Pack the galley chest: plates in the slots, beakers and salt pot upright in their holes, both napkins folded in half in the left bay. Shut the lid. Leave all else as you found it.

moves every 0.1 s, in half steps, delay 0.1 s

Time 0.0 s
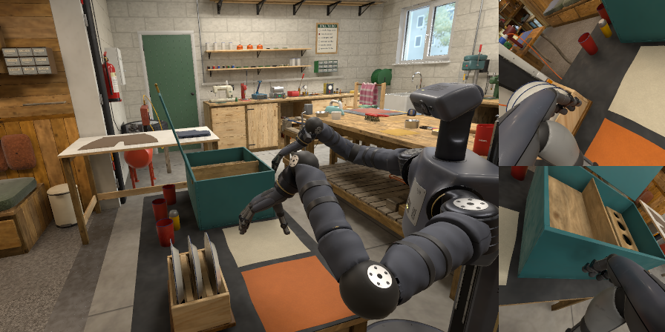C518 R534605547500600500404500527096t515488623i521606624m504606625r487607622l472604602e615597579 L502606432500600500596500473096t515512623i521394624m504394625r487393622l472396602e542592354

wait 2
Li501500500r500511501l500502501
Li502500500m501500500r500542494l502524507
Lm502500500r502564467l506554496
Li502500500r503553447l507562469
Lr502526452l504540454
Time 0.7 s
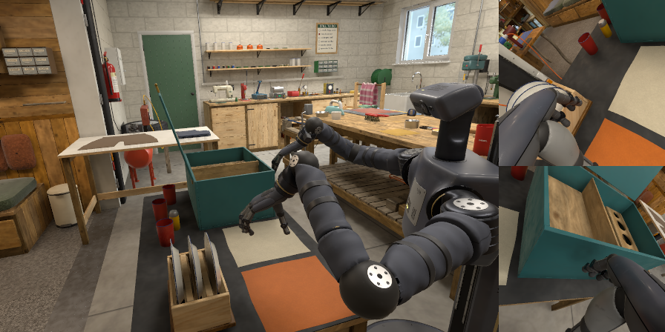C518 R534605547500600500404500527096t515488623i521606624m504606625r487607622l472604602e615597579 L502606432500600500596500473096t515512623i523394624m505394625r488448605l476435607e542592354

Ll502514464
Lr500500493l501500484
Lt500499500i500501500m500501500r500499497l501500493
R500482500 L502502494t500491501i500512501m500509500
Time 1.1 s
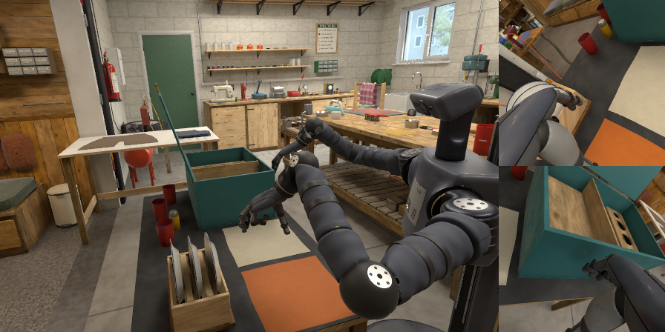C518 R534604547500600500404500527096t515488623i521606624m504606625r487607622l472604602e615597579 L502606432500600500596500473096t515512623i524395624m506394625r490460567l479461563e542592354

R500454500 L506504485500502500500t500489501i500515501m500512500
R504432502499500502500 L512506477500504500500t500485501i500514500m500512500
R506424507498498506500 L514508471500504500500t500487500i500512500m500512500
R521446533496498509500 L519504471502504496500t500487500i500512500m500512500
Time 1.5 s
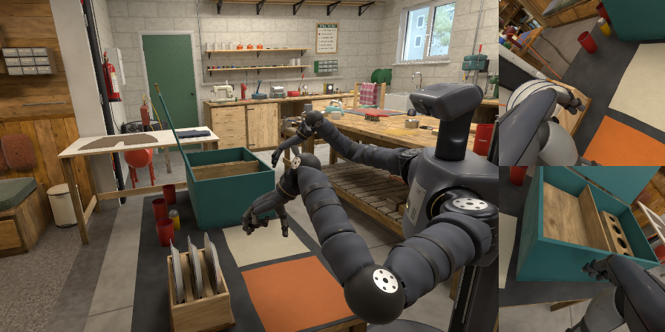C518 R534594548499600499404499527096t515488623i521606624m504606625r487607622l472604602e612592578 L504607428500600500596500471075t515499624i524410625m506406625r490460566l479461560e545593349

R545482569495502513500 L527502472503504493500t500486500i500513500m500512500
R567500584496506509500 L537500479503502493500t500487500i500512500m500512500
R577494580502512501500 L541500489501498492500t500489500i500512500m500512500
R580492572503516493500 L540504497502496494500t500491500i500510500m500512500
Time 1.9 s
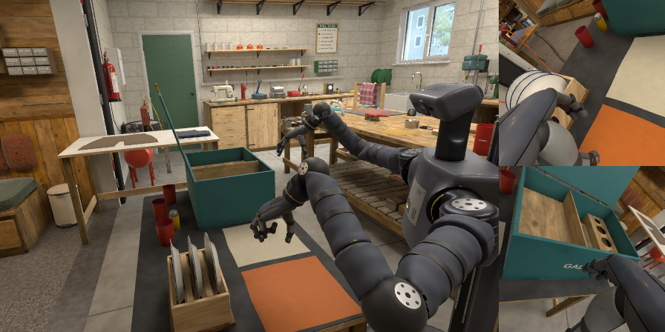C518 R545589562492600497405493530096t515488623i521606624m504606625r487607622l472604602e630592584 L511608423505600502595496469045t515483624i524426625m506421625r490460566l479461560e549593343

R579496570502516490500 L537510505499494502500t500491500i500505500m500511500
R576506568501514492500 L533510509498492506500t500498500i500503500m500505500
R573516565503514493500 L530508512497492507500t500497500m500504500
R558522552502512494500 L524506510498494506500t500498499i500502499m500502499
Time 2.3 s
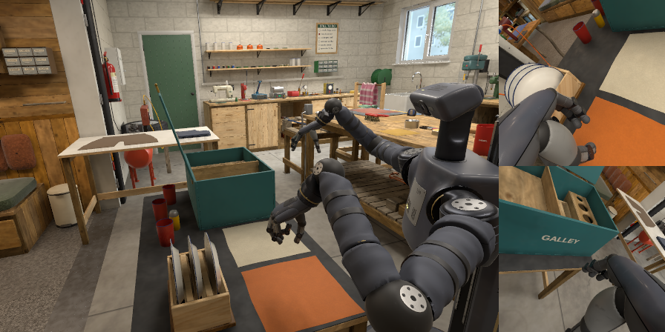C518 R562589577498600499409498540096t515488623i521606624m504606625r487607622l472604602e650589585 L519610424503600502597498474027t515475624i524433625m506432625r490460566l479461560e549593344

R541522537502508496500 L517506505498496504500t501488497i499506498m500506498r500500498l500499498
R524516521499504497500 L509504504t500497499i500502499m500502499r500501500l500499500
R510508508 L504502502497500501500t501490498i499505500m500505499r500500499l500499498
Lt499506501i500496501m500498501r500500501l500500501
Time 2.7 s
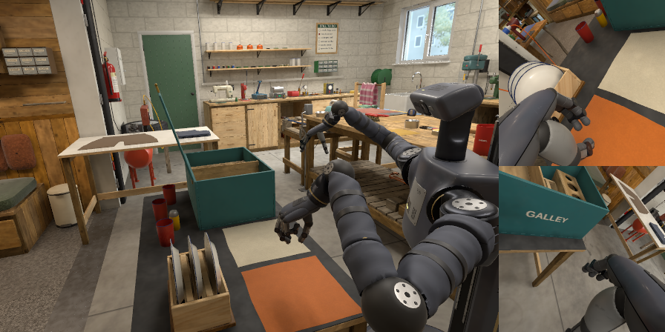C518 R570593584500600500411500545096t515488623i521606624m504606625r487607622l472604602e660586584 L522611426500600501597500477016t516468623i523437624m506437624r490460565l478461559e548593345

L500500500t500497500i500501500m500502500r500499500l501500500
L500500500t499506502i501496501m501496501r500500501l501500501
R500496500 L500498500r500500501
R500488500e500488500 L500490500e501486498
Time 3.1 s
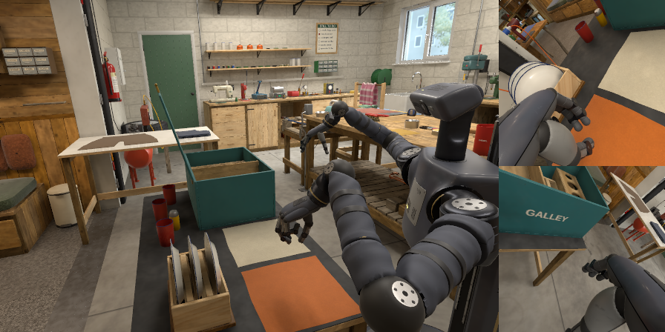C518 R570593585500600500411500545096t515488623i521606624m504606625r487607622l472604602e660586584 L522611426500600500597500477018t515470624i524436625m506436625r490460565l479461559e548593345

R500478500e500476500 L500478500e502472496
R500468500e503466499 L500466500e501464498
R500460500e500460500 L501458498e500462500
R500452500e496458500 L500452500e499456502
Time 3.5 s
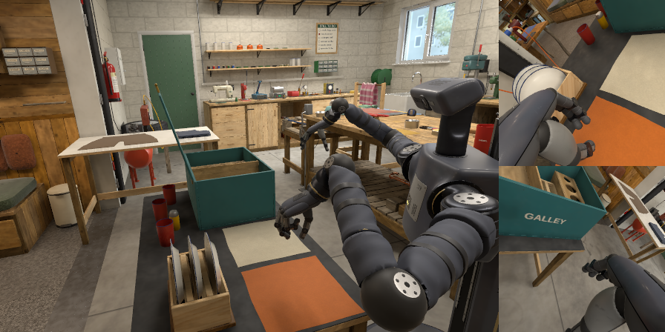C518 R570587585500600500411500545096t515488623i521606624m504606625r487607622l472604602e660579584 L522605426500600500597500477023t515472624i524434626m507434625r490460566l479460559e548586345

R500446500e491460501 L500448500e499454502
R500450500e493458501 L500450500e499454502
R500456500e500456500 L500456500e500456500
R501456498e500456500 L500456500e500456500
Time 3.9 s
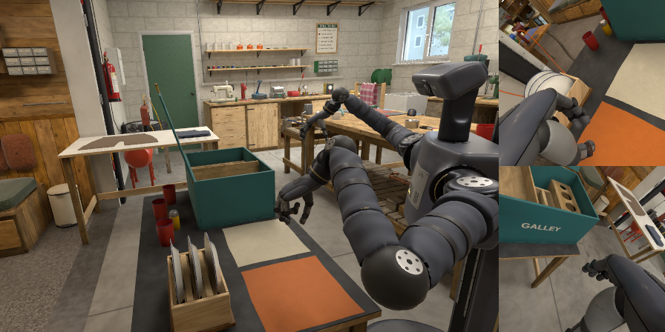C518 R570576585500600500411500545096t515488623i521606624m504606625r487607622l472604602e659570584 L522594426500600500597500477023t515472624i524434626m507434625r490460566l479460559e547575345

R501456498e500456500 L500456500e500456500
R500456500e502454501 L500458500e501456498
R500458500e503454499 L500458500e501456498
R500458500e503456499 L500458500e501458498
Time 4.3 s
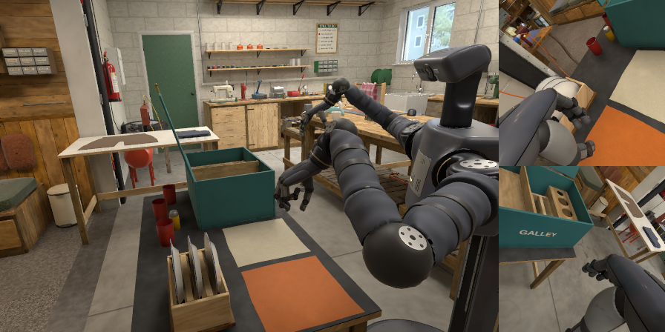C518 R570568585500600500411500545096t515488623i521606624m504606625r487607622l472604602e659562584 L522585426500600500597500477023t515472624i524434626m507434625r490460566l479460559e547568345

R500458500e502456501 L500458500e500458500
R500456500e500456500 L500456500e500456500
R500454500e500456500 L500454500e500456500
R500456500e500456500 L501456498e501458498
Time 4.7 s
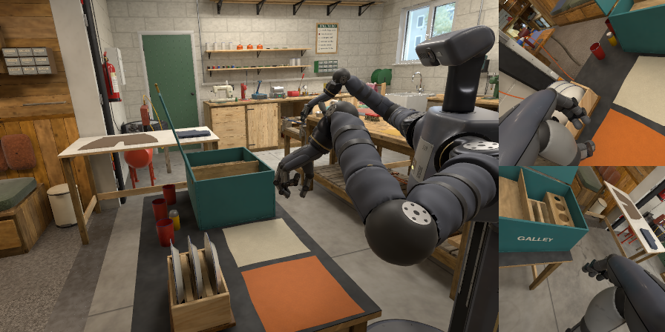C518 R570557585500600500411500545096t515488623i521606624m504606625r487607622l472604602e659550584 L522574426500600500597500477023t515472624i524434626m507434625r490460566l479460559e547556345

R500458500e500456500 L501458498e501458498
R500456500e500458500 L500458500e500458500
R500458500e502458501 L500458500e500458500
R500464500e507456499 L500464500e501460498
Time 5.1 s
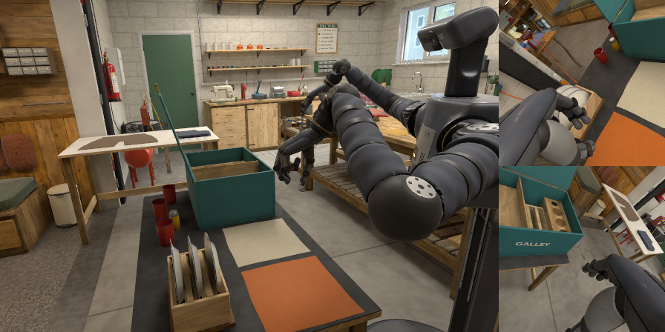C518 R570547585500600500411500545096t515488623i521606624m504606625r487607622l472604602e659540584 L522564426500600500597500477023t515472624i524434626m507434625r490460566l479460559e547546345

R500474500e512458498 L500474500e503466497
R500484500e507474499 L502484501e502478496
R501494498
hold
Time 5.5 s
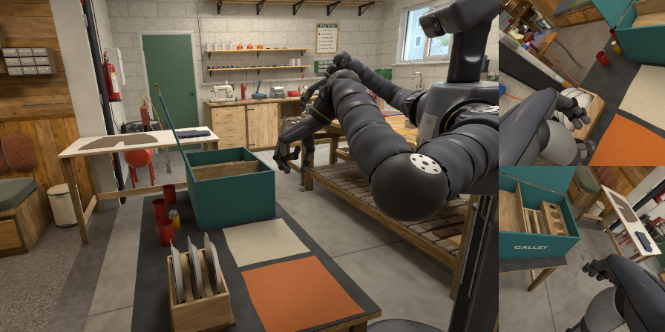C518 R570542585500600500411500545096t515488623i521606624m504606625r487607622l472604602e661534584 L522560426500600500597500477023t515472624i524434626m507434625r490460566l479460559e548541345

hold
hold
hold
B500500499
B500500493
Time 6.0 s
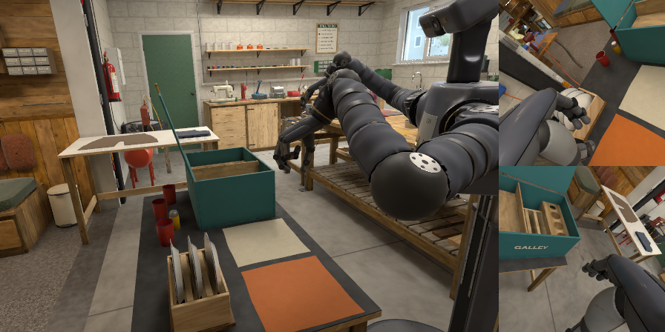C518 R570542584500600500411500545096t515488623i521606624m504606625r487607622l472604602e660534584 L522560426500600500597500477023t515472624i524434626m507434625r490460566l479460559e548541345

B500500483
B500500472
R503500503 B500500462
L501498503 B500500452
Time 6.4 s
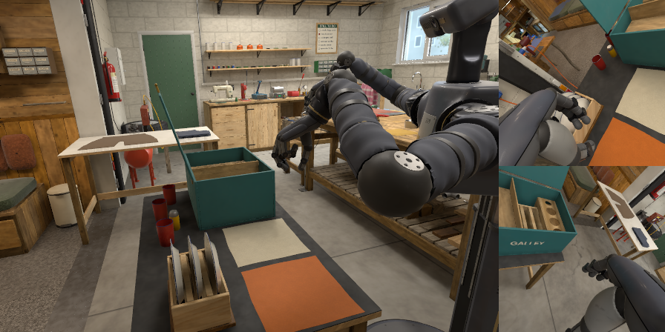C518 R579542589500600500414500551096t515488623i521606624m504606625r487607622l472604602e671534582 L521560433500600500596500471023t515472624i524434626m507434625r490460566l479460559e540541353

R504500502500502500500 B500500444
B500500438
B500500432
R502498501 L502500501 B500500427
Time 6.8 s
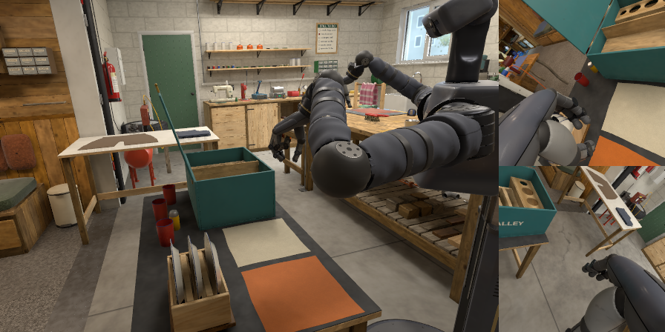C518 R606542599500600500425500566096t515488623i521606624m504606625r487607622l472604602e697534575 L521560456500600500589500454023t515472624i524434626m507434625r490460566l479460559e525541374

L501500503 B500500424
B500500423
B500500422
R501500498 B500500423
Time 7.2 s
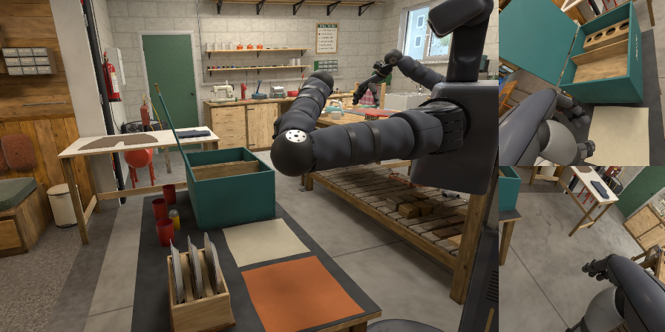C518 R644542604500600500442500582096t515488623i521606624m504606625r487607622l472604602e727534559 L528560485500600500576500435023t515472624i524434626m507434625r490460566l479460559e512541405

B500500425
B500500430
B500500435
B500500442
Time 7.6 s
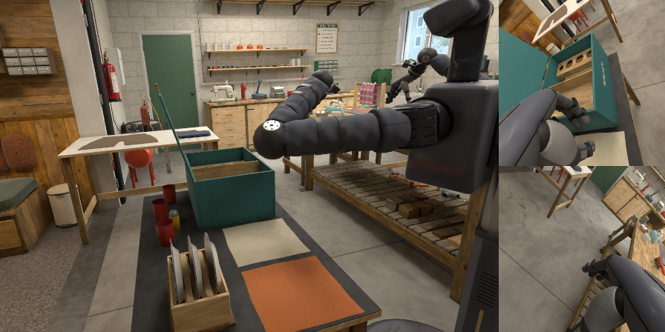C518 R680542600500600500462500592096t515488623i521606624m504606625r487607622l472604602e750534538 L540560510500600500559500419023t515472624i524434626m507434625r490460566l479460559e507541436

R498498499 L499500497 B500500450
B500500459
B500500468
R496500500 L496500498 B500500478
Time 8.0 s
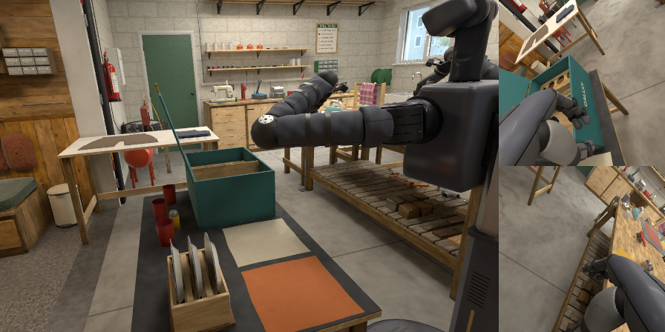C518 R702542594500600500476500597096t515488623i521606624m504606625r487607622l472604602e762534524 L551560525499600500547500412023t515472624i524434626m507434625r490460566l479460559e507541454

B500500488
L496500498 B502500497
B507500500
B515500501
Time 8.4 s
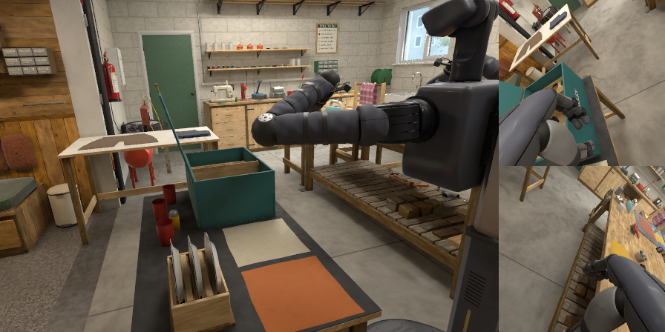C518 R706542592500600500479500598096t515488623i521606624m504606625r487607622l472604602e762534523 L553559528499600500544500410023t515472624i524434626m507434625r490460566l479460559e507541457

R498500506500498500500 B523500501
R497502507 B531500501
B538500500
B545500500
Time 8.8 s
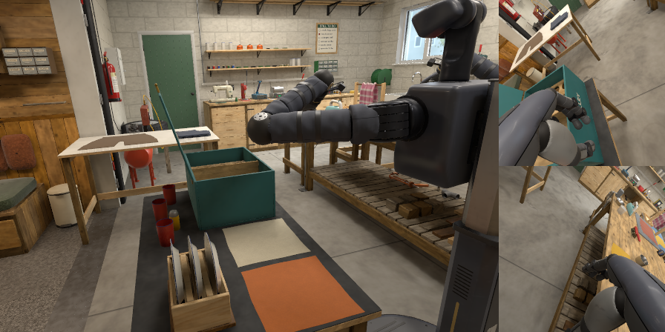C518 R702542601500600500478500598096t515488623i521606624m504606625r487607622l472604602e759534531 L549559536499600500544500410023t515472624i524434626m507434625r490460566l479460559e503541465

B551500500
B556500500
B560500500
B563500500
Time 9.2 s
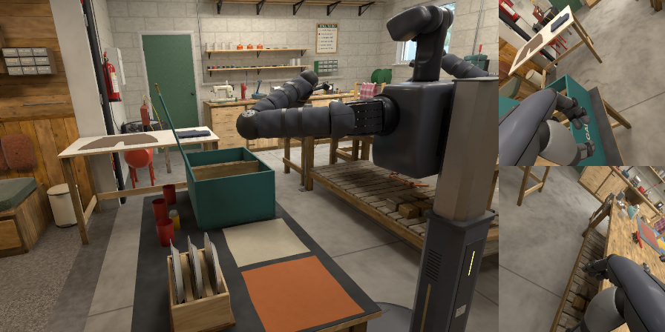C518 R692542624500600500478500598096t515488623i521606624m504606625r487607622l472604602e747534557 L539559560500600500544500410023t515472624i524434626m507434625r490460566l479460559e491541491

L500500500 B566500500
B568500500
B570500501
B570500501
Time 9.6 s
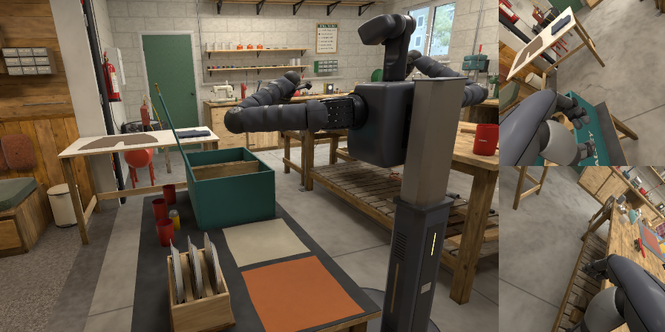C518 R680542651500600500478500598096t515488623i521606624m504606625r487607622l472604602e735534585 L527559587500600500544500410023t515472624i524434626m507434625r490460566l479460559e479541519

B568500500
B566500500
B564500500
B560500500
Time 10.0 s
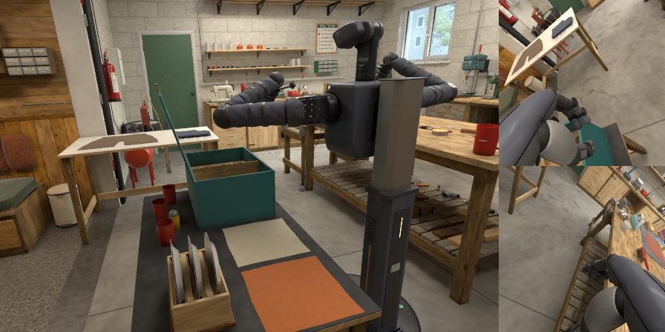C518 R667542679500600500478500598096t515488623i521606624m504606625r487607622l472604602e723534612 L514560614500600500544500410023t515472624i524434626m507434625r490460566l479460559e467541546

B556500500
B551500500
B545500500
B538500500
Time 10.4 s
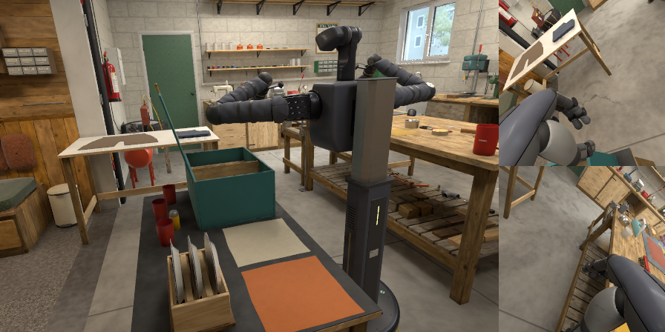C518 R657542701500600500478500598096t515488623i521606624m504606625r487607622l472604602e713534633 L504560637500600500544500410023t515472624i524434626m507434625r490460566l479460559e458541567

B531500501
B523500501
B515500500
B508500500
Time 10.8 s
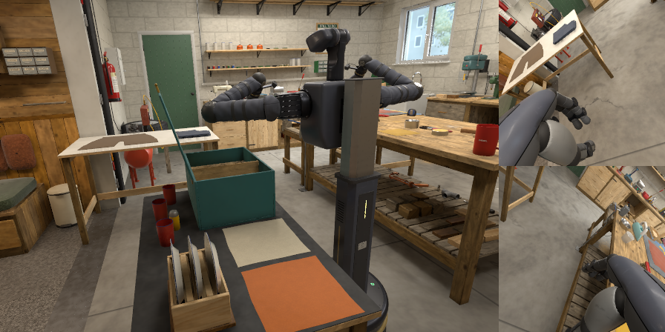C518 R652542713500600500478500597096t515488623i521606624m504606625r487607622l472604602e709534643 L499560648500600500544500410023t515472624i524434626m507434625r490460566l479460559e453541577

B502500502
B500500508
B500500517
B500500527
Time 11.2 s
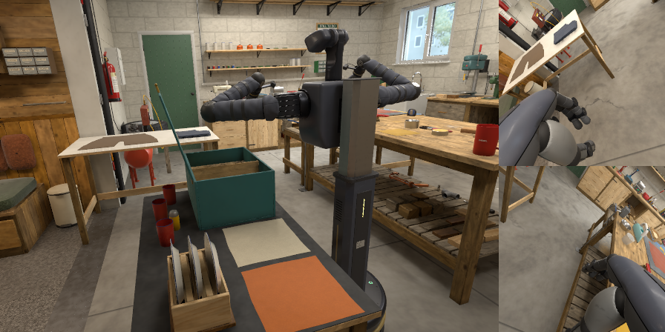C518 R650542714500600500476500597096t515488623i521606624m504606625r487607622l472604602e707534646 L498559647499600500546500411023t515472624i524434626m507434625r490460566l479460559e453541574

R495500502 B500500535
R496500500 L496500498 B500500542
B500500549
B500500555
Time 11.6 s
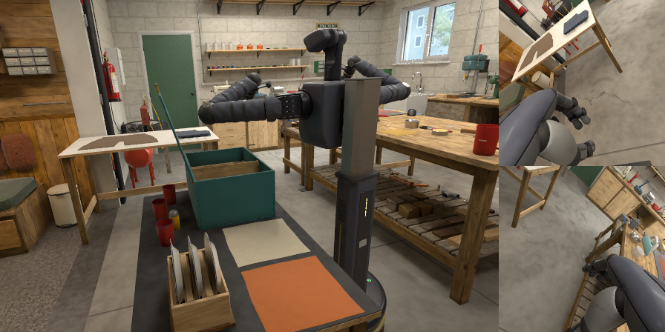C518 R632542720500600500465500594096t515488623i521606624m504606625r487607622l472604602e695535660 L489560636500600500556500417023t515472624i524434626m507434625r490460566l479460559e453541556

R498500499 B500500561
B500500567
B500500572
R498498499 L499500497 B500500575
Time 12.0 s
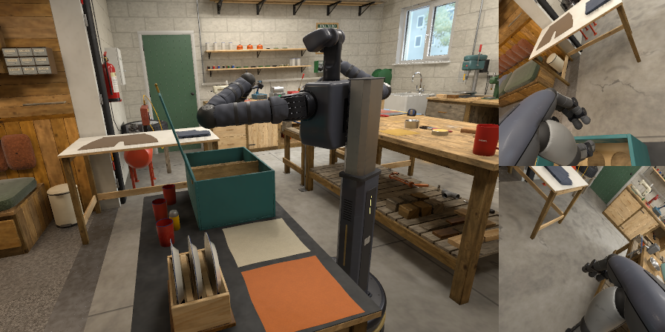C518 R605542725500600500450500587096t515488623i521606624m504606625r487607622l472604602e680535675 L478559618500600500569500427023t515472624i524434626m507434625r490460566l479460559e456541536

L499500497500498500500 B500500577
L501500498 B500500579
B500500581
B500500581
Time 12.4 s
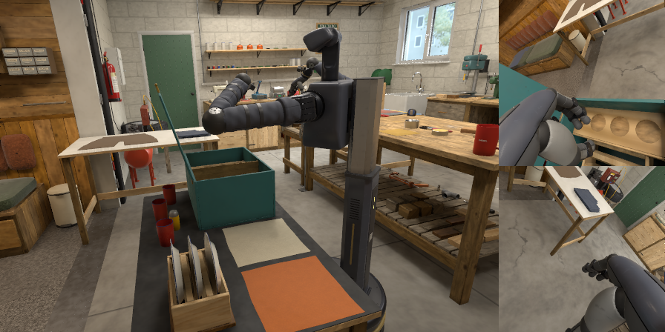C518 R567542723500600500431500572096t515488623i521606624m504606625r487607622l472604602e652535693 L469560589500600500584500446023t515472624i524434626m507434625r490460566l479460559e466541504

B500500580
B500500578
B500500576
B500500572
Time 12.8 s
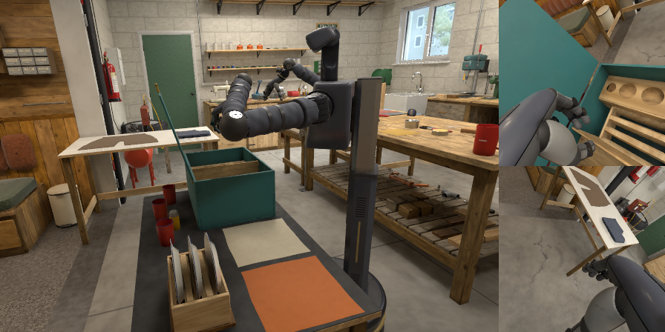C518 R524542710500600500414500551096t515488623i521606624m504606625r487607622l472604602e610535705 L467560555500600500596500472023t515472624i524434626m507434625r490460566l479460559e491541469

B500500567
B500500562
B500500556
R502500501 B500500550
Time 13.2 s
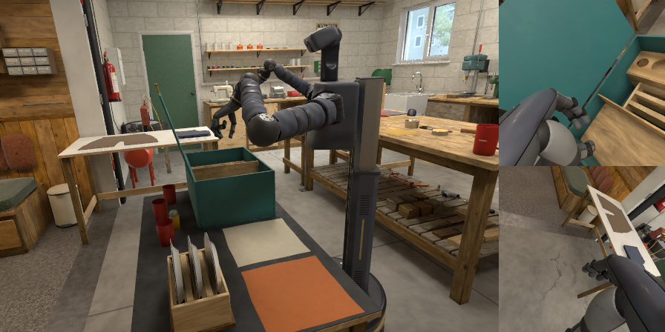C518 R496542694500600500405500532096t515488623i521606624m504606625r487607622l472604602e583535706 L472560530500600500600500492023t515472624i524434626m507434625r490460566l479460559e511541452

B500500543
R502500501 L501500503 B500500535
R502500501 B500500526
L499500502500502500500 B500500518
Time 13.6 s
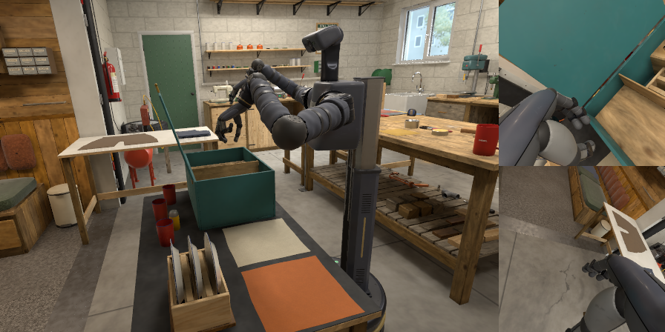C518 R481542681500600500402500520096t515488623i521606624m504606625r487607622l472604602e568535704 L477560515500600500600500504023t515472624i524434626m507434625r490460566l479460559e524541443

R501500503 L499498502 B500500510
R503500503 L499498502
hold
hold
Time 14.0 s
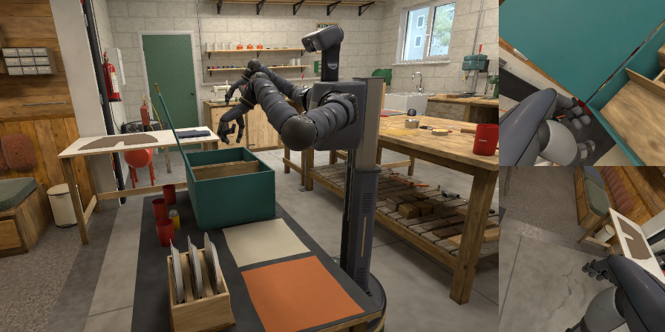C518 R479542678500600500402500518096t515488623i521606624m504606625r487607622l472604602e565534704 L478559512500600500600500506023t515472624i524434626m507434625r490460566l479460559e527541442

hold
hold
L496506474
L489512448500498500500
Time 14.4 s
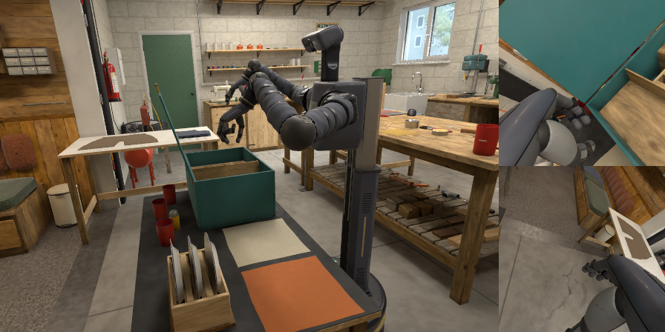C518 R479542679500600500402500518096t515488623i521606624m504606625r487607622l472604602e566534704 L478560511500600500600500506023t515472624i524434626m507434625r490460566l479460559e528542441

L486516425503496499500
L482518408503496499500
L481520401500494500500
L481522399500494500500
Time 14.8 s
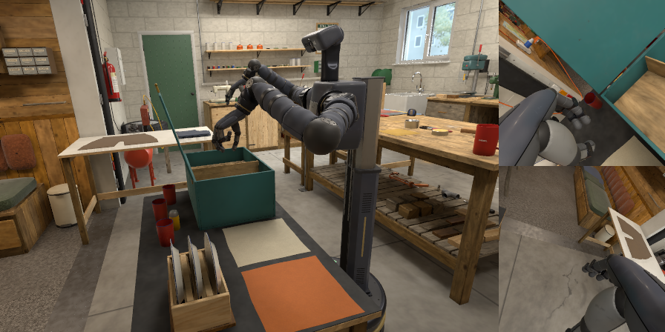C518 R479542678500600500402500518096t515488623i521606624m504606625r487607622l472604602e566534704 L474564492501600501600499509023t515472624i524434626m507434625r490460566l479460559e544542432

L483522400498494499500
L483520400498492499500
L483520400500492500500
L486520399500494500500
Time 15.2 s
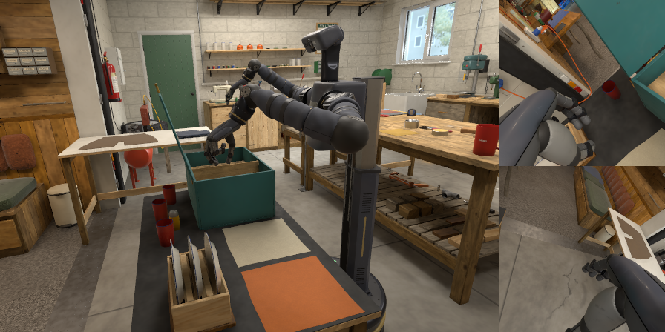C518 R479542679500600500402500518096t515488623i521606624m504606625r487607622l472604602e566534704 L470569469502600500599498514023t515472624i524434626m507434625r490460566l479460559e559540428

L488522400500494500500
L488522400499492502500
L488522400497492501500
L488522400497494501500
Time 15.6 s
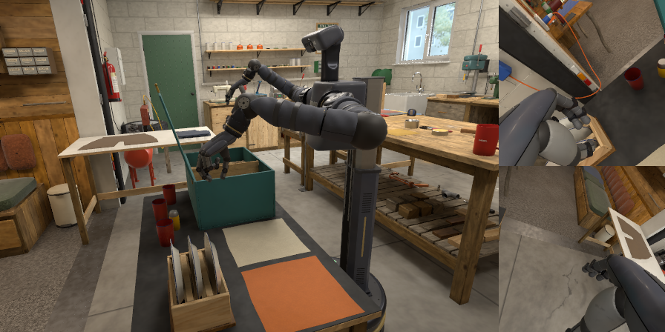C518 R479542679500600500402500518096t515488623i521606624m504606625r487607622l472604602e566534704 L468574447502600500598498519023t515472624i524434626m507434625r490460566l479460559e567538427

L488524400499494502500
L490524398500492500500
L492522399500492500500
L491524403499494502500
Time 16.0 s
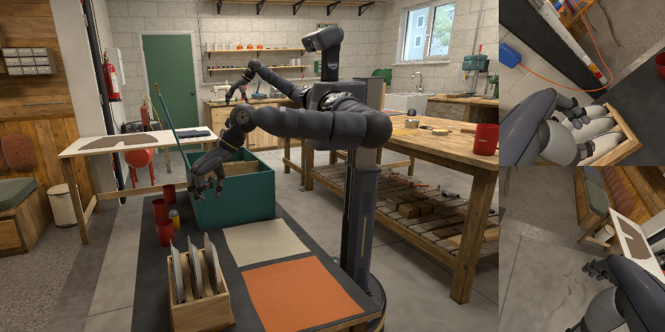C518 R479542679500600500402500518096t515488623i521606624m504606625r487607622l472604602e566534704 L465579424501600500597498525023t515472624i524434626m507434625r490460566l479460559e568538426

L492532421499494502500
L494542446499494502500
L498544473
L499540491
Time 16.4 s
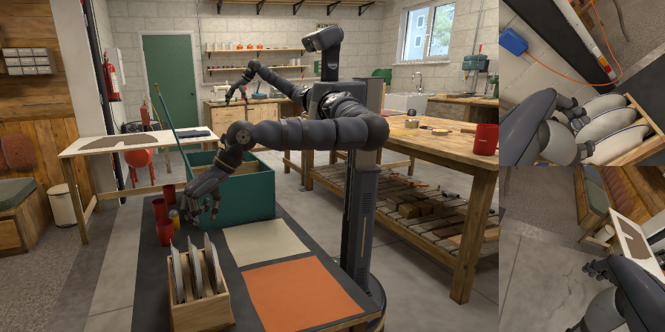C518 R479542678500600500402500518096t515488623i521606624m504606625r487607622l472604602e566534704 L464587411500600501596499528023t515472624i524434626m507434625r490460566l479460559e567540427

L500524500
hold
hold
hold
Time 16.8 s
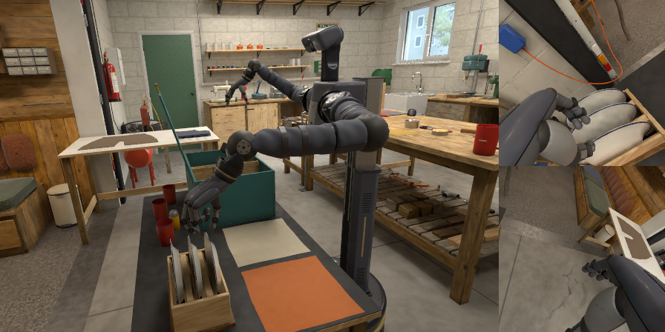C518 R479542679500600500402500518096t515488623i521606624m504606625r487607622l472604602e566534704 L464591411500600500596500528023t515472624i524434626m507434625r490460566l479460559e567540427

hold
L503514499
L503528499500498500500
L502532501
L502530501499498502500
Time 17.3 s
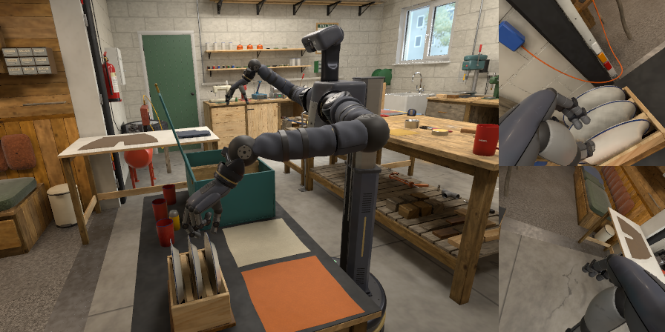C518 R479542679500600500402500518096t515488623i521606624m504606625r487607622l472604602e566534704 L464595411500600500596500529023t515472624i524434626m507434625r490460566l479460559e567540427

L502528501
L500524500500500500500
L500514500
hold
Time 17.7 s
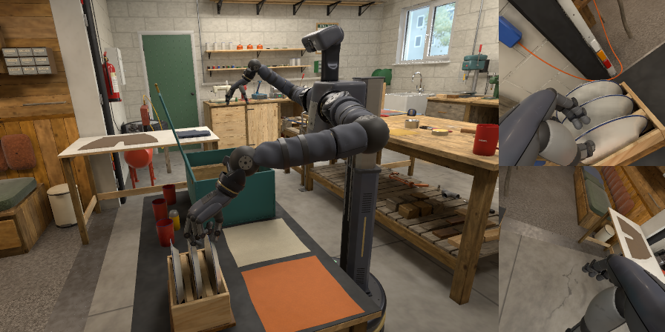C518 R479542679500600500402500518096t515488623i521606624m504606625r487607622l472604602e566534704 L464600411500600500596500529023t515472624i524434626m507434625r490460566l479460559e567541427

hold
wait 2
Lt500495500i500505500m500504500
Lt500494500i500506500
Lt500494500i500506500m500504500
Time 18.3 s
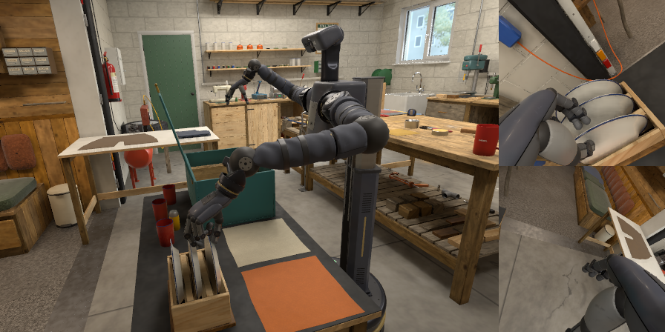C518 R479542679500600500402500518096t515488623i521606624m504606625r487607622l472604602e566534704 L464600411500600500596500529017t515469625i524438626m507437625r490460566l479460559e567541427

Lt500495500i500506500m500505500
Lt500495500i500506500
Lt500495500i500506500m500505500
Lt500495500i500507500m500505500
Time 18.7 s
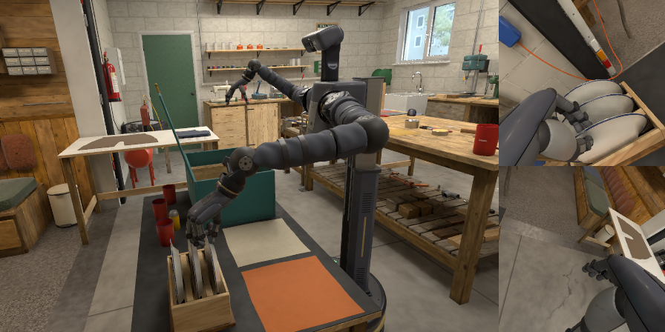C518 R479542679500600500402500518096t515488623i521606624m504606625r487607622l472604602e566534704 L464600411500600500596500529005t515463625i524445626m507442625r490460566l479460559e567541427

Lt500495500m500505501
Lt500500499i499502499m500505500
Lt500497499i499504499m499501500
Lt501490497i498507498m499502498r500500499
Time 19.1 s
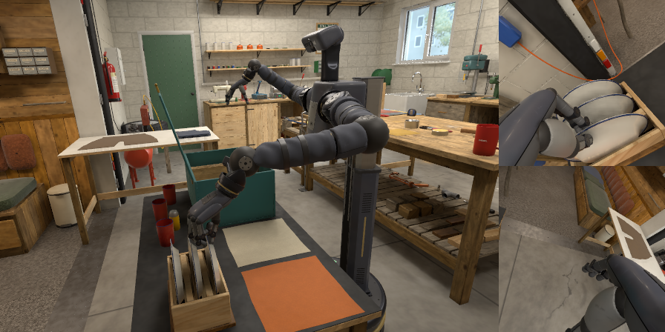C518 R479542679500600500402500518096t515488623i521606624m504606625r487607622l472604602e566534704 L464600411500600500596500529001t515464625i524448626m507447626r490460566l479460559e567541427

Lt502481494i498507497m499504497r500500497l500500497
Lt503478492i498509496m500507496
Li497510496r500500497
Lt502481493i497511496r500500497l501500498
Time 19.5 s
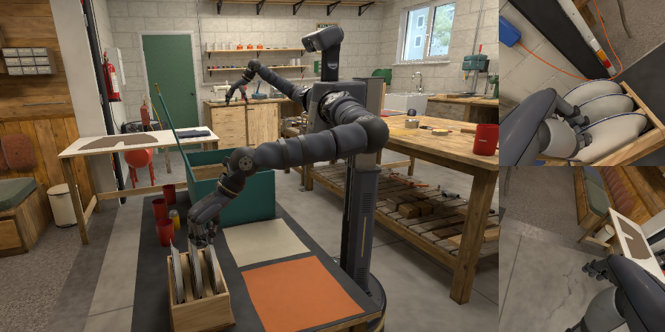C518 R479542679500600500402500518096t515488623i521606624m504606625r487607622l472604602e566534704 L464600411500600500596500529000t515460625i525448626m507447625r490460563l479460557e567541427

Lt502482493l501499498
Lr500500497l501499498
L500496500r500500497l500500498
L500480500
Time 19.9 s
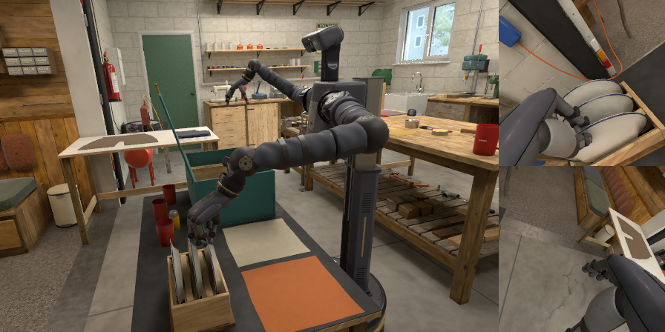C518 R479542679500600500402500518096t515488623i521606624m504606625r487607622l472604602e566534704 L465600411500600500596500529000t515460625i524448626m507447625r490460560l479460554e567541427

L500458500r500499497l500500498
L500438500
L500424500
L499414502r500499499l500499499
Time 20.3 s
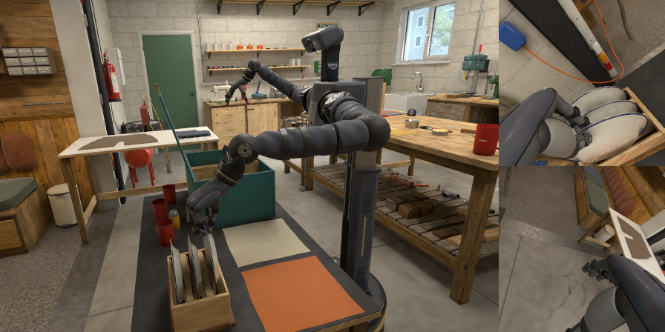C518 R479542679500600500402500518096t515488623i521606624m504606625r487607622l472604602e566534704 L464588411500600500596500529000t515460625i524448626m507447625r490459557l479460552e567539427

L500416506500502500500
L500428530501514498500
L500440558502528496500r499499499l500499499
L498452582500532496500e487496499
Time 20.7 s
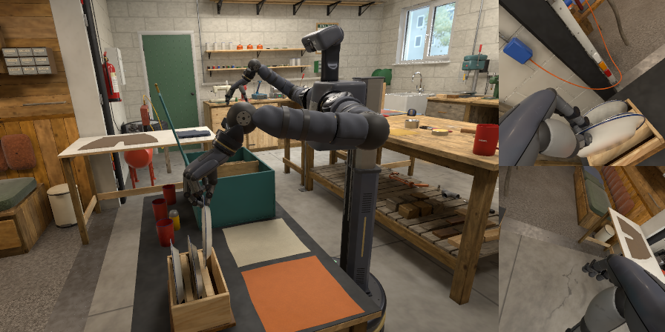C518 R479542678500600500402500518096t515488623i521606624m504606625r487607622l472604602e566534704 L464572418501600500598499519000t515460625i524448626m507447625r490458557l478459551e566539427

L497460596500532496500e485498500
L494466602502530496500e478502502
L494468602501530498500e472504504
L493468601500528500500e467504506
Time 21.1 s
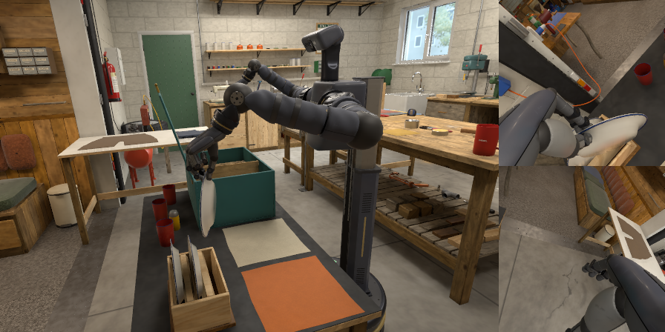C518 R479542679500600500402500518096t515488623i521606624m504606625r487607622l472604602e566534704 L464565437503600500600497498000t515460625i524448626m507446625r490458556l478458551e563538427

L490470602500528500500e460506507
L492470603502528501500
L492470603502528501500
L492472603502528501500
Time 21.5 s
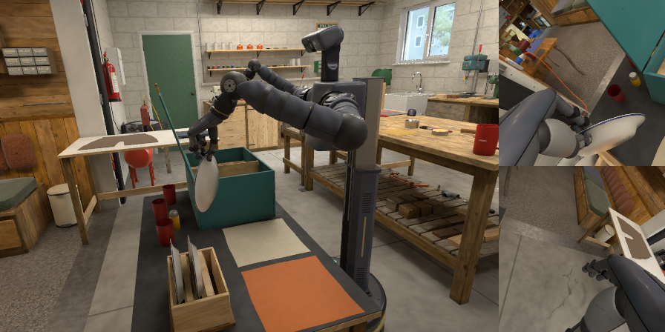C518 R479542679500600500402500518096t515488623i521606624m504606625r487607622l472604602e566535704 L461557462502600499597498474000t515460625i524448626m507446625r490458556l478458551e552540430

L494476604500530500500
L496476604500530500500
L497476605501528498500
L500480604501528498500
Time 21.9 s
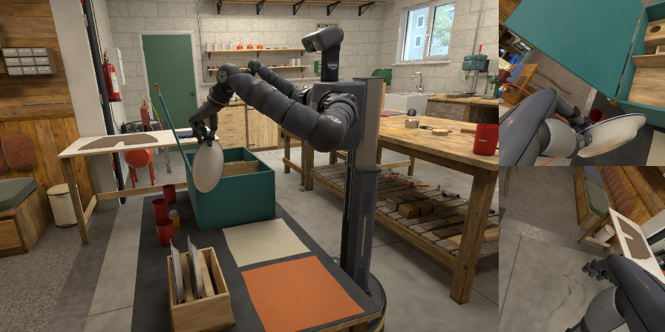C518 R479542678500600500402500518096t515488623i521606624m504606625r487607622l472604602e566535704 L460552485502600498588497453000t515460625i524448626m507447625r490458556l478458551e538541435

L500482604500530500500e440496534
L501482607500530500500e442492536
L504484606501530498500t503482493i498509497m498508496r500499500
L504488606501532498500
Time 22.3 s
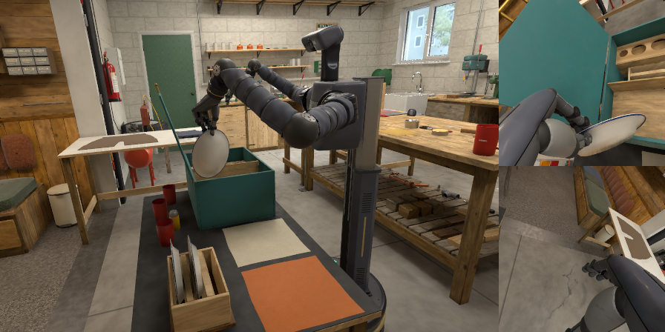C518 R479542678500600500402500518096t515488623i521606624m504606625r487607622l472604602e566534704 L461549509503600497575496434000t515460625i524448626m507446625r490458556l478458551e524539444

L504488606500532500500
L506490606500532500500
L506492604500532500500
L508496605500532500500
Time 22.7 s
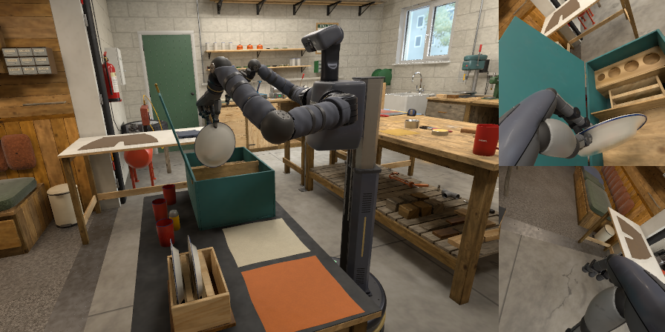C518 R479542679500600500402500518096t515488623i521606624m504606625r487607622l472604602e566534704 L462547532502600496556496418000t515461625i525449626m505447625r490457556l478458551e511539457

L508498605500532500500e453492567
L509500599500530500500e456488568
L509500588500528500500
L508500568500522500500
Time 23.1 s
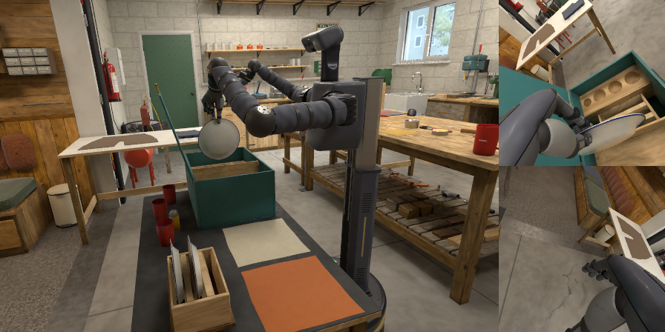C518 R479542679500600500402500518096t515488623i521606624m504606625r487607622l472604602e565535704 L463547554502600495535495407000t515461625i525449626m505447625r490457556l478458551e501537473

L506500548500514500500
L503500523500508500500
hold
hold
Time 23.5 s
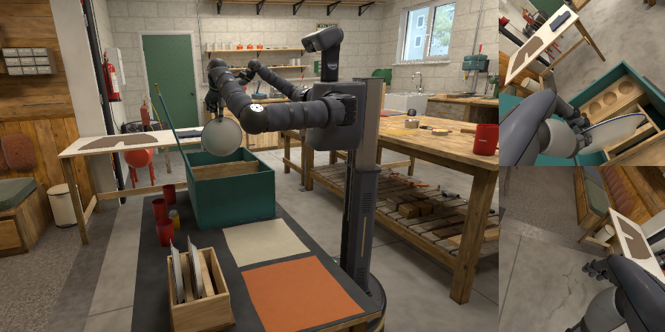C518 R479542679500600500402500518096t515488623i521606624m504606625r487607622l472604602e565535704 L464547561501600495528494404000t515461625i525449626m505447625r490457556l478458551e499536478

hold
L500500500
hold
L502510501500496500500
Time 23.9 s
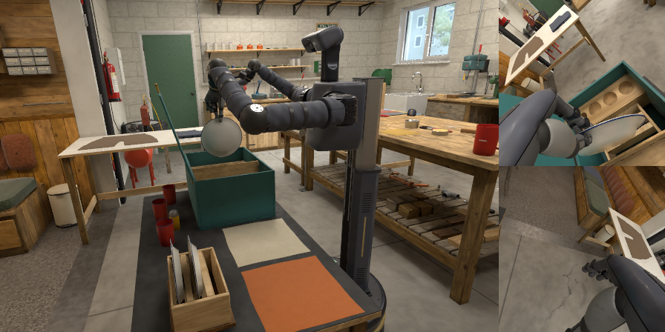C518 R479542679500600500402500518096t515488623i521606624m504606625r487607622l472604602e565535704 L464547561501600495529495404000t515461625i524449626m505447625r490457556l478458551e499537478

L503530499500492500500
L503546499500490500500
L503554499500492500500
L504562500500494500500
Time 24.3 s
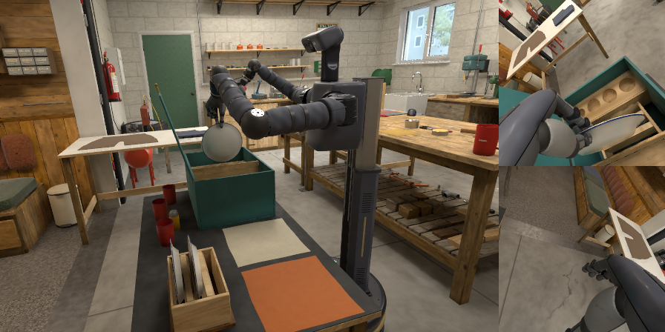C518 R479542679500600500402500518096t515488623i521606624m504606625r487607622l472604602e565535704 L464556561502600495535495406000t515461625i524449626m505447625r490457556l478458551e500542476

L504572500
L503574499
L500570500
L500560500e511526489
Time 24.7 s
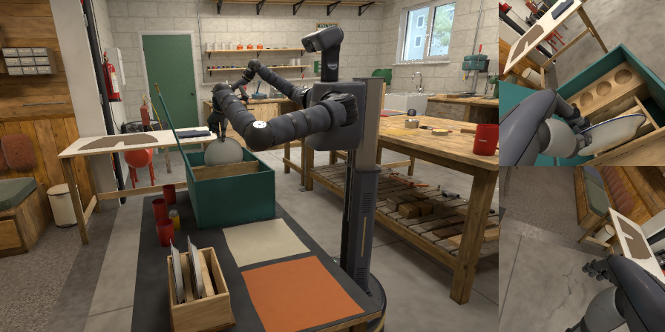C518 R479542679500600500402500518096t515488623i521606624m504606625r487607622l472604602e565535704 L465572561502600495536495407000t515461625i524449626m505447625r490457556l478458551e502551473

L500550500
L499542502
L499540508
L496538514
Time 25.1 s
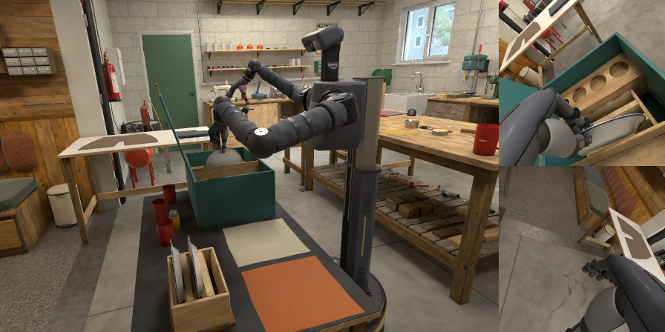C518 R479542679500600500402500518096t515488623i521606624m504606625r487607622l472604602e566534704 L465583561502600495536495407000t515461625i524449626m505447625r490457556l478458551e504556472

L496538516
L497544512
L500554506
L499556502
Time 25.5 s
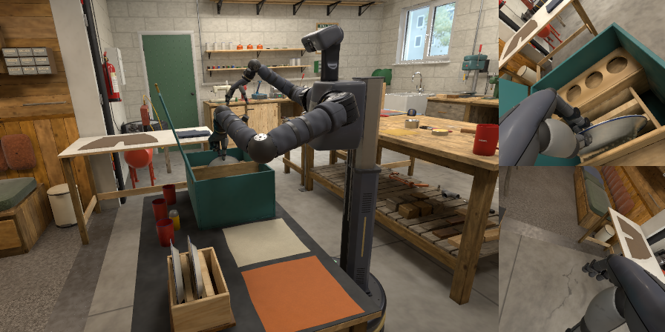C518 R479542679500600500402500518096t515488623i521606624m504606625r487607622l472604602e566534704 L464593564502600495536494407000t515461625i525449626m505447625r490457556l478458551e504561474

L500548500
L501532498
L500514500
hold
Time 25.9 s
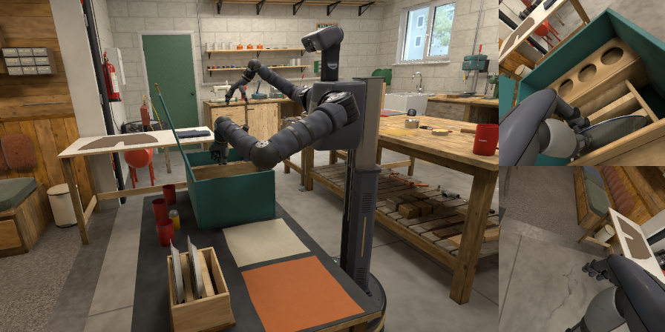C518 R479542679500600500402500518096t515488623i521606624m504606625r487607622l472604602e566534704 L464601564502600495536495407000t515461625i524449626m505447625r490457556l478458551e506565474

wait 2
Lt502490497i499504499m500504498
Lt500501500i500499500m500501500
Lt500501500i500498500m500498500
Lt500502500i501494501m500497500
Lt500502500i501492502m500495500
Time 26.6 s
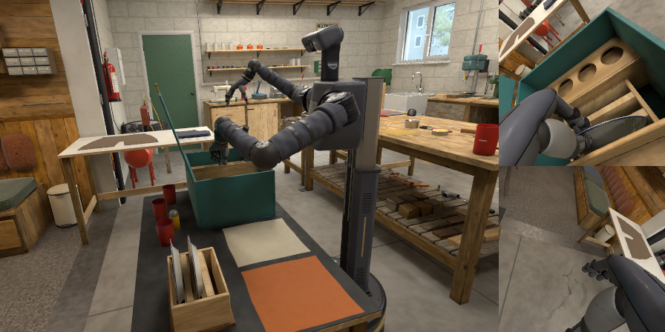C518 R479542679500600500402500518096t515488623i521606624m504606625r487607622l472604602e566534704 L464601564502600495536495407001t514464625i524449626m505446625r490457556l478458551e506565474

Lt501505499i500488500m500493500r500501502l500501501
Li500489500m500496500r500500504l501502505
Lt501503499r500501504l500502503
Li500499499r500502506l501502506
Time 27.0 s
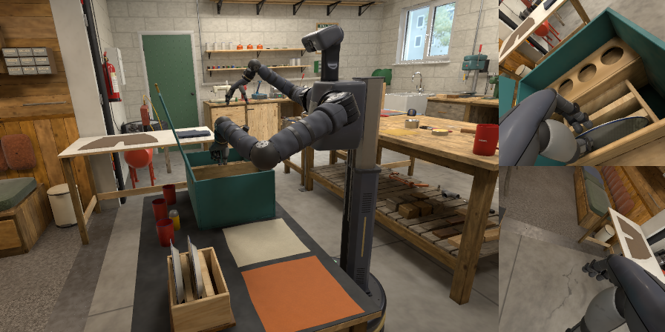C518 R479542679500600500402500518096t515488623i521606624m504606625r487607622l472604602e566534704 L464601564502600495536495407014t515468624i524438626m506439625r490458559l478459553e506565474

Lm501500500r500502505
Lr500501504l501501504
Lt500501501r500500502
L501486498r500500502l500500501
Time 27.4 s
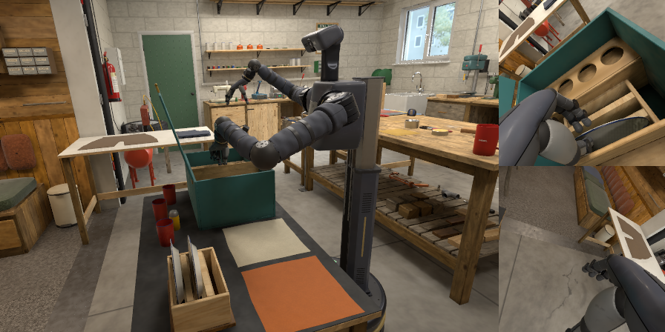C518 R479542679500600500402500518096t515488623i521606624m504606625r487607622l472604602e566534704 L464601564502600495536495407013t515467624i524439626m506440625r490460564l479461558e506565474

L501462498l500500501
L500446494500496500500
L501440483500490500500t500499500i500501500
L498444458502482501500e508468464
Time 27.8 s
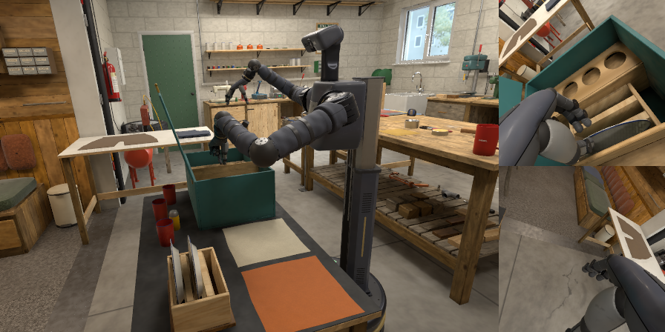C518 R479542679500600500402500518096t515488623i521606624m504606625r487607622l472604602e566534704 L464592563502600495538494408014t515468625i524439626m506440625r490460566l478461559e505560473

L492456425501474498500
L492472406501470498500
L491480397500470500500
L491488397500472500500
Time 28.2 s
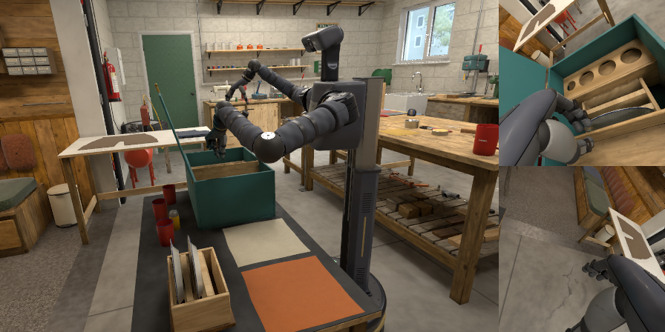C518 R479542679500600500402500518096t515488623i521606624m504606625r487607622l472604602e566534704 L462584546503600496556495417012t515467625i524440626m506440625r490460566l478461560e512556459

L490492398501474498500
L490496398501476498500
L491498397500476500500
L492498395500474500500
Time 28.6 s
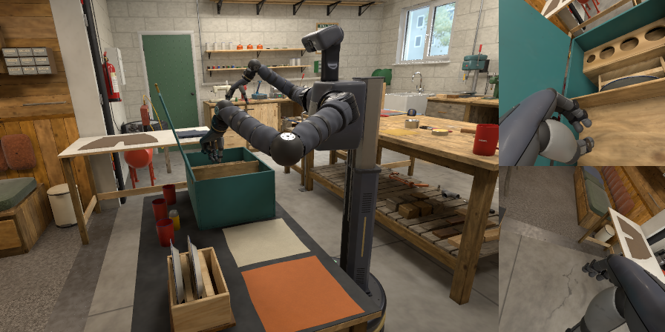C518 R479542679500600500402500518096t515488623i521606624m504606625r487607622l472604602e566534704 L460582523504600498571496430012t515467625i524440626m506440625r490460566l478461560e525554446

L491500397498474499500e556480454
L491500397498476499500
L491500397500476500500
L491500397499474502500
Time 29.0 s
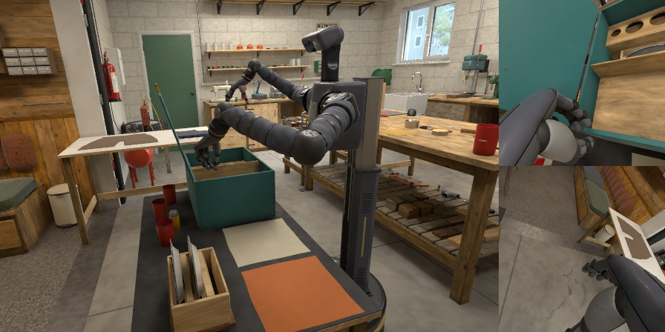C518 R479542679500600500402500518096t515488623i521606624m504606625r487607622l472604602e566535704 L458582500505600498583495445012t515467625i524440626m506440625r490460566l478461560e537550437

L493500397499474502500
L493502397500476500500
L493500397500476500500
L494502396499474502500
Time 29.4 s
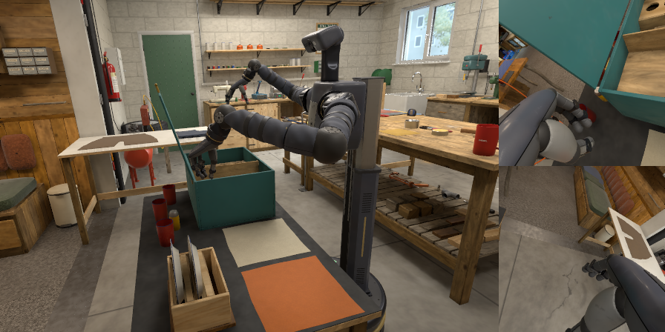C518 R479542679500600500402500518096t515488623i521606624m504606625r487607622l472604602e566535704 L457582477504600499592496462012t515467625i524440626m506440625r490460566l478461560e547547432

L494502396499474502500
L496500396499474502500
L496502396497474501500
L496502396497474501500
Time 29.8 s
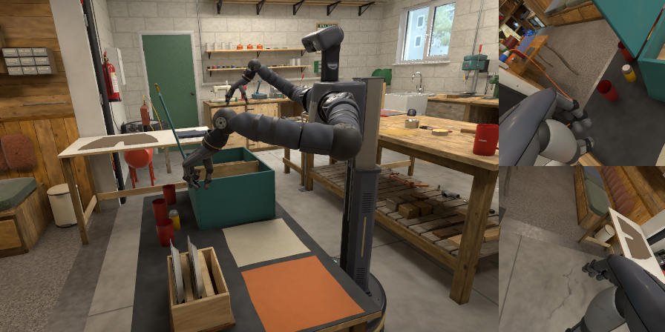C518 R479542679500600500402500518096t515488623i521606624m504606625r487607622l472604602e566535704 L455582454503600500598497481012t515467625i524440626m506440625r490460566l478461560e554545429

L497500399499474502500
L497500397499472502500e510486496
L497500397499472502500
L497498397499472502500
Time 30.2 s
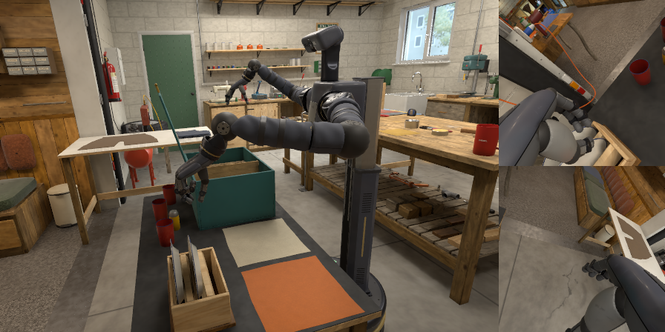C518 R479542679500600500402500518096t515488623i521606624m504606625r487607622l472604602e566535704 L455583434503600500600497499012t515467625i524440626m506440625r490460566l478461560e557543429

L497502397499470502500
L497508414498470504500
L498518443498474504500
L500530470499482502500
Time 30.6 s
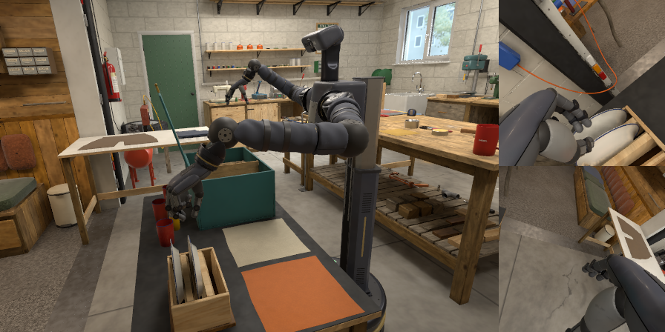C518 R479542678500600500402500518096t515488623i521606624m504606625r487607622l472604602e566534704 L454583412501600500598499522012t515467625i524440626m506440625r490460566l478461560e556543429

L500538489
L500532500
L499516502
hold
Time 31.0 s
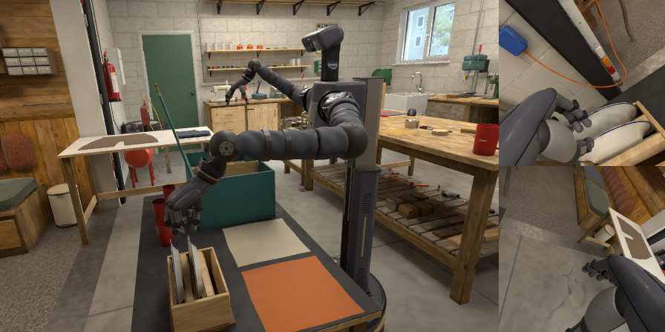C518 R479542679500600500402500518096t515488623i521606624m504606625r487607622l472604602e566534704 L454590408500600500596500529012t515467625i524440626m506440625r490460566l478461560e556545429

hold
hold
hold
L498520499t500505500i500495500m500495501
L498540499
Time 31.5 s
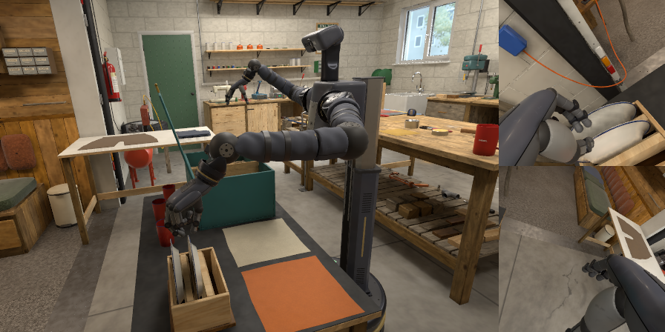C518 R479542679500600500402500518096t515488623i521606624m504606625r487607622l472604602e566534704 L454592408500600500596500529014t515468625i524439626m506439625r490460566l478461560e556545429

L498546499
L498536499m500498500
L500520500
L502506501
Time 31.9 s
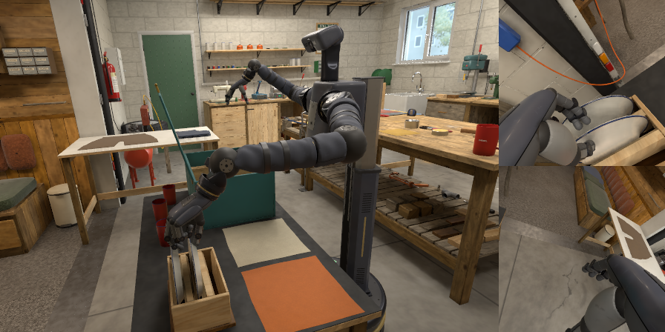C518 R479542678500600500402500518096t515488623i521606624m504606625r487607622l472604602e566534704 L453600408500600500596500529022t515472625i524435626m507434626r490460566l478461560e555547429

hold
hold
Lt500495500i500505500m500505500
Lt500494500i500506500m500506500
Lt500494500i500506500
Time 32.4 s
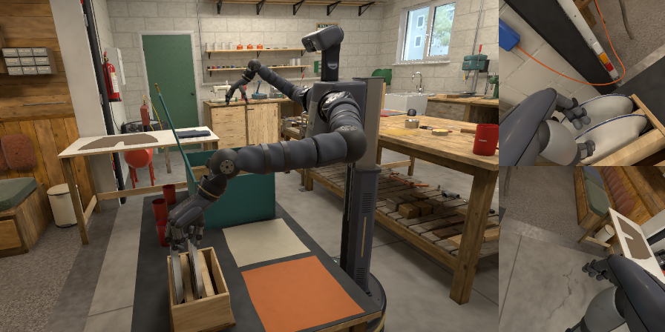C518 R479542679500600500402500518096t515488623i521606624m504606625r487607622l472604602e566534704 L454600408500600500596500529018t515470625i524437626m507436626r490460566l478461560e555547429

Lt500495500i500507500m500506500
Lt500495500i500506500m500506500
Lt500495500i499507500m500506500
Lt500495500i499506500m500506500
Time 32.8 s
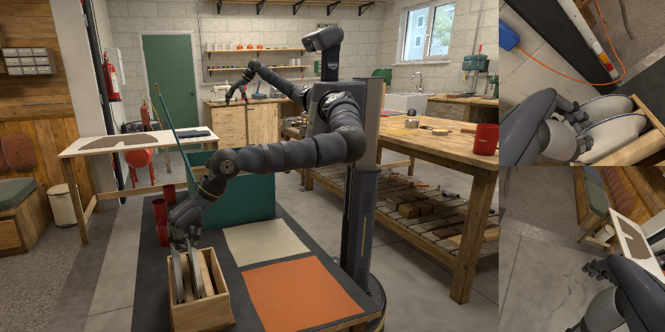C518 R479542679500600500402500518096t515488623i521606624m504606625r487607622l472604602e566534704 L454600408500600500596500529006t515464625i524444626m507443626r490460566l478461560e555547429

Lt500494499m500505499
Lt500495498i499504498m500502498
Lt501488495i499506497m499504497r500500498l501499498
Lt502482493i498508496m499507496r500500497
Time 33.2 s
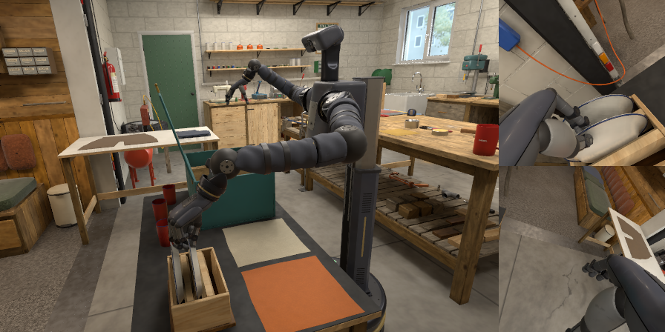C518 R479542679500600500402500518096t515488623i521606624m504606625r487607622l472604602e566534704 L454600408500600500596500529000t515462625i524448626m507447625r490460566l478461560e555547429

Lt502482493l501499497
L499498502i497509496m499508496r500500497
Lr500500497l500500498
Ll500500498
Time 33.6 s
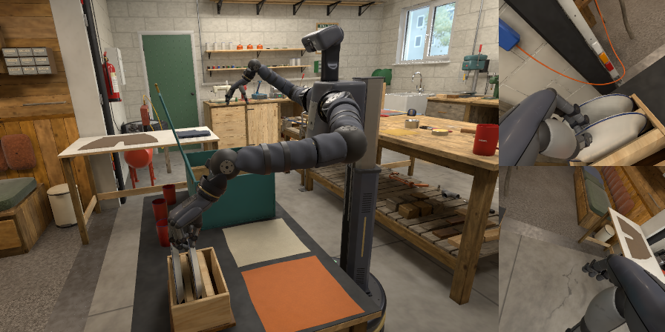C518 R479542679500600500402500518096t515488623i521606624m504606625r487607622l472604602e566534704 L454600408500600500596500529000t515461624i523448625m506447625r490459562l479460556e555547429

Lr500500497l500500498
hold
Lr500499497l500499498
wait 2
L501496498r500499498l500499498
hold
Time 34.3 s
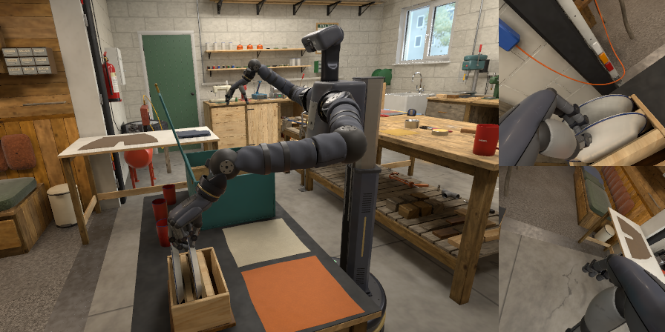C518 R479542678500600500402500518096t515488623i521606624m504606625r487607622l472604602e566534704 L453600408500600500596500529000t515461624i523448625m506447625r490459558l478459553e555547429

hold
hold
L500478500i499509497r499499499
L502456501
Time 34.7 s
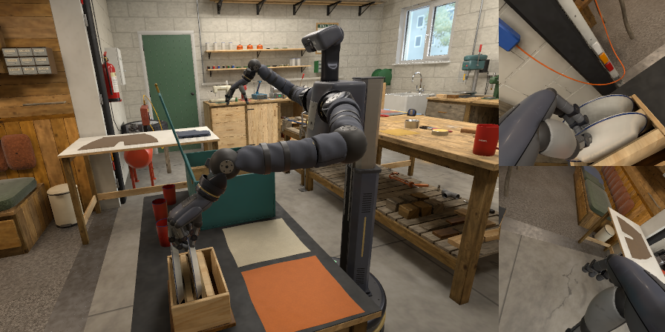C518 R479542678500600500402500518096t515488623i521606624m504606625r487607622l472604602e566534704 L454600408500600500596500529000t515461624i523448625m506447625r490458556l478458551e555547429

L502436501
L501422503
L499414502
L500414504500504500500
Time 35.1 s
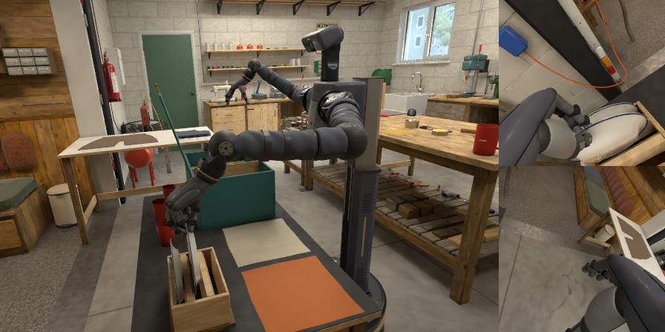C518 R479542678500600500402500518096t515488623i521606624m504606625r487607622l472604602e566534704 L454585408500600500596500529000t515461624i524448626m506447625r489457556l478458551e555544429

L505418530501514498500
L509428562500526496500
L510440584500532496500
L510452595501530498500e501486498
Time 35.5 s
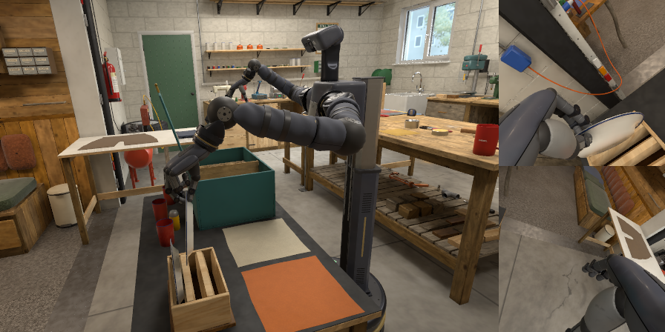C518 R479542678500600500402500518096t515488623i521606624m504606625r487607622l472604602e566534704 L455568417502600500599498516000t515461624i524448626m506447625r489457556l478458551e554541429

L508460601501530498500
L505466602501530498500
L502468605503530499500
L499470606503528499500
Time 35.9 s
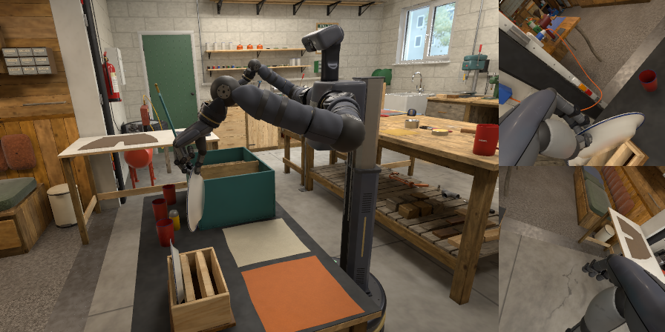C518 R479542678500600500402500518096t515488623i521606624m504606625r487607622l472604602e566534704 L456560439503600499600497493000t515461624i524448626m506447625r489457556l478458551e552540430

L499472606500528500500
L499474606500530500500
L497476605502530501500e459498515
L497480605502528501500e456494518
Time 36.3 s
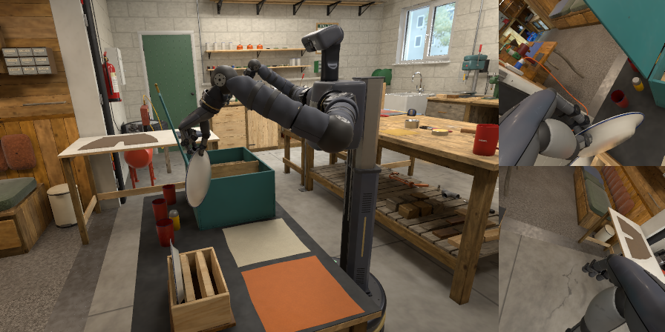C518 R479542679500600500402500518096t515488623i521606624m504606625r487607622l472604602e566534704 L456554463502600499596497471000t515461624i524448626m506447625r489457556l478458551e543541433

L501482607500528500500
L503484607501528498500
L503486607501528498500
L503488607500528500500
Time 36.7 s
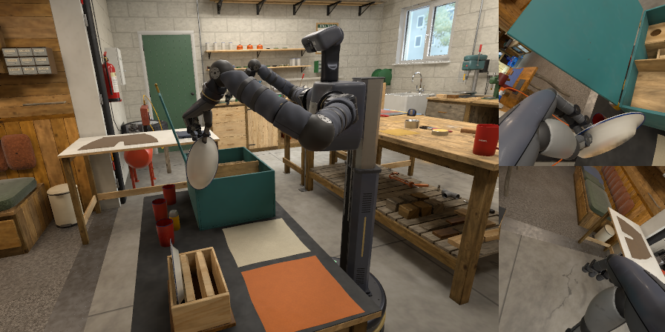C518 R479542679500600500402500518096t515488623i521606624m504606625r487607622l472604602e565535704 L456550484502600498588497453000t515461624i524448626m506447625r489457556l478458551e535540437

L503490607500528500500
L505490608501528498500
L505492608501528498500
L505494608500528500500i497509496m500507497e447490549
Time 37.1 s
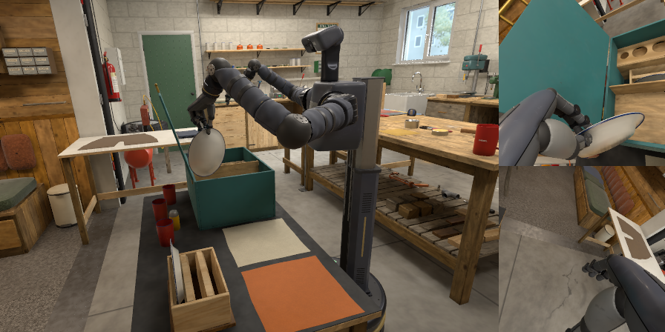C518 R479542679500600500402500518096t515488623i521606624m504606625r487607622l472604602e565535704 L457548511503600497574496433000t515461624i524448626m506447625r489457556l478458551e519540449

L507494609500528500500
L507492607500528500500
L507496607500528500500
L507496607500526500500
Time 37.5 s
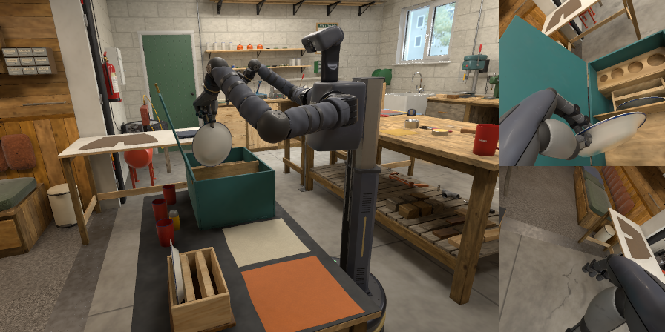C518 R479542679500600500402500518096t515488623i521606624m504606625r487607622l472604602e565535704 L458547535502600496558496419000t515461624i524448625m506447625r489457556l478458551e507538462

L509498608500526500500
L510498606500526500500
L510498600500526500500
L511498589500522500500
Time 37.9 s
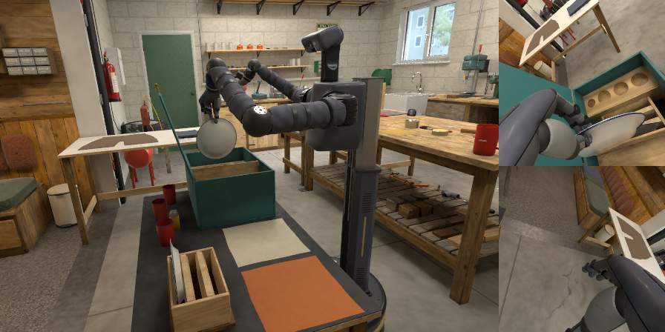C518 R479542679500600500402500518096t515488623i521606624m504606625r487607622l472604602e565535704 L460547556502600495542495410000t515461624i524448625m506447625r489457556l478458551e500537475

L508500568500516500500
L504500547500512500500
L503498523
L502498505502502501500
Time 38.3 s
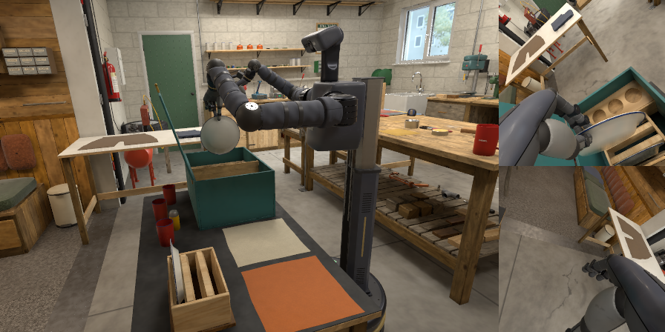C518 R479542679500600500402500518096t515488623i521606624m504606625r487607622l472604602e565535704 L461547572502600494529494404000t515461624i524448625m506447625r489457556l478458551e495536489

hold
hold
hold
hold
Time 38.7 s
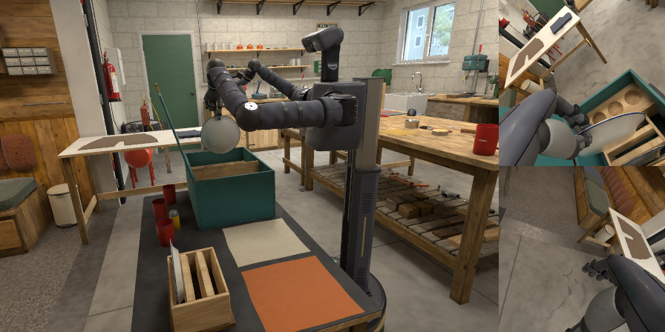C518 R479542678500600500402500518096t515488623i521606624m504606625r487607622l472604602e565535704 L462547572501600495529495404000t515461624i524448625m506447625r489457556l478458551e495536489

hold
L500500500
hold
hold
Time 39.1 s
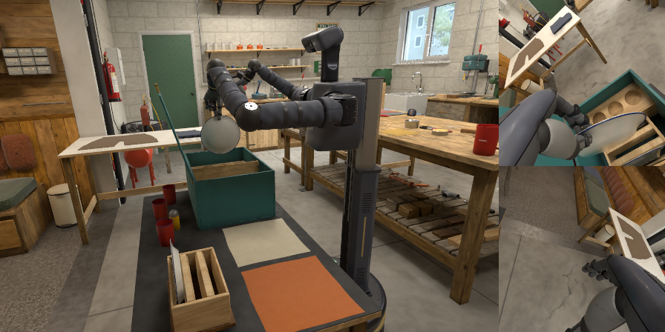C518 R479542679500600500402500518096t515488623i521606624m504606625r487607622l472604602e565535704 L461547573501600495529495404000t515461624i524448625m506447625r489457556l478458551e495536489

hold
L502520496500498500500e501504487
L500540494500494500500
L499552491500494500500
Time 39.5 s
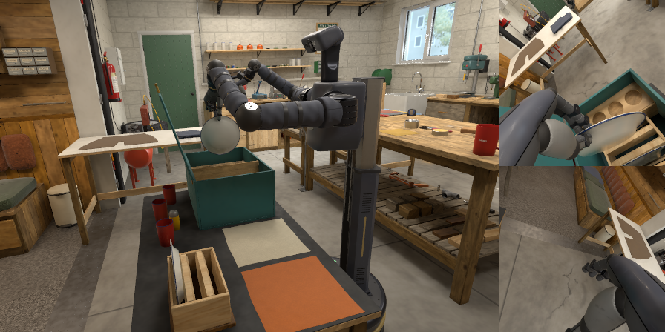C518 R479542679500600500402500518096t515488623i521606624m504606625r487607622l472604602e565535704 L461549573501600495529495405000t515461624i524448625m506447625r489457556l478458551e495537488

L500556494500496500500
L502566496
L501574498
L501572498
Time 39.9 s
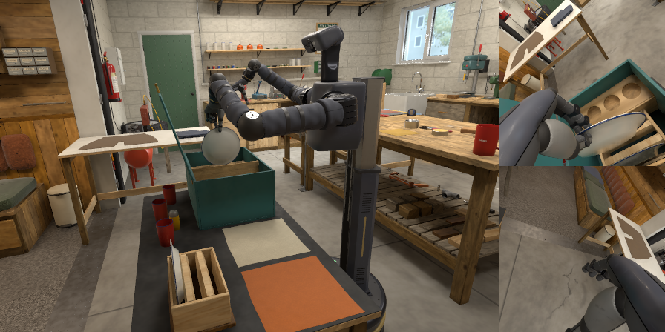C518 R479542679500600500402500518096t515488623i521606624m504606625r487607622l472604602e565535704 L461564571502600495532495406000t515461624i524448625m506447625r489457556l478458551e497547484

L501566498
L500556500
L500548500
L498542504
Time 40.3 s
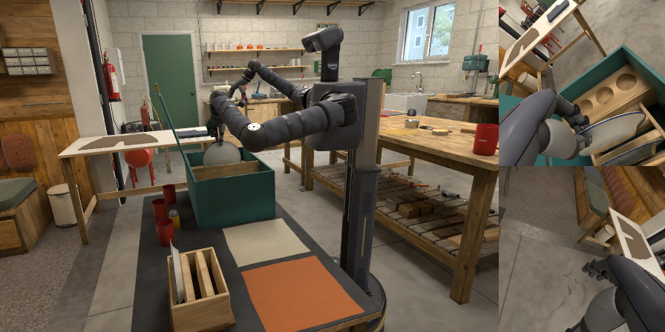C518 R479542679500600500402500518096t515488623i521606624m504606625r487607622l472604602e565535704 L461578571502600495532495405000t515461624i524448625m506447625r489457556l478458551e499554482

L498538510
L496536516
L496540514
L499550508
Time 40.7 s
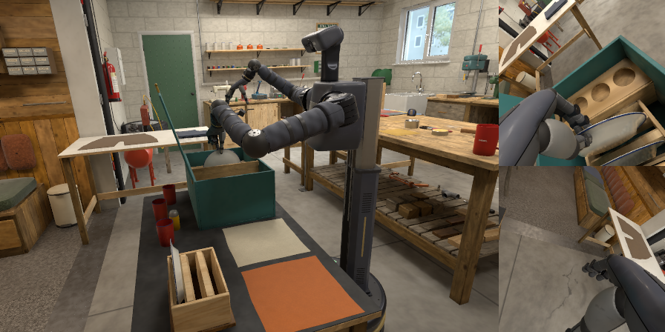C518 R479542679500600500402500518096t515488623i521606624m504606625r487607622l472604602e565535704 L461587573502600495532495406000t515461624i524448625m506447625r489457556l478458551e500559484

L499558502e510524498
L500552500e508518497
L500542500
L500522500
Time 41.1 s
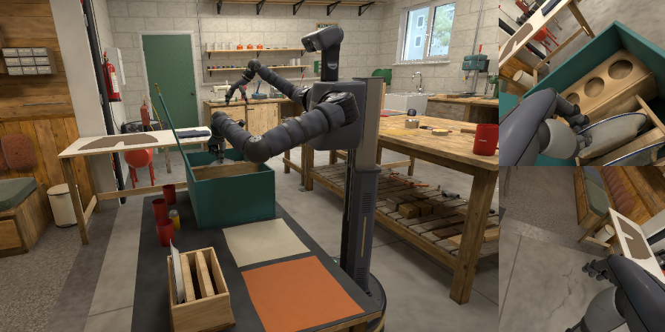C518 R479542679500600500402500518096t515488623i521606624m504606625r487607622l472604602e566534704 L460599574502600495532495406000t515461624i524448625m506447625r489457556l478458551e501564484

hold
hold
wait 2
L500500500t502487496i498506498m499506497
Lt501496499i499502499m500502499
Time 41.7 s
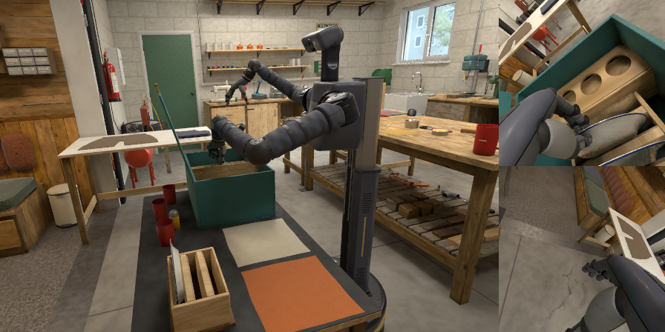C518 R479542679500600500402500518096t515488623i521606624m504606625r487607622l472604602e566534704 L460601574502600495532495406000t515461624i524448625m506447625r489457556l478458551e502564484

Lt500501500i500499500m500499500
Lt500502500i500498500m500498500
Lt500503500i500497500m500497500
Lt500504500i500496500m500496500
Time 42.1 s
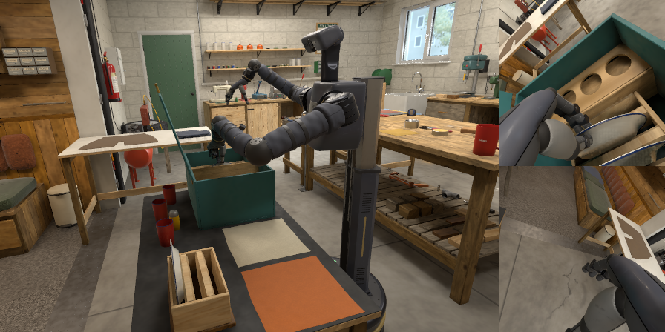C518 R479542679500600500402500518096t515488623i521606624m504606625r487607622l472604602e566534704 L460601574502600495532495406002t515463625i524446626m506445626r489457556l478458551e502564484

Lt500510500i500488500m500489500r500500503l501502502
Lr500501504l501502503
Lt500506500i500492500r501502507l501502506
Lt500501500r500501504
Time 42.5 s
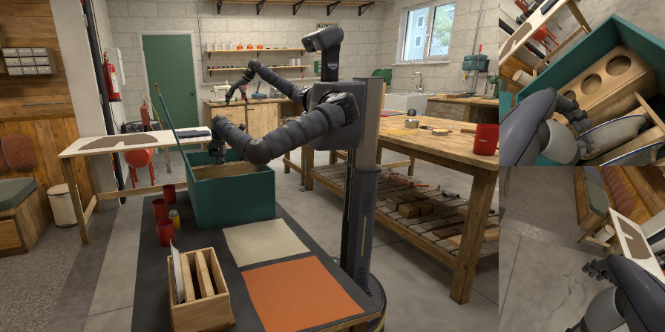C518 R479542679500600500402500518096t515488623i521606624m504606625r487607622l472604602e566534704 L460601574502600495532495406021t515472625i523436626m506435625r490458559l478460553e502564484

Lr500500504
Lr500500502l500500502
Lr500500502l500500502
L501498498r500500502
L501494498r500500502
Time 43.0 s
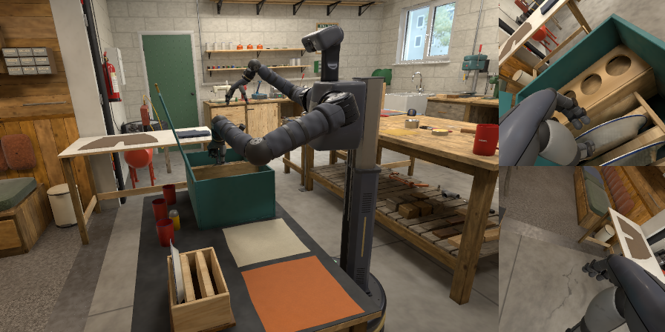C518 R479542679500600500402500518096t515488623i521606624m504606625r487607622l472604602e566534704 L460601574502600495532495406023t515472625i524434626m506434626r490459564l478461558e502564484

L500474500
L501454498500498500500r500501501
L499446487500492500500
L496450468500484500500
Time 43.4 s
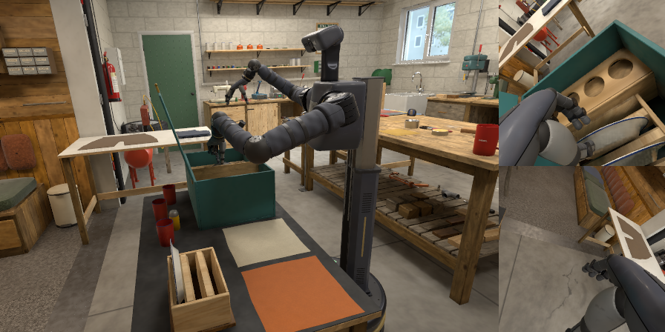C518 R479542679500600500402500518096t515488623i521606624m504606625r487607622l472604602e566534704 L460594574502600495534495406023t515472625i524434626m506434626r490459566l478461559e501560483

L494462437501478498500
L490474409501474498500
L489482396502474501500
L490488394502474501500
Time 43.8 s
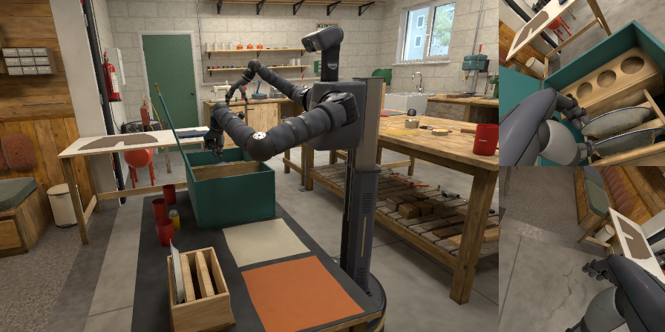C518 R479542679500600500402500518096t515488623i521606624m504606625r487607622l472604602e566534704 L459586558503600496549495413023t515472625i524434626m506434626r490460566l478461559e506558469

L492490395501476498500
L493492397499476497500e548488431
L493494397498476499500e548482438
L494494396500478500500
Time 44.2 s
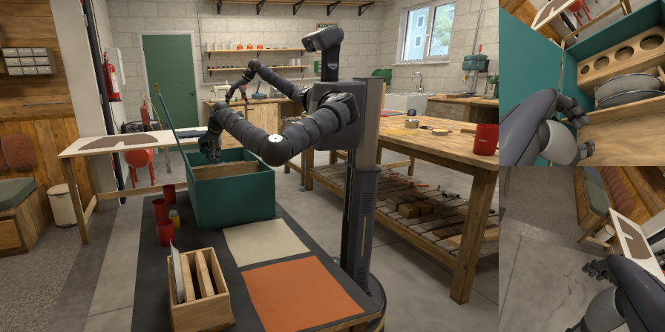C518 R479542679500600500402500518096t515488623i521606624m504606625r487607622l472604602e566534704 L457584535504600497565496424023t515472625i524434626m506434626r490460566l478461559e517556454

L494496396500478500500
L492496395500478500500
L491496397500478500500
L491496397498476499500
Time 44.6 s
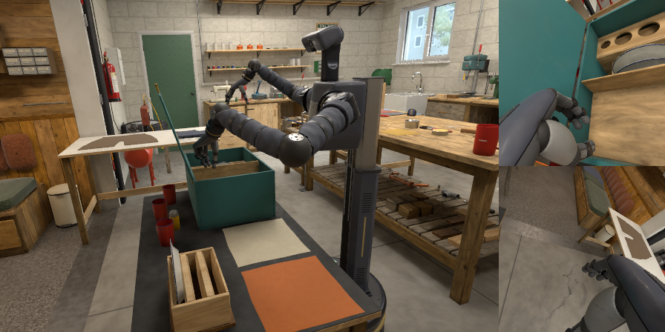C518 R479542679500600500402500518096t515488623i521606624m504606625r487607622l472604602e566534704 L455583511504600498577496437023t515472625i524434626m506434626r490460566l478461559e529553442

L491498397498476499500
L492498395500476500500
L489498396500476500500
L489498396499476502500e540482478
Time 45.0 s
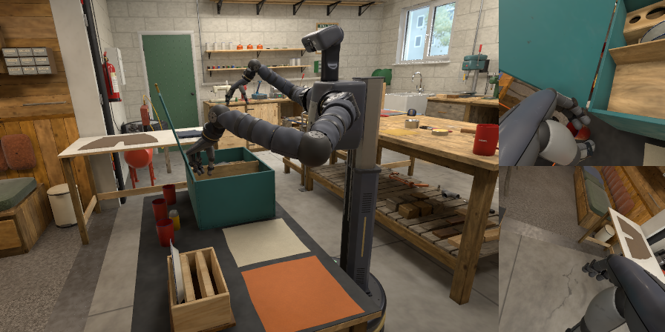C518 R479542679500600500402500518096t515488623i521606624m504606625r487607622l472604602e566534704 L453583488504600499588496452023t515472625i524434626m506434626r490460566l478461559e539551436

L489498396499476502500e536482480
L488498398499476502500e530486484
L487500397499476502500e524490488
L485498396499474502500
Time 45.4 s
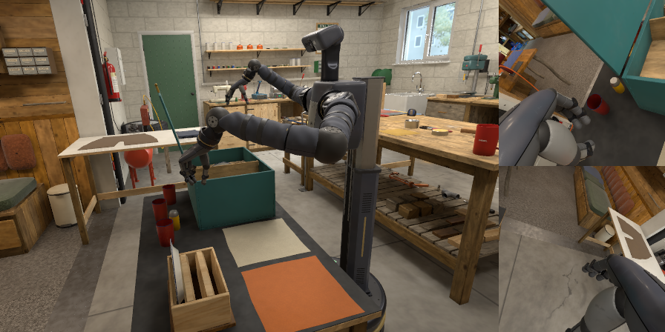C518 R479542679500600500402500518096t515488623i521606624m504606625r487607622l472604602e566535704 L451582465503600500595497469023t515472625i524434626m506434626r490460566l478461559e546547432

L487500397499474502500
L487500397497474501500
L487498397497474501500
L484498398499474502500
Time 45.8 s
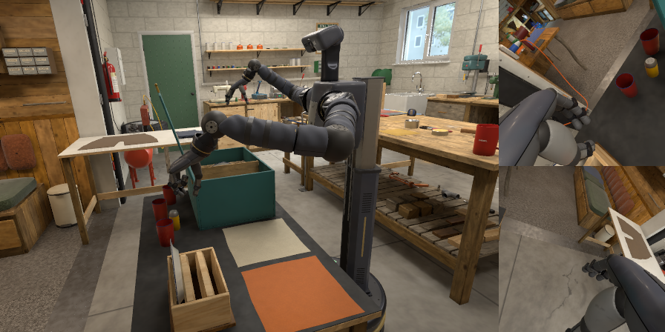C518 R479542679500600500402500518096t515488623i521606624m504606625r487607622l472604602e566534704 L447582442503600500599497489023t515472625i524434626m506434626r490460566l478461559e548547431

L485498396499472502500
L487498397499472502500
L488500400499470502500
L488502404498468504500
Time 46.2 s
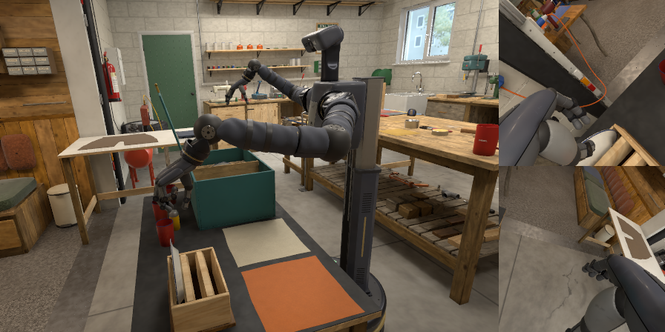C518 R479542679500600500402500518096t515488623i521606624m504606625r487607622l472604602e566534704 L444582419502600500600498510023t515472625i524434626m506434626r490460566l478461559e544547433

L490512426498472504500e480496507
L493522454497478501500
L498532480497488501500
L500538496
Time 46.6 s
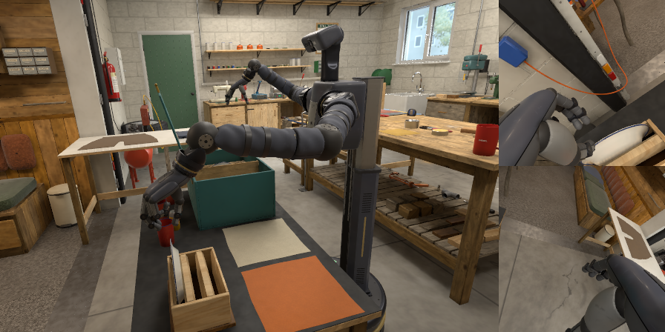C518 R479542678500600500402500518096t515488623i521606624m504606625r487607622l472604602e566534704 L442585405500600500596500529023t515472625i524434626m506434626r490460566l478461559e541547434

L500526500
L500508500
hold
hold
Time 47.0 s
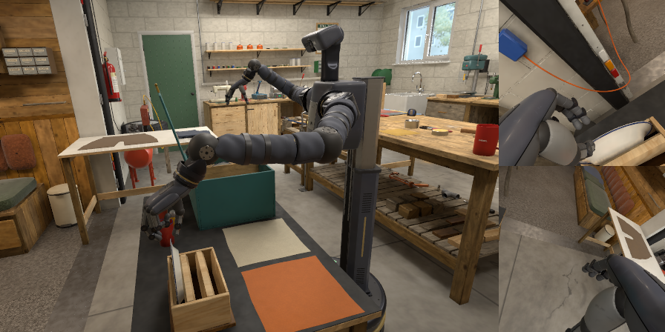C518 R479542679500600500402500518096t515488623i521606624m504606625r487607622l472604602e566534704 L443590405500600500596500529023t515472625i524434626m506434626r490460566l478461559e542548434

hold
L500514500
L501530503
L501536503
L500532500
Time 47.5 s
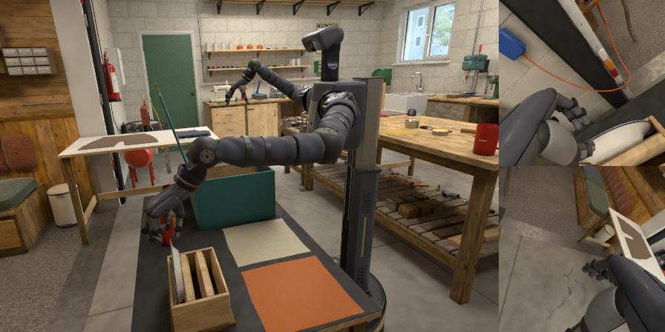C518 R479542679500600500402500518096t515488623i521606624m504606625r487607622l472604602e566534704 L443594405500600500596500529023t515472625i524434626m506434626r490460566l478461559e542550434

L500528500
L502524501
L502514501
hold
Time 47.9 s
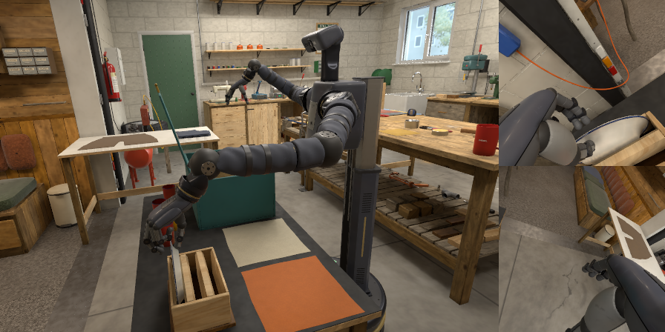C518 R479542679500600500402500518096t515488623i521606624m504606625r487607622l472604602e566534704 L443600405500600500596500529023t515472625i524434626m506434626r490460566l478461559e542552435

L500500500
hold
Lt500495500i500505500m500505500
Lt500494500i500506500
Li500506500m500506500
Lt500495500i500506500m500506500
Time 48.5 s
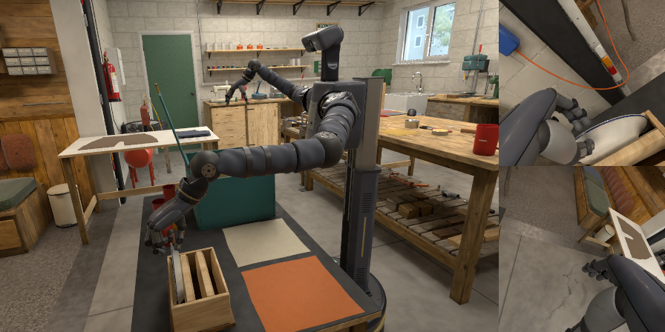C518 R479542679500600500402500518096t515488623i521606624m504606625r487607622l472604602e566534704 L443600405500600500596500529014t515468625i524439626m506438626r490460566l478461559e542552435

Lt500495500i500506500m500506500
Lt500495500i500506500m500506500
Lt500495500i500507500m500506500
Lt500494500m500505500
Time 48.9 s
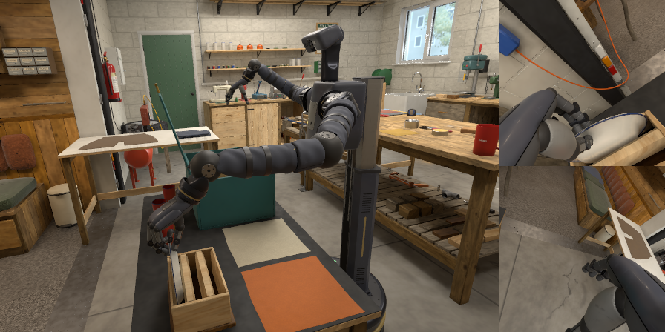C518 R479542679500600500402500518096t515488623i521606624m504606625r487607622l472604602e566534704 L443600405500600500596500529003t515463625i524445626m506444626r490460566l478461559e542552435

L500500500t501496499i499503499m500502499
Lt501489496i498505497m500504497r500500498l501500499
Lt502482492i498507496m499506495r500500497l501500497
Lt503480491m499506496
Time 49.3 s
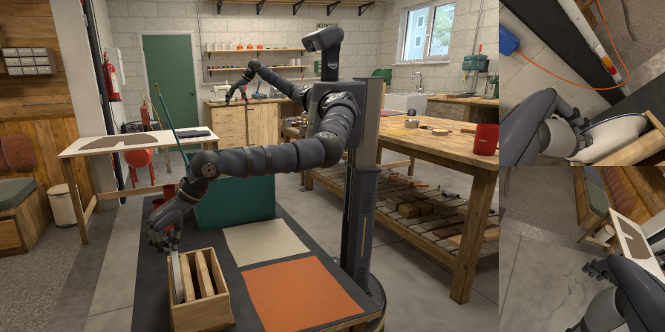C518 R479542679500600500402500518096t515488623i521606624m504606625r487607622l472604602e566534704 L443600405500600500596500529000t514463625i523449626m506448625r490460565l479461559e542552435

Lt503478492i498509496m499508497r500500497
Lt502481493r500500497l501500498
Ll501499498
Lr500500497l500499498
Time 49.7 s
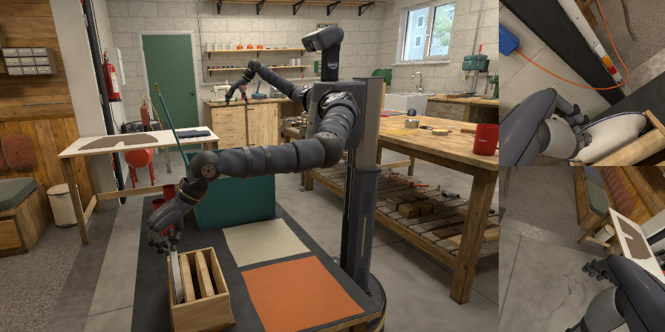C518 R479542679500600500402500518096t515488623i521606624m504606625r487607622l472604602e566534704 L443600405500600500596500529000t515460624i524447626m506447626r490460562l479461555e542552435

hold
L500496500r500499497l500500498
L500480500
L500458500r500499498l500499498
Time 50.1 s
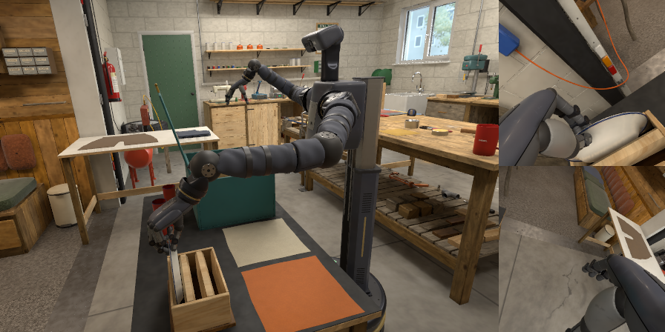C518 R479542678500600500402500518096t515488623i521606624m504606625r487607622l472604602e566534704 L443599405500600500596500529000t515461624i523448626m506447626r490459558l479460553e542551434

L500436500
L500418500m499509495r500499498
L502412501
L501412507501504498500
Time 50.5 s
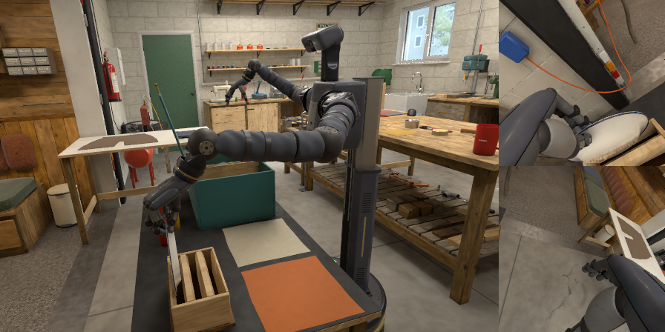C518 R479542679500600500402500518096t515488623i521606624m504606625r487607622l472604602e566534704 L443582405500600500596500529000t514461624i523448626m505447626r490458556l478459552e541547434

L501420535501516498500r499499499l500499499e494472500
L503430566501528498500e503478497
L510444586501530498500e511486494
L509454597500530500500
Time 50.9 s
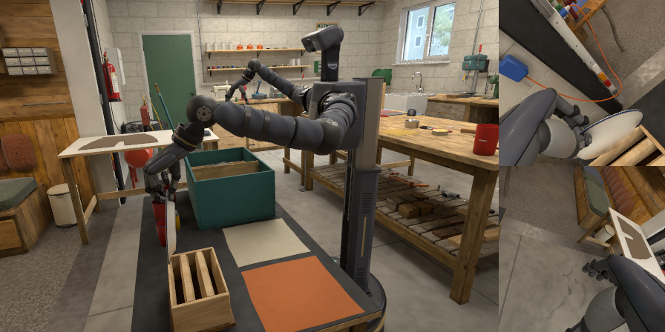C518 R479542678500600500402500518096t515488623i521606624m504606625r487607622l472604602e566534704 L444567417501600500599499512000t514461625i523448626m505448625r490458556l478458551e542542433

L510460602501530498500
L509464603503528499500
L508468605501526498500
L510470606501526498500
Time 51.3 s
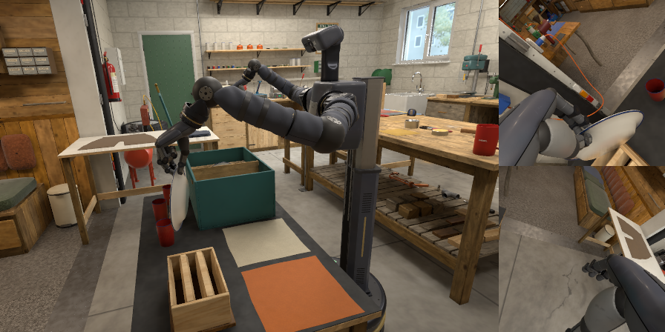C518 R479542678500600500402500518096t515488623i521606624m504606625r487607622l472604602e566535704 L446559440501600499600499491000t514461625i523448626m505448625r490458556l478458551e542541433

L510470606501526498500
L510472606501526498500
L512474607501526498500e476490512
L512478607501526498500
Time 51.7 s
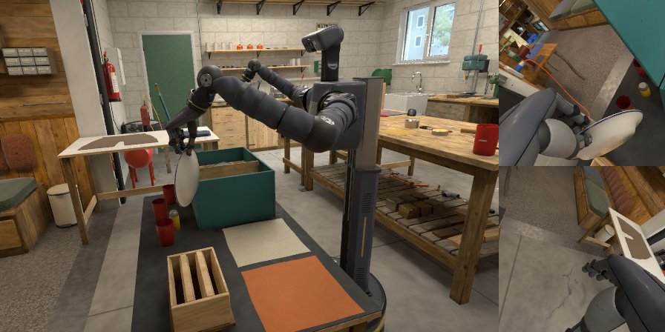C518 R479542679500600500402500518096t515488623i521606624m504606625r487607622l472604602e566534704 L448553464502600499596497471000t514461625i523448626m505448625r490458556l478458551e537540436

L514478608503526499500m500508497r500499500
L514482608503526499500
L514482608501526498500
L514484606499526497500
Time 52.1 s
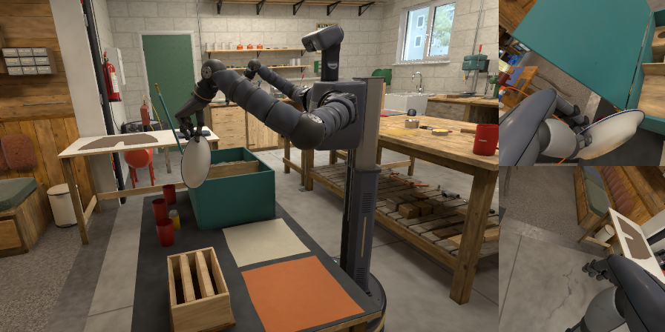C518 R479542678500600500402500518096t515488623i521606624m504606625r487607622l472604602e566534704 L451549488503600499588497453000t514461625i523448626m505448626r490457556l478458551e529540441

L514486608500524500500
L513490609500524500500
L511490609501526498500e453490541
L509492608501526498500
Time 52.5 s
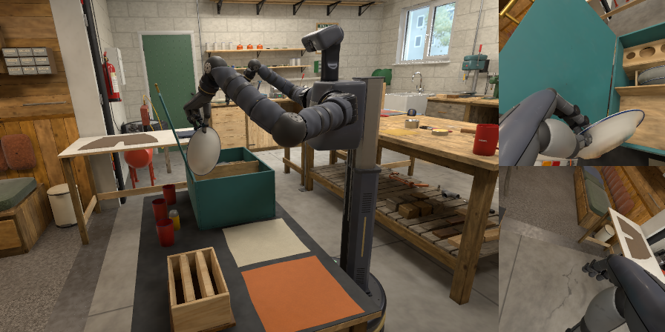C518 R479542679500600500402500518096t515488623i521606624m504606625r487607622l472604602e566534704 L454547512503600497577496436000t514461625i523448626m505448626r490457556l478458551e518539449

L507494609500526500500
L507496609500526500500
L507496609500526500500
L507496609500526500500
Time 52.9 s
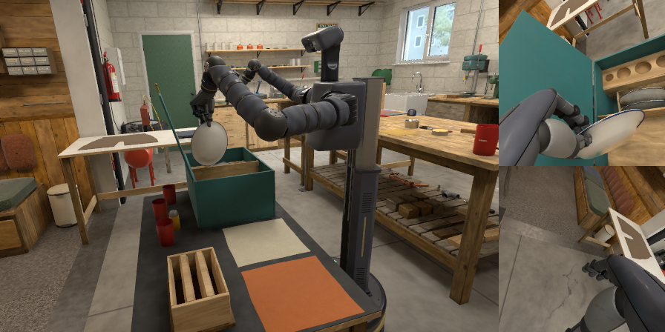C518 R479542679500600500402500518096t515488623i521606624m504606625r487607622l472604602e566535704 L455546536503600496563495422000t514461625i523448626m505448626r490457556l478458551e507538463

L507498609500526500500
L507500609500526500500
L507500609502526501500
L506500606502524501500e471484581
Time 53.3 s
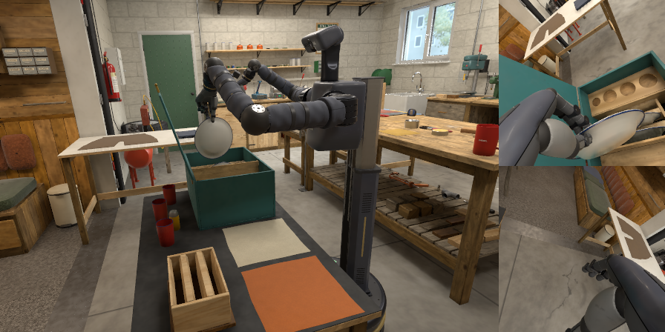C518 R479542679500600500402500518096t515488623i521606624m504606625r487607622l472604602e566535704 L456546560502600496546495411000t514461625i523448626m505448626r490457556l478458551e498536480

L506502600500522500500
L505502591500522500500
L505502571500518500500
L503500549502512501500
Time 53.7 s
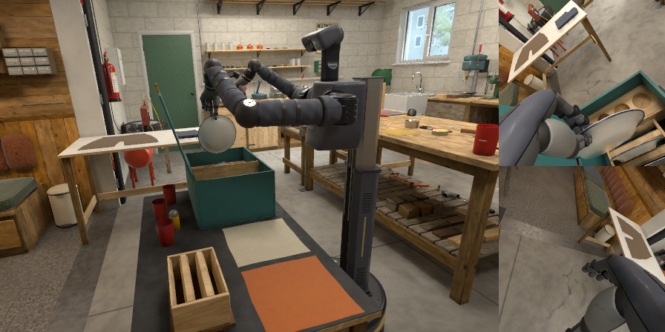C518 R479542679500600500402500518096t515488623i521606624m504606625r487607622l472604602e566534704 L457547580502600495531494405000t514461625i523448626m505448626r490457556l478458551e493534497

L503498523
L502498505
hold
hold
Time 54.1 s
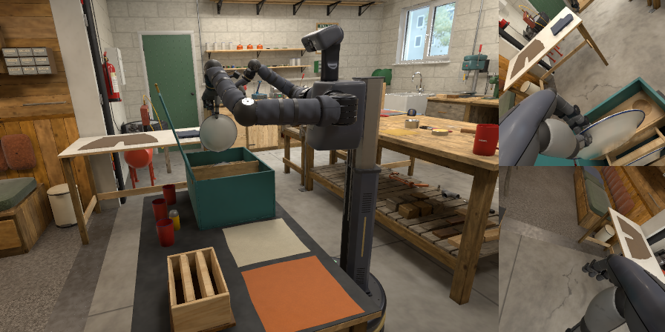C518 R479542678500600500402500518096t515488623i521606624m504606625r487607622l472604602e566534704 L458547584502600495529495404000t514461625i523448626m505448626r490457556l478458551e493534500

L500520496500502500500
L500542494500504500500
L501552492500504500500
L501556492
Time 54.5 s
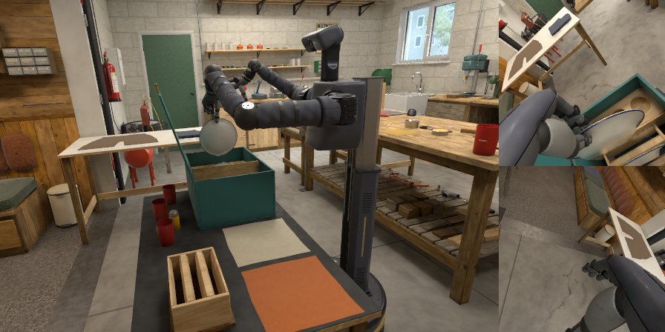C518 R479542679500600500402500518096t515488623i521606624m504606625r487607622l472604602e566534704 L458554583502600495527495404000t514461625i523448626m505448626r490457556l478458551e493539497

L500566494
L502574496
L503572499500502500500e505534487
L501566498
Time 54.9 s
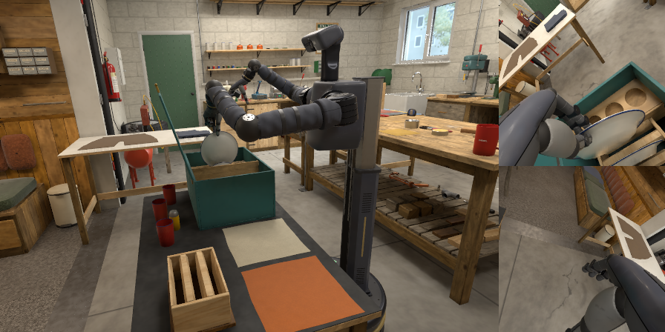C518 R479542679500600500402500518096t515488623i521606624m504606625r487607622l472604602e566534704 L458568582502600495526495404000t514461625i523448626m505448626r490457556l478458551e494546495

L500554500
L500548500
L498542504
L498540510
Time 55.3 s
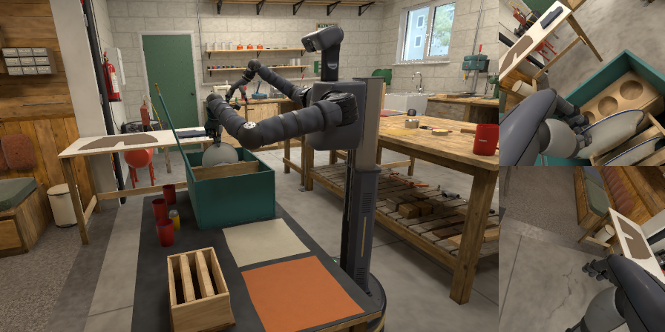C518 R479542679500600500402500518096t515488623i521606624m504606625r487607622l472604602e566534704 L458580582502600495526495403000t514461625i523448626m505448626r490457556l478458551e496553493

L496538514
L496540514
L499550508
L499558502
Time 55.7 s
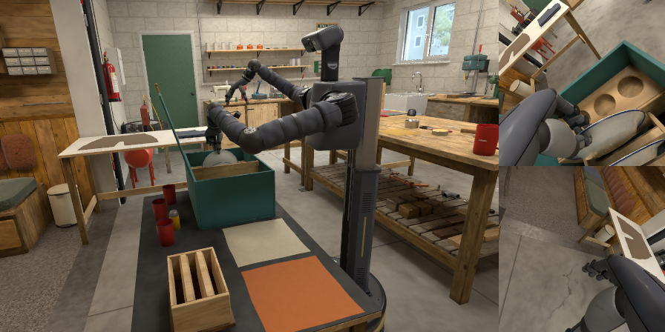C518 R479542679500600500402500518096t515488623i521606624m504606625r487607622l472604602e566534704 L457591585502600495526495403000t514461625i523448626m505448626r490457556l478458551e497559495

L501552498
L501540498
L501522498t501481493i498510496m500508495
L500506500
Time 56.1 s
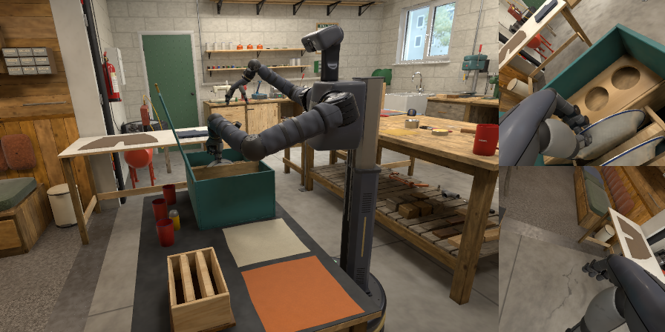C518 R479542679500600500402500518096t515488623i521606624m504606625r487607622l472604602e566534704 L457601584502600495526495403000t514461625i524448626m506448626r490457556l478458551e499564495

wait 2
Lt501486495i498508497m500506497
Lt500495499i499503499m500502499
Lt500501500i500499500m500499500
Lt500502500i500498500m500498500
Lt500503500i500496500m500497500
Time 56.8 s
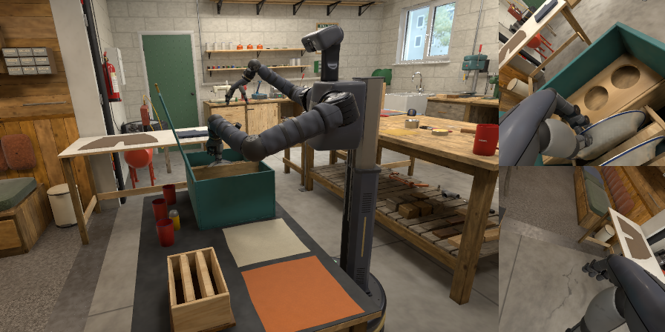C518 R479542679500600500402500518096t515488623i521606624m504606625r487607622l472604602e566534704 L457601585502600495526495403001t515463625i524447626m506447626r490457556l478458551e499564495

Lt500504500i500495500m500496500
Lt500511499i500486500m500488500r500502504l500502503
Lt500517499i499485500m500481500r500501503l501503505
Lt500523500i499482500m500477500r500502507l500501503
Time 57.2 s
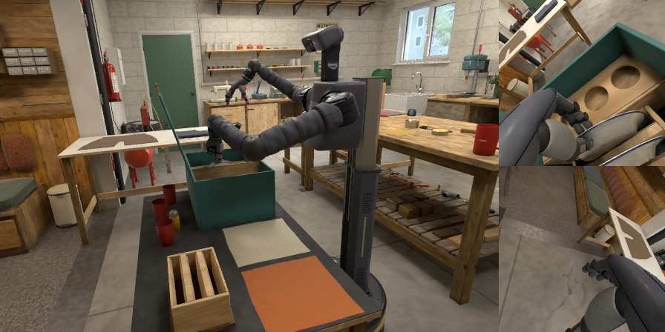C518 R479542679500600500402500518096t515488623i521606624m504606625r487607622l472604602e566534704 L457600585502600495526495403016t514470625i524438626m507439626r490458558l478459552e499564495

Lt500526500i500476500m500474500r500500504l501501505
Lt501520500i500477500m500479500
Li500483499r500500502l501501504
Lt501511499i500493499r500500502
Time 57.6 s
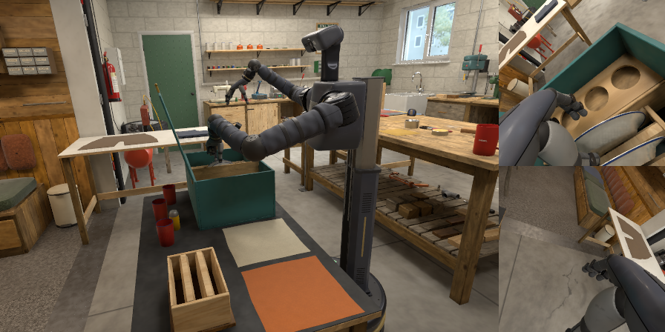C518 R479542679500600500402500518096t515488623i521606624m504606625r487607622l472604602e566534704 L457600585502600495526495403066t515491625i524411626m507410626r490459563l479461558e498564495

Lt501511499r500500502
L501500492t501512499r500500502l500500501
R500498496 Lt501513498
Lt501515498r500501501
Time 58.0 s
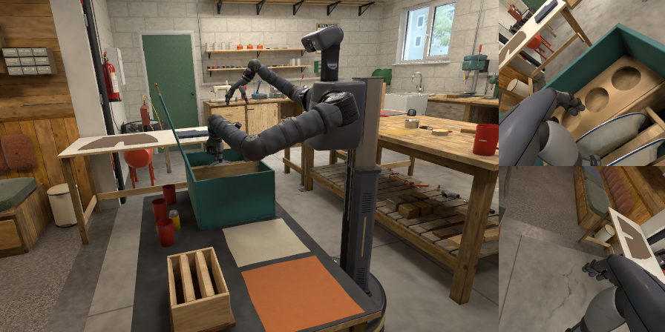C518 R479542679500600500402500518096t515488623i521606624m504606625r487607622l472604602e566534704 L457600585501600496525495403071t515493625i524407625m507407626r490459565l479461559e498564495

Lt501516497r500501501
L501496492t501517497
L501476492t501518497
L501456487500498500500t501519497
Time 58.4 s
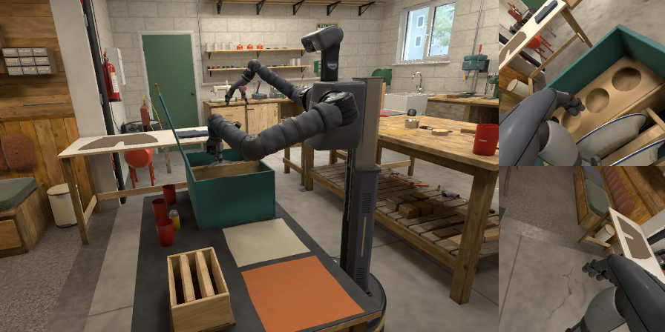C518 R478542679500600500402500518096t515488623i521606624m504606625r487607622l472604602e566534704 L457598586502600495525495403073t515495625i524407625m507407626r490460566l478461560e498563496

L501450477502492501500t501519497
L503456462504484500500t500508499e502480460
R503500499 L504468439506478500500t499493502
L504480413506474500500t499489502
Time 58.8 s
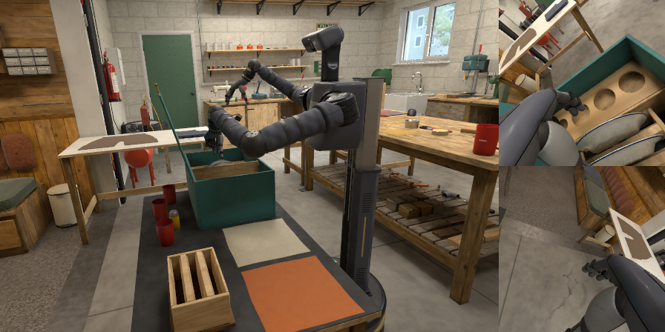C518 R479542678500600500402500518096t515488623i521606624m504606625r487607622l472604602e566535704 L457589577501600498536498407087t515509623i524407625m507407626r490460566l478461560e499559486

L506486396509474499500t500490502
R501498498 L506486392509474499500
L507490395506476500500t500498500
L508490397506476502500
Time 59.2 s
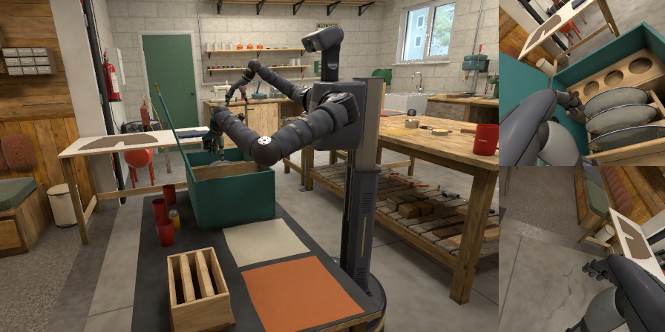C518 R479542678500600500402500518096t515488623i521606624m504606625r487607622l472604602e566535704 L458586554500600505554504416078t515500625i524407625m507407626r490460566l478461560e509561465

L510490398506476500500
L510490398504476500500e565486421
L511490396504476502500
L513492397506474502500
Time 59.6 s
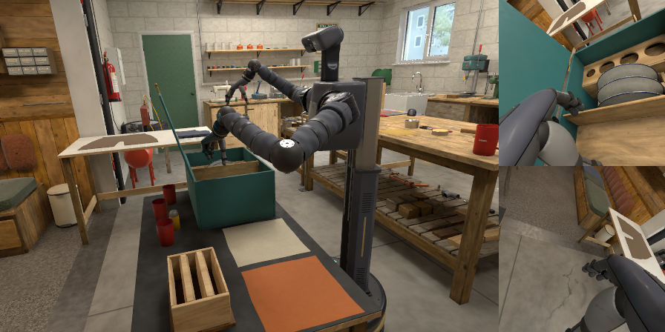C518 R479542679500600500402500518096t515488623i521606624m504606625r487607622l472604602e566535704 L461584531497600509568508428078t515500624i524407625m507407626r490460566l478461560e524559448

L511494396506474502500
L509496395504474502500
L504498398506474502500
L495502398506472502500
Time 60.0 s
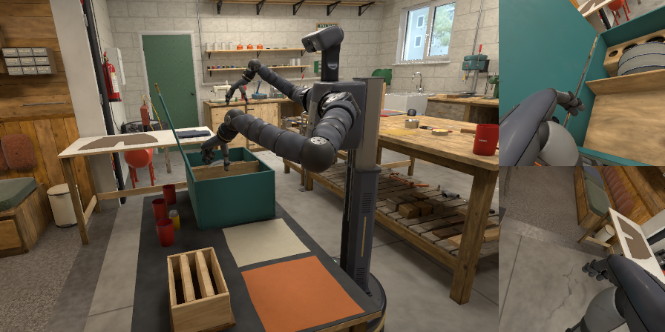C518 R479542679500600500402500518096t515488623i521606624m504606625r487607622l472604602e566535704 L462583509493599513582513444078t515500624i524407625m507407626r490460566l478461560e542554435

L477510404506472502500
L458520413506472500500
L436528430506474500500
L419536449506478500500e472520514
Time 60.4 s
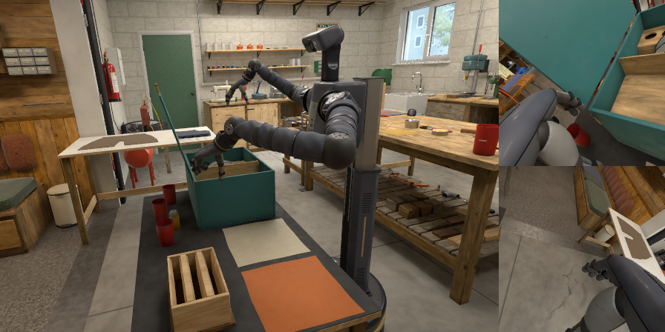C518 R479542678500600500402500518096t515488623i521606624m504606625r487607622l472604602e566535704 L456586491490598515591516461078t515500624i524407625m507407626r490460566l478461560e550552432

L411540465508480501500e453522524
L407542474507482503500e446530532
L408544481506484502500
L408546488508484501500
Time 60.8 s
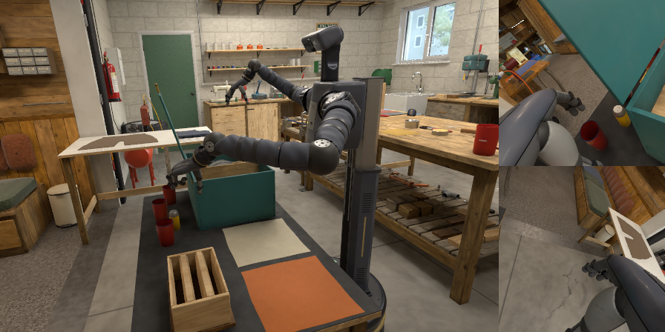C518 R479542679500600500402500518096t515488623i521606624m504606625r487607622l472604602e566535704 L433596483486597520596518477078t515500624i524407625m507407626r490460566l478461560e538559439

L409550490510484502500
L414556492508484501500
L432562496507484503500
L453566498507486503500
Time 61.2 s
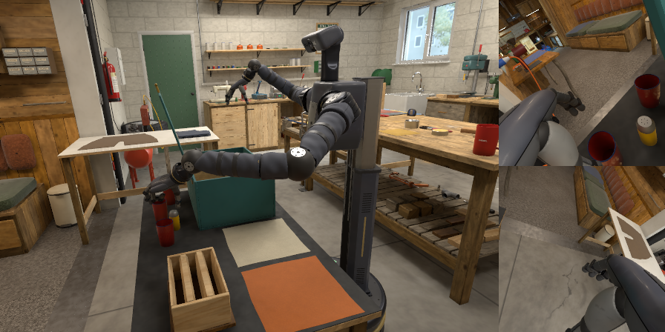C518 R479542679500600500402500518096t515488623i521606624m504606625r487607622l472604602e566535704 L417606481484595525597519488078t515500624i524407625m507407626r490460566l478461560e527565448

L477558499504492502500
L493544501
L499524502
hold
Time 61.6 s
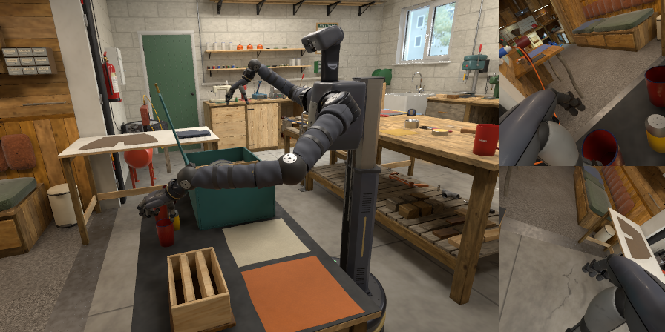C518 R479542678500600500402500518096t515488623i521606624m504606625r487607622l472604602e566535704 L412618481482595527598520494078t515500624i524407625m507407626r490460566l478461560e523571455

hold
hold
L509512504
L518524508502500501500
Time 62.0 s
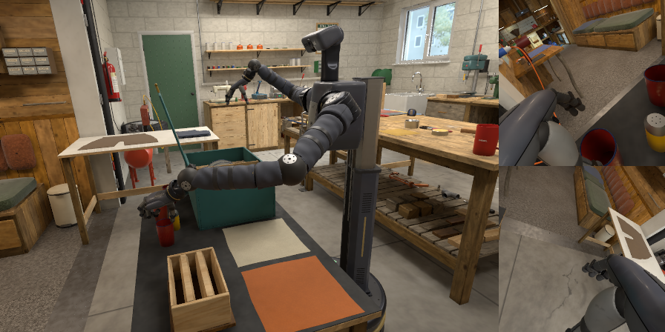C518 R479542679500600500402500518096t515488623i521606624m504606625r487607622l472604602e566535704 L412618481482595527598521494078t515500624i524407625m507407626r490460566l478461560e523571455

L515532506
L506532502
L501530503
L499528502
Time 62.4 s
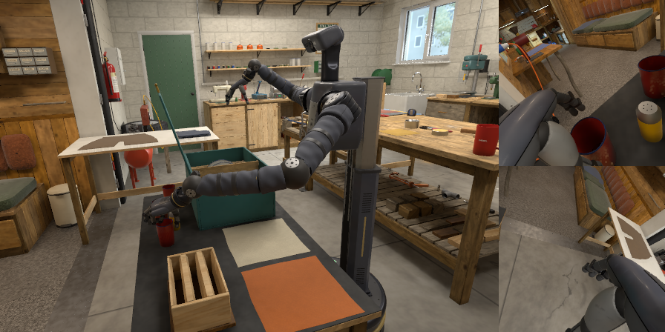C518 R479542678500600500402500518096t515488623i521606624m504606625r487607622l472604602e566535704 L415626482481594527598521494078t515500624i524407625m507407626r490460566l478461560e525575455

L500516500
hold
hold
hold
L500500500t500495500i500504500m500504500
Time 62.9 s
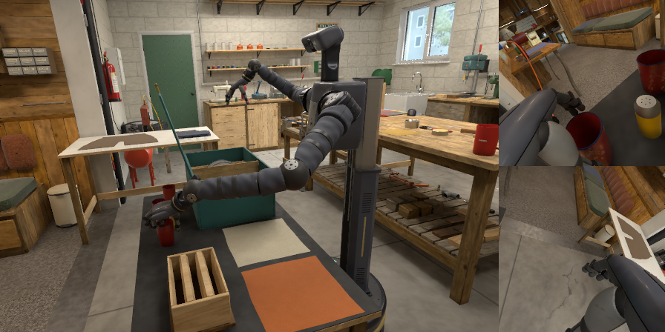C518 R479542679500600500402500518096t515488623i521606624m504606625r487607622l472604602e566535704 L415628482481594527598521494078t515500624i524407625m507407626r490460566l478461560e525575456

Li500505500m500505500
Lt500495500i500505500
Lt500495500i500505500m500505500
Lt500495500i500505500m500505500
Lt500495500i500505500m500505500
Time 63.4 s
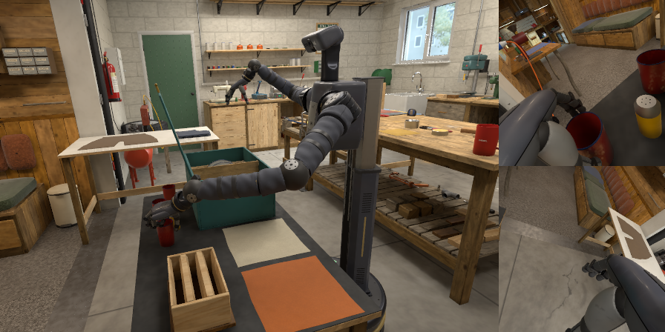C518 R479542679500600500402500518096t515488623i521606624m504606625r487607622l472604602e566535704 L415628482481594527598521494065t515494624i524414625m507413626r490460566l478461560e525575456

Lt500495500i500505500m500505500
Lt500495500i500505500m500505500
Lt500495500i500505500m500505500
Lt500501500i500499500m500506500
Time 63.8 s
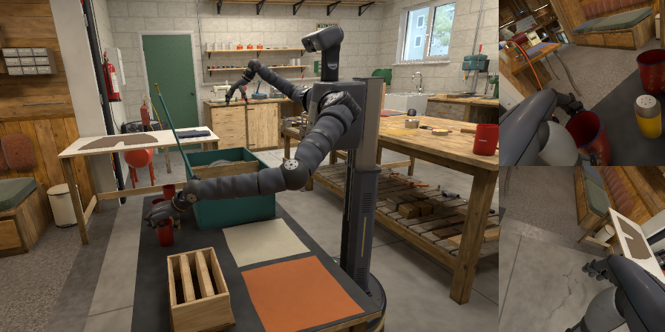C518 R479542679500600500402500518096t515488623i521606624m504606625r487607622l472604602e566535704 L415628482481594527598521494056t515490624i524418625m507419626r490460566l478461560e525575456

Li500499500m500506500
Lt500496500i500502500m500502499
Lt500488500i500506500m500503499r500500498l500500498
Lt501481498i499508499m500504498r500500497l501500497
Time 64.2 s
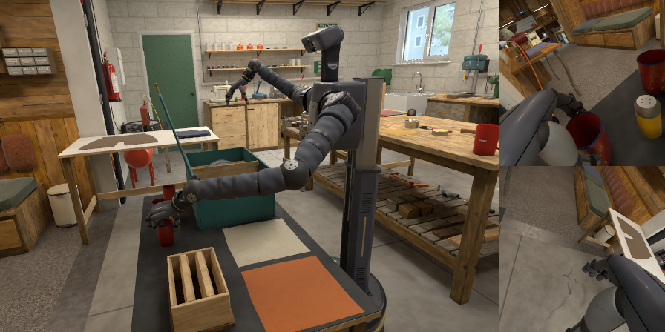C518 R479542679500600500402500518096t515488623i521606624m504606625r487607622l472604602e566535704 L415628482481594527598521494055t515491624i524419626m507422626r490460566l478461560e525575456

L500496500t501483498m500506498
L500480500t501484498i499508499m500508498r500500497l501499497e499486491
L500458500r500500497
L507440499l501500498
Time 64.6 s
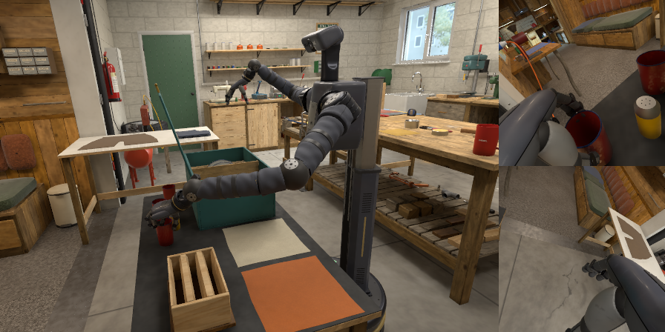C518 R479542678500600500402500518096t515488623i521606624m504606625r487607622l472604602e566534704 L415627482482594527598521494053t515488624i524419625m507421625r490460563l479461557e525574455

L515428500500504500500r500500497l500500498
L529416499500506500500
L542412502498508499500r500499497l500500498
L556412506498508499500
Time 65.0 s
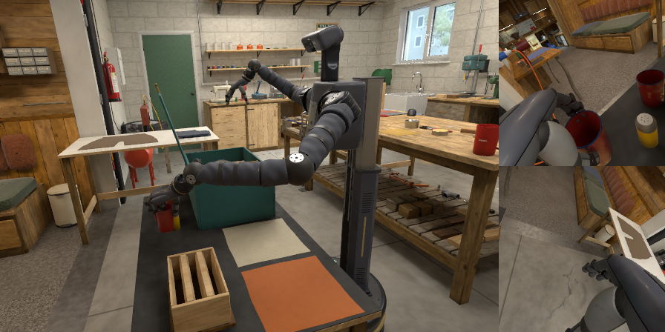C518 R479542679500600500402500518096t515488623i521606624m504606625r487607622l472604602e566534704 L420609482482595527597521491052t515488624i524420625m507421625r490460559l479460554e530566446

L563416509500508500500r500499498l500499498
L571422512501510498500
L573426517501510498500e544458462
L576432525499508497500r500499499l500499499e544458466
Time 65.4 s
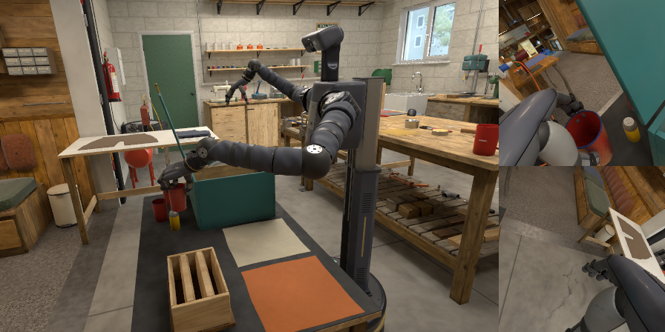C518 R479542679500600500402500518096t515488623i521606624m504606625r487607622l472604602e566535704 L434591484484595527597521485052t515488624i524420625m507421625r490459557l478459552e540558437

L578438532499508497500e542464472
L577444543501510498500
L576448551501510498500r499499499
L572454560501510498500
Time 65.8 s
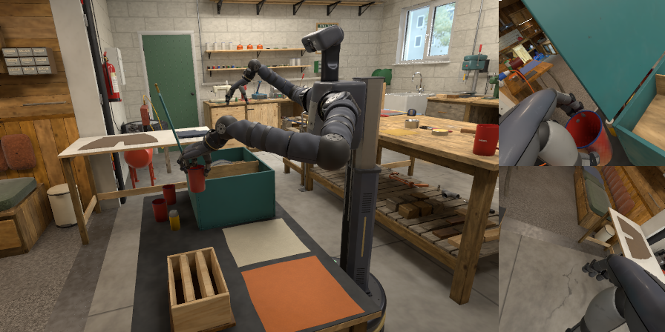C518 R479542679500600500402500518096t515488623i521606624m504606625r487607622l472604602e566535704 L451578492486595528596520478052t515488624i524420625m507421625r490458556l478459551e549551432

L567462569501510498500
L561470577503510499500
L556476584502510501500
L549482590502510501500
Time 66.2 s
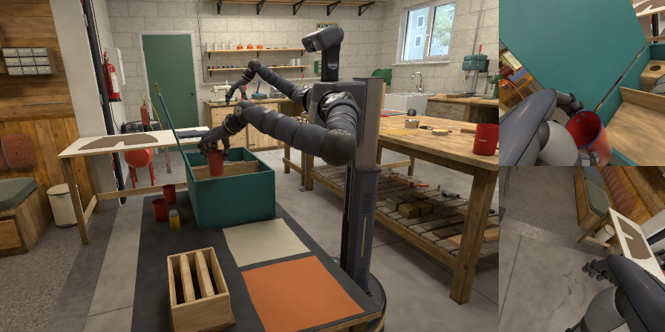C518 R479542679500600500402500518096t515488623i521606624m504606625r487607622l472604602e566535704 L466570508488595529594520472052t515488624i524420625m507421625r490458556l478458551e548550432

L543486594503510499500
L537490598501510498500
L532496600500508500500e426520543
L529498601502508501500e425520549
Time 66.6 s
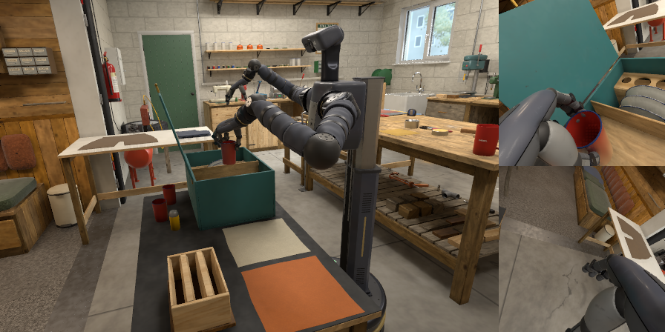C518 R479542678500600500402500518096t515488623i521606624m504606625r487607622l472604602e566534704 L475567529491595530592520465052t515488624i524420625m507421625r490458556l478458551e534555439

L528500600502510501500e423522561
L523504601502508501500e421520569
L516506602502508501500e423520581
L511508604502508501500e428520589
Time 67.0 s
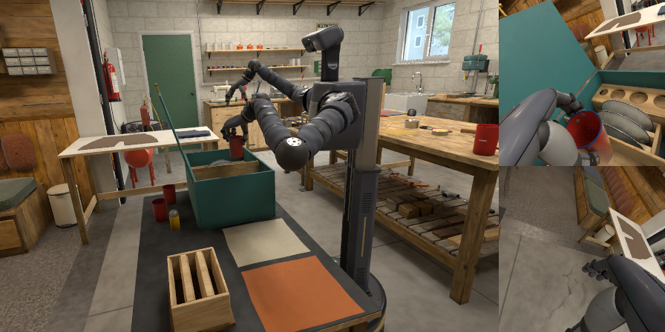C518 R479542678500600500402500518096t515488623i521606624m504606625r487607622l472604602e566535704 L481568552492594532589521460052t515488624i524420625m507421625r490458556l478458551e517559455

L506508604502508501500
L503510603500508500500
L499510601500508500500
L494512602502506501500
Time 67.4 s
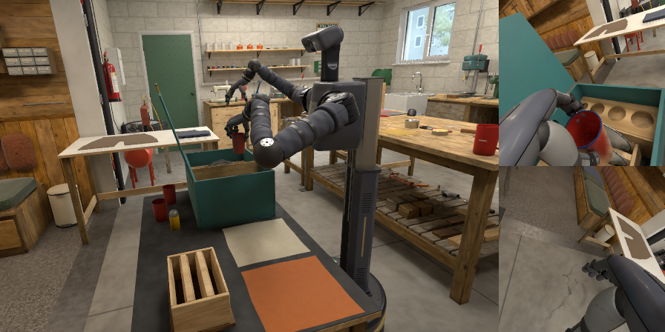C518 R479542679500600500402500518096t515488623i521606624m504606625r487607622l472604602e566535704 L482570575494594532587521454052t515488624i524420625m507421625r490458556l478458551e504562476

L490514602502506501500
L488516601500508500500e475500587
L485520598500508500500e481496583
L484528584500508500500
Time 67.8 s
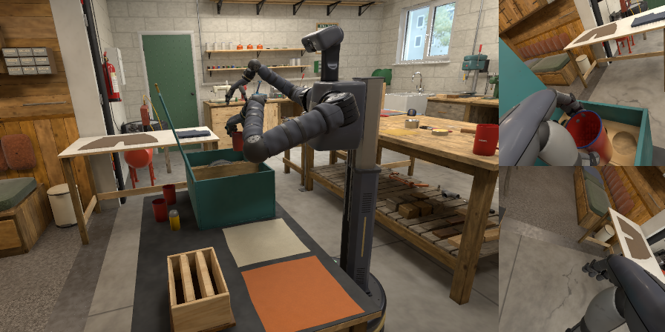C518 R479542679500600500402500518096t515488623i521606624m504606625r487607622l472604602e566534704 L479573598496594533584521450052t515488624i524420625m507421625r490458556l478458551e498563496

L485536567499508502500
L491540537
L498538510
L502524496503500499500
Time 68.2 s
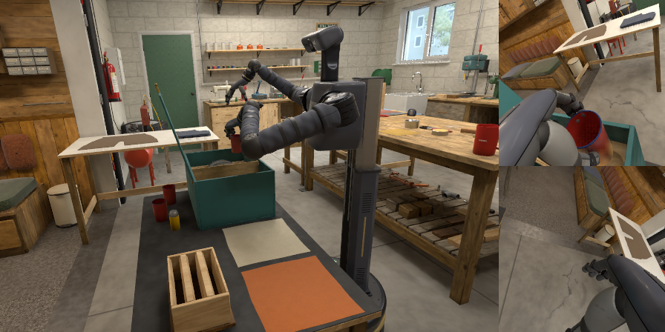C518 R479542679500600500402500518096t515488623i521606624m504606625r487607622l472604602e566535704 L477580610497595532581521446052t515488624i524420625m507421625r490458556l478458551e498565504

hold
L499500497
hold
hold
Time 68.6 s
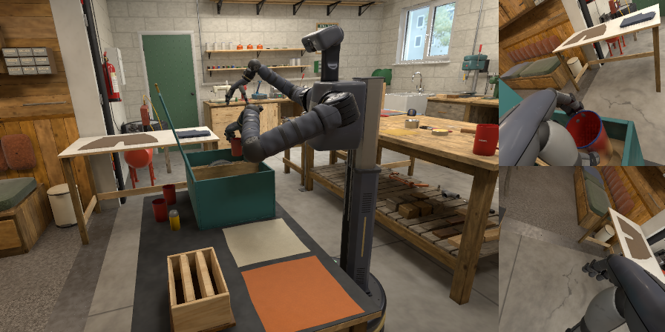C518 R479542679500600500402500518096t515488623i521606624m504606625r487607622l472604602e566535704 L477584610498594533582521446052t515488624i524420625m507421625r490458556l478458551e499567503

hold
L500518496
L500538496499500497500
L499544497
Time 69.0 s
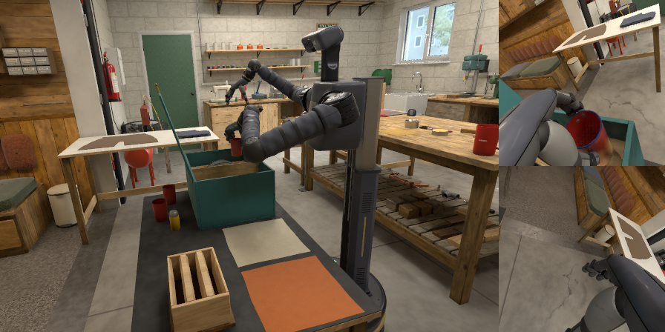C518 R479542679500600500402500518096t515488623i521606624m504606625r487607622l472604602e566535704 L477585610498594533582521446052t515488624i524420625m507421625r490458556l478458551e499568503

L499540497
L501536498501500498500
L501534498e506510496
L500536500
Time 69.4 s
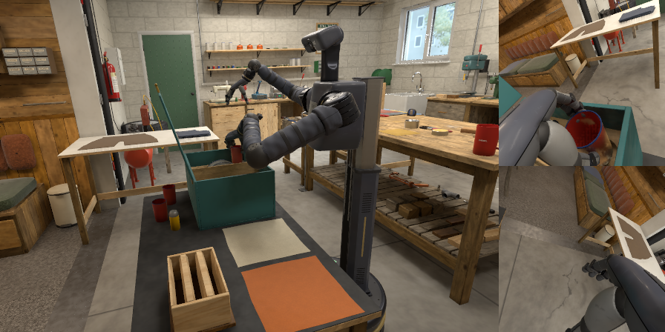C518 R479542679500600500402500518096t515488623i521606624m504606625r487607622l472604602e566534704 L477595609500595533582519446052t515488624i524420625m507421625r490458556l478458551e502574501

L500538500
L501538498
L499534497t500485498m499507499r500499500
L500520500
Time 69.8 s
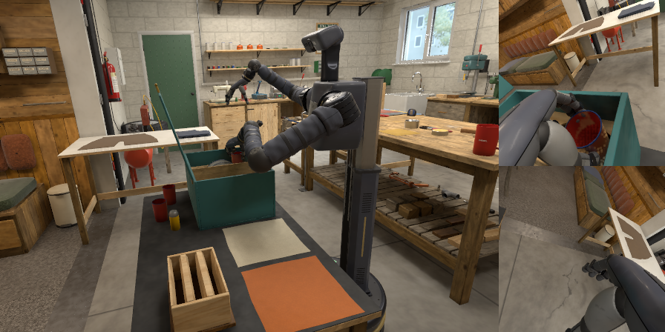C518 R479542679500600500402500518096t515488623i521606624m504606625r487607622l472604602e566534704 L477604609500595533582519446052t515488624i524420625m507421625r490458556l478458551e504578500

hold
L499504497
hold
Lt499489499i500506499m500505499
Lt499496500i500502500m500502500
Lt500501500i500499500m500499500
Lt500502500i500498500m500498500
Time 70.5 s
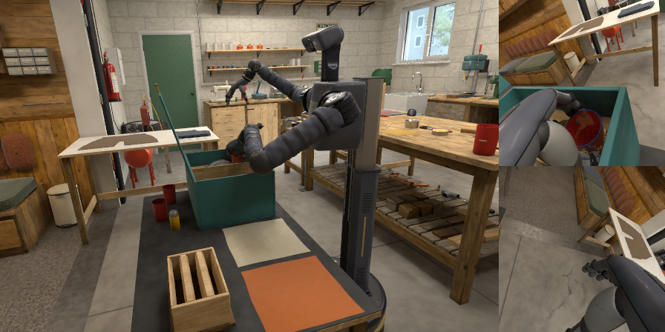C518 R479542679500600500402500518096t515488623i521606624m504606625r487607622l472604602e566534704 L477605609499594533582519446053t516488624i524419625m506421625r490457556l478458551e504578500

Lt500503500i500497500m500496500
Lt500504500i500496500m500495500
Lt500504500m500494500r500502503l500501504
Lt500502500r500501503l500501503
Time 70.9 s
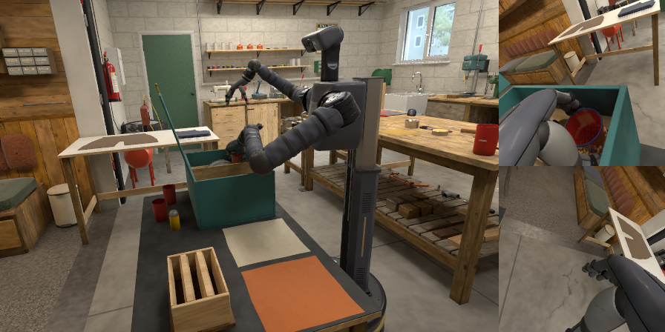C518 R479542679500600500402500518096t515488623i521606624m504606625r487607622l472604602e566534704 L477605609500595533582519446061t516492624i524415625m506417625r490457556l478458551e504578500

Lr500502506l501502506
Lr500501504l500500503
Ll500500503
Lr500500502l500500502
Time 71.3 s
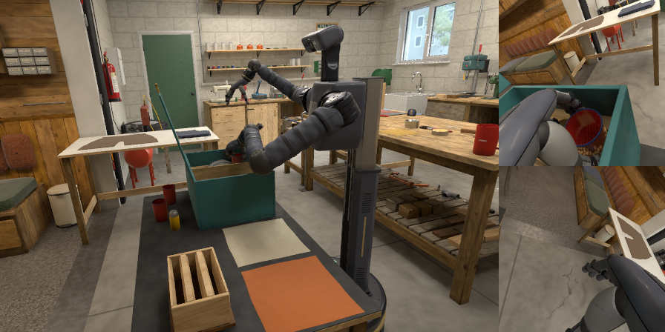C518 R479542679500600500402500518096t515488623i521606624m504606625r487607622l472604602e566534704 L477605609500595533582519446064t516493624i524414625m506414625r490459562l478460557e504578500

L500494500r500500502
L500474500r500500502
L500450500r500500502l501500501
L502434496497502501500
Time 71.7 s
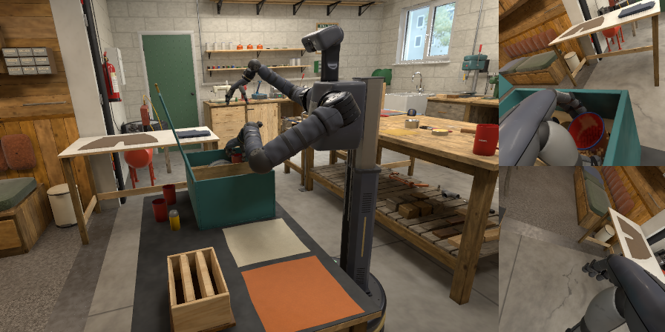C518 R479542679500600500402500518096t515488623i521606624m504606625r487607622l472604602e566534704 L477600609499594533582519446064t516493624i524414625m506414625r490459564l478460558e503576501

L501428487r500500502e478454495
L501428461495506502500t499499500l500501501
L501436429492510503500
L500454407494512504500
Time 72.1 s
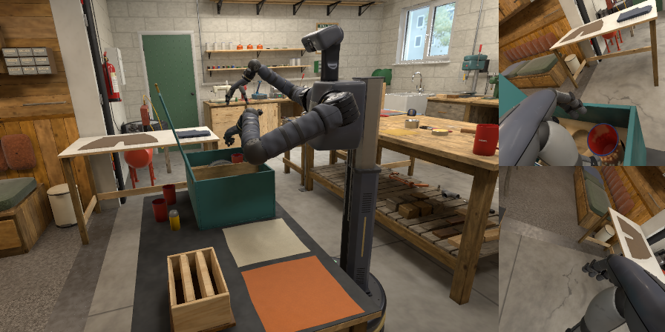C518 R479542679500600500402500518096t515488623i521606624m504606625r487607622l472604602e566534704 L477584601499596529579519442064t515493624i524414625m506413625r490459566l478461559e499566494

L500476396494510504500
L502490392491510505500
L500496392491510505500e537476396
L499500393492510503500
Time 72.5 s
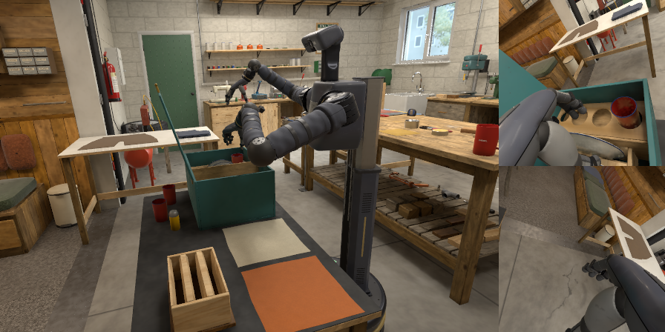C518 R479542678500600500402500518096t515488623i521606624m504606625r487607622l472604602e566534704 L477581580497597524574518436064t515493624i524414625m506413625r490459566l478461560e503563478

L497502393494508504500
L498504391494508504500
L498504391491508505500
L493504393493508506500
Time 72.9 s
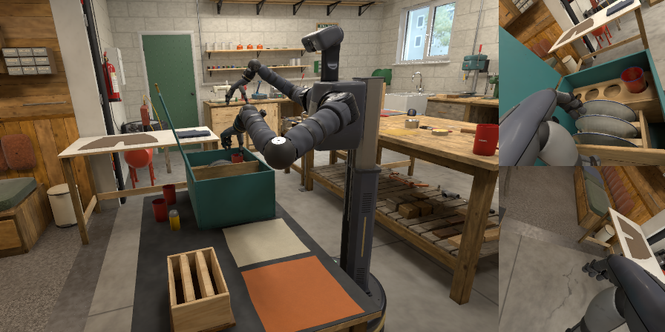C518 R479542678500600500402500518096t515488623i521606624m504606625r487607622l472604602e566534704 L476582553494598519569518429064t515493624i524414625m506413625r490459566l478461560e520557451

L490506394493508506500
L486506392493506506500
L484506394493506506500
L479506394492508508500
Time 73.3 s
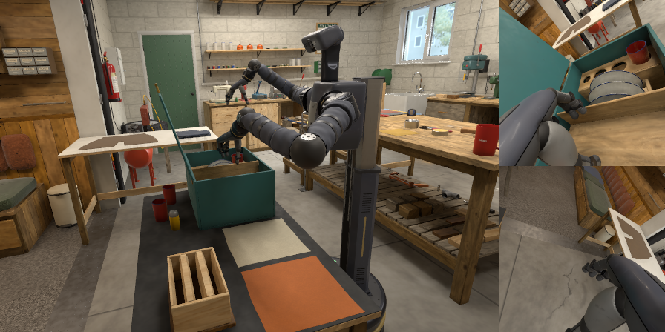C518 R479542679500600500402500518096t515488623i521606624m504606625r487607622l472604602e566534704 L473583529490598515564517425064t515493624i524414625m506413625r490459566l478461560e537552437

L477510395492508508500
L471510397494508508500
L466512399494508508500e540480482
L456516402494508508500
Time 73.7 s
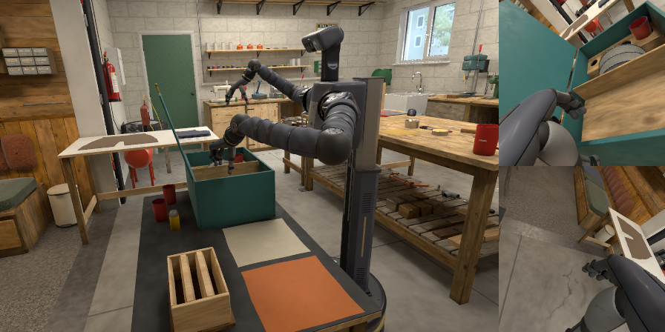C518 R479542679500600500402500518096t515488623i521606624m504606625r487607622l472604602e566535704 L467585506485598511558518421064t515493624i524414625m506413625r490459566l478461560e549548431

L448520407494508508500
L440526416494510508500
L429530427496512509500
L420536443496512509500
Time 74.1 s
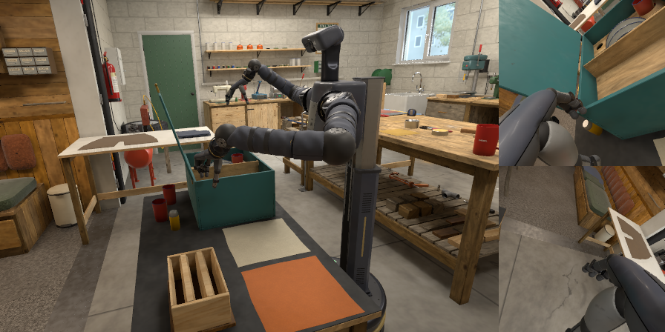C518 R479542678500600500402500518096t515488623i521606624m504606625r487607622l472604602e566535704 L453590487480597510551519416064t515493624i524414625m506413625r490459566l478461560e547551433

L412540461496514509500
L408544488495514511500
L408546514495512511500
L416546541493510512500e425524560
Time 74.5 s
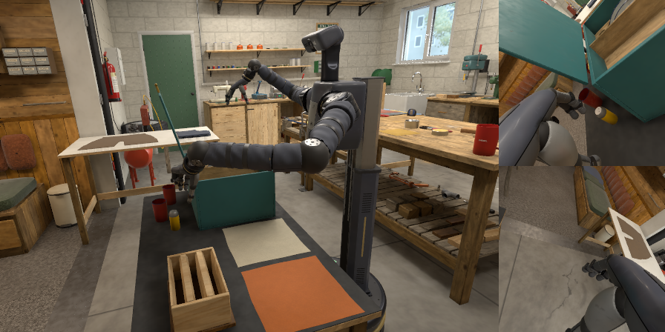C518 R479542678500600500402500518096t515488623i521606624m504606625r487607622l472604602e566535704 L433600483474596510541521411064t515493624i524414625m506413625r490459566l478461560e530559443

L426544562492508514500
L437542578492508514500
L447540586492508514500
L457540582489506515500
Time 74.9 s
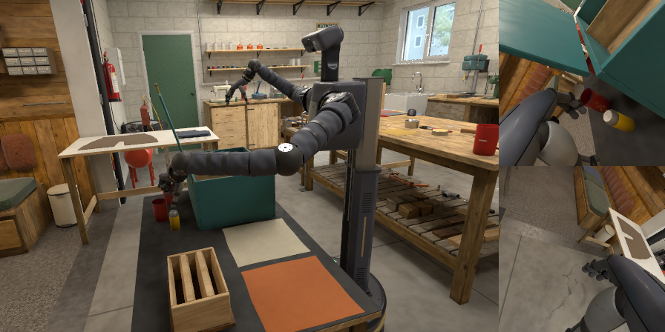C518 R479542679500600500402500518096t515488623i521606624m504606625r487607622l472604602e566535704 L419609499465594508533520407064t515493624i524414625m506413625r490459566l478461560e517564457

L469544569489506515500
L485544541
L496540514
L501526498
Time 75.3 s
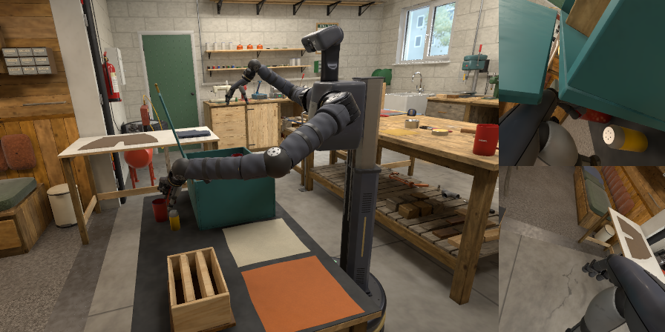C518 R479542679500600500402500518096t515488623i521606624m504606625r487607622l472604602e566535704 L414619508460591504529517406064t515493624i524414625m506413625r490459566l478461560e514569464

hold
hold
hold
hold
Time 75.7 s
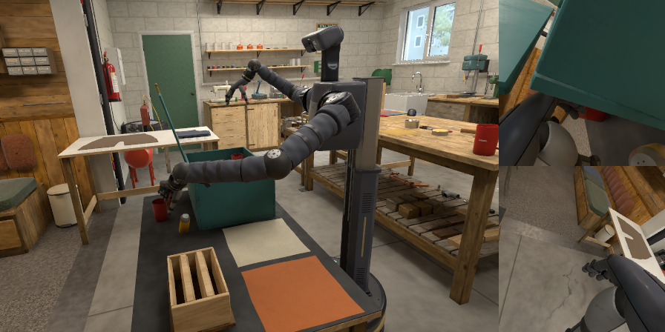C518 R479542679500600500402500518096t515488623i521606624m504606625r487607622l472604602e566535704 L414620508460591504529517406064t515493624i524414625m506413625r490459566l478461560e514570465

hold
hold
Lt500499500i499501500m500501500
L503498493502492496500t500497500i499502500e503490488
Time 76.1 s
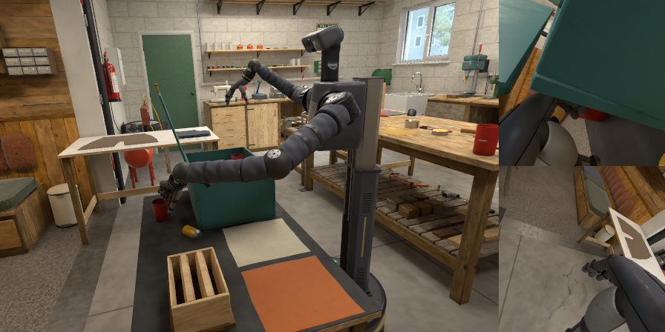C518 R479542678500600500402500518096t515488623i521606624m504606625r487607622l472604602e566535704 L414620508460591504529517406064t515493624i524414625m506414625r490459566l478461560e514570465

L506496485501482492500t501492500i499504500m500503500r500500498l501499499
L511494479503476488500t500498500i500501500m500501500r500501500l501500500
L514494476506470485500t500493500i500504500m500504500r500500499l501500499
L513494473509468484500t500501500i500501500m501502500r500500501l500500501
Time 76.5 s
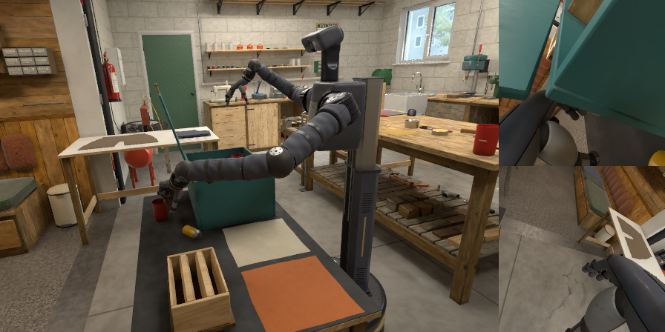C518 R479542679500600500402500518096t515488623i521606624m504606625r487607622l472604602e566535704 L417619504467594500547516413056t515488624i523417625m506416625r490460566l479461559e516566459

L515494474509468484500
L516496476509468484500
L518496477511468485500
L519496480511468485500
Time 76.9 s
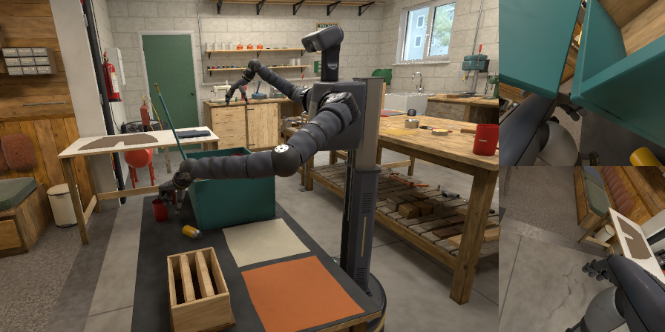C518 R479542679500600500402500518096t515488623i521606624m504606625r487607622l472604602e566535704 L420619499477597500566515426055t515488624i523418625m507417625r490459566l479461560e519564455

L522496483512466488500
L523498486514466488500
L523500486514468488500
L522500488515468489500e519488480
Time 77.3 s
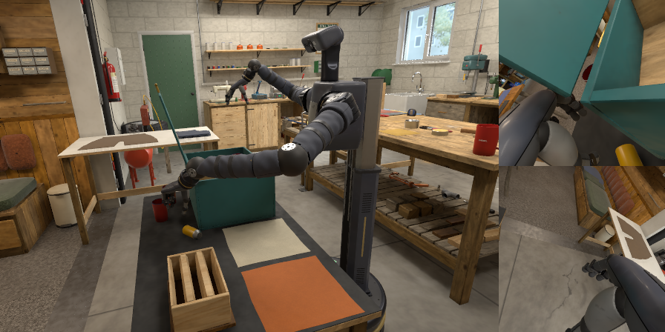C518 R479542679500600500402500518096t515488623i521606624m504606625r487607622l472604602e566535704 L426618495487599506585514449055t515488624i523418625m507417625r490459566l479461560e524562449

L524500488517468490500
L522500488516468492500
L522504488516468492500
L522504490518468492500
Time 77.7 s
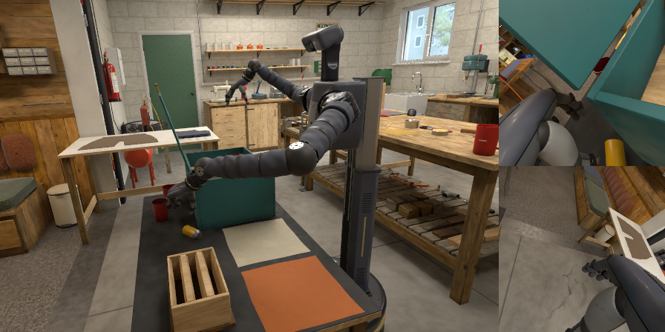C518 R479542679500600500402500518096t515488623i521606624m504606625r487607622l472604602e566534704 L431618493491598515596513473055t515488624i523418625m507417625r490459566l479461560e530561444

L522504490518468492500
L520504489518468494500
L520504489519468497500
L519506491520468498500
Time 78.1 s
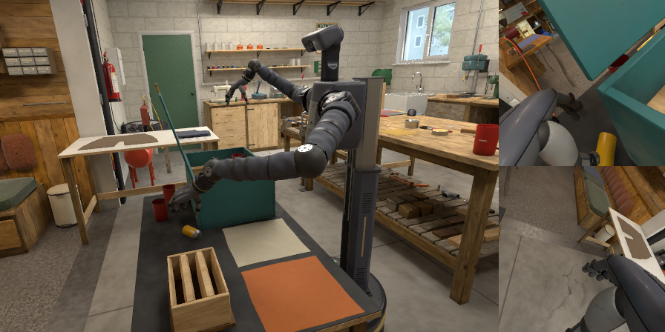C518 R479542679500600500402500518096t515488623i521606624m504606625r487607622l472604602e566534704 L435619491490596525599511496055t515488624i523418625m507417625r490459566l479461560e534561442

L520508489519468497500
L519508491518468499500
L517508490520468500500
L517508490521468502500
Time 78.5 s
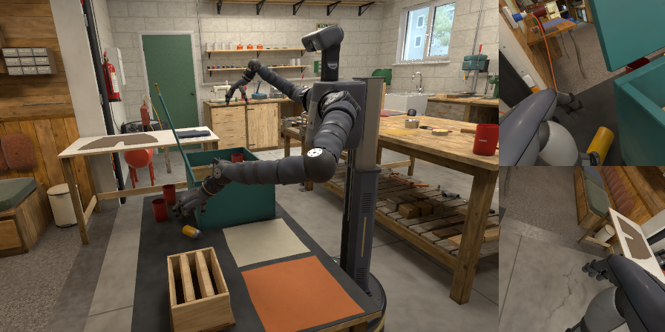C518 R479542679500600500402500518096t515488623i521606624m504606625r487607622l472604602e566534704 L439621489484592536597509522055t515488624i523418625m507417625r490459566l479461560e540564439

L518508488521468502500
L518508488519468501500
L515508489518468503500
L515508491519470506500
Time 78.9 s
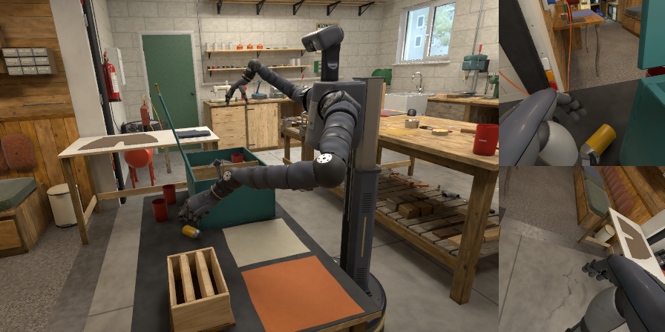C518 R479542679500600500402500518096t515488623i521606624m504606625r487607622l472604602e566534704 L443622487470584545587505549055t515488624i523418625m507417625r490459566l479461560e548569438

L515508491520470508500e524518499
L515510491520468510500e523520501
L511512494518468510500e523530507
L505516498516472509500
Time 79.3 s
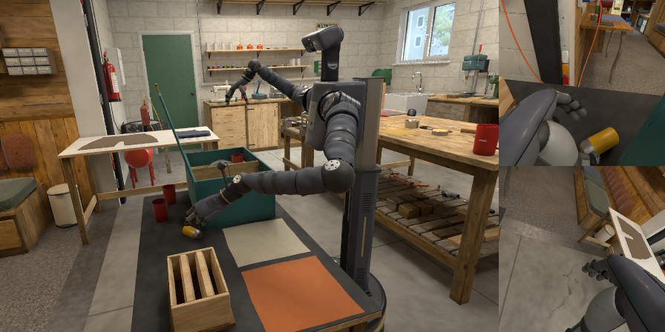C518 R479542679500600500402500518096t515488623i521606624m504606625r487607622l472604602e566534704 L445624485456576547575502566055t515488624i523418625m507417625r490459566l479461560e552572438

L498522504512478507500
L492532510507488505500
L488536512
L491522507
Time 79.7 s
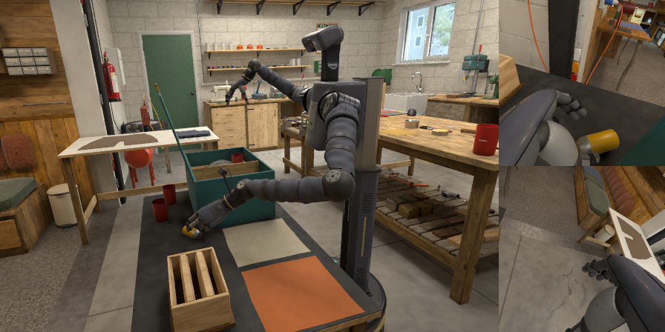C518 R479542679500600500402500518096t515488623i521606624m504606625r487607622l472604602e566534704 L443630486446570546565500576055t515488624i523418625m507417625r490459566l479461560e554582443

hold
hold
hold
L501514498501498498500
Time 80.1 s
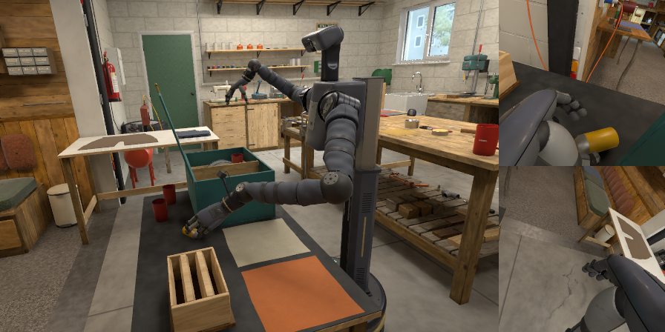C518 R479542679500600500402500518096t515488623i521606624m504606625r487607622l472604602e566534704 L443631487446570546565500576055t515488624i523418625m507417625r490459566l479461560e554582444

L499528497501496498500
L496532500
L494528504
L492526508
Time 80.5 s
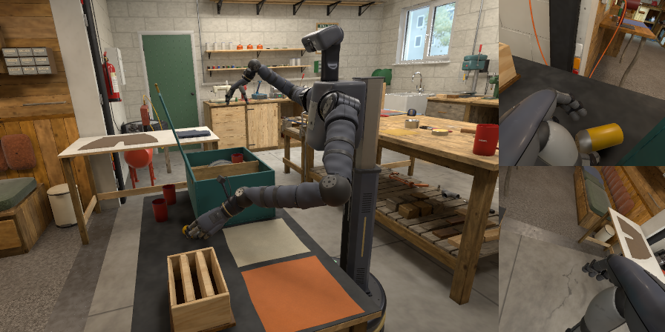C518 R479542679500600500402500518096t515488623i521606624m504606625r487607622l472604602e566534704 L442637487446571546564500577055t515488624i523418625m507417625r490459566l479461560e553586446

L492522508
L496512505
hold
L500500500
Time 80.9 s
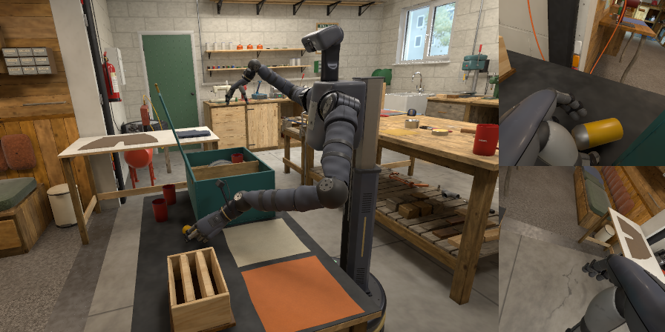C518 R479542679500600500402500518096t515488623i521606624m504606625r487607622l472604602e566534704 L441640488446571546564500577055t515488624i523418625m507417625r490459566l479461560e552588448

hold
Lt500496500i500504500m500504500
Lt500495500i500505500m500505500
Lm500505500
Lt500496500i500505500m500505500
Lt500496500i500505500m500505500
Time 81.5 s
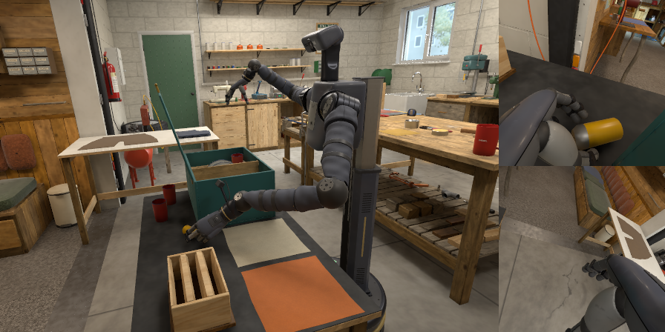C518 R479542679500600500402500518096t515488623i521606624m504606625r487607622l472604602e566534704 L441640488446571545564500577045t515483624i523423625m507423625r490459566l479461560e552588449

Lt500496500m500505500
Lt500496500i500505500m500505500
Lt500496500i500504500m500505500
Lt500496500i500504500m500505500
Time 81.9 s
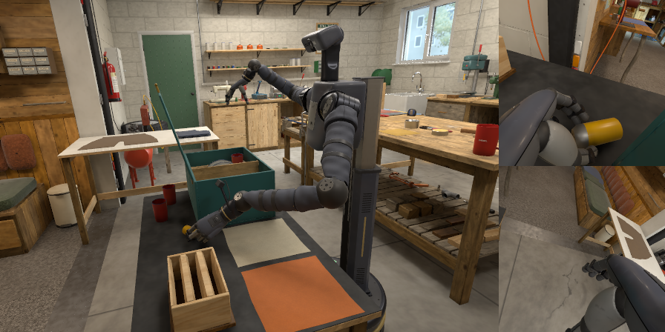C518 R479542679500600500402500518096t515488623i521606624m504606625r487607622l472604602e566534704 L441640488446571545564500577035t515479624i523429625m507429625r490459566l479461560e552588449

Lt500496500i500504500m500505500
Lt500501500i500504500m499500500
Li500505500
Lt500494499i500501500m500503499r500500499l500500499
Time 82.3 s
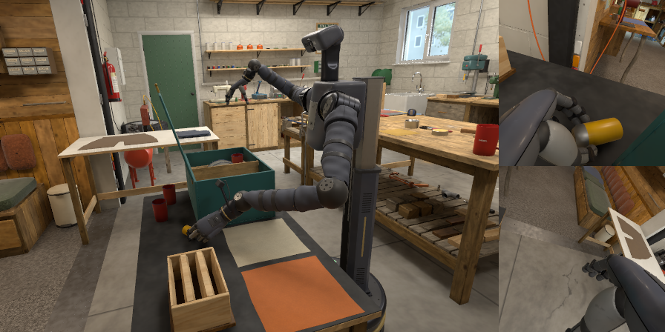C518 R479542679500600500402500518096t515488623i521606624m504606625r487607622l472604602e566534704 L441640488446571545564500577033t515480625i523433626m506431626r490459566l479461560e552588449

Lt501486497i500503499m500507498r500500497l500500498
Lt501479495i499505498m500510497l501500497
Li499507498r500500497
Lt501482496i499508498m500510497r500500497l501499497
Lr500500497
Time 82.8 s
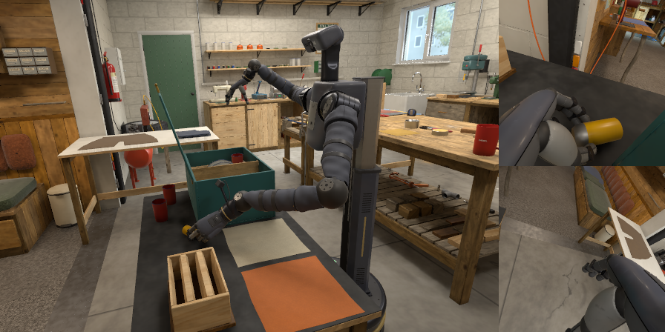C518 R479542679500600500402500518096t515488623i521606624m504606625r487607622l472604602e566534704 L441640488446571545564500577030t515477624i523433625m506431625r490460563l479461557e552588449

Lr500500497l500500498
Lr500500497l500500498
hold
L500496500r500499497l500499498
L500480500e496484490
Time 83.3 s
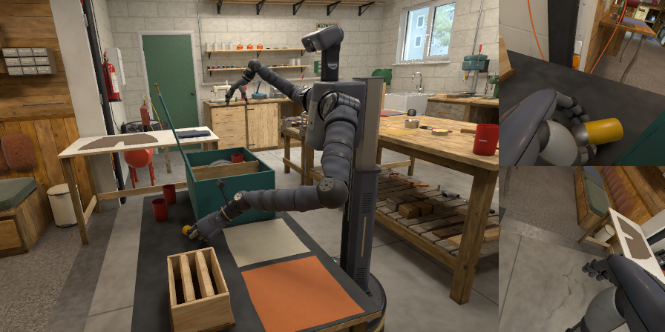C518 R479542679500600500402500518096t515488623i521606624m504606625r487607622l472604602e566534704 L441640488446571545564500577030t515477624i524433625m507432626r490460559l479460554e552588448

L498462499
L499458497497504497500r500499498l500499498
L499464497492508492500
L495474496488514488500
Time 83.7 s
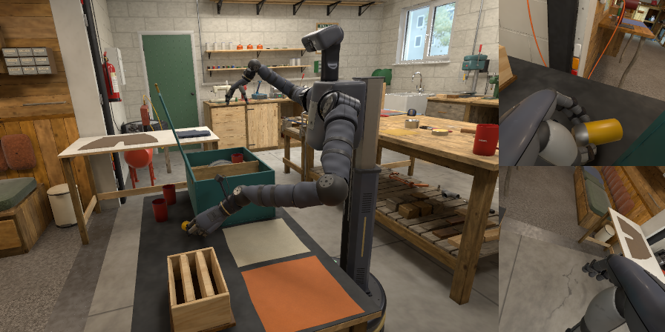C518 R479542679500600500402500518096t515488623i521606624m504606625r487607622l472604602e566534704 L441633487448573545566500576029t515477624i524433625m507432626r490458557l478459552e550582445

L492482494483518484500
L490488492480520481500
L490494492477522482500
L490496487475524483500
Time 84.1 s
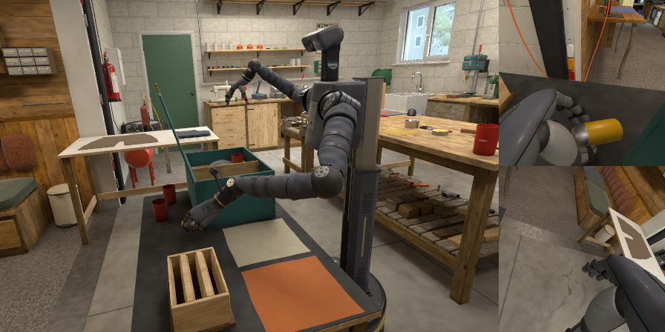C518 R479542678500600500402500518096t515488623i521606624m504606625r487607622l472604602e566534704 L440630486464584540575501566029t515477624i524433625m507432626r490458556l478458551e544575443

L490494487475524483500
L490494487476522486500
L491494490475522487500
L491494490474524489500
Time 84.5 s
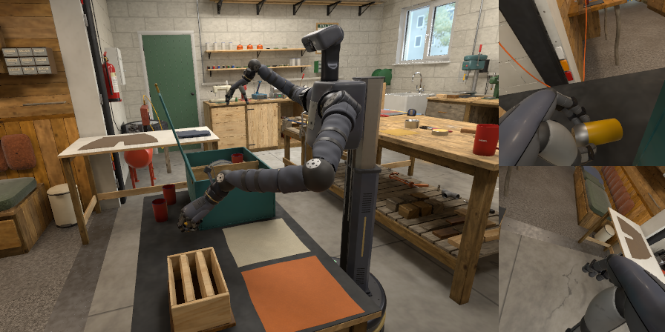C518 R479542679500600500402500518096t515488623i521606624m504606625r487607622l472604602e566534704 L438630483481594528586502551029t515477624i524433625m507432626r490458556l478458551e538571443

L491492490474524489500t503482496m499510496r499499500
L491492485473524491500
L491492485473524491500
L491492485473524491500
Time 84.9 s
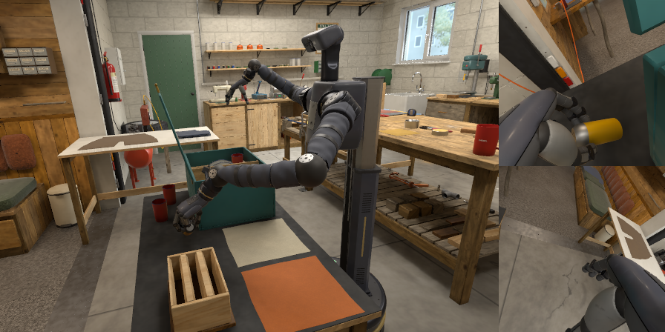C518 R479542679500600500402500518096t515488623i521606624m504606625r487607622l472604602e566534704 L437628479492599511594504534029t517477624i524433625m506432625r490457556l478458551e534568445

L491490485473524493500
L492488484472524495500t500482496m500509497
L492486484474524496500
L491486485473524497500e487482501
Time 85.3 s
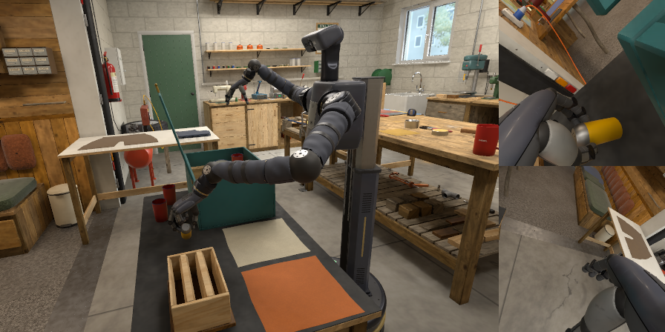C518 R479542679500600500402500518096t515488623i521606624m504606625r487607622l472604602e566534704 L435627476497600493598504517029t517477624i524433625m506432625r490457556l478458551e531566445

L490484487472524499500
L490484487472524499500
L489484489472524499500
L489484491472522499500
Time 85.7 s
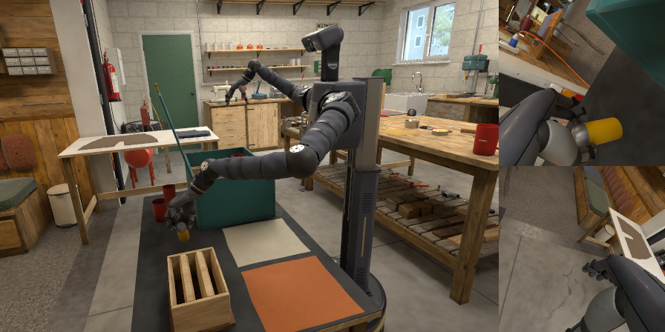C518 R479542679500600500402500518096t515488623i521606624m504606625r487607622l472604602e566534704 L432623471495595470600503495029t517477625i524433625m506432625r490457556l478458551e528562446

L489484491471522501500
L488486493472524504500
L490490494472524504500
L490494494472522506500t499482496
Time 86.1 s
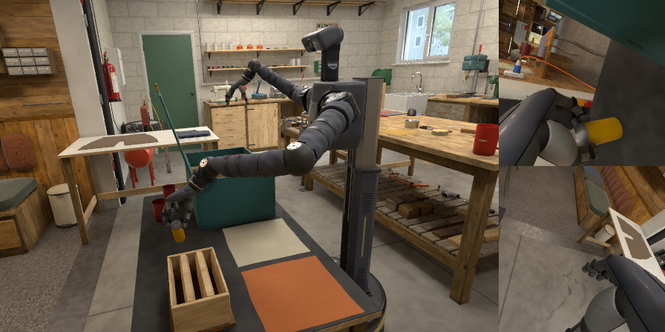C518 R479542679500600500402500518096t515488623i521606624m504606625r487607622l472604602e566534704 L429620469487587452597502477029t517477625i524433625m506432625r490457556l478458551e527560446

L489500495473522508500
L493508497475522509500
L496516498477520508500
L499528497485512505500
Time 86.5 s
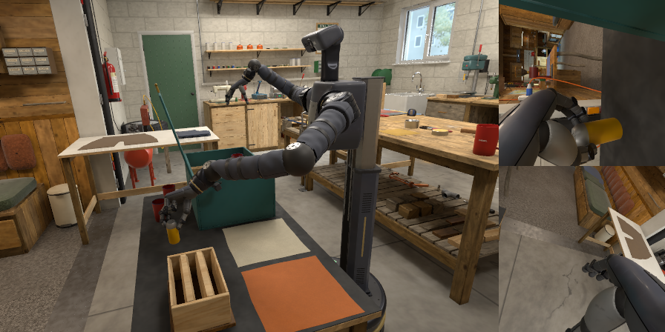C518 R479542679500600500402500518096t515488623i521606624m504606625r487607622l472604602e566534704 L427620467473574439592500461029t516477625i524433625m506432625r490457556l478458551e528562446

L501534498
L500522500
L499506502500500500500
hold
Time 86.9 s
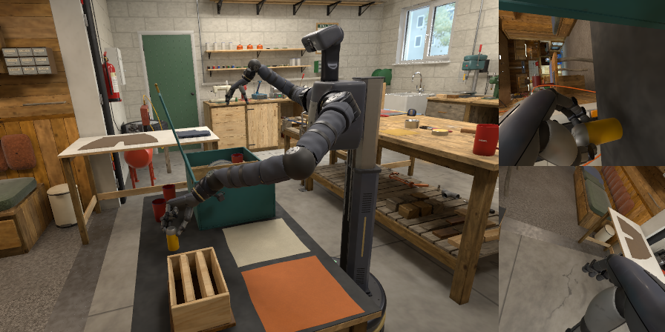C518 R479542678500600500402500518096t515488623i521606624m504606625r487607622l472604602e566534704 L427625467470571436590500457029t516477625i524433625m506432625r490457556l478458551e528564447

L502498501
L503502499
L503514499e497498501
L503526499
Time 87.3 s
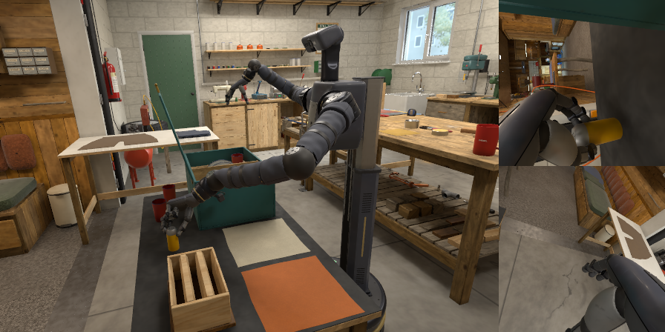C518 R479542679500600500402500518096t515488623i521606624m504606625r487607622l472604602e566534704 L427626467470571436590500457029t516477625i524433625m506432625r490457556l478458551e527564447

L500526500
L502524501
L500512500
hold
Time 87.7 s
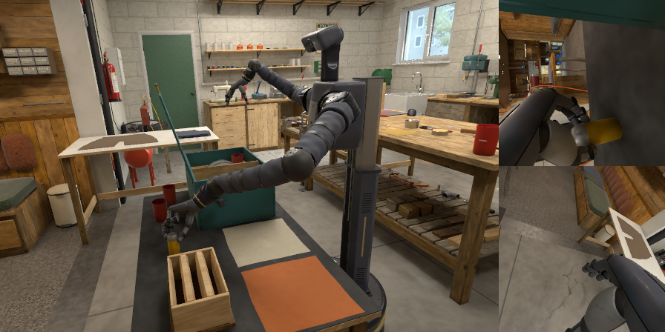C518 R479542679500600500402500518096t515488623i521606624m504606625r487607622l472604602e566534704 L427631467470571436590500457029t515477625i524433625m506432625r490457556l478458551e527566449

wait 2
Lt501491498i500504499m500505499
L503504499501500498500t501500500i500499500m500501500
Lt500501500i500498500m500498500
Lt500503500i500497500m500497500
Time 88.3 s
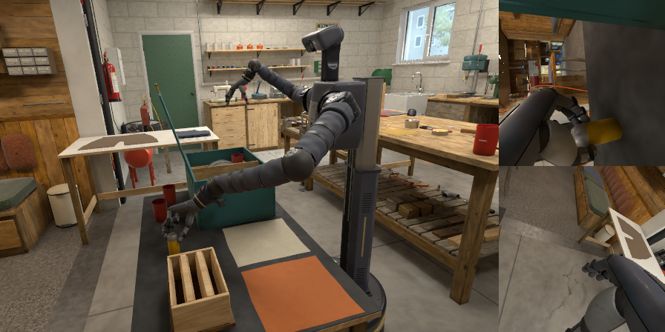C518 R479542679500600500402500518096t515488623i521606624m504606625r487607622l472604602e566534704 L427631467470571436590500457032t515478625i524432625m506431626r490457556l478458551e527566449

L500502500t500503500i500496500m500496500
Lt500507500i500492500m500492500r500501502l500501501
Lt500510500i500488500m500489500r501503503l501503503
Lt500508500r500502506l501502505
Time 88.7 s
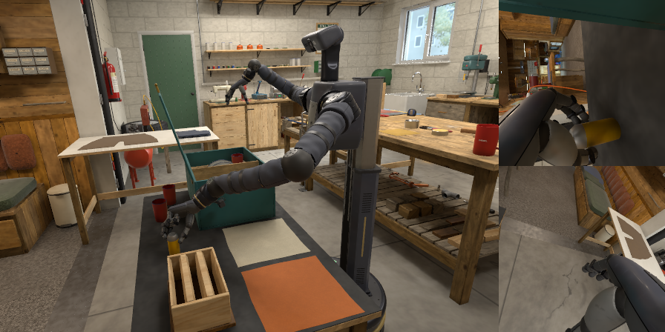C518 R479542679500600500402500518096t515488623i521606624m504606625r487607622l472604602e566534704 L427631467471571436590499457047t515485625i524424625m506423626r490459558l478460552e527566449

Lt500504500r500501504
Lr500500503l500500502
Lr500500502l500499503
Lr500500502
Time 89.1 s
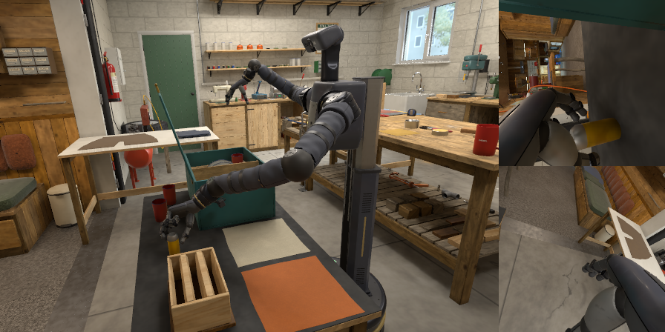C518 R479542679500600500402500518096t515488623i521606624m504606625r487607622l472604602e566534704 L427631467470571436590499457056t515489625i524418625m506418626r490460562l478461556e527566449

Lr500500502
Lr500500502l500500501
Lr500500502
Lr500500502l500501501
L504488506
L507468514l501500501
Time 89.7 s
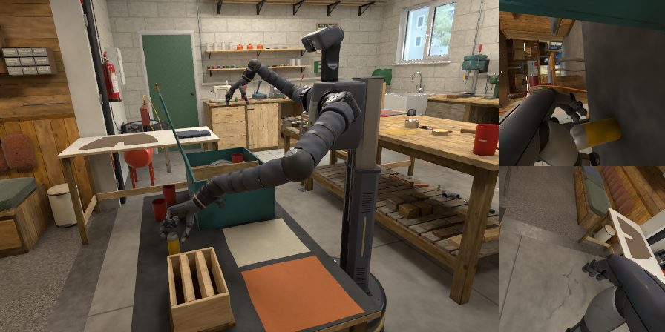C518 R479542679500600500402500518096t515488623i521606624m504606625r487607622l472604602e566534704 L427631467471571436590499457056t515489625i524418625m506418626r490460566l478461559e527566448

L509452519502500501500l501500501
L510446524503502499500
L505452513509504495500
L494468493517506490500
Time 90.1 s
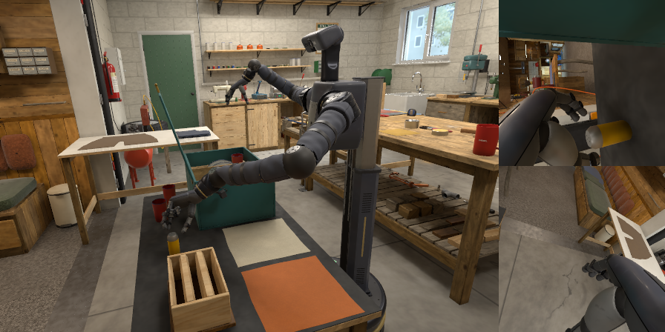C518 R479542679500600500402500518096t515488623i521606624m504606625r487607622l472604602e566534704 L429621472470573438590500456056t515489625i524418625m506418626r490460566l479461560e528561446

L488478478523510486500
L488478471528512486500
L491478475528512486500
L493486480524512488500
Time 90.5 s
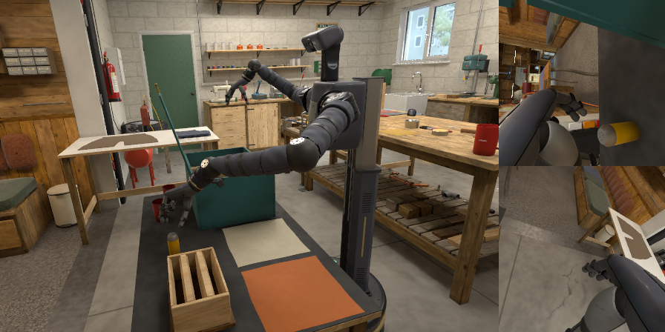C518 R479542678500600500402500518096t515488623i521606624m504606625r487607622l472604602e566534704 L427616467474585454586499449056t515489625i524418625m506418626r490460566l479461560e530555442

L496502490516508492500
L498524495
L500530500503502499500
hold
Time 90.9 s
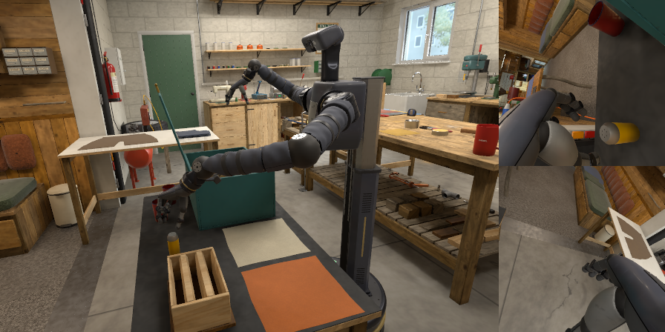C518 R479542679500600500402500518096t515488623i521606624m504606625r487607622l472604602e566534704 L426618466477590464584500445056t515489625i524418625m506418626r490460566l479461560e529555443

L500502500
hold
hold
L498514499500498500500
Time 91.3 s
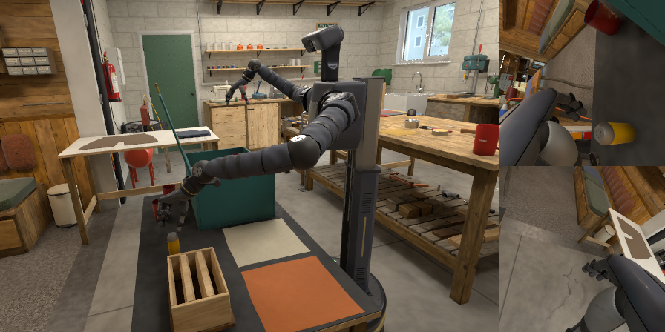C518 R479542679500600500402500518096t515488623i521606624m504606625r487607622l472604602e566534704 L426619466476591465583500445056t515489625i524418625m506418626r490460566l479461560e529555443

L498530499
L498536499e492508508
L499532497
L498526499
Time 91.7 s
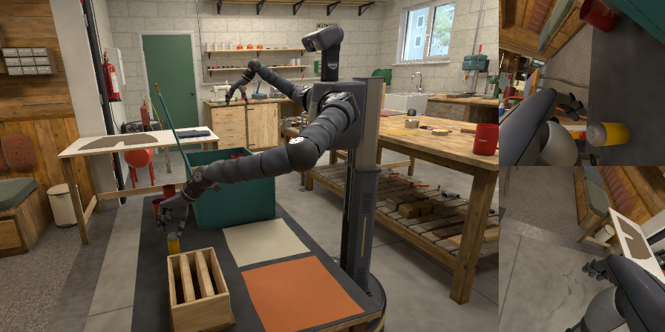C518 R479542678500600500402500518096t515488623i521606624m504606625r487607622l472604602e566534704 L426625466477591465584500445056t515489625i524418625m506418626r490460566l479461560e528557444

L500524500
L500514500
hold
hold
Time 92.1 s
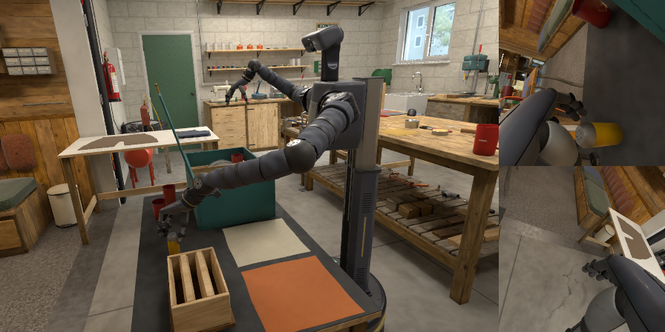C518 R479542679500600500402500518096t515488623i521606624m504606625r487607622l472604602e566534704 L425629465477591465584500445056t515489625i524418625m506418626r490460566l479461560e528559445

Lt500496500i500504500m500505500
Li500505500
Lt500496500i500505500m500505500
Lt500496500i500505500m500506500
Lt500496500i500505500m500506500
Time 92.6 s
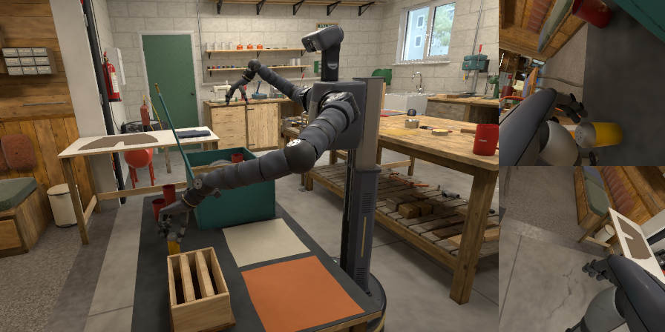C518 R479542679500600500402500518096t515488623i521606624m504606625r487607622l472604602e566534704 L426629465477591465584500445047t515485625i524423625m506423626r490460566l479461560e528559445

Lt500496500i500505500m500506500
Lt500495500i500505500m500506500
Lt500495500i500505500m500506500
Lt500495500i500505500m500506500
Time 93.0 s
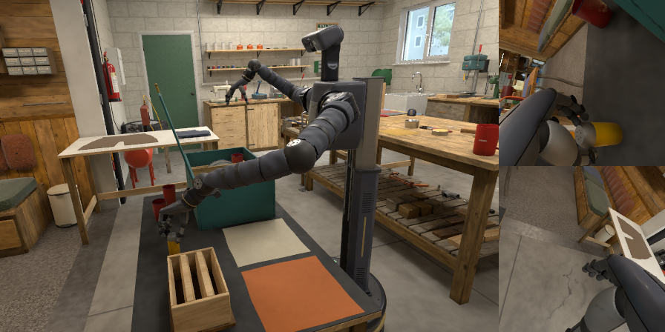C518 R479542679500600500402500518096t515488623i521606624m504606625r487607622l472604602e566534704 L426629465477591465584500445036t515481625i524429625m506430626r490460566l479461560e528559445

Lt500494499i500505500m500506499
Lt500499500i499500500m500506500
Lt500495499i500501500m500502499
Lt501490498i499504499m500503498r500500498l500500498
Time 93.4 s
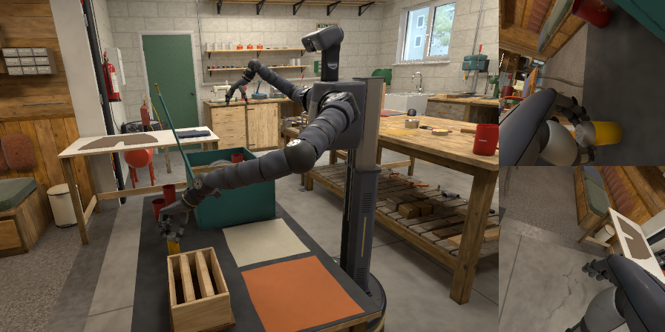C518 R479542679500600500402500518096t515488623i521606624m504606625r487607622l472604602e566534704 L426629465477591465584500445031t515479625i523431626m506435626r490460566l479461560e528559445

Lt501483496i500507498m500505497r500500497
L500496500t501485497l501500497
L500480500m500507498r500500497
L502458501r500500497l501499497
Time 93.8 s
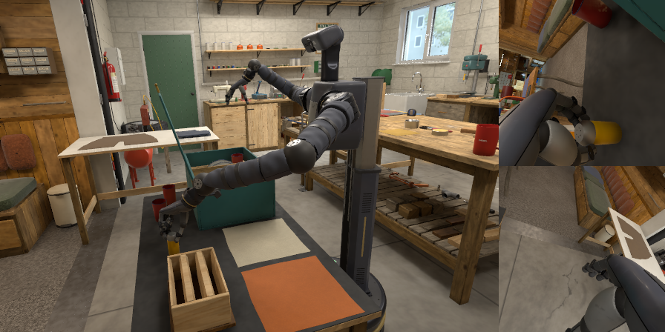C518 R479542679500600500402500518096t515488623i521606624m504606625r487607622l472604602e566534704 L426629465477591465584500445028t515477624i524432625m506435625r490460563l479461557e528558445

L509440504500504500500
L518426510500508500500t501485497i498508499r500500497l500500498
L534418516500510500500i498508498r500500497l500500498
L548414526500512500500l500500498
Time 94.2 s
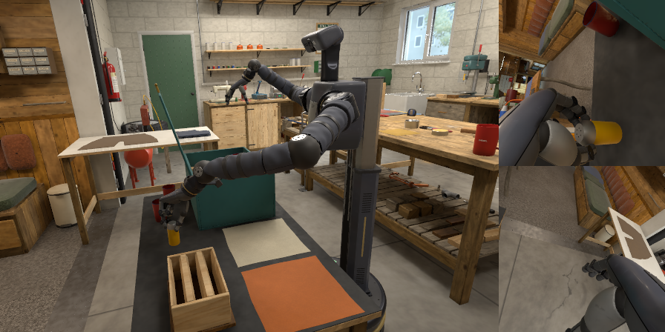C518 R479542679500600500402500518096t515488623i521606624m504606625r487607622l472604602e566534704 L428615467475590465582500442028t515477624i524432626m506435626r490460560l479460555e533552440

L555416534500514500500m500507497r500499497l500499498
L558420542500516500500
L558424548500516500500e535466478
L553426555500518500500t501484496r500499499l500499499
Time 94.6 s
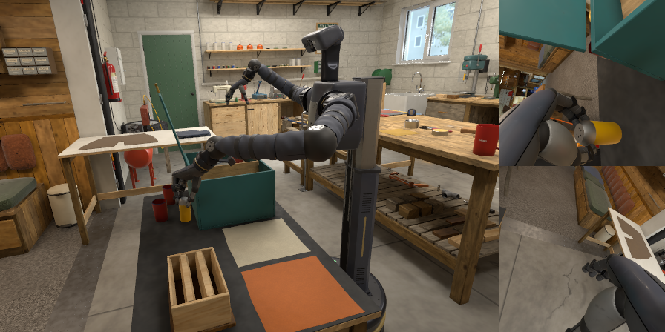C518 R479542678500600500402500518096t515488623i521606624m504606625r487607622l472604602e566535704 L440597475471590468575501433028t515477625i523432625m507435625r490459557l479459552e541545434

L544426562501518498500
L536428569501518498500
L528432579502520501500r499499499
L521440585501522498500
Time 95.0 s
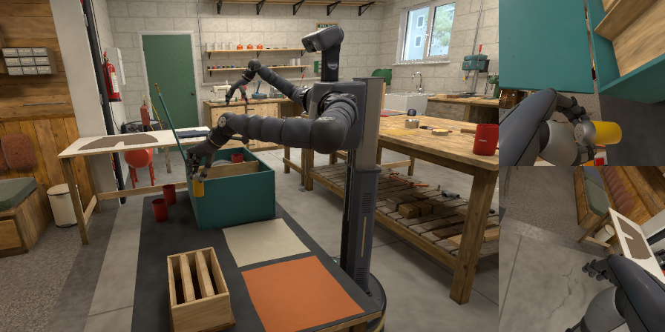C518 R479542678500600500402500518096t515488623i521606624m504606625r487607622l472604602e566535704 L449582487467590472566501425028t515477624i523432625m507435625r490459557l478458551e542541433

L510448591501522498500
L498456594500524500500
L487468599500524500500e433486541
L480480600501526498500e430488549
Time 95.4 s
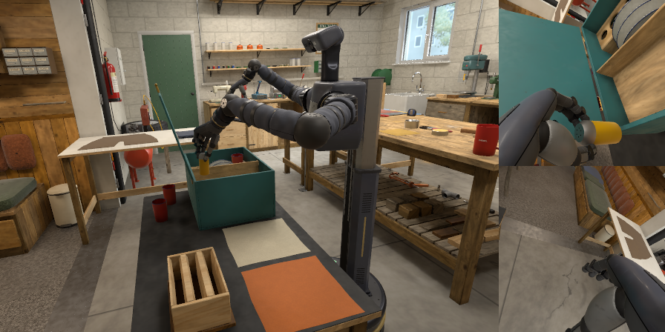C518 R479542678500600500402500518096t515488623i521606624m504606625r487607622l472604602e566534704 L451570510462590479550501414028t515477624i523432625m507435625r490458556l478458551e529538441

L474490600501526498500e429494555
L469496600501526498500
L467500599500526500500
L467504599502526501500
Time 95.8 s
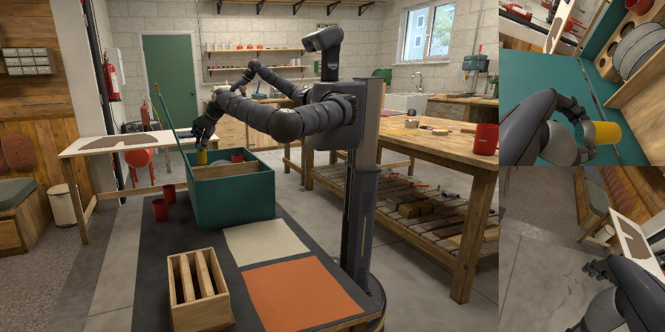C518 R479542679500600500402500518096t515488623i521606624m504606625r487607622l472604602e566535704 L444568532460591487532500405028t515477624i523432625m507435625r490458556l478458551e513538454

L467508599500524500500
L468510597500524500500
L468512597500524500500e451502586
L467514599500524500500e459504587
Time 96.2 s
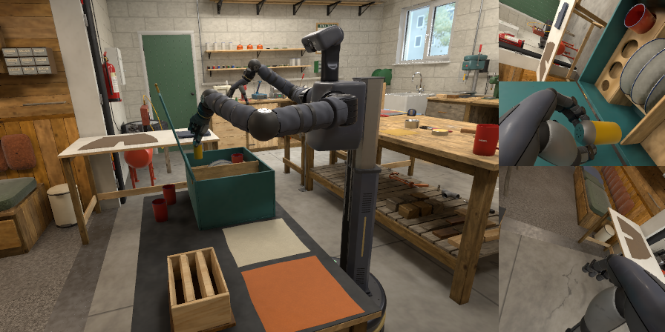C518 R479542679500600500402500518096t515488623i521606624m504606625r487607622l472604602e566535704 L437570555459591494513500401028t515477624i523432625m507435625r490458556l478458551e501539472

L468514597499524502500e463506593
L470514598499524502500e470508598
L470514598502522501500e477510603
L471518596502522501500e482508610
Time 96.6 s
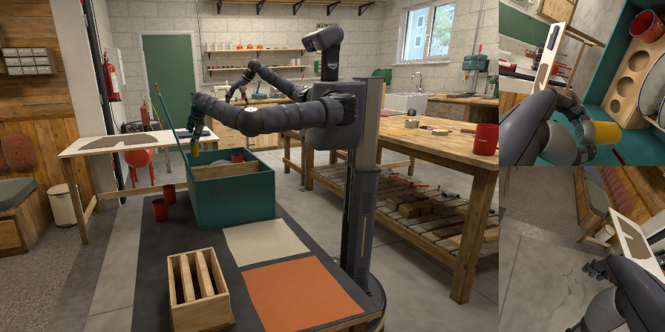C518 R479542679500600500402500518096t515488623i521606624m504606625r487607622l472604602e566534704 L430573577459591501495499400028t515477624i523432625m507435625r490458556l478458551e494541495

L476528583501524503500
L482536564501524503500
L489542532
L497540507
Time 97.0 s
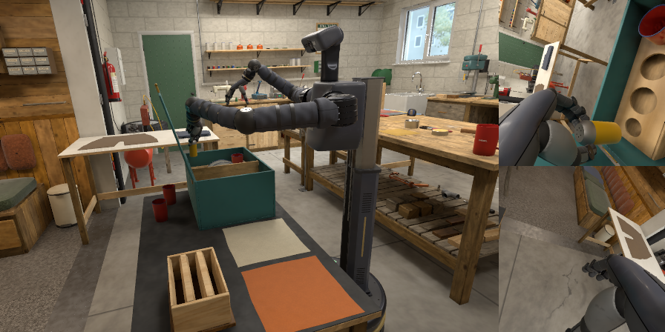C518 R479542679500600500402500518096t515488623i521606624m504606625r487607622l472604602e566535704 L425579593459591508479500402028t515477624i523432625m507435625r490458556l478458551e493543512

L500524496
hold
hold
L502498501500502500500
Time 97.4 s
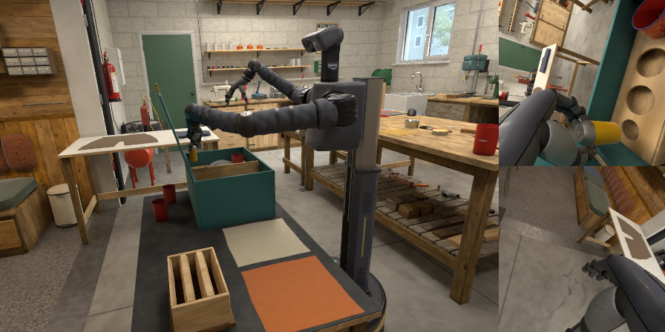C518 R479542678500600500402500518096t515488623i521606624m504606625r487607622l472604602e566535704 L425585594459591509478500402028t515477624i523432625m507435625r490458556l478458551e493546513

hold
hold
hold
hold
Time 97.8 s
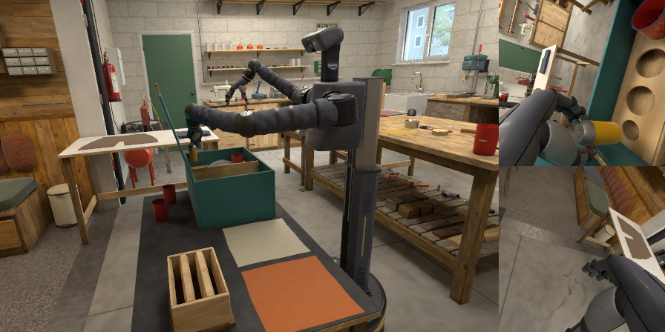C518 R479542679500600500402500518096t515488623i521606624m504606625r487607622l472604602e566535704 L425585594459591510477500403028t515477624i523432625m507435625r490458556l478458551e493546514

L502522501
L502544501499500497500
L502548501500500496500
L502542501
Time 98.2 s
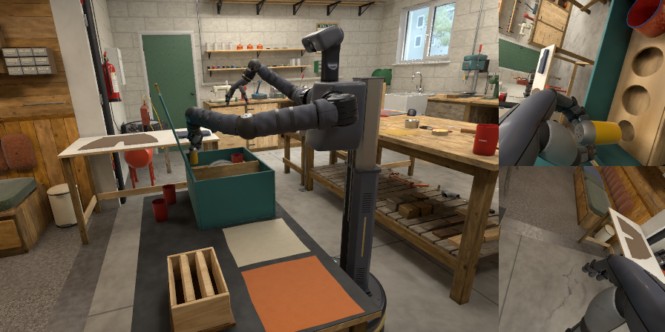C518 R479542679500600500402500518096t515488623i521606624m504606625r487607622l472604602e566535704 L425591594460591509477500403028t515477624i523432625m507435625r490458556l478458551e494550515

L502542501e504514502
L503544499e502510501
L501544498e504512502
L500540500e502508505
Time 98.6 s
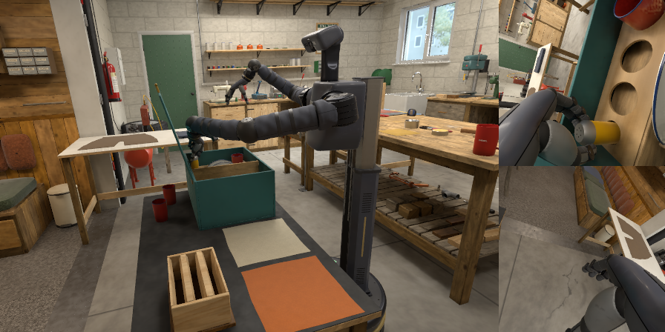C518 R479542679500600500402500518096t515488623i521606624m504606625r487607622l472604602e566534704 L425601594461592509477500403028t515477624i523432625m507435625r490458556l478458551e495553515

L500524500
hold
hold
hold
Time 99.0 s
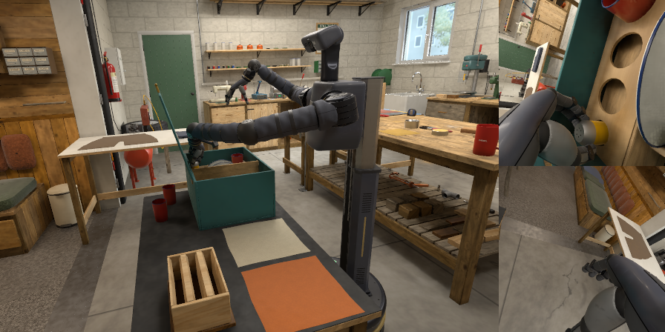C518 R479542679500600500402500518096t515488623i521606624m504606625r487607622l472604602e566534704 L425605595461592509477500403028t515477624i523432625m507435625r490458556l478458551e495554516

hold
R505498498 Lt501488498i500506499m499505499r500499500
R512498498 Lt500496500i500502500m500502500
R516498498 Lt500501500i500499500m500499500r500501500
R517498496500502500500 L500494500t500502500i499498500m501498500r500501500
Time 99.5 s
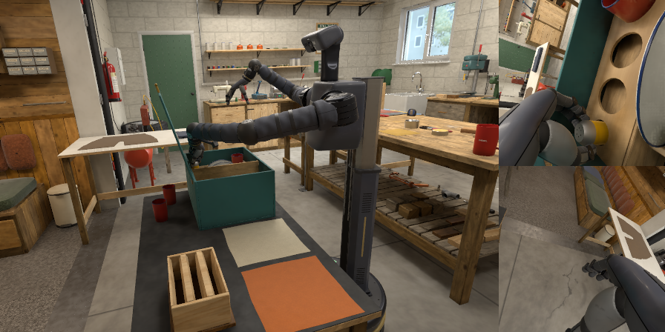C518 R480542678500600500402500518096t515488623i521606624m504606625r487607622l472604602e568533704 L425605594461592509477500403030t515478625i524431626m506435626r490457556l478458551e495554516

R519500495 L500474500t500503499i499497499m500497499
R521500496 L501452498500498500500t500504500i500496500m500496500
R522498494500502500500 L504440495501494498500t500504500i500495500m500492500r500501504l500501501
R525496493 L510436487499488497500t500502500m500493500l501503503
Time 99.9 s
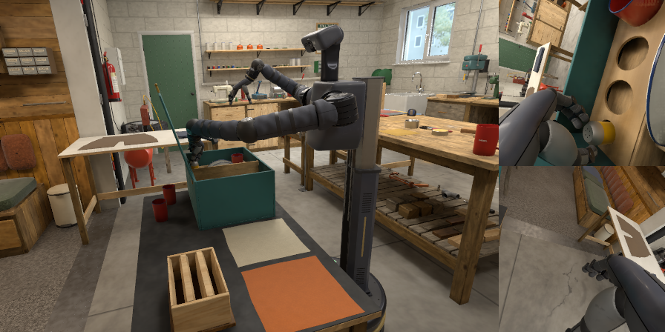C518 R485542678500600500402500519096t515488623i521606624m504606625r487607622l472604602e573532704 L425598594461592509479500402037t515481624i523428625m507431625r490458556l478458551e494550513

R526496494 L523444460498480495500i500498500r500501507l501502505e494460430
R528496494500502500500 L538454436499472491500t500499500l500501503e501458399
R529496493 L545468417500468489500r500500504l500500502e508464393
R530496491500502500500 L548478412501468487500l500500502e518470395
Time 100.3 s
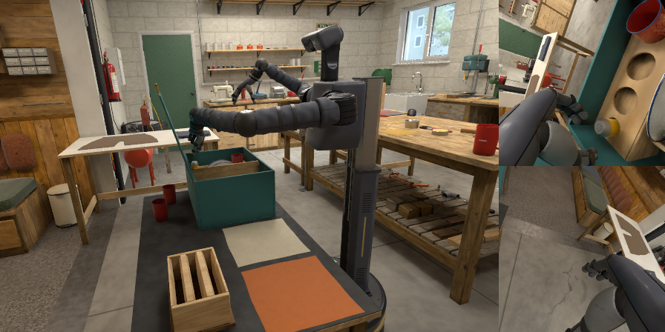C518 R490541677500600500402500520096t515488623i521606624m504606625r487607622l472604602e578530704 L430588586463593503493500400042t515482624i523425625m507425625r490460563l479461556e493543500

R531496493 L547486409503470488500r500500502
R530496495500502500500 L545492408505470487500r500500502
R531496493500504500500 L538496408506468485500l500500502
R532498492 L530498406508468486500
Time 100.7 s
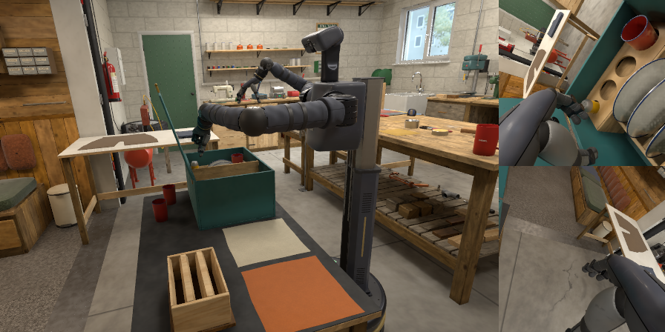C518 R496541675500600500402500522096t515488623i521606624m504606625r487607622l472604602e585528703 L441584566471596497517502401042t515482625i523425625m507425625r490460565l478461558e499538476

R529498493 L524498406510468487500e548494420
R528498494500502500500e529492493 L520500406508468486500l501500501
R531498493 L517498407506468485500
R531498493500502500500 L517498407505468487500
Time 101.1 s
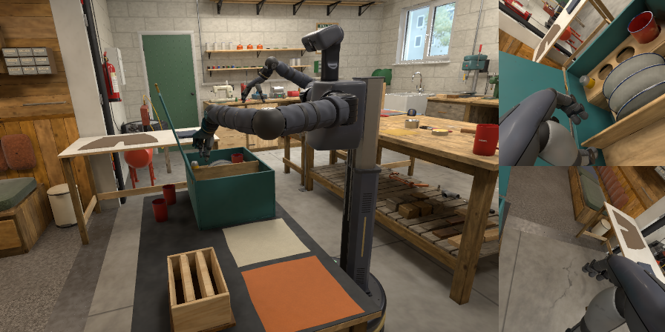C518 R504540673499600500403499524096t515488623i521606624m504606625r487607622l472604602e594526701 L447584542483599498544505410042t515482625i523425625m507425625r490460566l479461559e513537455

R530498495 L518498404505466489500
R531498493498502499500 L521500398505466489500
R531498493500504500500 L525502398505468489500e566494445
R528500494 L528506401504468491500e568492450
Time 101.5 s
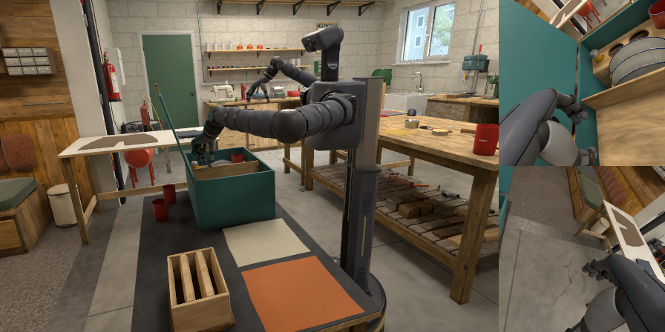C518 R511540672499600500403500525096t515488623i521606624m504606625r487607622l472604602e601525698 L452584520492600499566504425042t515482625i523425625m507425625r490460566l479461560e527537442

R524500495501502498500 L527512403503468493500
R522500494 L527520403501470492500
R522502494498502499500 L527532405500472494500
R519502495 L522544410499472497500
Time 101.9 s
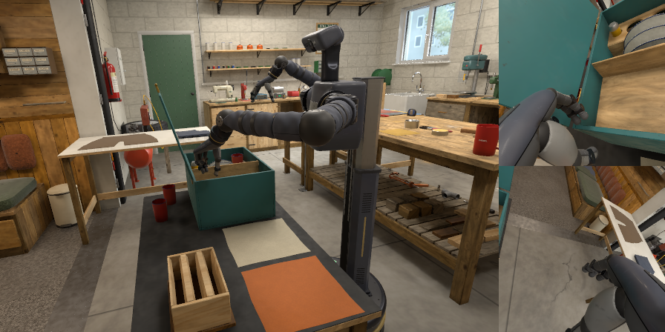C518 R516540671500600500404500527096t515488623i521606624m504606625r487607622l472604602e606526696 L458587499498600500582502443042t515482625i523425625m507425625r490460566l479461560e543538433

R518500494500502500500 L518556416498474499500
R517502496 L513566423498478499500
R514502497 L507568431498480499500
R510502498 L505564441497482501500
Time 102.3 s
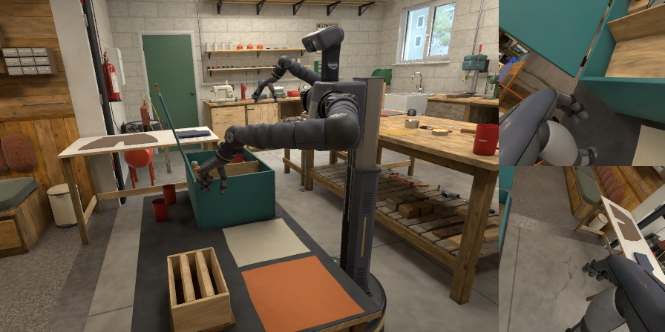C518 R520540670500600500404500528096t515488623i521606624m504606625r487607622l472604602e610526695 L462600480499600499591501459042t515482625i523425625m507425625r490460566l479461560e553540429

R510502498500502500500 L503550456497486501500
R508500497 L502536470497490501500
R505500498 L500518485
hold
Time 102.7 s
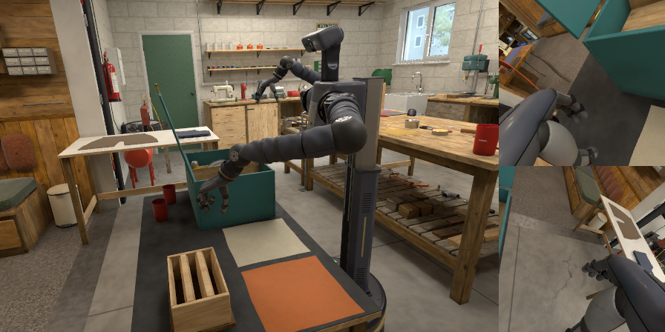C518 R522540669500600500404500529096t515488623i521606624m504606625r487607622l472604602e611526694 L463610472499600498595500468042t515482625i523425625m507425625r490460566l479461560e555542429

hold
R499500502
hold
hold
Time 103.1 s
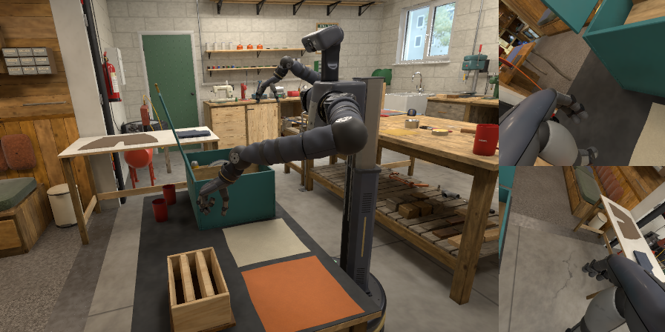C518 R522540669500600500404500529096t515488623i521606624m504606625r487607622l472604602e612526694 L463610471498600497595501468042t515482625i523425625m507425625r490460566l479461560e555542429

B500500504
B500500514
B500500528
L502500496 B500500543
R499498497 B500500554
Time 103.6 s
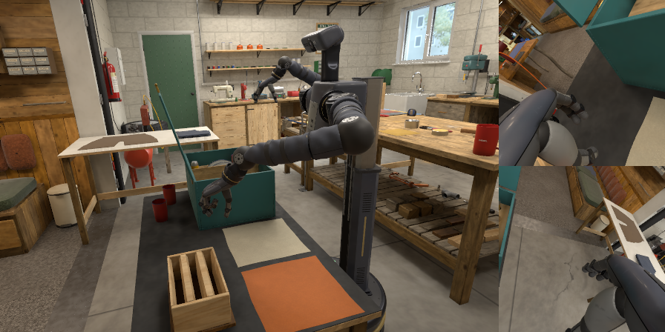C518 R518541666500600500403500525096t515488623i521606624m504606625r487607622l472604602e606526695 L467610466499600497596500472042t515482625i523425625m507425625r490460566l479461560e561542427

B500500563
R499500497 B500500568
B500500571
L503500499 B500500570
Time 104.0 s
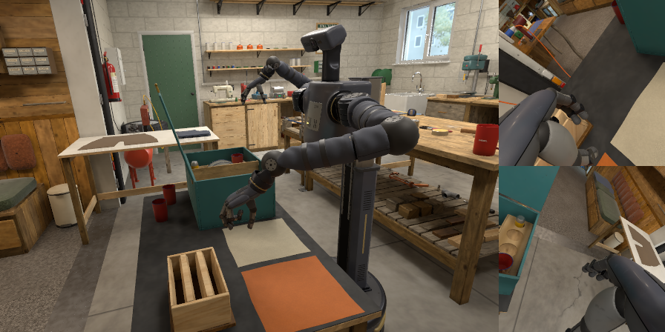C518 R500540650500600500400500507096t515488623i521606624m504606625r487607622l472604602e581526695 L488610444499600497600501490042t515482625i523425625m507425625r490460566l479461560e587542424

B500500567
L500500500 B500500560
B500500550
B500500538
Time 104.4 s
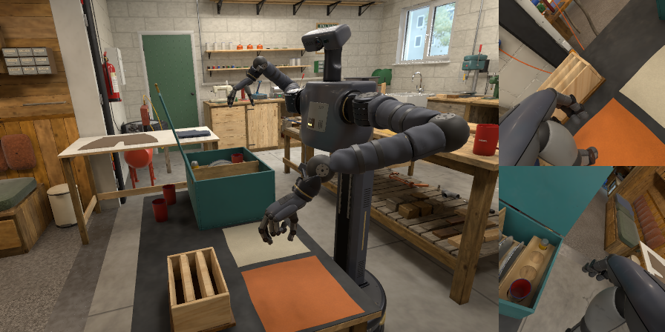C518 R483540627500600500401500484096t515488623i521606624m504606625r487607622l472604602e550526689 L518611424500600497599501513042t515482625i523425625m507425625r490460566l479461560e621542427

R501500503 B500500525
L497500503 B500500511
R500500504 B506500502
B518500499
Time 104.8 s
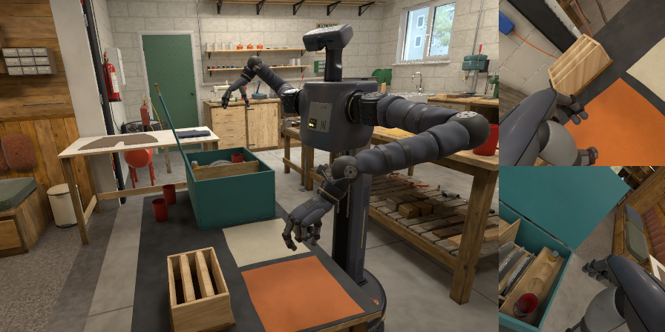C518 R480540620500600500403500478096t515488623i521606624m504606625r487607622l472604602e544526686 L526611420500600497598501519042t515482625i523425625m507425625r490460566l479461560e627542428

B533500499
B544500499
B553500499
B558500499
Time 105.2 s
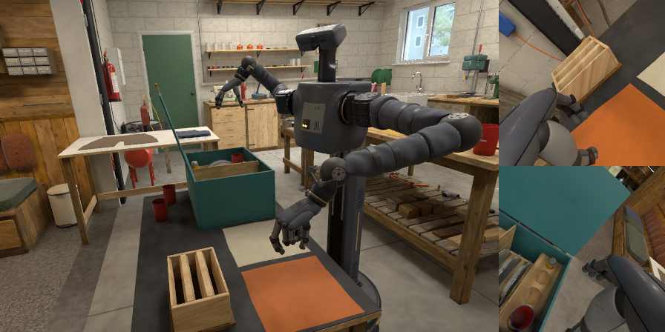C518 R466540613500600500402500478096t515488623i521606624m504606625r487607622l472604602e529526677 L513610412500600497598501519042t515482625i523425625m507425625r490460566l479461560e611542419

B559500499
B557500499
B552500500
B543500500
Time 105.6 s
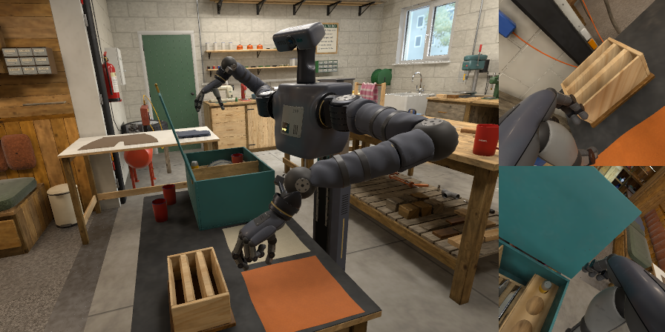C518 R444540600500600500402500478096t515488623i521606624m504606625r487607622l472604602e508526664 L490611399500600497598500519042t515482625i523425625m507425625r490460566l479461560e589542406

B532500500
R507498503500500500500 B519500500
B506500499
B499500493
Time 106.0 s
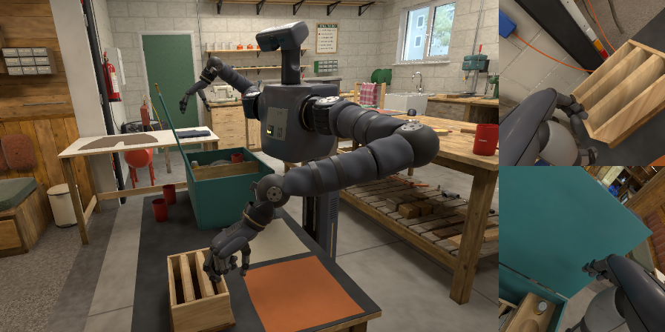C518 R433541593501600500402501478096t515488623i521606624m504606625r487607622l472604602e499526660 L479611392500600497598500519042t515482625i523425625m507425625r490460566l479461560e580542401

B499500484
B500500474
R496502500 L494502500 B500500466
B500500458
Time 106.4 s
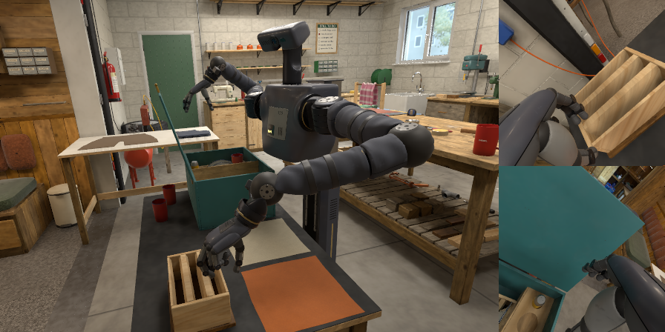C518 R438540600500600500401500484096t515488623i521606624m504606625r487607622l472604602e509526663 L472610397500600497599501513042t515482625i523425625m507425625r490460566l479461560e571542399

L499498502 B500500450
B500500443
L499498502 B500500437
R500500500 B500500432
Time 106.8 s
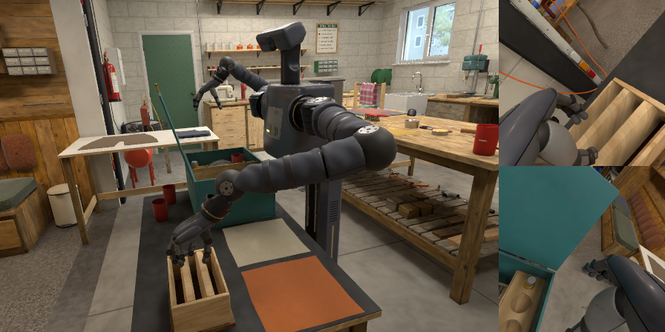C518 R449540617500600500400500500096t515488623i521606624m504606625r487607622l472604602e531526667 L450610411499600497600501497042t515482625i523425625m507425625r490460566l479461560e546542397

B500500428
L499500502 B500500424
B500500422
R501500503 B500500421
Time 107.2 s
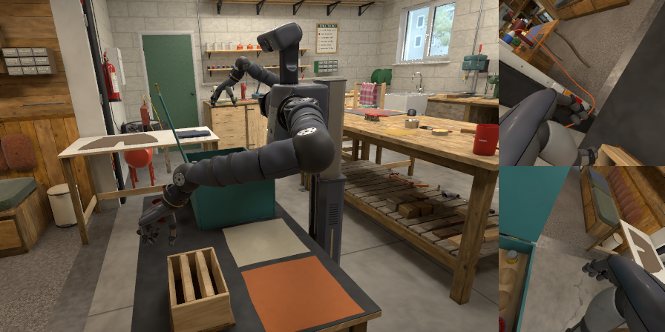C518 R469540637500600500403500522096t515488623i521606624m504606625r487607622l472604602e561526667 L423610436499600497597501474042t515482625i523425625m507425625r490460566l479461560e513542401

B500500420
B500500421
B500500423
B500500426
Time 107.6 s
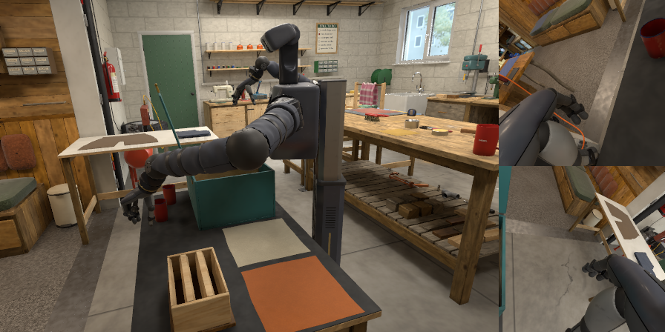C518 R496540653500600500411500545096t515488623i521606624m504606625r487607622l472604602e592526660 L402611469498600498588500452042t515482625i523425625m507425625r490460566l479461560e481542412

B500500430
B500500435
L501500498 B500500441
B500500448
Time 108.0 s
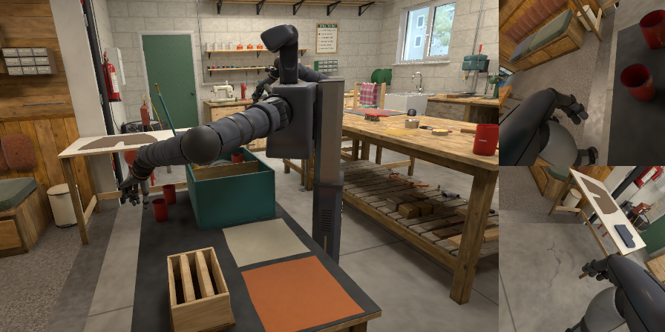C518 R521540661500600500422500563096t515488623i521606624m504606625r487607622l472604602e616526648 L391611501498600498575500434042t515482625i523425625m507425625r490460566l479461560e457542428

B500500456
R498500499 L501500498 B500500464
B500500472
B500500481
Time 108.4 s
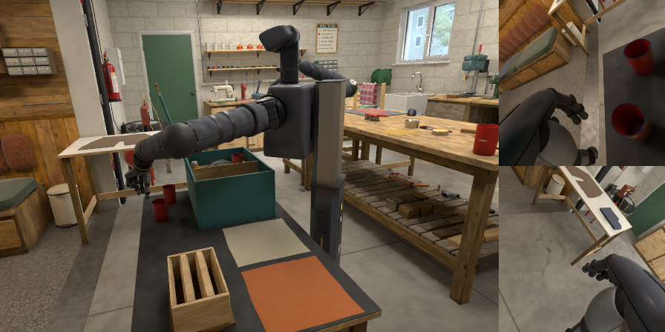C518 R537541663500600500431500573096t515488623i521606624m504606625r487607622l472604602e628526639 L387610521497600498566500425042t515482625i523425625m507425625r490460566l479461560e445542439

L499500497 B500500490
R498498499
hold
R498500499
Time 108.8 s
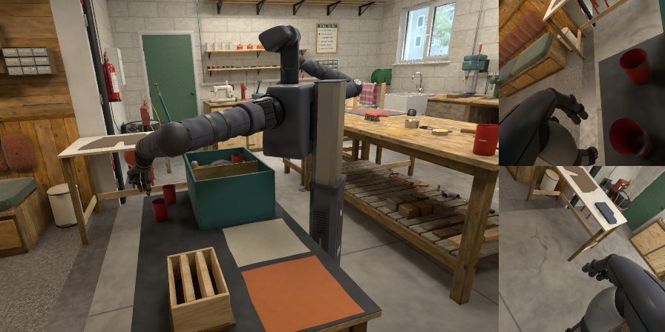C518 R540540663500600500433500574096t515488623i521606624m504606625r487607622l472604602e629526638 L387610525497600498564501423042t515482625i523425625m507425625r490460566l479461560e443542441

hold
hold
hold
L508500501505496493500t500508500i500492500m500492500
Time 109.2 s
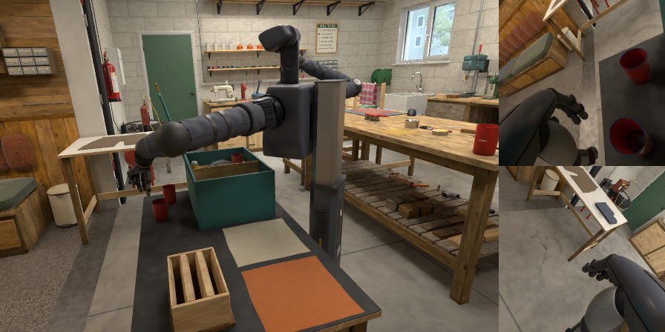C518 R540540663500600500433500574096t515488623i521606624m504606625r487607622l472604602e629526638 L387611525497600499564501423042t515482625i523425625m507425625r490460566l479461560e443542441

L517500505512494488500t500517500i500483500m500483500
L527500509516492483500t500517500i500483500m500483500
L532500511519488480500
L530504510520488478500
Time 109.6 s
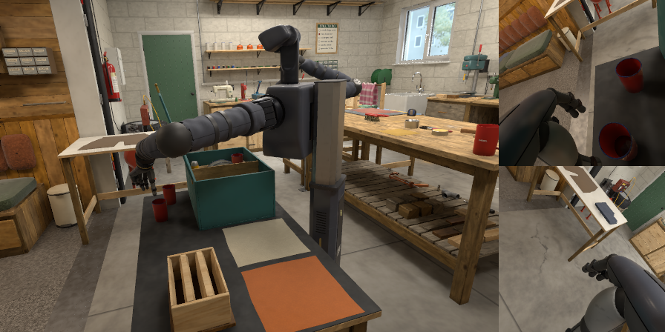C518 R540540663500600500433500574096t515488623i521606624m504606625r487607622l472604602e629526638 L393611527509599510570501428075t515498625i523408625m507408625r490460566l479461560e445542439

L527510507517490481500
L516524504509494489500
L506534502
L500524500
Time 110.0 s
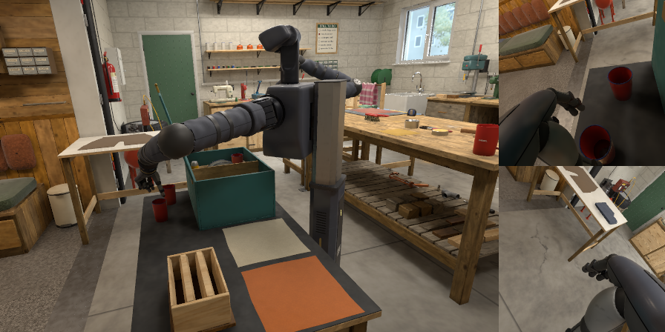C518 R540540663500600500433500574096t515488623i521606624m504606625r487607622l472604602e629526638 L397615529518597519573500432078t515500625i523407625m507407625r490460566l479461560e446543439

hold
hold
hold
hold
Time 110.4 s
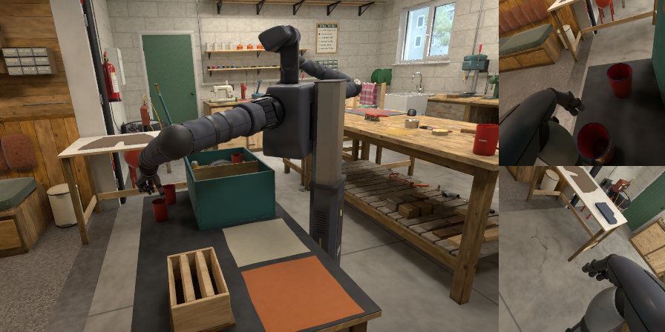C518 R540540663500600500433500574096t515488623i521606624m504606625r487607622l472604602e629526638 L397616529518597518573500431078t515500625i523407625m507407625r490460566l479461560e446543439

hold
L499500502
hold
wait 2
L502522501502500501500
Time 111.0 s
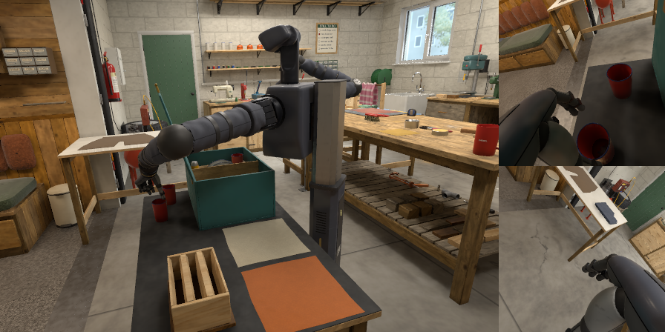C518 R540540663500600500433500574096t515488623i521606624m504606625r487607622l472604602e629526638 L397616529518597518573500431078t515500625i523407625m507407625r490460566l479461560e445543439

L502542501
L500546500
L498538499500498500500
L500522500
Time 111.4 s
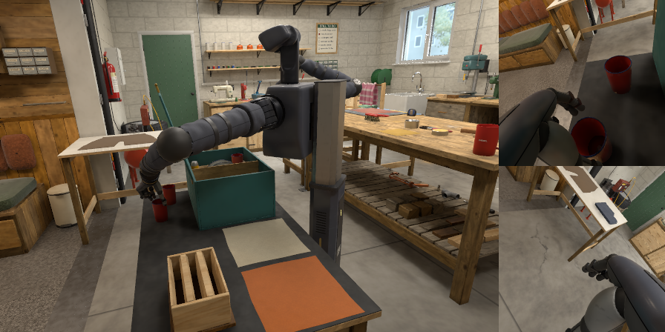C518 R540540663500600500433500574096t515488623i521606624m504606625r487607622l472604602e629526638 L397625529518597519573500432078t515500625i523407625m507407625r490460566l479461560e444546441

L500506500
hold
hold
Lt500497500i500504500m500504500
Lt500496500i500505500m500505500
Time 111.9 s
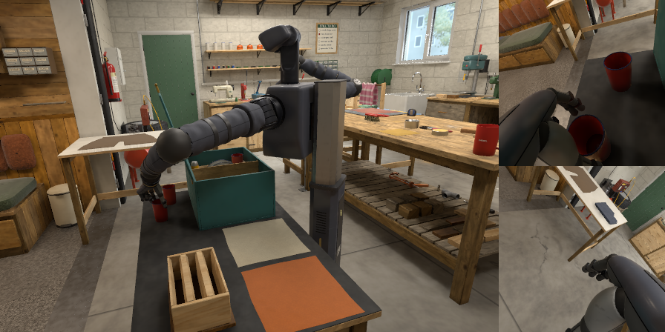C518 R540540663500600500433500574096t515488623i521606624m504606625r487607622l472604602e629526638 L397626529517597519573500432078t515500625i523407625m507407625r490460566l479461560e444546441

Lt500496500
Lt500496500i500505500m500505500
Lt500496500i500505500m500505500
Lt500496500i500505500m500505500
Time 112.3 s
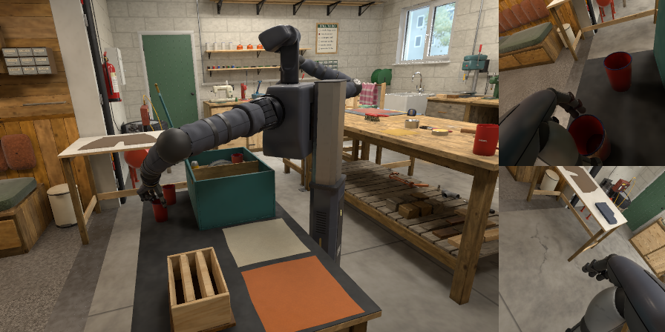C518 R540540663500600500433500574096t515488623i521606624m504606625r487607622l472604602e629526638 L397626529517597519573500432065t515494625i523414625m507414625r490460566l479461560e444546441

Lt500496500i500505500m500505500
Lt500496500i500505500m500505500
Lt500496500i500505500m500505500
Lt500496500i500505500m500505500
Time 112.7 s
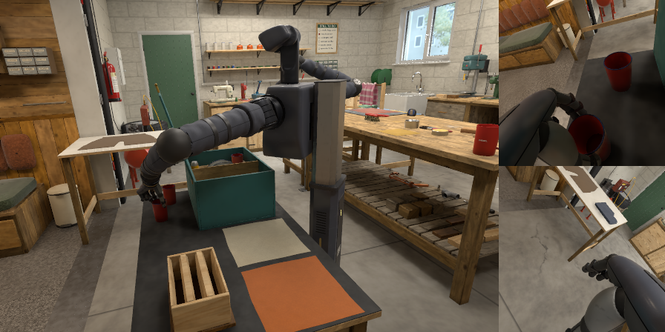C518 R540540663500600500433500574096t515488623i521606624m504606625r487607622l472604602e629526638 L397626529517597519573500432056t515491625i523420625m507420625r490460566l479461560e444546441

Lt500501500i500501500m500505500
Lt500498500i500501500m500501500
Lt500491499i500503499m500502499r500500498l500500499
Lt501484499i500506500m500504499r500500497l500500497
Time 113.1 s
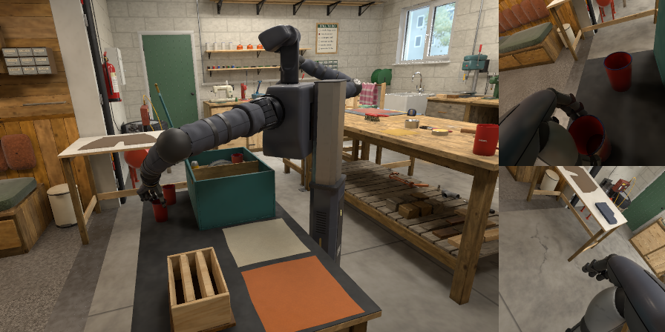C518 R540540663500600500433500574096t515488623i521606624m504606625r487607622l472604602e629526638 L397626529517597519573500432055t515491624i523421625m507421625r490460566l479461559e444546441

L500496500t501484498i500507499m499506498l501500497
L500478500t501484498i499509499m499509498r500500497
L500456500503500499500t501485499r500500497l501499498
L496436500509502499500l500500498
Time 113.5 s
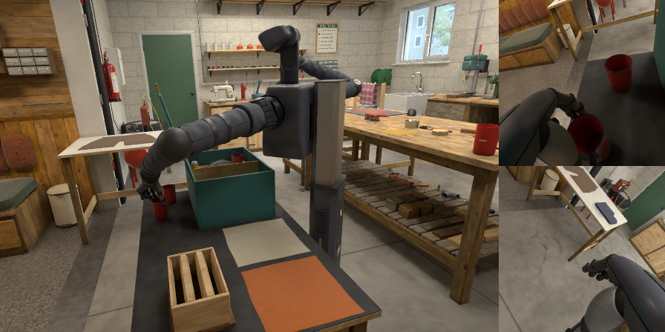C518 R540540663500600500433500574096t515488623i521606624m504606625r487607622l472604602e629526638 L397621529518596520573501432052t515489624i524422625m506422625r490460562l479461556e445545440

L487422499516504502500r500500497l500500498
L472412499524506504500r500500497l500500498
L459408505530508502500
L446410510532508500500t501484498r500499497l500499498
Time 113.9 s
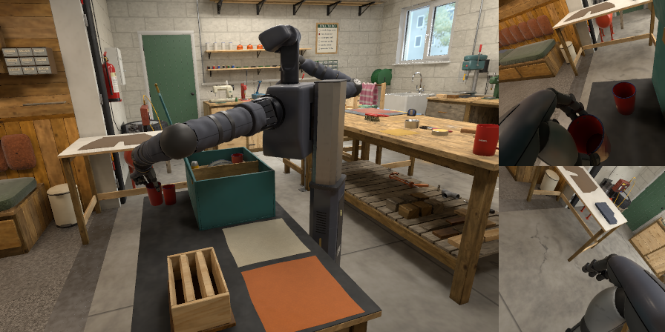C518 R540540663500600500433500574096t515488623i521606624m504606625r487607622l472604602e629526638 L391602530517592535570514430052t515489624i524422625m506422625r490460559l479460554e448542436

L436414512532506502500
L434418514532506502500
L434420518530506502500r500499499l500499499e471504529
L437418521525504502500
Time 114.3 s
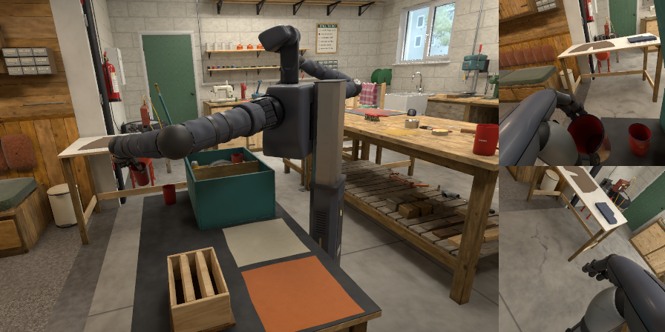C518 R540540663500600500433500574096t515488623i521606624m504606625r487607622l472604602e629526638 L377584534518582555567531432052t515489624i524422625m506422625r490459557l479459552e444543441

L439414522523502503500
L447414523520500504500r499499499l500499499
L454410526516496504500
L460404529512492503500
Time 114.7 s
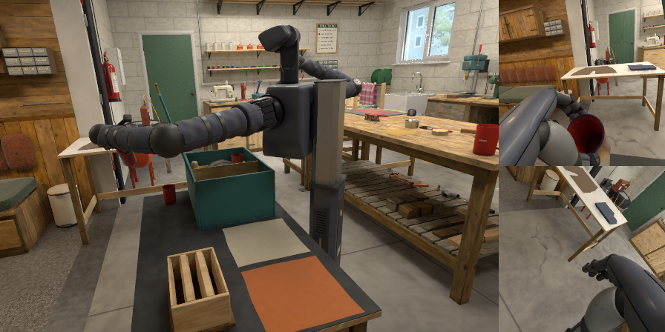C518 R540540663500600500433500574096t515488623i521606624m504606625r487607622l472604602e629526638 L364564540516573566565542437052t515489624i524422625m506422625r490458556l478458551e437543449

L467402532508490501500e478474528
L475402535506488502500e478464526
L482402538503486503500e486462524
L489402541499484502500e489456521
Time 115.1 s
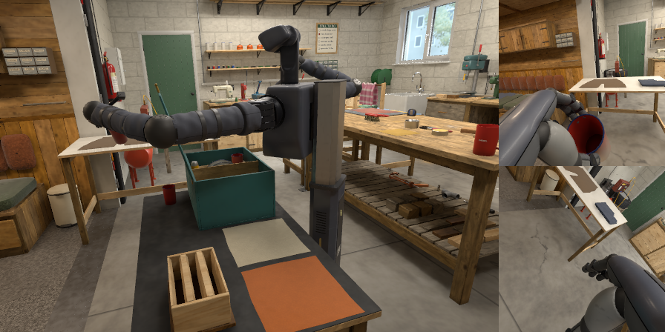C518 R540540663500600500433500574096t515488623i521606624m504606625r487607622l472604602e629526638 L358542547509570571570546445052t515489624i524422625m506422625r490458556l478458551e432536455

L496402546497484501500e487450527
L504402554496482500500e487442531
L510406558494480500500e491436533
L517412563492480499500e492430540
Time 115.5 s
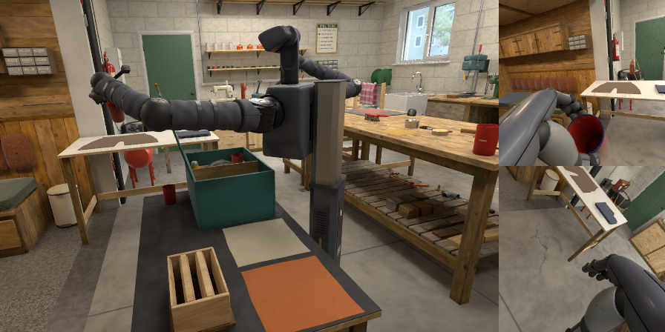C518 R540540663500600500433500574096t515488623i521606624m504606625r487607622l472604602e629526638 L358521559500573569577544453052t515489624i524422625m506422625r490458556l478458551e430524461

L524418568488480497500
L532424574486480496500
L538432581485482494500
L544442586485482494500t500484499m501507499r500499500
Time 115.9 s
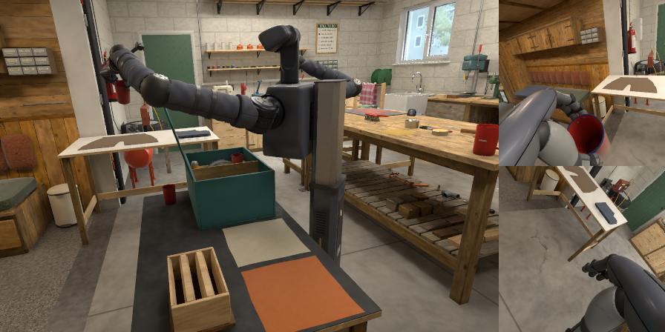C518 R540540663500600500433500574096t515488623i521606624m504606625r487607622l472604602e629526638 L364505575493580560584537461052t515489624i524422625m506422625r490458556l478458551e429508474

L551452586485482494500e512428581
L555460586484484491500e520430586
L562468586482486490500e524438592
L569480585482488490500e527448591
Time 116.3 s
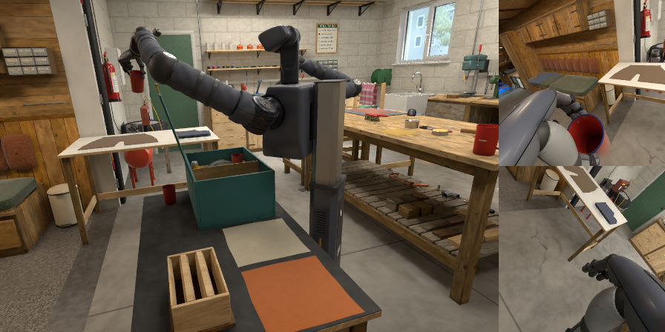C518 R540540663500600500433500574096t515488623i521606624m504606625r487607622l472604602e629526638 L374496591491586550590529467052t514489624i524422625m507422625r490457556l478458551e431496488

L572492582484490491500e528458588
L577506575484490491500e530468578
L582518564487492490500e529474566
L583536550489496491500e521484543
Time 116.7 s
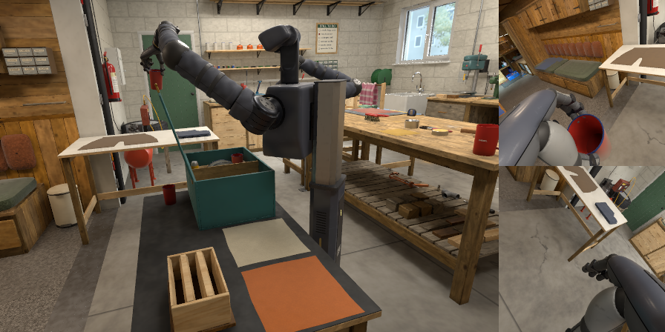C518 R540541663500600500433500574096t515488623i521606624m504606625r487607622l472604602e629526638 L393497610495593537594517472052t514489625i524422625m507422625r490457556l478458551e439485511

L584548537490498492500e515490526
L581558523492500494500e507494509
L582568512493502495500e503496499
L577574502496502494500e499498491
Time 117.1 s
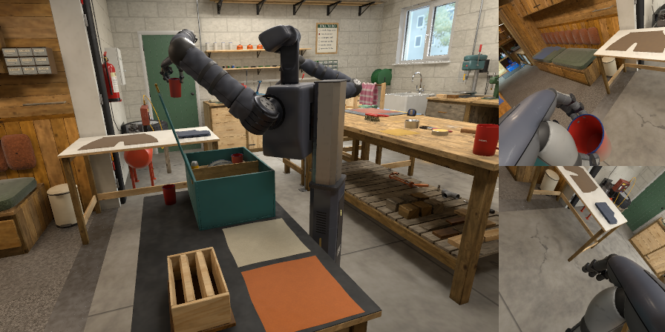C518 R540540663500600500433500574096t515488623i521606624m504606625r487607622l472604602e629526638 L412510616499595531595511471052t514489625i524422625m507422625r490457556l478458551e441483514

L575574497496502494500
L573574491498504495500
L573578487498506495500
L572578484t502484498m500508498e498502495
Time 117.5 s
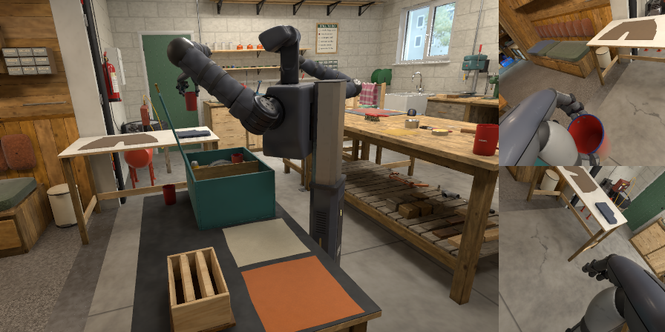C518 R540540663500600500433500574096t515488623i521606624m504606625r487607622l472604602e629526638 L429527614503595530595507469052t514489625i524422625m507422625r490457556l478458551e440484511

L572576482497504497500e500498500
L571576480495506496500e498502506
L569578479e498506510
L568582478497504497500e498508516
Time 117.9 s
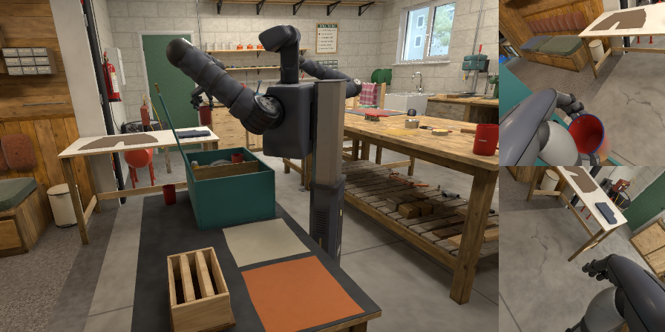C518 R540540663500600500433500574096t515488623i521606624m504606625r487607622l472604602e629526638 L444545610506596528594504466052t515489624i524422625m507422625r490457556l478458551e440484512

L563584479497506497500e496512524
L555588482497506497500e494516530
L548592483497504497500e493524538
L533592488497504497500e489532541
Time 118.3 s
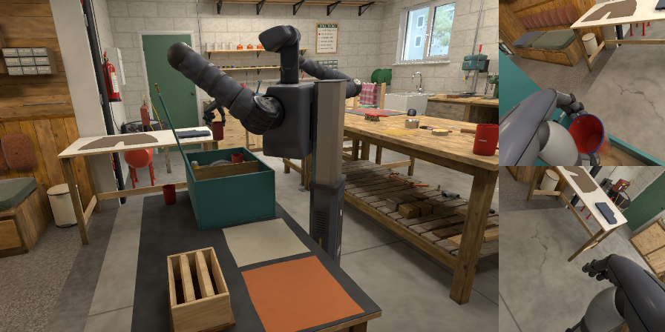C518 R540540663500600500433500574096t515488623i521606624m504606625r487607622l472604602e629526638 L457564606509596526593502462052t515489624i524422625m507422625r490457556l478458551e439488519

L518586492e488538538
L508568497e490532530
L503550499
L500526500
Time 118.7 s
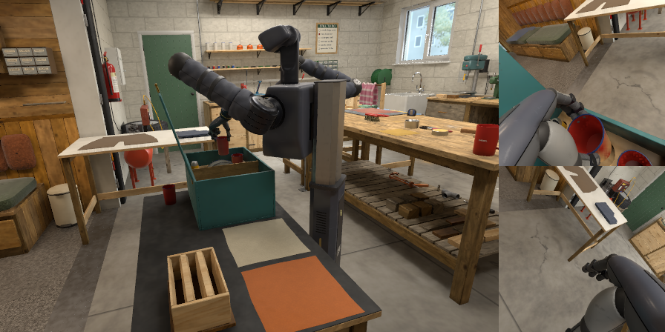C518 R540540663500600500433500574096t515488623i521606624m504606625r487607622l472604602e629526638 L460579605510596525592501461052t515489624i524422625m507422625r490457556l478458551e437494525

hold
hold
hold
hold
L496518498498500499500e488524504
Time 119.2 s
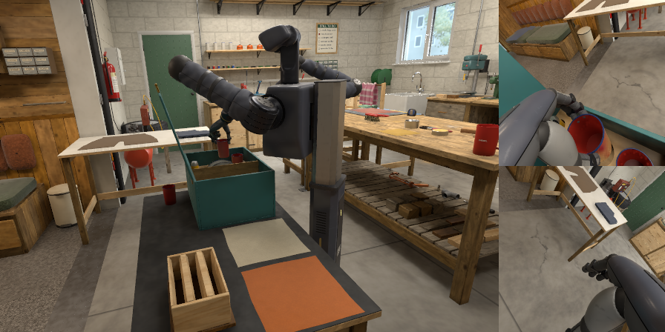C518 R540540663500600500433500574096t515488623i521606624m504606625r487607622l472604602e629526638 L460581605510596525592501461052t515489624i524422625m507422625r490457556l478458551e436496527

L493538495497500501500e474550504
L493542495e474560506
L494540498499500502500e476558505
L496536498e484546506
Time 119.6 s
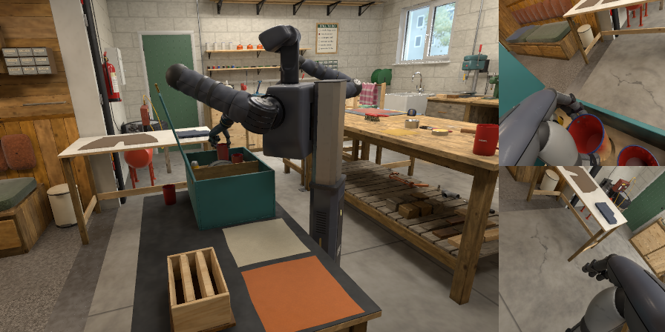C518 R540540663500600500433500574096t515488623i521606624m504606625r487607622l472604602e629526638 L459589604509597523592501461052t515489624i524422625m507422625r490457556l478458551e431508528

L501534498e485546505
L502536501e482552501
L498544499e486552503
L493544497e488550502
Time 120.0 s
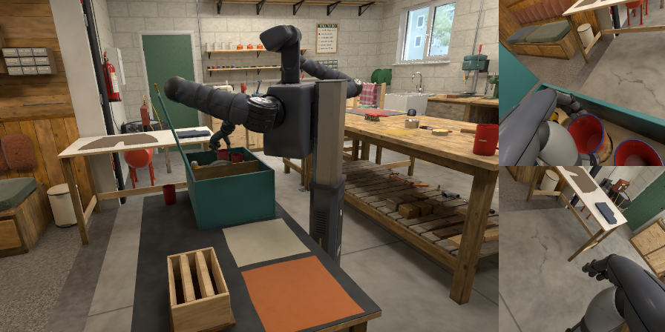C518 R541541663500600500433500574096t515488623i521606624m504606625r487607622l472604602e629526638 L460596604508597523592501461052t515489624i524422625m507422625r490457556l478458551e428518529

L491538496e488552497
L494524498e494536500
hold
L497510497
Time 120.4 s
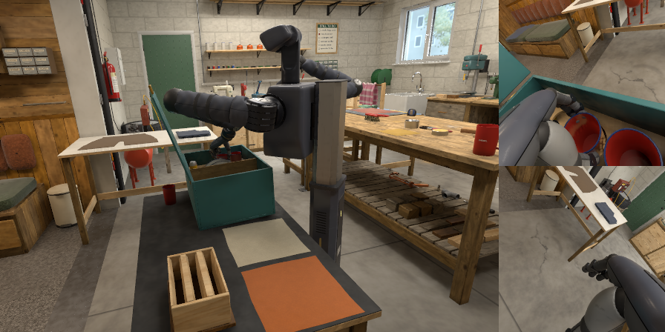C518 R541540663500600500433500574096t515488623i521606624m504606625r487607622l472604602e629526638 L459602604508597523592502461051t515488624i524423625m507422625r490457556l478458551e426525529

hold
hold
Lt501489500i499506500m500507499
Lt500496500i500502500m500502500
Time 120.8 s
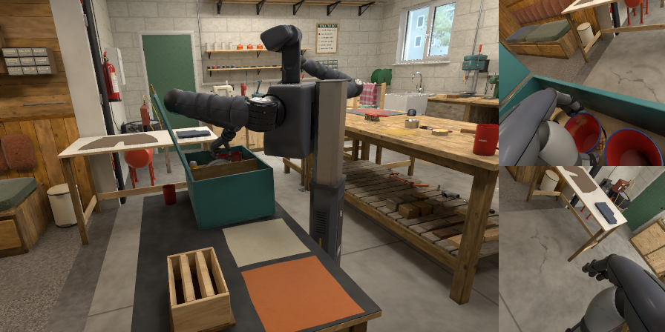C518 R541541663500600500433500574096t515488623i521606624m504606625r487607622l472604602e629526638 L459602604508597524592502461051t515488624i524423625m507422625r490457556l478458551e426525529

Lt500501500i500499500m500499500
Lt500502500i500498500m500498500
Lt500503500i500497500m500497500
Lt500504500i500496500m500496500
Li500494500m500494500r500502503l500502503
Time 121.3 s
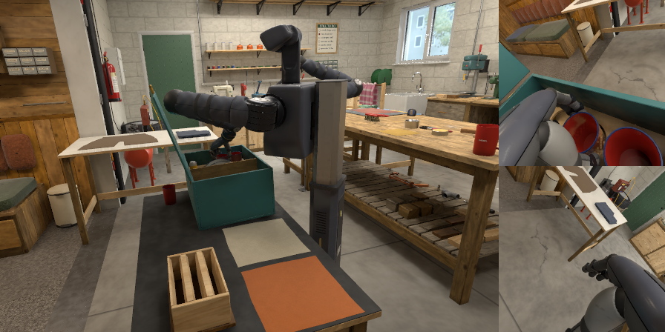C518 R541541663500600500433500574096t515488623i521606624m504606625r487607622l472604602e629526638 L459603604508597523592501461057t515491624i524420625m507418625r490457556l478458551e426526529

Lt500502500r500503504l500501503
Li500496500m500498500r500501505l501502506
Lr500501503l501501503
Lt500499500r500500502l501502504
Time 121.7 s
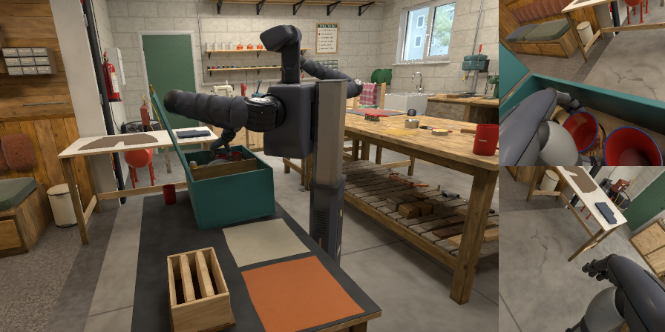C518 R541540663500600500433500574096t515488623i521606624m504606625r487607622l472604602e629526638 L459603604509597523592501461065t515493624i524414625m507413625r490459561l478460555e426526529

Lr500500502l501501503
Lr500500502
Lr500500502
Lr500500502l500500501
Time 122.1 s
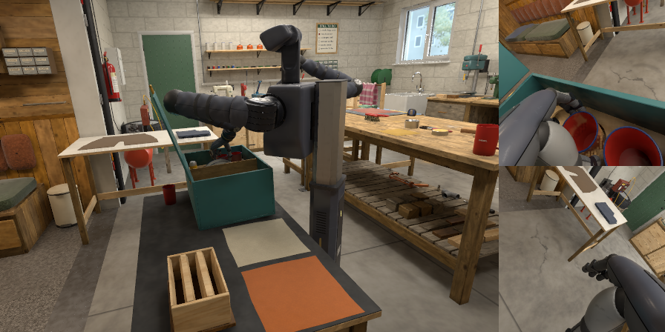C518 R541540663500600500433500574096t515488623i521606624m504606625r487607622l472604602e629526638 L459603604509597523592501461064t515493624i524414625m507414625r490460564l479461559e426526529

Lr500500502
Lr500500502e511470511
Le523438523
Le529426525
Le534430527
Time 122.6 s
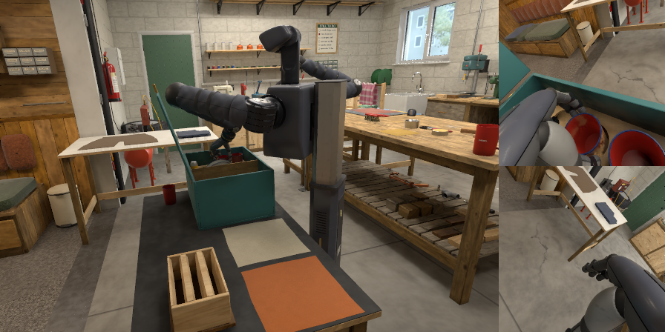C518 R540540663500600500433500574096t515488623i521606624m504606625r487607622l472604602e629526638 L459603604509597523592501461064t515493624i524414625m507414625r490460566l479461559e430515533

Le540432530
Le535446525
hold
hold
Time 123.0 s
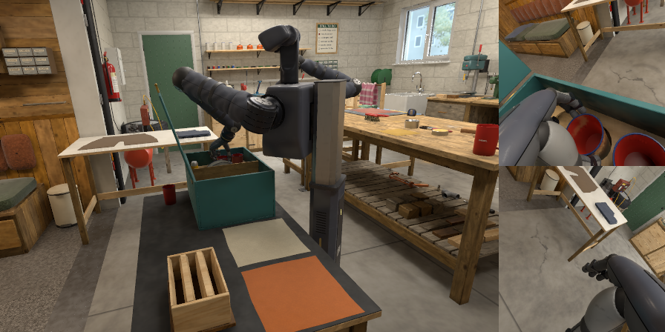C518 R540540663500600500433500574096t515488623i521606624m504606625r487607622l472604602e629526638 L459603604509597523592501461064t515493624i524414625m507414625r490460566l479461559e437505538

hold
hold
hold
L502474501e491498481
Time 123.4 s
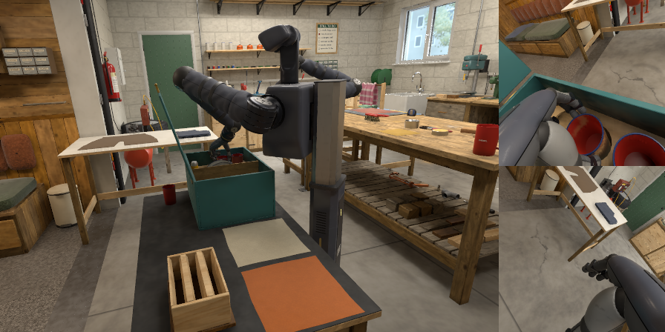C518 R540540663500600500433500574096t515488623i521606624m504606625r487607622l472604602e629526638 L458603604509597523592501461064t515493624i524414625m507414625r490460566l479461559e437505538

L502448501e479500461
L501434498e475502455
L504428495e479500457
L516416492498502499500
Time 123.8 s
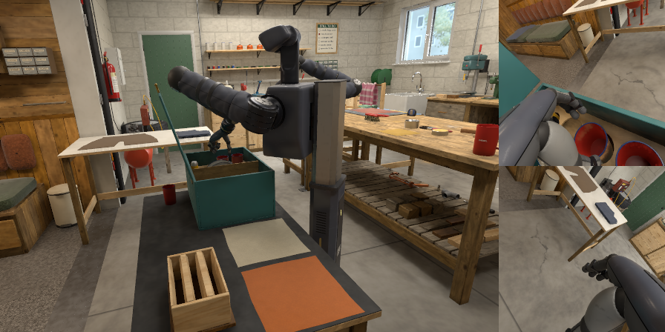C518 R540540663500600500433500574096t515488623i521606624m504606625r487607622l472604602e629526638 L459589604509597523592501461064t515493624i524414625m507414625r490460566l479461559e432505529

L529406488
L537400485
L537400483e524440469
L536400482500502500500e527440466
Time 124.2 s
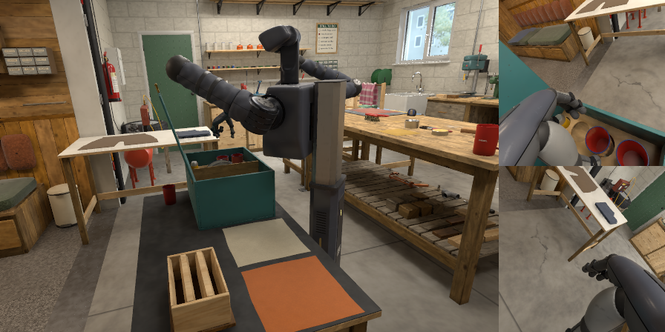C518 R540540663500600500433500574096t515488623i521606624m504606625r487607622l472604602e629526638 L466568601509597523592501461064t515493624i524414625m507414625r490460566l479461559e436493522

L534402480e525448465
L534408482e525456467
L531416483500502500500e523462471
L525434487e517472475
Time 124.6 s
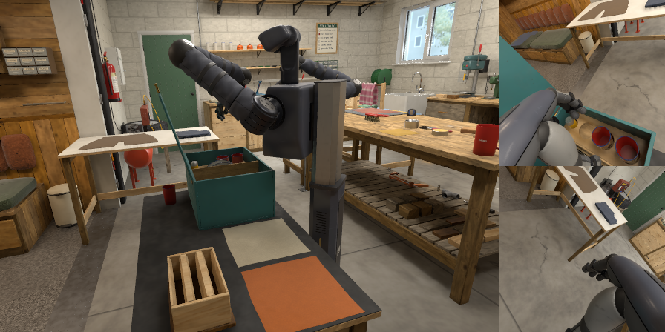C518 R540540663500600500433500574096t515488623i521606624m504606625r487607622l472604602e629526638 L474547596509597523591501459064t515493624i524414625m507414625r490460566l479461559e442482514

L516452492
L506476496
L501494498
hold
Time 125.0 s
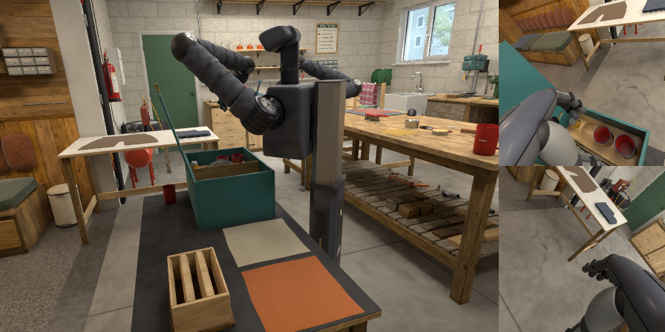C518 R540540663500600500433500574096t515488623i521606624m504606625r487607622l472604602e629526638 L476541595509597523591501459064t515493624i524414625m507414625r490460566l479461559e444480512

L500500500
hold
B500500504
B500500513
B500500524
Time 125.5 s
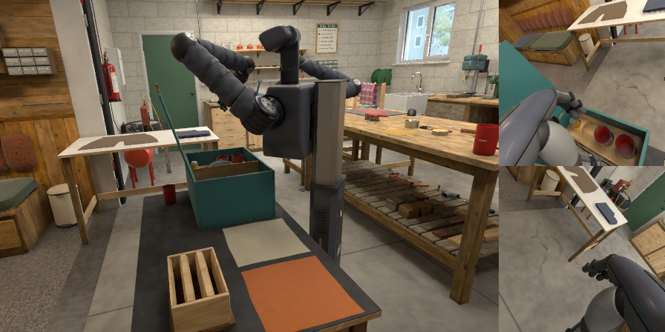C518 R538540663500600500432500573096t515488623i521606624m504606625r487607622l472604602e628526640 L475541594509597523592501460064t515493624i524414625m507414625r490460566l479461559e444480511

B500500533
R496500498 B500500541
L499500497 B500500548
B500500555
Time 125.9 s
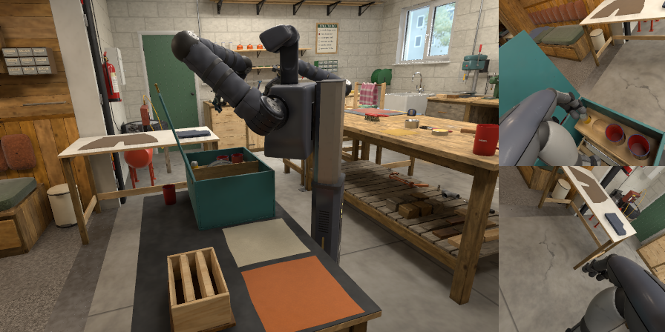C518 R523541661500600500424500564096t515488623i521606624m504606625r487607622l472604602e614526649 L469541585506597524596501472064t515493624i524414625m507414625r490460566l479461559e448480498

B500500562
B500500568
R499498497 L499500497 B500500572
B500500575
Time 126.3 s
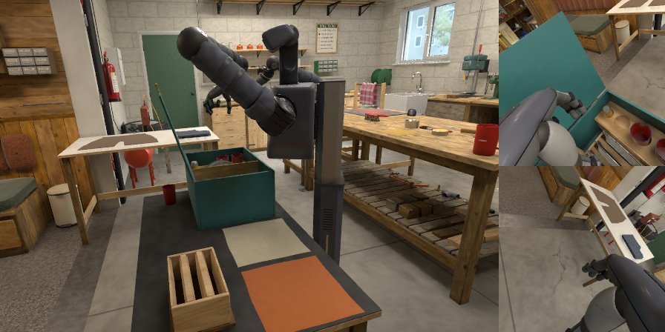C518 R498540654500600500412500547096t515488623i521606624m504606625r487607622l472604602e590526661 L461541568501597524600501492064t515493624i524414625m507414625r490460566l479461559e458480479

B500500578
R500500500 B500500579
B500500579
B500500579
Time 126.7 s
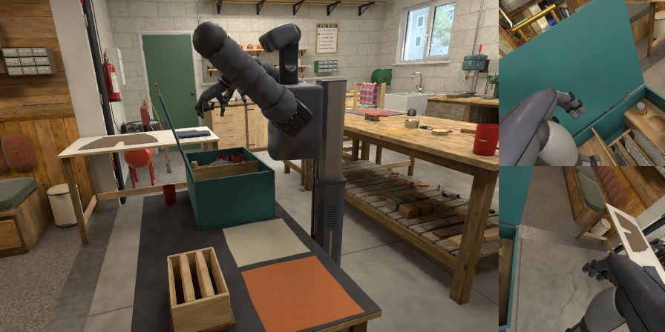C518 R471540639500600500403500525096t515488623i521606624m504606625r487607622l472604602e559526668 L456541547495597524599501516064t515493624i524414625m507414625r490460566l479461559e475480460

B500500577
B500500574
B500500569
B500500564
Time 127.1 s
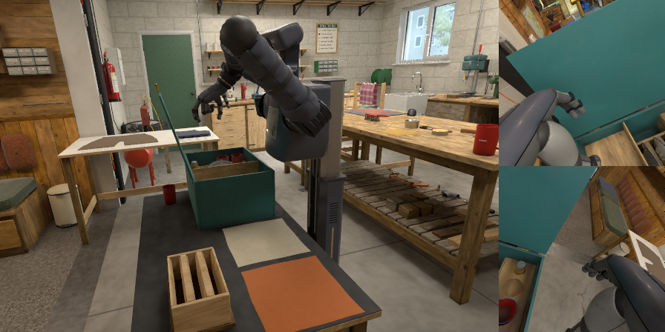C518 R450540619500600500400500502096t515488623i521606624m504606625r487607622l472604602e529526667 L457541526490597522592501538064t515493624i524414625m507414625r490460566l479461559e495480446

B500500558
B500500552
B500500544
B500500535
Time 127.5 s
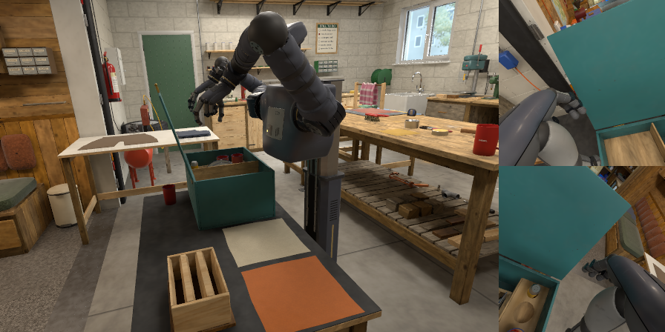C518 R439540602500600500401500486096t515488623i521606624m504606625r487607622l472604602e509526663 L460541511486597520585501553064t515493624i524414625m507414625r490460566l479461559e511480439

L499500502 B500500526
R501500503 B500500518
R503500503 B500500509
L501500503 B499500504
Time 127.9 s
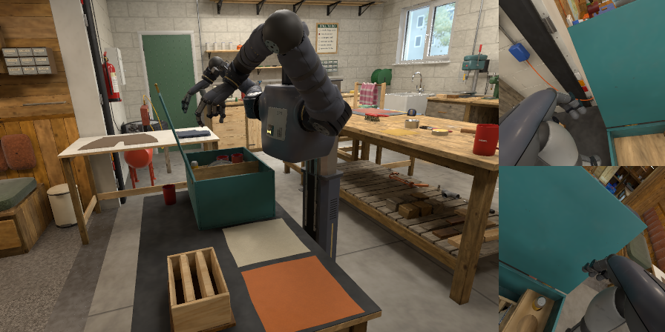C518 R435540596500600500402500480096t515488623i521606624m504606625r487607622l472604602e502526661 L461541507485597520582501558064t515493624i524414625m507414625r490460566l479461559e516480437

B496500505
B493500510
B489500517
L503498499 B486500523
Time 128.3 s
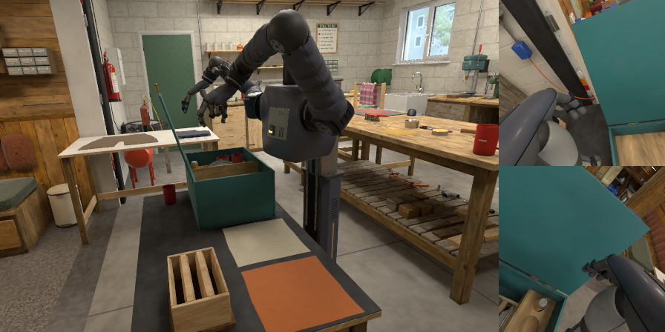C518 R436541594500600500403500477096t515488623i521606624m504606625r487607622l472604602e501526661 L465541506485597519580501560064t515493624i524414625m507414625r490460566l479461559e522480438

B483500528
R500498500 B479499532
B476499538
R502500501 B473499542
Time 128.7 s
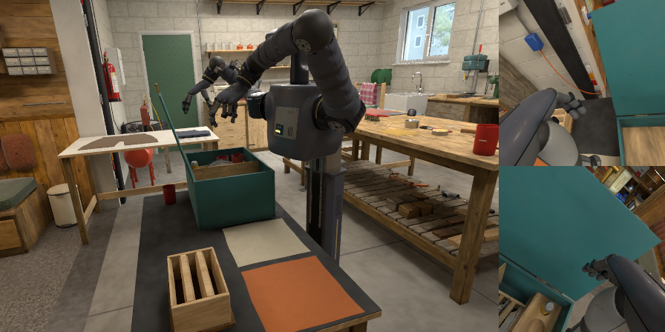C518 R438540588500600500405500467096t515488623i521606624m504606625r487607622l472604602e496526660 L476541502483597517573501568064t515493624i524414625m507414625r490460566l479461559e540480441

R503500499 B470499545
L503500499 B467499551
B465498556
B463498560
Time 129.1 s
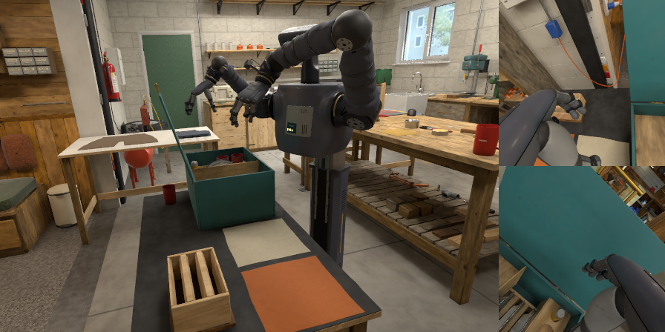C518 R444540578500600500412500453096t515488623i521606624m504606625r487607622l472604602e490526659 L495541500480597515562501578064t515493624i524414625m507414625r490460566l479461559e567480449

B460498562
B458497565
B455497570
B454497571
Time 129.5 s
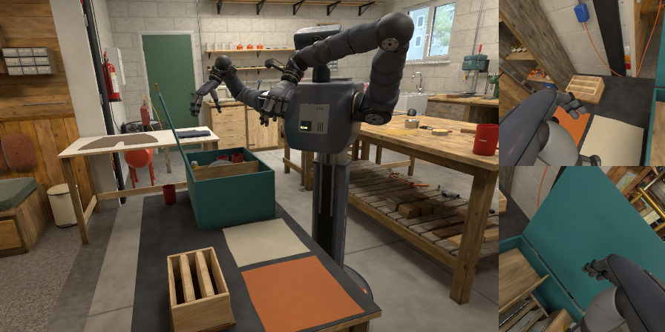C518 R453540567500600500423500436096t515488623i521606624m504606625r487607622l472604602e481526656 L519541501478597510545501589064t515493624i524414625m507414625r490460566l479461559e600480465

B452497574
R500500500 B451496577
B449496579
B448496579
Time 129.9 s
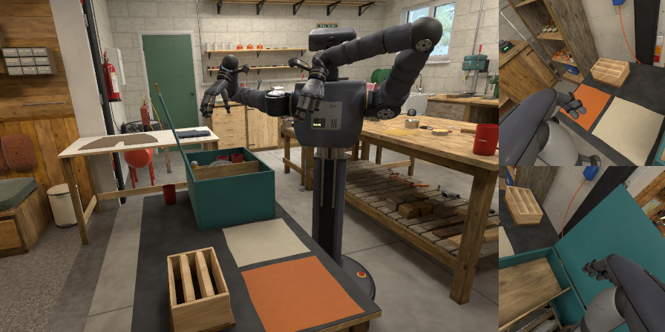C518 R467540557500600500440500420096t515488623i521606624m504606625r487607622l472604602e473526650 L546541508476597505522501598064t515493624i524414625m507414625r490460566l479461559e634480493

B447496581
B447495583
B447495583
L500500500 B446495582
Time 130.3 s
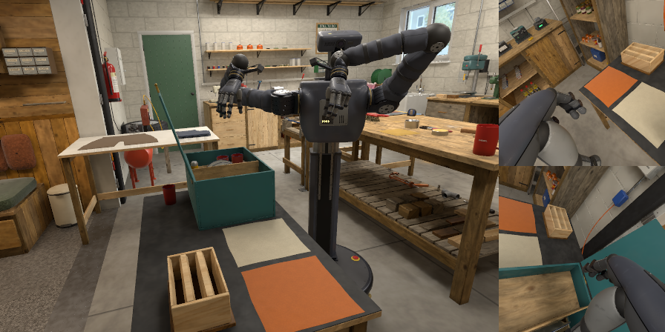C518 R484540550500600500463500407096t515488623i521606624m504606625r487607622l472604602e466526641 L573541524475597498496501600064t515493624i524414625m507414625r490460566l479461559e662480531

B446495581
B447495582
B447495581
B448495580
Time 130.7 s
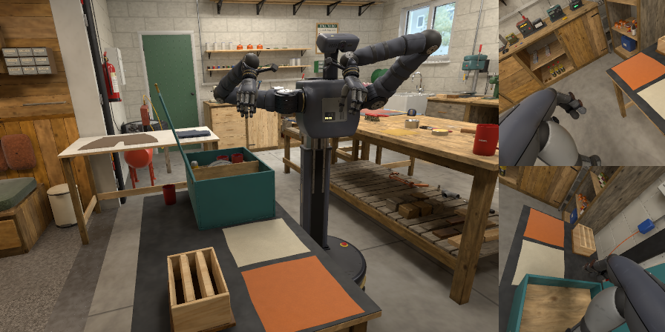C518 R502540548500600500488500401096t515488623i521606624m504606625r487607622l472604602e461526631 L596541546477597492471501596064t515493624i524414625m507414625r490460566l479461559e679480576

B449496578
R498500499 B450496576
B451496575
B452496574
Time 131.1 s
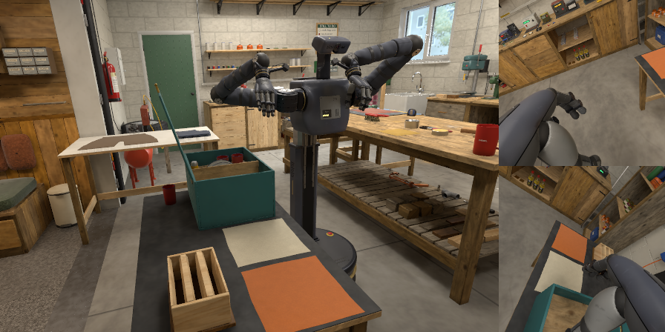C518 R519540551500600500513500401096t515488623i521606624m504606625r487607622l472604602e459526621 L610541571479597487448501586064t515493624i524414625m507414625r490460566l479461559e684480621

B454496570
B456496567
B459496563
L499500497 B461497559
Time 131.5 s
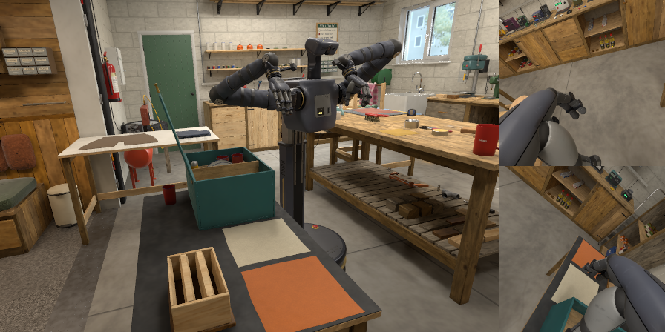C518 R532540555500600500532500405096t515488623i521606624m504606625r487607622l472604602e459526614 L618541593482597483432501574064t515493624i524414625m507414625r490460566l479461559e681480651

L499500497 B463497553
R498500499 B465497549
B468498545
B471498540
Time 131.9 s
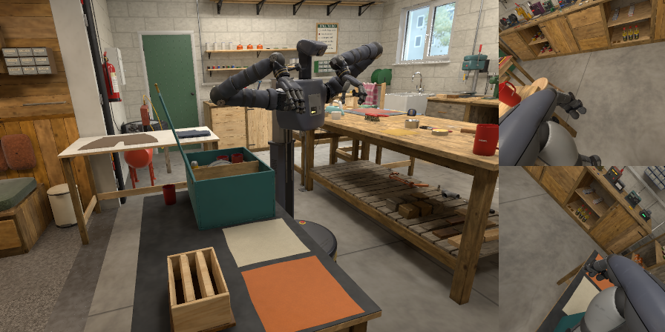C518 R543540562500600500549500413096t515488623i521606624m504606625r487607622l472604602e461526606 L620541614486597480420501560064t515493624i524414625m507414625r490460566l479461559e671480684

B474498536
B477499530
B481499524
L499500497 B484499521
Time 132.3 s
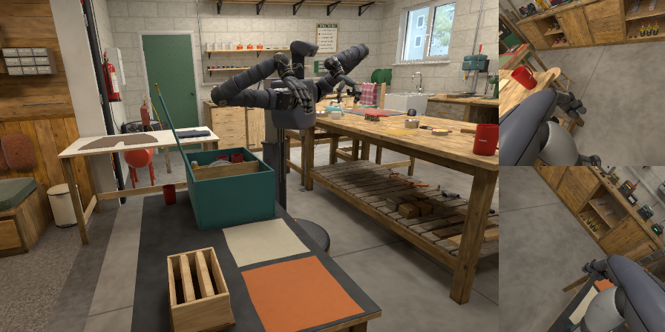C518 R550540568500600500560500420096t515488623i521606624m504606625r487607622l472604602e463526600 L619541630489597478413501549064t515493624i524414625m507414625r490460566l479461559e659480709

R499502497 B486499518
B490499513
B493499509
R500500500 B497499506
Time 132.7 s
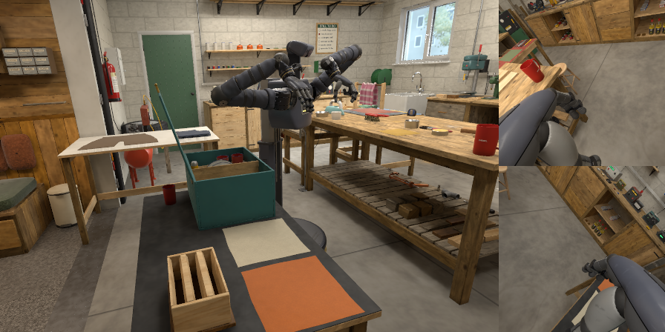C518 R551540570500600500563500423096t515488623i521606624m504606625r487607622l472604602e463526599 L618540635490597478411501545064t515493624i524414625m507414625r490460566l479461559e654480716

hold
hold
hold
hold
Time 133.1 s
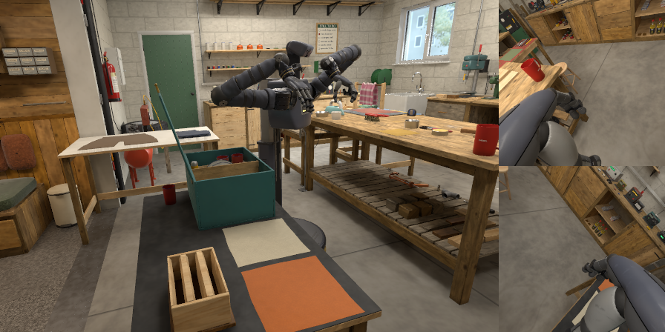C518 R551541570500600500563500423096t515488623i521606624m504606625r487607622l472604602e463526599 L618541635490597478411501545064t515493624i524414625m507414625r490460566l479461559e654480716

hold
hold
hold
hold
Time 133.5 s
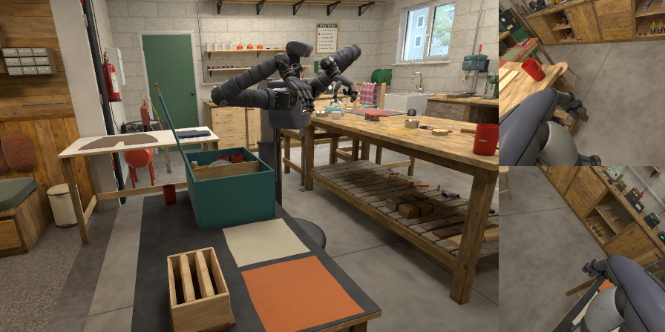C518 R552540570500600500564500423096t515488623i521606624m504606625r487607622l472604602e463526599 L618541636490597478411501545064t515493624i524414625m507414625r490460566l479461559e654480717

B497500499
B487500496
B473500490
B459501479
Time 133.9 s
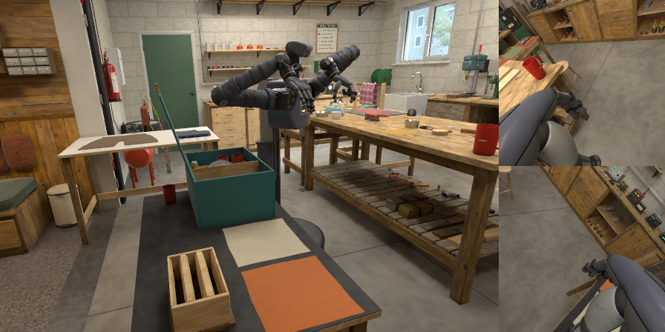C518 R550541573499600501565501424096t515488623i521606624m504606625r487607622l472604602e460526601 L616541639489597478410500544064t515493624i524414625m507414625r490460566l479461559e649480721

B450502472
B444503472
B441503474
R502500501 B442503477
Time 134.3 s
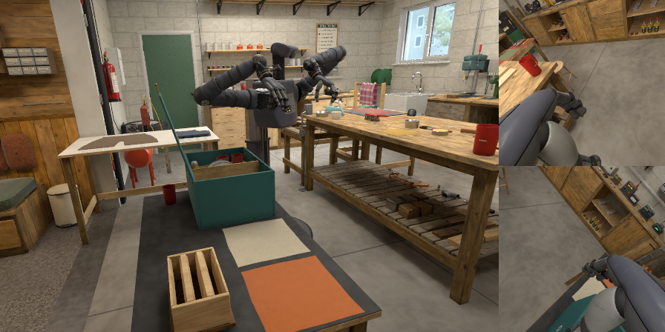C518 R520541587500600500560500420096t515488623i521606624m504606625r487607622l472604602e434526620 L590540649489597478413501550064t515493624i524414625m507414625r490460566l479461559e630480728

B448503480
B457503483
R505502498 B469503489
B482502495
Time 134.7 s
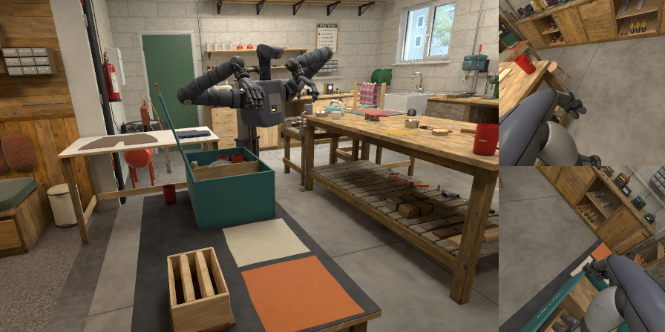C518 R499540599500600500556500417096t515488623i521606624m504606625r487607622l472604602e417526634 L572540657488597479416501554064t515493624i524414625m507414625r490460566l479461559e618480733

R509502493 B495502498
B501502492
B501502478
B500502463
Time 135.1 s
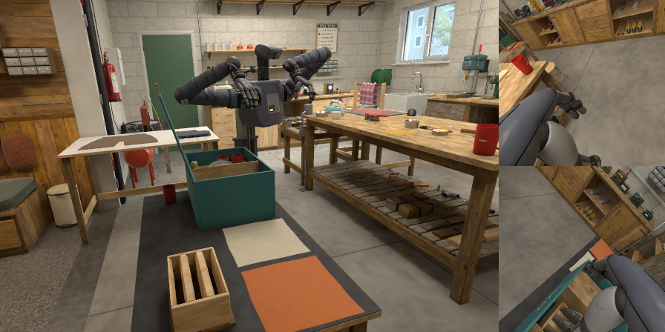C518 R495541600500600500554500416096t515488623i521606624m504606625r487607622l472604602e411526639 L570541656487597479417501556064t515493624i524414625m507414625r490460566l479461559e614480734

B500502451
L491498501 B500502442
R498500499 B499502435
B500502430
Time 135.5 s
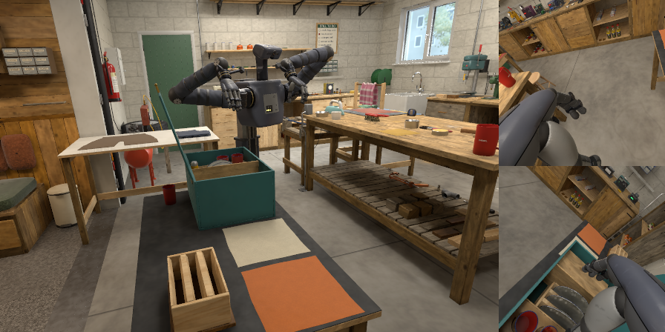C518 R471541605500600500537500407096t515488623i521606624m504606625r487607622l472604602e396526660 L555541647483597482429501570064t515493624i524414625m507414625r490460566l479461559e614480713

B500502427
B500502426
B500502429
R499500502 B501502434
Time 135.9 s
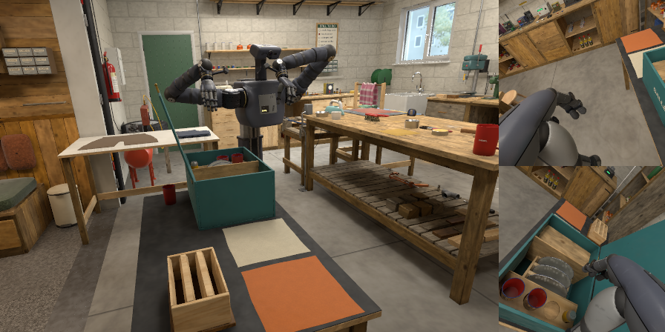C518 R445540617500600500515500401096t515488623i521606624m504606625r487607622l472604602e385526687 L536541639480597486446501584064t515493624i524414625m507414625r490460566l479461559e609480690

B501502441
B500502450
B500502461
R502500501 B501502474
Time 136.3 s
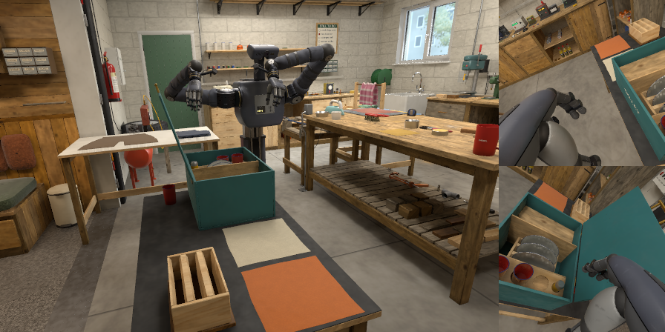C518 R429541629500600500499500400096t515488623i521606624m504606625r487607622l472604602e380526708 L522541636478597490460501592064t515493624i524414625m507414625r490460566l479461559e602480675

L502500501 B501502487
R504500495 L505500498
R503498497
R502498501
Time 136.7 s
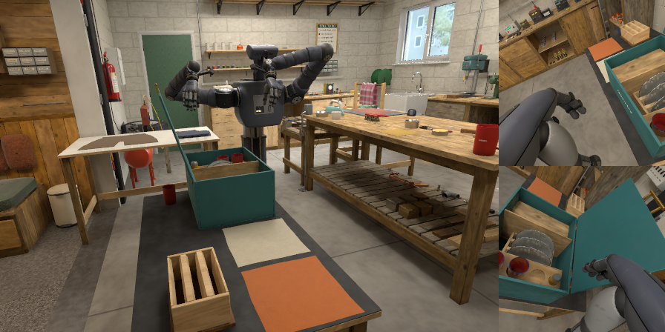C518 R427540630500600500497500400096t515488623i521606624m504606625r487607622l472604602e380526710 L521541635478597490462501593064t515493624i524414625m507414625r490460566l479461559e601480673

hold
hold
hold
hold
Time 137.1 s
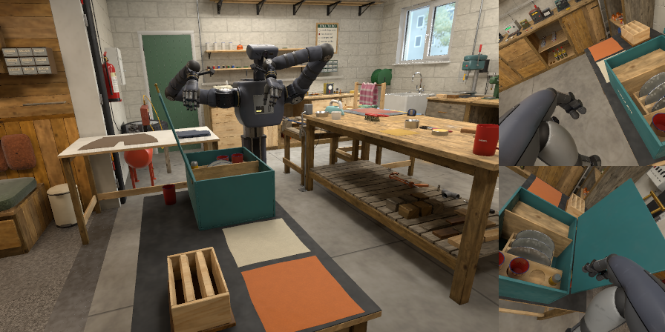C518 R427540630500600500497500400096t515488623i521606624m504606625r487607622l472604602e380526710 L521541635478597490462501593064t515493624i524414625m507414625r490460566l479461559e601480673

B500500500
Rr500498500
Ri501500500m501500500r500475500l501490505
Ri502500500m502500500r501445484l504460505
Rr502440459l507437484
Ri502500500r502459446l506447458
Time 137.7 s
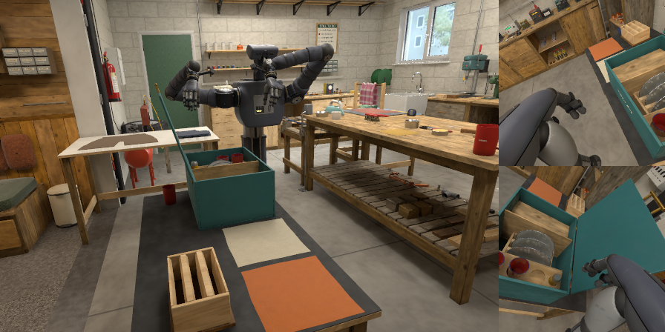C518 R427540630500600500497500400096t515488623i522605624m505606625r488567616l474579610e380526710 L521541635478597490462501593064t515493624i524414625m507414625r490460566l479461559e601480673

Rl503474456
Rl501496471
hold
R496502500t500505501i500492501m500495500r500500498l500500495
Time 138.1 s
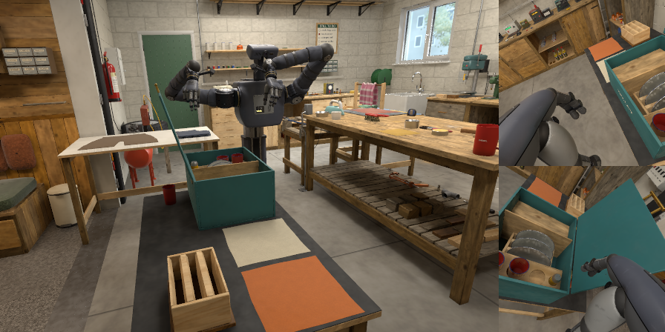C518 R427540630500600500497500400096t515488623i524605624m506606625r490540568l479539564e380526710 L521541635478597490462501593064t515493624i524414625m507414625r490460566l479461559e601480673

R474510500501494498500t500512501m500488500
R449520498501490498500t500508501i500493501m500488500
R426528495500486496500t500506500i500495500m500495500
R412536494500482496500i500499500
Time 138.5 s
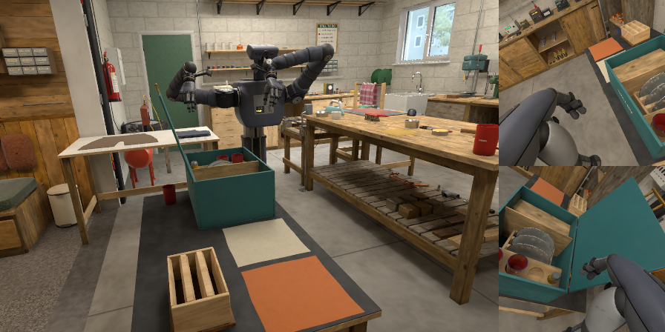C518 R420544630501600501503501400084t515497624i524597626m506595625r490540566l478539560e382530718 L521541635478597490462501593064t515493624i524414625m507414625r490460566l479461559e601480673

R406542491502482496500t500511501i500495500m500496500r500501499l501500499
R408546488502482496500t500502500i500498500m500498500r500501500l501500500
R413552481499480497500t500509501i500496501m500496500r500501499l501500499e498530499
R420556473499478497500t500496500i500501500m501500500r500500501l500500501e494530482
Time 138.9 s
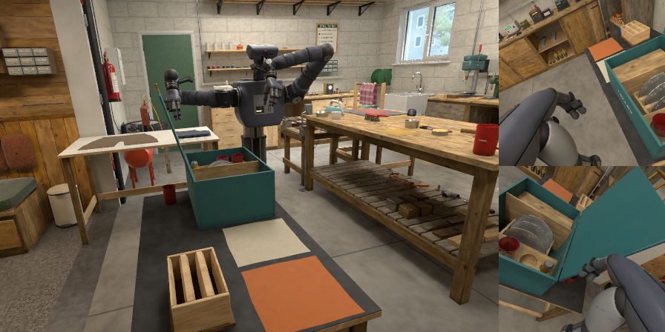C518 R399553627505600502517501401075t515503625i524593626m506593625r490540565l479539559e383537722 L521541635478597490462501593064t515493624i524414625m507414625r490460566l479461559e601481673

R433560457501476498500i500501500
R448562442500474500500t500495499m500501500
R469562429499472502500
R486560418499474502500
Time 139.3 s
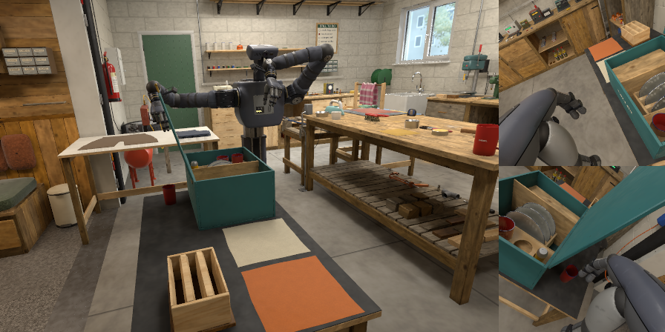C518 R386567617507600503535501406078t515500625i524593626m506593625r490540566l478539560e379539710 L520540635478597490462501593064t515493624i524414625m507414625r490460566l479461559e601481673

R500560416499474502500
R509562417497476501500
R514562419497478503500
R517564423497480503500
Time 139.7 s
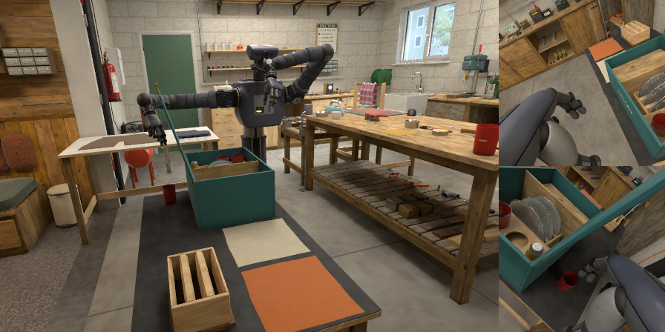C518 R386581598506600504553501415078t515500624i524594626m506593625r490540566l478539560e377539691 L521541635478597490462501593064t515493624i524414625m507414625r490460566l479461559e601481673

R522564422497480503500
R525566424496482505500
R526568428496482505500
R525570435496482505500
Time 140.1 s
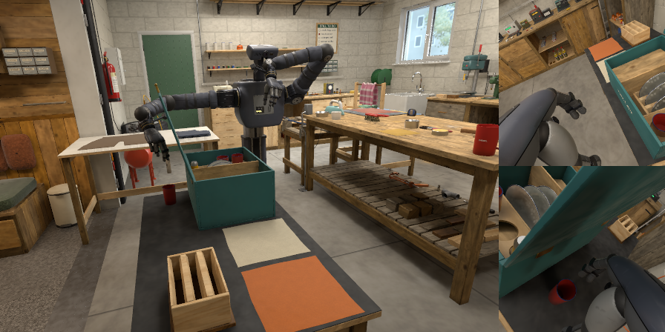C518 R391596581503600503565500424078t515500624i524594626m506593625r490540566l478539560e380538671 L521541635478597490462501593064t515493624i524414625m507414625r490460566l479461559e601481673

R521572450496486505500
R516570468495488502500
R506558485
R501542498
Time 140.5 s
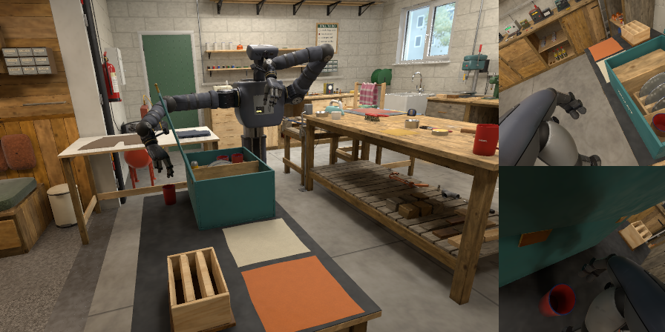C518 R394610572500600501572500431078t515500624i524594626m506593625r490540566l478539560e384539660 L521541635478597490462501593064t515493624i524414625m507414625r490460566l479461559e601481673

R499520502499500502500
R501506503
R502500501
hold
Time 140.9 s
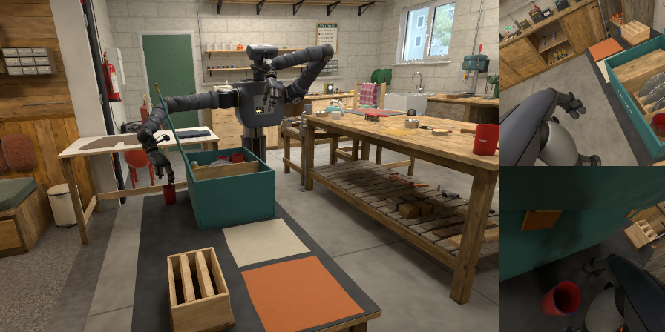C518 R394616571500600500573500432078t515500624i524594626m506593625r490540566l478539560e385540658 L521541635478597490462501593064t515493624i524414625m507414625r490460566l479461559e601481673

hold
R502500501
R508512497e503496493
R513526495e507498483
R511532494
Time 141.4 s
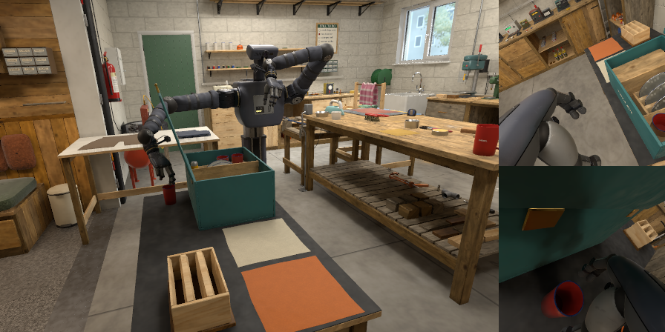C518 R396618571500600500573500432078t515500624i524594626m506593625r490540566l478539560e386540656 L521540635478597490462501593064t515493624i524414625m507414625r490460566l479461559e601480673

R503532497
R500528500
R499524502
R499514502
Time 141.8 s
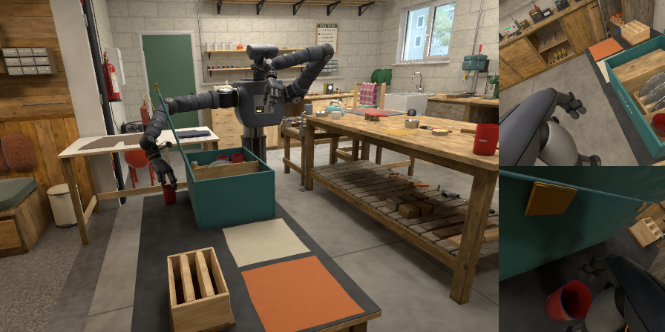C518 R396625570500600500573500432078t515500624i524594626m506593625r490540566l478539560e387541654 L521541635478597490462501593064t515493624i524414625m507414625r490460566l479461559e601480673

hold
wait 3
Rt500506500i500497500m500495500
hold
Rt500506500i500497500m500495500
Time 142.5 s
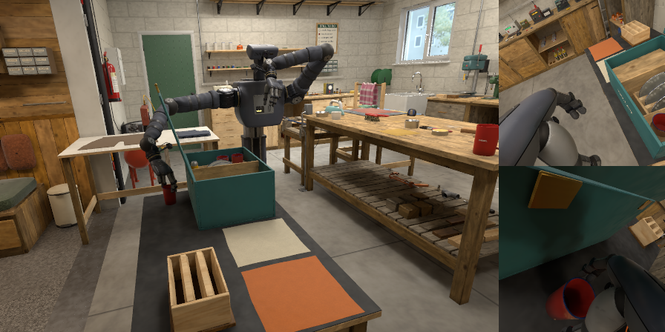C518 R396626570500600500573500432074t515503624i524592626m506591625r490540566l478539560e387541654 L521541635478597490462501593064t515493624i524414625m507414625r490460566l479461559e601480673

Rt500506500i500497500m500495500
Rt500506500i500497500m500495500
Rt500505500i500497500m500495500
Rt500505500i500497500m500495500
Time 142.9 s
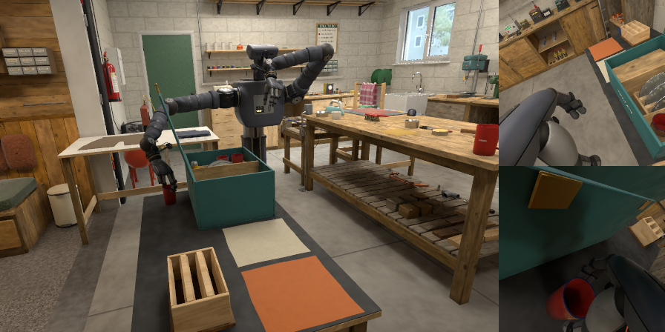C518 R396626570500600500573500432062t515510624i524588626m506585625r490540566l478539560e387541654 L521541635478597490462501593064t515493624i524414625m507414625r490460566l479461559e601480673

Rt500504500i500496500m500495500
Rt500504500m500495500
Rt500499500i500496500m501500500
Ri500496500
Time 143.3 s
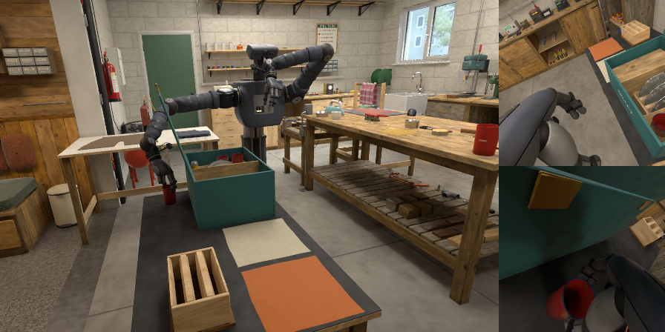C518 R396626570500600500573500432055t516512624i524584626m506581626r490540566l478539560e387541654 L521541635478597490462501593064t515493624i524414625m507414625r490460566l479461559e601480673

hold
Ri500496500
Rt500504500i500499499m499498499l501500499
Rt500510500i500497500m499495499r500500498l501500498
Rt501515499i499495500m499493499r500500497l501500497
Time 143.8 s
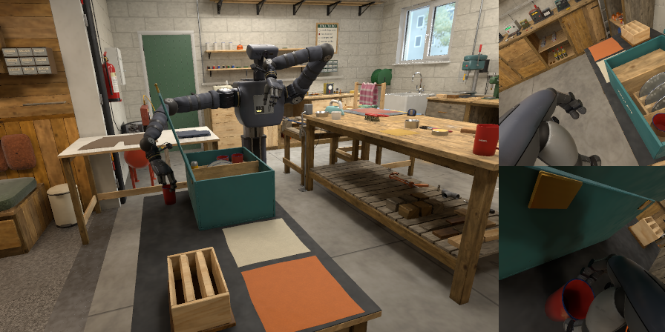C518 R396626570500600500573500432055t515512624i524582625m506581625r490540566l479539560e387541654 L521541635478597490462501593064t515493624i524414625m507414625r490460566l479461559e601480673

R500488500t501515499i499493500m500493499
R500470500i499491499m500492499r500500497l501500497
R497452507501504498500t500514498r500500497
R493442521501508498500l501500497
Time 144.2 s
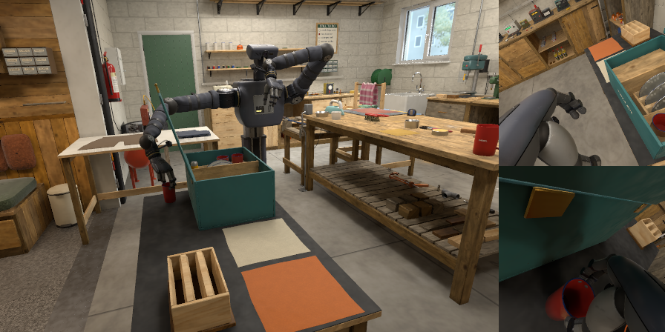C518 R396620571500600500572500431052t515514625i523581626m506580625r490540562l479539556e386540657 L521541635478597490462501593064t515493624i524414625m507414625r490460566l479461559e601480673

R488438540500512500500t500515498r500500497
R480438563500514500500
R475442581501514498500t501515498r500501497l500500498
R475446587501514498500e481502609
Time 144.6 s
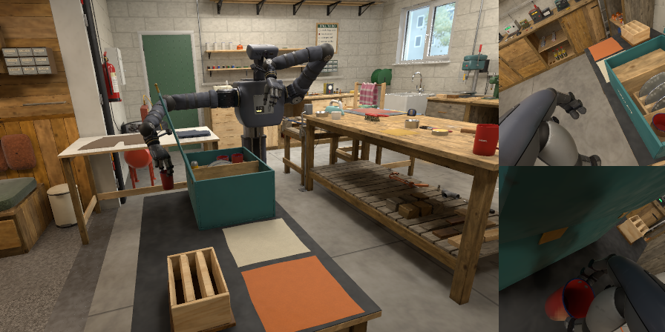C518 R392607584500600500565500424052t515513624i523581625m506580625r490540559l479539554e379538676 L521541635478597490462501593064t515493624i524414625m507414625r490460566l479461559e601480673

R476448588501512498500e488508608
R481450587499512497500r500501498l500501499e494504602
R486450590499510497500
R493448590501508498500
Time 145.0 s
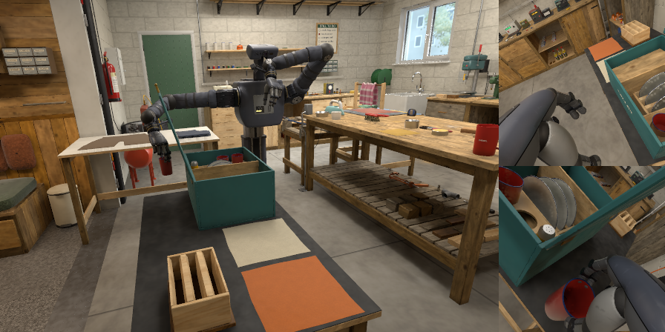C518 R388595603502600499557498418052t515514624i523581625m506580625r490541557l479540552e378538700 L521541635478597490462501593064t515493624i524414625m507414625r490460566l479461559e601480673

R507446587501506498500
R522446583499502497500r499501499l500501499
R541442569
R560438549501496498500
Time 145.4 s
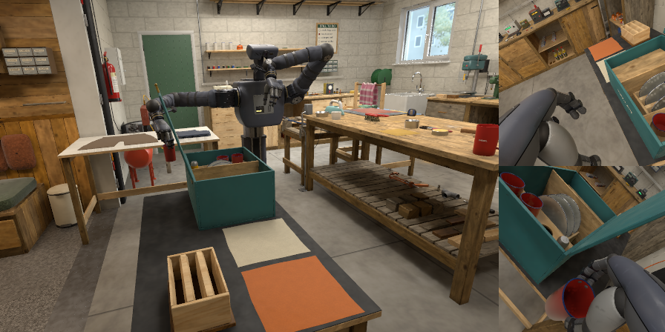C518 R392583621502600498555497417052t515514624i523581625m506580625r490542556l478541551e382536719 L520541635478597490462501593064t515493624i524414625m507414625r490460566l479461559e601480673

R575438523502492496500
R582442495502490496500
R584452474503488499500
R586462460503484499500e479496431
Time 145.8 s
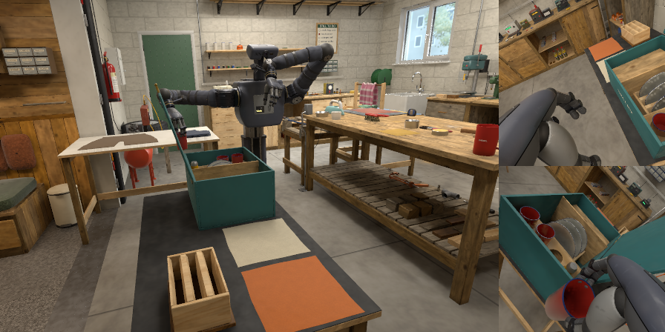C518 R409570622503600499561497421052t515514624i523581625m506580625r490542556l478541551e381533717 L521541635478597490462501593064t515493624i524414625m507414625r490460566l479461559e601480673

R587474452501482498500
R587486443500480500500
R584500440499478502500
R579514435499476502500
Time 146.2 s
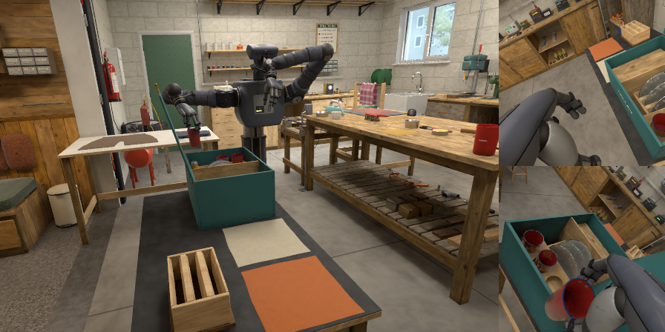C518 R428567610503600500572498431052t515514624i523581625m506580625r490542556l478541551e378532696 L521541635478597490462501593064t515493624i524414625m507414625r490460566l479461559e601480673

R570530442498476504500
R553548455498476504500
R533552473499482502500
R514546488497492501500
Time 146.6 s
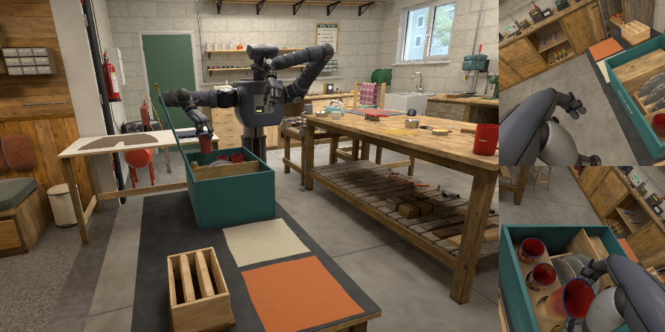C518 R440577600500600501583500444052t515514624i523581625m506580625r490542556l478541551e379534679 L521541635478597490462501593064t515493624i524414625m507414625r490460566l479461559e601480673

R501532498
R498514504500500500500
R499502502
hold
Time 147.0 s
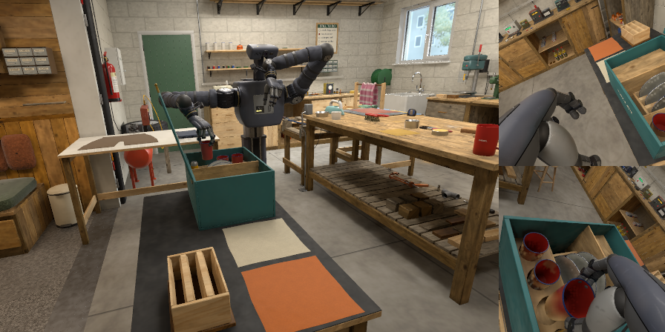C518 R440581600500600500583500445052t515514624i523581625m506580625r490542556l478541551e379534678 L521541635478597490462501593064t515493624i524414625m507414625r490460566l479461559e601480673

hold
R499518497
R500536496
R500542496499500502500
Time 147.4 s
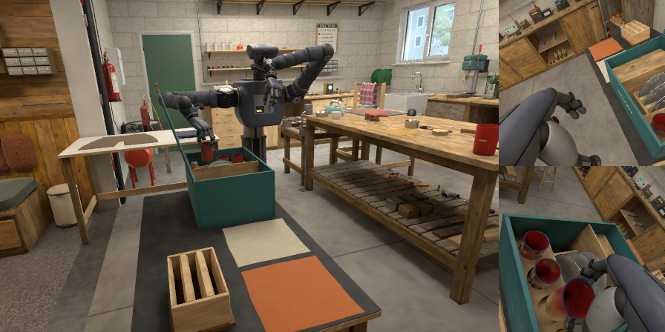C518 R440585599500600500583500445052t515514624i523581625m506580625r490542556l478541551e379534678 L521541635478597490462501593064t515493624i524414625m507414625r490460566l479461559e601480673

R500538496
R501536498
R500534500
R500536500
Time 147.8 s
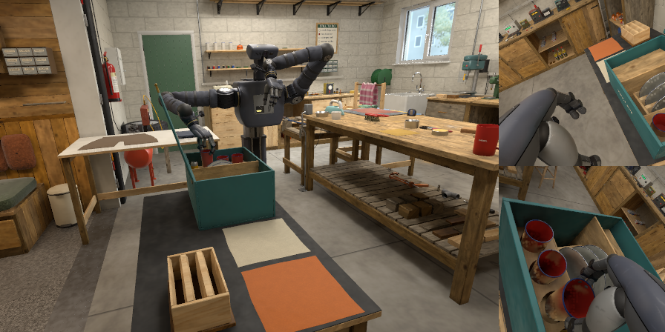C518 R440594598499600500583501445052t515514624i523581625m506580625r490542556l478541551e379534677 L521541635478597490462501593064t515493624i524414625m507414625r490460566l479461559e601480673

R500538500
R502538501
R502532501
R500520500
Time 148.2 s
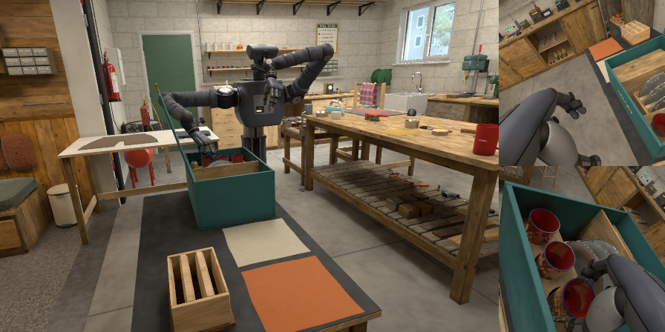C518 R440602598499600500584501445052t515514624i523581625m506580625r490542556l478541551e379534675 L521541635478597490462501593064t515493624i524414625m507414625r490460566l479461559e601480673

hold
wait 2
Rt501511499i499495500m500495499r500501500l500501500
Rt500504500i500498500m500498500l500501500
Rt500499500i500501500m500501500r500499500l500499500
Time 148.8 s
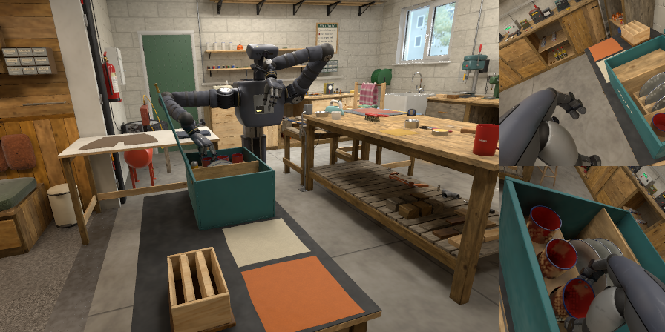C518 R440602598499600500583500445052t515513624i523581626m506580625r490543556l478542551e379534675 L521541635478597490462501593064t515493624i524414625m507414625r490460566l479461559e601480673

Rt500498500i500502500m500502500r500499500l500499500
Rt500497500i500503500m500504500
Rt500496500i500504500m500504500
Rt500496500m500504500r500498502l501500503
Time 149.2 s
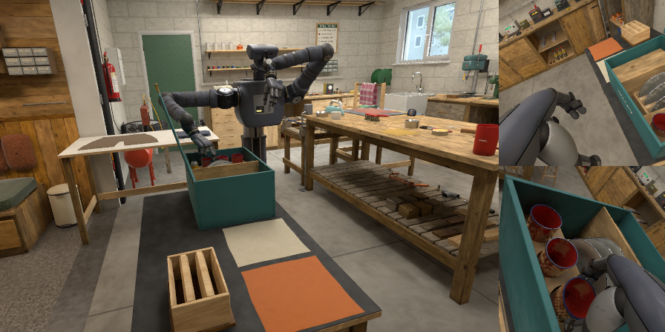C518 R440603598499600500583501445059t515510624i524584626m506583625r490541556l478541551e379534675 L521541635478597490462501593064t515493624i524414625m507414625r490460566l479461559e601480673

Rm500503500r500499506l501499503
Rr500499505l501500505
Rr500500504l500500504
R500494500l500500503
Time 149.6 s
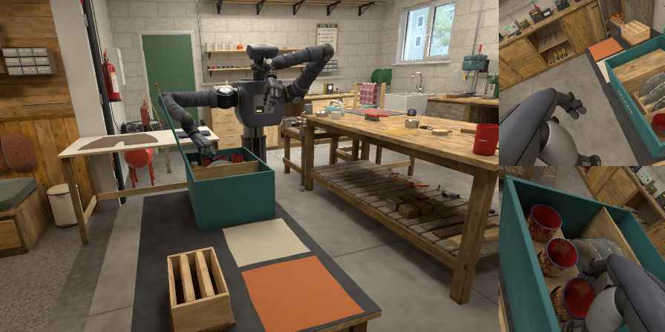C518 R440603598499600500583501445064t515507624i524586625m506586625r490540561l478540556e379534675 L521541635478597490462501593064t515493624i524414625m507414625r490460566l479461559e601480673

R499474502r500500502
R502454501r500500502l500500502
R510446502500498500500r500500502l501500501
R524446504501496498500r500500502l501500501
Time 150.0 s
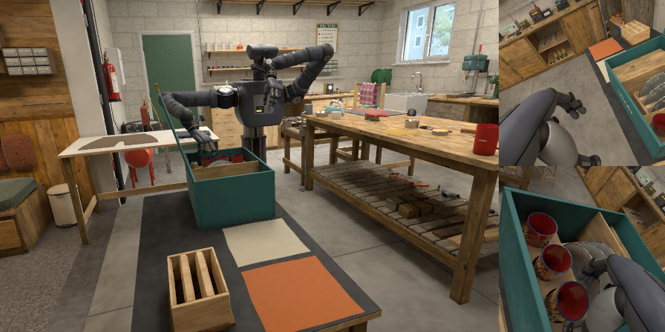C518 R441594598499600500584500445064t515507624i524586625m506586625r490540564l478540558e379534676 L521541635478597490462501593064t515493624i524414625m507414625r490460566l479461559e601480673

R555456503503492499500r500500502
R582468506503490499500l500499501
R596476508503488499500
R600478509503488497500l500499501
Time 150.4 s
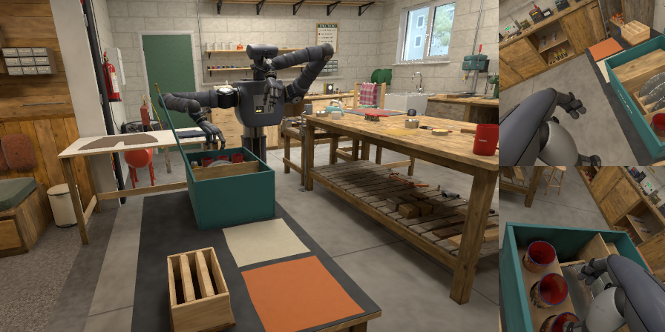C518 R454587599500600501587500450064t515507624i524586625m506586625r490540566l478540559e380535671 L521541635478597490462501593064t515493624i524414625m507414625r490460566l479461559e601480673

R599482513503488497500
R600488516503488499500
R599494517501486498500e537510427
R599500522501486498500e543506427
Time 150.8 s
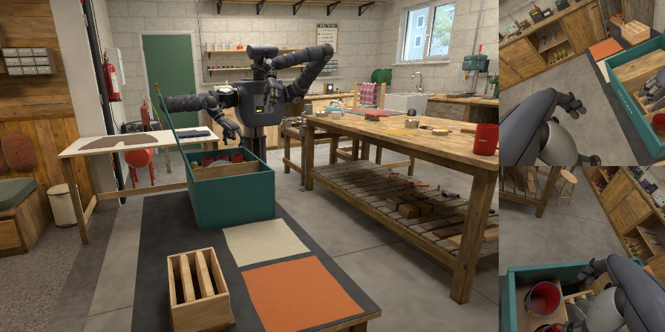C518 R479583603501600504592500460064t515507624i524586625m506586625r490540566l478539560e388539651 L521540635478597490462501593064t515493624i524414625m507414625r490460566l479461559e601480673

R598508524503486499500e550508426
R597514527503486499500
R594524528500486500500
R590534529500484500500
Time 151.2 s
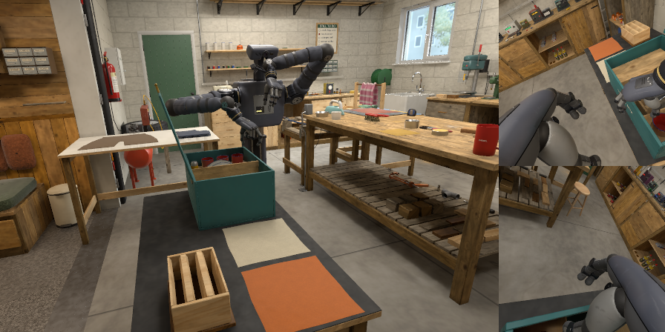C518 R501587609501600505596501471064t515507624i524586625m506586625r490540566l478539560e401542635 L521541635478597490462501593064t515493624i524414625m507414625r490460566l479461559e601480673

R585544529498486499500
R584550528498486499500
R581556529498486499500
R577558528498488499500
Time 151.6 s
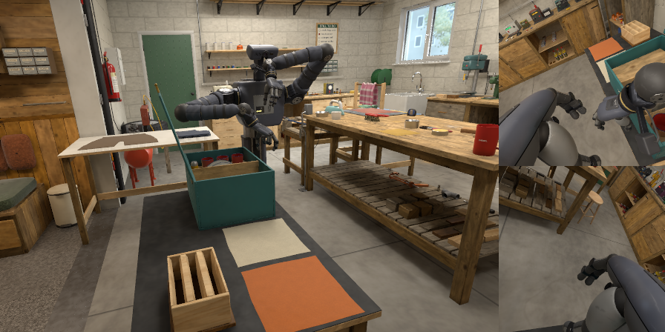C518 R519598615500600504598501482064t515507624i524586625m506586625r490540566l478539560e416549623 L521541635478597490462501593064t515493624i524414625m507414625r490460566l479461559e601480673

R570556525498488499500e562530470
R562550522496490498500
R550538516496492498500
R534528512
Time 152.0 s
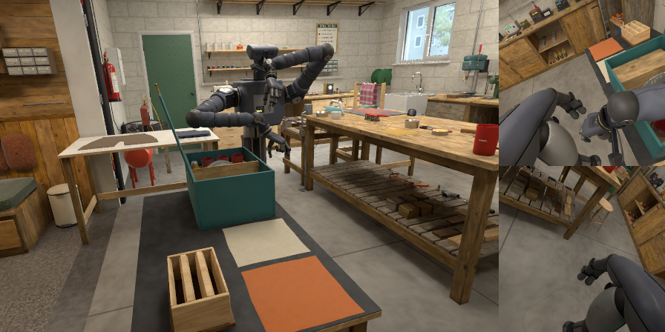C518 R533609620500600503599500489064t515507624i524586625m506586625r490540566l478539560e429556618 L521541635478597490462501593064t515493624i524414625m507414625r490460566l479461559e601480673

R517514505
R506504502
R500500500500498500500
hold
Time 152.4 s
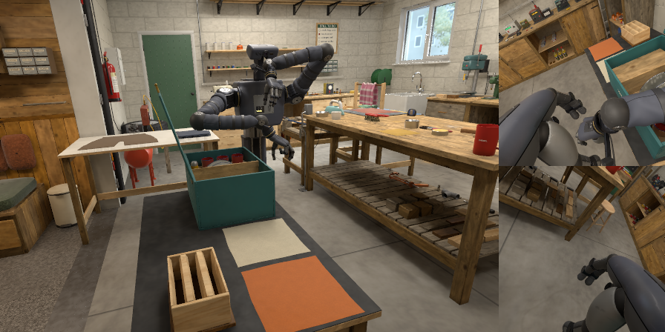C518 R536611621500600502600500490064t515507624i524586625m506586625r490540566l478539560e432557617 L521541635478597490462501593064t515493624i524414625m507414625r490460566l479461559e601480673

hold
B500500501
B500500507
B500500518
B500500532
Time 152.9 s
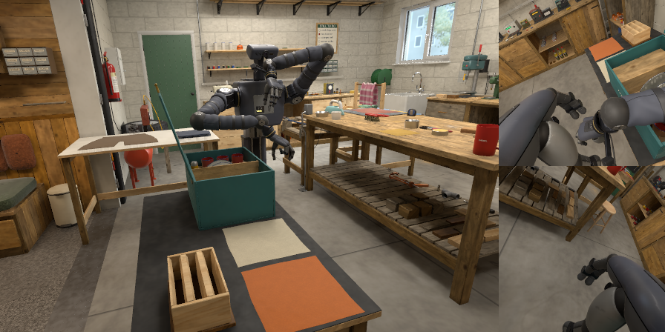C518 R537611621500600502600500492064t515507624i524586625m506586625r490540566l478539560e434557616 L522541635478597490461501592064t515493624i524414625m507414625r490460566l479461559e602480675

R504500502 L504500502 B500500544
B500500554
L504500502 B500500562
B500500569
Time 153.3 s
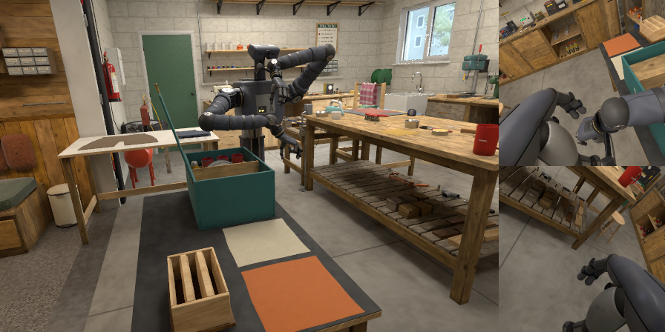C518 R549611625500600502600500504064t515507624i524586625m506586625r490540566l478539560e447557608 L532541638479597487450501587064t515493624i524414625m507414625r490460566l479461559e607480686

R501498503 B500500573
B500500574
B500500572
R500500500 B500500569
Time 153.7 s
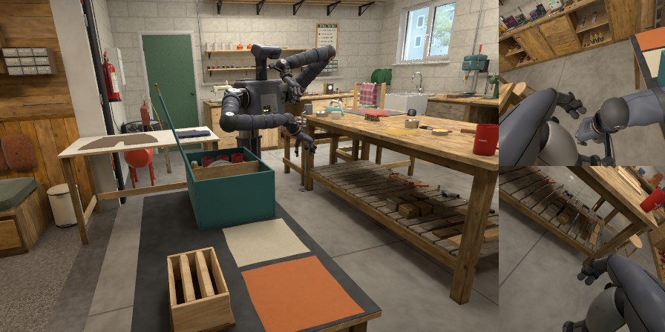C518 R573610638499600502596500528064t515507624i524586625m506586625r490540566l478539560e481557595 L554541646483597482430501572064t515493624i524414625m507414625r490460566l479461559e614480714

B500500564
R498500499 B500500557
B500500547
R498500499 B500500536
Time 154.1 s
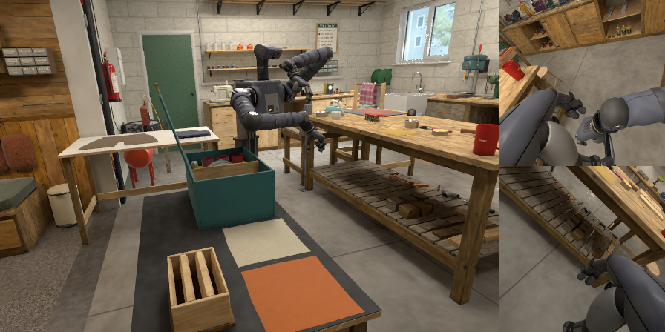C518 R588610652498600502589500546064t515507624i524586625m506586625r490540566l478539560e505557592 L568541656486597480418501557064t515493624i524414625m507414625r490460566l479461559e615480733

B500500523
B500500510
R497500497 L497500497
hold
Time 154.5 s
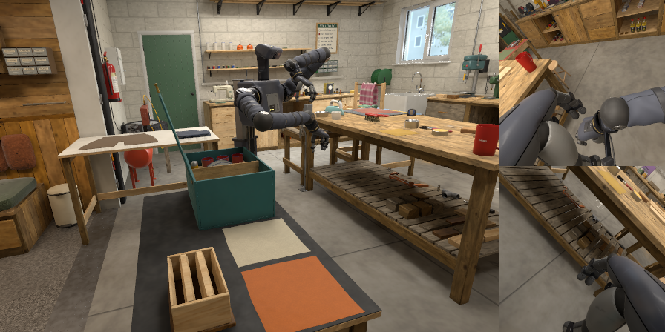C518 R592610657498600502586501551064t515507624i524586625m506586625r490540566l478539560e511557592 L572541660488597479415501552064t515493624i524414625m507414625r490460566l479461559e614480737

hold
hold
hold
B503500502
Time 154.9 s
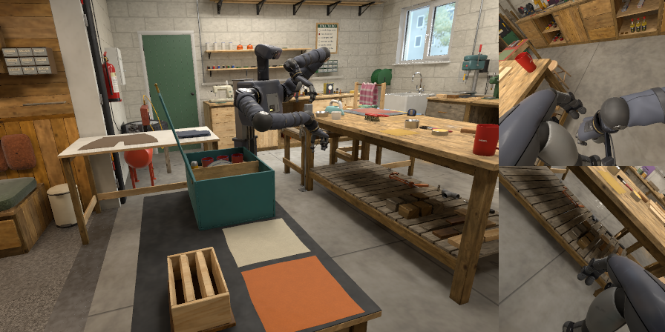C518 R592611656498600502586500551064t515507624i524586625m506586625r490540566l478539560e510557592 L571541659488597479415501553064t515493624i524414625m507414625r490460566l479461559e614480737

B514500507
B529500515
B542501522
B547501526
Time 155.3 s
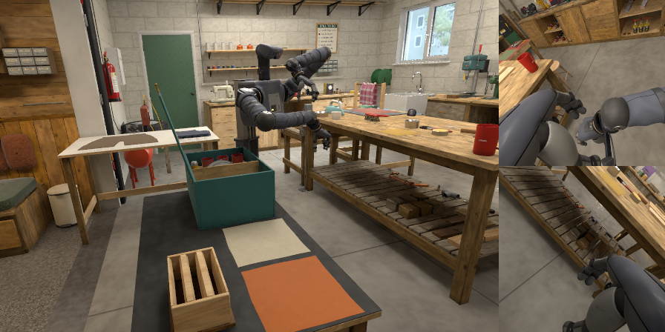C518 R597610655499600501585500553064t515507624i524586625m506586625r490540566l478539560e518557589 L576540658489597478414502551064t515493624i524414625m507414625r490460566l479461559e619480735

B545501523
B534501517
B518500510
B506500501
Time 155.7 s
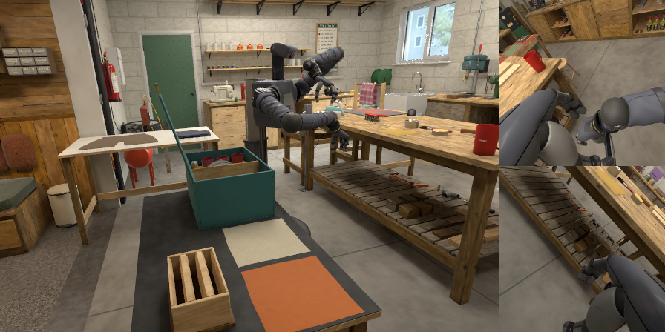C518 R620611649498600502581501559064t515507624i524586625m506586625r490540566l478539560e543557578 L599541650489597478410500545064t515493624i524414625m507414625r490460566l479461559e633480732

B505500495
B512500490
B519500486
B526500481
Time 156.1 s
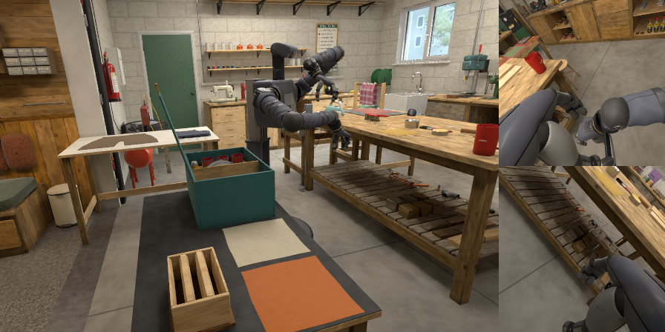C518 R621610646499600501582500558064t515507624i524586625m506586625r490540566l478539560e545557575 L599540648490597477411501546064t515493624i524414625m507414625r490460566l479461559e638480727

B532499477
B537499473
R496498498 B541499471
L499500497 B547499467
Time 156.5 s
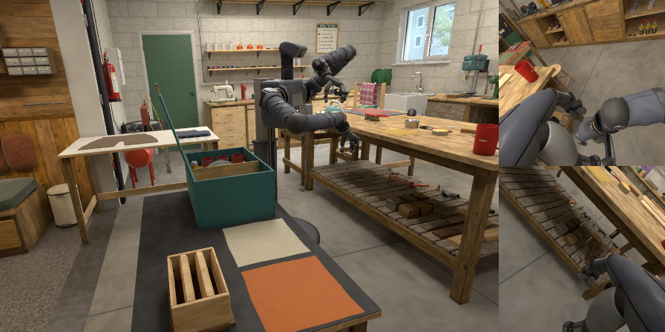C518 R629610631499600502586500551064t515507624i524586625m506586625r490540566l478539560e547557565 L608541634488597479415501552064t515493624i524414625m507414625r490460566l479461559e653480709

B552498463
B556498460
B560498458
B563497456
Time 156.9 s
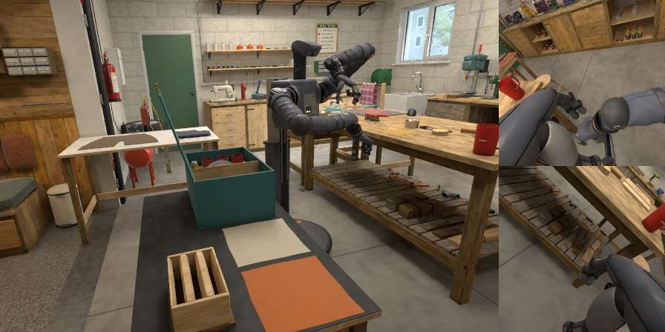C518 R638610606499600502591500541064t515507624i524586625m506586625r490540566l478539560e550557550 L618541611485597480421501562064t515493624i524414625m507414625r490460566l479461559e672480680

B565497453
B568497453
B570497452
B571497450
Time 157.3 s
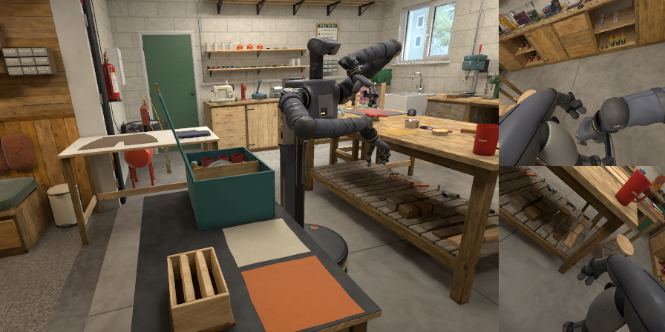C518 R646610574499600502596500527064t515507624i524586625m506586625r490540566l478539560e550557531 L626541582483597483431501573064t515493624i524414625m507414625r490460566l479461559e690480641

B571496450
B572496449
B571496451
B570497452
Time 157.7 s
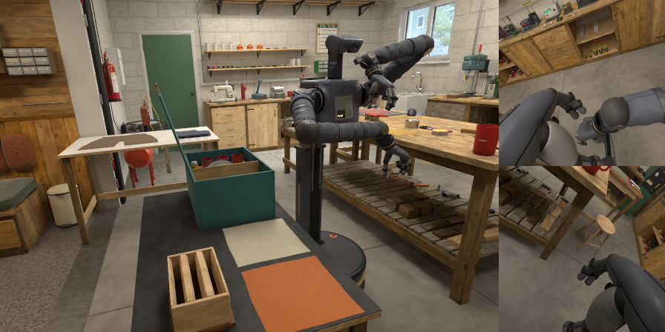C518 R648610538499600502599500512064t515507624i524586625m506586625r490540566l478539560e547557511 L631541550480597486444501583064t515493624i524414625m507414625r490460566l479461559e702480598

B569497453
B567497454
B563497455
B560497458
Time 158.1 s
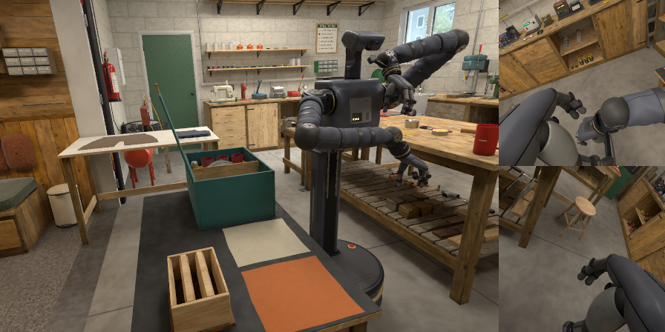C518 R646611504500600503600500497064t515507624i524586625m506586625r490540566l478539560e542557493 L630541518478597489457501590064t515493624i524414625m507414625r490460566l479461559e708480556

B557497461
B553498464
B548498468
B543498470
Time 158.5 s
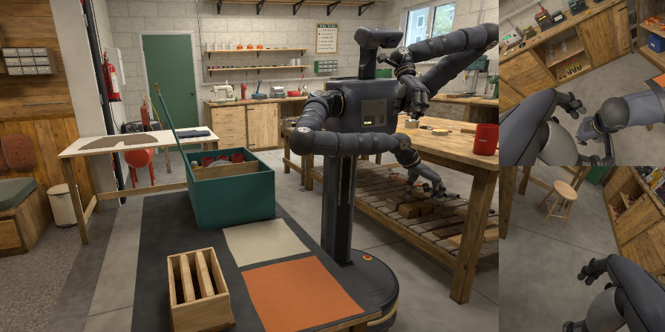C518 R640611477500600503599500485064t515507624i524586625m506586625r490540566l478539560e535557479 L626541493477597492468501595064t515493624i524414625m507414625r490460566l479461559e708480522

B538498474
B532499479
B526499483
R503500503 L503498503 B520499486
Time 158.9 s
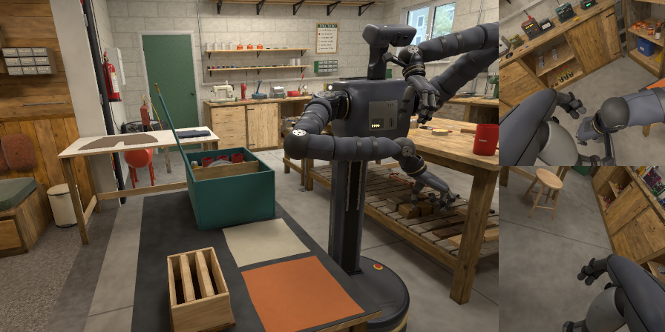C518 R635611462500600503597500478064t515507624i524586625m506586625r490540566l478539560e532557473 L622541478477597493475501597064t515493624i524414625m507414625r490460566l479461559e707480505

B514499491
B508499495
hold
hold
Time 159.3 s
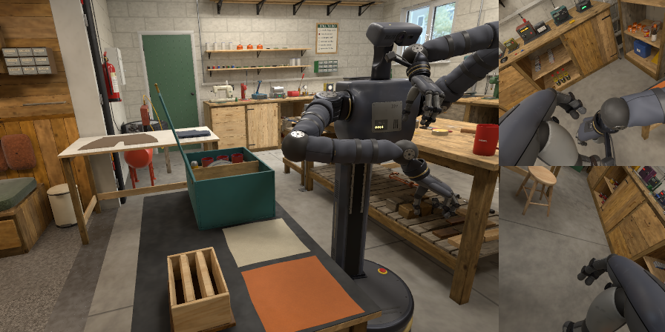C518 R633611455500600503597500475064t515507624i524586625m506586625r490540566l478539560e530557469 L621541471476597494478501597064t515493624i524414625m507414625r490460566l479461559e706480496

B500500500
B505500496
B515500487
B527499476
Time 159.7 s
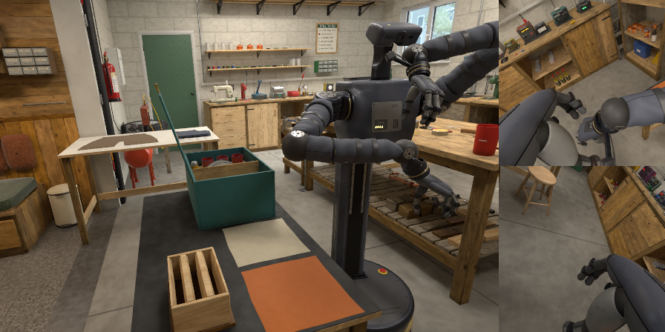C518 R632610454500600502596500474064t515507624i524586625m506586625r490540566l478539560e528557468 L620540471476597494479501598064t515493624i524414625m507414625r490460566l479461559e705480492

B537499470
R497504492 B547499464
B554498457
L499500497 B560498449
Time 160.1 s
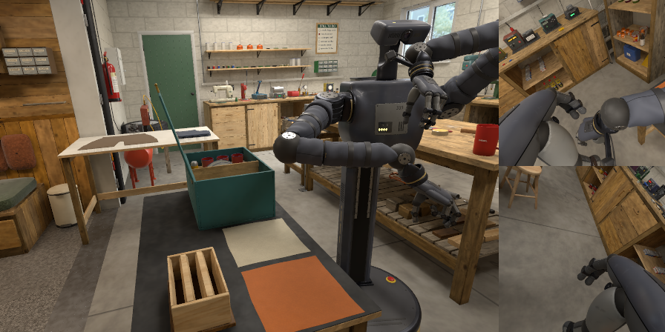C518 R621611436500600502593500463064t515507624i524586625m506586625r490540566l478539560e519557460 L611540454476597496490501599064t515493624i524414625m507414625r490460566l479461559e697480463

B563497446
B564497443
B562497445
B558497449
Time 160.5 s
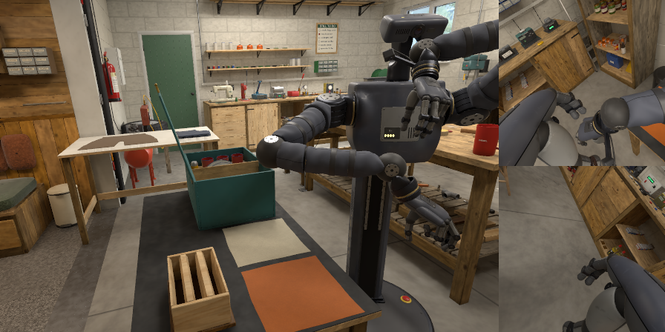C518 R600611409501600502585500448064t515507624i524586625m506586625r490540566l478539560e504557452 L593541429476597501507501600064t515493624i524414625m507414625r490460566l479461559e680480423

R500498504 B552498454
B544498461
B534499469
B523499480
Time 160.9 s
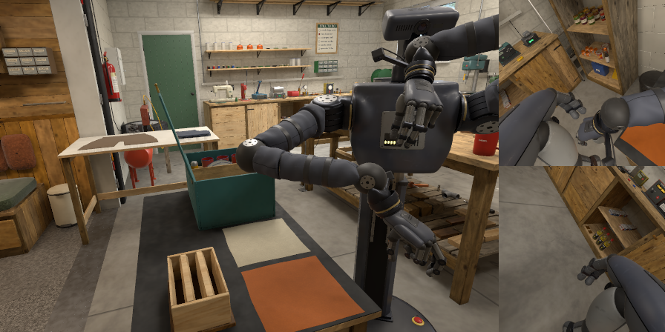C518 R581611392501600502577500437064t515507624i524586625m506586625r490540566l478539560e492557448 L576541412476597505520500598064t515493624i524414625m507414625r490460566l479461559e663480397

B512500491
R507496505 B503500494
L507498505 B499500486
B499500473
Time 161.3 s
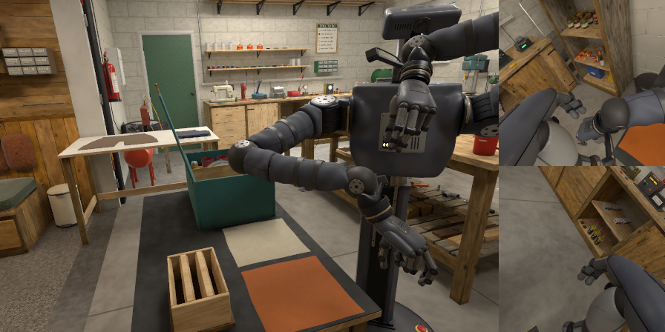C518 R577611389501600502576500435064t515507624i524586625m506586625r490540566l478539560e490557448 L573541409476597505523501597064t515493624i524414625m507414625r490460566l479461559e660480393

R496500500 B500500461
B500500452
L496500500 B500500444
R499500502 B500500437
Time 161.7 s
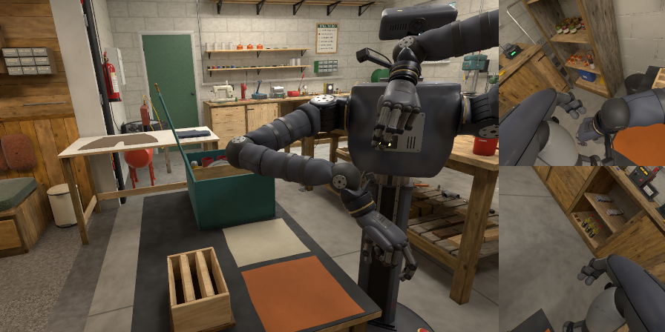C518 R565611395502600502567500426064t515507624i524586625m506586625r490540566l478539560e486557466 L563541415477597508535501594064t515493624i524414625m507414625r490460566l479461559e646480388

B500500431
L499500502 B500500427
B499500425
B499499424
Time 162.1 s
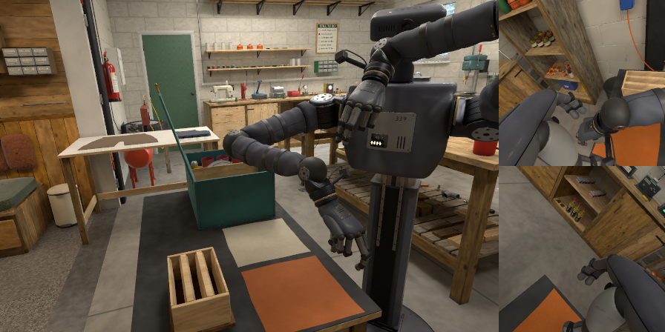C518 R545611408502600502549500413064t515507624i524586625m506586625r490540566l478539560e484557495 L549541429479597513554501584064t515493624i524414625m507414625r490460566l479461559e623480384

B500499425
B500499428
B500499433
B500499439
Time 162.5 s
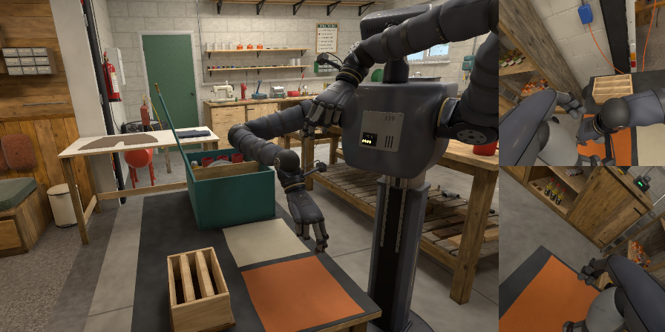C518 R529611426502600501529500404064t515507624i524586625m506586625r490540566l478539560e488557524 L537541445483597517572501570064t515493624i524414625m507414625r490460566l479461559e599480385

B499499447
B499499456
B500499466
B500499478
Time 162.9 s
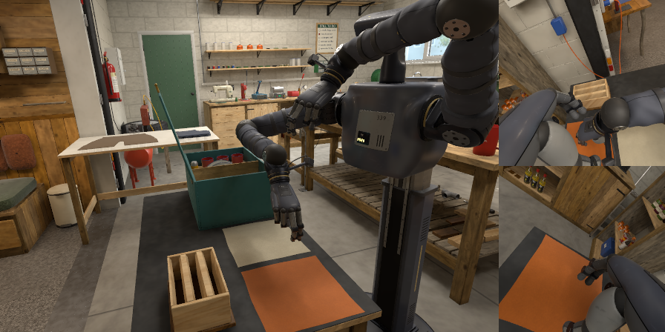C518 R520611440502600501513500401064t515507624i524586625m506586625r490540566l478539560e494557542 L531541458485597519582501558064t515493624i524414625m507414625r490460566l479461559e585480389

R500500496 L502500496 B499499490
hold
hold
hold
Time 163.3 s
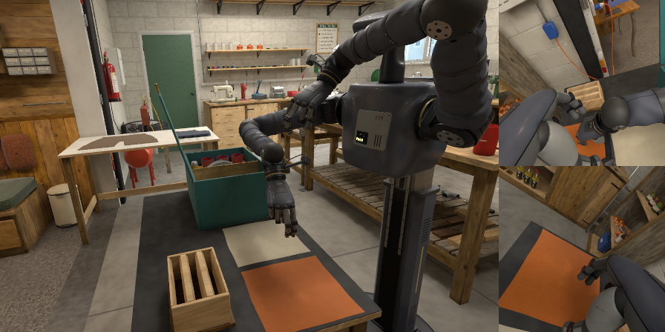C518 R519611443502600501510500401064t515507624i524586625m506586625r490540566l478539560e495557544 L530541460486597520583501555064t515493624i524414625m507414625r490460566l479461559e583480389

hold
B500500500
Lt500501500i499498500m499502499
Lt500506501i497493501m498516493
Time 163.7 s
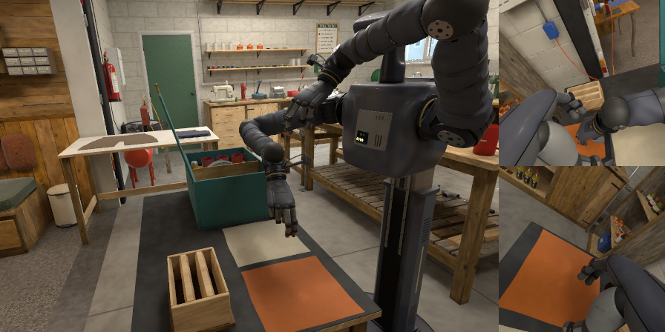C518 R519611443502600501510500401064t515507624i524586625m506586625r490540566l478539560e495557544 L530541461486597520583501555064t515493624i524414625m507414625r490460566l479461559e583480389

Lt500513500i494486500m498534478
Lt500517499i494487499m500538463
Lt500514498i494488497m501526461
hold
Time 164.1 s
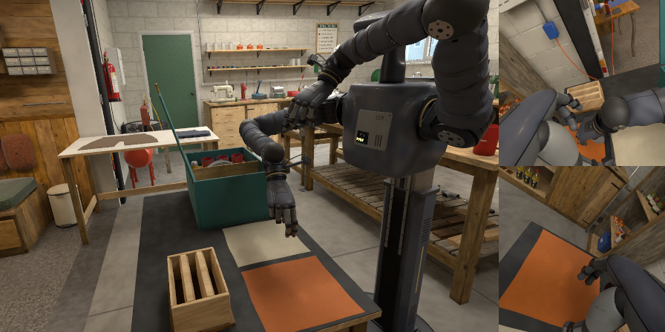C518 R519611443502600501510500401064t515507624i524586625m506586625r490540566l478539560e495557544 L530541460486597520583501555067t515507624i518400625m505451597r490460566l479461559e583480389

Li498496499m501503488
Lm500501494
Lm500500495
hold
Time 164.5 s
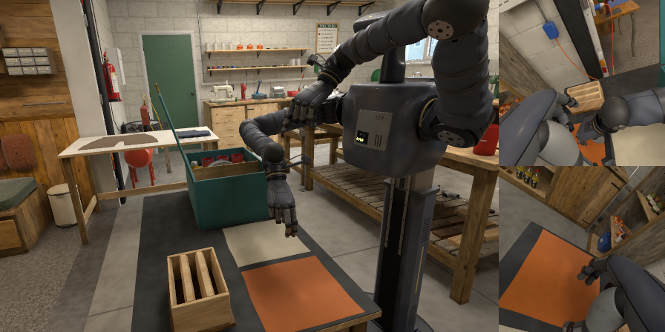C518 R519611443502600501510500401064t515507624i524586625m506586625r490540566l478539560e495557544 L530541460486597520583501555072t515512623i515394623m506457577r490460566l479461559e583480389

Rt500499500i499502500m500498500
Rt500494501i497508501m499484494
Rt500487500i494514500m499466478
Rt500483499i494516499m500462462
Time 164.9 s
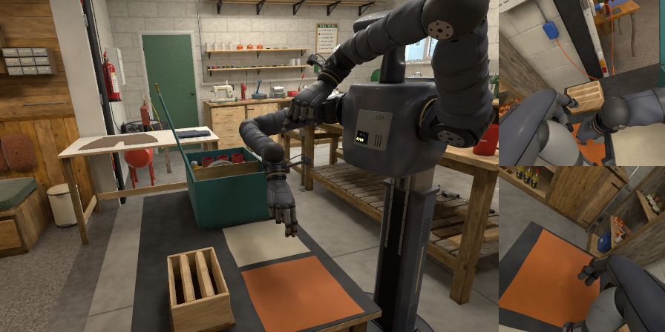C518 R519611443502600501510500401065t515504625i522591626m505577622r490540566l478539560e495557544 L530541460486597520583501555072t515512623i515394624m506456574r490460566l479461559e583480389

Rt500486498i494511498m501474460
hold
Ri498502499m501497489
Rm500499494
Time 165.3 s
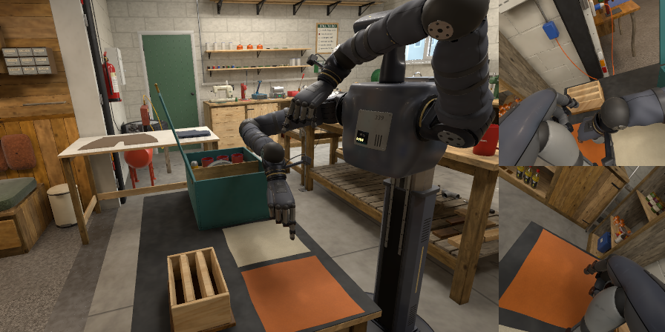C518 R519611443502600501510500401071t515488623i515605624m506544580r490540566l478539560e495557544 L530541460486597520583501555072t515512623i515394624m506456574r490460566l479461559e583480389

Rm500500495
hold
hold
hold
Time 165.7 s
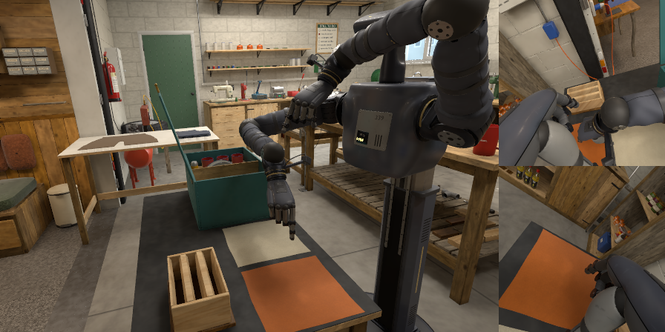C518 R519611443502600501510500401072t515488623i515606624m506544574r490540566l478539560e495557544 L530541460486597520583501555072t515512623i515394624m506456574r490460566l479461559e583480389

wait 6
L491510490501510498500t500498501i500502501
L481520479500520496500t500490502i500510502
L474530468499526493500t500488502i500511502
L468534463499532493500t500486501i500513501
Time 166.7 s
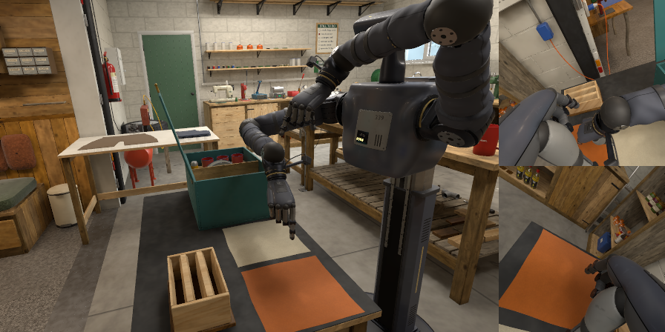C518 R519611443502600501510500401072t515488623i515606624m506544574r490540566l478539560e495557544 L528543458490597521588499547065t515508624i515400625m506456574r490460566l479461559e583486382

L466538462498536495500t500491500i500511500
L468540463498536495500
L468542463498536495500i500503500
L468544463498536495500t500499498i500502500e506550466
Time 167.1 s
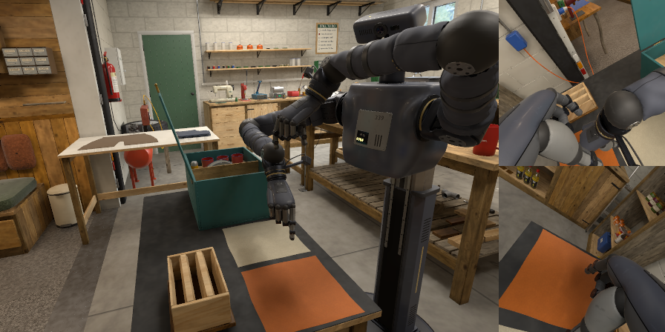C518 R519611443502600501510500401072t515488623i515606624m506544574r490540566l478539560e495557544 L521552449501598521598494521045t515495626i515413626m506456574r490460566l479461559e583499372

L470548464497536497500t500502500i500504500e504550469
L470550464496536498500t501488501i501517499m500500498r500500498l500499499e503550473
L470550464496536498500t500498500i500500499m501500500r500500501l500500501e501548477
L472552462496538498500t501485499i501511499m500500499r500500499l500500499e500550480
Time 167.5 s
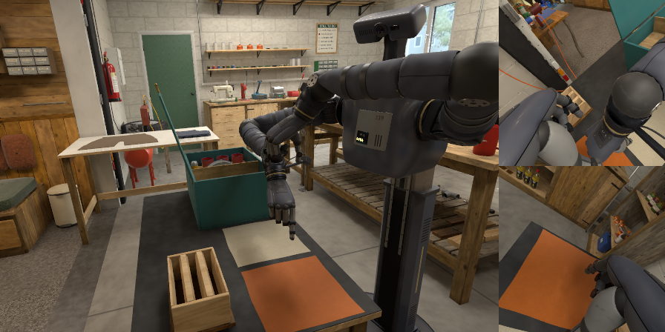C518 R519611443502600501510500401072t515488623i515606624m506544574r490540566l478539560e495557544 L514563441509598517599492494037t515492625i516423625m506456573r490460565l479461559e583510366

L474554463496538500500t499502499i499491500m500500501r500500501l500500501e499552482
L475556461497536503500e500550485
L475556461497536503500i499491500
L475558461497538503500t500503500
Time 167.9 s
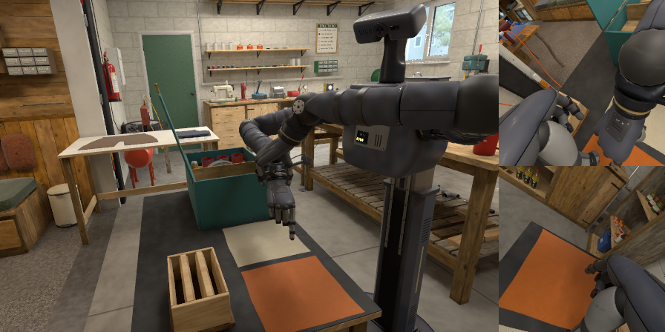C518 R519611443502600501510500401072t515488623i515606624m506544574r490540566l478539560e495557544 L508575432513598511594491466038t515490625i515417625m506456574r490460566l478461560e583521363

L474560463497538503500
L476560464498536506500
L478562465498536506500
L479564463498536506500
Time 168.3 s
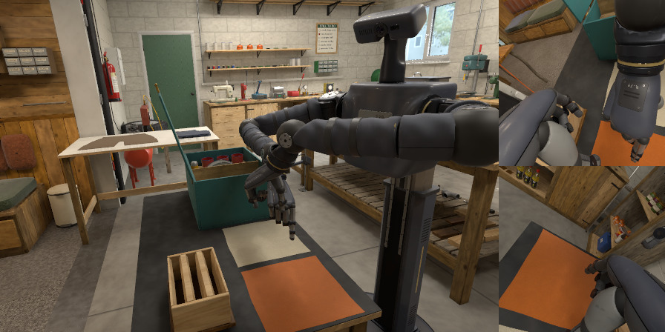C518 R519611443502600501510500401072t515488623i515606624m506544574r490540566l478539560e496557544 L503589424513599506581493442041t515492625i515415625m506456574r490460566l478461560e581534362

L478566465498538506500
L480566466498538506500e483548515
L482564466500536506500e485546515
L484562465501536507500e484546517
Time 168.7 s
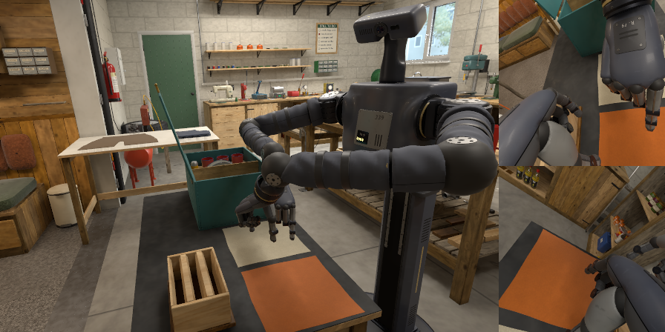C518 R519611443502600501510500401072t515488623i515606624m506544574r490540566l478539560e496557544 L498603416511599501562494421041t515492625i515415625m506456574r490460566l478461560e578545365

L484562465501538507500
L484562470501538509500
L490566478501534507500
L494566484502528505500
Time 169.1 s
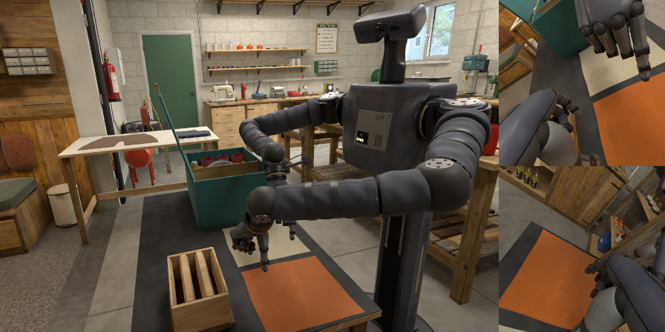C518 R519611443502600501510500401072t515488623i515606624m506544574r490540566l478539560e495557544 L495616409506600501541498409041t515492625i515415625m506456574r490460566l478461560e574553369

L497558492500518504500
L499546497499506502500
L500524500
L501508498
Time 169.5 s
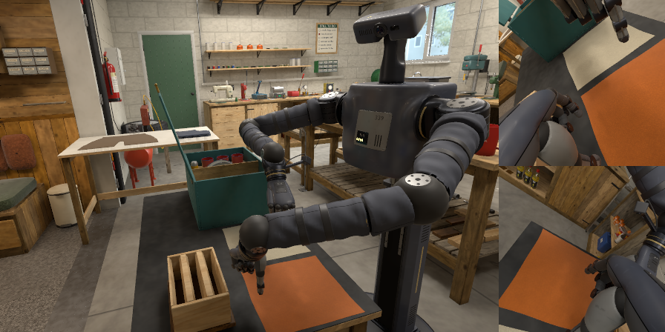C518 R519611443502600501510500401072t515488623i515606624m506544574r490540566l478539560e495557544 L494629407504600501528500404041t515492625i515415625m506456574r490460566l478461560e571562375

hold
hold
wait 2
R501490483502496494500t500510502i500490502
R504478465507494488500t500517502i500483502
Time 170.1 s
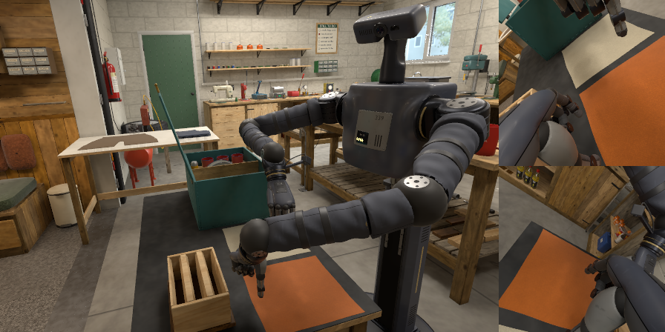C518 R519610442504600501512501401070t515489623i515604624m506544574r490540566l478539560e495557542 L494630407504600501528500404041t515492625i515415625m506456574r490460566l478461560e571562375

R516472446510494487500t500515501i500484501
R532472433512498488500t500511500i500489500
R553486435510504496500t500502500i500496500
R571502443504506506500t500501500i500499500
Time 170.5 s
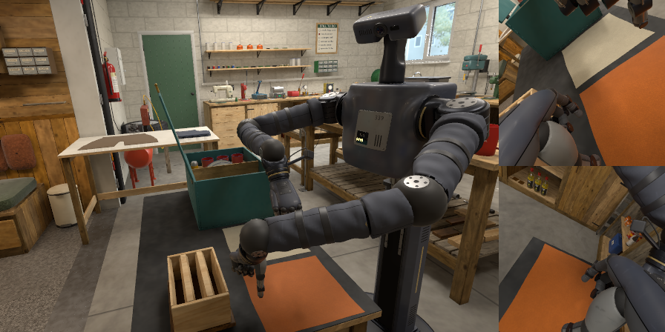C518 R526605429512599510513508401045t515505625i515587625m506544574r490540566l478539560e494555525 L494630407504600501528500404041t515492625i515415625m506456574r490460566l478461560e571562375

R578526459497506512500t500507500i500493500m500500499r500501499l501500499e511508431
R574544472492504514500t500501500i500499500m500500501r500501500l501500500e515522448
R560560486489494511500i500499500m500500501
R543570496486484507500t500499500i500503500m500500501r500500501
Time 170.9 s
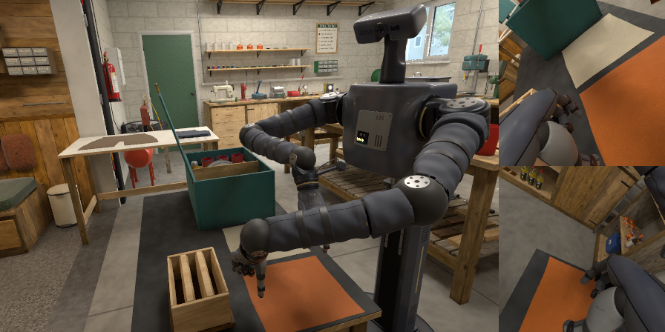C518 R542614422503600505512505401042t515507625i515584626m506544575r490541566l479539559e497560513 L494630407504600501528500404041t515492625i515415625m506456574r490460566l478461560e571562375

R519564501488480502500
R501554503495482496500
R497546501500488496500
R500538500 L500500500
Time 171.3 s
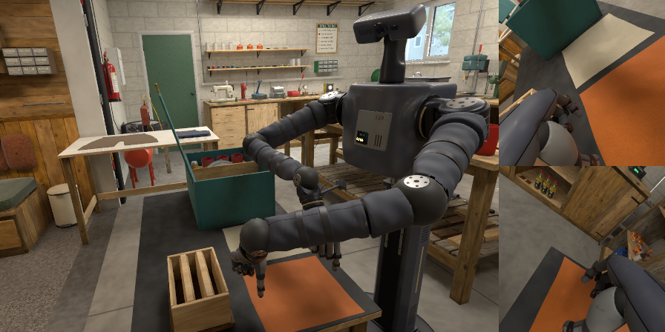C518 R544627422504600501524500403042t515508625i515585626m506544575r490540566l479539560e499567515 L494630407504600501528500404041t515492625i515415625m506456574r490460566l478461560e571562375

R502520501
R500506500
hold
hold
R506518507 L503518508e501502503
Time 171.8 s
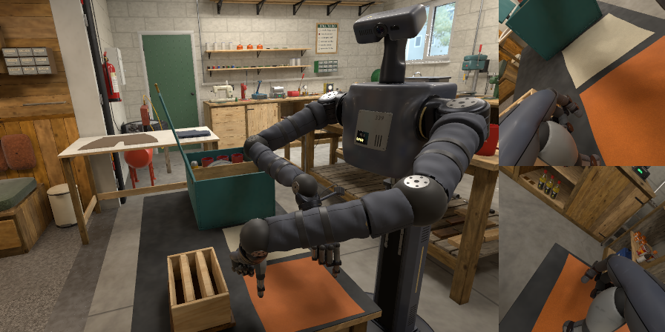C518 R544630422504600501525500403042t515508625i515585626m506544575r490540566l479539560e500569515 L494630407504600501528500404041t515492625i515415625m506456574r490460566l478461560e571562375

R510536513499502502500 L507536514499502502500
R507544514 L509546515
R505542509 L505544513500502500500
R503536503 L503534508
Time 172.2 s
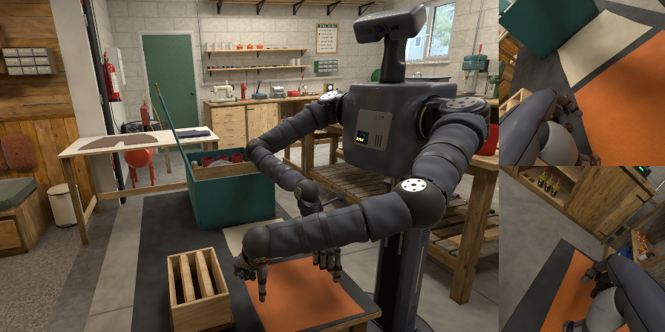C518 R545637424503600501524500403042t515508625i515585626m506544575r490540566l479539560e502574517 L495637410503600501527500404041t515492625i515415625m506456574r490460566l478461560e571566378

R501526503 L502526501
R502518501 L500520500
R502516501 L500516500
L500508500
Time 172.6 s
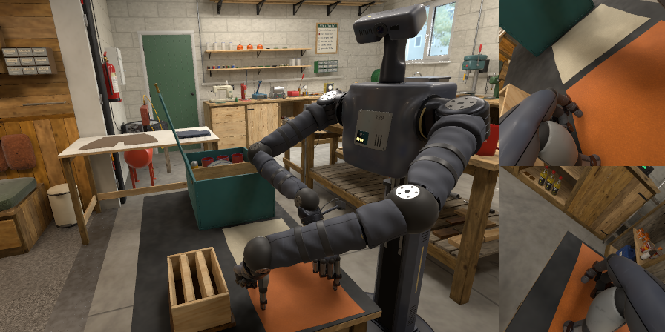C518 R546642424503600501524500403043t515507625i515586626m506544575r490540566l479539560e503576517 L495643410503600501527500404042t515493625i515415625m506456574r490460566l478461560e570568380

Rt501503500i501496500m500500499
Rt502509500i501490500m500500497r500500497l500500498
Rt501515499i501485499 Li500498501
Rt502514499i501487499m500500497r500500497l501500497 Lt501493500i506507500
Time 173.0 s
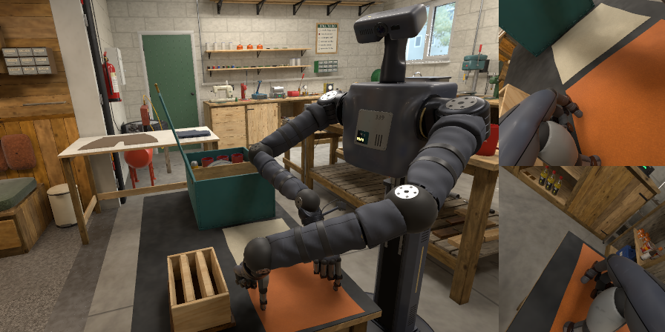C518 R546642424503600501524500403038t514509625i515581626m506544572r490540564l479539558e503576517 L495643410503600501527500404042t515493625i515416625m506456574r490460566l478461560e570568380

R497508501t501511499m500500497r500500497l501501497 Lt503477500i506507501
Rt501510500i500496500m500500497r500500497 Lt503476500i506510500
Rt501508500i500499500m500500497r500500497l500500498 Lt502476500i503508502
Rt500507500i499500500m500500497r500501498l500500498 Li501508501
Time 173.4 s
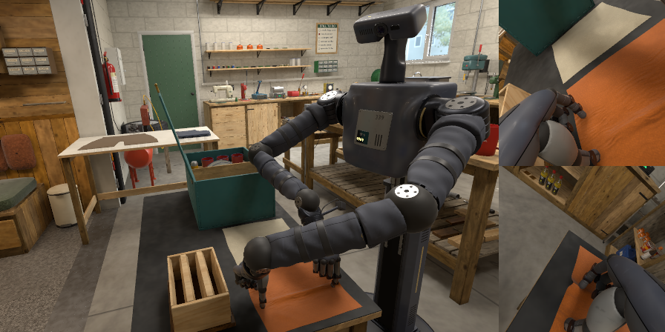C518 R546643424503600501524501403032t515511625i516573625m506544569r490540561l479540555e503576517 L495642410503600500527499404027t516483626i521424626m506456574r490460566l478461560e570568380

Li500509501
Rt501507500i500502501m500500501r500501500l500501500 Lt501492499i500511499
R498508499498502499500t501506500r500500502l500500502 Li500511499
R499508497m500500503e499500502 Li500510498
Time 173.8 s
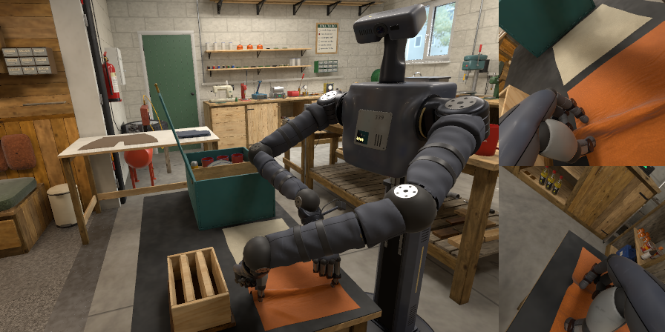C518 R546642424503600501524500403032t515512625i515573625m506544568r490541560l479540554e503576517 L495642411503600501527501404009t518467625i521431627m506456574r490460566l478461560e570568380

Rr500500503l500499503
Rm500500502
Rm500500502r500500502 L506510492498500499500
Li500507499
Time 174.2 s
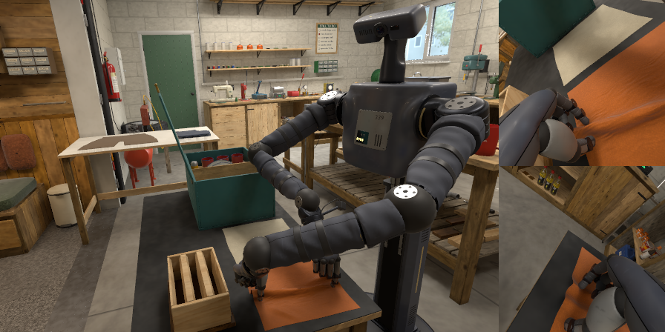C518 R546642424503600501523500403032t515512625i516573625m506544571r490541563l478539557e503576517 L495642411503600502527501404005t517466625i521435626m506456574r490460566l478461560e570569380

Rm500500502l501500501 L503510493
Ri499502500r500500501
Rt501508500i505501500
Rt502522500
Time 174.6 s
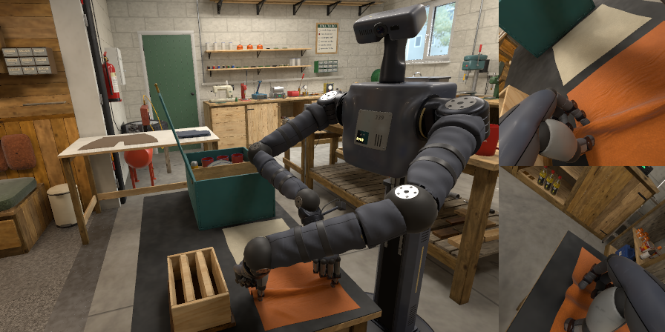C518 R546642424503600501523500403032t515512625i516573625m506544573r490541564l479539558e503576517 L495642411503600501527501404003t517465625i521437626m506456574r490460566l478461560e570569380

Ri504493501
Ri504493501
Ri501493501
Ri500490499
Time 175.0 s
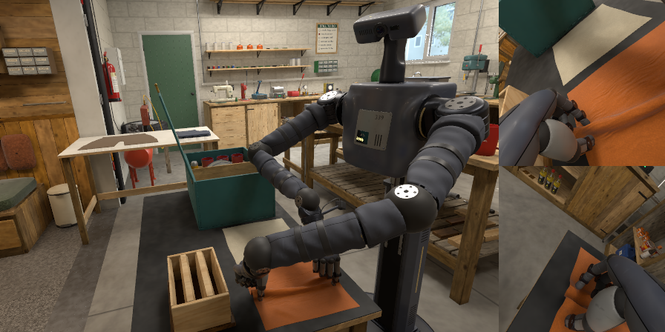C518 R546642425502600501523501403024t515518627i522568627m506544573r490541565l479539558e503575517 L495642411503600501527501404003t517466625i521438626m506456574r490460566l478461560e570569380

Ri499491499
hold
hold
hold
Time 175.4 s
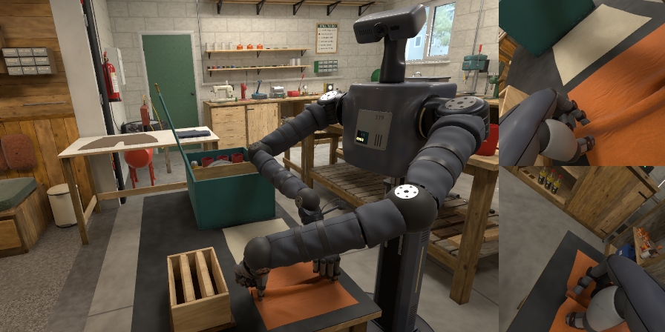C518 R546642425503600501523501403017t515519627i521560626m506544573r490541565l479539558e503575517 L495642411503600501527501404003t517466625i521438626m506456574r490460566l478461560e570569380

hold
R500510496t500512498i497498500m500500502r500499502l500500501 Lt498496500i496502499
R500508496i495496500 L503508493t498495500i494501499
R500506496i496495500m500500501 L501506492
Ri498494500 L500504496t499495500
R498504499i500494499 Lt498495500
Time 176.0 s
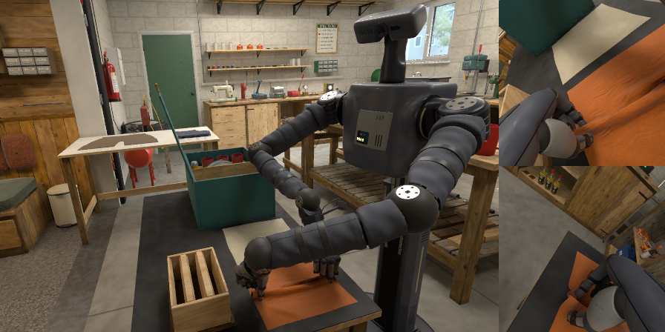C518 R546642424503600501523501403012t514523626i516556626m506544574r490540566l479539559e503575517 L496642410503600501527500404000t517461625i516439625m506456574r490460566l478461560e571568379

R498502499i501493499 L500502500t499494500
Ri501493498 L500502500t499493499
Rt500503499 Lt499494499
Rt500504499i500501500 Lt499496498i500503499l501500499
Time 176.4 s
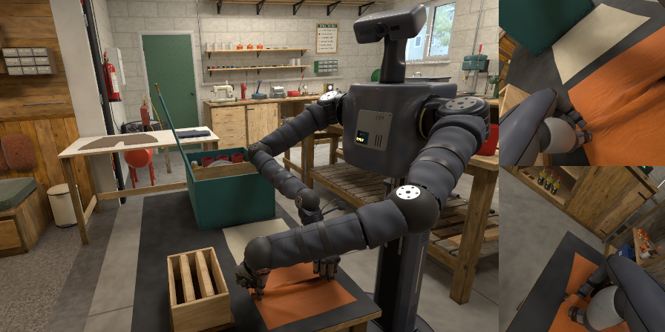C518 R546642424503600501523500403002t515529625i517548625m506544574r490540566l479539559e503576517 L496642410503600501527500404000t516456625i516439625m506456574r490460566l478461560e571568379

Rt500509498i500498499m500500499r500501499 Lt500493497i501508498m500500497r500500497l501500497
Rt501512497i501494497m500500497r500500497l500500497 Lt500493497i501509498
R500500500i501493498 Lm500500497r500500497
R500496500m500500497r500500497l501500497 L501496498m500500497r500500497l501500497
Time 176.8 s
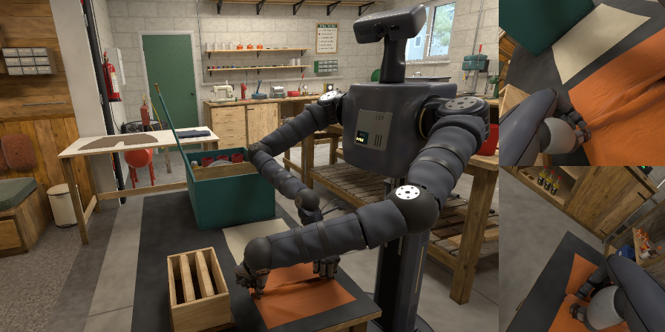C518 R546642424503600500523500403000t515533624i517549625m506544572r491540564l479539557e503576517 L495642410503600501527500404000t515455624i516441625m506456571r490460563l479461557e571568379

R500494500m500500497r500500497l501501498 L501492498m500500497
R500488500t501509498i501492497m500500497l501501498 L500488500t500492497m500500497r500500497
R500482500t501510498i502492497m500500497r500500497l500500498 L500484500m500500497r500500497l500500498
R500476500m500500497r500500497l500500498 L500476500m500500497l500500498e500482489
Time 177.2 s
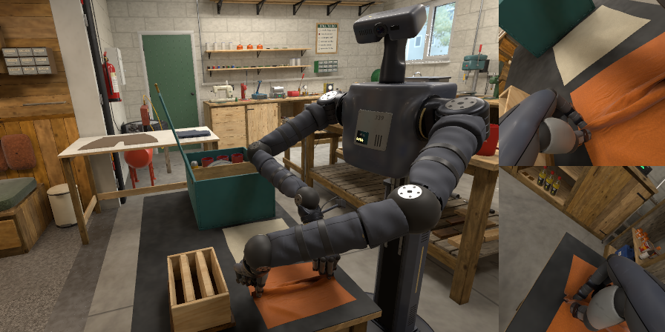C518 R546640424503600500523500403000t515534624i517548625m506544568r491540561l479540555e502574517 L495640410503600501527500404000t515455624i516441625m506456568r490460560l479461554e571567378

R500470500t501511498i502491497m500500497l500500498 L500470500m500500497r500499497l500500498
R502468501m500500497r499500497l500501498 L500468500m500500497l500499498
R502472501t500511497m500500497r499501498l500501498 L500472500m500500497
R500482500i500489496 L500482500m500499498r500499499
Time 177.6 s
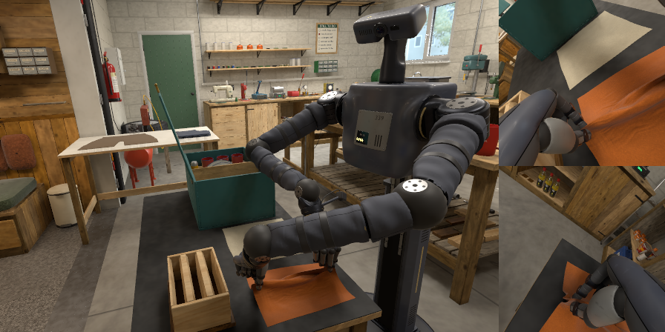C518 R546633424503600500523500403000t516536625i519549625m506544565r490540558l479541552e501571517 L495633410503600501527500404000t515455624i516441625m506456564r490459557l479460552e572563375

Rm500501498r500501499l500501499 Lm500499498l500499499
Rr500501499 L500500500r499499499
Rt501511497 L500500500r499499499
Rr500502499 Ll500499500
R500496500 L500496500r500499499
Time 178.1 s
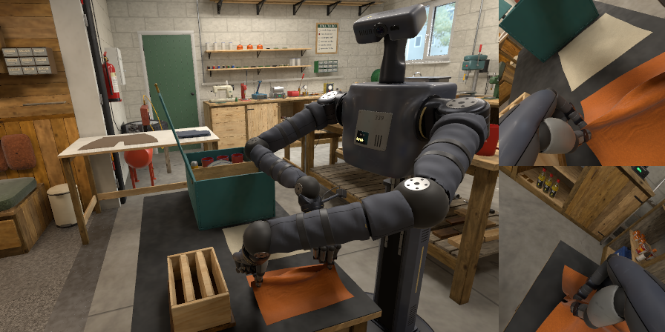C518 R546632424503600500523500403000t515535625i517548625m506545563r490541557l478542551e501571517 L495632410503600501527500404000t515455624i516441625m506455562r490458556l478459551e572563375

R500476500 L500474500
R500452500 L500450500
R502436501 L501436498
R502430501500498500500 L503432497500498500500e508462480
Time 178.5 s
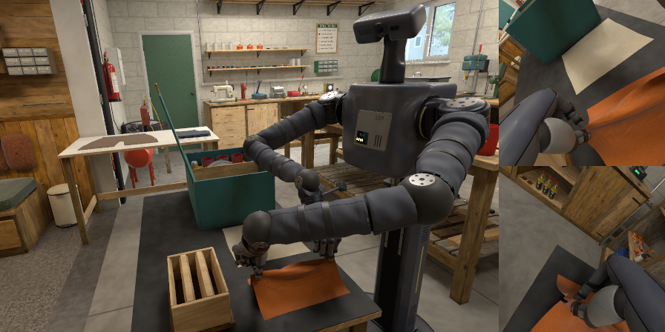C518 R546623424503600500523500403000t515535625i517548625m506545563r490543556l478542551e499567517 L495623410503600501527500404000t515455624i516441625m506455562r490457556l478458551e573559372

R501430498500494500500 L506430485500492500500e518460473
R502432496500488500500 L511432474499486502500e530460465
R504432495502482501500 L518434458498478504500e549462455
R505432493502478501500 L525434445498472504500e561464452
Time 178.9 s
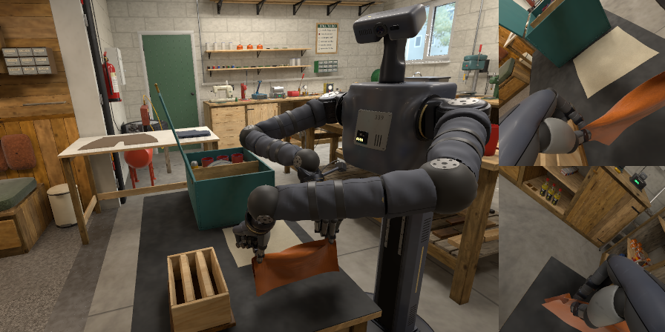C518 R546608424503600501531500405000t515535625i517548625m506545563r490543556l478542551e496556515 L498608404501600500537500407000t515455624i516441625m506455562r490457556l478458551e579550365

R503436493500474500500 L527434440500468504500e562462454
R499440493500474500500 L529438441498466506500
R495438491499474502500 L530440443496466505500
R496438490499474502500 L532440444497468503500
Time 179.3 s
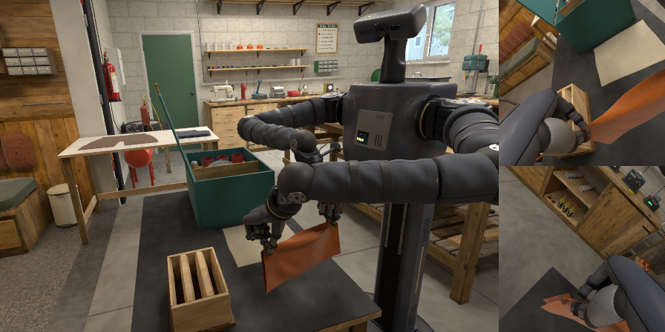C518 R546594422501600501549500413000t514535625i517548625m506545563r490543556l478542551e495548512 L504594391497600498559500419000t515455624i516441625m506455562r490457556l478458551e594542355

R496440490500474500500 L535438443497468503500
R494440489500474500500e502468479 L536438444496466505500
R493440486500474500500 L535440447496466505500e565464484
R489438485499476502500 L536440450497468503500
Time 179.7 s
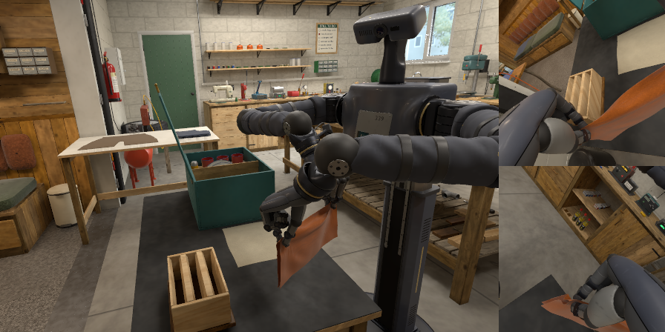C518 R544580419501600501566500425000t514535625i517548625m506545563r490543556l478542551e495541508 L512581379495600494578500437000t515455624i516441625m506455562r490457556l478458551e609535351

R487438484499476502500 L538438451495468502500
R488440482500474500500 L540440452495468502500
R489444480500476500500 L537444457495468502500
R490452483499480502500 L533450462496472500500
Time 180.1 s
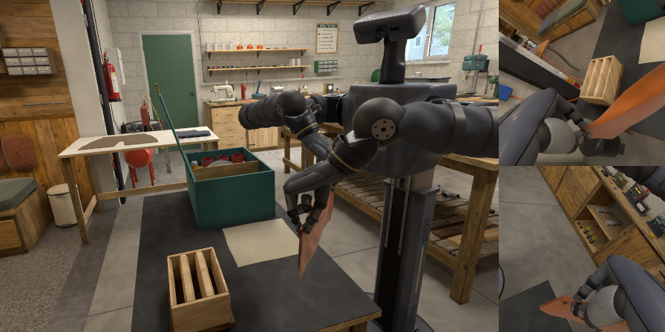C518 R542568416500600500578500437000t514535625i517548625m506545563r490543556l478542551e497538503 L519569369495599490590500456000t515455624i516441625m506455562r490457556l478458551e619530349

R490460487499484502500 L527460472497478501500
R493472491500488500500 L518472482497486501500
R496486494 L510486491498492499500
R498496499500498500500 L502496496
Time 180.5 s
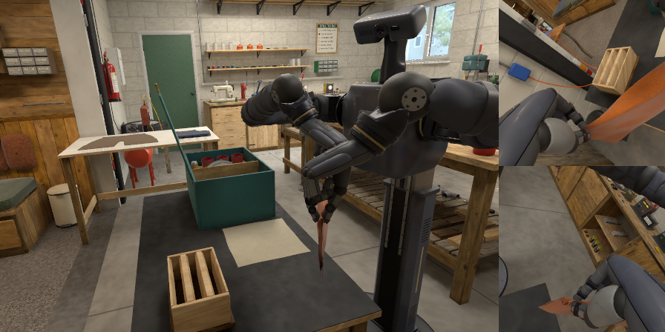C518 R540560413500600500584500446000t514535625i517548625m506545563r490543556l478542551e500534496 L525561363496599487595500470000t515455624i516441625m506455562r490457556l478458551e626528349

hold
hold
hold
hold
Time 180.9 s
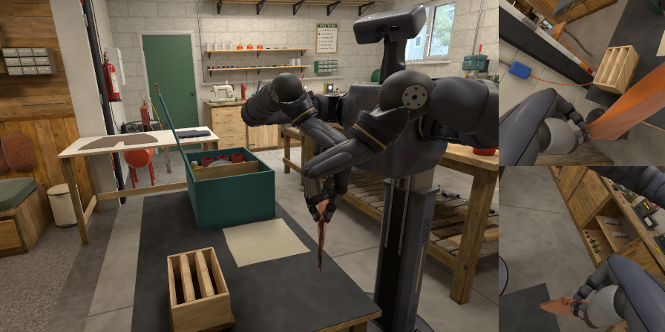C518 R540560413500600500584500446000t514535625i517548625m506545563r490543556l478542551e499534496 L525561363496599487595500470000t515455624i516441625m506455562r490457556l478458551e626528349

hold
R500500500 B500500495
B500500486
B500500475
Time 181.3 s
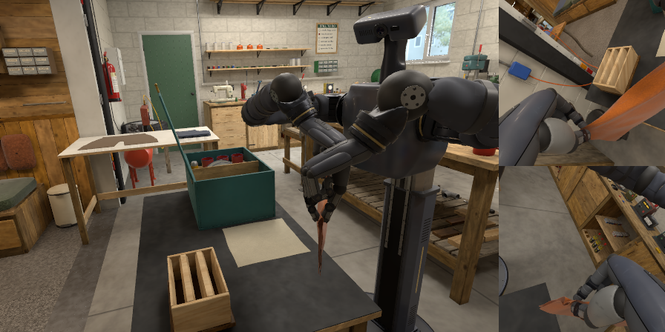C518 R539560414500600500583500445000t514535625i517548625m506545563r490543556l478542551e500534498 L523561364495599487595500468000t515455624i516441625m506455562r490457556l478458551e624528349

B500500466
L496498505 B500500457
R498500504 B500500449
B500500442
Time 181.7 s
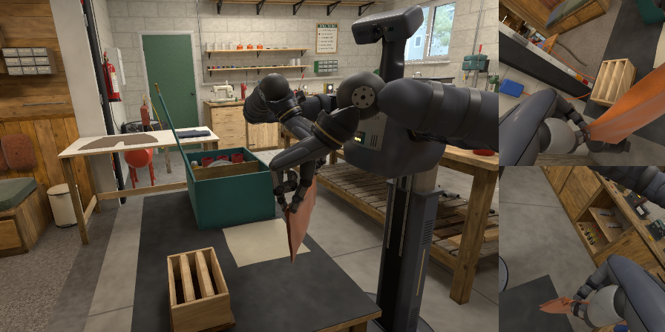C518 R530561425500600500576500435000t514535625i517548625m506545563r490543556l478542551e502534513 L507561378494599488590500457000t515455624i516441625m506455562r490457556l478458551e605528349

B500500436
B500500431
B500500427
R499498502 L499500502 B500500424
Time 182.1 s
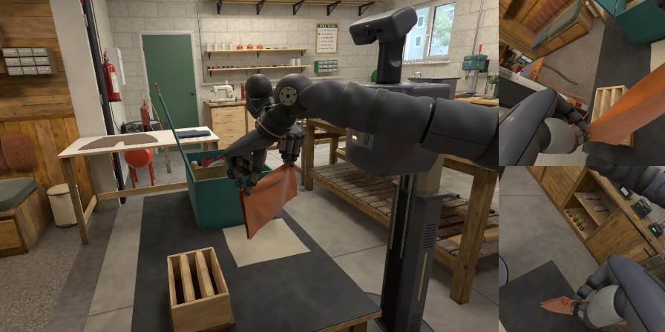C518 R518561444500600500560500420000t514535625i517548625m506545563r490543556l478542551e509534537 L486561403492599489579500439000t515455624i516441625m506455562r490457556l478458551e576528355

L501500503499502502500 B500500421
L501500503 B500500421
L501498503500500500500 B500500422
R502500501 B500500424
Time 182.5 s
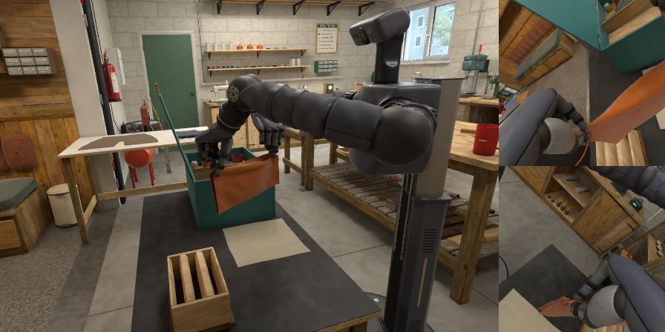C518 R511560466500600500542500409000t514535625i517548625m506545563r490543556l478542551e520534555 L471561433489599491564500423000t515455624i516441625m506455562r490457556l478458551e552528364

B500500426
L501500498 B500500431
B500500437
B500500444
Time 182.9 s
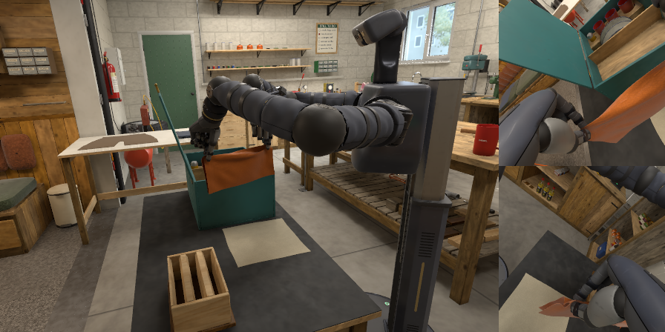C518 R508560492500600500519500402000t515535625i517548625m506545563r490543556l478542551e541534579 L461561470487599494543500410000t515455624i516441625m506455562r490457556l478458551e521528386

B500500451
B500500459
R501500498 L502500496 B500500468
B500500478
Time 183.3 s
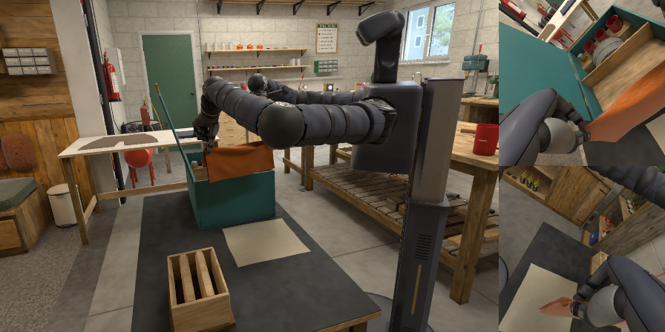C518 R510561506500600500506500400000t515535625i517548625m506545563r490543556l478542551e554534588 L460561490487599496531500405000t515455624i516441625m506455562r490457556l478458551e508528399

R500500496 B500500488
L500498496
hold
hold
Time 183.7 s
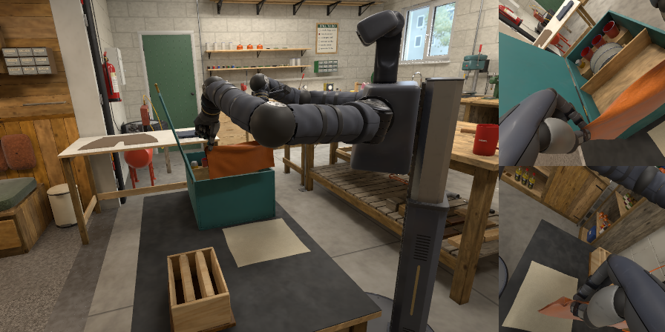C518 R510561508500600500503500400000t515535625i517548625m506545563r490543556l478542551e556534589 L460561493487599496529500404000t515455624i516441625m506455562r490457556l478458551e506528401

hold
hold
hold
hold
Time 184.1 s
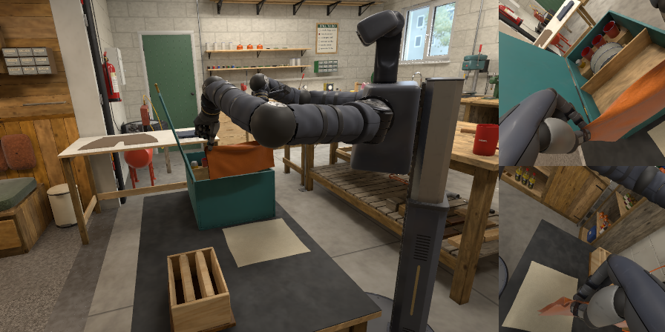C518 R510561508500600500504500400000t515535625i517548625m506545563r490543556l478542551e556534589 L460561493487599496529500404000t515455624i516441625m506455562r490457556l478458551e506528401

hold
hold
hold
hold
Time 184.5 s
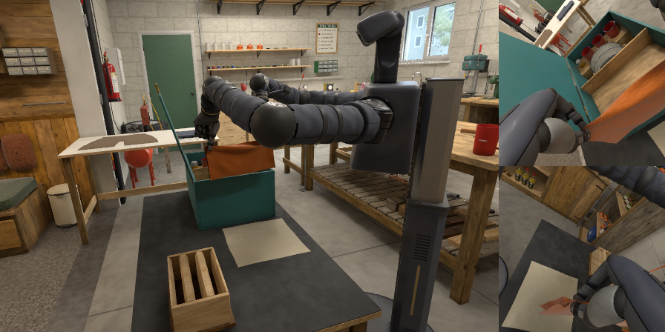C518 R510561508500600500504500400000t515535625i517548625m506545563r490543556l478542551e556534589 L460561493487599496529500404000t515455624i516441625m506455562r490457556l478458551e506528401

hold
hold
hold
hold
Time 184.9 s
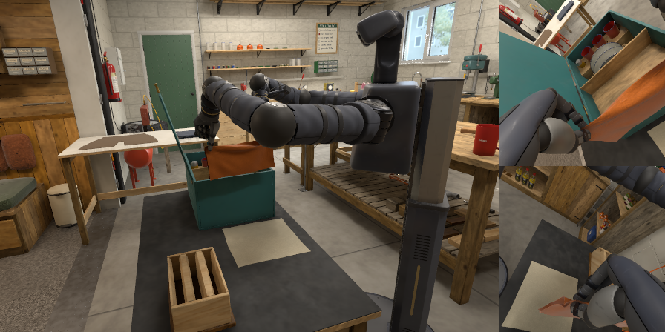C518 R510561508500600500504500400000t515535625i517548625m506545563r490543556l478542551e556534589 L460561493487599496529500404000t515455624i516441625m506455562r490457556l478458551e506528401

hold
hold
hold
hold
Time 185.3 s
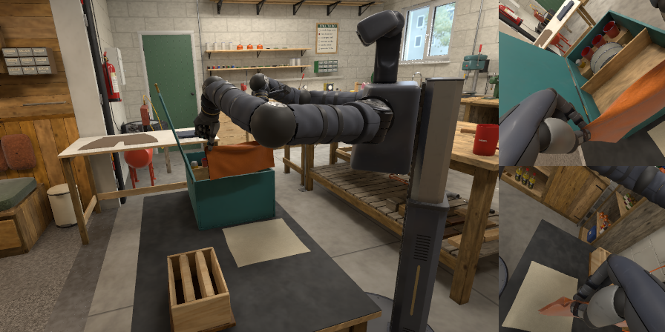C518 R510561508500600500504500400000t515535625i517548625m506545563r490543556l478542551e556534589 L460561493487599496529500404000t515455624i516441625m506455562r490457556l478458551e506528401

hold
hold
hold
hold
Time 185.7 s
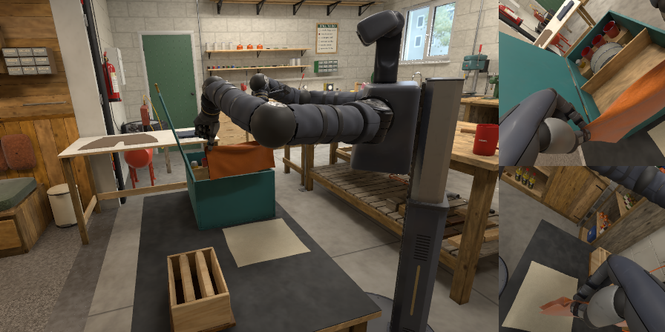C518 R510561508500600500504500400000t515535625i517548625m506545563r490543556l478542551e556534589 L460561493487599496529500404000t515455624i516441625m506455562r490457556l478458551e506528401

R500524506 L500524506
R497550512 L497550512
R494564519 L494562519
R491564527 L493562527
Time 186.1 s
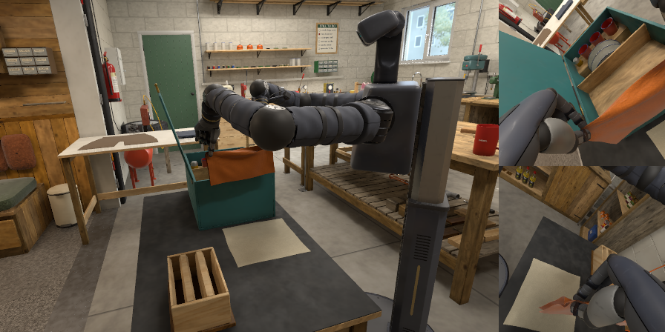C518 R510568510500600500504500400000t515535625i517548625m506545563r490543556l478542551e556537590 L460568494487599496529500404000t515455624i516441625m506455562r490457556l478458551e506530402

R489554537 L491556537
R490544546 L487546547
R488542549e519518523 L486540550
R485540552 L487538551
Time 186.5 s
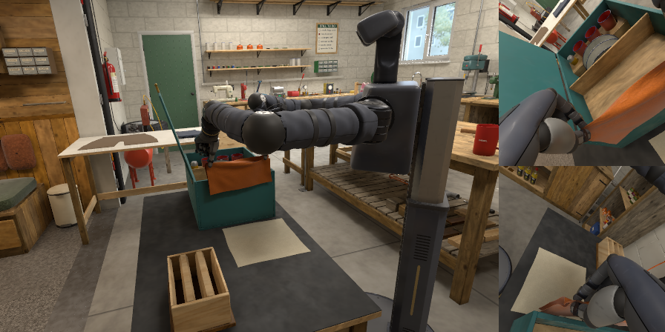C518 R507581520500600500504500400000t515535625i517548625m506545563r490543556l478542551e560546595 L457580505487599496529500404000t515455624i516441625m506455562r490457556l478458551e501534410

R485536552 L487536553e478506547
R486532550 L486534550e480502548
R486532550 L486530550e482506549
R487532551500502500500 L487530551
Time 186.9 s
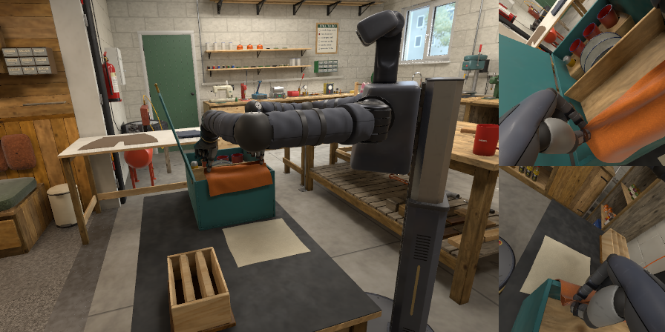C518 R503588531500600500504500400000t515535625i517548625m506545563r490543556l478542551e563550599 L454588516487599496529500404000t515455624i516441625m506455562r490457556l478458551e496535421

R487530547 L486530548
R488530545 L487530547
R489532541e508506506 L489532543
R488532538 L489532541
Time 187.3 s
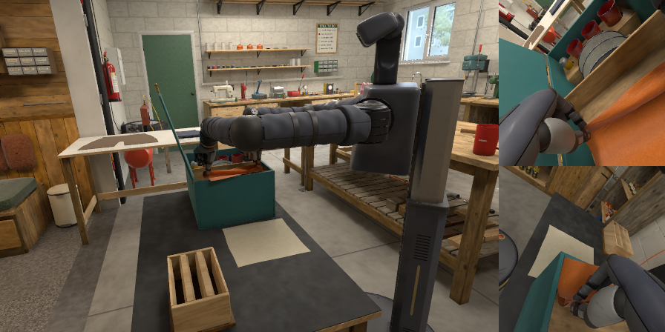C518 R501595541500600500503500400000t515535625i517548625m506545563r490543556l478542551e566553601 L451595526487599496529500404000t515455624i516441625m506455562r490457556l478458551e493538432

R489532537 L489534537
R492534534 L491534533
R491532531 L491532531
R493534527 L493532527499502502500
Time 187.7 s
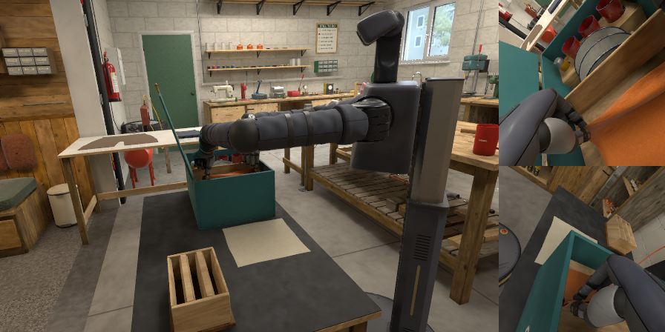C518 R498603549500600500503500400000t515535625i517548625m506545563r490543556l478542551e567556601 L448603534487599496529500404000t515455624i516441625m506455562r490457556l478458551e492542441

R493530523 L494530524
R495524517 L495524517
R498514510 L498514510
hold
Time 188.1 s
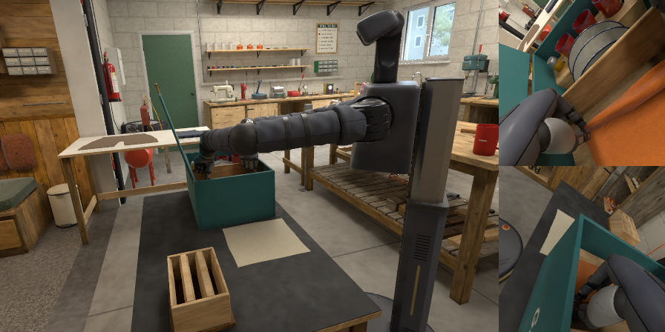C518 R497608553500600500503500400000t515535625i517548625m506545563r490543556l478542551e567558600 L447608538486599496528500404000t515455624i516441625m506455562r490457556l478458551e492545446

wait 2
R500500500
Rt501511497i502491496 Lt501493498
Rt501502499i500501500m500500502r500500502l500499501 Lt500503500i500499499m500500502r500501502l500501501
R501500498t500486500i498522503m500500506r500499504l501498505 L501500498t500522502i499485501m500501507r500502507l501501503
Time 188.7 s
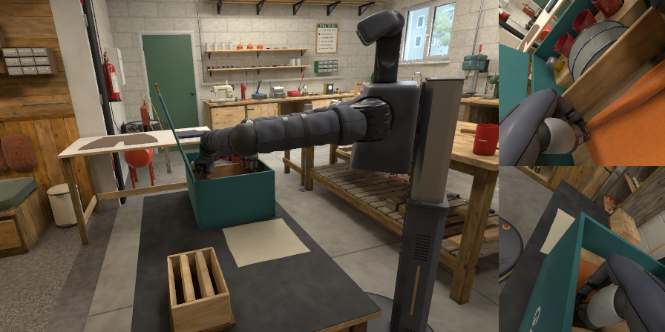C518 R497608553500600500503500400000t515534625i518548624m506545563r490543556l478542551e567558600 L447608538486599496528500404000t515455624i516441625m506455562r490457556l478458551e492545446

R502498496t500476499i497533502m500497509r500499506 L500500496t501531501i499475500r500502506l501502507
R502496496t500473499i498536500m500499508r500499504l500498507 L500496496t500531500i499476500m500501509l501502504
R500478500t500476498m500500506l500499504 L502478496t500521498i500483499r500500502l500501502
R500460500t500482498i500511498m500500502r500500502l500500503 L502456501i500488499m500500505r500500502l500500502
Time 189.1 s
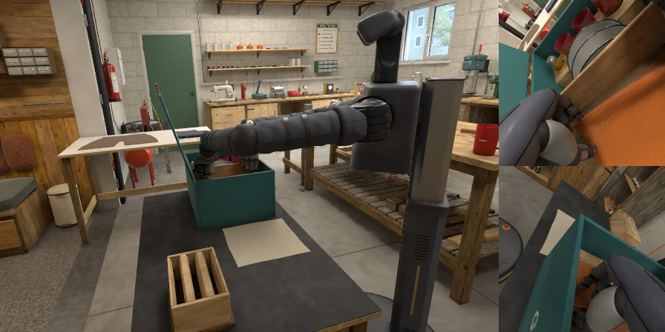C518 R497607551500600500503500400033t515513624i515579627m506543572r490541562l479539557e567558601 L448608536486599496528500404031t515485625i515421626m507456571r490460562l479460556e492544444

R503446497m500500502e499472508 L504442500i500491499r500500502l500500502
R506434496t500490499m500500501r500500502e498464510 L506434496t500502500r500500502
R506424490r500500502e495462507 L507426488i500496500r500500502l500500502
R507422477t499503501e493464501 L507424477501500498500i500500501r500500502
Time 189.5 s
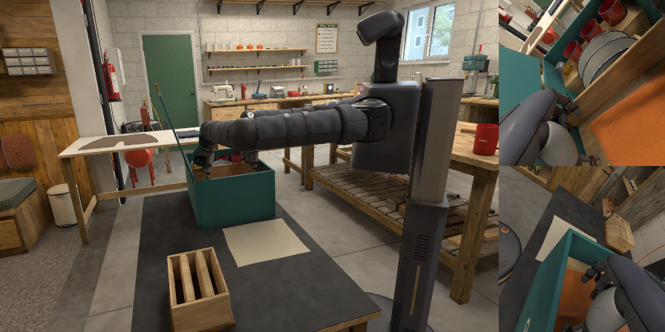C518 R498595550500600500503500400049t516500623i515586626m506543574r490541564l479539559e567551602 L448595536486599496528500404043t515492624i515411625m506456575r490460564l478461558e492538441

R514436452500504500500t499507501r500499501 L514440452502500496500i500503501
R523456429500508500500t499508501r500499501 L522462427502500494500i500504500
R531484415500510500500 L530482413503502493500i500503500e519494413
R536504409500512500500 L535498406503502493500e528498406
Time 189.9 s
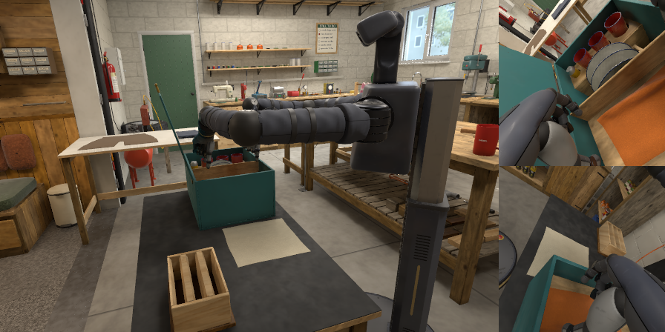C518 R502583538500600500499500400043t515506624i515586626m506543574r490540565l479539559e566547602 L452583524488599498528501404042t515492624i515414625m506456575r490460566l478460560e495534425

R537514405499512502500e491506490 L536508404502502494500e536504404
R537514405499510502500 L535512406502502494500e540508408
R536516404499512502500 L534520408502500494500
R536532409499512502500 L535536411501500492500
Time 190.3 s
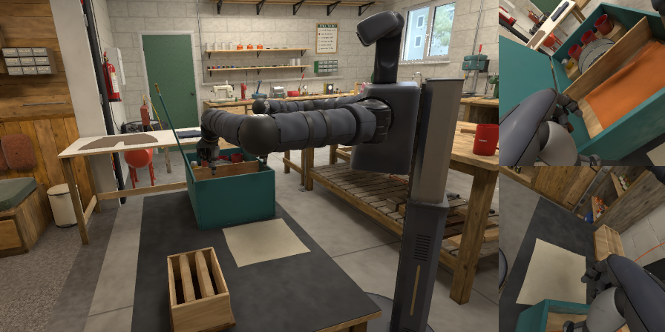C518 R510586517499600501490500400042t515508624i515586626m506543574r490540566l479539559e563547598 L460585503492600500527502404042t515492624i515414625m506456575r490460566l478460560e504536405

R533544416499512502500 L533550421501500492500
R528560427500514500500 L530564432500502494500
R525576439499514502500 L526576444499502493500
R522584448499512502500 L524584452499500493500
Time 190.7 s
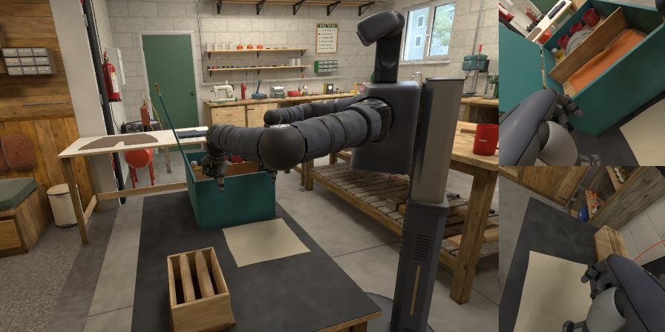C518 R517597499498600501480501402042t515508624i515586626m506543574r490540566l479539559e559553592 L467597486497600501526502404042t515492624i515414625m506456575r490460566l478460560e513540392

R520588452499512502500 L525588456500500494500
R518590458499512502500e495544470 L522588457500500494500
R514586467499510502500 L516584468
R508578482499508502500 L510576480499500497500
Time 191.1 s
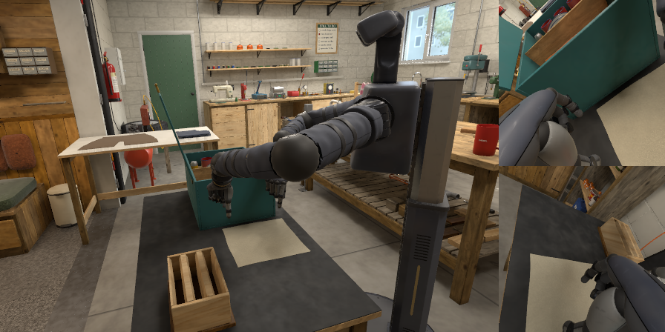C518 R521617489497600501471500404042t515508624i515586626m506543574r490540566l479539559e558563585 L473617476502600501527500404042t515492624i515414625m506456575r490460566l478460560e517544389

R503564493 L506562492499500497500e492510510
R500546500 L503546499e492508510
R500524500 L499522502e496504505
Le500502500
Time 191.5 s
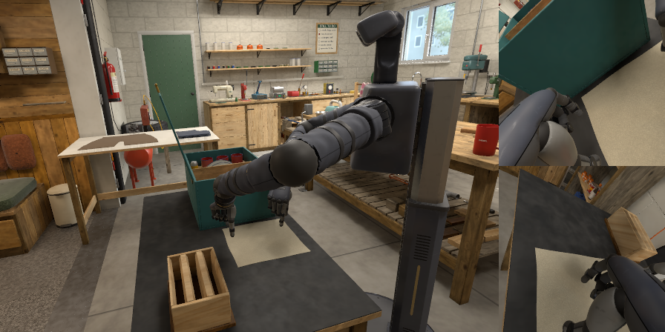C518 R522629488497600501469500405042t515508624i515586626m506543574r490540566l479539559e560569583 L474629474504600501527500404042t515492624i515414625m506456575r490460566l478460560e515546391

hold
hold
hold
L500500500
R501498503
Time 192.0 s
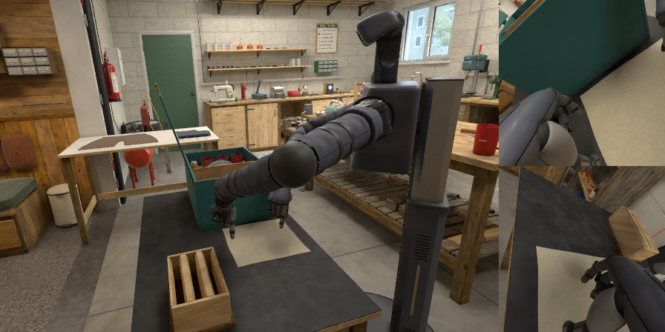C518 R522630487496600501469500405042t515508624i515586626m506543574r490540566l479539559e560569583 L474629474503600501527500404042t515492624i515414625m506456575r490460566l478460560e515546391

hold
hold
hold
R503506503500494500500 L505510504
R507514505500486500500 L508522506
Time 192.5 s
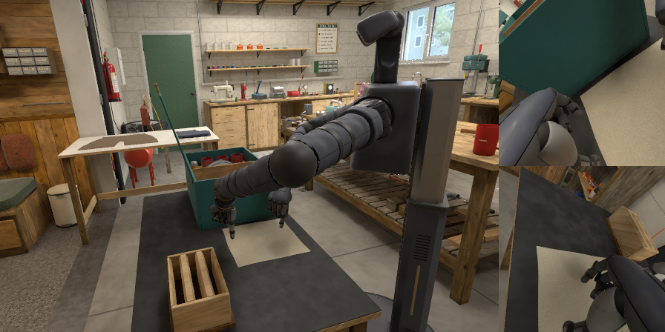C518 R522629488496600501469500405042t515508624i515586626m506543574r490540566l479539559e560569583 L474630474503600501527500404042t515492624i515414625m506456575r490460566l478460560e515547391

R511518505500482500500 L510530506500498500500
R513520505501480498500 L510532506
R512520507501480498500 L507532503
R511520505500480500500 L504528502
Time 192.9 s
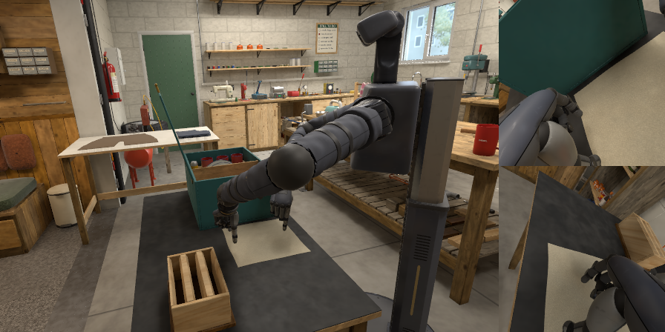C518 R524634489497600501483500401042t515508624i515586626m506543574r490540566l479539559e560570583 L476636476503600501527500404042t515492624i515414625m506456575r490460566l478460560e514549393

R510524506500482500500 L504522502
R509526504500486500500 L501516503
R506526502500492500500 L500514500
R502524501 L500512500
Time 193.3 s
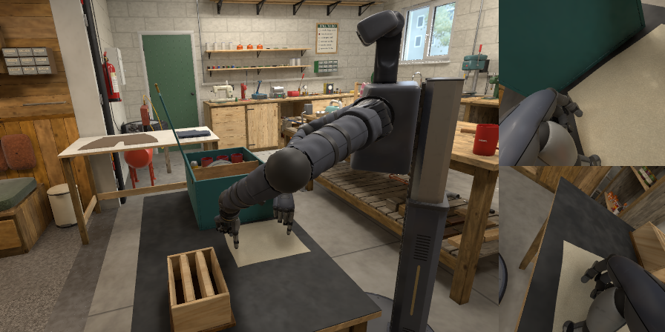C518 R526639490497600500495500400042t515508624i515586626m506543574r490540566l479539559e561573583 L476641476503600501527500404042t515492624i515414625m506456575r490460566l478460560e513551394

R500522500 L500510500
R500518500 L500508500
L500506500
L500506500500500500500
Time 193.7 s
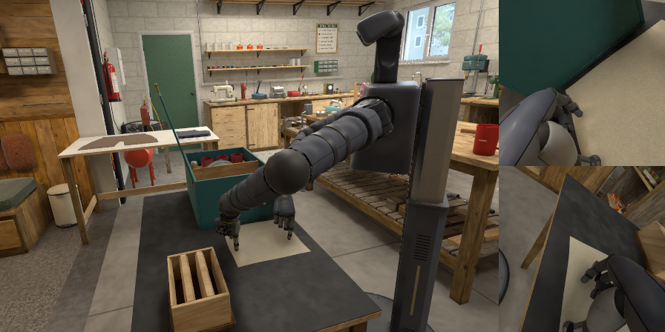C518 R526643490497600500496500400042t515507624i515585625m506543574r490540566l479539559e562575582 L476643476503600501527500404042t515493624i515415625m506456575r490460566l478460560e513552394

R500506500 Lt500499500
Rt500501501
Rt500502501 Lt503493500i506507500
Lt504477500i506511501
Lt504477501i506509502
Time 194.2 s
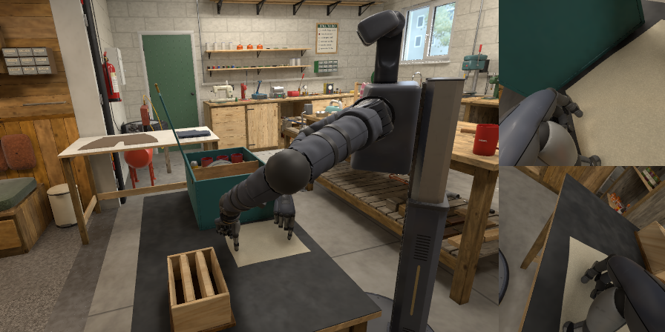C518 R526642490497600500496500400042t515507625i515585625m506543574r490540566l479539559e562574582 L476643476503600501527501404041t516492624i518416626m506456575r490460566l478460560e513552394

Lt503477500i503508501
Rt500501500i500499500 Lt502483499i501510500
Rt501507500i501491500m500500498r500500499l500500499 Lt502487499i500512499
Rt501514499i501484499m500500497r500500497l500500497 Li500512499
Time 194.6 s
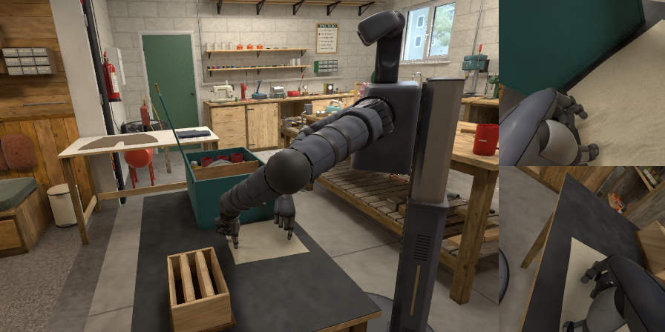C518 R526642490496600500496500400042t515507625i515585625m506543574r490540566l479539559e562574582 L476642476503600501528500404020t518476626i522424627m506456575r490460566l478460560e513551394

Rt501517498i501481498m500500497l501500497 Li499511499
Ri501486498m500500497r500500497 Li499511499
Ri501492499m500500497r500500497l501501498 Li499508499
Rt501509499i500499500m500500497l500500498 Lt501490498
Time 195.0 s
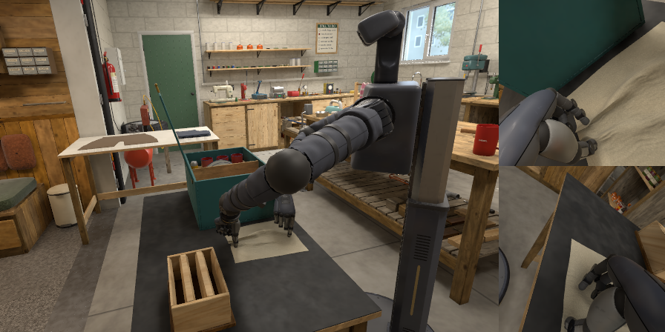C518 R526643490497600501496501400026t515515624i516568624m506543571r490540562l479539556e562574582 L476642476503600501527500404010t518472626i521437626m506456575r490460566l478460560e513551394

Rt500493501i499517502m500500502r499501503l500500502 Lt501486496
Rt500490501i499519502m500500502r500500505l500500502 Lt501482495
Rt500489501i499521501m500500505l500500502 Lt501484496
Rt500491500i499519500r500500502l500500502 Lt500501500
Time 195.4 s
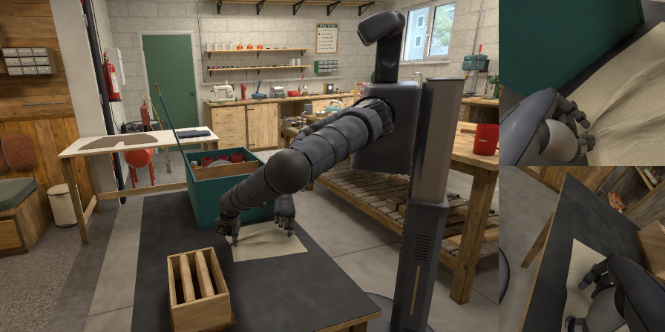C518 R526642490497600500496500400033t515511625i516575625m506543571r490540565l479540557e562574582 L476643476503600501527500404000t519459622i521442625m506456575r490460566l478460560e513552394

Rt503515500i505500500 Lt500508502
Rt504524500i505492500
Rt503506500i506490502 Lt500506502
Rt503518499i502491500
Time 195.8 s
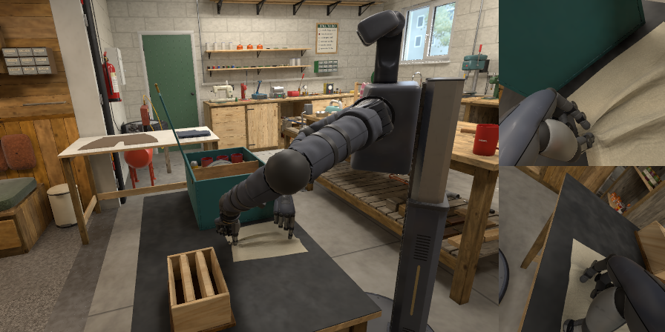C518 R526642490496600501496501400033t516514626i520579626m506543574r490540566l479539559e562574582 L476643476503600501527501404000t519464624i521442625m506456575r490460566l478460560e513552394

Rt504530496i502492501 Lt501503501
Rt503521498i503491500
Rt503525497i504493501
Rt500504500i503492501
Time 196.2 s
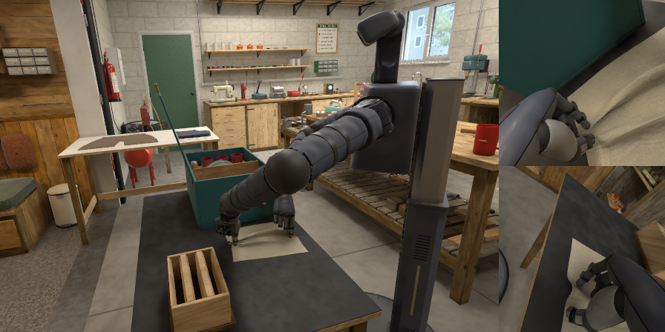C518 R526642490496600500495499400007t519536624i522573627m506543574r490540566l479539559e562574582 L476643476503600501527501404000t519464624i521442625m506456575r490460566l478460560e513552394

Rt500497501i502491500
Rt500493501i501491499
Rt500495501
hold
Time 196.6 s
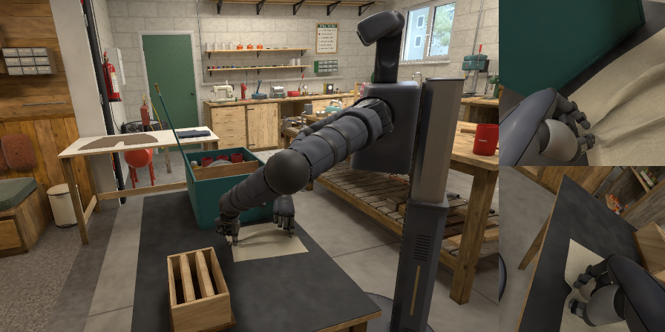C518 R526642489496600499495498400006t519536624i524569628m506543574r490540566l479539559e562575582 L476643476503600501527501404000t519464624i521442625m506456575r490460566l478460560e513552394

Ri501493499
Rt496505500i495492499 Lt496497500i495502500
Ri492492498
R503508508t497506499 L502504496i496503500
Rt498506500i495493498 Lt498496500i499504500
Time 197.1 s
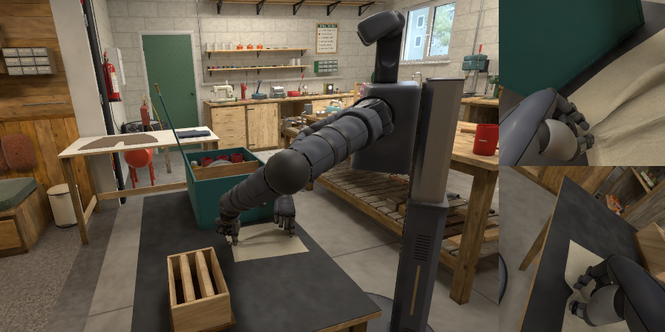C518 R527642489497600499496499400002t516538625i518566627m506543574r490540566l479539559e562575582 L477642476503600501527501404000t516462624i516442625m506456575r490460566l478460560e513552394

R494506504t499505500 L497502497i500505500
R497504503t499505500 Lt500497501i501506500
R497502503t500505499 L499502497t500496500i501507499
Rt500503499i501495499 Lt500494500i501508498
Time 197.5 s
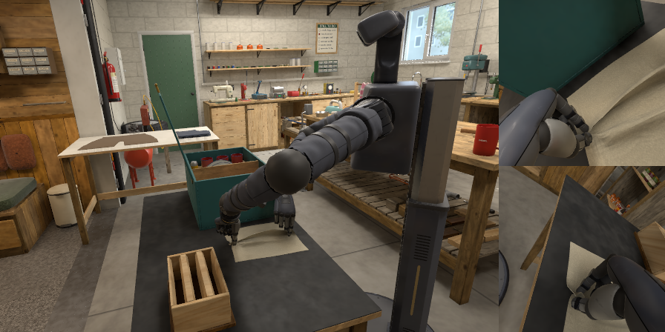C518 R527642490497600500496500400000t516543625i515561626m506543574r490540566l479539559e562575582 L476642476503600501527501404000t515460625i516445627m506456575r490460566l478460560e513551394

Rt500505497i501491497m500500499r500500499 Lt500493499i501504499
Rt501507497i502488497m500500497r500500497l500500497 Lt500496498i501506498
R499502502i502489497l501500497 Lt500491496i502512496m500500498r500500498l501500499
Rm500500497r500500497 Lt500489495i502515495m500500497r500500497l501500497
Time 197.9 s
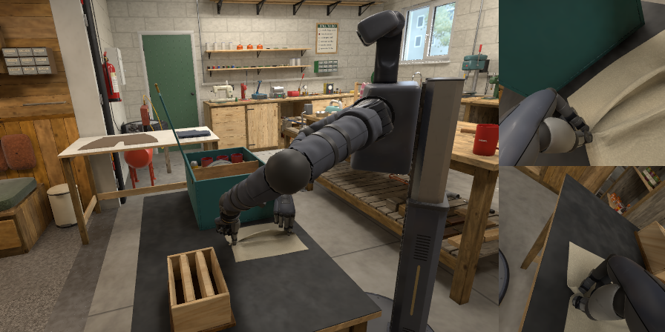C518 R526642490497600500496500400000t515544624i516559626m506544572r490540564l479540558e562574582 L476642476503600501527500404000t516459625i516445627m506456575r490460566l478460560e513551394

R499500502m500500497r500500497l501501498 L500502500t500488496
R499496502m500500497l500500498 L501498498m500500497r500500497
R500492500m500500497r500500497l500500498 L501494498m500500497r500500497l501500498e498490499
R501486498m500500497r500500497l500500498e493486501 L500488500m500500497l501499498
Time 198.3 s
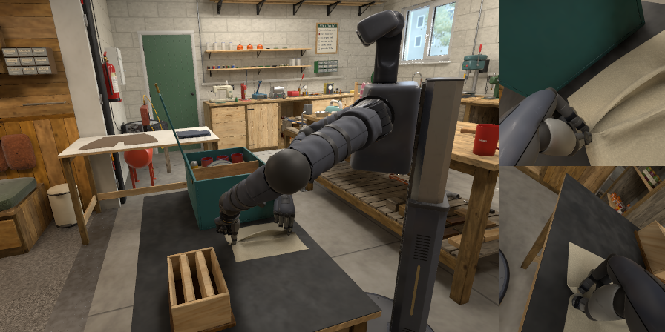C518 R526642490497600500496500400000t516543624i516558626m506544569r490540561l479540555e562574582 L476642476503600501527500404000t515459625i516446626m507456571r490460562l479460557e513550394

R500480500m500500497l500501498 L500480500m500500497r500500497l501500498
R500474500m500500497r500501497l500501498 L500474500m500500497l500500498
R500470500m500500497l500501498 L500470500m500500497r500499497l500500498
R500468500 L502468501m500500497l500500498
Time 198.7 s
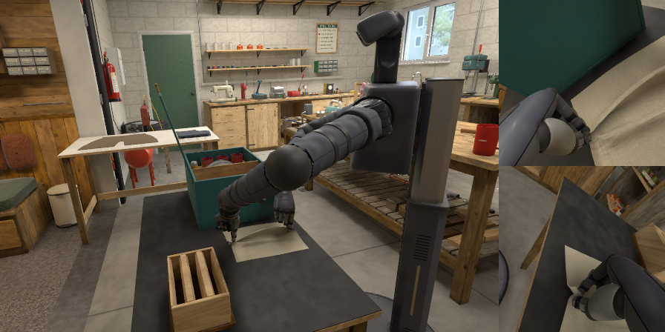C518 R526637490497600500496500400000t516543624i516558626m506544565r490541558l479541552e560570583 L476637476503600501527500404000t514458625i517448626m507456567r490460560l479460554e514548392

R500474500m500501498r499501499l500501499 L500472500t502491497i502509497m500500497r500499498l500499498
R502486501 L500486500m500499498r500499499
Rr499501499
Rr500502499 Lt501493498i501508498m500500501
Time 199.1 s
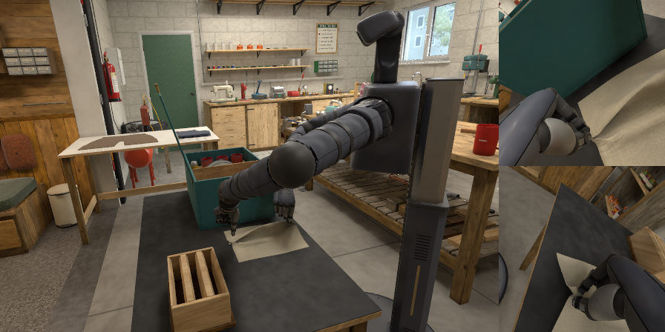C518 R526632490497600500496500400000t516543624i516558626m506545563r490542556l478542551e560569584 L476632476503600501527500404000t515458625i517448626m507455564r490458557l479459552e515547391

Lt500496498i500505498m500501503r499500502l500500502
Lt500497498m500501504r500500503l500501503
Lt500497498i500502499m500501504r500501504l500501503
R501502498 Lt500498499i500498500m500500505r500501504l501501504
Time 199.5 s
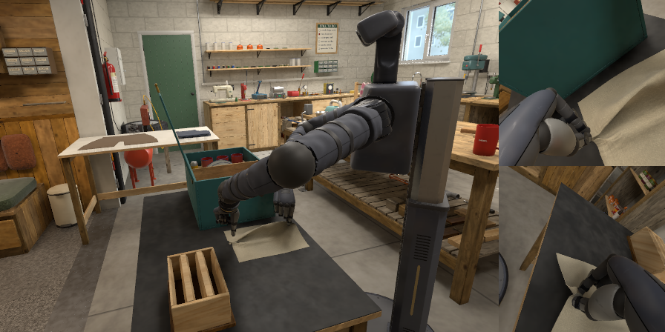C518 R526632490497600500496500400000t516543624i516558626m506545563r490543556l478542551e560569584 L476633476503600501527500404000t514461625i517450625m507456567r490458559l478460554e514547391

Lt500496499i500499500m500500504r500501504
Lm500500503l501500503
Lt501495499m500500502r500500502
Lt501496499i500499500l500500501
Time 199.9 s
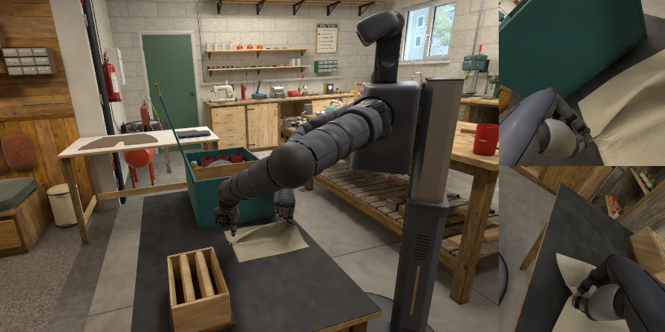C518 R526633490497600500496500400000t516543624i516558626m506545563r490543556l478542551e560569584 L476633476503600501527500404000t514461625i517450625m507457573r490459564l479460558e514547391

Lm500500501r500500501
Lt500497499i500498500m500500501
Lr500500501l500500501
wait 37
Lt500497499
hold
hold
Li500498500
hold
Ll500500499
hold
hold
Lr500500499
hold
hold
hold
hold
hold
hold
hold
hold
hold
hold
L502504501t500498499i500497501
L506508502t500507500i499488502r500500501l501500501
L507512503t500521500i498475502m500500501
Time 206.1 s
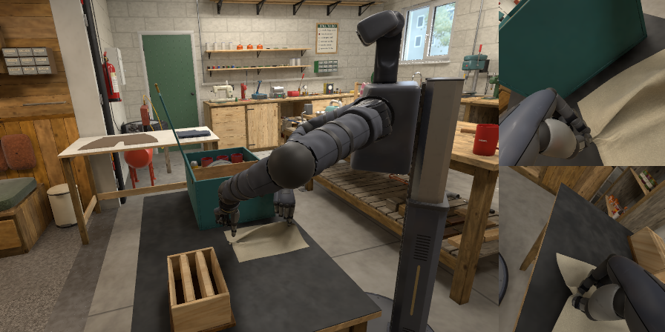C518 R526633490497600500496500400000t516543624i516558626m506545563r490543556l478542551e560569584 L477633476503600501527500404000t514462624i517447626m506457573r490460565l478460558e514547392

L507514503t500527500i498475500
L506514502i499477498r500500501
L506514502i499487498
L506514502i500494499
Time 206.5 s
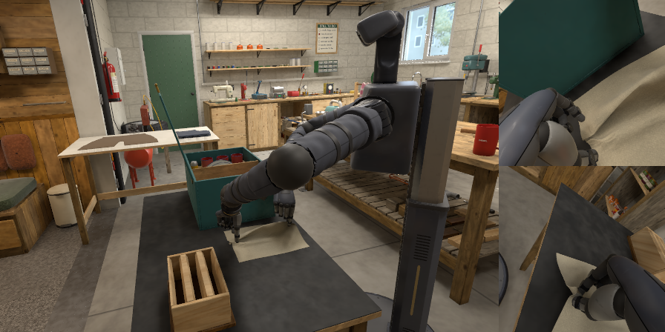C518 R526633490497600500496500400000t516543624i516558626m506545563r490543556l478542551e560569584 L478637477503600501527500404034t514487624i516420626m507457574r490460566l479461559e514548392

L504514502t501500500
L502512501
L500512500i500501500
L500510500
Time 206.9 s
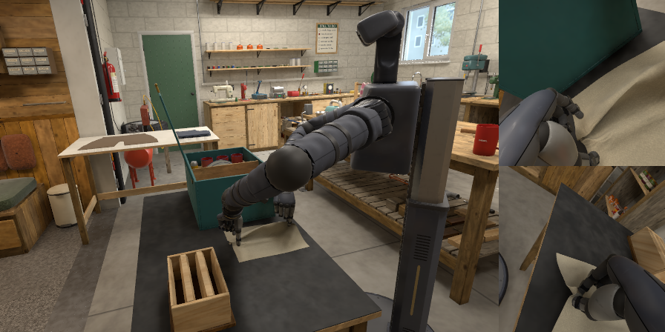C518 R526633490497600500496500400000t516543624i516558626m506545563r490543556l478542551e560569584 L478640477503600501527500404035t515488624i516418626m506457574r490460566l479460559e513550393

L500508500t500499500
L500506500
L500506500
L500504500
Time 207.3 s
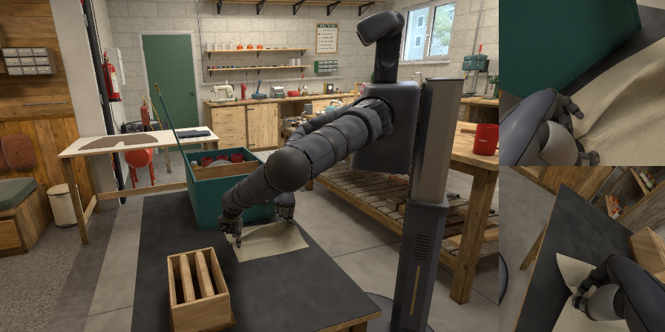C518 R526633490497600500496500400000t516543624i516558626m506545563r490543556l478542551e560569584 L478641477503600501527500404034t515487624i516419626m507457574r490460566l479460559e513550394

L502504501
L502504501
L500506500
L499506502
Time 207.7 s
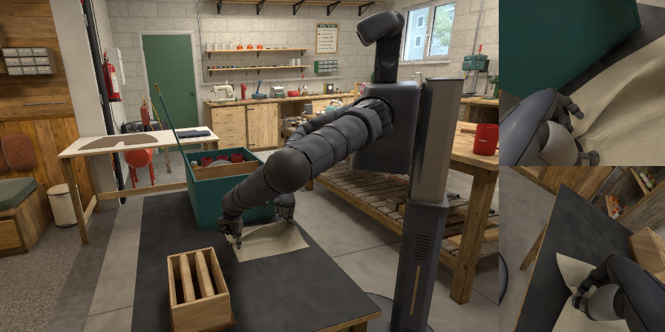C518 R526633490497600500496500400000t516543624i516558626m506545563r490543556l478542551e560569584 L478642477503600501527500404034t515487624i516419626m507457574r490460566l479460559e513551394

L499504502
L500506500i499500500
L500508500
hold
Lt500498500
Li499499500
hold
Lt500497500
Lt501492500i505506500
Lt503479500i505508501
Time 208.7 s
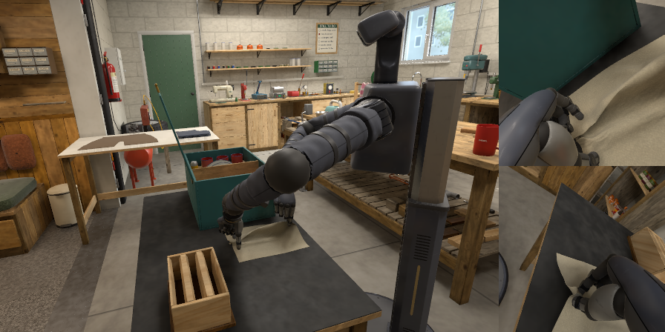C518 R527633490497600500496500400000t516543624i516558626m506545563r490543556l478542551e560569584 L478642477503600501527500404034t515488624i515421626m507457574r490460566l479460559e513551394

Li505508501
Lt502479500i504509501
Li502510500
Li501511499
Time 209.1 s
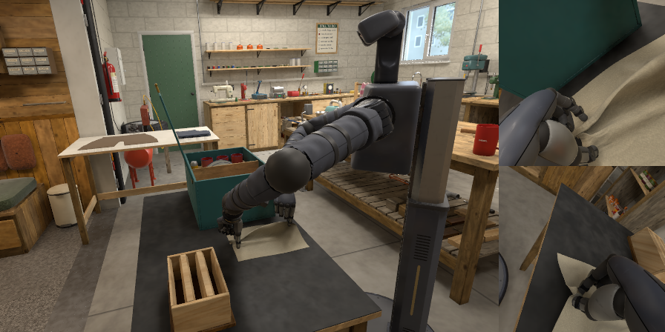C518 R527633490497600500496500400000t516543624i516558626m506545563r490543556l478542551e560569584 L478642476503600501528500404022t516480626i522428627m507457574r490460566l479460559e513551394

Li499512498
hold
hold
hold
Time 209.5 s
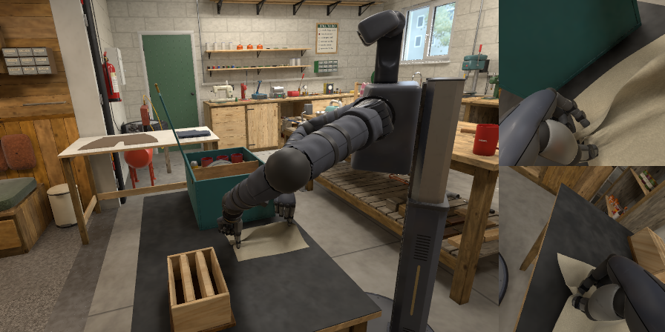C518 R527633490497600500496500400000t516543624i516558626m506545563r490543556l478542551e560569584 L478642476503600500528499404016t516479627i521440625m507457574r490460566l479460559e513551394

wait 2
Lt499489498i495502501
L502508505
L502506505i496504500
L500504504i500507499
Li501507499
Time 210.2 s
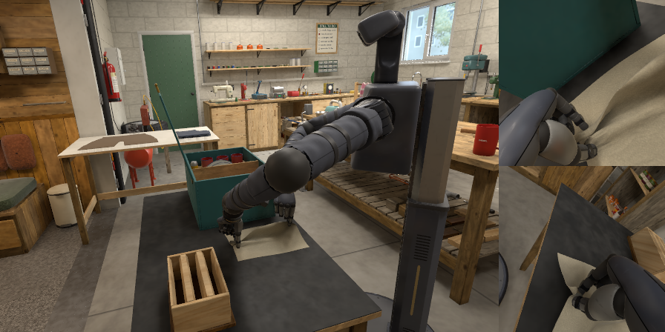C518 R527633490497600500496500400000t516543624i516558626m506545563r490543556l478542551e560569584 L478642477503600500527499404013t515477626i516442626m507457574r490460566l479460559e513551394

L501502503
Li500505500
hold
Li501504499
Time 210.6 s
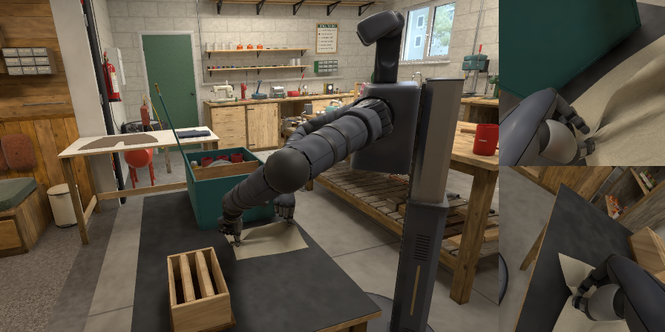C518 R526633490497600500496500400000t516543624i516558626m506545563r490543556l478542551e560569584 L478642477503600501527500404003t515471625i517449626m507457574r490460566l479460559e513551394

Lt500494498
Lt501488498i501506498m500500498r500500498l500500499
L500500500t501486497i501507497m500500497r500500497l500500497
L500496500
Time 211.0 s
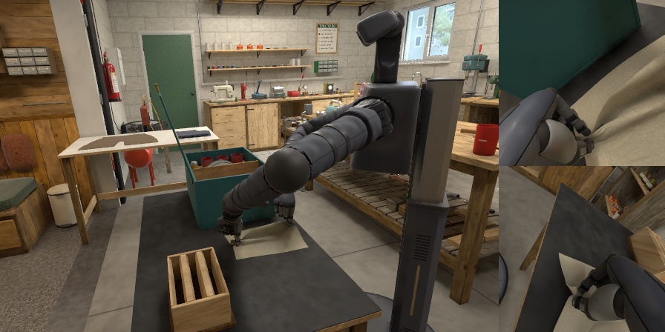C518 R526633490497600500496500400000t516543624i516558626m506545563r490543556l478542551e560569584 L478642477503600501527500404000t515468625i517452625m507456573r490460565l479460559e513551394

L500492500t501488497i501509497m500500497r500500497
L500488500m500500497r500500497l501500498
L500482500i502510496m500500497l501499498
L500476500t502488497i502510496m500500497r500500497l500499498
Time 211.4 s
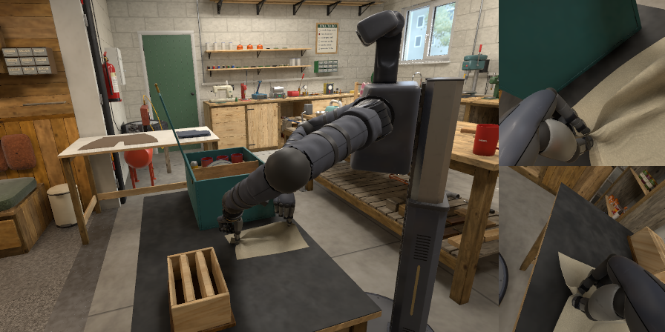C518 R526633490497600500496500400000t516543624i516558626m506545563r490543556l478542551e560569584 L479640477503600501527500404000t514466625i517451625m507456569r490460562l479460556e513550393

L500470500m500500497r500500497l500500498
L500468500m500500497l500500498
L500470500t501486496m500500497r500499497l500500498
L500482500m500500497l500499498
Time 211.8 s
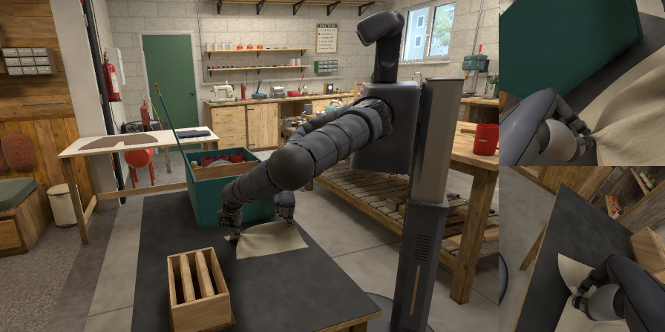C518 R526633490497600500496500400000t516543624i516558626m506545563r490543556l478542551e560569584 L478635477503600501527500404000t515467625i518452624m507456566r491460559l479460553e514548392

Lm500499498
Lr499499499l500499499
Lm500499499
Lr499499499
Lr500498499
R500486500 L500484500
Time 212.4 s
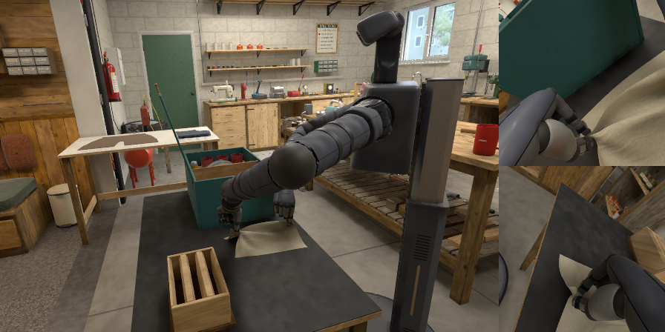C518 R526633490497600500496500400000t516543624i516558626m506545563r490543556l478542551e560569584 L478632477503600501527500404000t515467625i518452624m507455563r490458556l478458551e515547391

R500460500 L500460500
R500438500 L500440500
R502430501 L500430500
R498426504e489454511 L497426503
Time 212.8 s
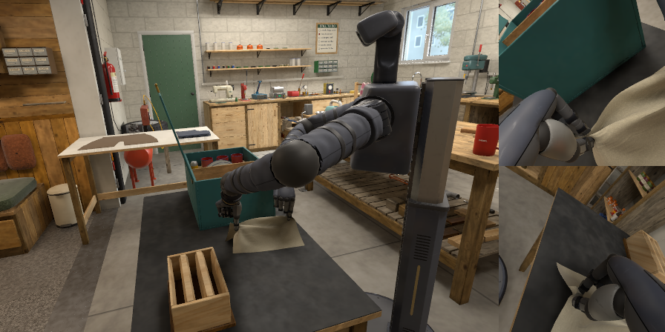C518 R526623490497600500496500400000t516543624i516558626m506545563r490543556l478542551e558563586 L478623477503600501527500404000t515467625i518452624m507455563r490457556l478458551e517544388

R492424510 L492424508
R484420517501498498500 L486420518498500504500e495478502
R478414526501496498500 L478412526497500507500
R474408532501496498500 L474408532497500507500
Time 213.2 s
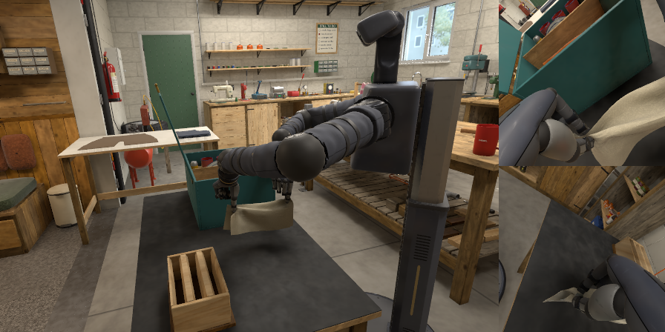C518 R524605493497600500497500400000t516543624i516558626m506545563r490543556l478542551e557553589 L476605479501600500528500404000t515467625i518452624m507455563r490457556l478458551e517540388

R470408535499496497500 L473408534497500507500
R470408535 L472408532497500507500
R471408533501498498500e498450506 L474408532499500508500
R472408532501496498500e496446500 L474406532498500510500
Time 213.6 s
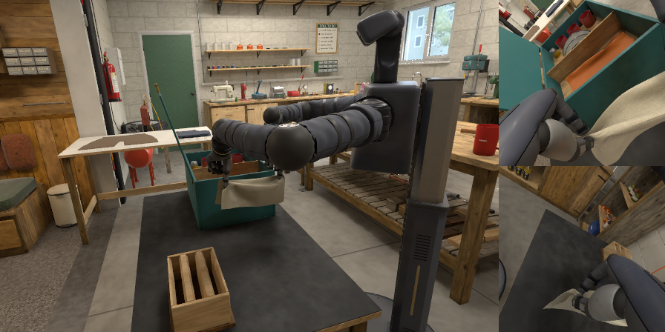C518 R517585500498600500499500400000t516543624i516558626m506545563r490543556l478542551e557543591 L469585486495600498528500404000t515467625i518452624m507455563r490457556l478458551e512536393

R474408532501496498500 L474406532496500509500e471470538
R473424534501498498500 L474424532497498507500e474470537
R475450535501498498500 L475450533499498508500e476480536
R481492531501498498500 L479492530e482492527
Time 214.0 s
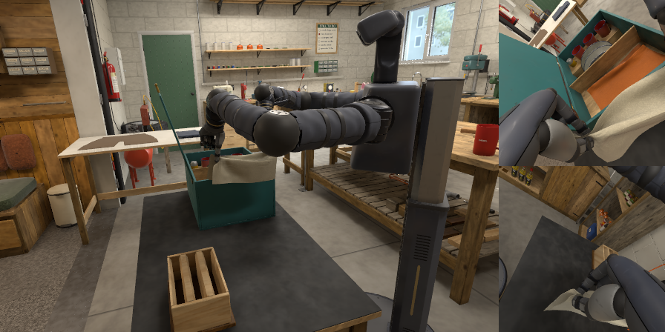C518 R511567508499600500501500400000t516543624i516558626m506545563r490543556l478542551e557534591 L463567493488599496528500404000t515467625i518452624m507455563r490457556l478458551e506530401

R487536525 L487536525
R491558527 L489558526
R489556537 L489556537
R487548547 L487548547
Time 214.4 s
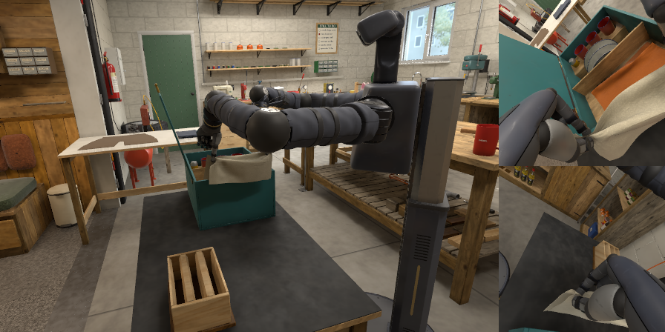C518 R509574514500600500502500400000t516543624i516558626m506545563r490543556l478542551e559541594 L460574500487599496528500404000t515467625i518452624m507455563r490457556l478458551e502533407

R487542551 L486544550
R487538551 L486538550
R485536552 L486536550
R486534550 L486534550
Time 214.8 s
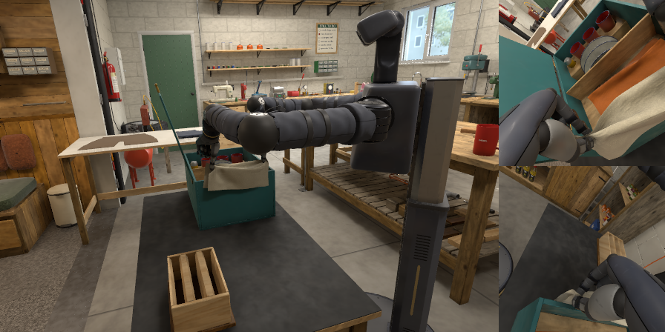C518 R505583525500600500502500400000t516543624i516558626m506545563r490543556l478542551e563546598 L457583511487599496528500404000t515467625i518452624m507455563r490457556l478458551e497536417

R486534550 L486532550
R486532550 L487530551e484506550
R487530547 L489532547
R489530543 L489532543
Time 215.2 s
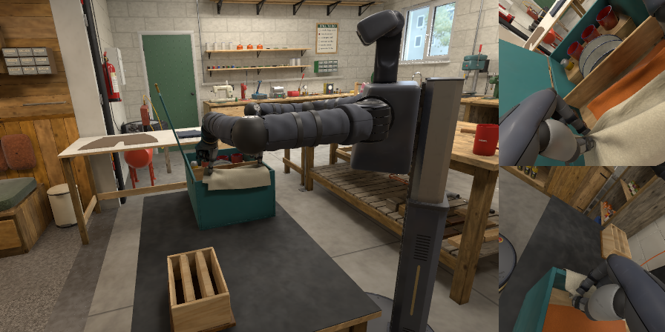C518 R502591536500600500502500400000t516543624i516558626m506545563r490543556l478542551e565550601 L453591522487599496528500404000t515467625i518452624m507455563r490457556l478458551e494538428

R489532541e508508508 L488532540
R488534538e507508505 L488532538
R489534537e506512502 L490534535
R491534531 L491534531
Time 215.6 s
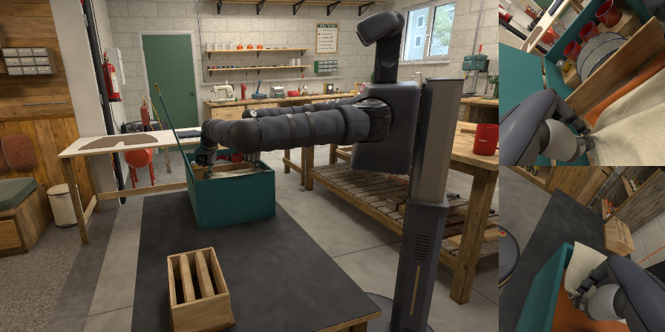C518 R499598545500600500502500400000t516543624i516558626m506545563r490543556l478542551e567553602 L451598531487599496528500404000t515467625i518452624m507455563r490457556l478458551e492541437

R492534529 L493536527
R494532526 L492532525
R493528521 L493528521
R496520514 L496518516
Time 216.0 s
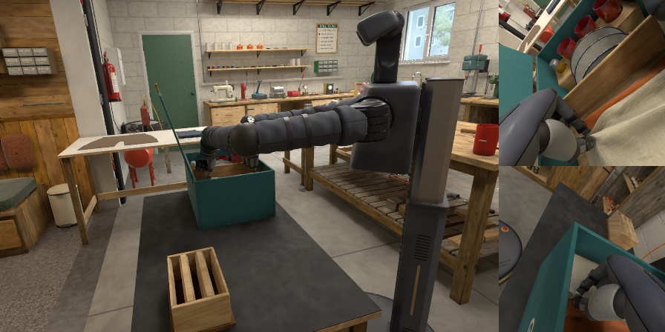C518 R498605551500600500502500400000t516543624i516558626m506545563r490543556l478542551e567555602 L449605537487599496528500404000t515467625i518452624m507455563r490457556l478458551e492545443

L500508506
hold
R500498500
L500500500
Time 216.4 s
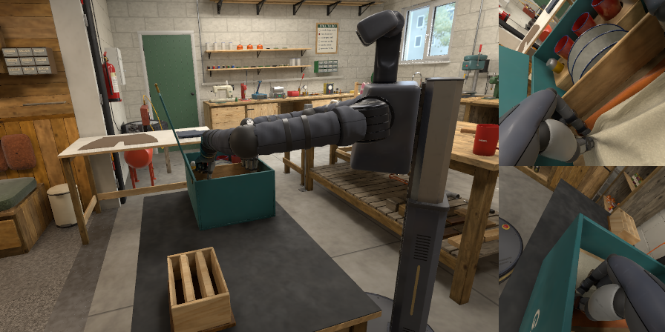C518 R497607553500600500502500400000t516543624i516558626m506545563r490543556l478542551e567556601 L449607538487599496528500404000t515467625i518452624m507455563r490457556l478458551e492546445

hold
hold
R501500498
Rt500504498i501494498m500500502r500499501l501499501 L501498498t501490497i500504498m500500502r500501501l500500501
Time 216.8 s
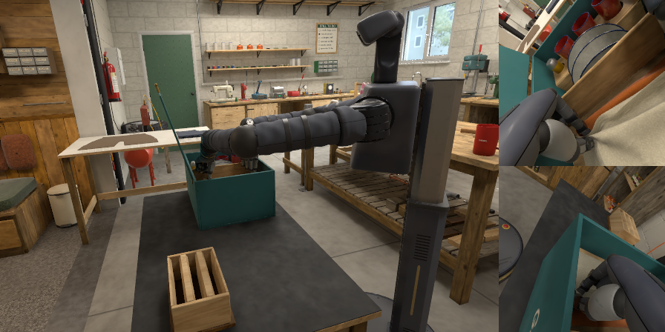C518 R497607553500600500502500400000t516543624i516558626m506545563r490543556l478542551e567556601 L449607539487599496528500404000t515467625i518452624m507455563r490457556l478458551e492546445

R502500496t499492500i499503499m500500504r500498504l501498504 L502498496t501500498i499491501m500501506r500502504l501502503
R502498496t499483500i499510499m500500507r500499506l500499505 L502496496t500507499i497480502m500503508r500501506l501502505
R502488496t499481500i498512500m500499509r500498508l501498507 L502478494t501509500i498478501m500501508r500502508l501502507
R502478496t500486500l500499505 L502456490t500509500i498482499m500500506
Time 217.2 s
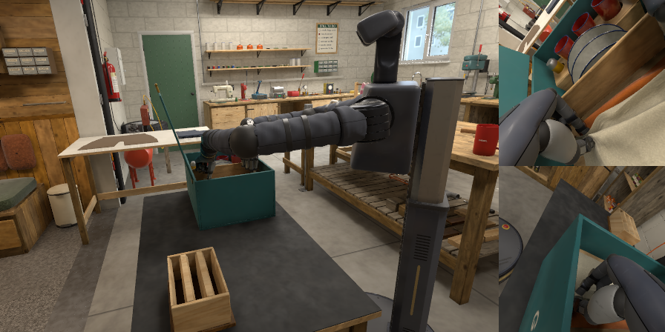C518 R498607552500600501502501400005t515534624i516563625m507545568r490542560l478540555e567556601 L449607538487599496528500404005t515469624i516442627m507457569r490458560l479460555e492545444

R502474496t500494500m500499504 L504440486i499492499e498468484
R502472494i500501500m500500502r500500502 L506430485t500501500r500500502e499462482
R502470494 L505426483502500501500l500500501e500462474
R503470493 L505430483504498500500i500501500
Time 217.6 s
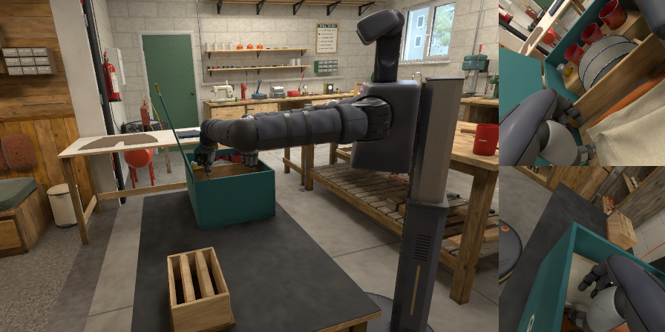C518 R498601551500600500502500400018t515524624i515569625m507544574r490540565l478539559e567553602 L450593535487599497528501404018t515476624i515430626m507457574r490460565l479461559e492538439

R503466493 L502452484516494498500
R502458490e497474503 L500478489529492499500
R503456488e497470503 L498496490535490499500
R503458488 L497500492537490500500
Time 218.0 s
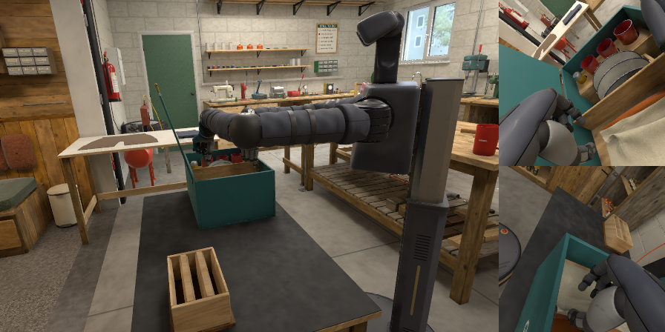C518 R498593549500600500502500400018t515524624i515570625m507544574r490540566l478539559e567549603 L450584533487598511533515407017t515476625i515430626m507457574r490459566l479461560e494539429

R504460495 L497502492536490502500
R507462503498504499500 L496500494536490502500
R512474522500508500500 L494494493536488502500
R518488540500510500500 L494490493534488501500
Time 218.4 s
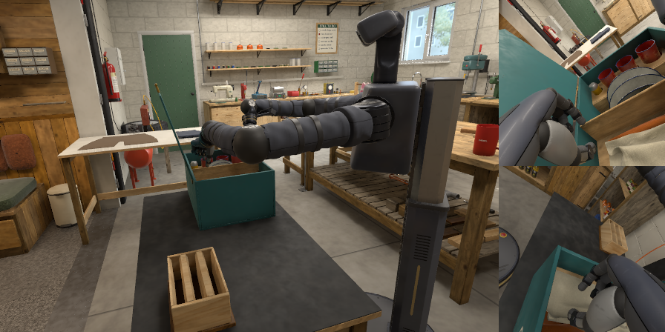C518 R500584549500600500500500400018t515524624i515570625m507544574r490540566l478539559e568545605 L449584532484592537540540418017t515476625i515430626m507457574r490459566l479461560e497545420

R520496550500510500500 L493480495534486501500
R520502552500508500500 L491470496533484503500
R520502552500508500500 L488454497530480502500
R520500550500510500500e536498528 L482438497525474502500
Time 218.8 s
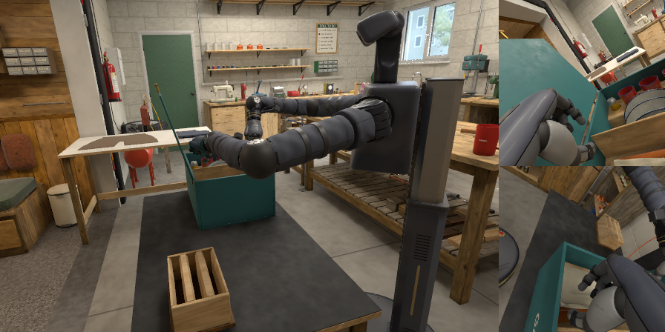C518 R503584558500600500494500400018t515524624i515570625m507544574r490540566l478539559e574546610 L447579532478581555546558433017t515476625i515430626m507457574r490459566l479461560e500552415

R520498550500510500500e534490527 L477424499521470502500
R522498552498510499500 L471416501519468501500
R522498552501510498500 L468408504515466500500
R520498552501510498500 L467404506513464499500
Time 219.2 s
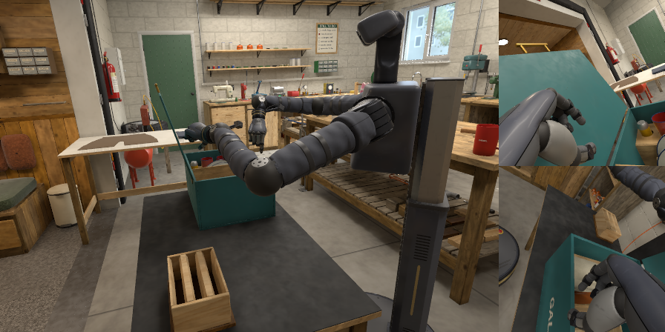C518 R508583571500600500485500401018t515524624i515570625m507544574r490540566l478539559e584545617 L441560531463570561559569458017t515476625i515430626m507457574r490459566l479461560e501563420

R520498550500508500500 L466402508512466496500e477488560
R520500550500508500500 L466400508510468496500e475472561
R520500550500510500500 L468398510511470494500e475462565
R522498550500510500500 L466400510512472492500e476454568
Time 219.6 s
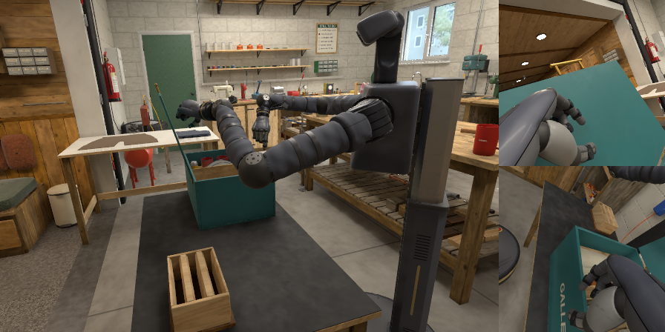C518 R513583582500600500478500402018t515524624i515570625m507544574r490540566l478539559e592545622 L432538533450566556570569481017t515476625i515430626m507457574r490459566l479461560e496558434

R522498550500510500500 L464400504514474488500
R520500550500510500500 L462400502517476485500
R521500548500510500500 L460402496520480482500
R522500546500510500500 L458408491521484481500
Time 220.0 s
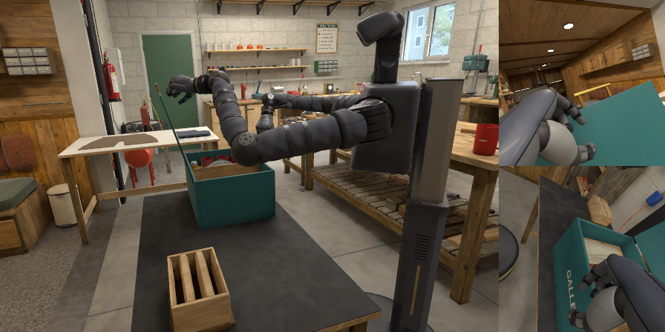C518 R518583593500600500471500404018t515524624i515570625m507544574r490540566l478539559e599545625 L424516534446565554578562503017t515476625i515430626m507457574r490459566l479461560e492546448

R519500543500508500500 L458422491526486480500
R517498537500508500500 L464440494527488481500
R513498531501506498500e519490506 L468470504521490485500e503468529
R511500526503504499500 L472498514515494491500
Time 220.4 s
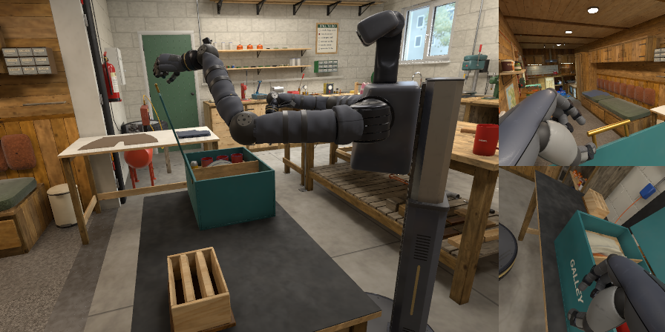C518 R522583603500600500464500407018t515524624i515570625m507544574r490540566l478539559e605545626 L415500533451562561585547521017t515476625i515430626m507457574r490459566l479461560e492536457

R508500523502504501500 L476516522508496497500
R508500516500504500500 L480522522
R505500509 L489516517
hold
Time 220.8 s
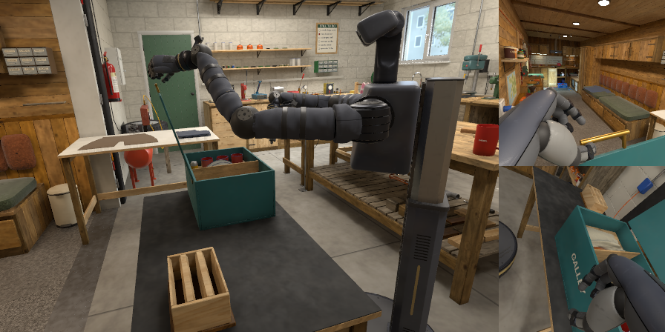C518 R523583607500600500462500408018t515524624i515570625m507544574r490540566l478539559e607544627 L411503537451560563586544525017t515476625i515430626m507457574r490459566l479461560e493536461

hold
hold
hold
R487502484499510497500t500501500
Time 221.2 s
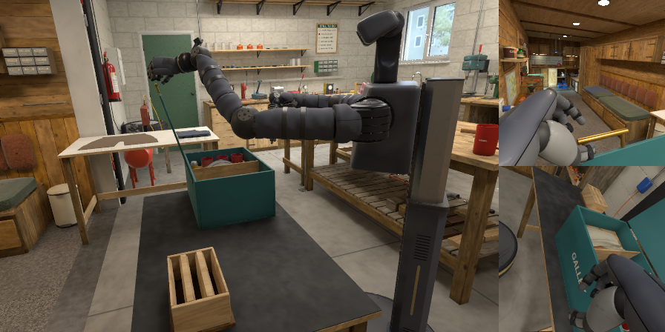C518 R524583607500600500462501408018t515524624i515570625m507544574r490540566l478539559e607544627 L410504537451560563586544526017t515476625i515430626m507457574r490459566l479461560e493536462

R475504466497520497500t501507499i501494499m500500499r500500499
R464506450498528495500t500502500i500498500m499500500r500500501
R457508441499534493500t501508498i501493498m500500499r500500499
R454508440497536492500t499499500i499502500m500500501r500500501
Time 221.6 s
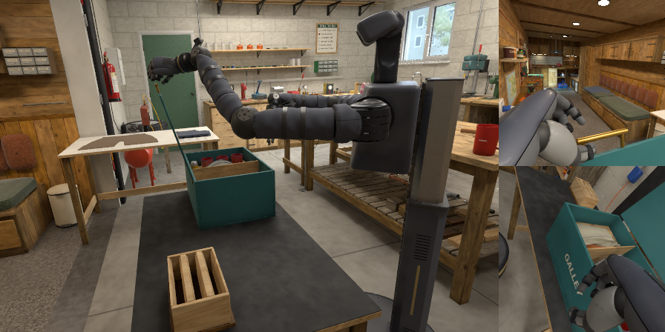C518 R518584599504600499447501415012t515528624i516566625m506544574r490540566l478539559e603545626 L410504538451560563586544526017t515476625i515430626m507457574r490459566l479461560e493536462

R452508439494536493500t499498501i499501501e472498490
R452508439493536495500t499496501e470494490
R454508440493536495500e466494488
R454508440491536496500
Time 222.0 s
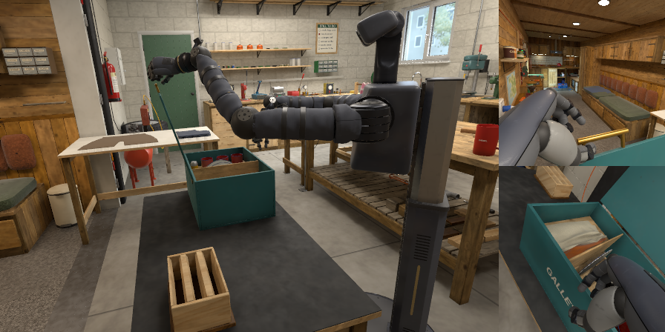C518 R507586585508599493426501433014t515527624i515568626m507544574r490540566l478539559e595544623 L410504538451560563586544526017t515476625i515430626m507457574r490459566l479461560e493536462

R451508441491536496500
R451508441491536496500
R449508440488538497500
R448508442487538499500
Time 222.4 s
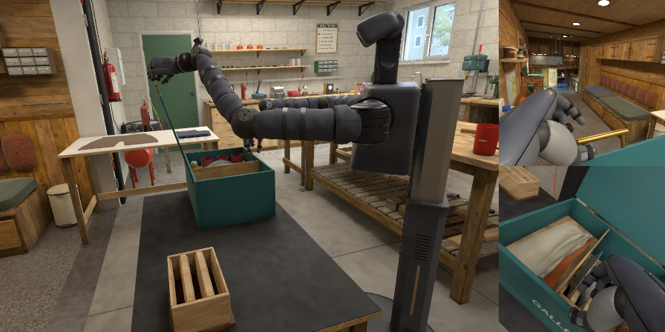C518 R498588573509598485412501453014t515526624i515567626m507544574r490540566l478539559e589545620 L410503537451560563586544526017t515476625i515430626m507457574r490459566l479461560e493536462

R448508442487536499500
R448506442487536499500e458496472
R448508442487536501500e457498469
R448508442484534502500e457502467
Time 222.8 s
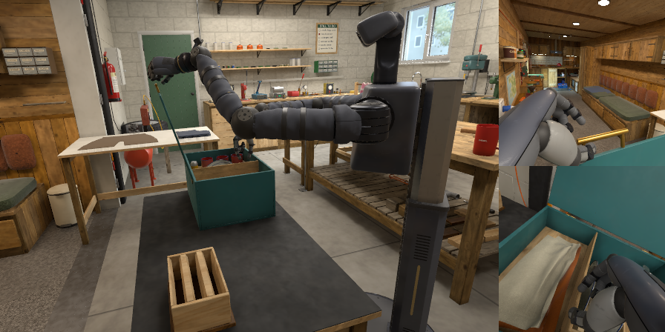C518 R486590560505596473402499479014t515526624i515567626m507544574r490540566l478539559e579545614 L410504538451560563586544526017t515476625i515430626m507457574r490459566l479461560e493536462

R450508442484534502500
R449504446484534502500
R450506444484534502500
R448506444484536502500
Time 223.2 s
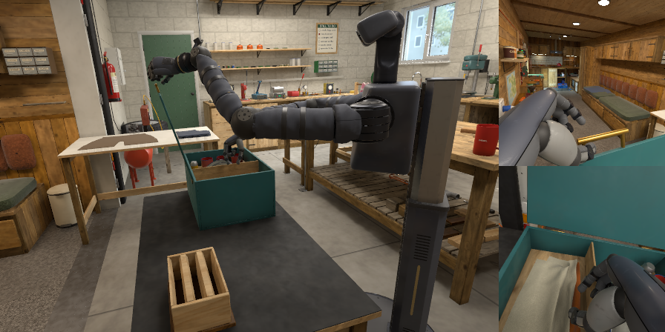C518 R473591545494592461400497508014t515526624i515567626m507544575r490540566l478539559e567547604 L410504537451560563586544526017t515476625i515430626m507457574r490459566l479461560e493536462

R445506440486536503500
R440506436488536502500e450510432
R438506435490538502500e447508419
R441506439491538501500e453508415
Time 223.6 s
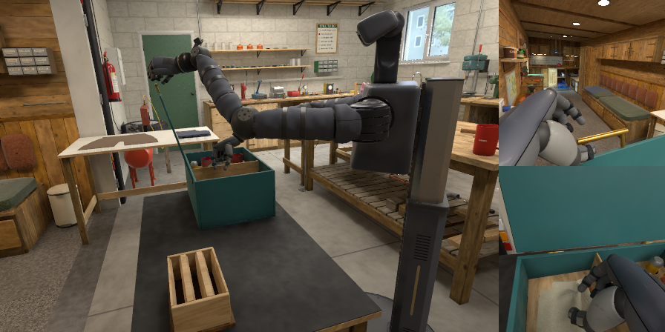C518 R459592531481587455406498535014t515526624i515567626m507544575r490540566l478539559e556550589 L410504538451560563586544526017t515476625i515430626m507457574r490459566l479461560e493536462

R450510444493536501500e461510417
R464518461495532502500e474512433
R479526478496524500500
R492534492498512499500
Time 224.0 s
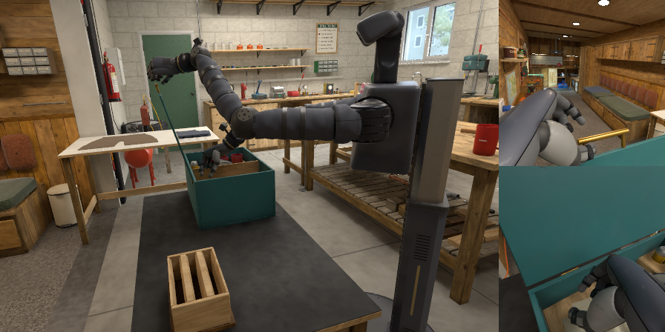C518 R449596521470585457418500557014t515526624i515567626m507544575r490540566l478539559e550552574 L410504537451560563586544526017t515476625i515430626m507457574r490459566l479461560e493536462

R501538498500504500500
R500524500
R500508500
hold
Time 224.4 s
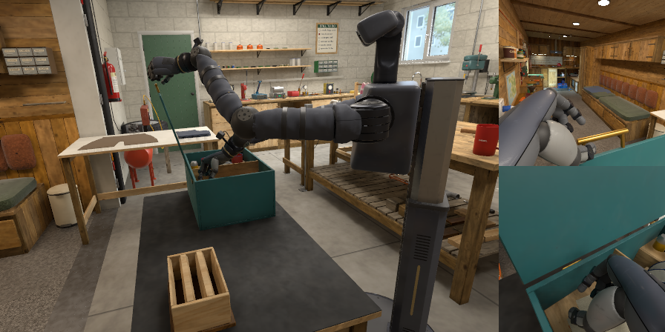C518 R448602520468585457420500560014t515526624i515567626m507544575r490540566l478539559e550555572 L410504538451560563586544526017t515476625i515430626m507457574r490459566l479461560e493536462

hold
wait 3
R499498502
hold
hold
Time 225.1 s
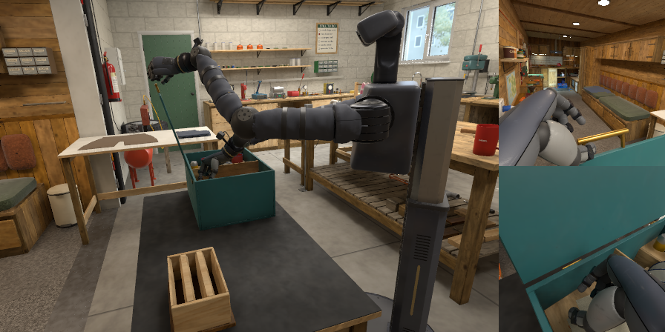C518 R448602520468585458420500560014t515526624i515567626m507544575r490540566l478539559e550555572 L410504537451560563586544526017t515476625i515430626m507457574r490459566l479461560e493536462

hold
R506518500496506498500
R512536503493510497500
R510536502494510498500
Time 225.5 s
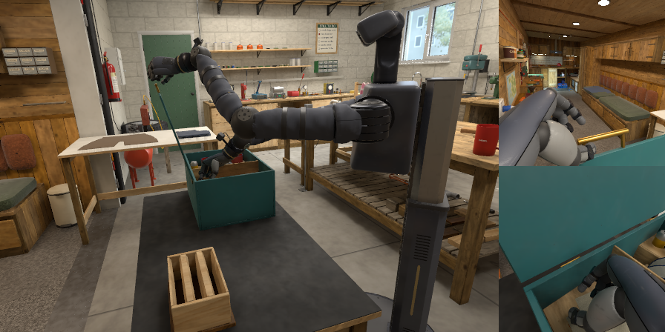C518 R449605520468584456422503563014t515526624i515567626m507544575r490540566l478539559e551558572 L410504537451560563586544526017t515476625i515430626m507457574r490459566l479461560e493536462

R507528503497508497500
R504522500
R503518499
R500510500
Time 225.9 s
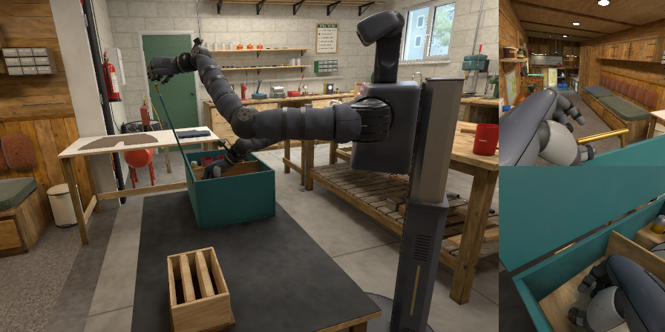C518 R450610521467584457425504566014t515526624i515567626m507544575r490540566l478539559e551560571 L410503537451560563586544526017t515476625i515430626m507457574r490459566l479461560e493536462

hold
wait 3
Ri499501499
Ri499502499
hold
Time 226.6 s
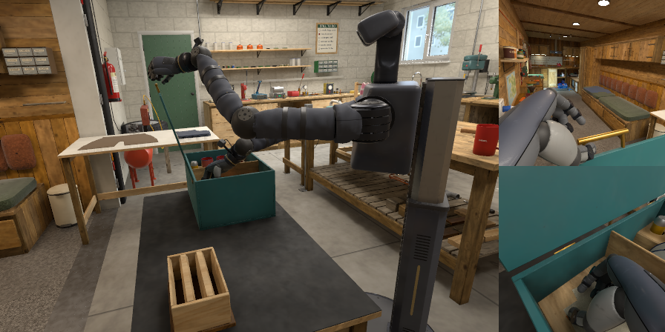C518 R450610521467584457425504566014t515526624i515567625m507544575r490540566l478539559e551561571 L411503537451560563586544526017t515476625i515430626m507457574r490459566l479461560e493536462

hold
Rt500503499i500500501m500500499r500500499
Rt501509498i501494499m500500497r500500498l501500499
Rt502517496i502486497r500500497l501500497
R502508496t503526491i504475491m500500497r500500497
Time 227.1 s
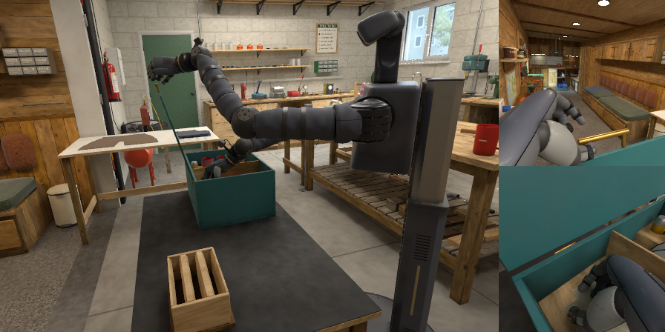C518 R450610521467584457425504566008t515531623i516565624m507544573r490540565l479539559e551561571 L411503537451560563586544526017t515476625i515430626m507457574r490459566l479461560e493536462

R504504495t503530486i505471486m500500497r500500497
R506500496t502524488i504478489m500500497r500500497l501500498
R506500496t501516493i502485493m500500497r500500497l501501498e497494501
R506500496t501509497i501491497m500500497r500500497l500501498
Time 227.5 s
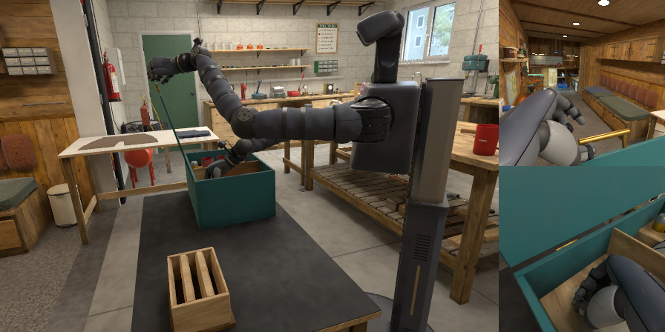C518 R451611520467584457425505566000t516545620i517553621m507544569r490540562l479539555e551561571 L410504537451560563586544526017t515476625i515430626m507457574r490459566l479461560e493536462

R504500495t500504499i499494498m500500497r500500497l500500498
R503500497t500508497i495492497m500500497l500500498
R503500497t498492504i496508503m500500506r500500504l500499504
Ri498504503m499500508r500500507l500499506
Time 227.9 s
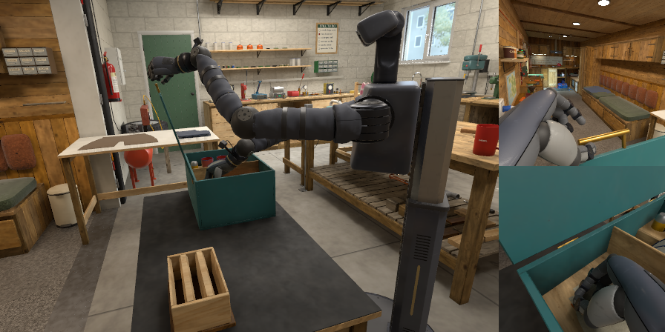C518 R452611519467584457425505566000t516544621i517554623m507544566r490540559l479540553e551560572 L410503537451560563586544526017t515476625i515430626m507457574r490459566l479461560e493536462

R503502499
R500500500t500500501i500501500
R500494500t501512496i502491496m500500498r500501499l500501499
R500482500t501517494i502487495m500500497r500500497l501500497
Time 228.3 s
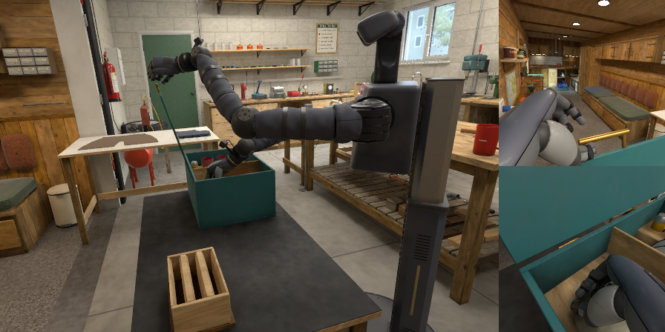C518 R452610519467584457425505566000t515539624i516556624m506544574r490540566l479539559e551560572 L410503537451560563586544526017t515476625i515430626m507457574r490459566l479461560e493536462

R500470500t501507498i501495499l501501497
R500462500t501508497i501493498m500500497r500500497
R501458498t500493502i499503502m500500502r500500502l500500502
R501472498m500499503l500500502
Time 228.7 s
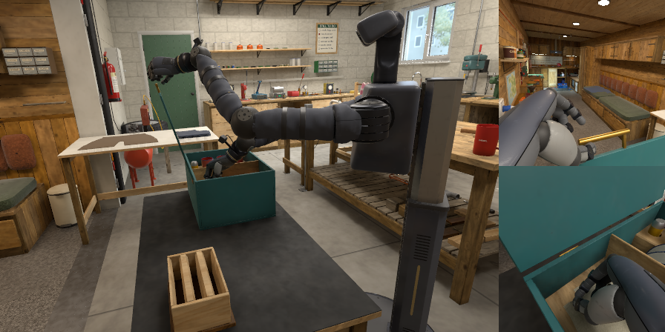C518 R452603519467584457425505566000t515543623i517554624m506544570r491540562l479540556e551557573 L410504537451560563586544526017t515476625i515430626m507457574r490459566l479461560e493536462

hold
Rm500500502r499500502l500500502
Rt500498500i500502500
R499508502t500490500i499510500
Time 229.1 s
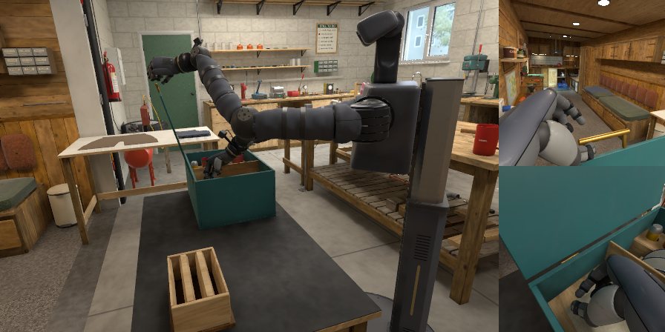C518 R452601519467584457425505566000t515537625i516557626m506543574r490540566l479539559e551556573 L410504537451560563586544526017t515476625i515430626m507457574r490459566l479461560e493536462

R497518501502502501500t500490500i499510500
R493522501501504503500
R493524501501504503500
R495522502
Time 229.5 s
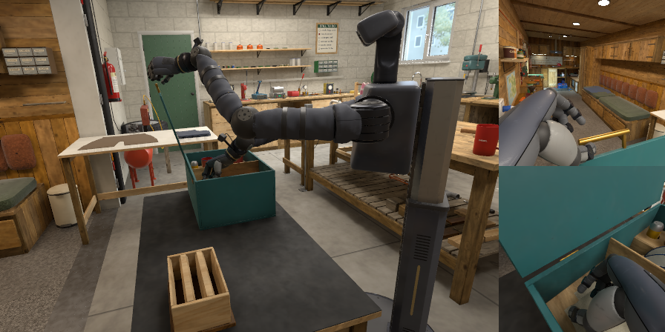C518 R451606519465584458426503567013t515527625i515566626m506544574r490540566l479539560e551559571 L410504537451560563586544526017t515476625i515430626m507457574r490459566l479461560e493536462

R497518503502502501500
R499516502
R500514500
R500512500
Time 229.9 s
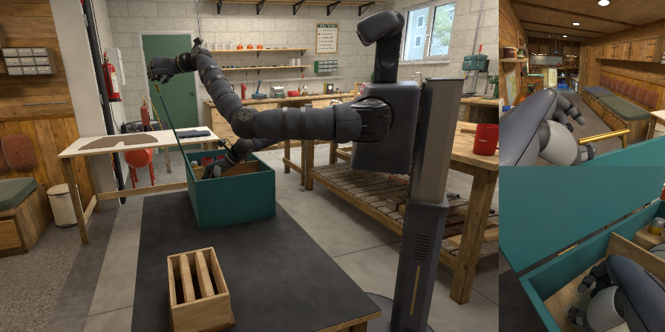C518 R450609520465584459427502568013t515527625i515566626m506544574r490540566l479539560e551561570 L410504537451560563586544526017t515476625i515430626m507457574r490459566l479461560e493536462

R500510500
R501508498
Ri500502500
hold
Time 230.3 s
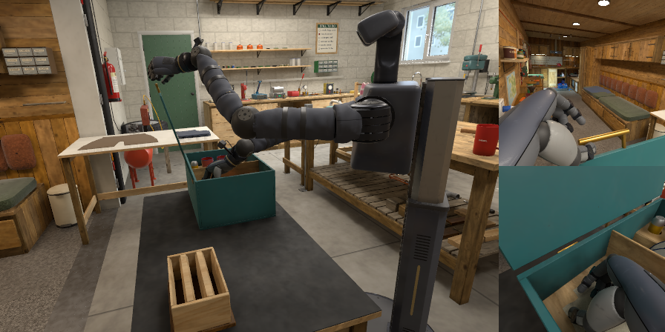C518 R450610520464584459427502568013t515527624i516567625m506544574r490540566l479539560e551561570 L411503538451560563586544526017t515476625i515430626m507457574r490459566l479461560e493536462

Ri499502500
Rt500499500
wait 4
Ri499502500
hold
hold
Ri504493501
Ri504492500
hold
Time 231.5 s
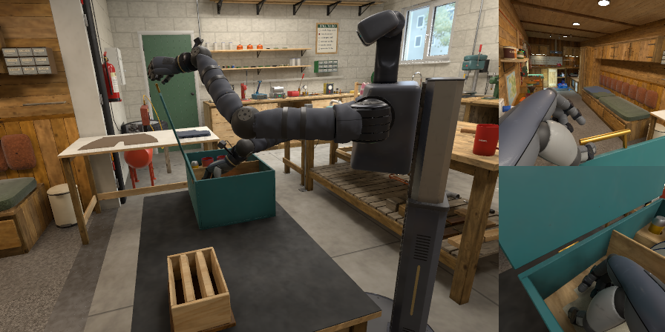C518 R450610520464584459427502568013t516526624i517565626m506544574r490540566l479539560e551561570 L411503537451560563586544526017t515476625i515430626m507457574r490459566l479461560e493536462

hold
hold
hold
hold
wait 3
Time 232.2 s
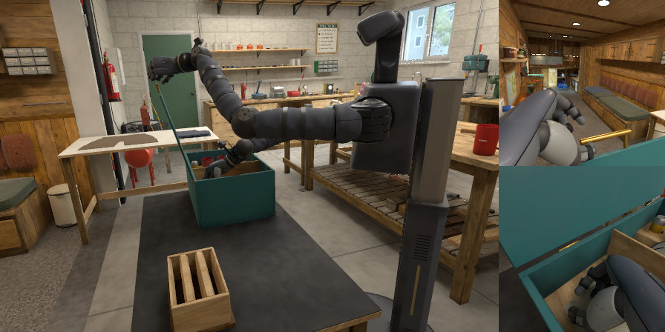C518 R450610520465584459427502568009t516528624i519560625m506544574r490540566l479539560e551561570 L411503537451560563586544526017t515476625i515430626m507457574r490459566l479461560e493536462

hold
hold
hold
hold
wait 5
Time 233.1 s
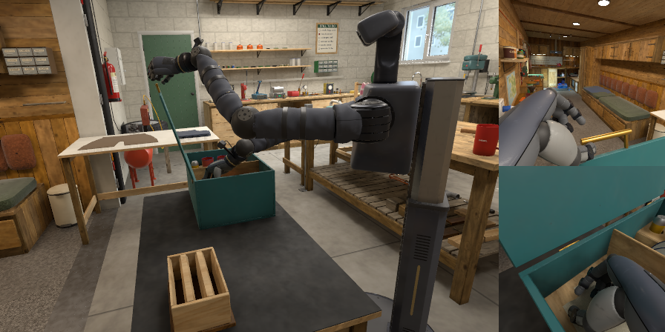C518 R450610520465584459427502568009t516528624i519560625m506544574r490540566l479539560e551561570 L410503537451560563586544526017t515476625i515430626m507457574r490459566l479461560e493536462

hold
hold
hold
hold
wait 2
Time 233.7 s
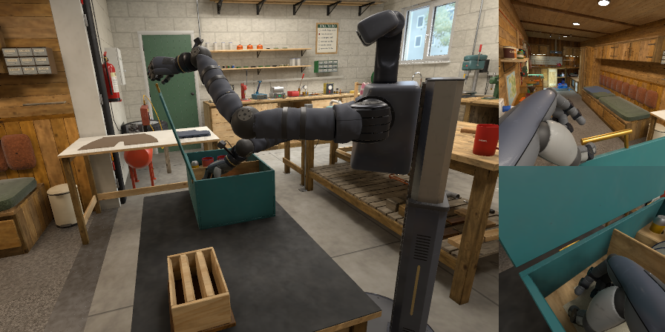C518 R450610520465584459427502568009t516528624i519560625m506544574r490540566l479539560e551561570 L410503537451560563586544526017t515476625i515430626m507457574r490459566l479461560e493536462

hold
hold
hold
hold
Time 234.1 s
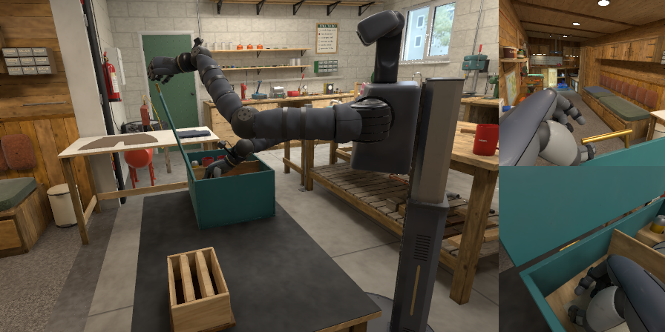C518 R450610520465584459427502568009t516528624i519560625m506544574r490540566l479539560e551561570 L410503537451560563586544526017t515476625i515430626m507457574r490459566l479461560e493536462

hold
hold
hold
hold
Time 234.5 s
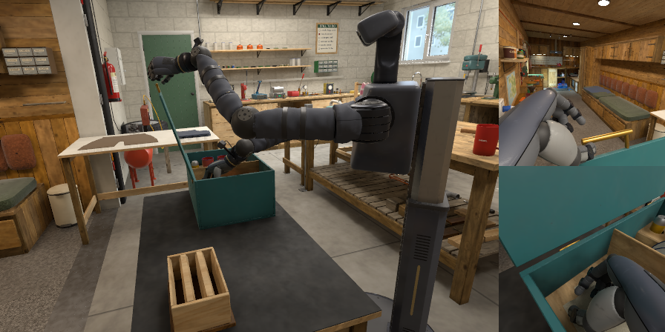C518 R450610520465584459427502568008t516528624i519560625m506544574r490540566l479539560e551561570 L410503537451560563586544526017t515476625i515430626m507457574r490459566l479461560e493536462

hold
hold
hold
hold
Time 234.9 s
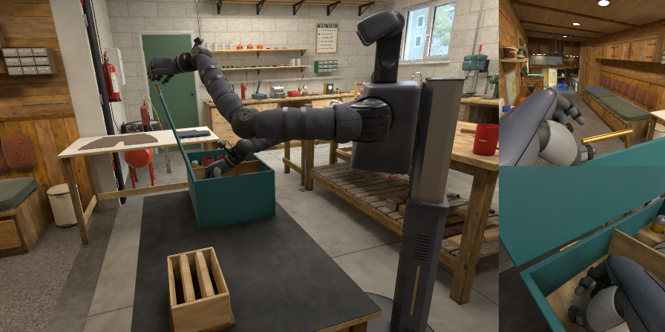C518 R450610520465584459427502568008t516528624i519560625m506544574r490540566l479539560e551561570 L410503537451560563586544526017t515476625i515430626m507457574r490459566l479461560e493536462

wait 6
Rt499500500
Rt501517498
hold
hold
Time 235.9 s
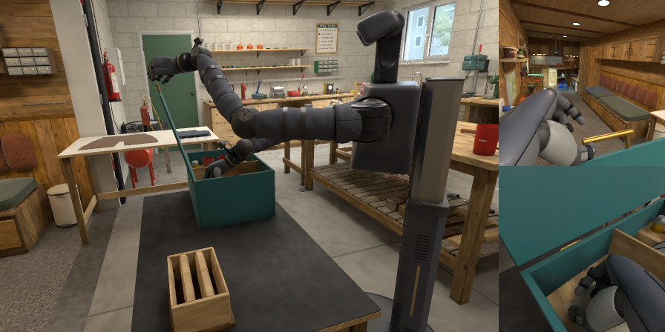C518 R450610520465584459426502568002t517535624i519560625m506544574r490540566l479539560e551561570 L410503537451560563586544526017t515476625i515430626m507457574r490459566l479461560e493536462

Rt500508499
Ri501498501
Ri502497500
Ri502496500
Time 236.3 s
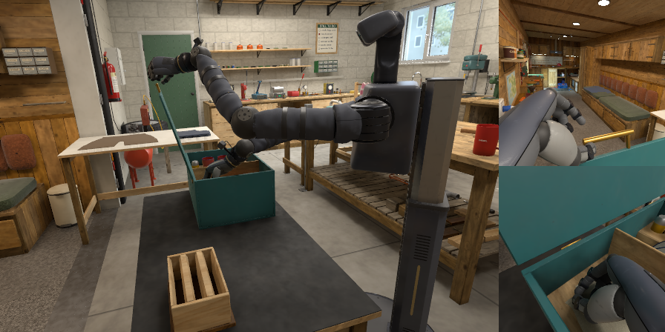C518 R450611520465584459427502568000t518546622i519558625m506544574r490540566l479539560e551561570 L410503537451560563586544526017t515476625i515430626m507457574r490459566l479461560e493536462

Ri501496500
R500502500t499502499i500496499
Rt500503499
hold
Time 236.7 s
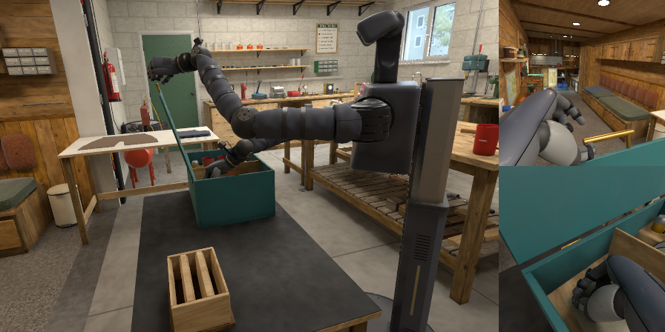C518 R450611520465584459427502568000t518546622i521557626m506544574r490540566l479539560e551561570 L410503537451560563586544526017t515476625i515430626m507457574r490459566l479461560e493536462

hold
hold
hold
hold
hold
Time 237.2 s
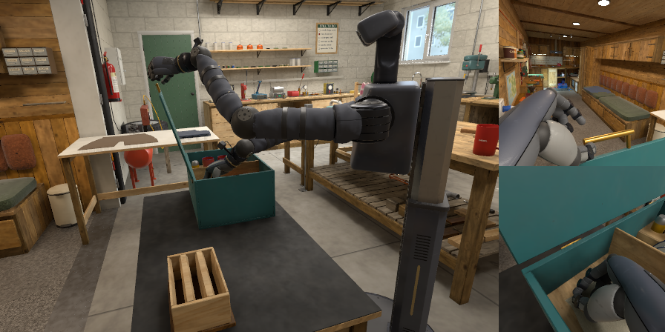C518 R450611520465584459427502568000t518546622i521557626m506544574r490540566l479539560e551561570 L410503537451560563586544526017t515476625i515430626m507457574r490459566l479461560e493536462

hold
hold
hold
hold
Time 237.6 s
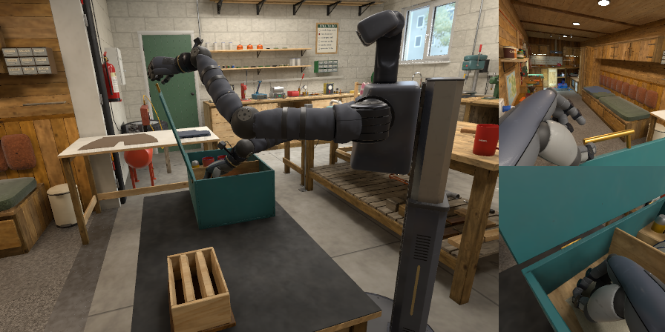C518 R450611520465584459427502568000t518546622i521557626m506544574r490540566l479539560e551561570 L410503537451560563586544526017t515476625i515430626m507457574r490459566l479461560e493536462

hold
hold
hold
hold
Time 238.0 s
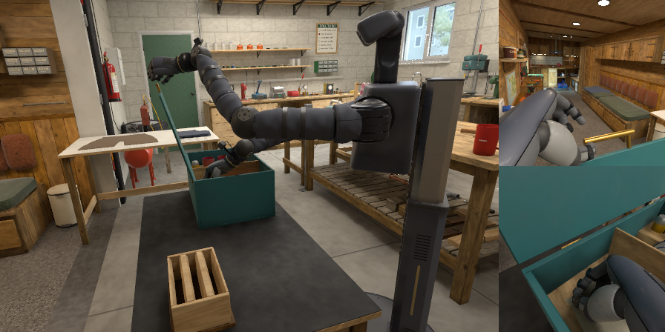C518 R450611520465584459427502568000t518546622i521557626m506544574r490540566l479539560e551561570 L410503537451560563586544526017t515476625i515430626m507457574r490459566l479461560e493536462

hold
hold
hold
hold
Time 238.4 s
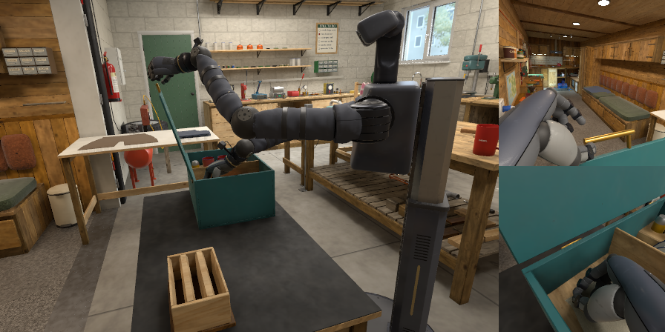C518 R450611520465584459427502568000t518546622i521557626m506544574r490540566l479539560e551561570 L410503537451560563586544526017t515476625i515430626m507457574r490459566l479461560e493536462

hold
hold
hold
hold
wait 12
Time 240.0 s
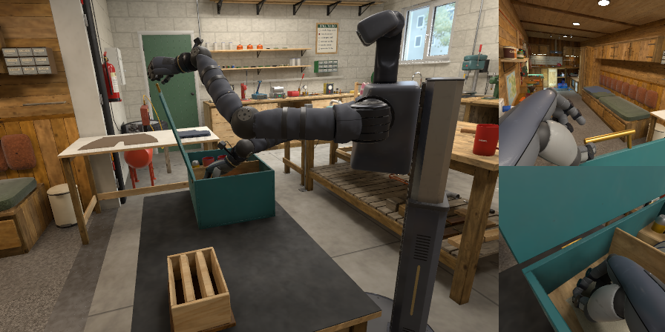C518 R450611520465584459427502568000t518547622i521557626m506544574r490540566l479539560e551561570 L410503537451560563586544526017t515476625i515430626m507457574r490459566l479461560e493536462

hold
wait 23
R501490498t497480502i496504500
R501478498t496470502i495513500
R500462500t497475502e496478509
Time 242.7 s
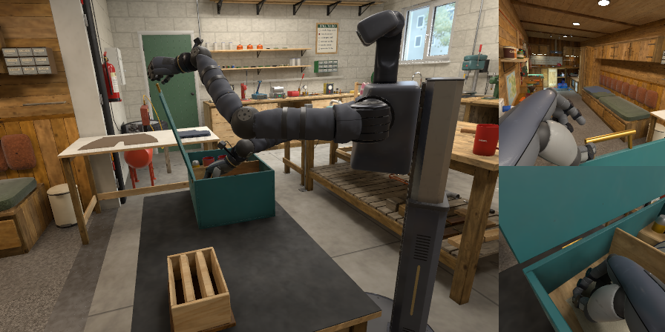C518 R451609520465584459427502568000t517539623i519558625m506544574r490540566l479539560e551561570 L410504537451560563586544526017t515476625i515430626m507457574r490459566l479461560e493536462

R499452502t499490500i497509500e495470511
R502444505e498472514
R510438513500496500500t501503500e505470530
R526442537502494501500e516474556
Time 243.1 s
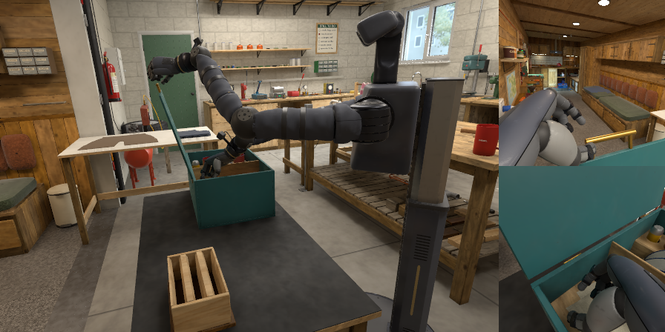C518 R451599520465584459426502568019t515522624i516570626m506544574r490540566l479539560e551554574 L410503537451560563586544526017t515476625i515430626m507457574r490459566l479461560e493536462

R542450561502492501500e531474582
R553462576502492501500
R558470580503492499500
R558472578504494495500
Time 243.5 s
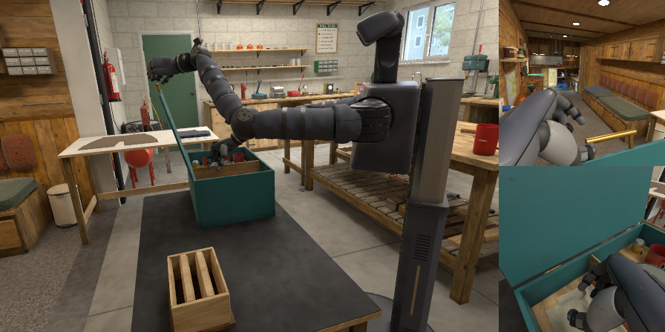C518 R461589534466585459423501564018t515524624i515570626m506544574r490540566l479539560e559550593 L410504538451560563586544525017t515476625i515430626m507457574r490459566l479461560e493536462

R559472577509496493500e551470571
R562472576514498488500
R562472576515498485500
R562474574516500487500
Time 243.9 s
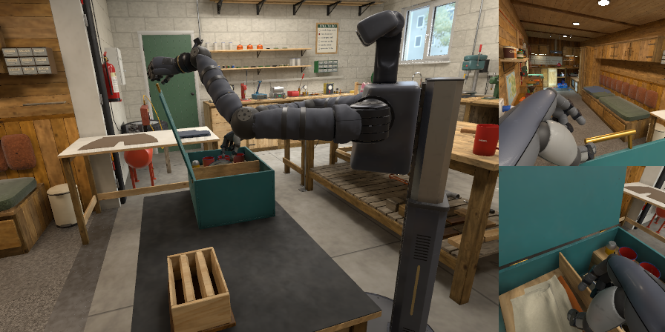C518 R472583549471589463421500562018t515524624i515570626m506544574r490540566l479539560e568545604 L410504537451560563586544526017t515476625i515430626m507457574r490459566l479461560e493536462

R564476574516500487500e549464544
R564476574514500486500
R564478574514500486500
R564480574514500488500
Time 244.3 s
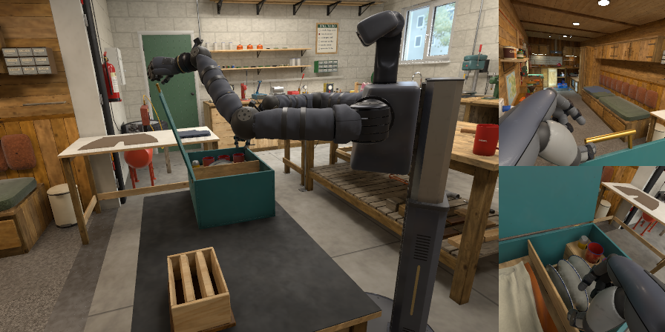C518 R487578566480595474422500562018t515524624i515570626m506544574r490540566l479539560e579538615 L410504537451560563586544526017t515476625i515430626m507457574r490459566l479461560e493536462

R564480574514500488500
R567478573515502489500e563472531
R568478572515502489500
R566478571514502488500
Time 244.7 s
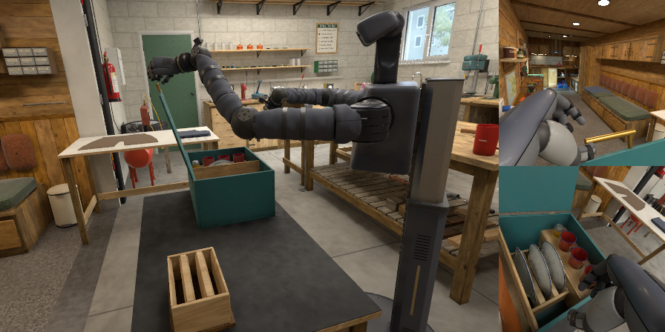C518 R504573585489598486422500563018t515524624i515570626m506544574r490540566l479539560e597532624 L410504538451560563586544525017t515476625i515430626m507457574r490459566l479461560e493536462

R564478570514502488500
R560480568513502490500
R555484560510500491500
R544486546508500492500e544486508
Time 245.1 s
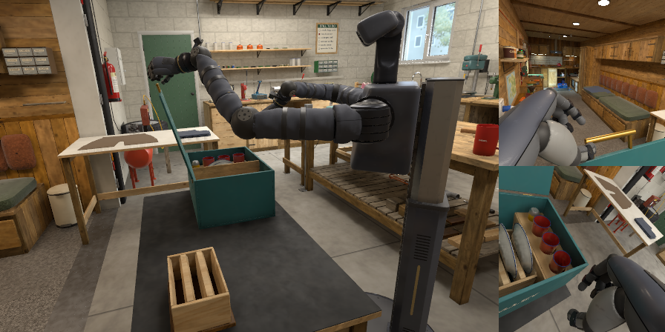C518 R518568601496600496423500564018t515524624i515570626m506544574r490540566l479539560e610531628 L410504538451560563586544526017t515476625i515430626m507457574r490459566l479461560e493536462

R532490533507502494500e531486504
R515494517e514494502
Re502502501
R500500500
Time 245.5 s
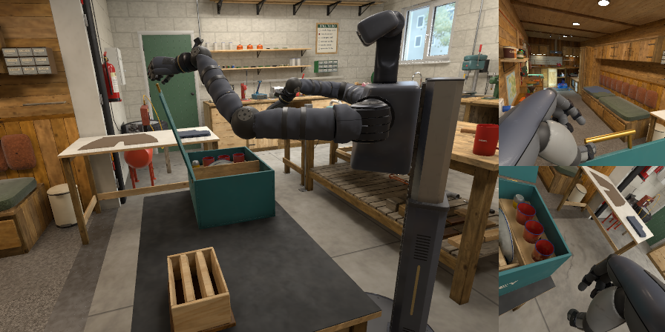C518 R524566607499600500423500564018t515524624i515570626m506544574r490540566l479539560e615529629 L410503537451560563586544526017t515476625i515430626m507457574r490459566l479461560e493536462

hold
L499500502
L496508516
L490516530500502500500
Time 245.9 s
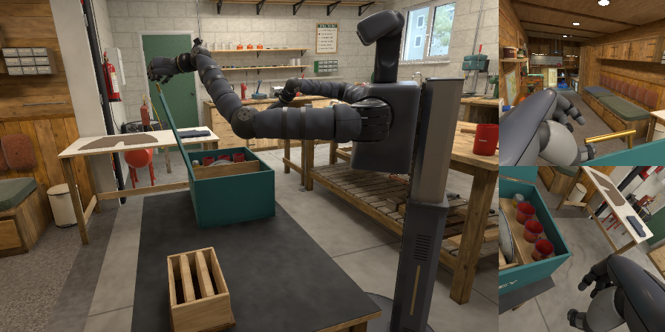C518 R524566607499600500423500564018t515524624i515570626m506544574r490540566l479539560e615529629 L410504539451560563586544526017t515476625i515430626m507457574r490459566l479461560e493536463

L486520533
L486518529500502500500
R500500500 L488518523
L489516517
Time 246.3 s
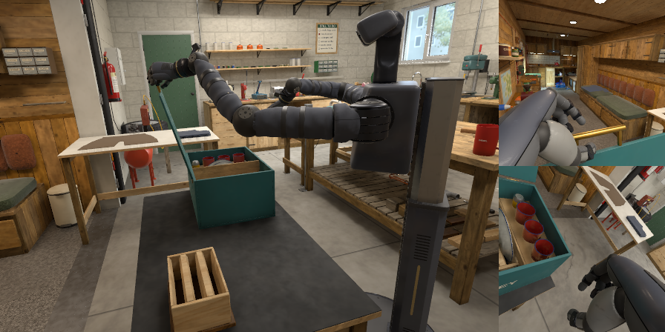C518 R524566607499600500423500564018t515524624i515570626m506544574r490540566l479539560e615529629 L407509545452560564587544524017t515476625i515430626m507457574r490459566l479461560e494536468

hold
L497504503
Lm499500501
Lm499500502
Lt500495500i500505500
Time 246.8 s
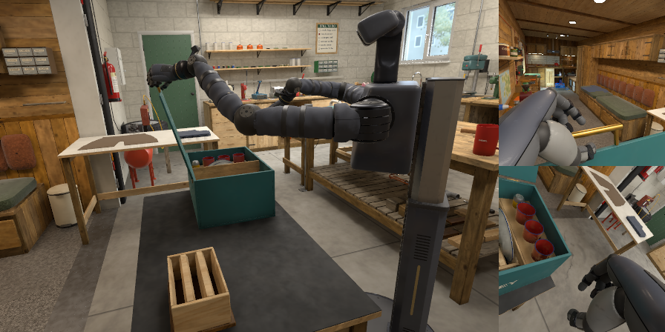C518 R524566607499600500423500564018t515524624i515570626m506544574r490540566l479539560e615529629 L406509547452560564586544524017t515476625i515431626m506457573r490459566l479461560e494535469

Li500506500m500500501
Lt500495500i500506500
Lt500495500i501506500
Lt500496500i501506500
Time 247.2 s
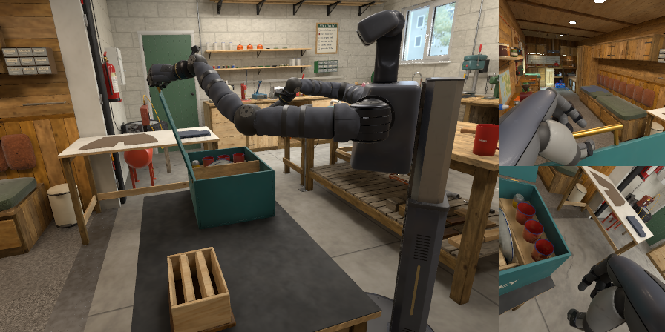C518 R524566607499600500423500564018t515524624i515570626m506544574r490540566l479539560e615529629 L406509547452560564586544524008t515470625i515437626m506457573r490459566l479461560e494535470

Lt500495500i501506500
Lt500495500i500506500
Lt500495500i500506500
Lt500499500i501506500
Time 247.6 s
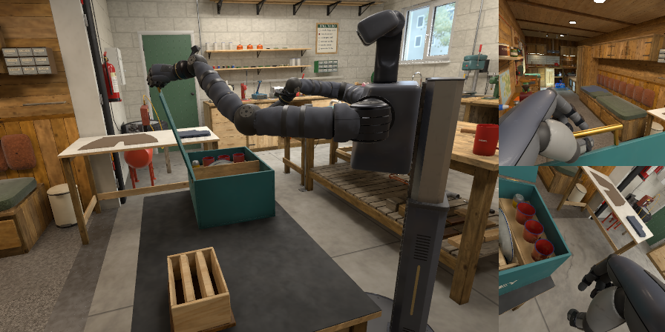C518 R524566607499600500423500564018t515524624i515570626m506544574r490540566l479539560e615529629 L406509547452560564586544524000t515466625i516444626m506457573r490459566l479461560e494535470

Lt500497499i500503499
Lt501489496i502510495m500500499r500500498l500500498
Lt502481493i503518492m500500497r500500497
L502504501t503478491i504520489m500500497l501500497
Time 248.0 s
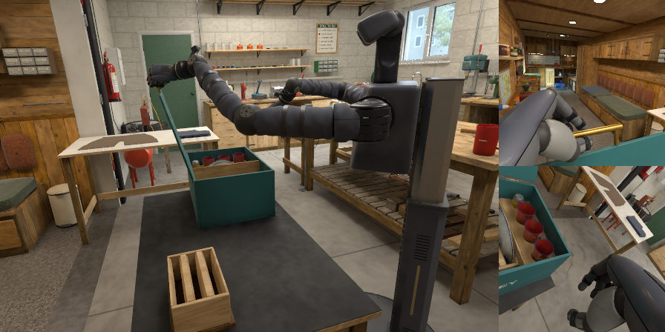C518 R524566607499600500423500564018t515524624i515570626m506544574r490540566l479539560e615529629 L406509547452560563586544524000t515464624i516447625m506456572r490459564l479461558e495535470

L514500504499500502500i504519491m500500497r500500497l501499497
L528498505500500504500t504479492m500500497r500500497
L540496508501500507500m500500497l501500498
L549496512501500509500m500500497r500500497l500500498
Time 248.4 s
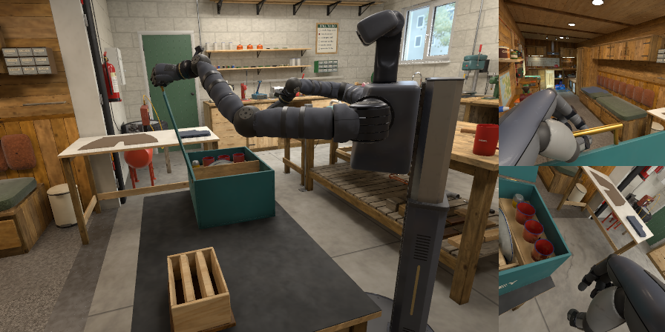C518 R524566607499600500423500564018t515524624i515570626m506544574r490540566l479539560e615529629 L411508548450560563585547524000t514462624i517449624m506455568r490459561l479460555e494538469

L558496516498500510500
L567498517497500512500m500500497r500500497l500500498
L578500522498500514500e499524493
L585504525498500514500r499499498l500499498e500524494
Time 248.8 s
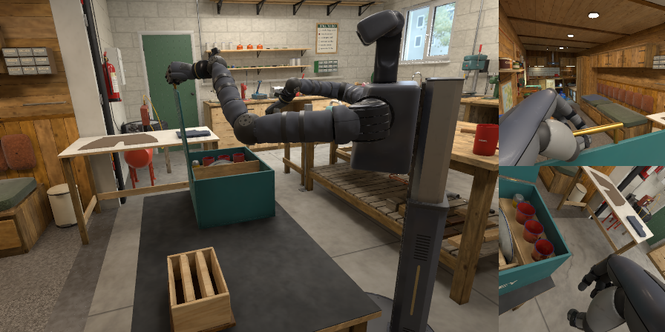C518 R524567607499600500423500564018t515524624i515570626m506544574r490540566l479539560e615529629 L425507552444557561580555523000t514461623i517450624m506453564r491460558l479460553e494543467

L587508525498502514500
L587514525498502514500t505481492i503515493m500501499
L589520526498500514500r500499499l500499499
L587526525496500516500
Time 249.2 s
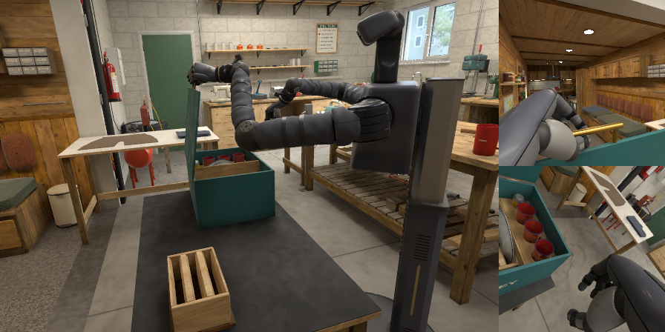C518 R524566607499600500423500564018t515524624i515570626m506544574r490540566l479539560e615529629 L445510558438551559574564521000t514461623i517451624m506453563r490459557l478459552e495549468

L585530525496502516500e507526509
L583534524498502514500t506481492i503514493m500502500r500499499e508524512
L581540525498500514500e511530515
L579546524498500516500e512530518
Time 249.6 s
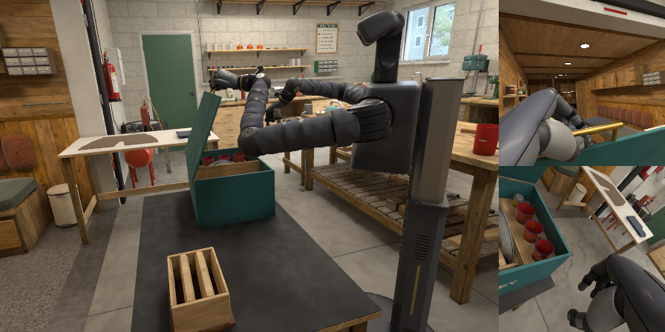C518 R524566607499600500423500564018t515524624i515570626m506544574r490540566l479539560e615529629 L463517563432546558566573519000t514461623i517451624m506454562r490458556l478458551e497554471

L575550523498502516500
L571554521496502514500
L569558522496502514500
L567562521498500516500e517532516
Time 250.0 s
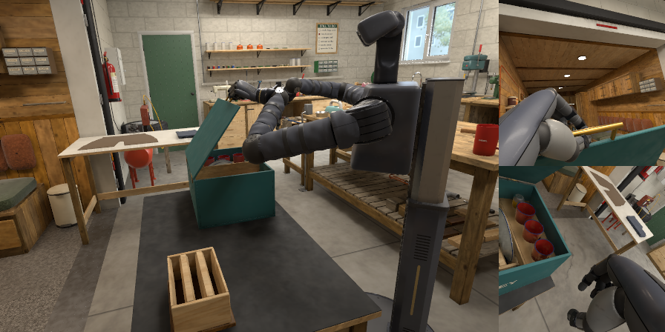C518 R524566607499600500423500564018t515524624i515570626m506544574r490540566l479539560e615530628 L480528568428540556557581515000t514461623i517451623m507454562r490458556l478458551e500562475

L563566520498500516500t507481493i503515493e518532514
L560570518498502514500e519534512
L555574519498502514500e520536510
L551576517496502516500t507480492e521536511
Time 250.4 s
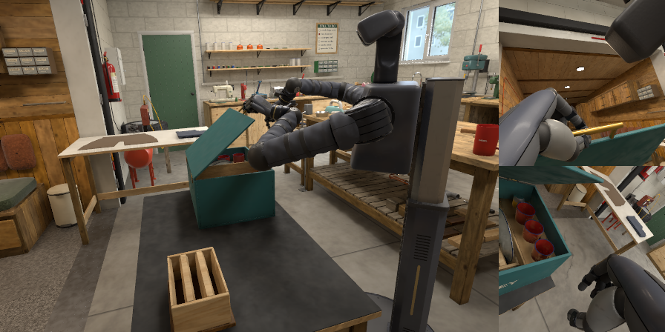C518 R524566607499600500423500564018t515524624i515570626m506544574r490540566l479539560e615529629 L493543571423533555547587514000t513461623i517452624m507455562r490458556l478458551e505569479

L548580516496502516500e522536509
L541582515498502516500e523536507
L538584514496502516500t508481492e524536506
L534586512496502516500e524534506
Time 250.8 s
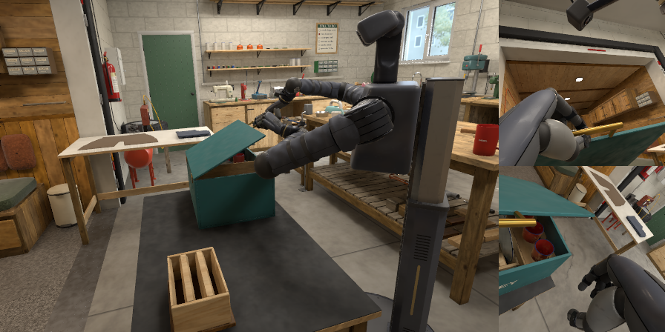C518 R524566607499600500423500564018t515524624i515570626m506544574r490540566l479539560e615529629 L502558574420526554537592511000t513461623i517452624m507455561r490458556l478458551e508575480

L528584510496502514500e527540503
L522580509496502514500e535552495
L518576508497502512500
L515570506498502510500
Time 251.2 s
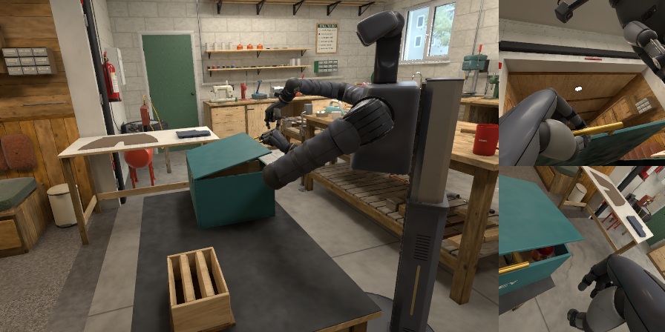C518 R524566607499600500423500564018t515524624i515570626m506544574r490540566l479539560e615530629 L508578575417518553526596508000t513461623i517451624m507455561r490458556l478458551e517587480

L509560504498502510500
L507552503496502509500i503516492
L505542504497502507500
L503536503498502504500
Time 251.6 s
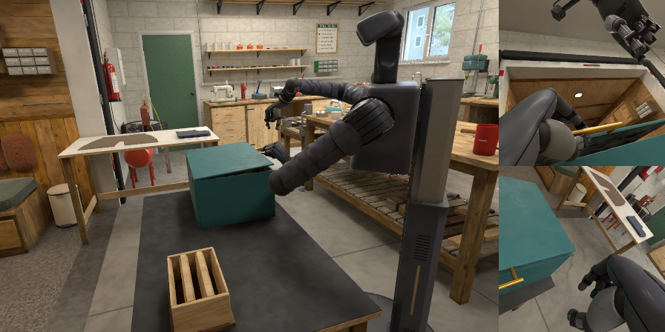C518 R523566607499600500423500564018t515524624i515570626m506544574r490540566l479539560e615530629 L509590576416513553519598506000t513461623i518451624m507455561r490458556l478458551e521591480

L503526503498502504500
L503518503
L503508503t510481492
Lt510481493
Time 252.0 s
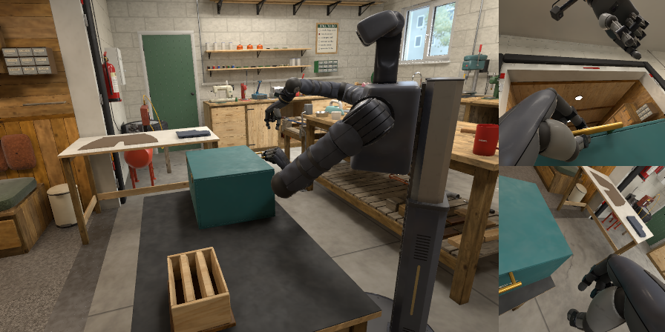C518 R524566607499600500423500564018t515524624i515570626m506544574r490540566l479539560e615530629 L510594576416512553517598505000t513460623i518451624m507455561r490458556l478458551e522592480

L501506503
L501506503500502500500
hold
Lt508486495i502513494
Lt503495498i501505498m500500501
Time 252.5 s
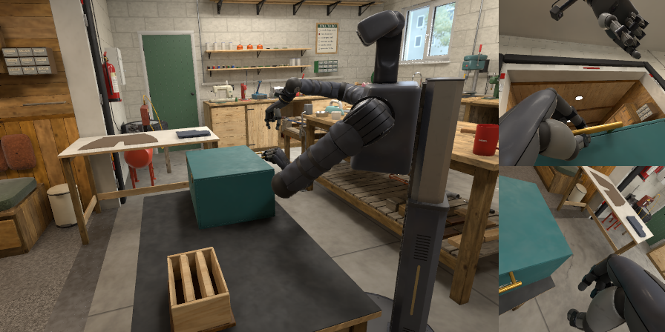C518 R524566607499600500423500564018t515524624i515570626m506544574r490540566l479539560e615530629 L510594576416512553517598505000t513460623i518450624m507454562r490458556l478458551e522593481

Lt500501500i500499500
L501504503t500502500i499498500
Lt500503500i499498499
Lt500505500i500498499
Lt501513501i499486500m500500503r500500503l500501501
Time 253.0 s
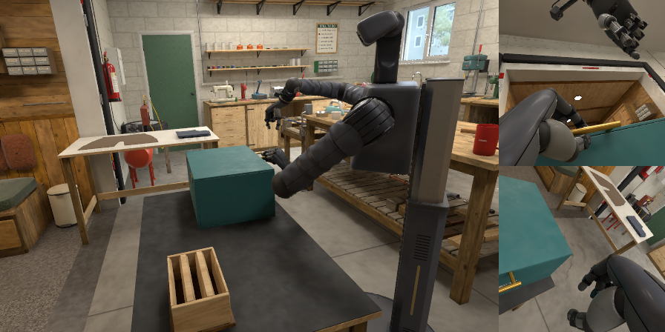C518 R524566607499600500423500564018t515524624i515570626m506544574r490540566l479539560e615530628 L510594576416512554517598505000t513463623i517445624m507454562r490458556l478458551e522593480

Lt502514501i499481500m500502506r500501504l501502505
Li498482501m499502511r500502507l500501504
Li499493500m499501509r500501504l500501503
Li500500501m499502510r500500504l500500502
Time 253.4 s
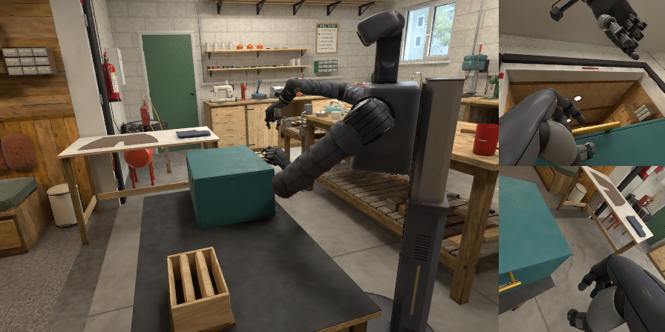C518 R524566607499600500423500564018t515524624i515570626m506544574r490540566l479539560e615530629 L511594576416512554517598505020t514476624i515427625m506457570r490459562l478460555e523593481

Lm500500510r500500503
L492500499i500502500m500499510l501500502
L499500493r500500502e502508490
L508498486m500497507r500500502l500500502e508516482
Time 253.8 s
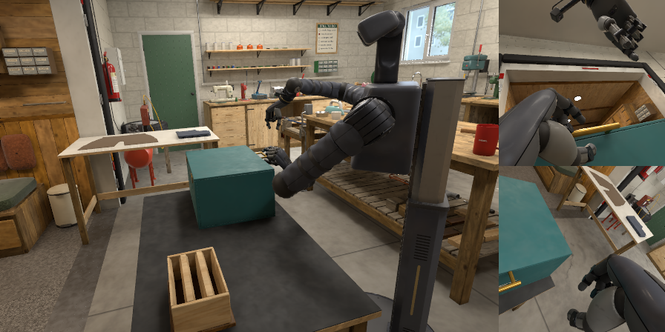C518 R524566607499600500423500564018t515524624i515570626m506544574r490540566l479539560e615530629 L512594576416512554517598505019t514477624i515429625m506457578r490459565l479460557e523594480

L523496477r500501501e510520476
L538492470m500498501e512520477
L549486466m500499496l501500501e518528473
L552476468m500499495e520526474
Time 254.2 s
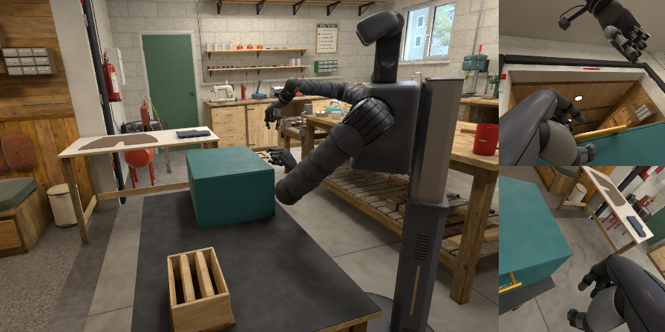C518 R523566607499600500423500564018t515524624i515570626m506544574r490540566l479539560e614530629 L519593570416512554517598505020t514477624i515429625m506455580r490460566l478460559e526599475

L544472473e511516483
L530472480m500501498e510512487
L515484489e508510490
Lm500501499l500501500
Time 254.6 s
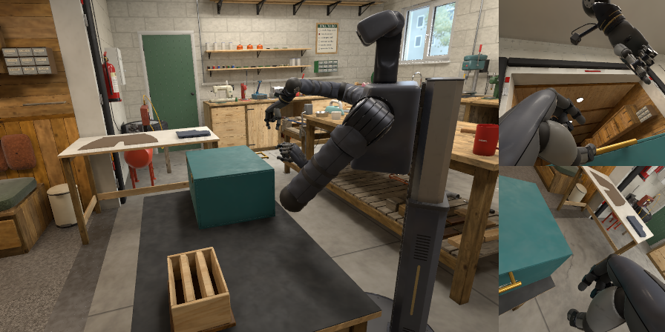C518 R524566607499600500423500564018t515524624i515570626m506544574r490540566l479539560e615530629 L526587565416512554517598505020t514477624i515429625m506455576r490460566l479460559e529602472

L500498500m500501498
hold
hold
hold
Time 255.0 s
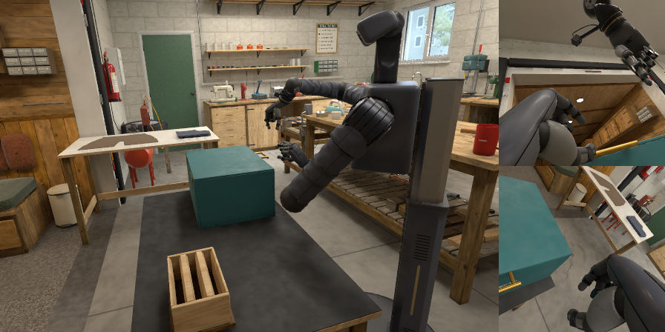C518 R524567607499600500423500564018t515524624i515570626m506544574r490540566l479539560e615530629 L526587565416512554517598505019t514477624i515429625m506456575r490460566l479461559e529602472

hold
hold
hold
hold
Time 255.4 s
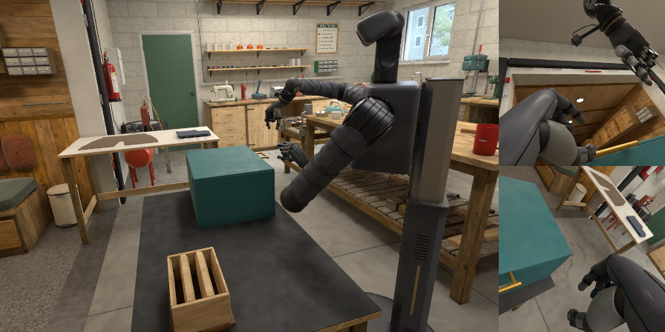C518 R524566607499600500423500564018t515524624i515570626m506544574r490540566l479539560e615530629 L526587565416512554517598505019t514477624i515429625m506456574r490460566l479461559e529602472

done
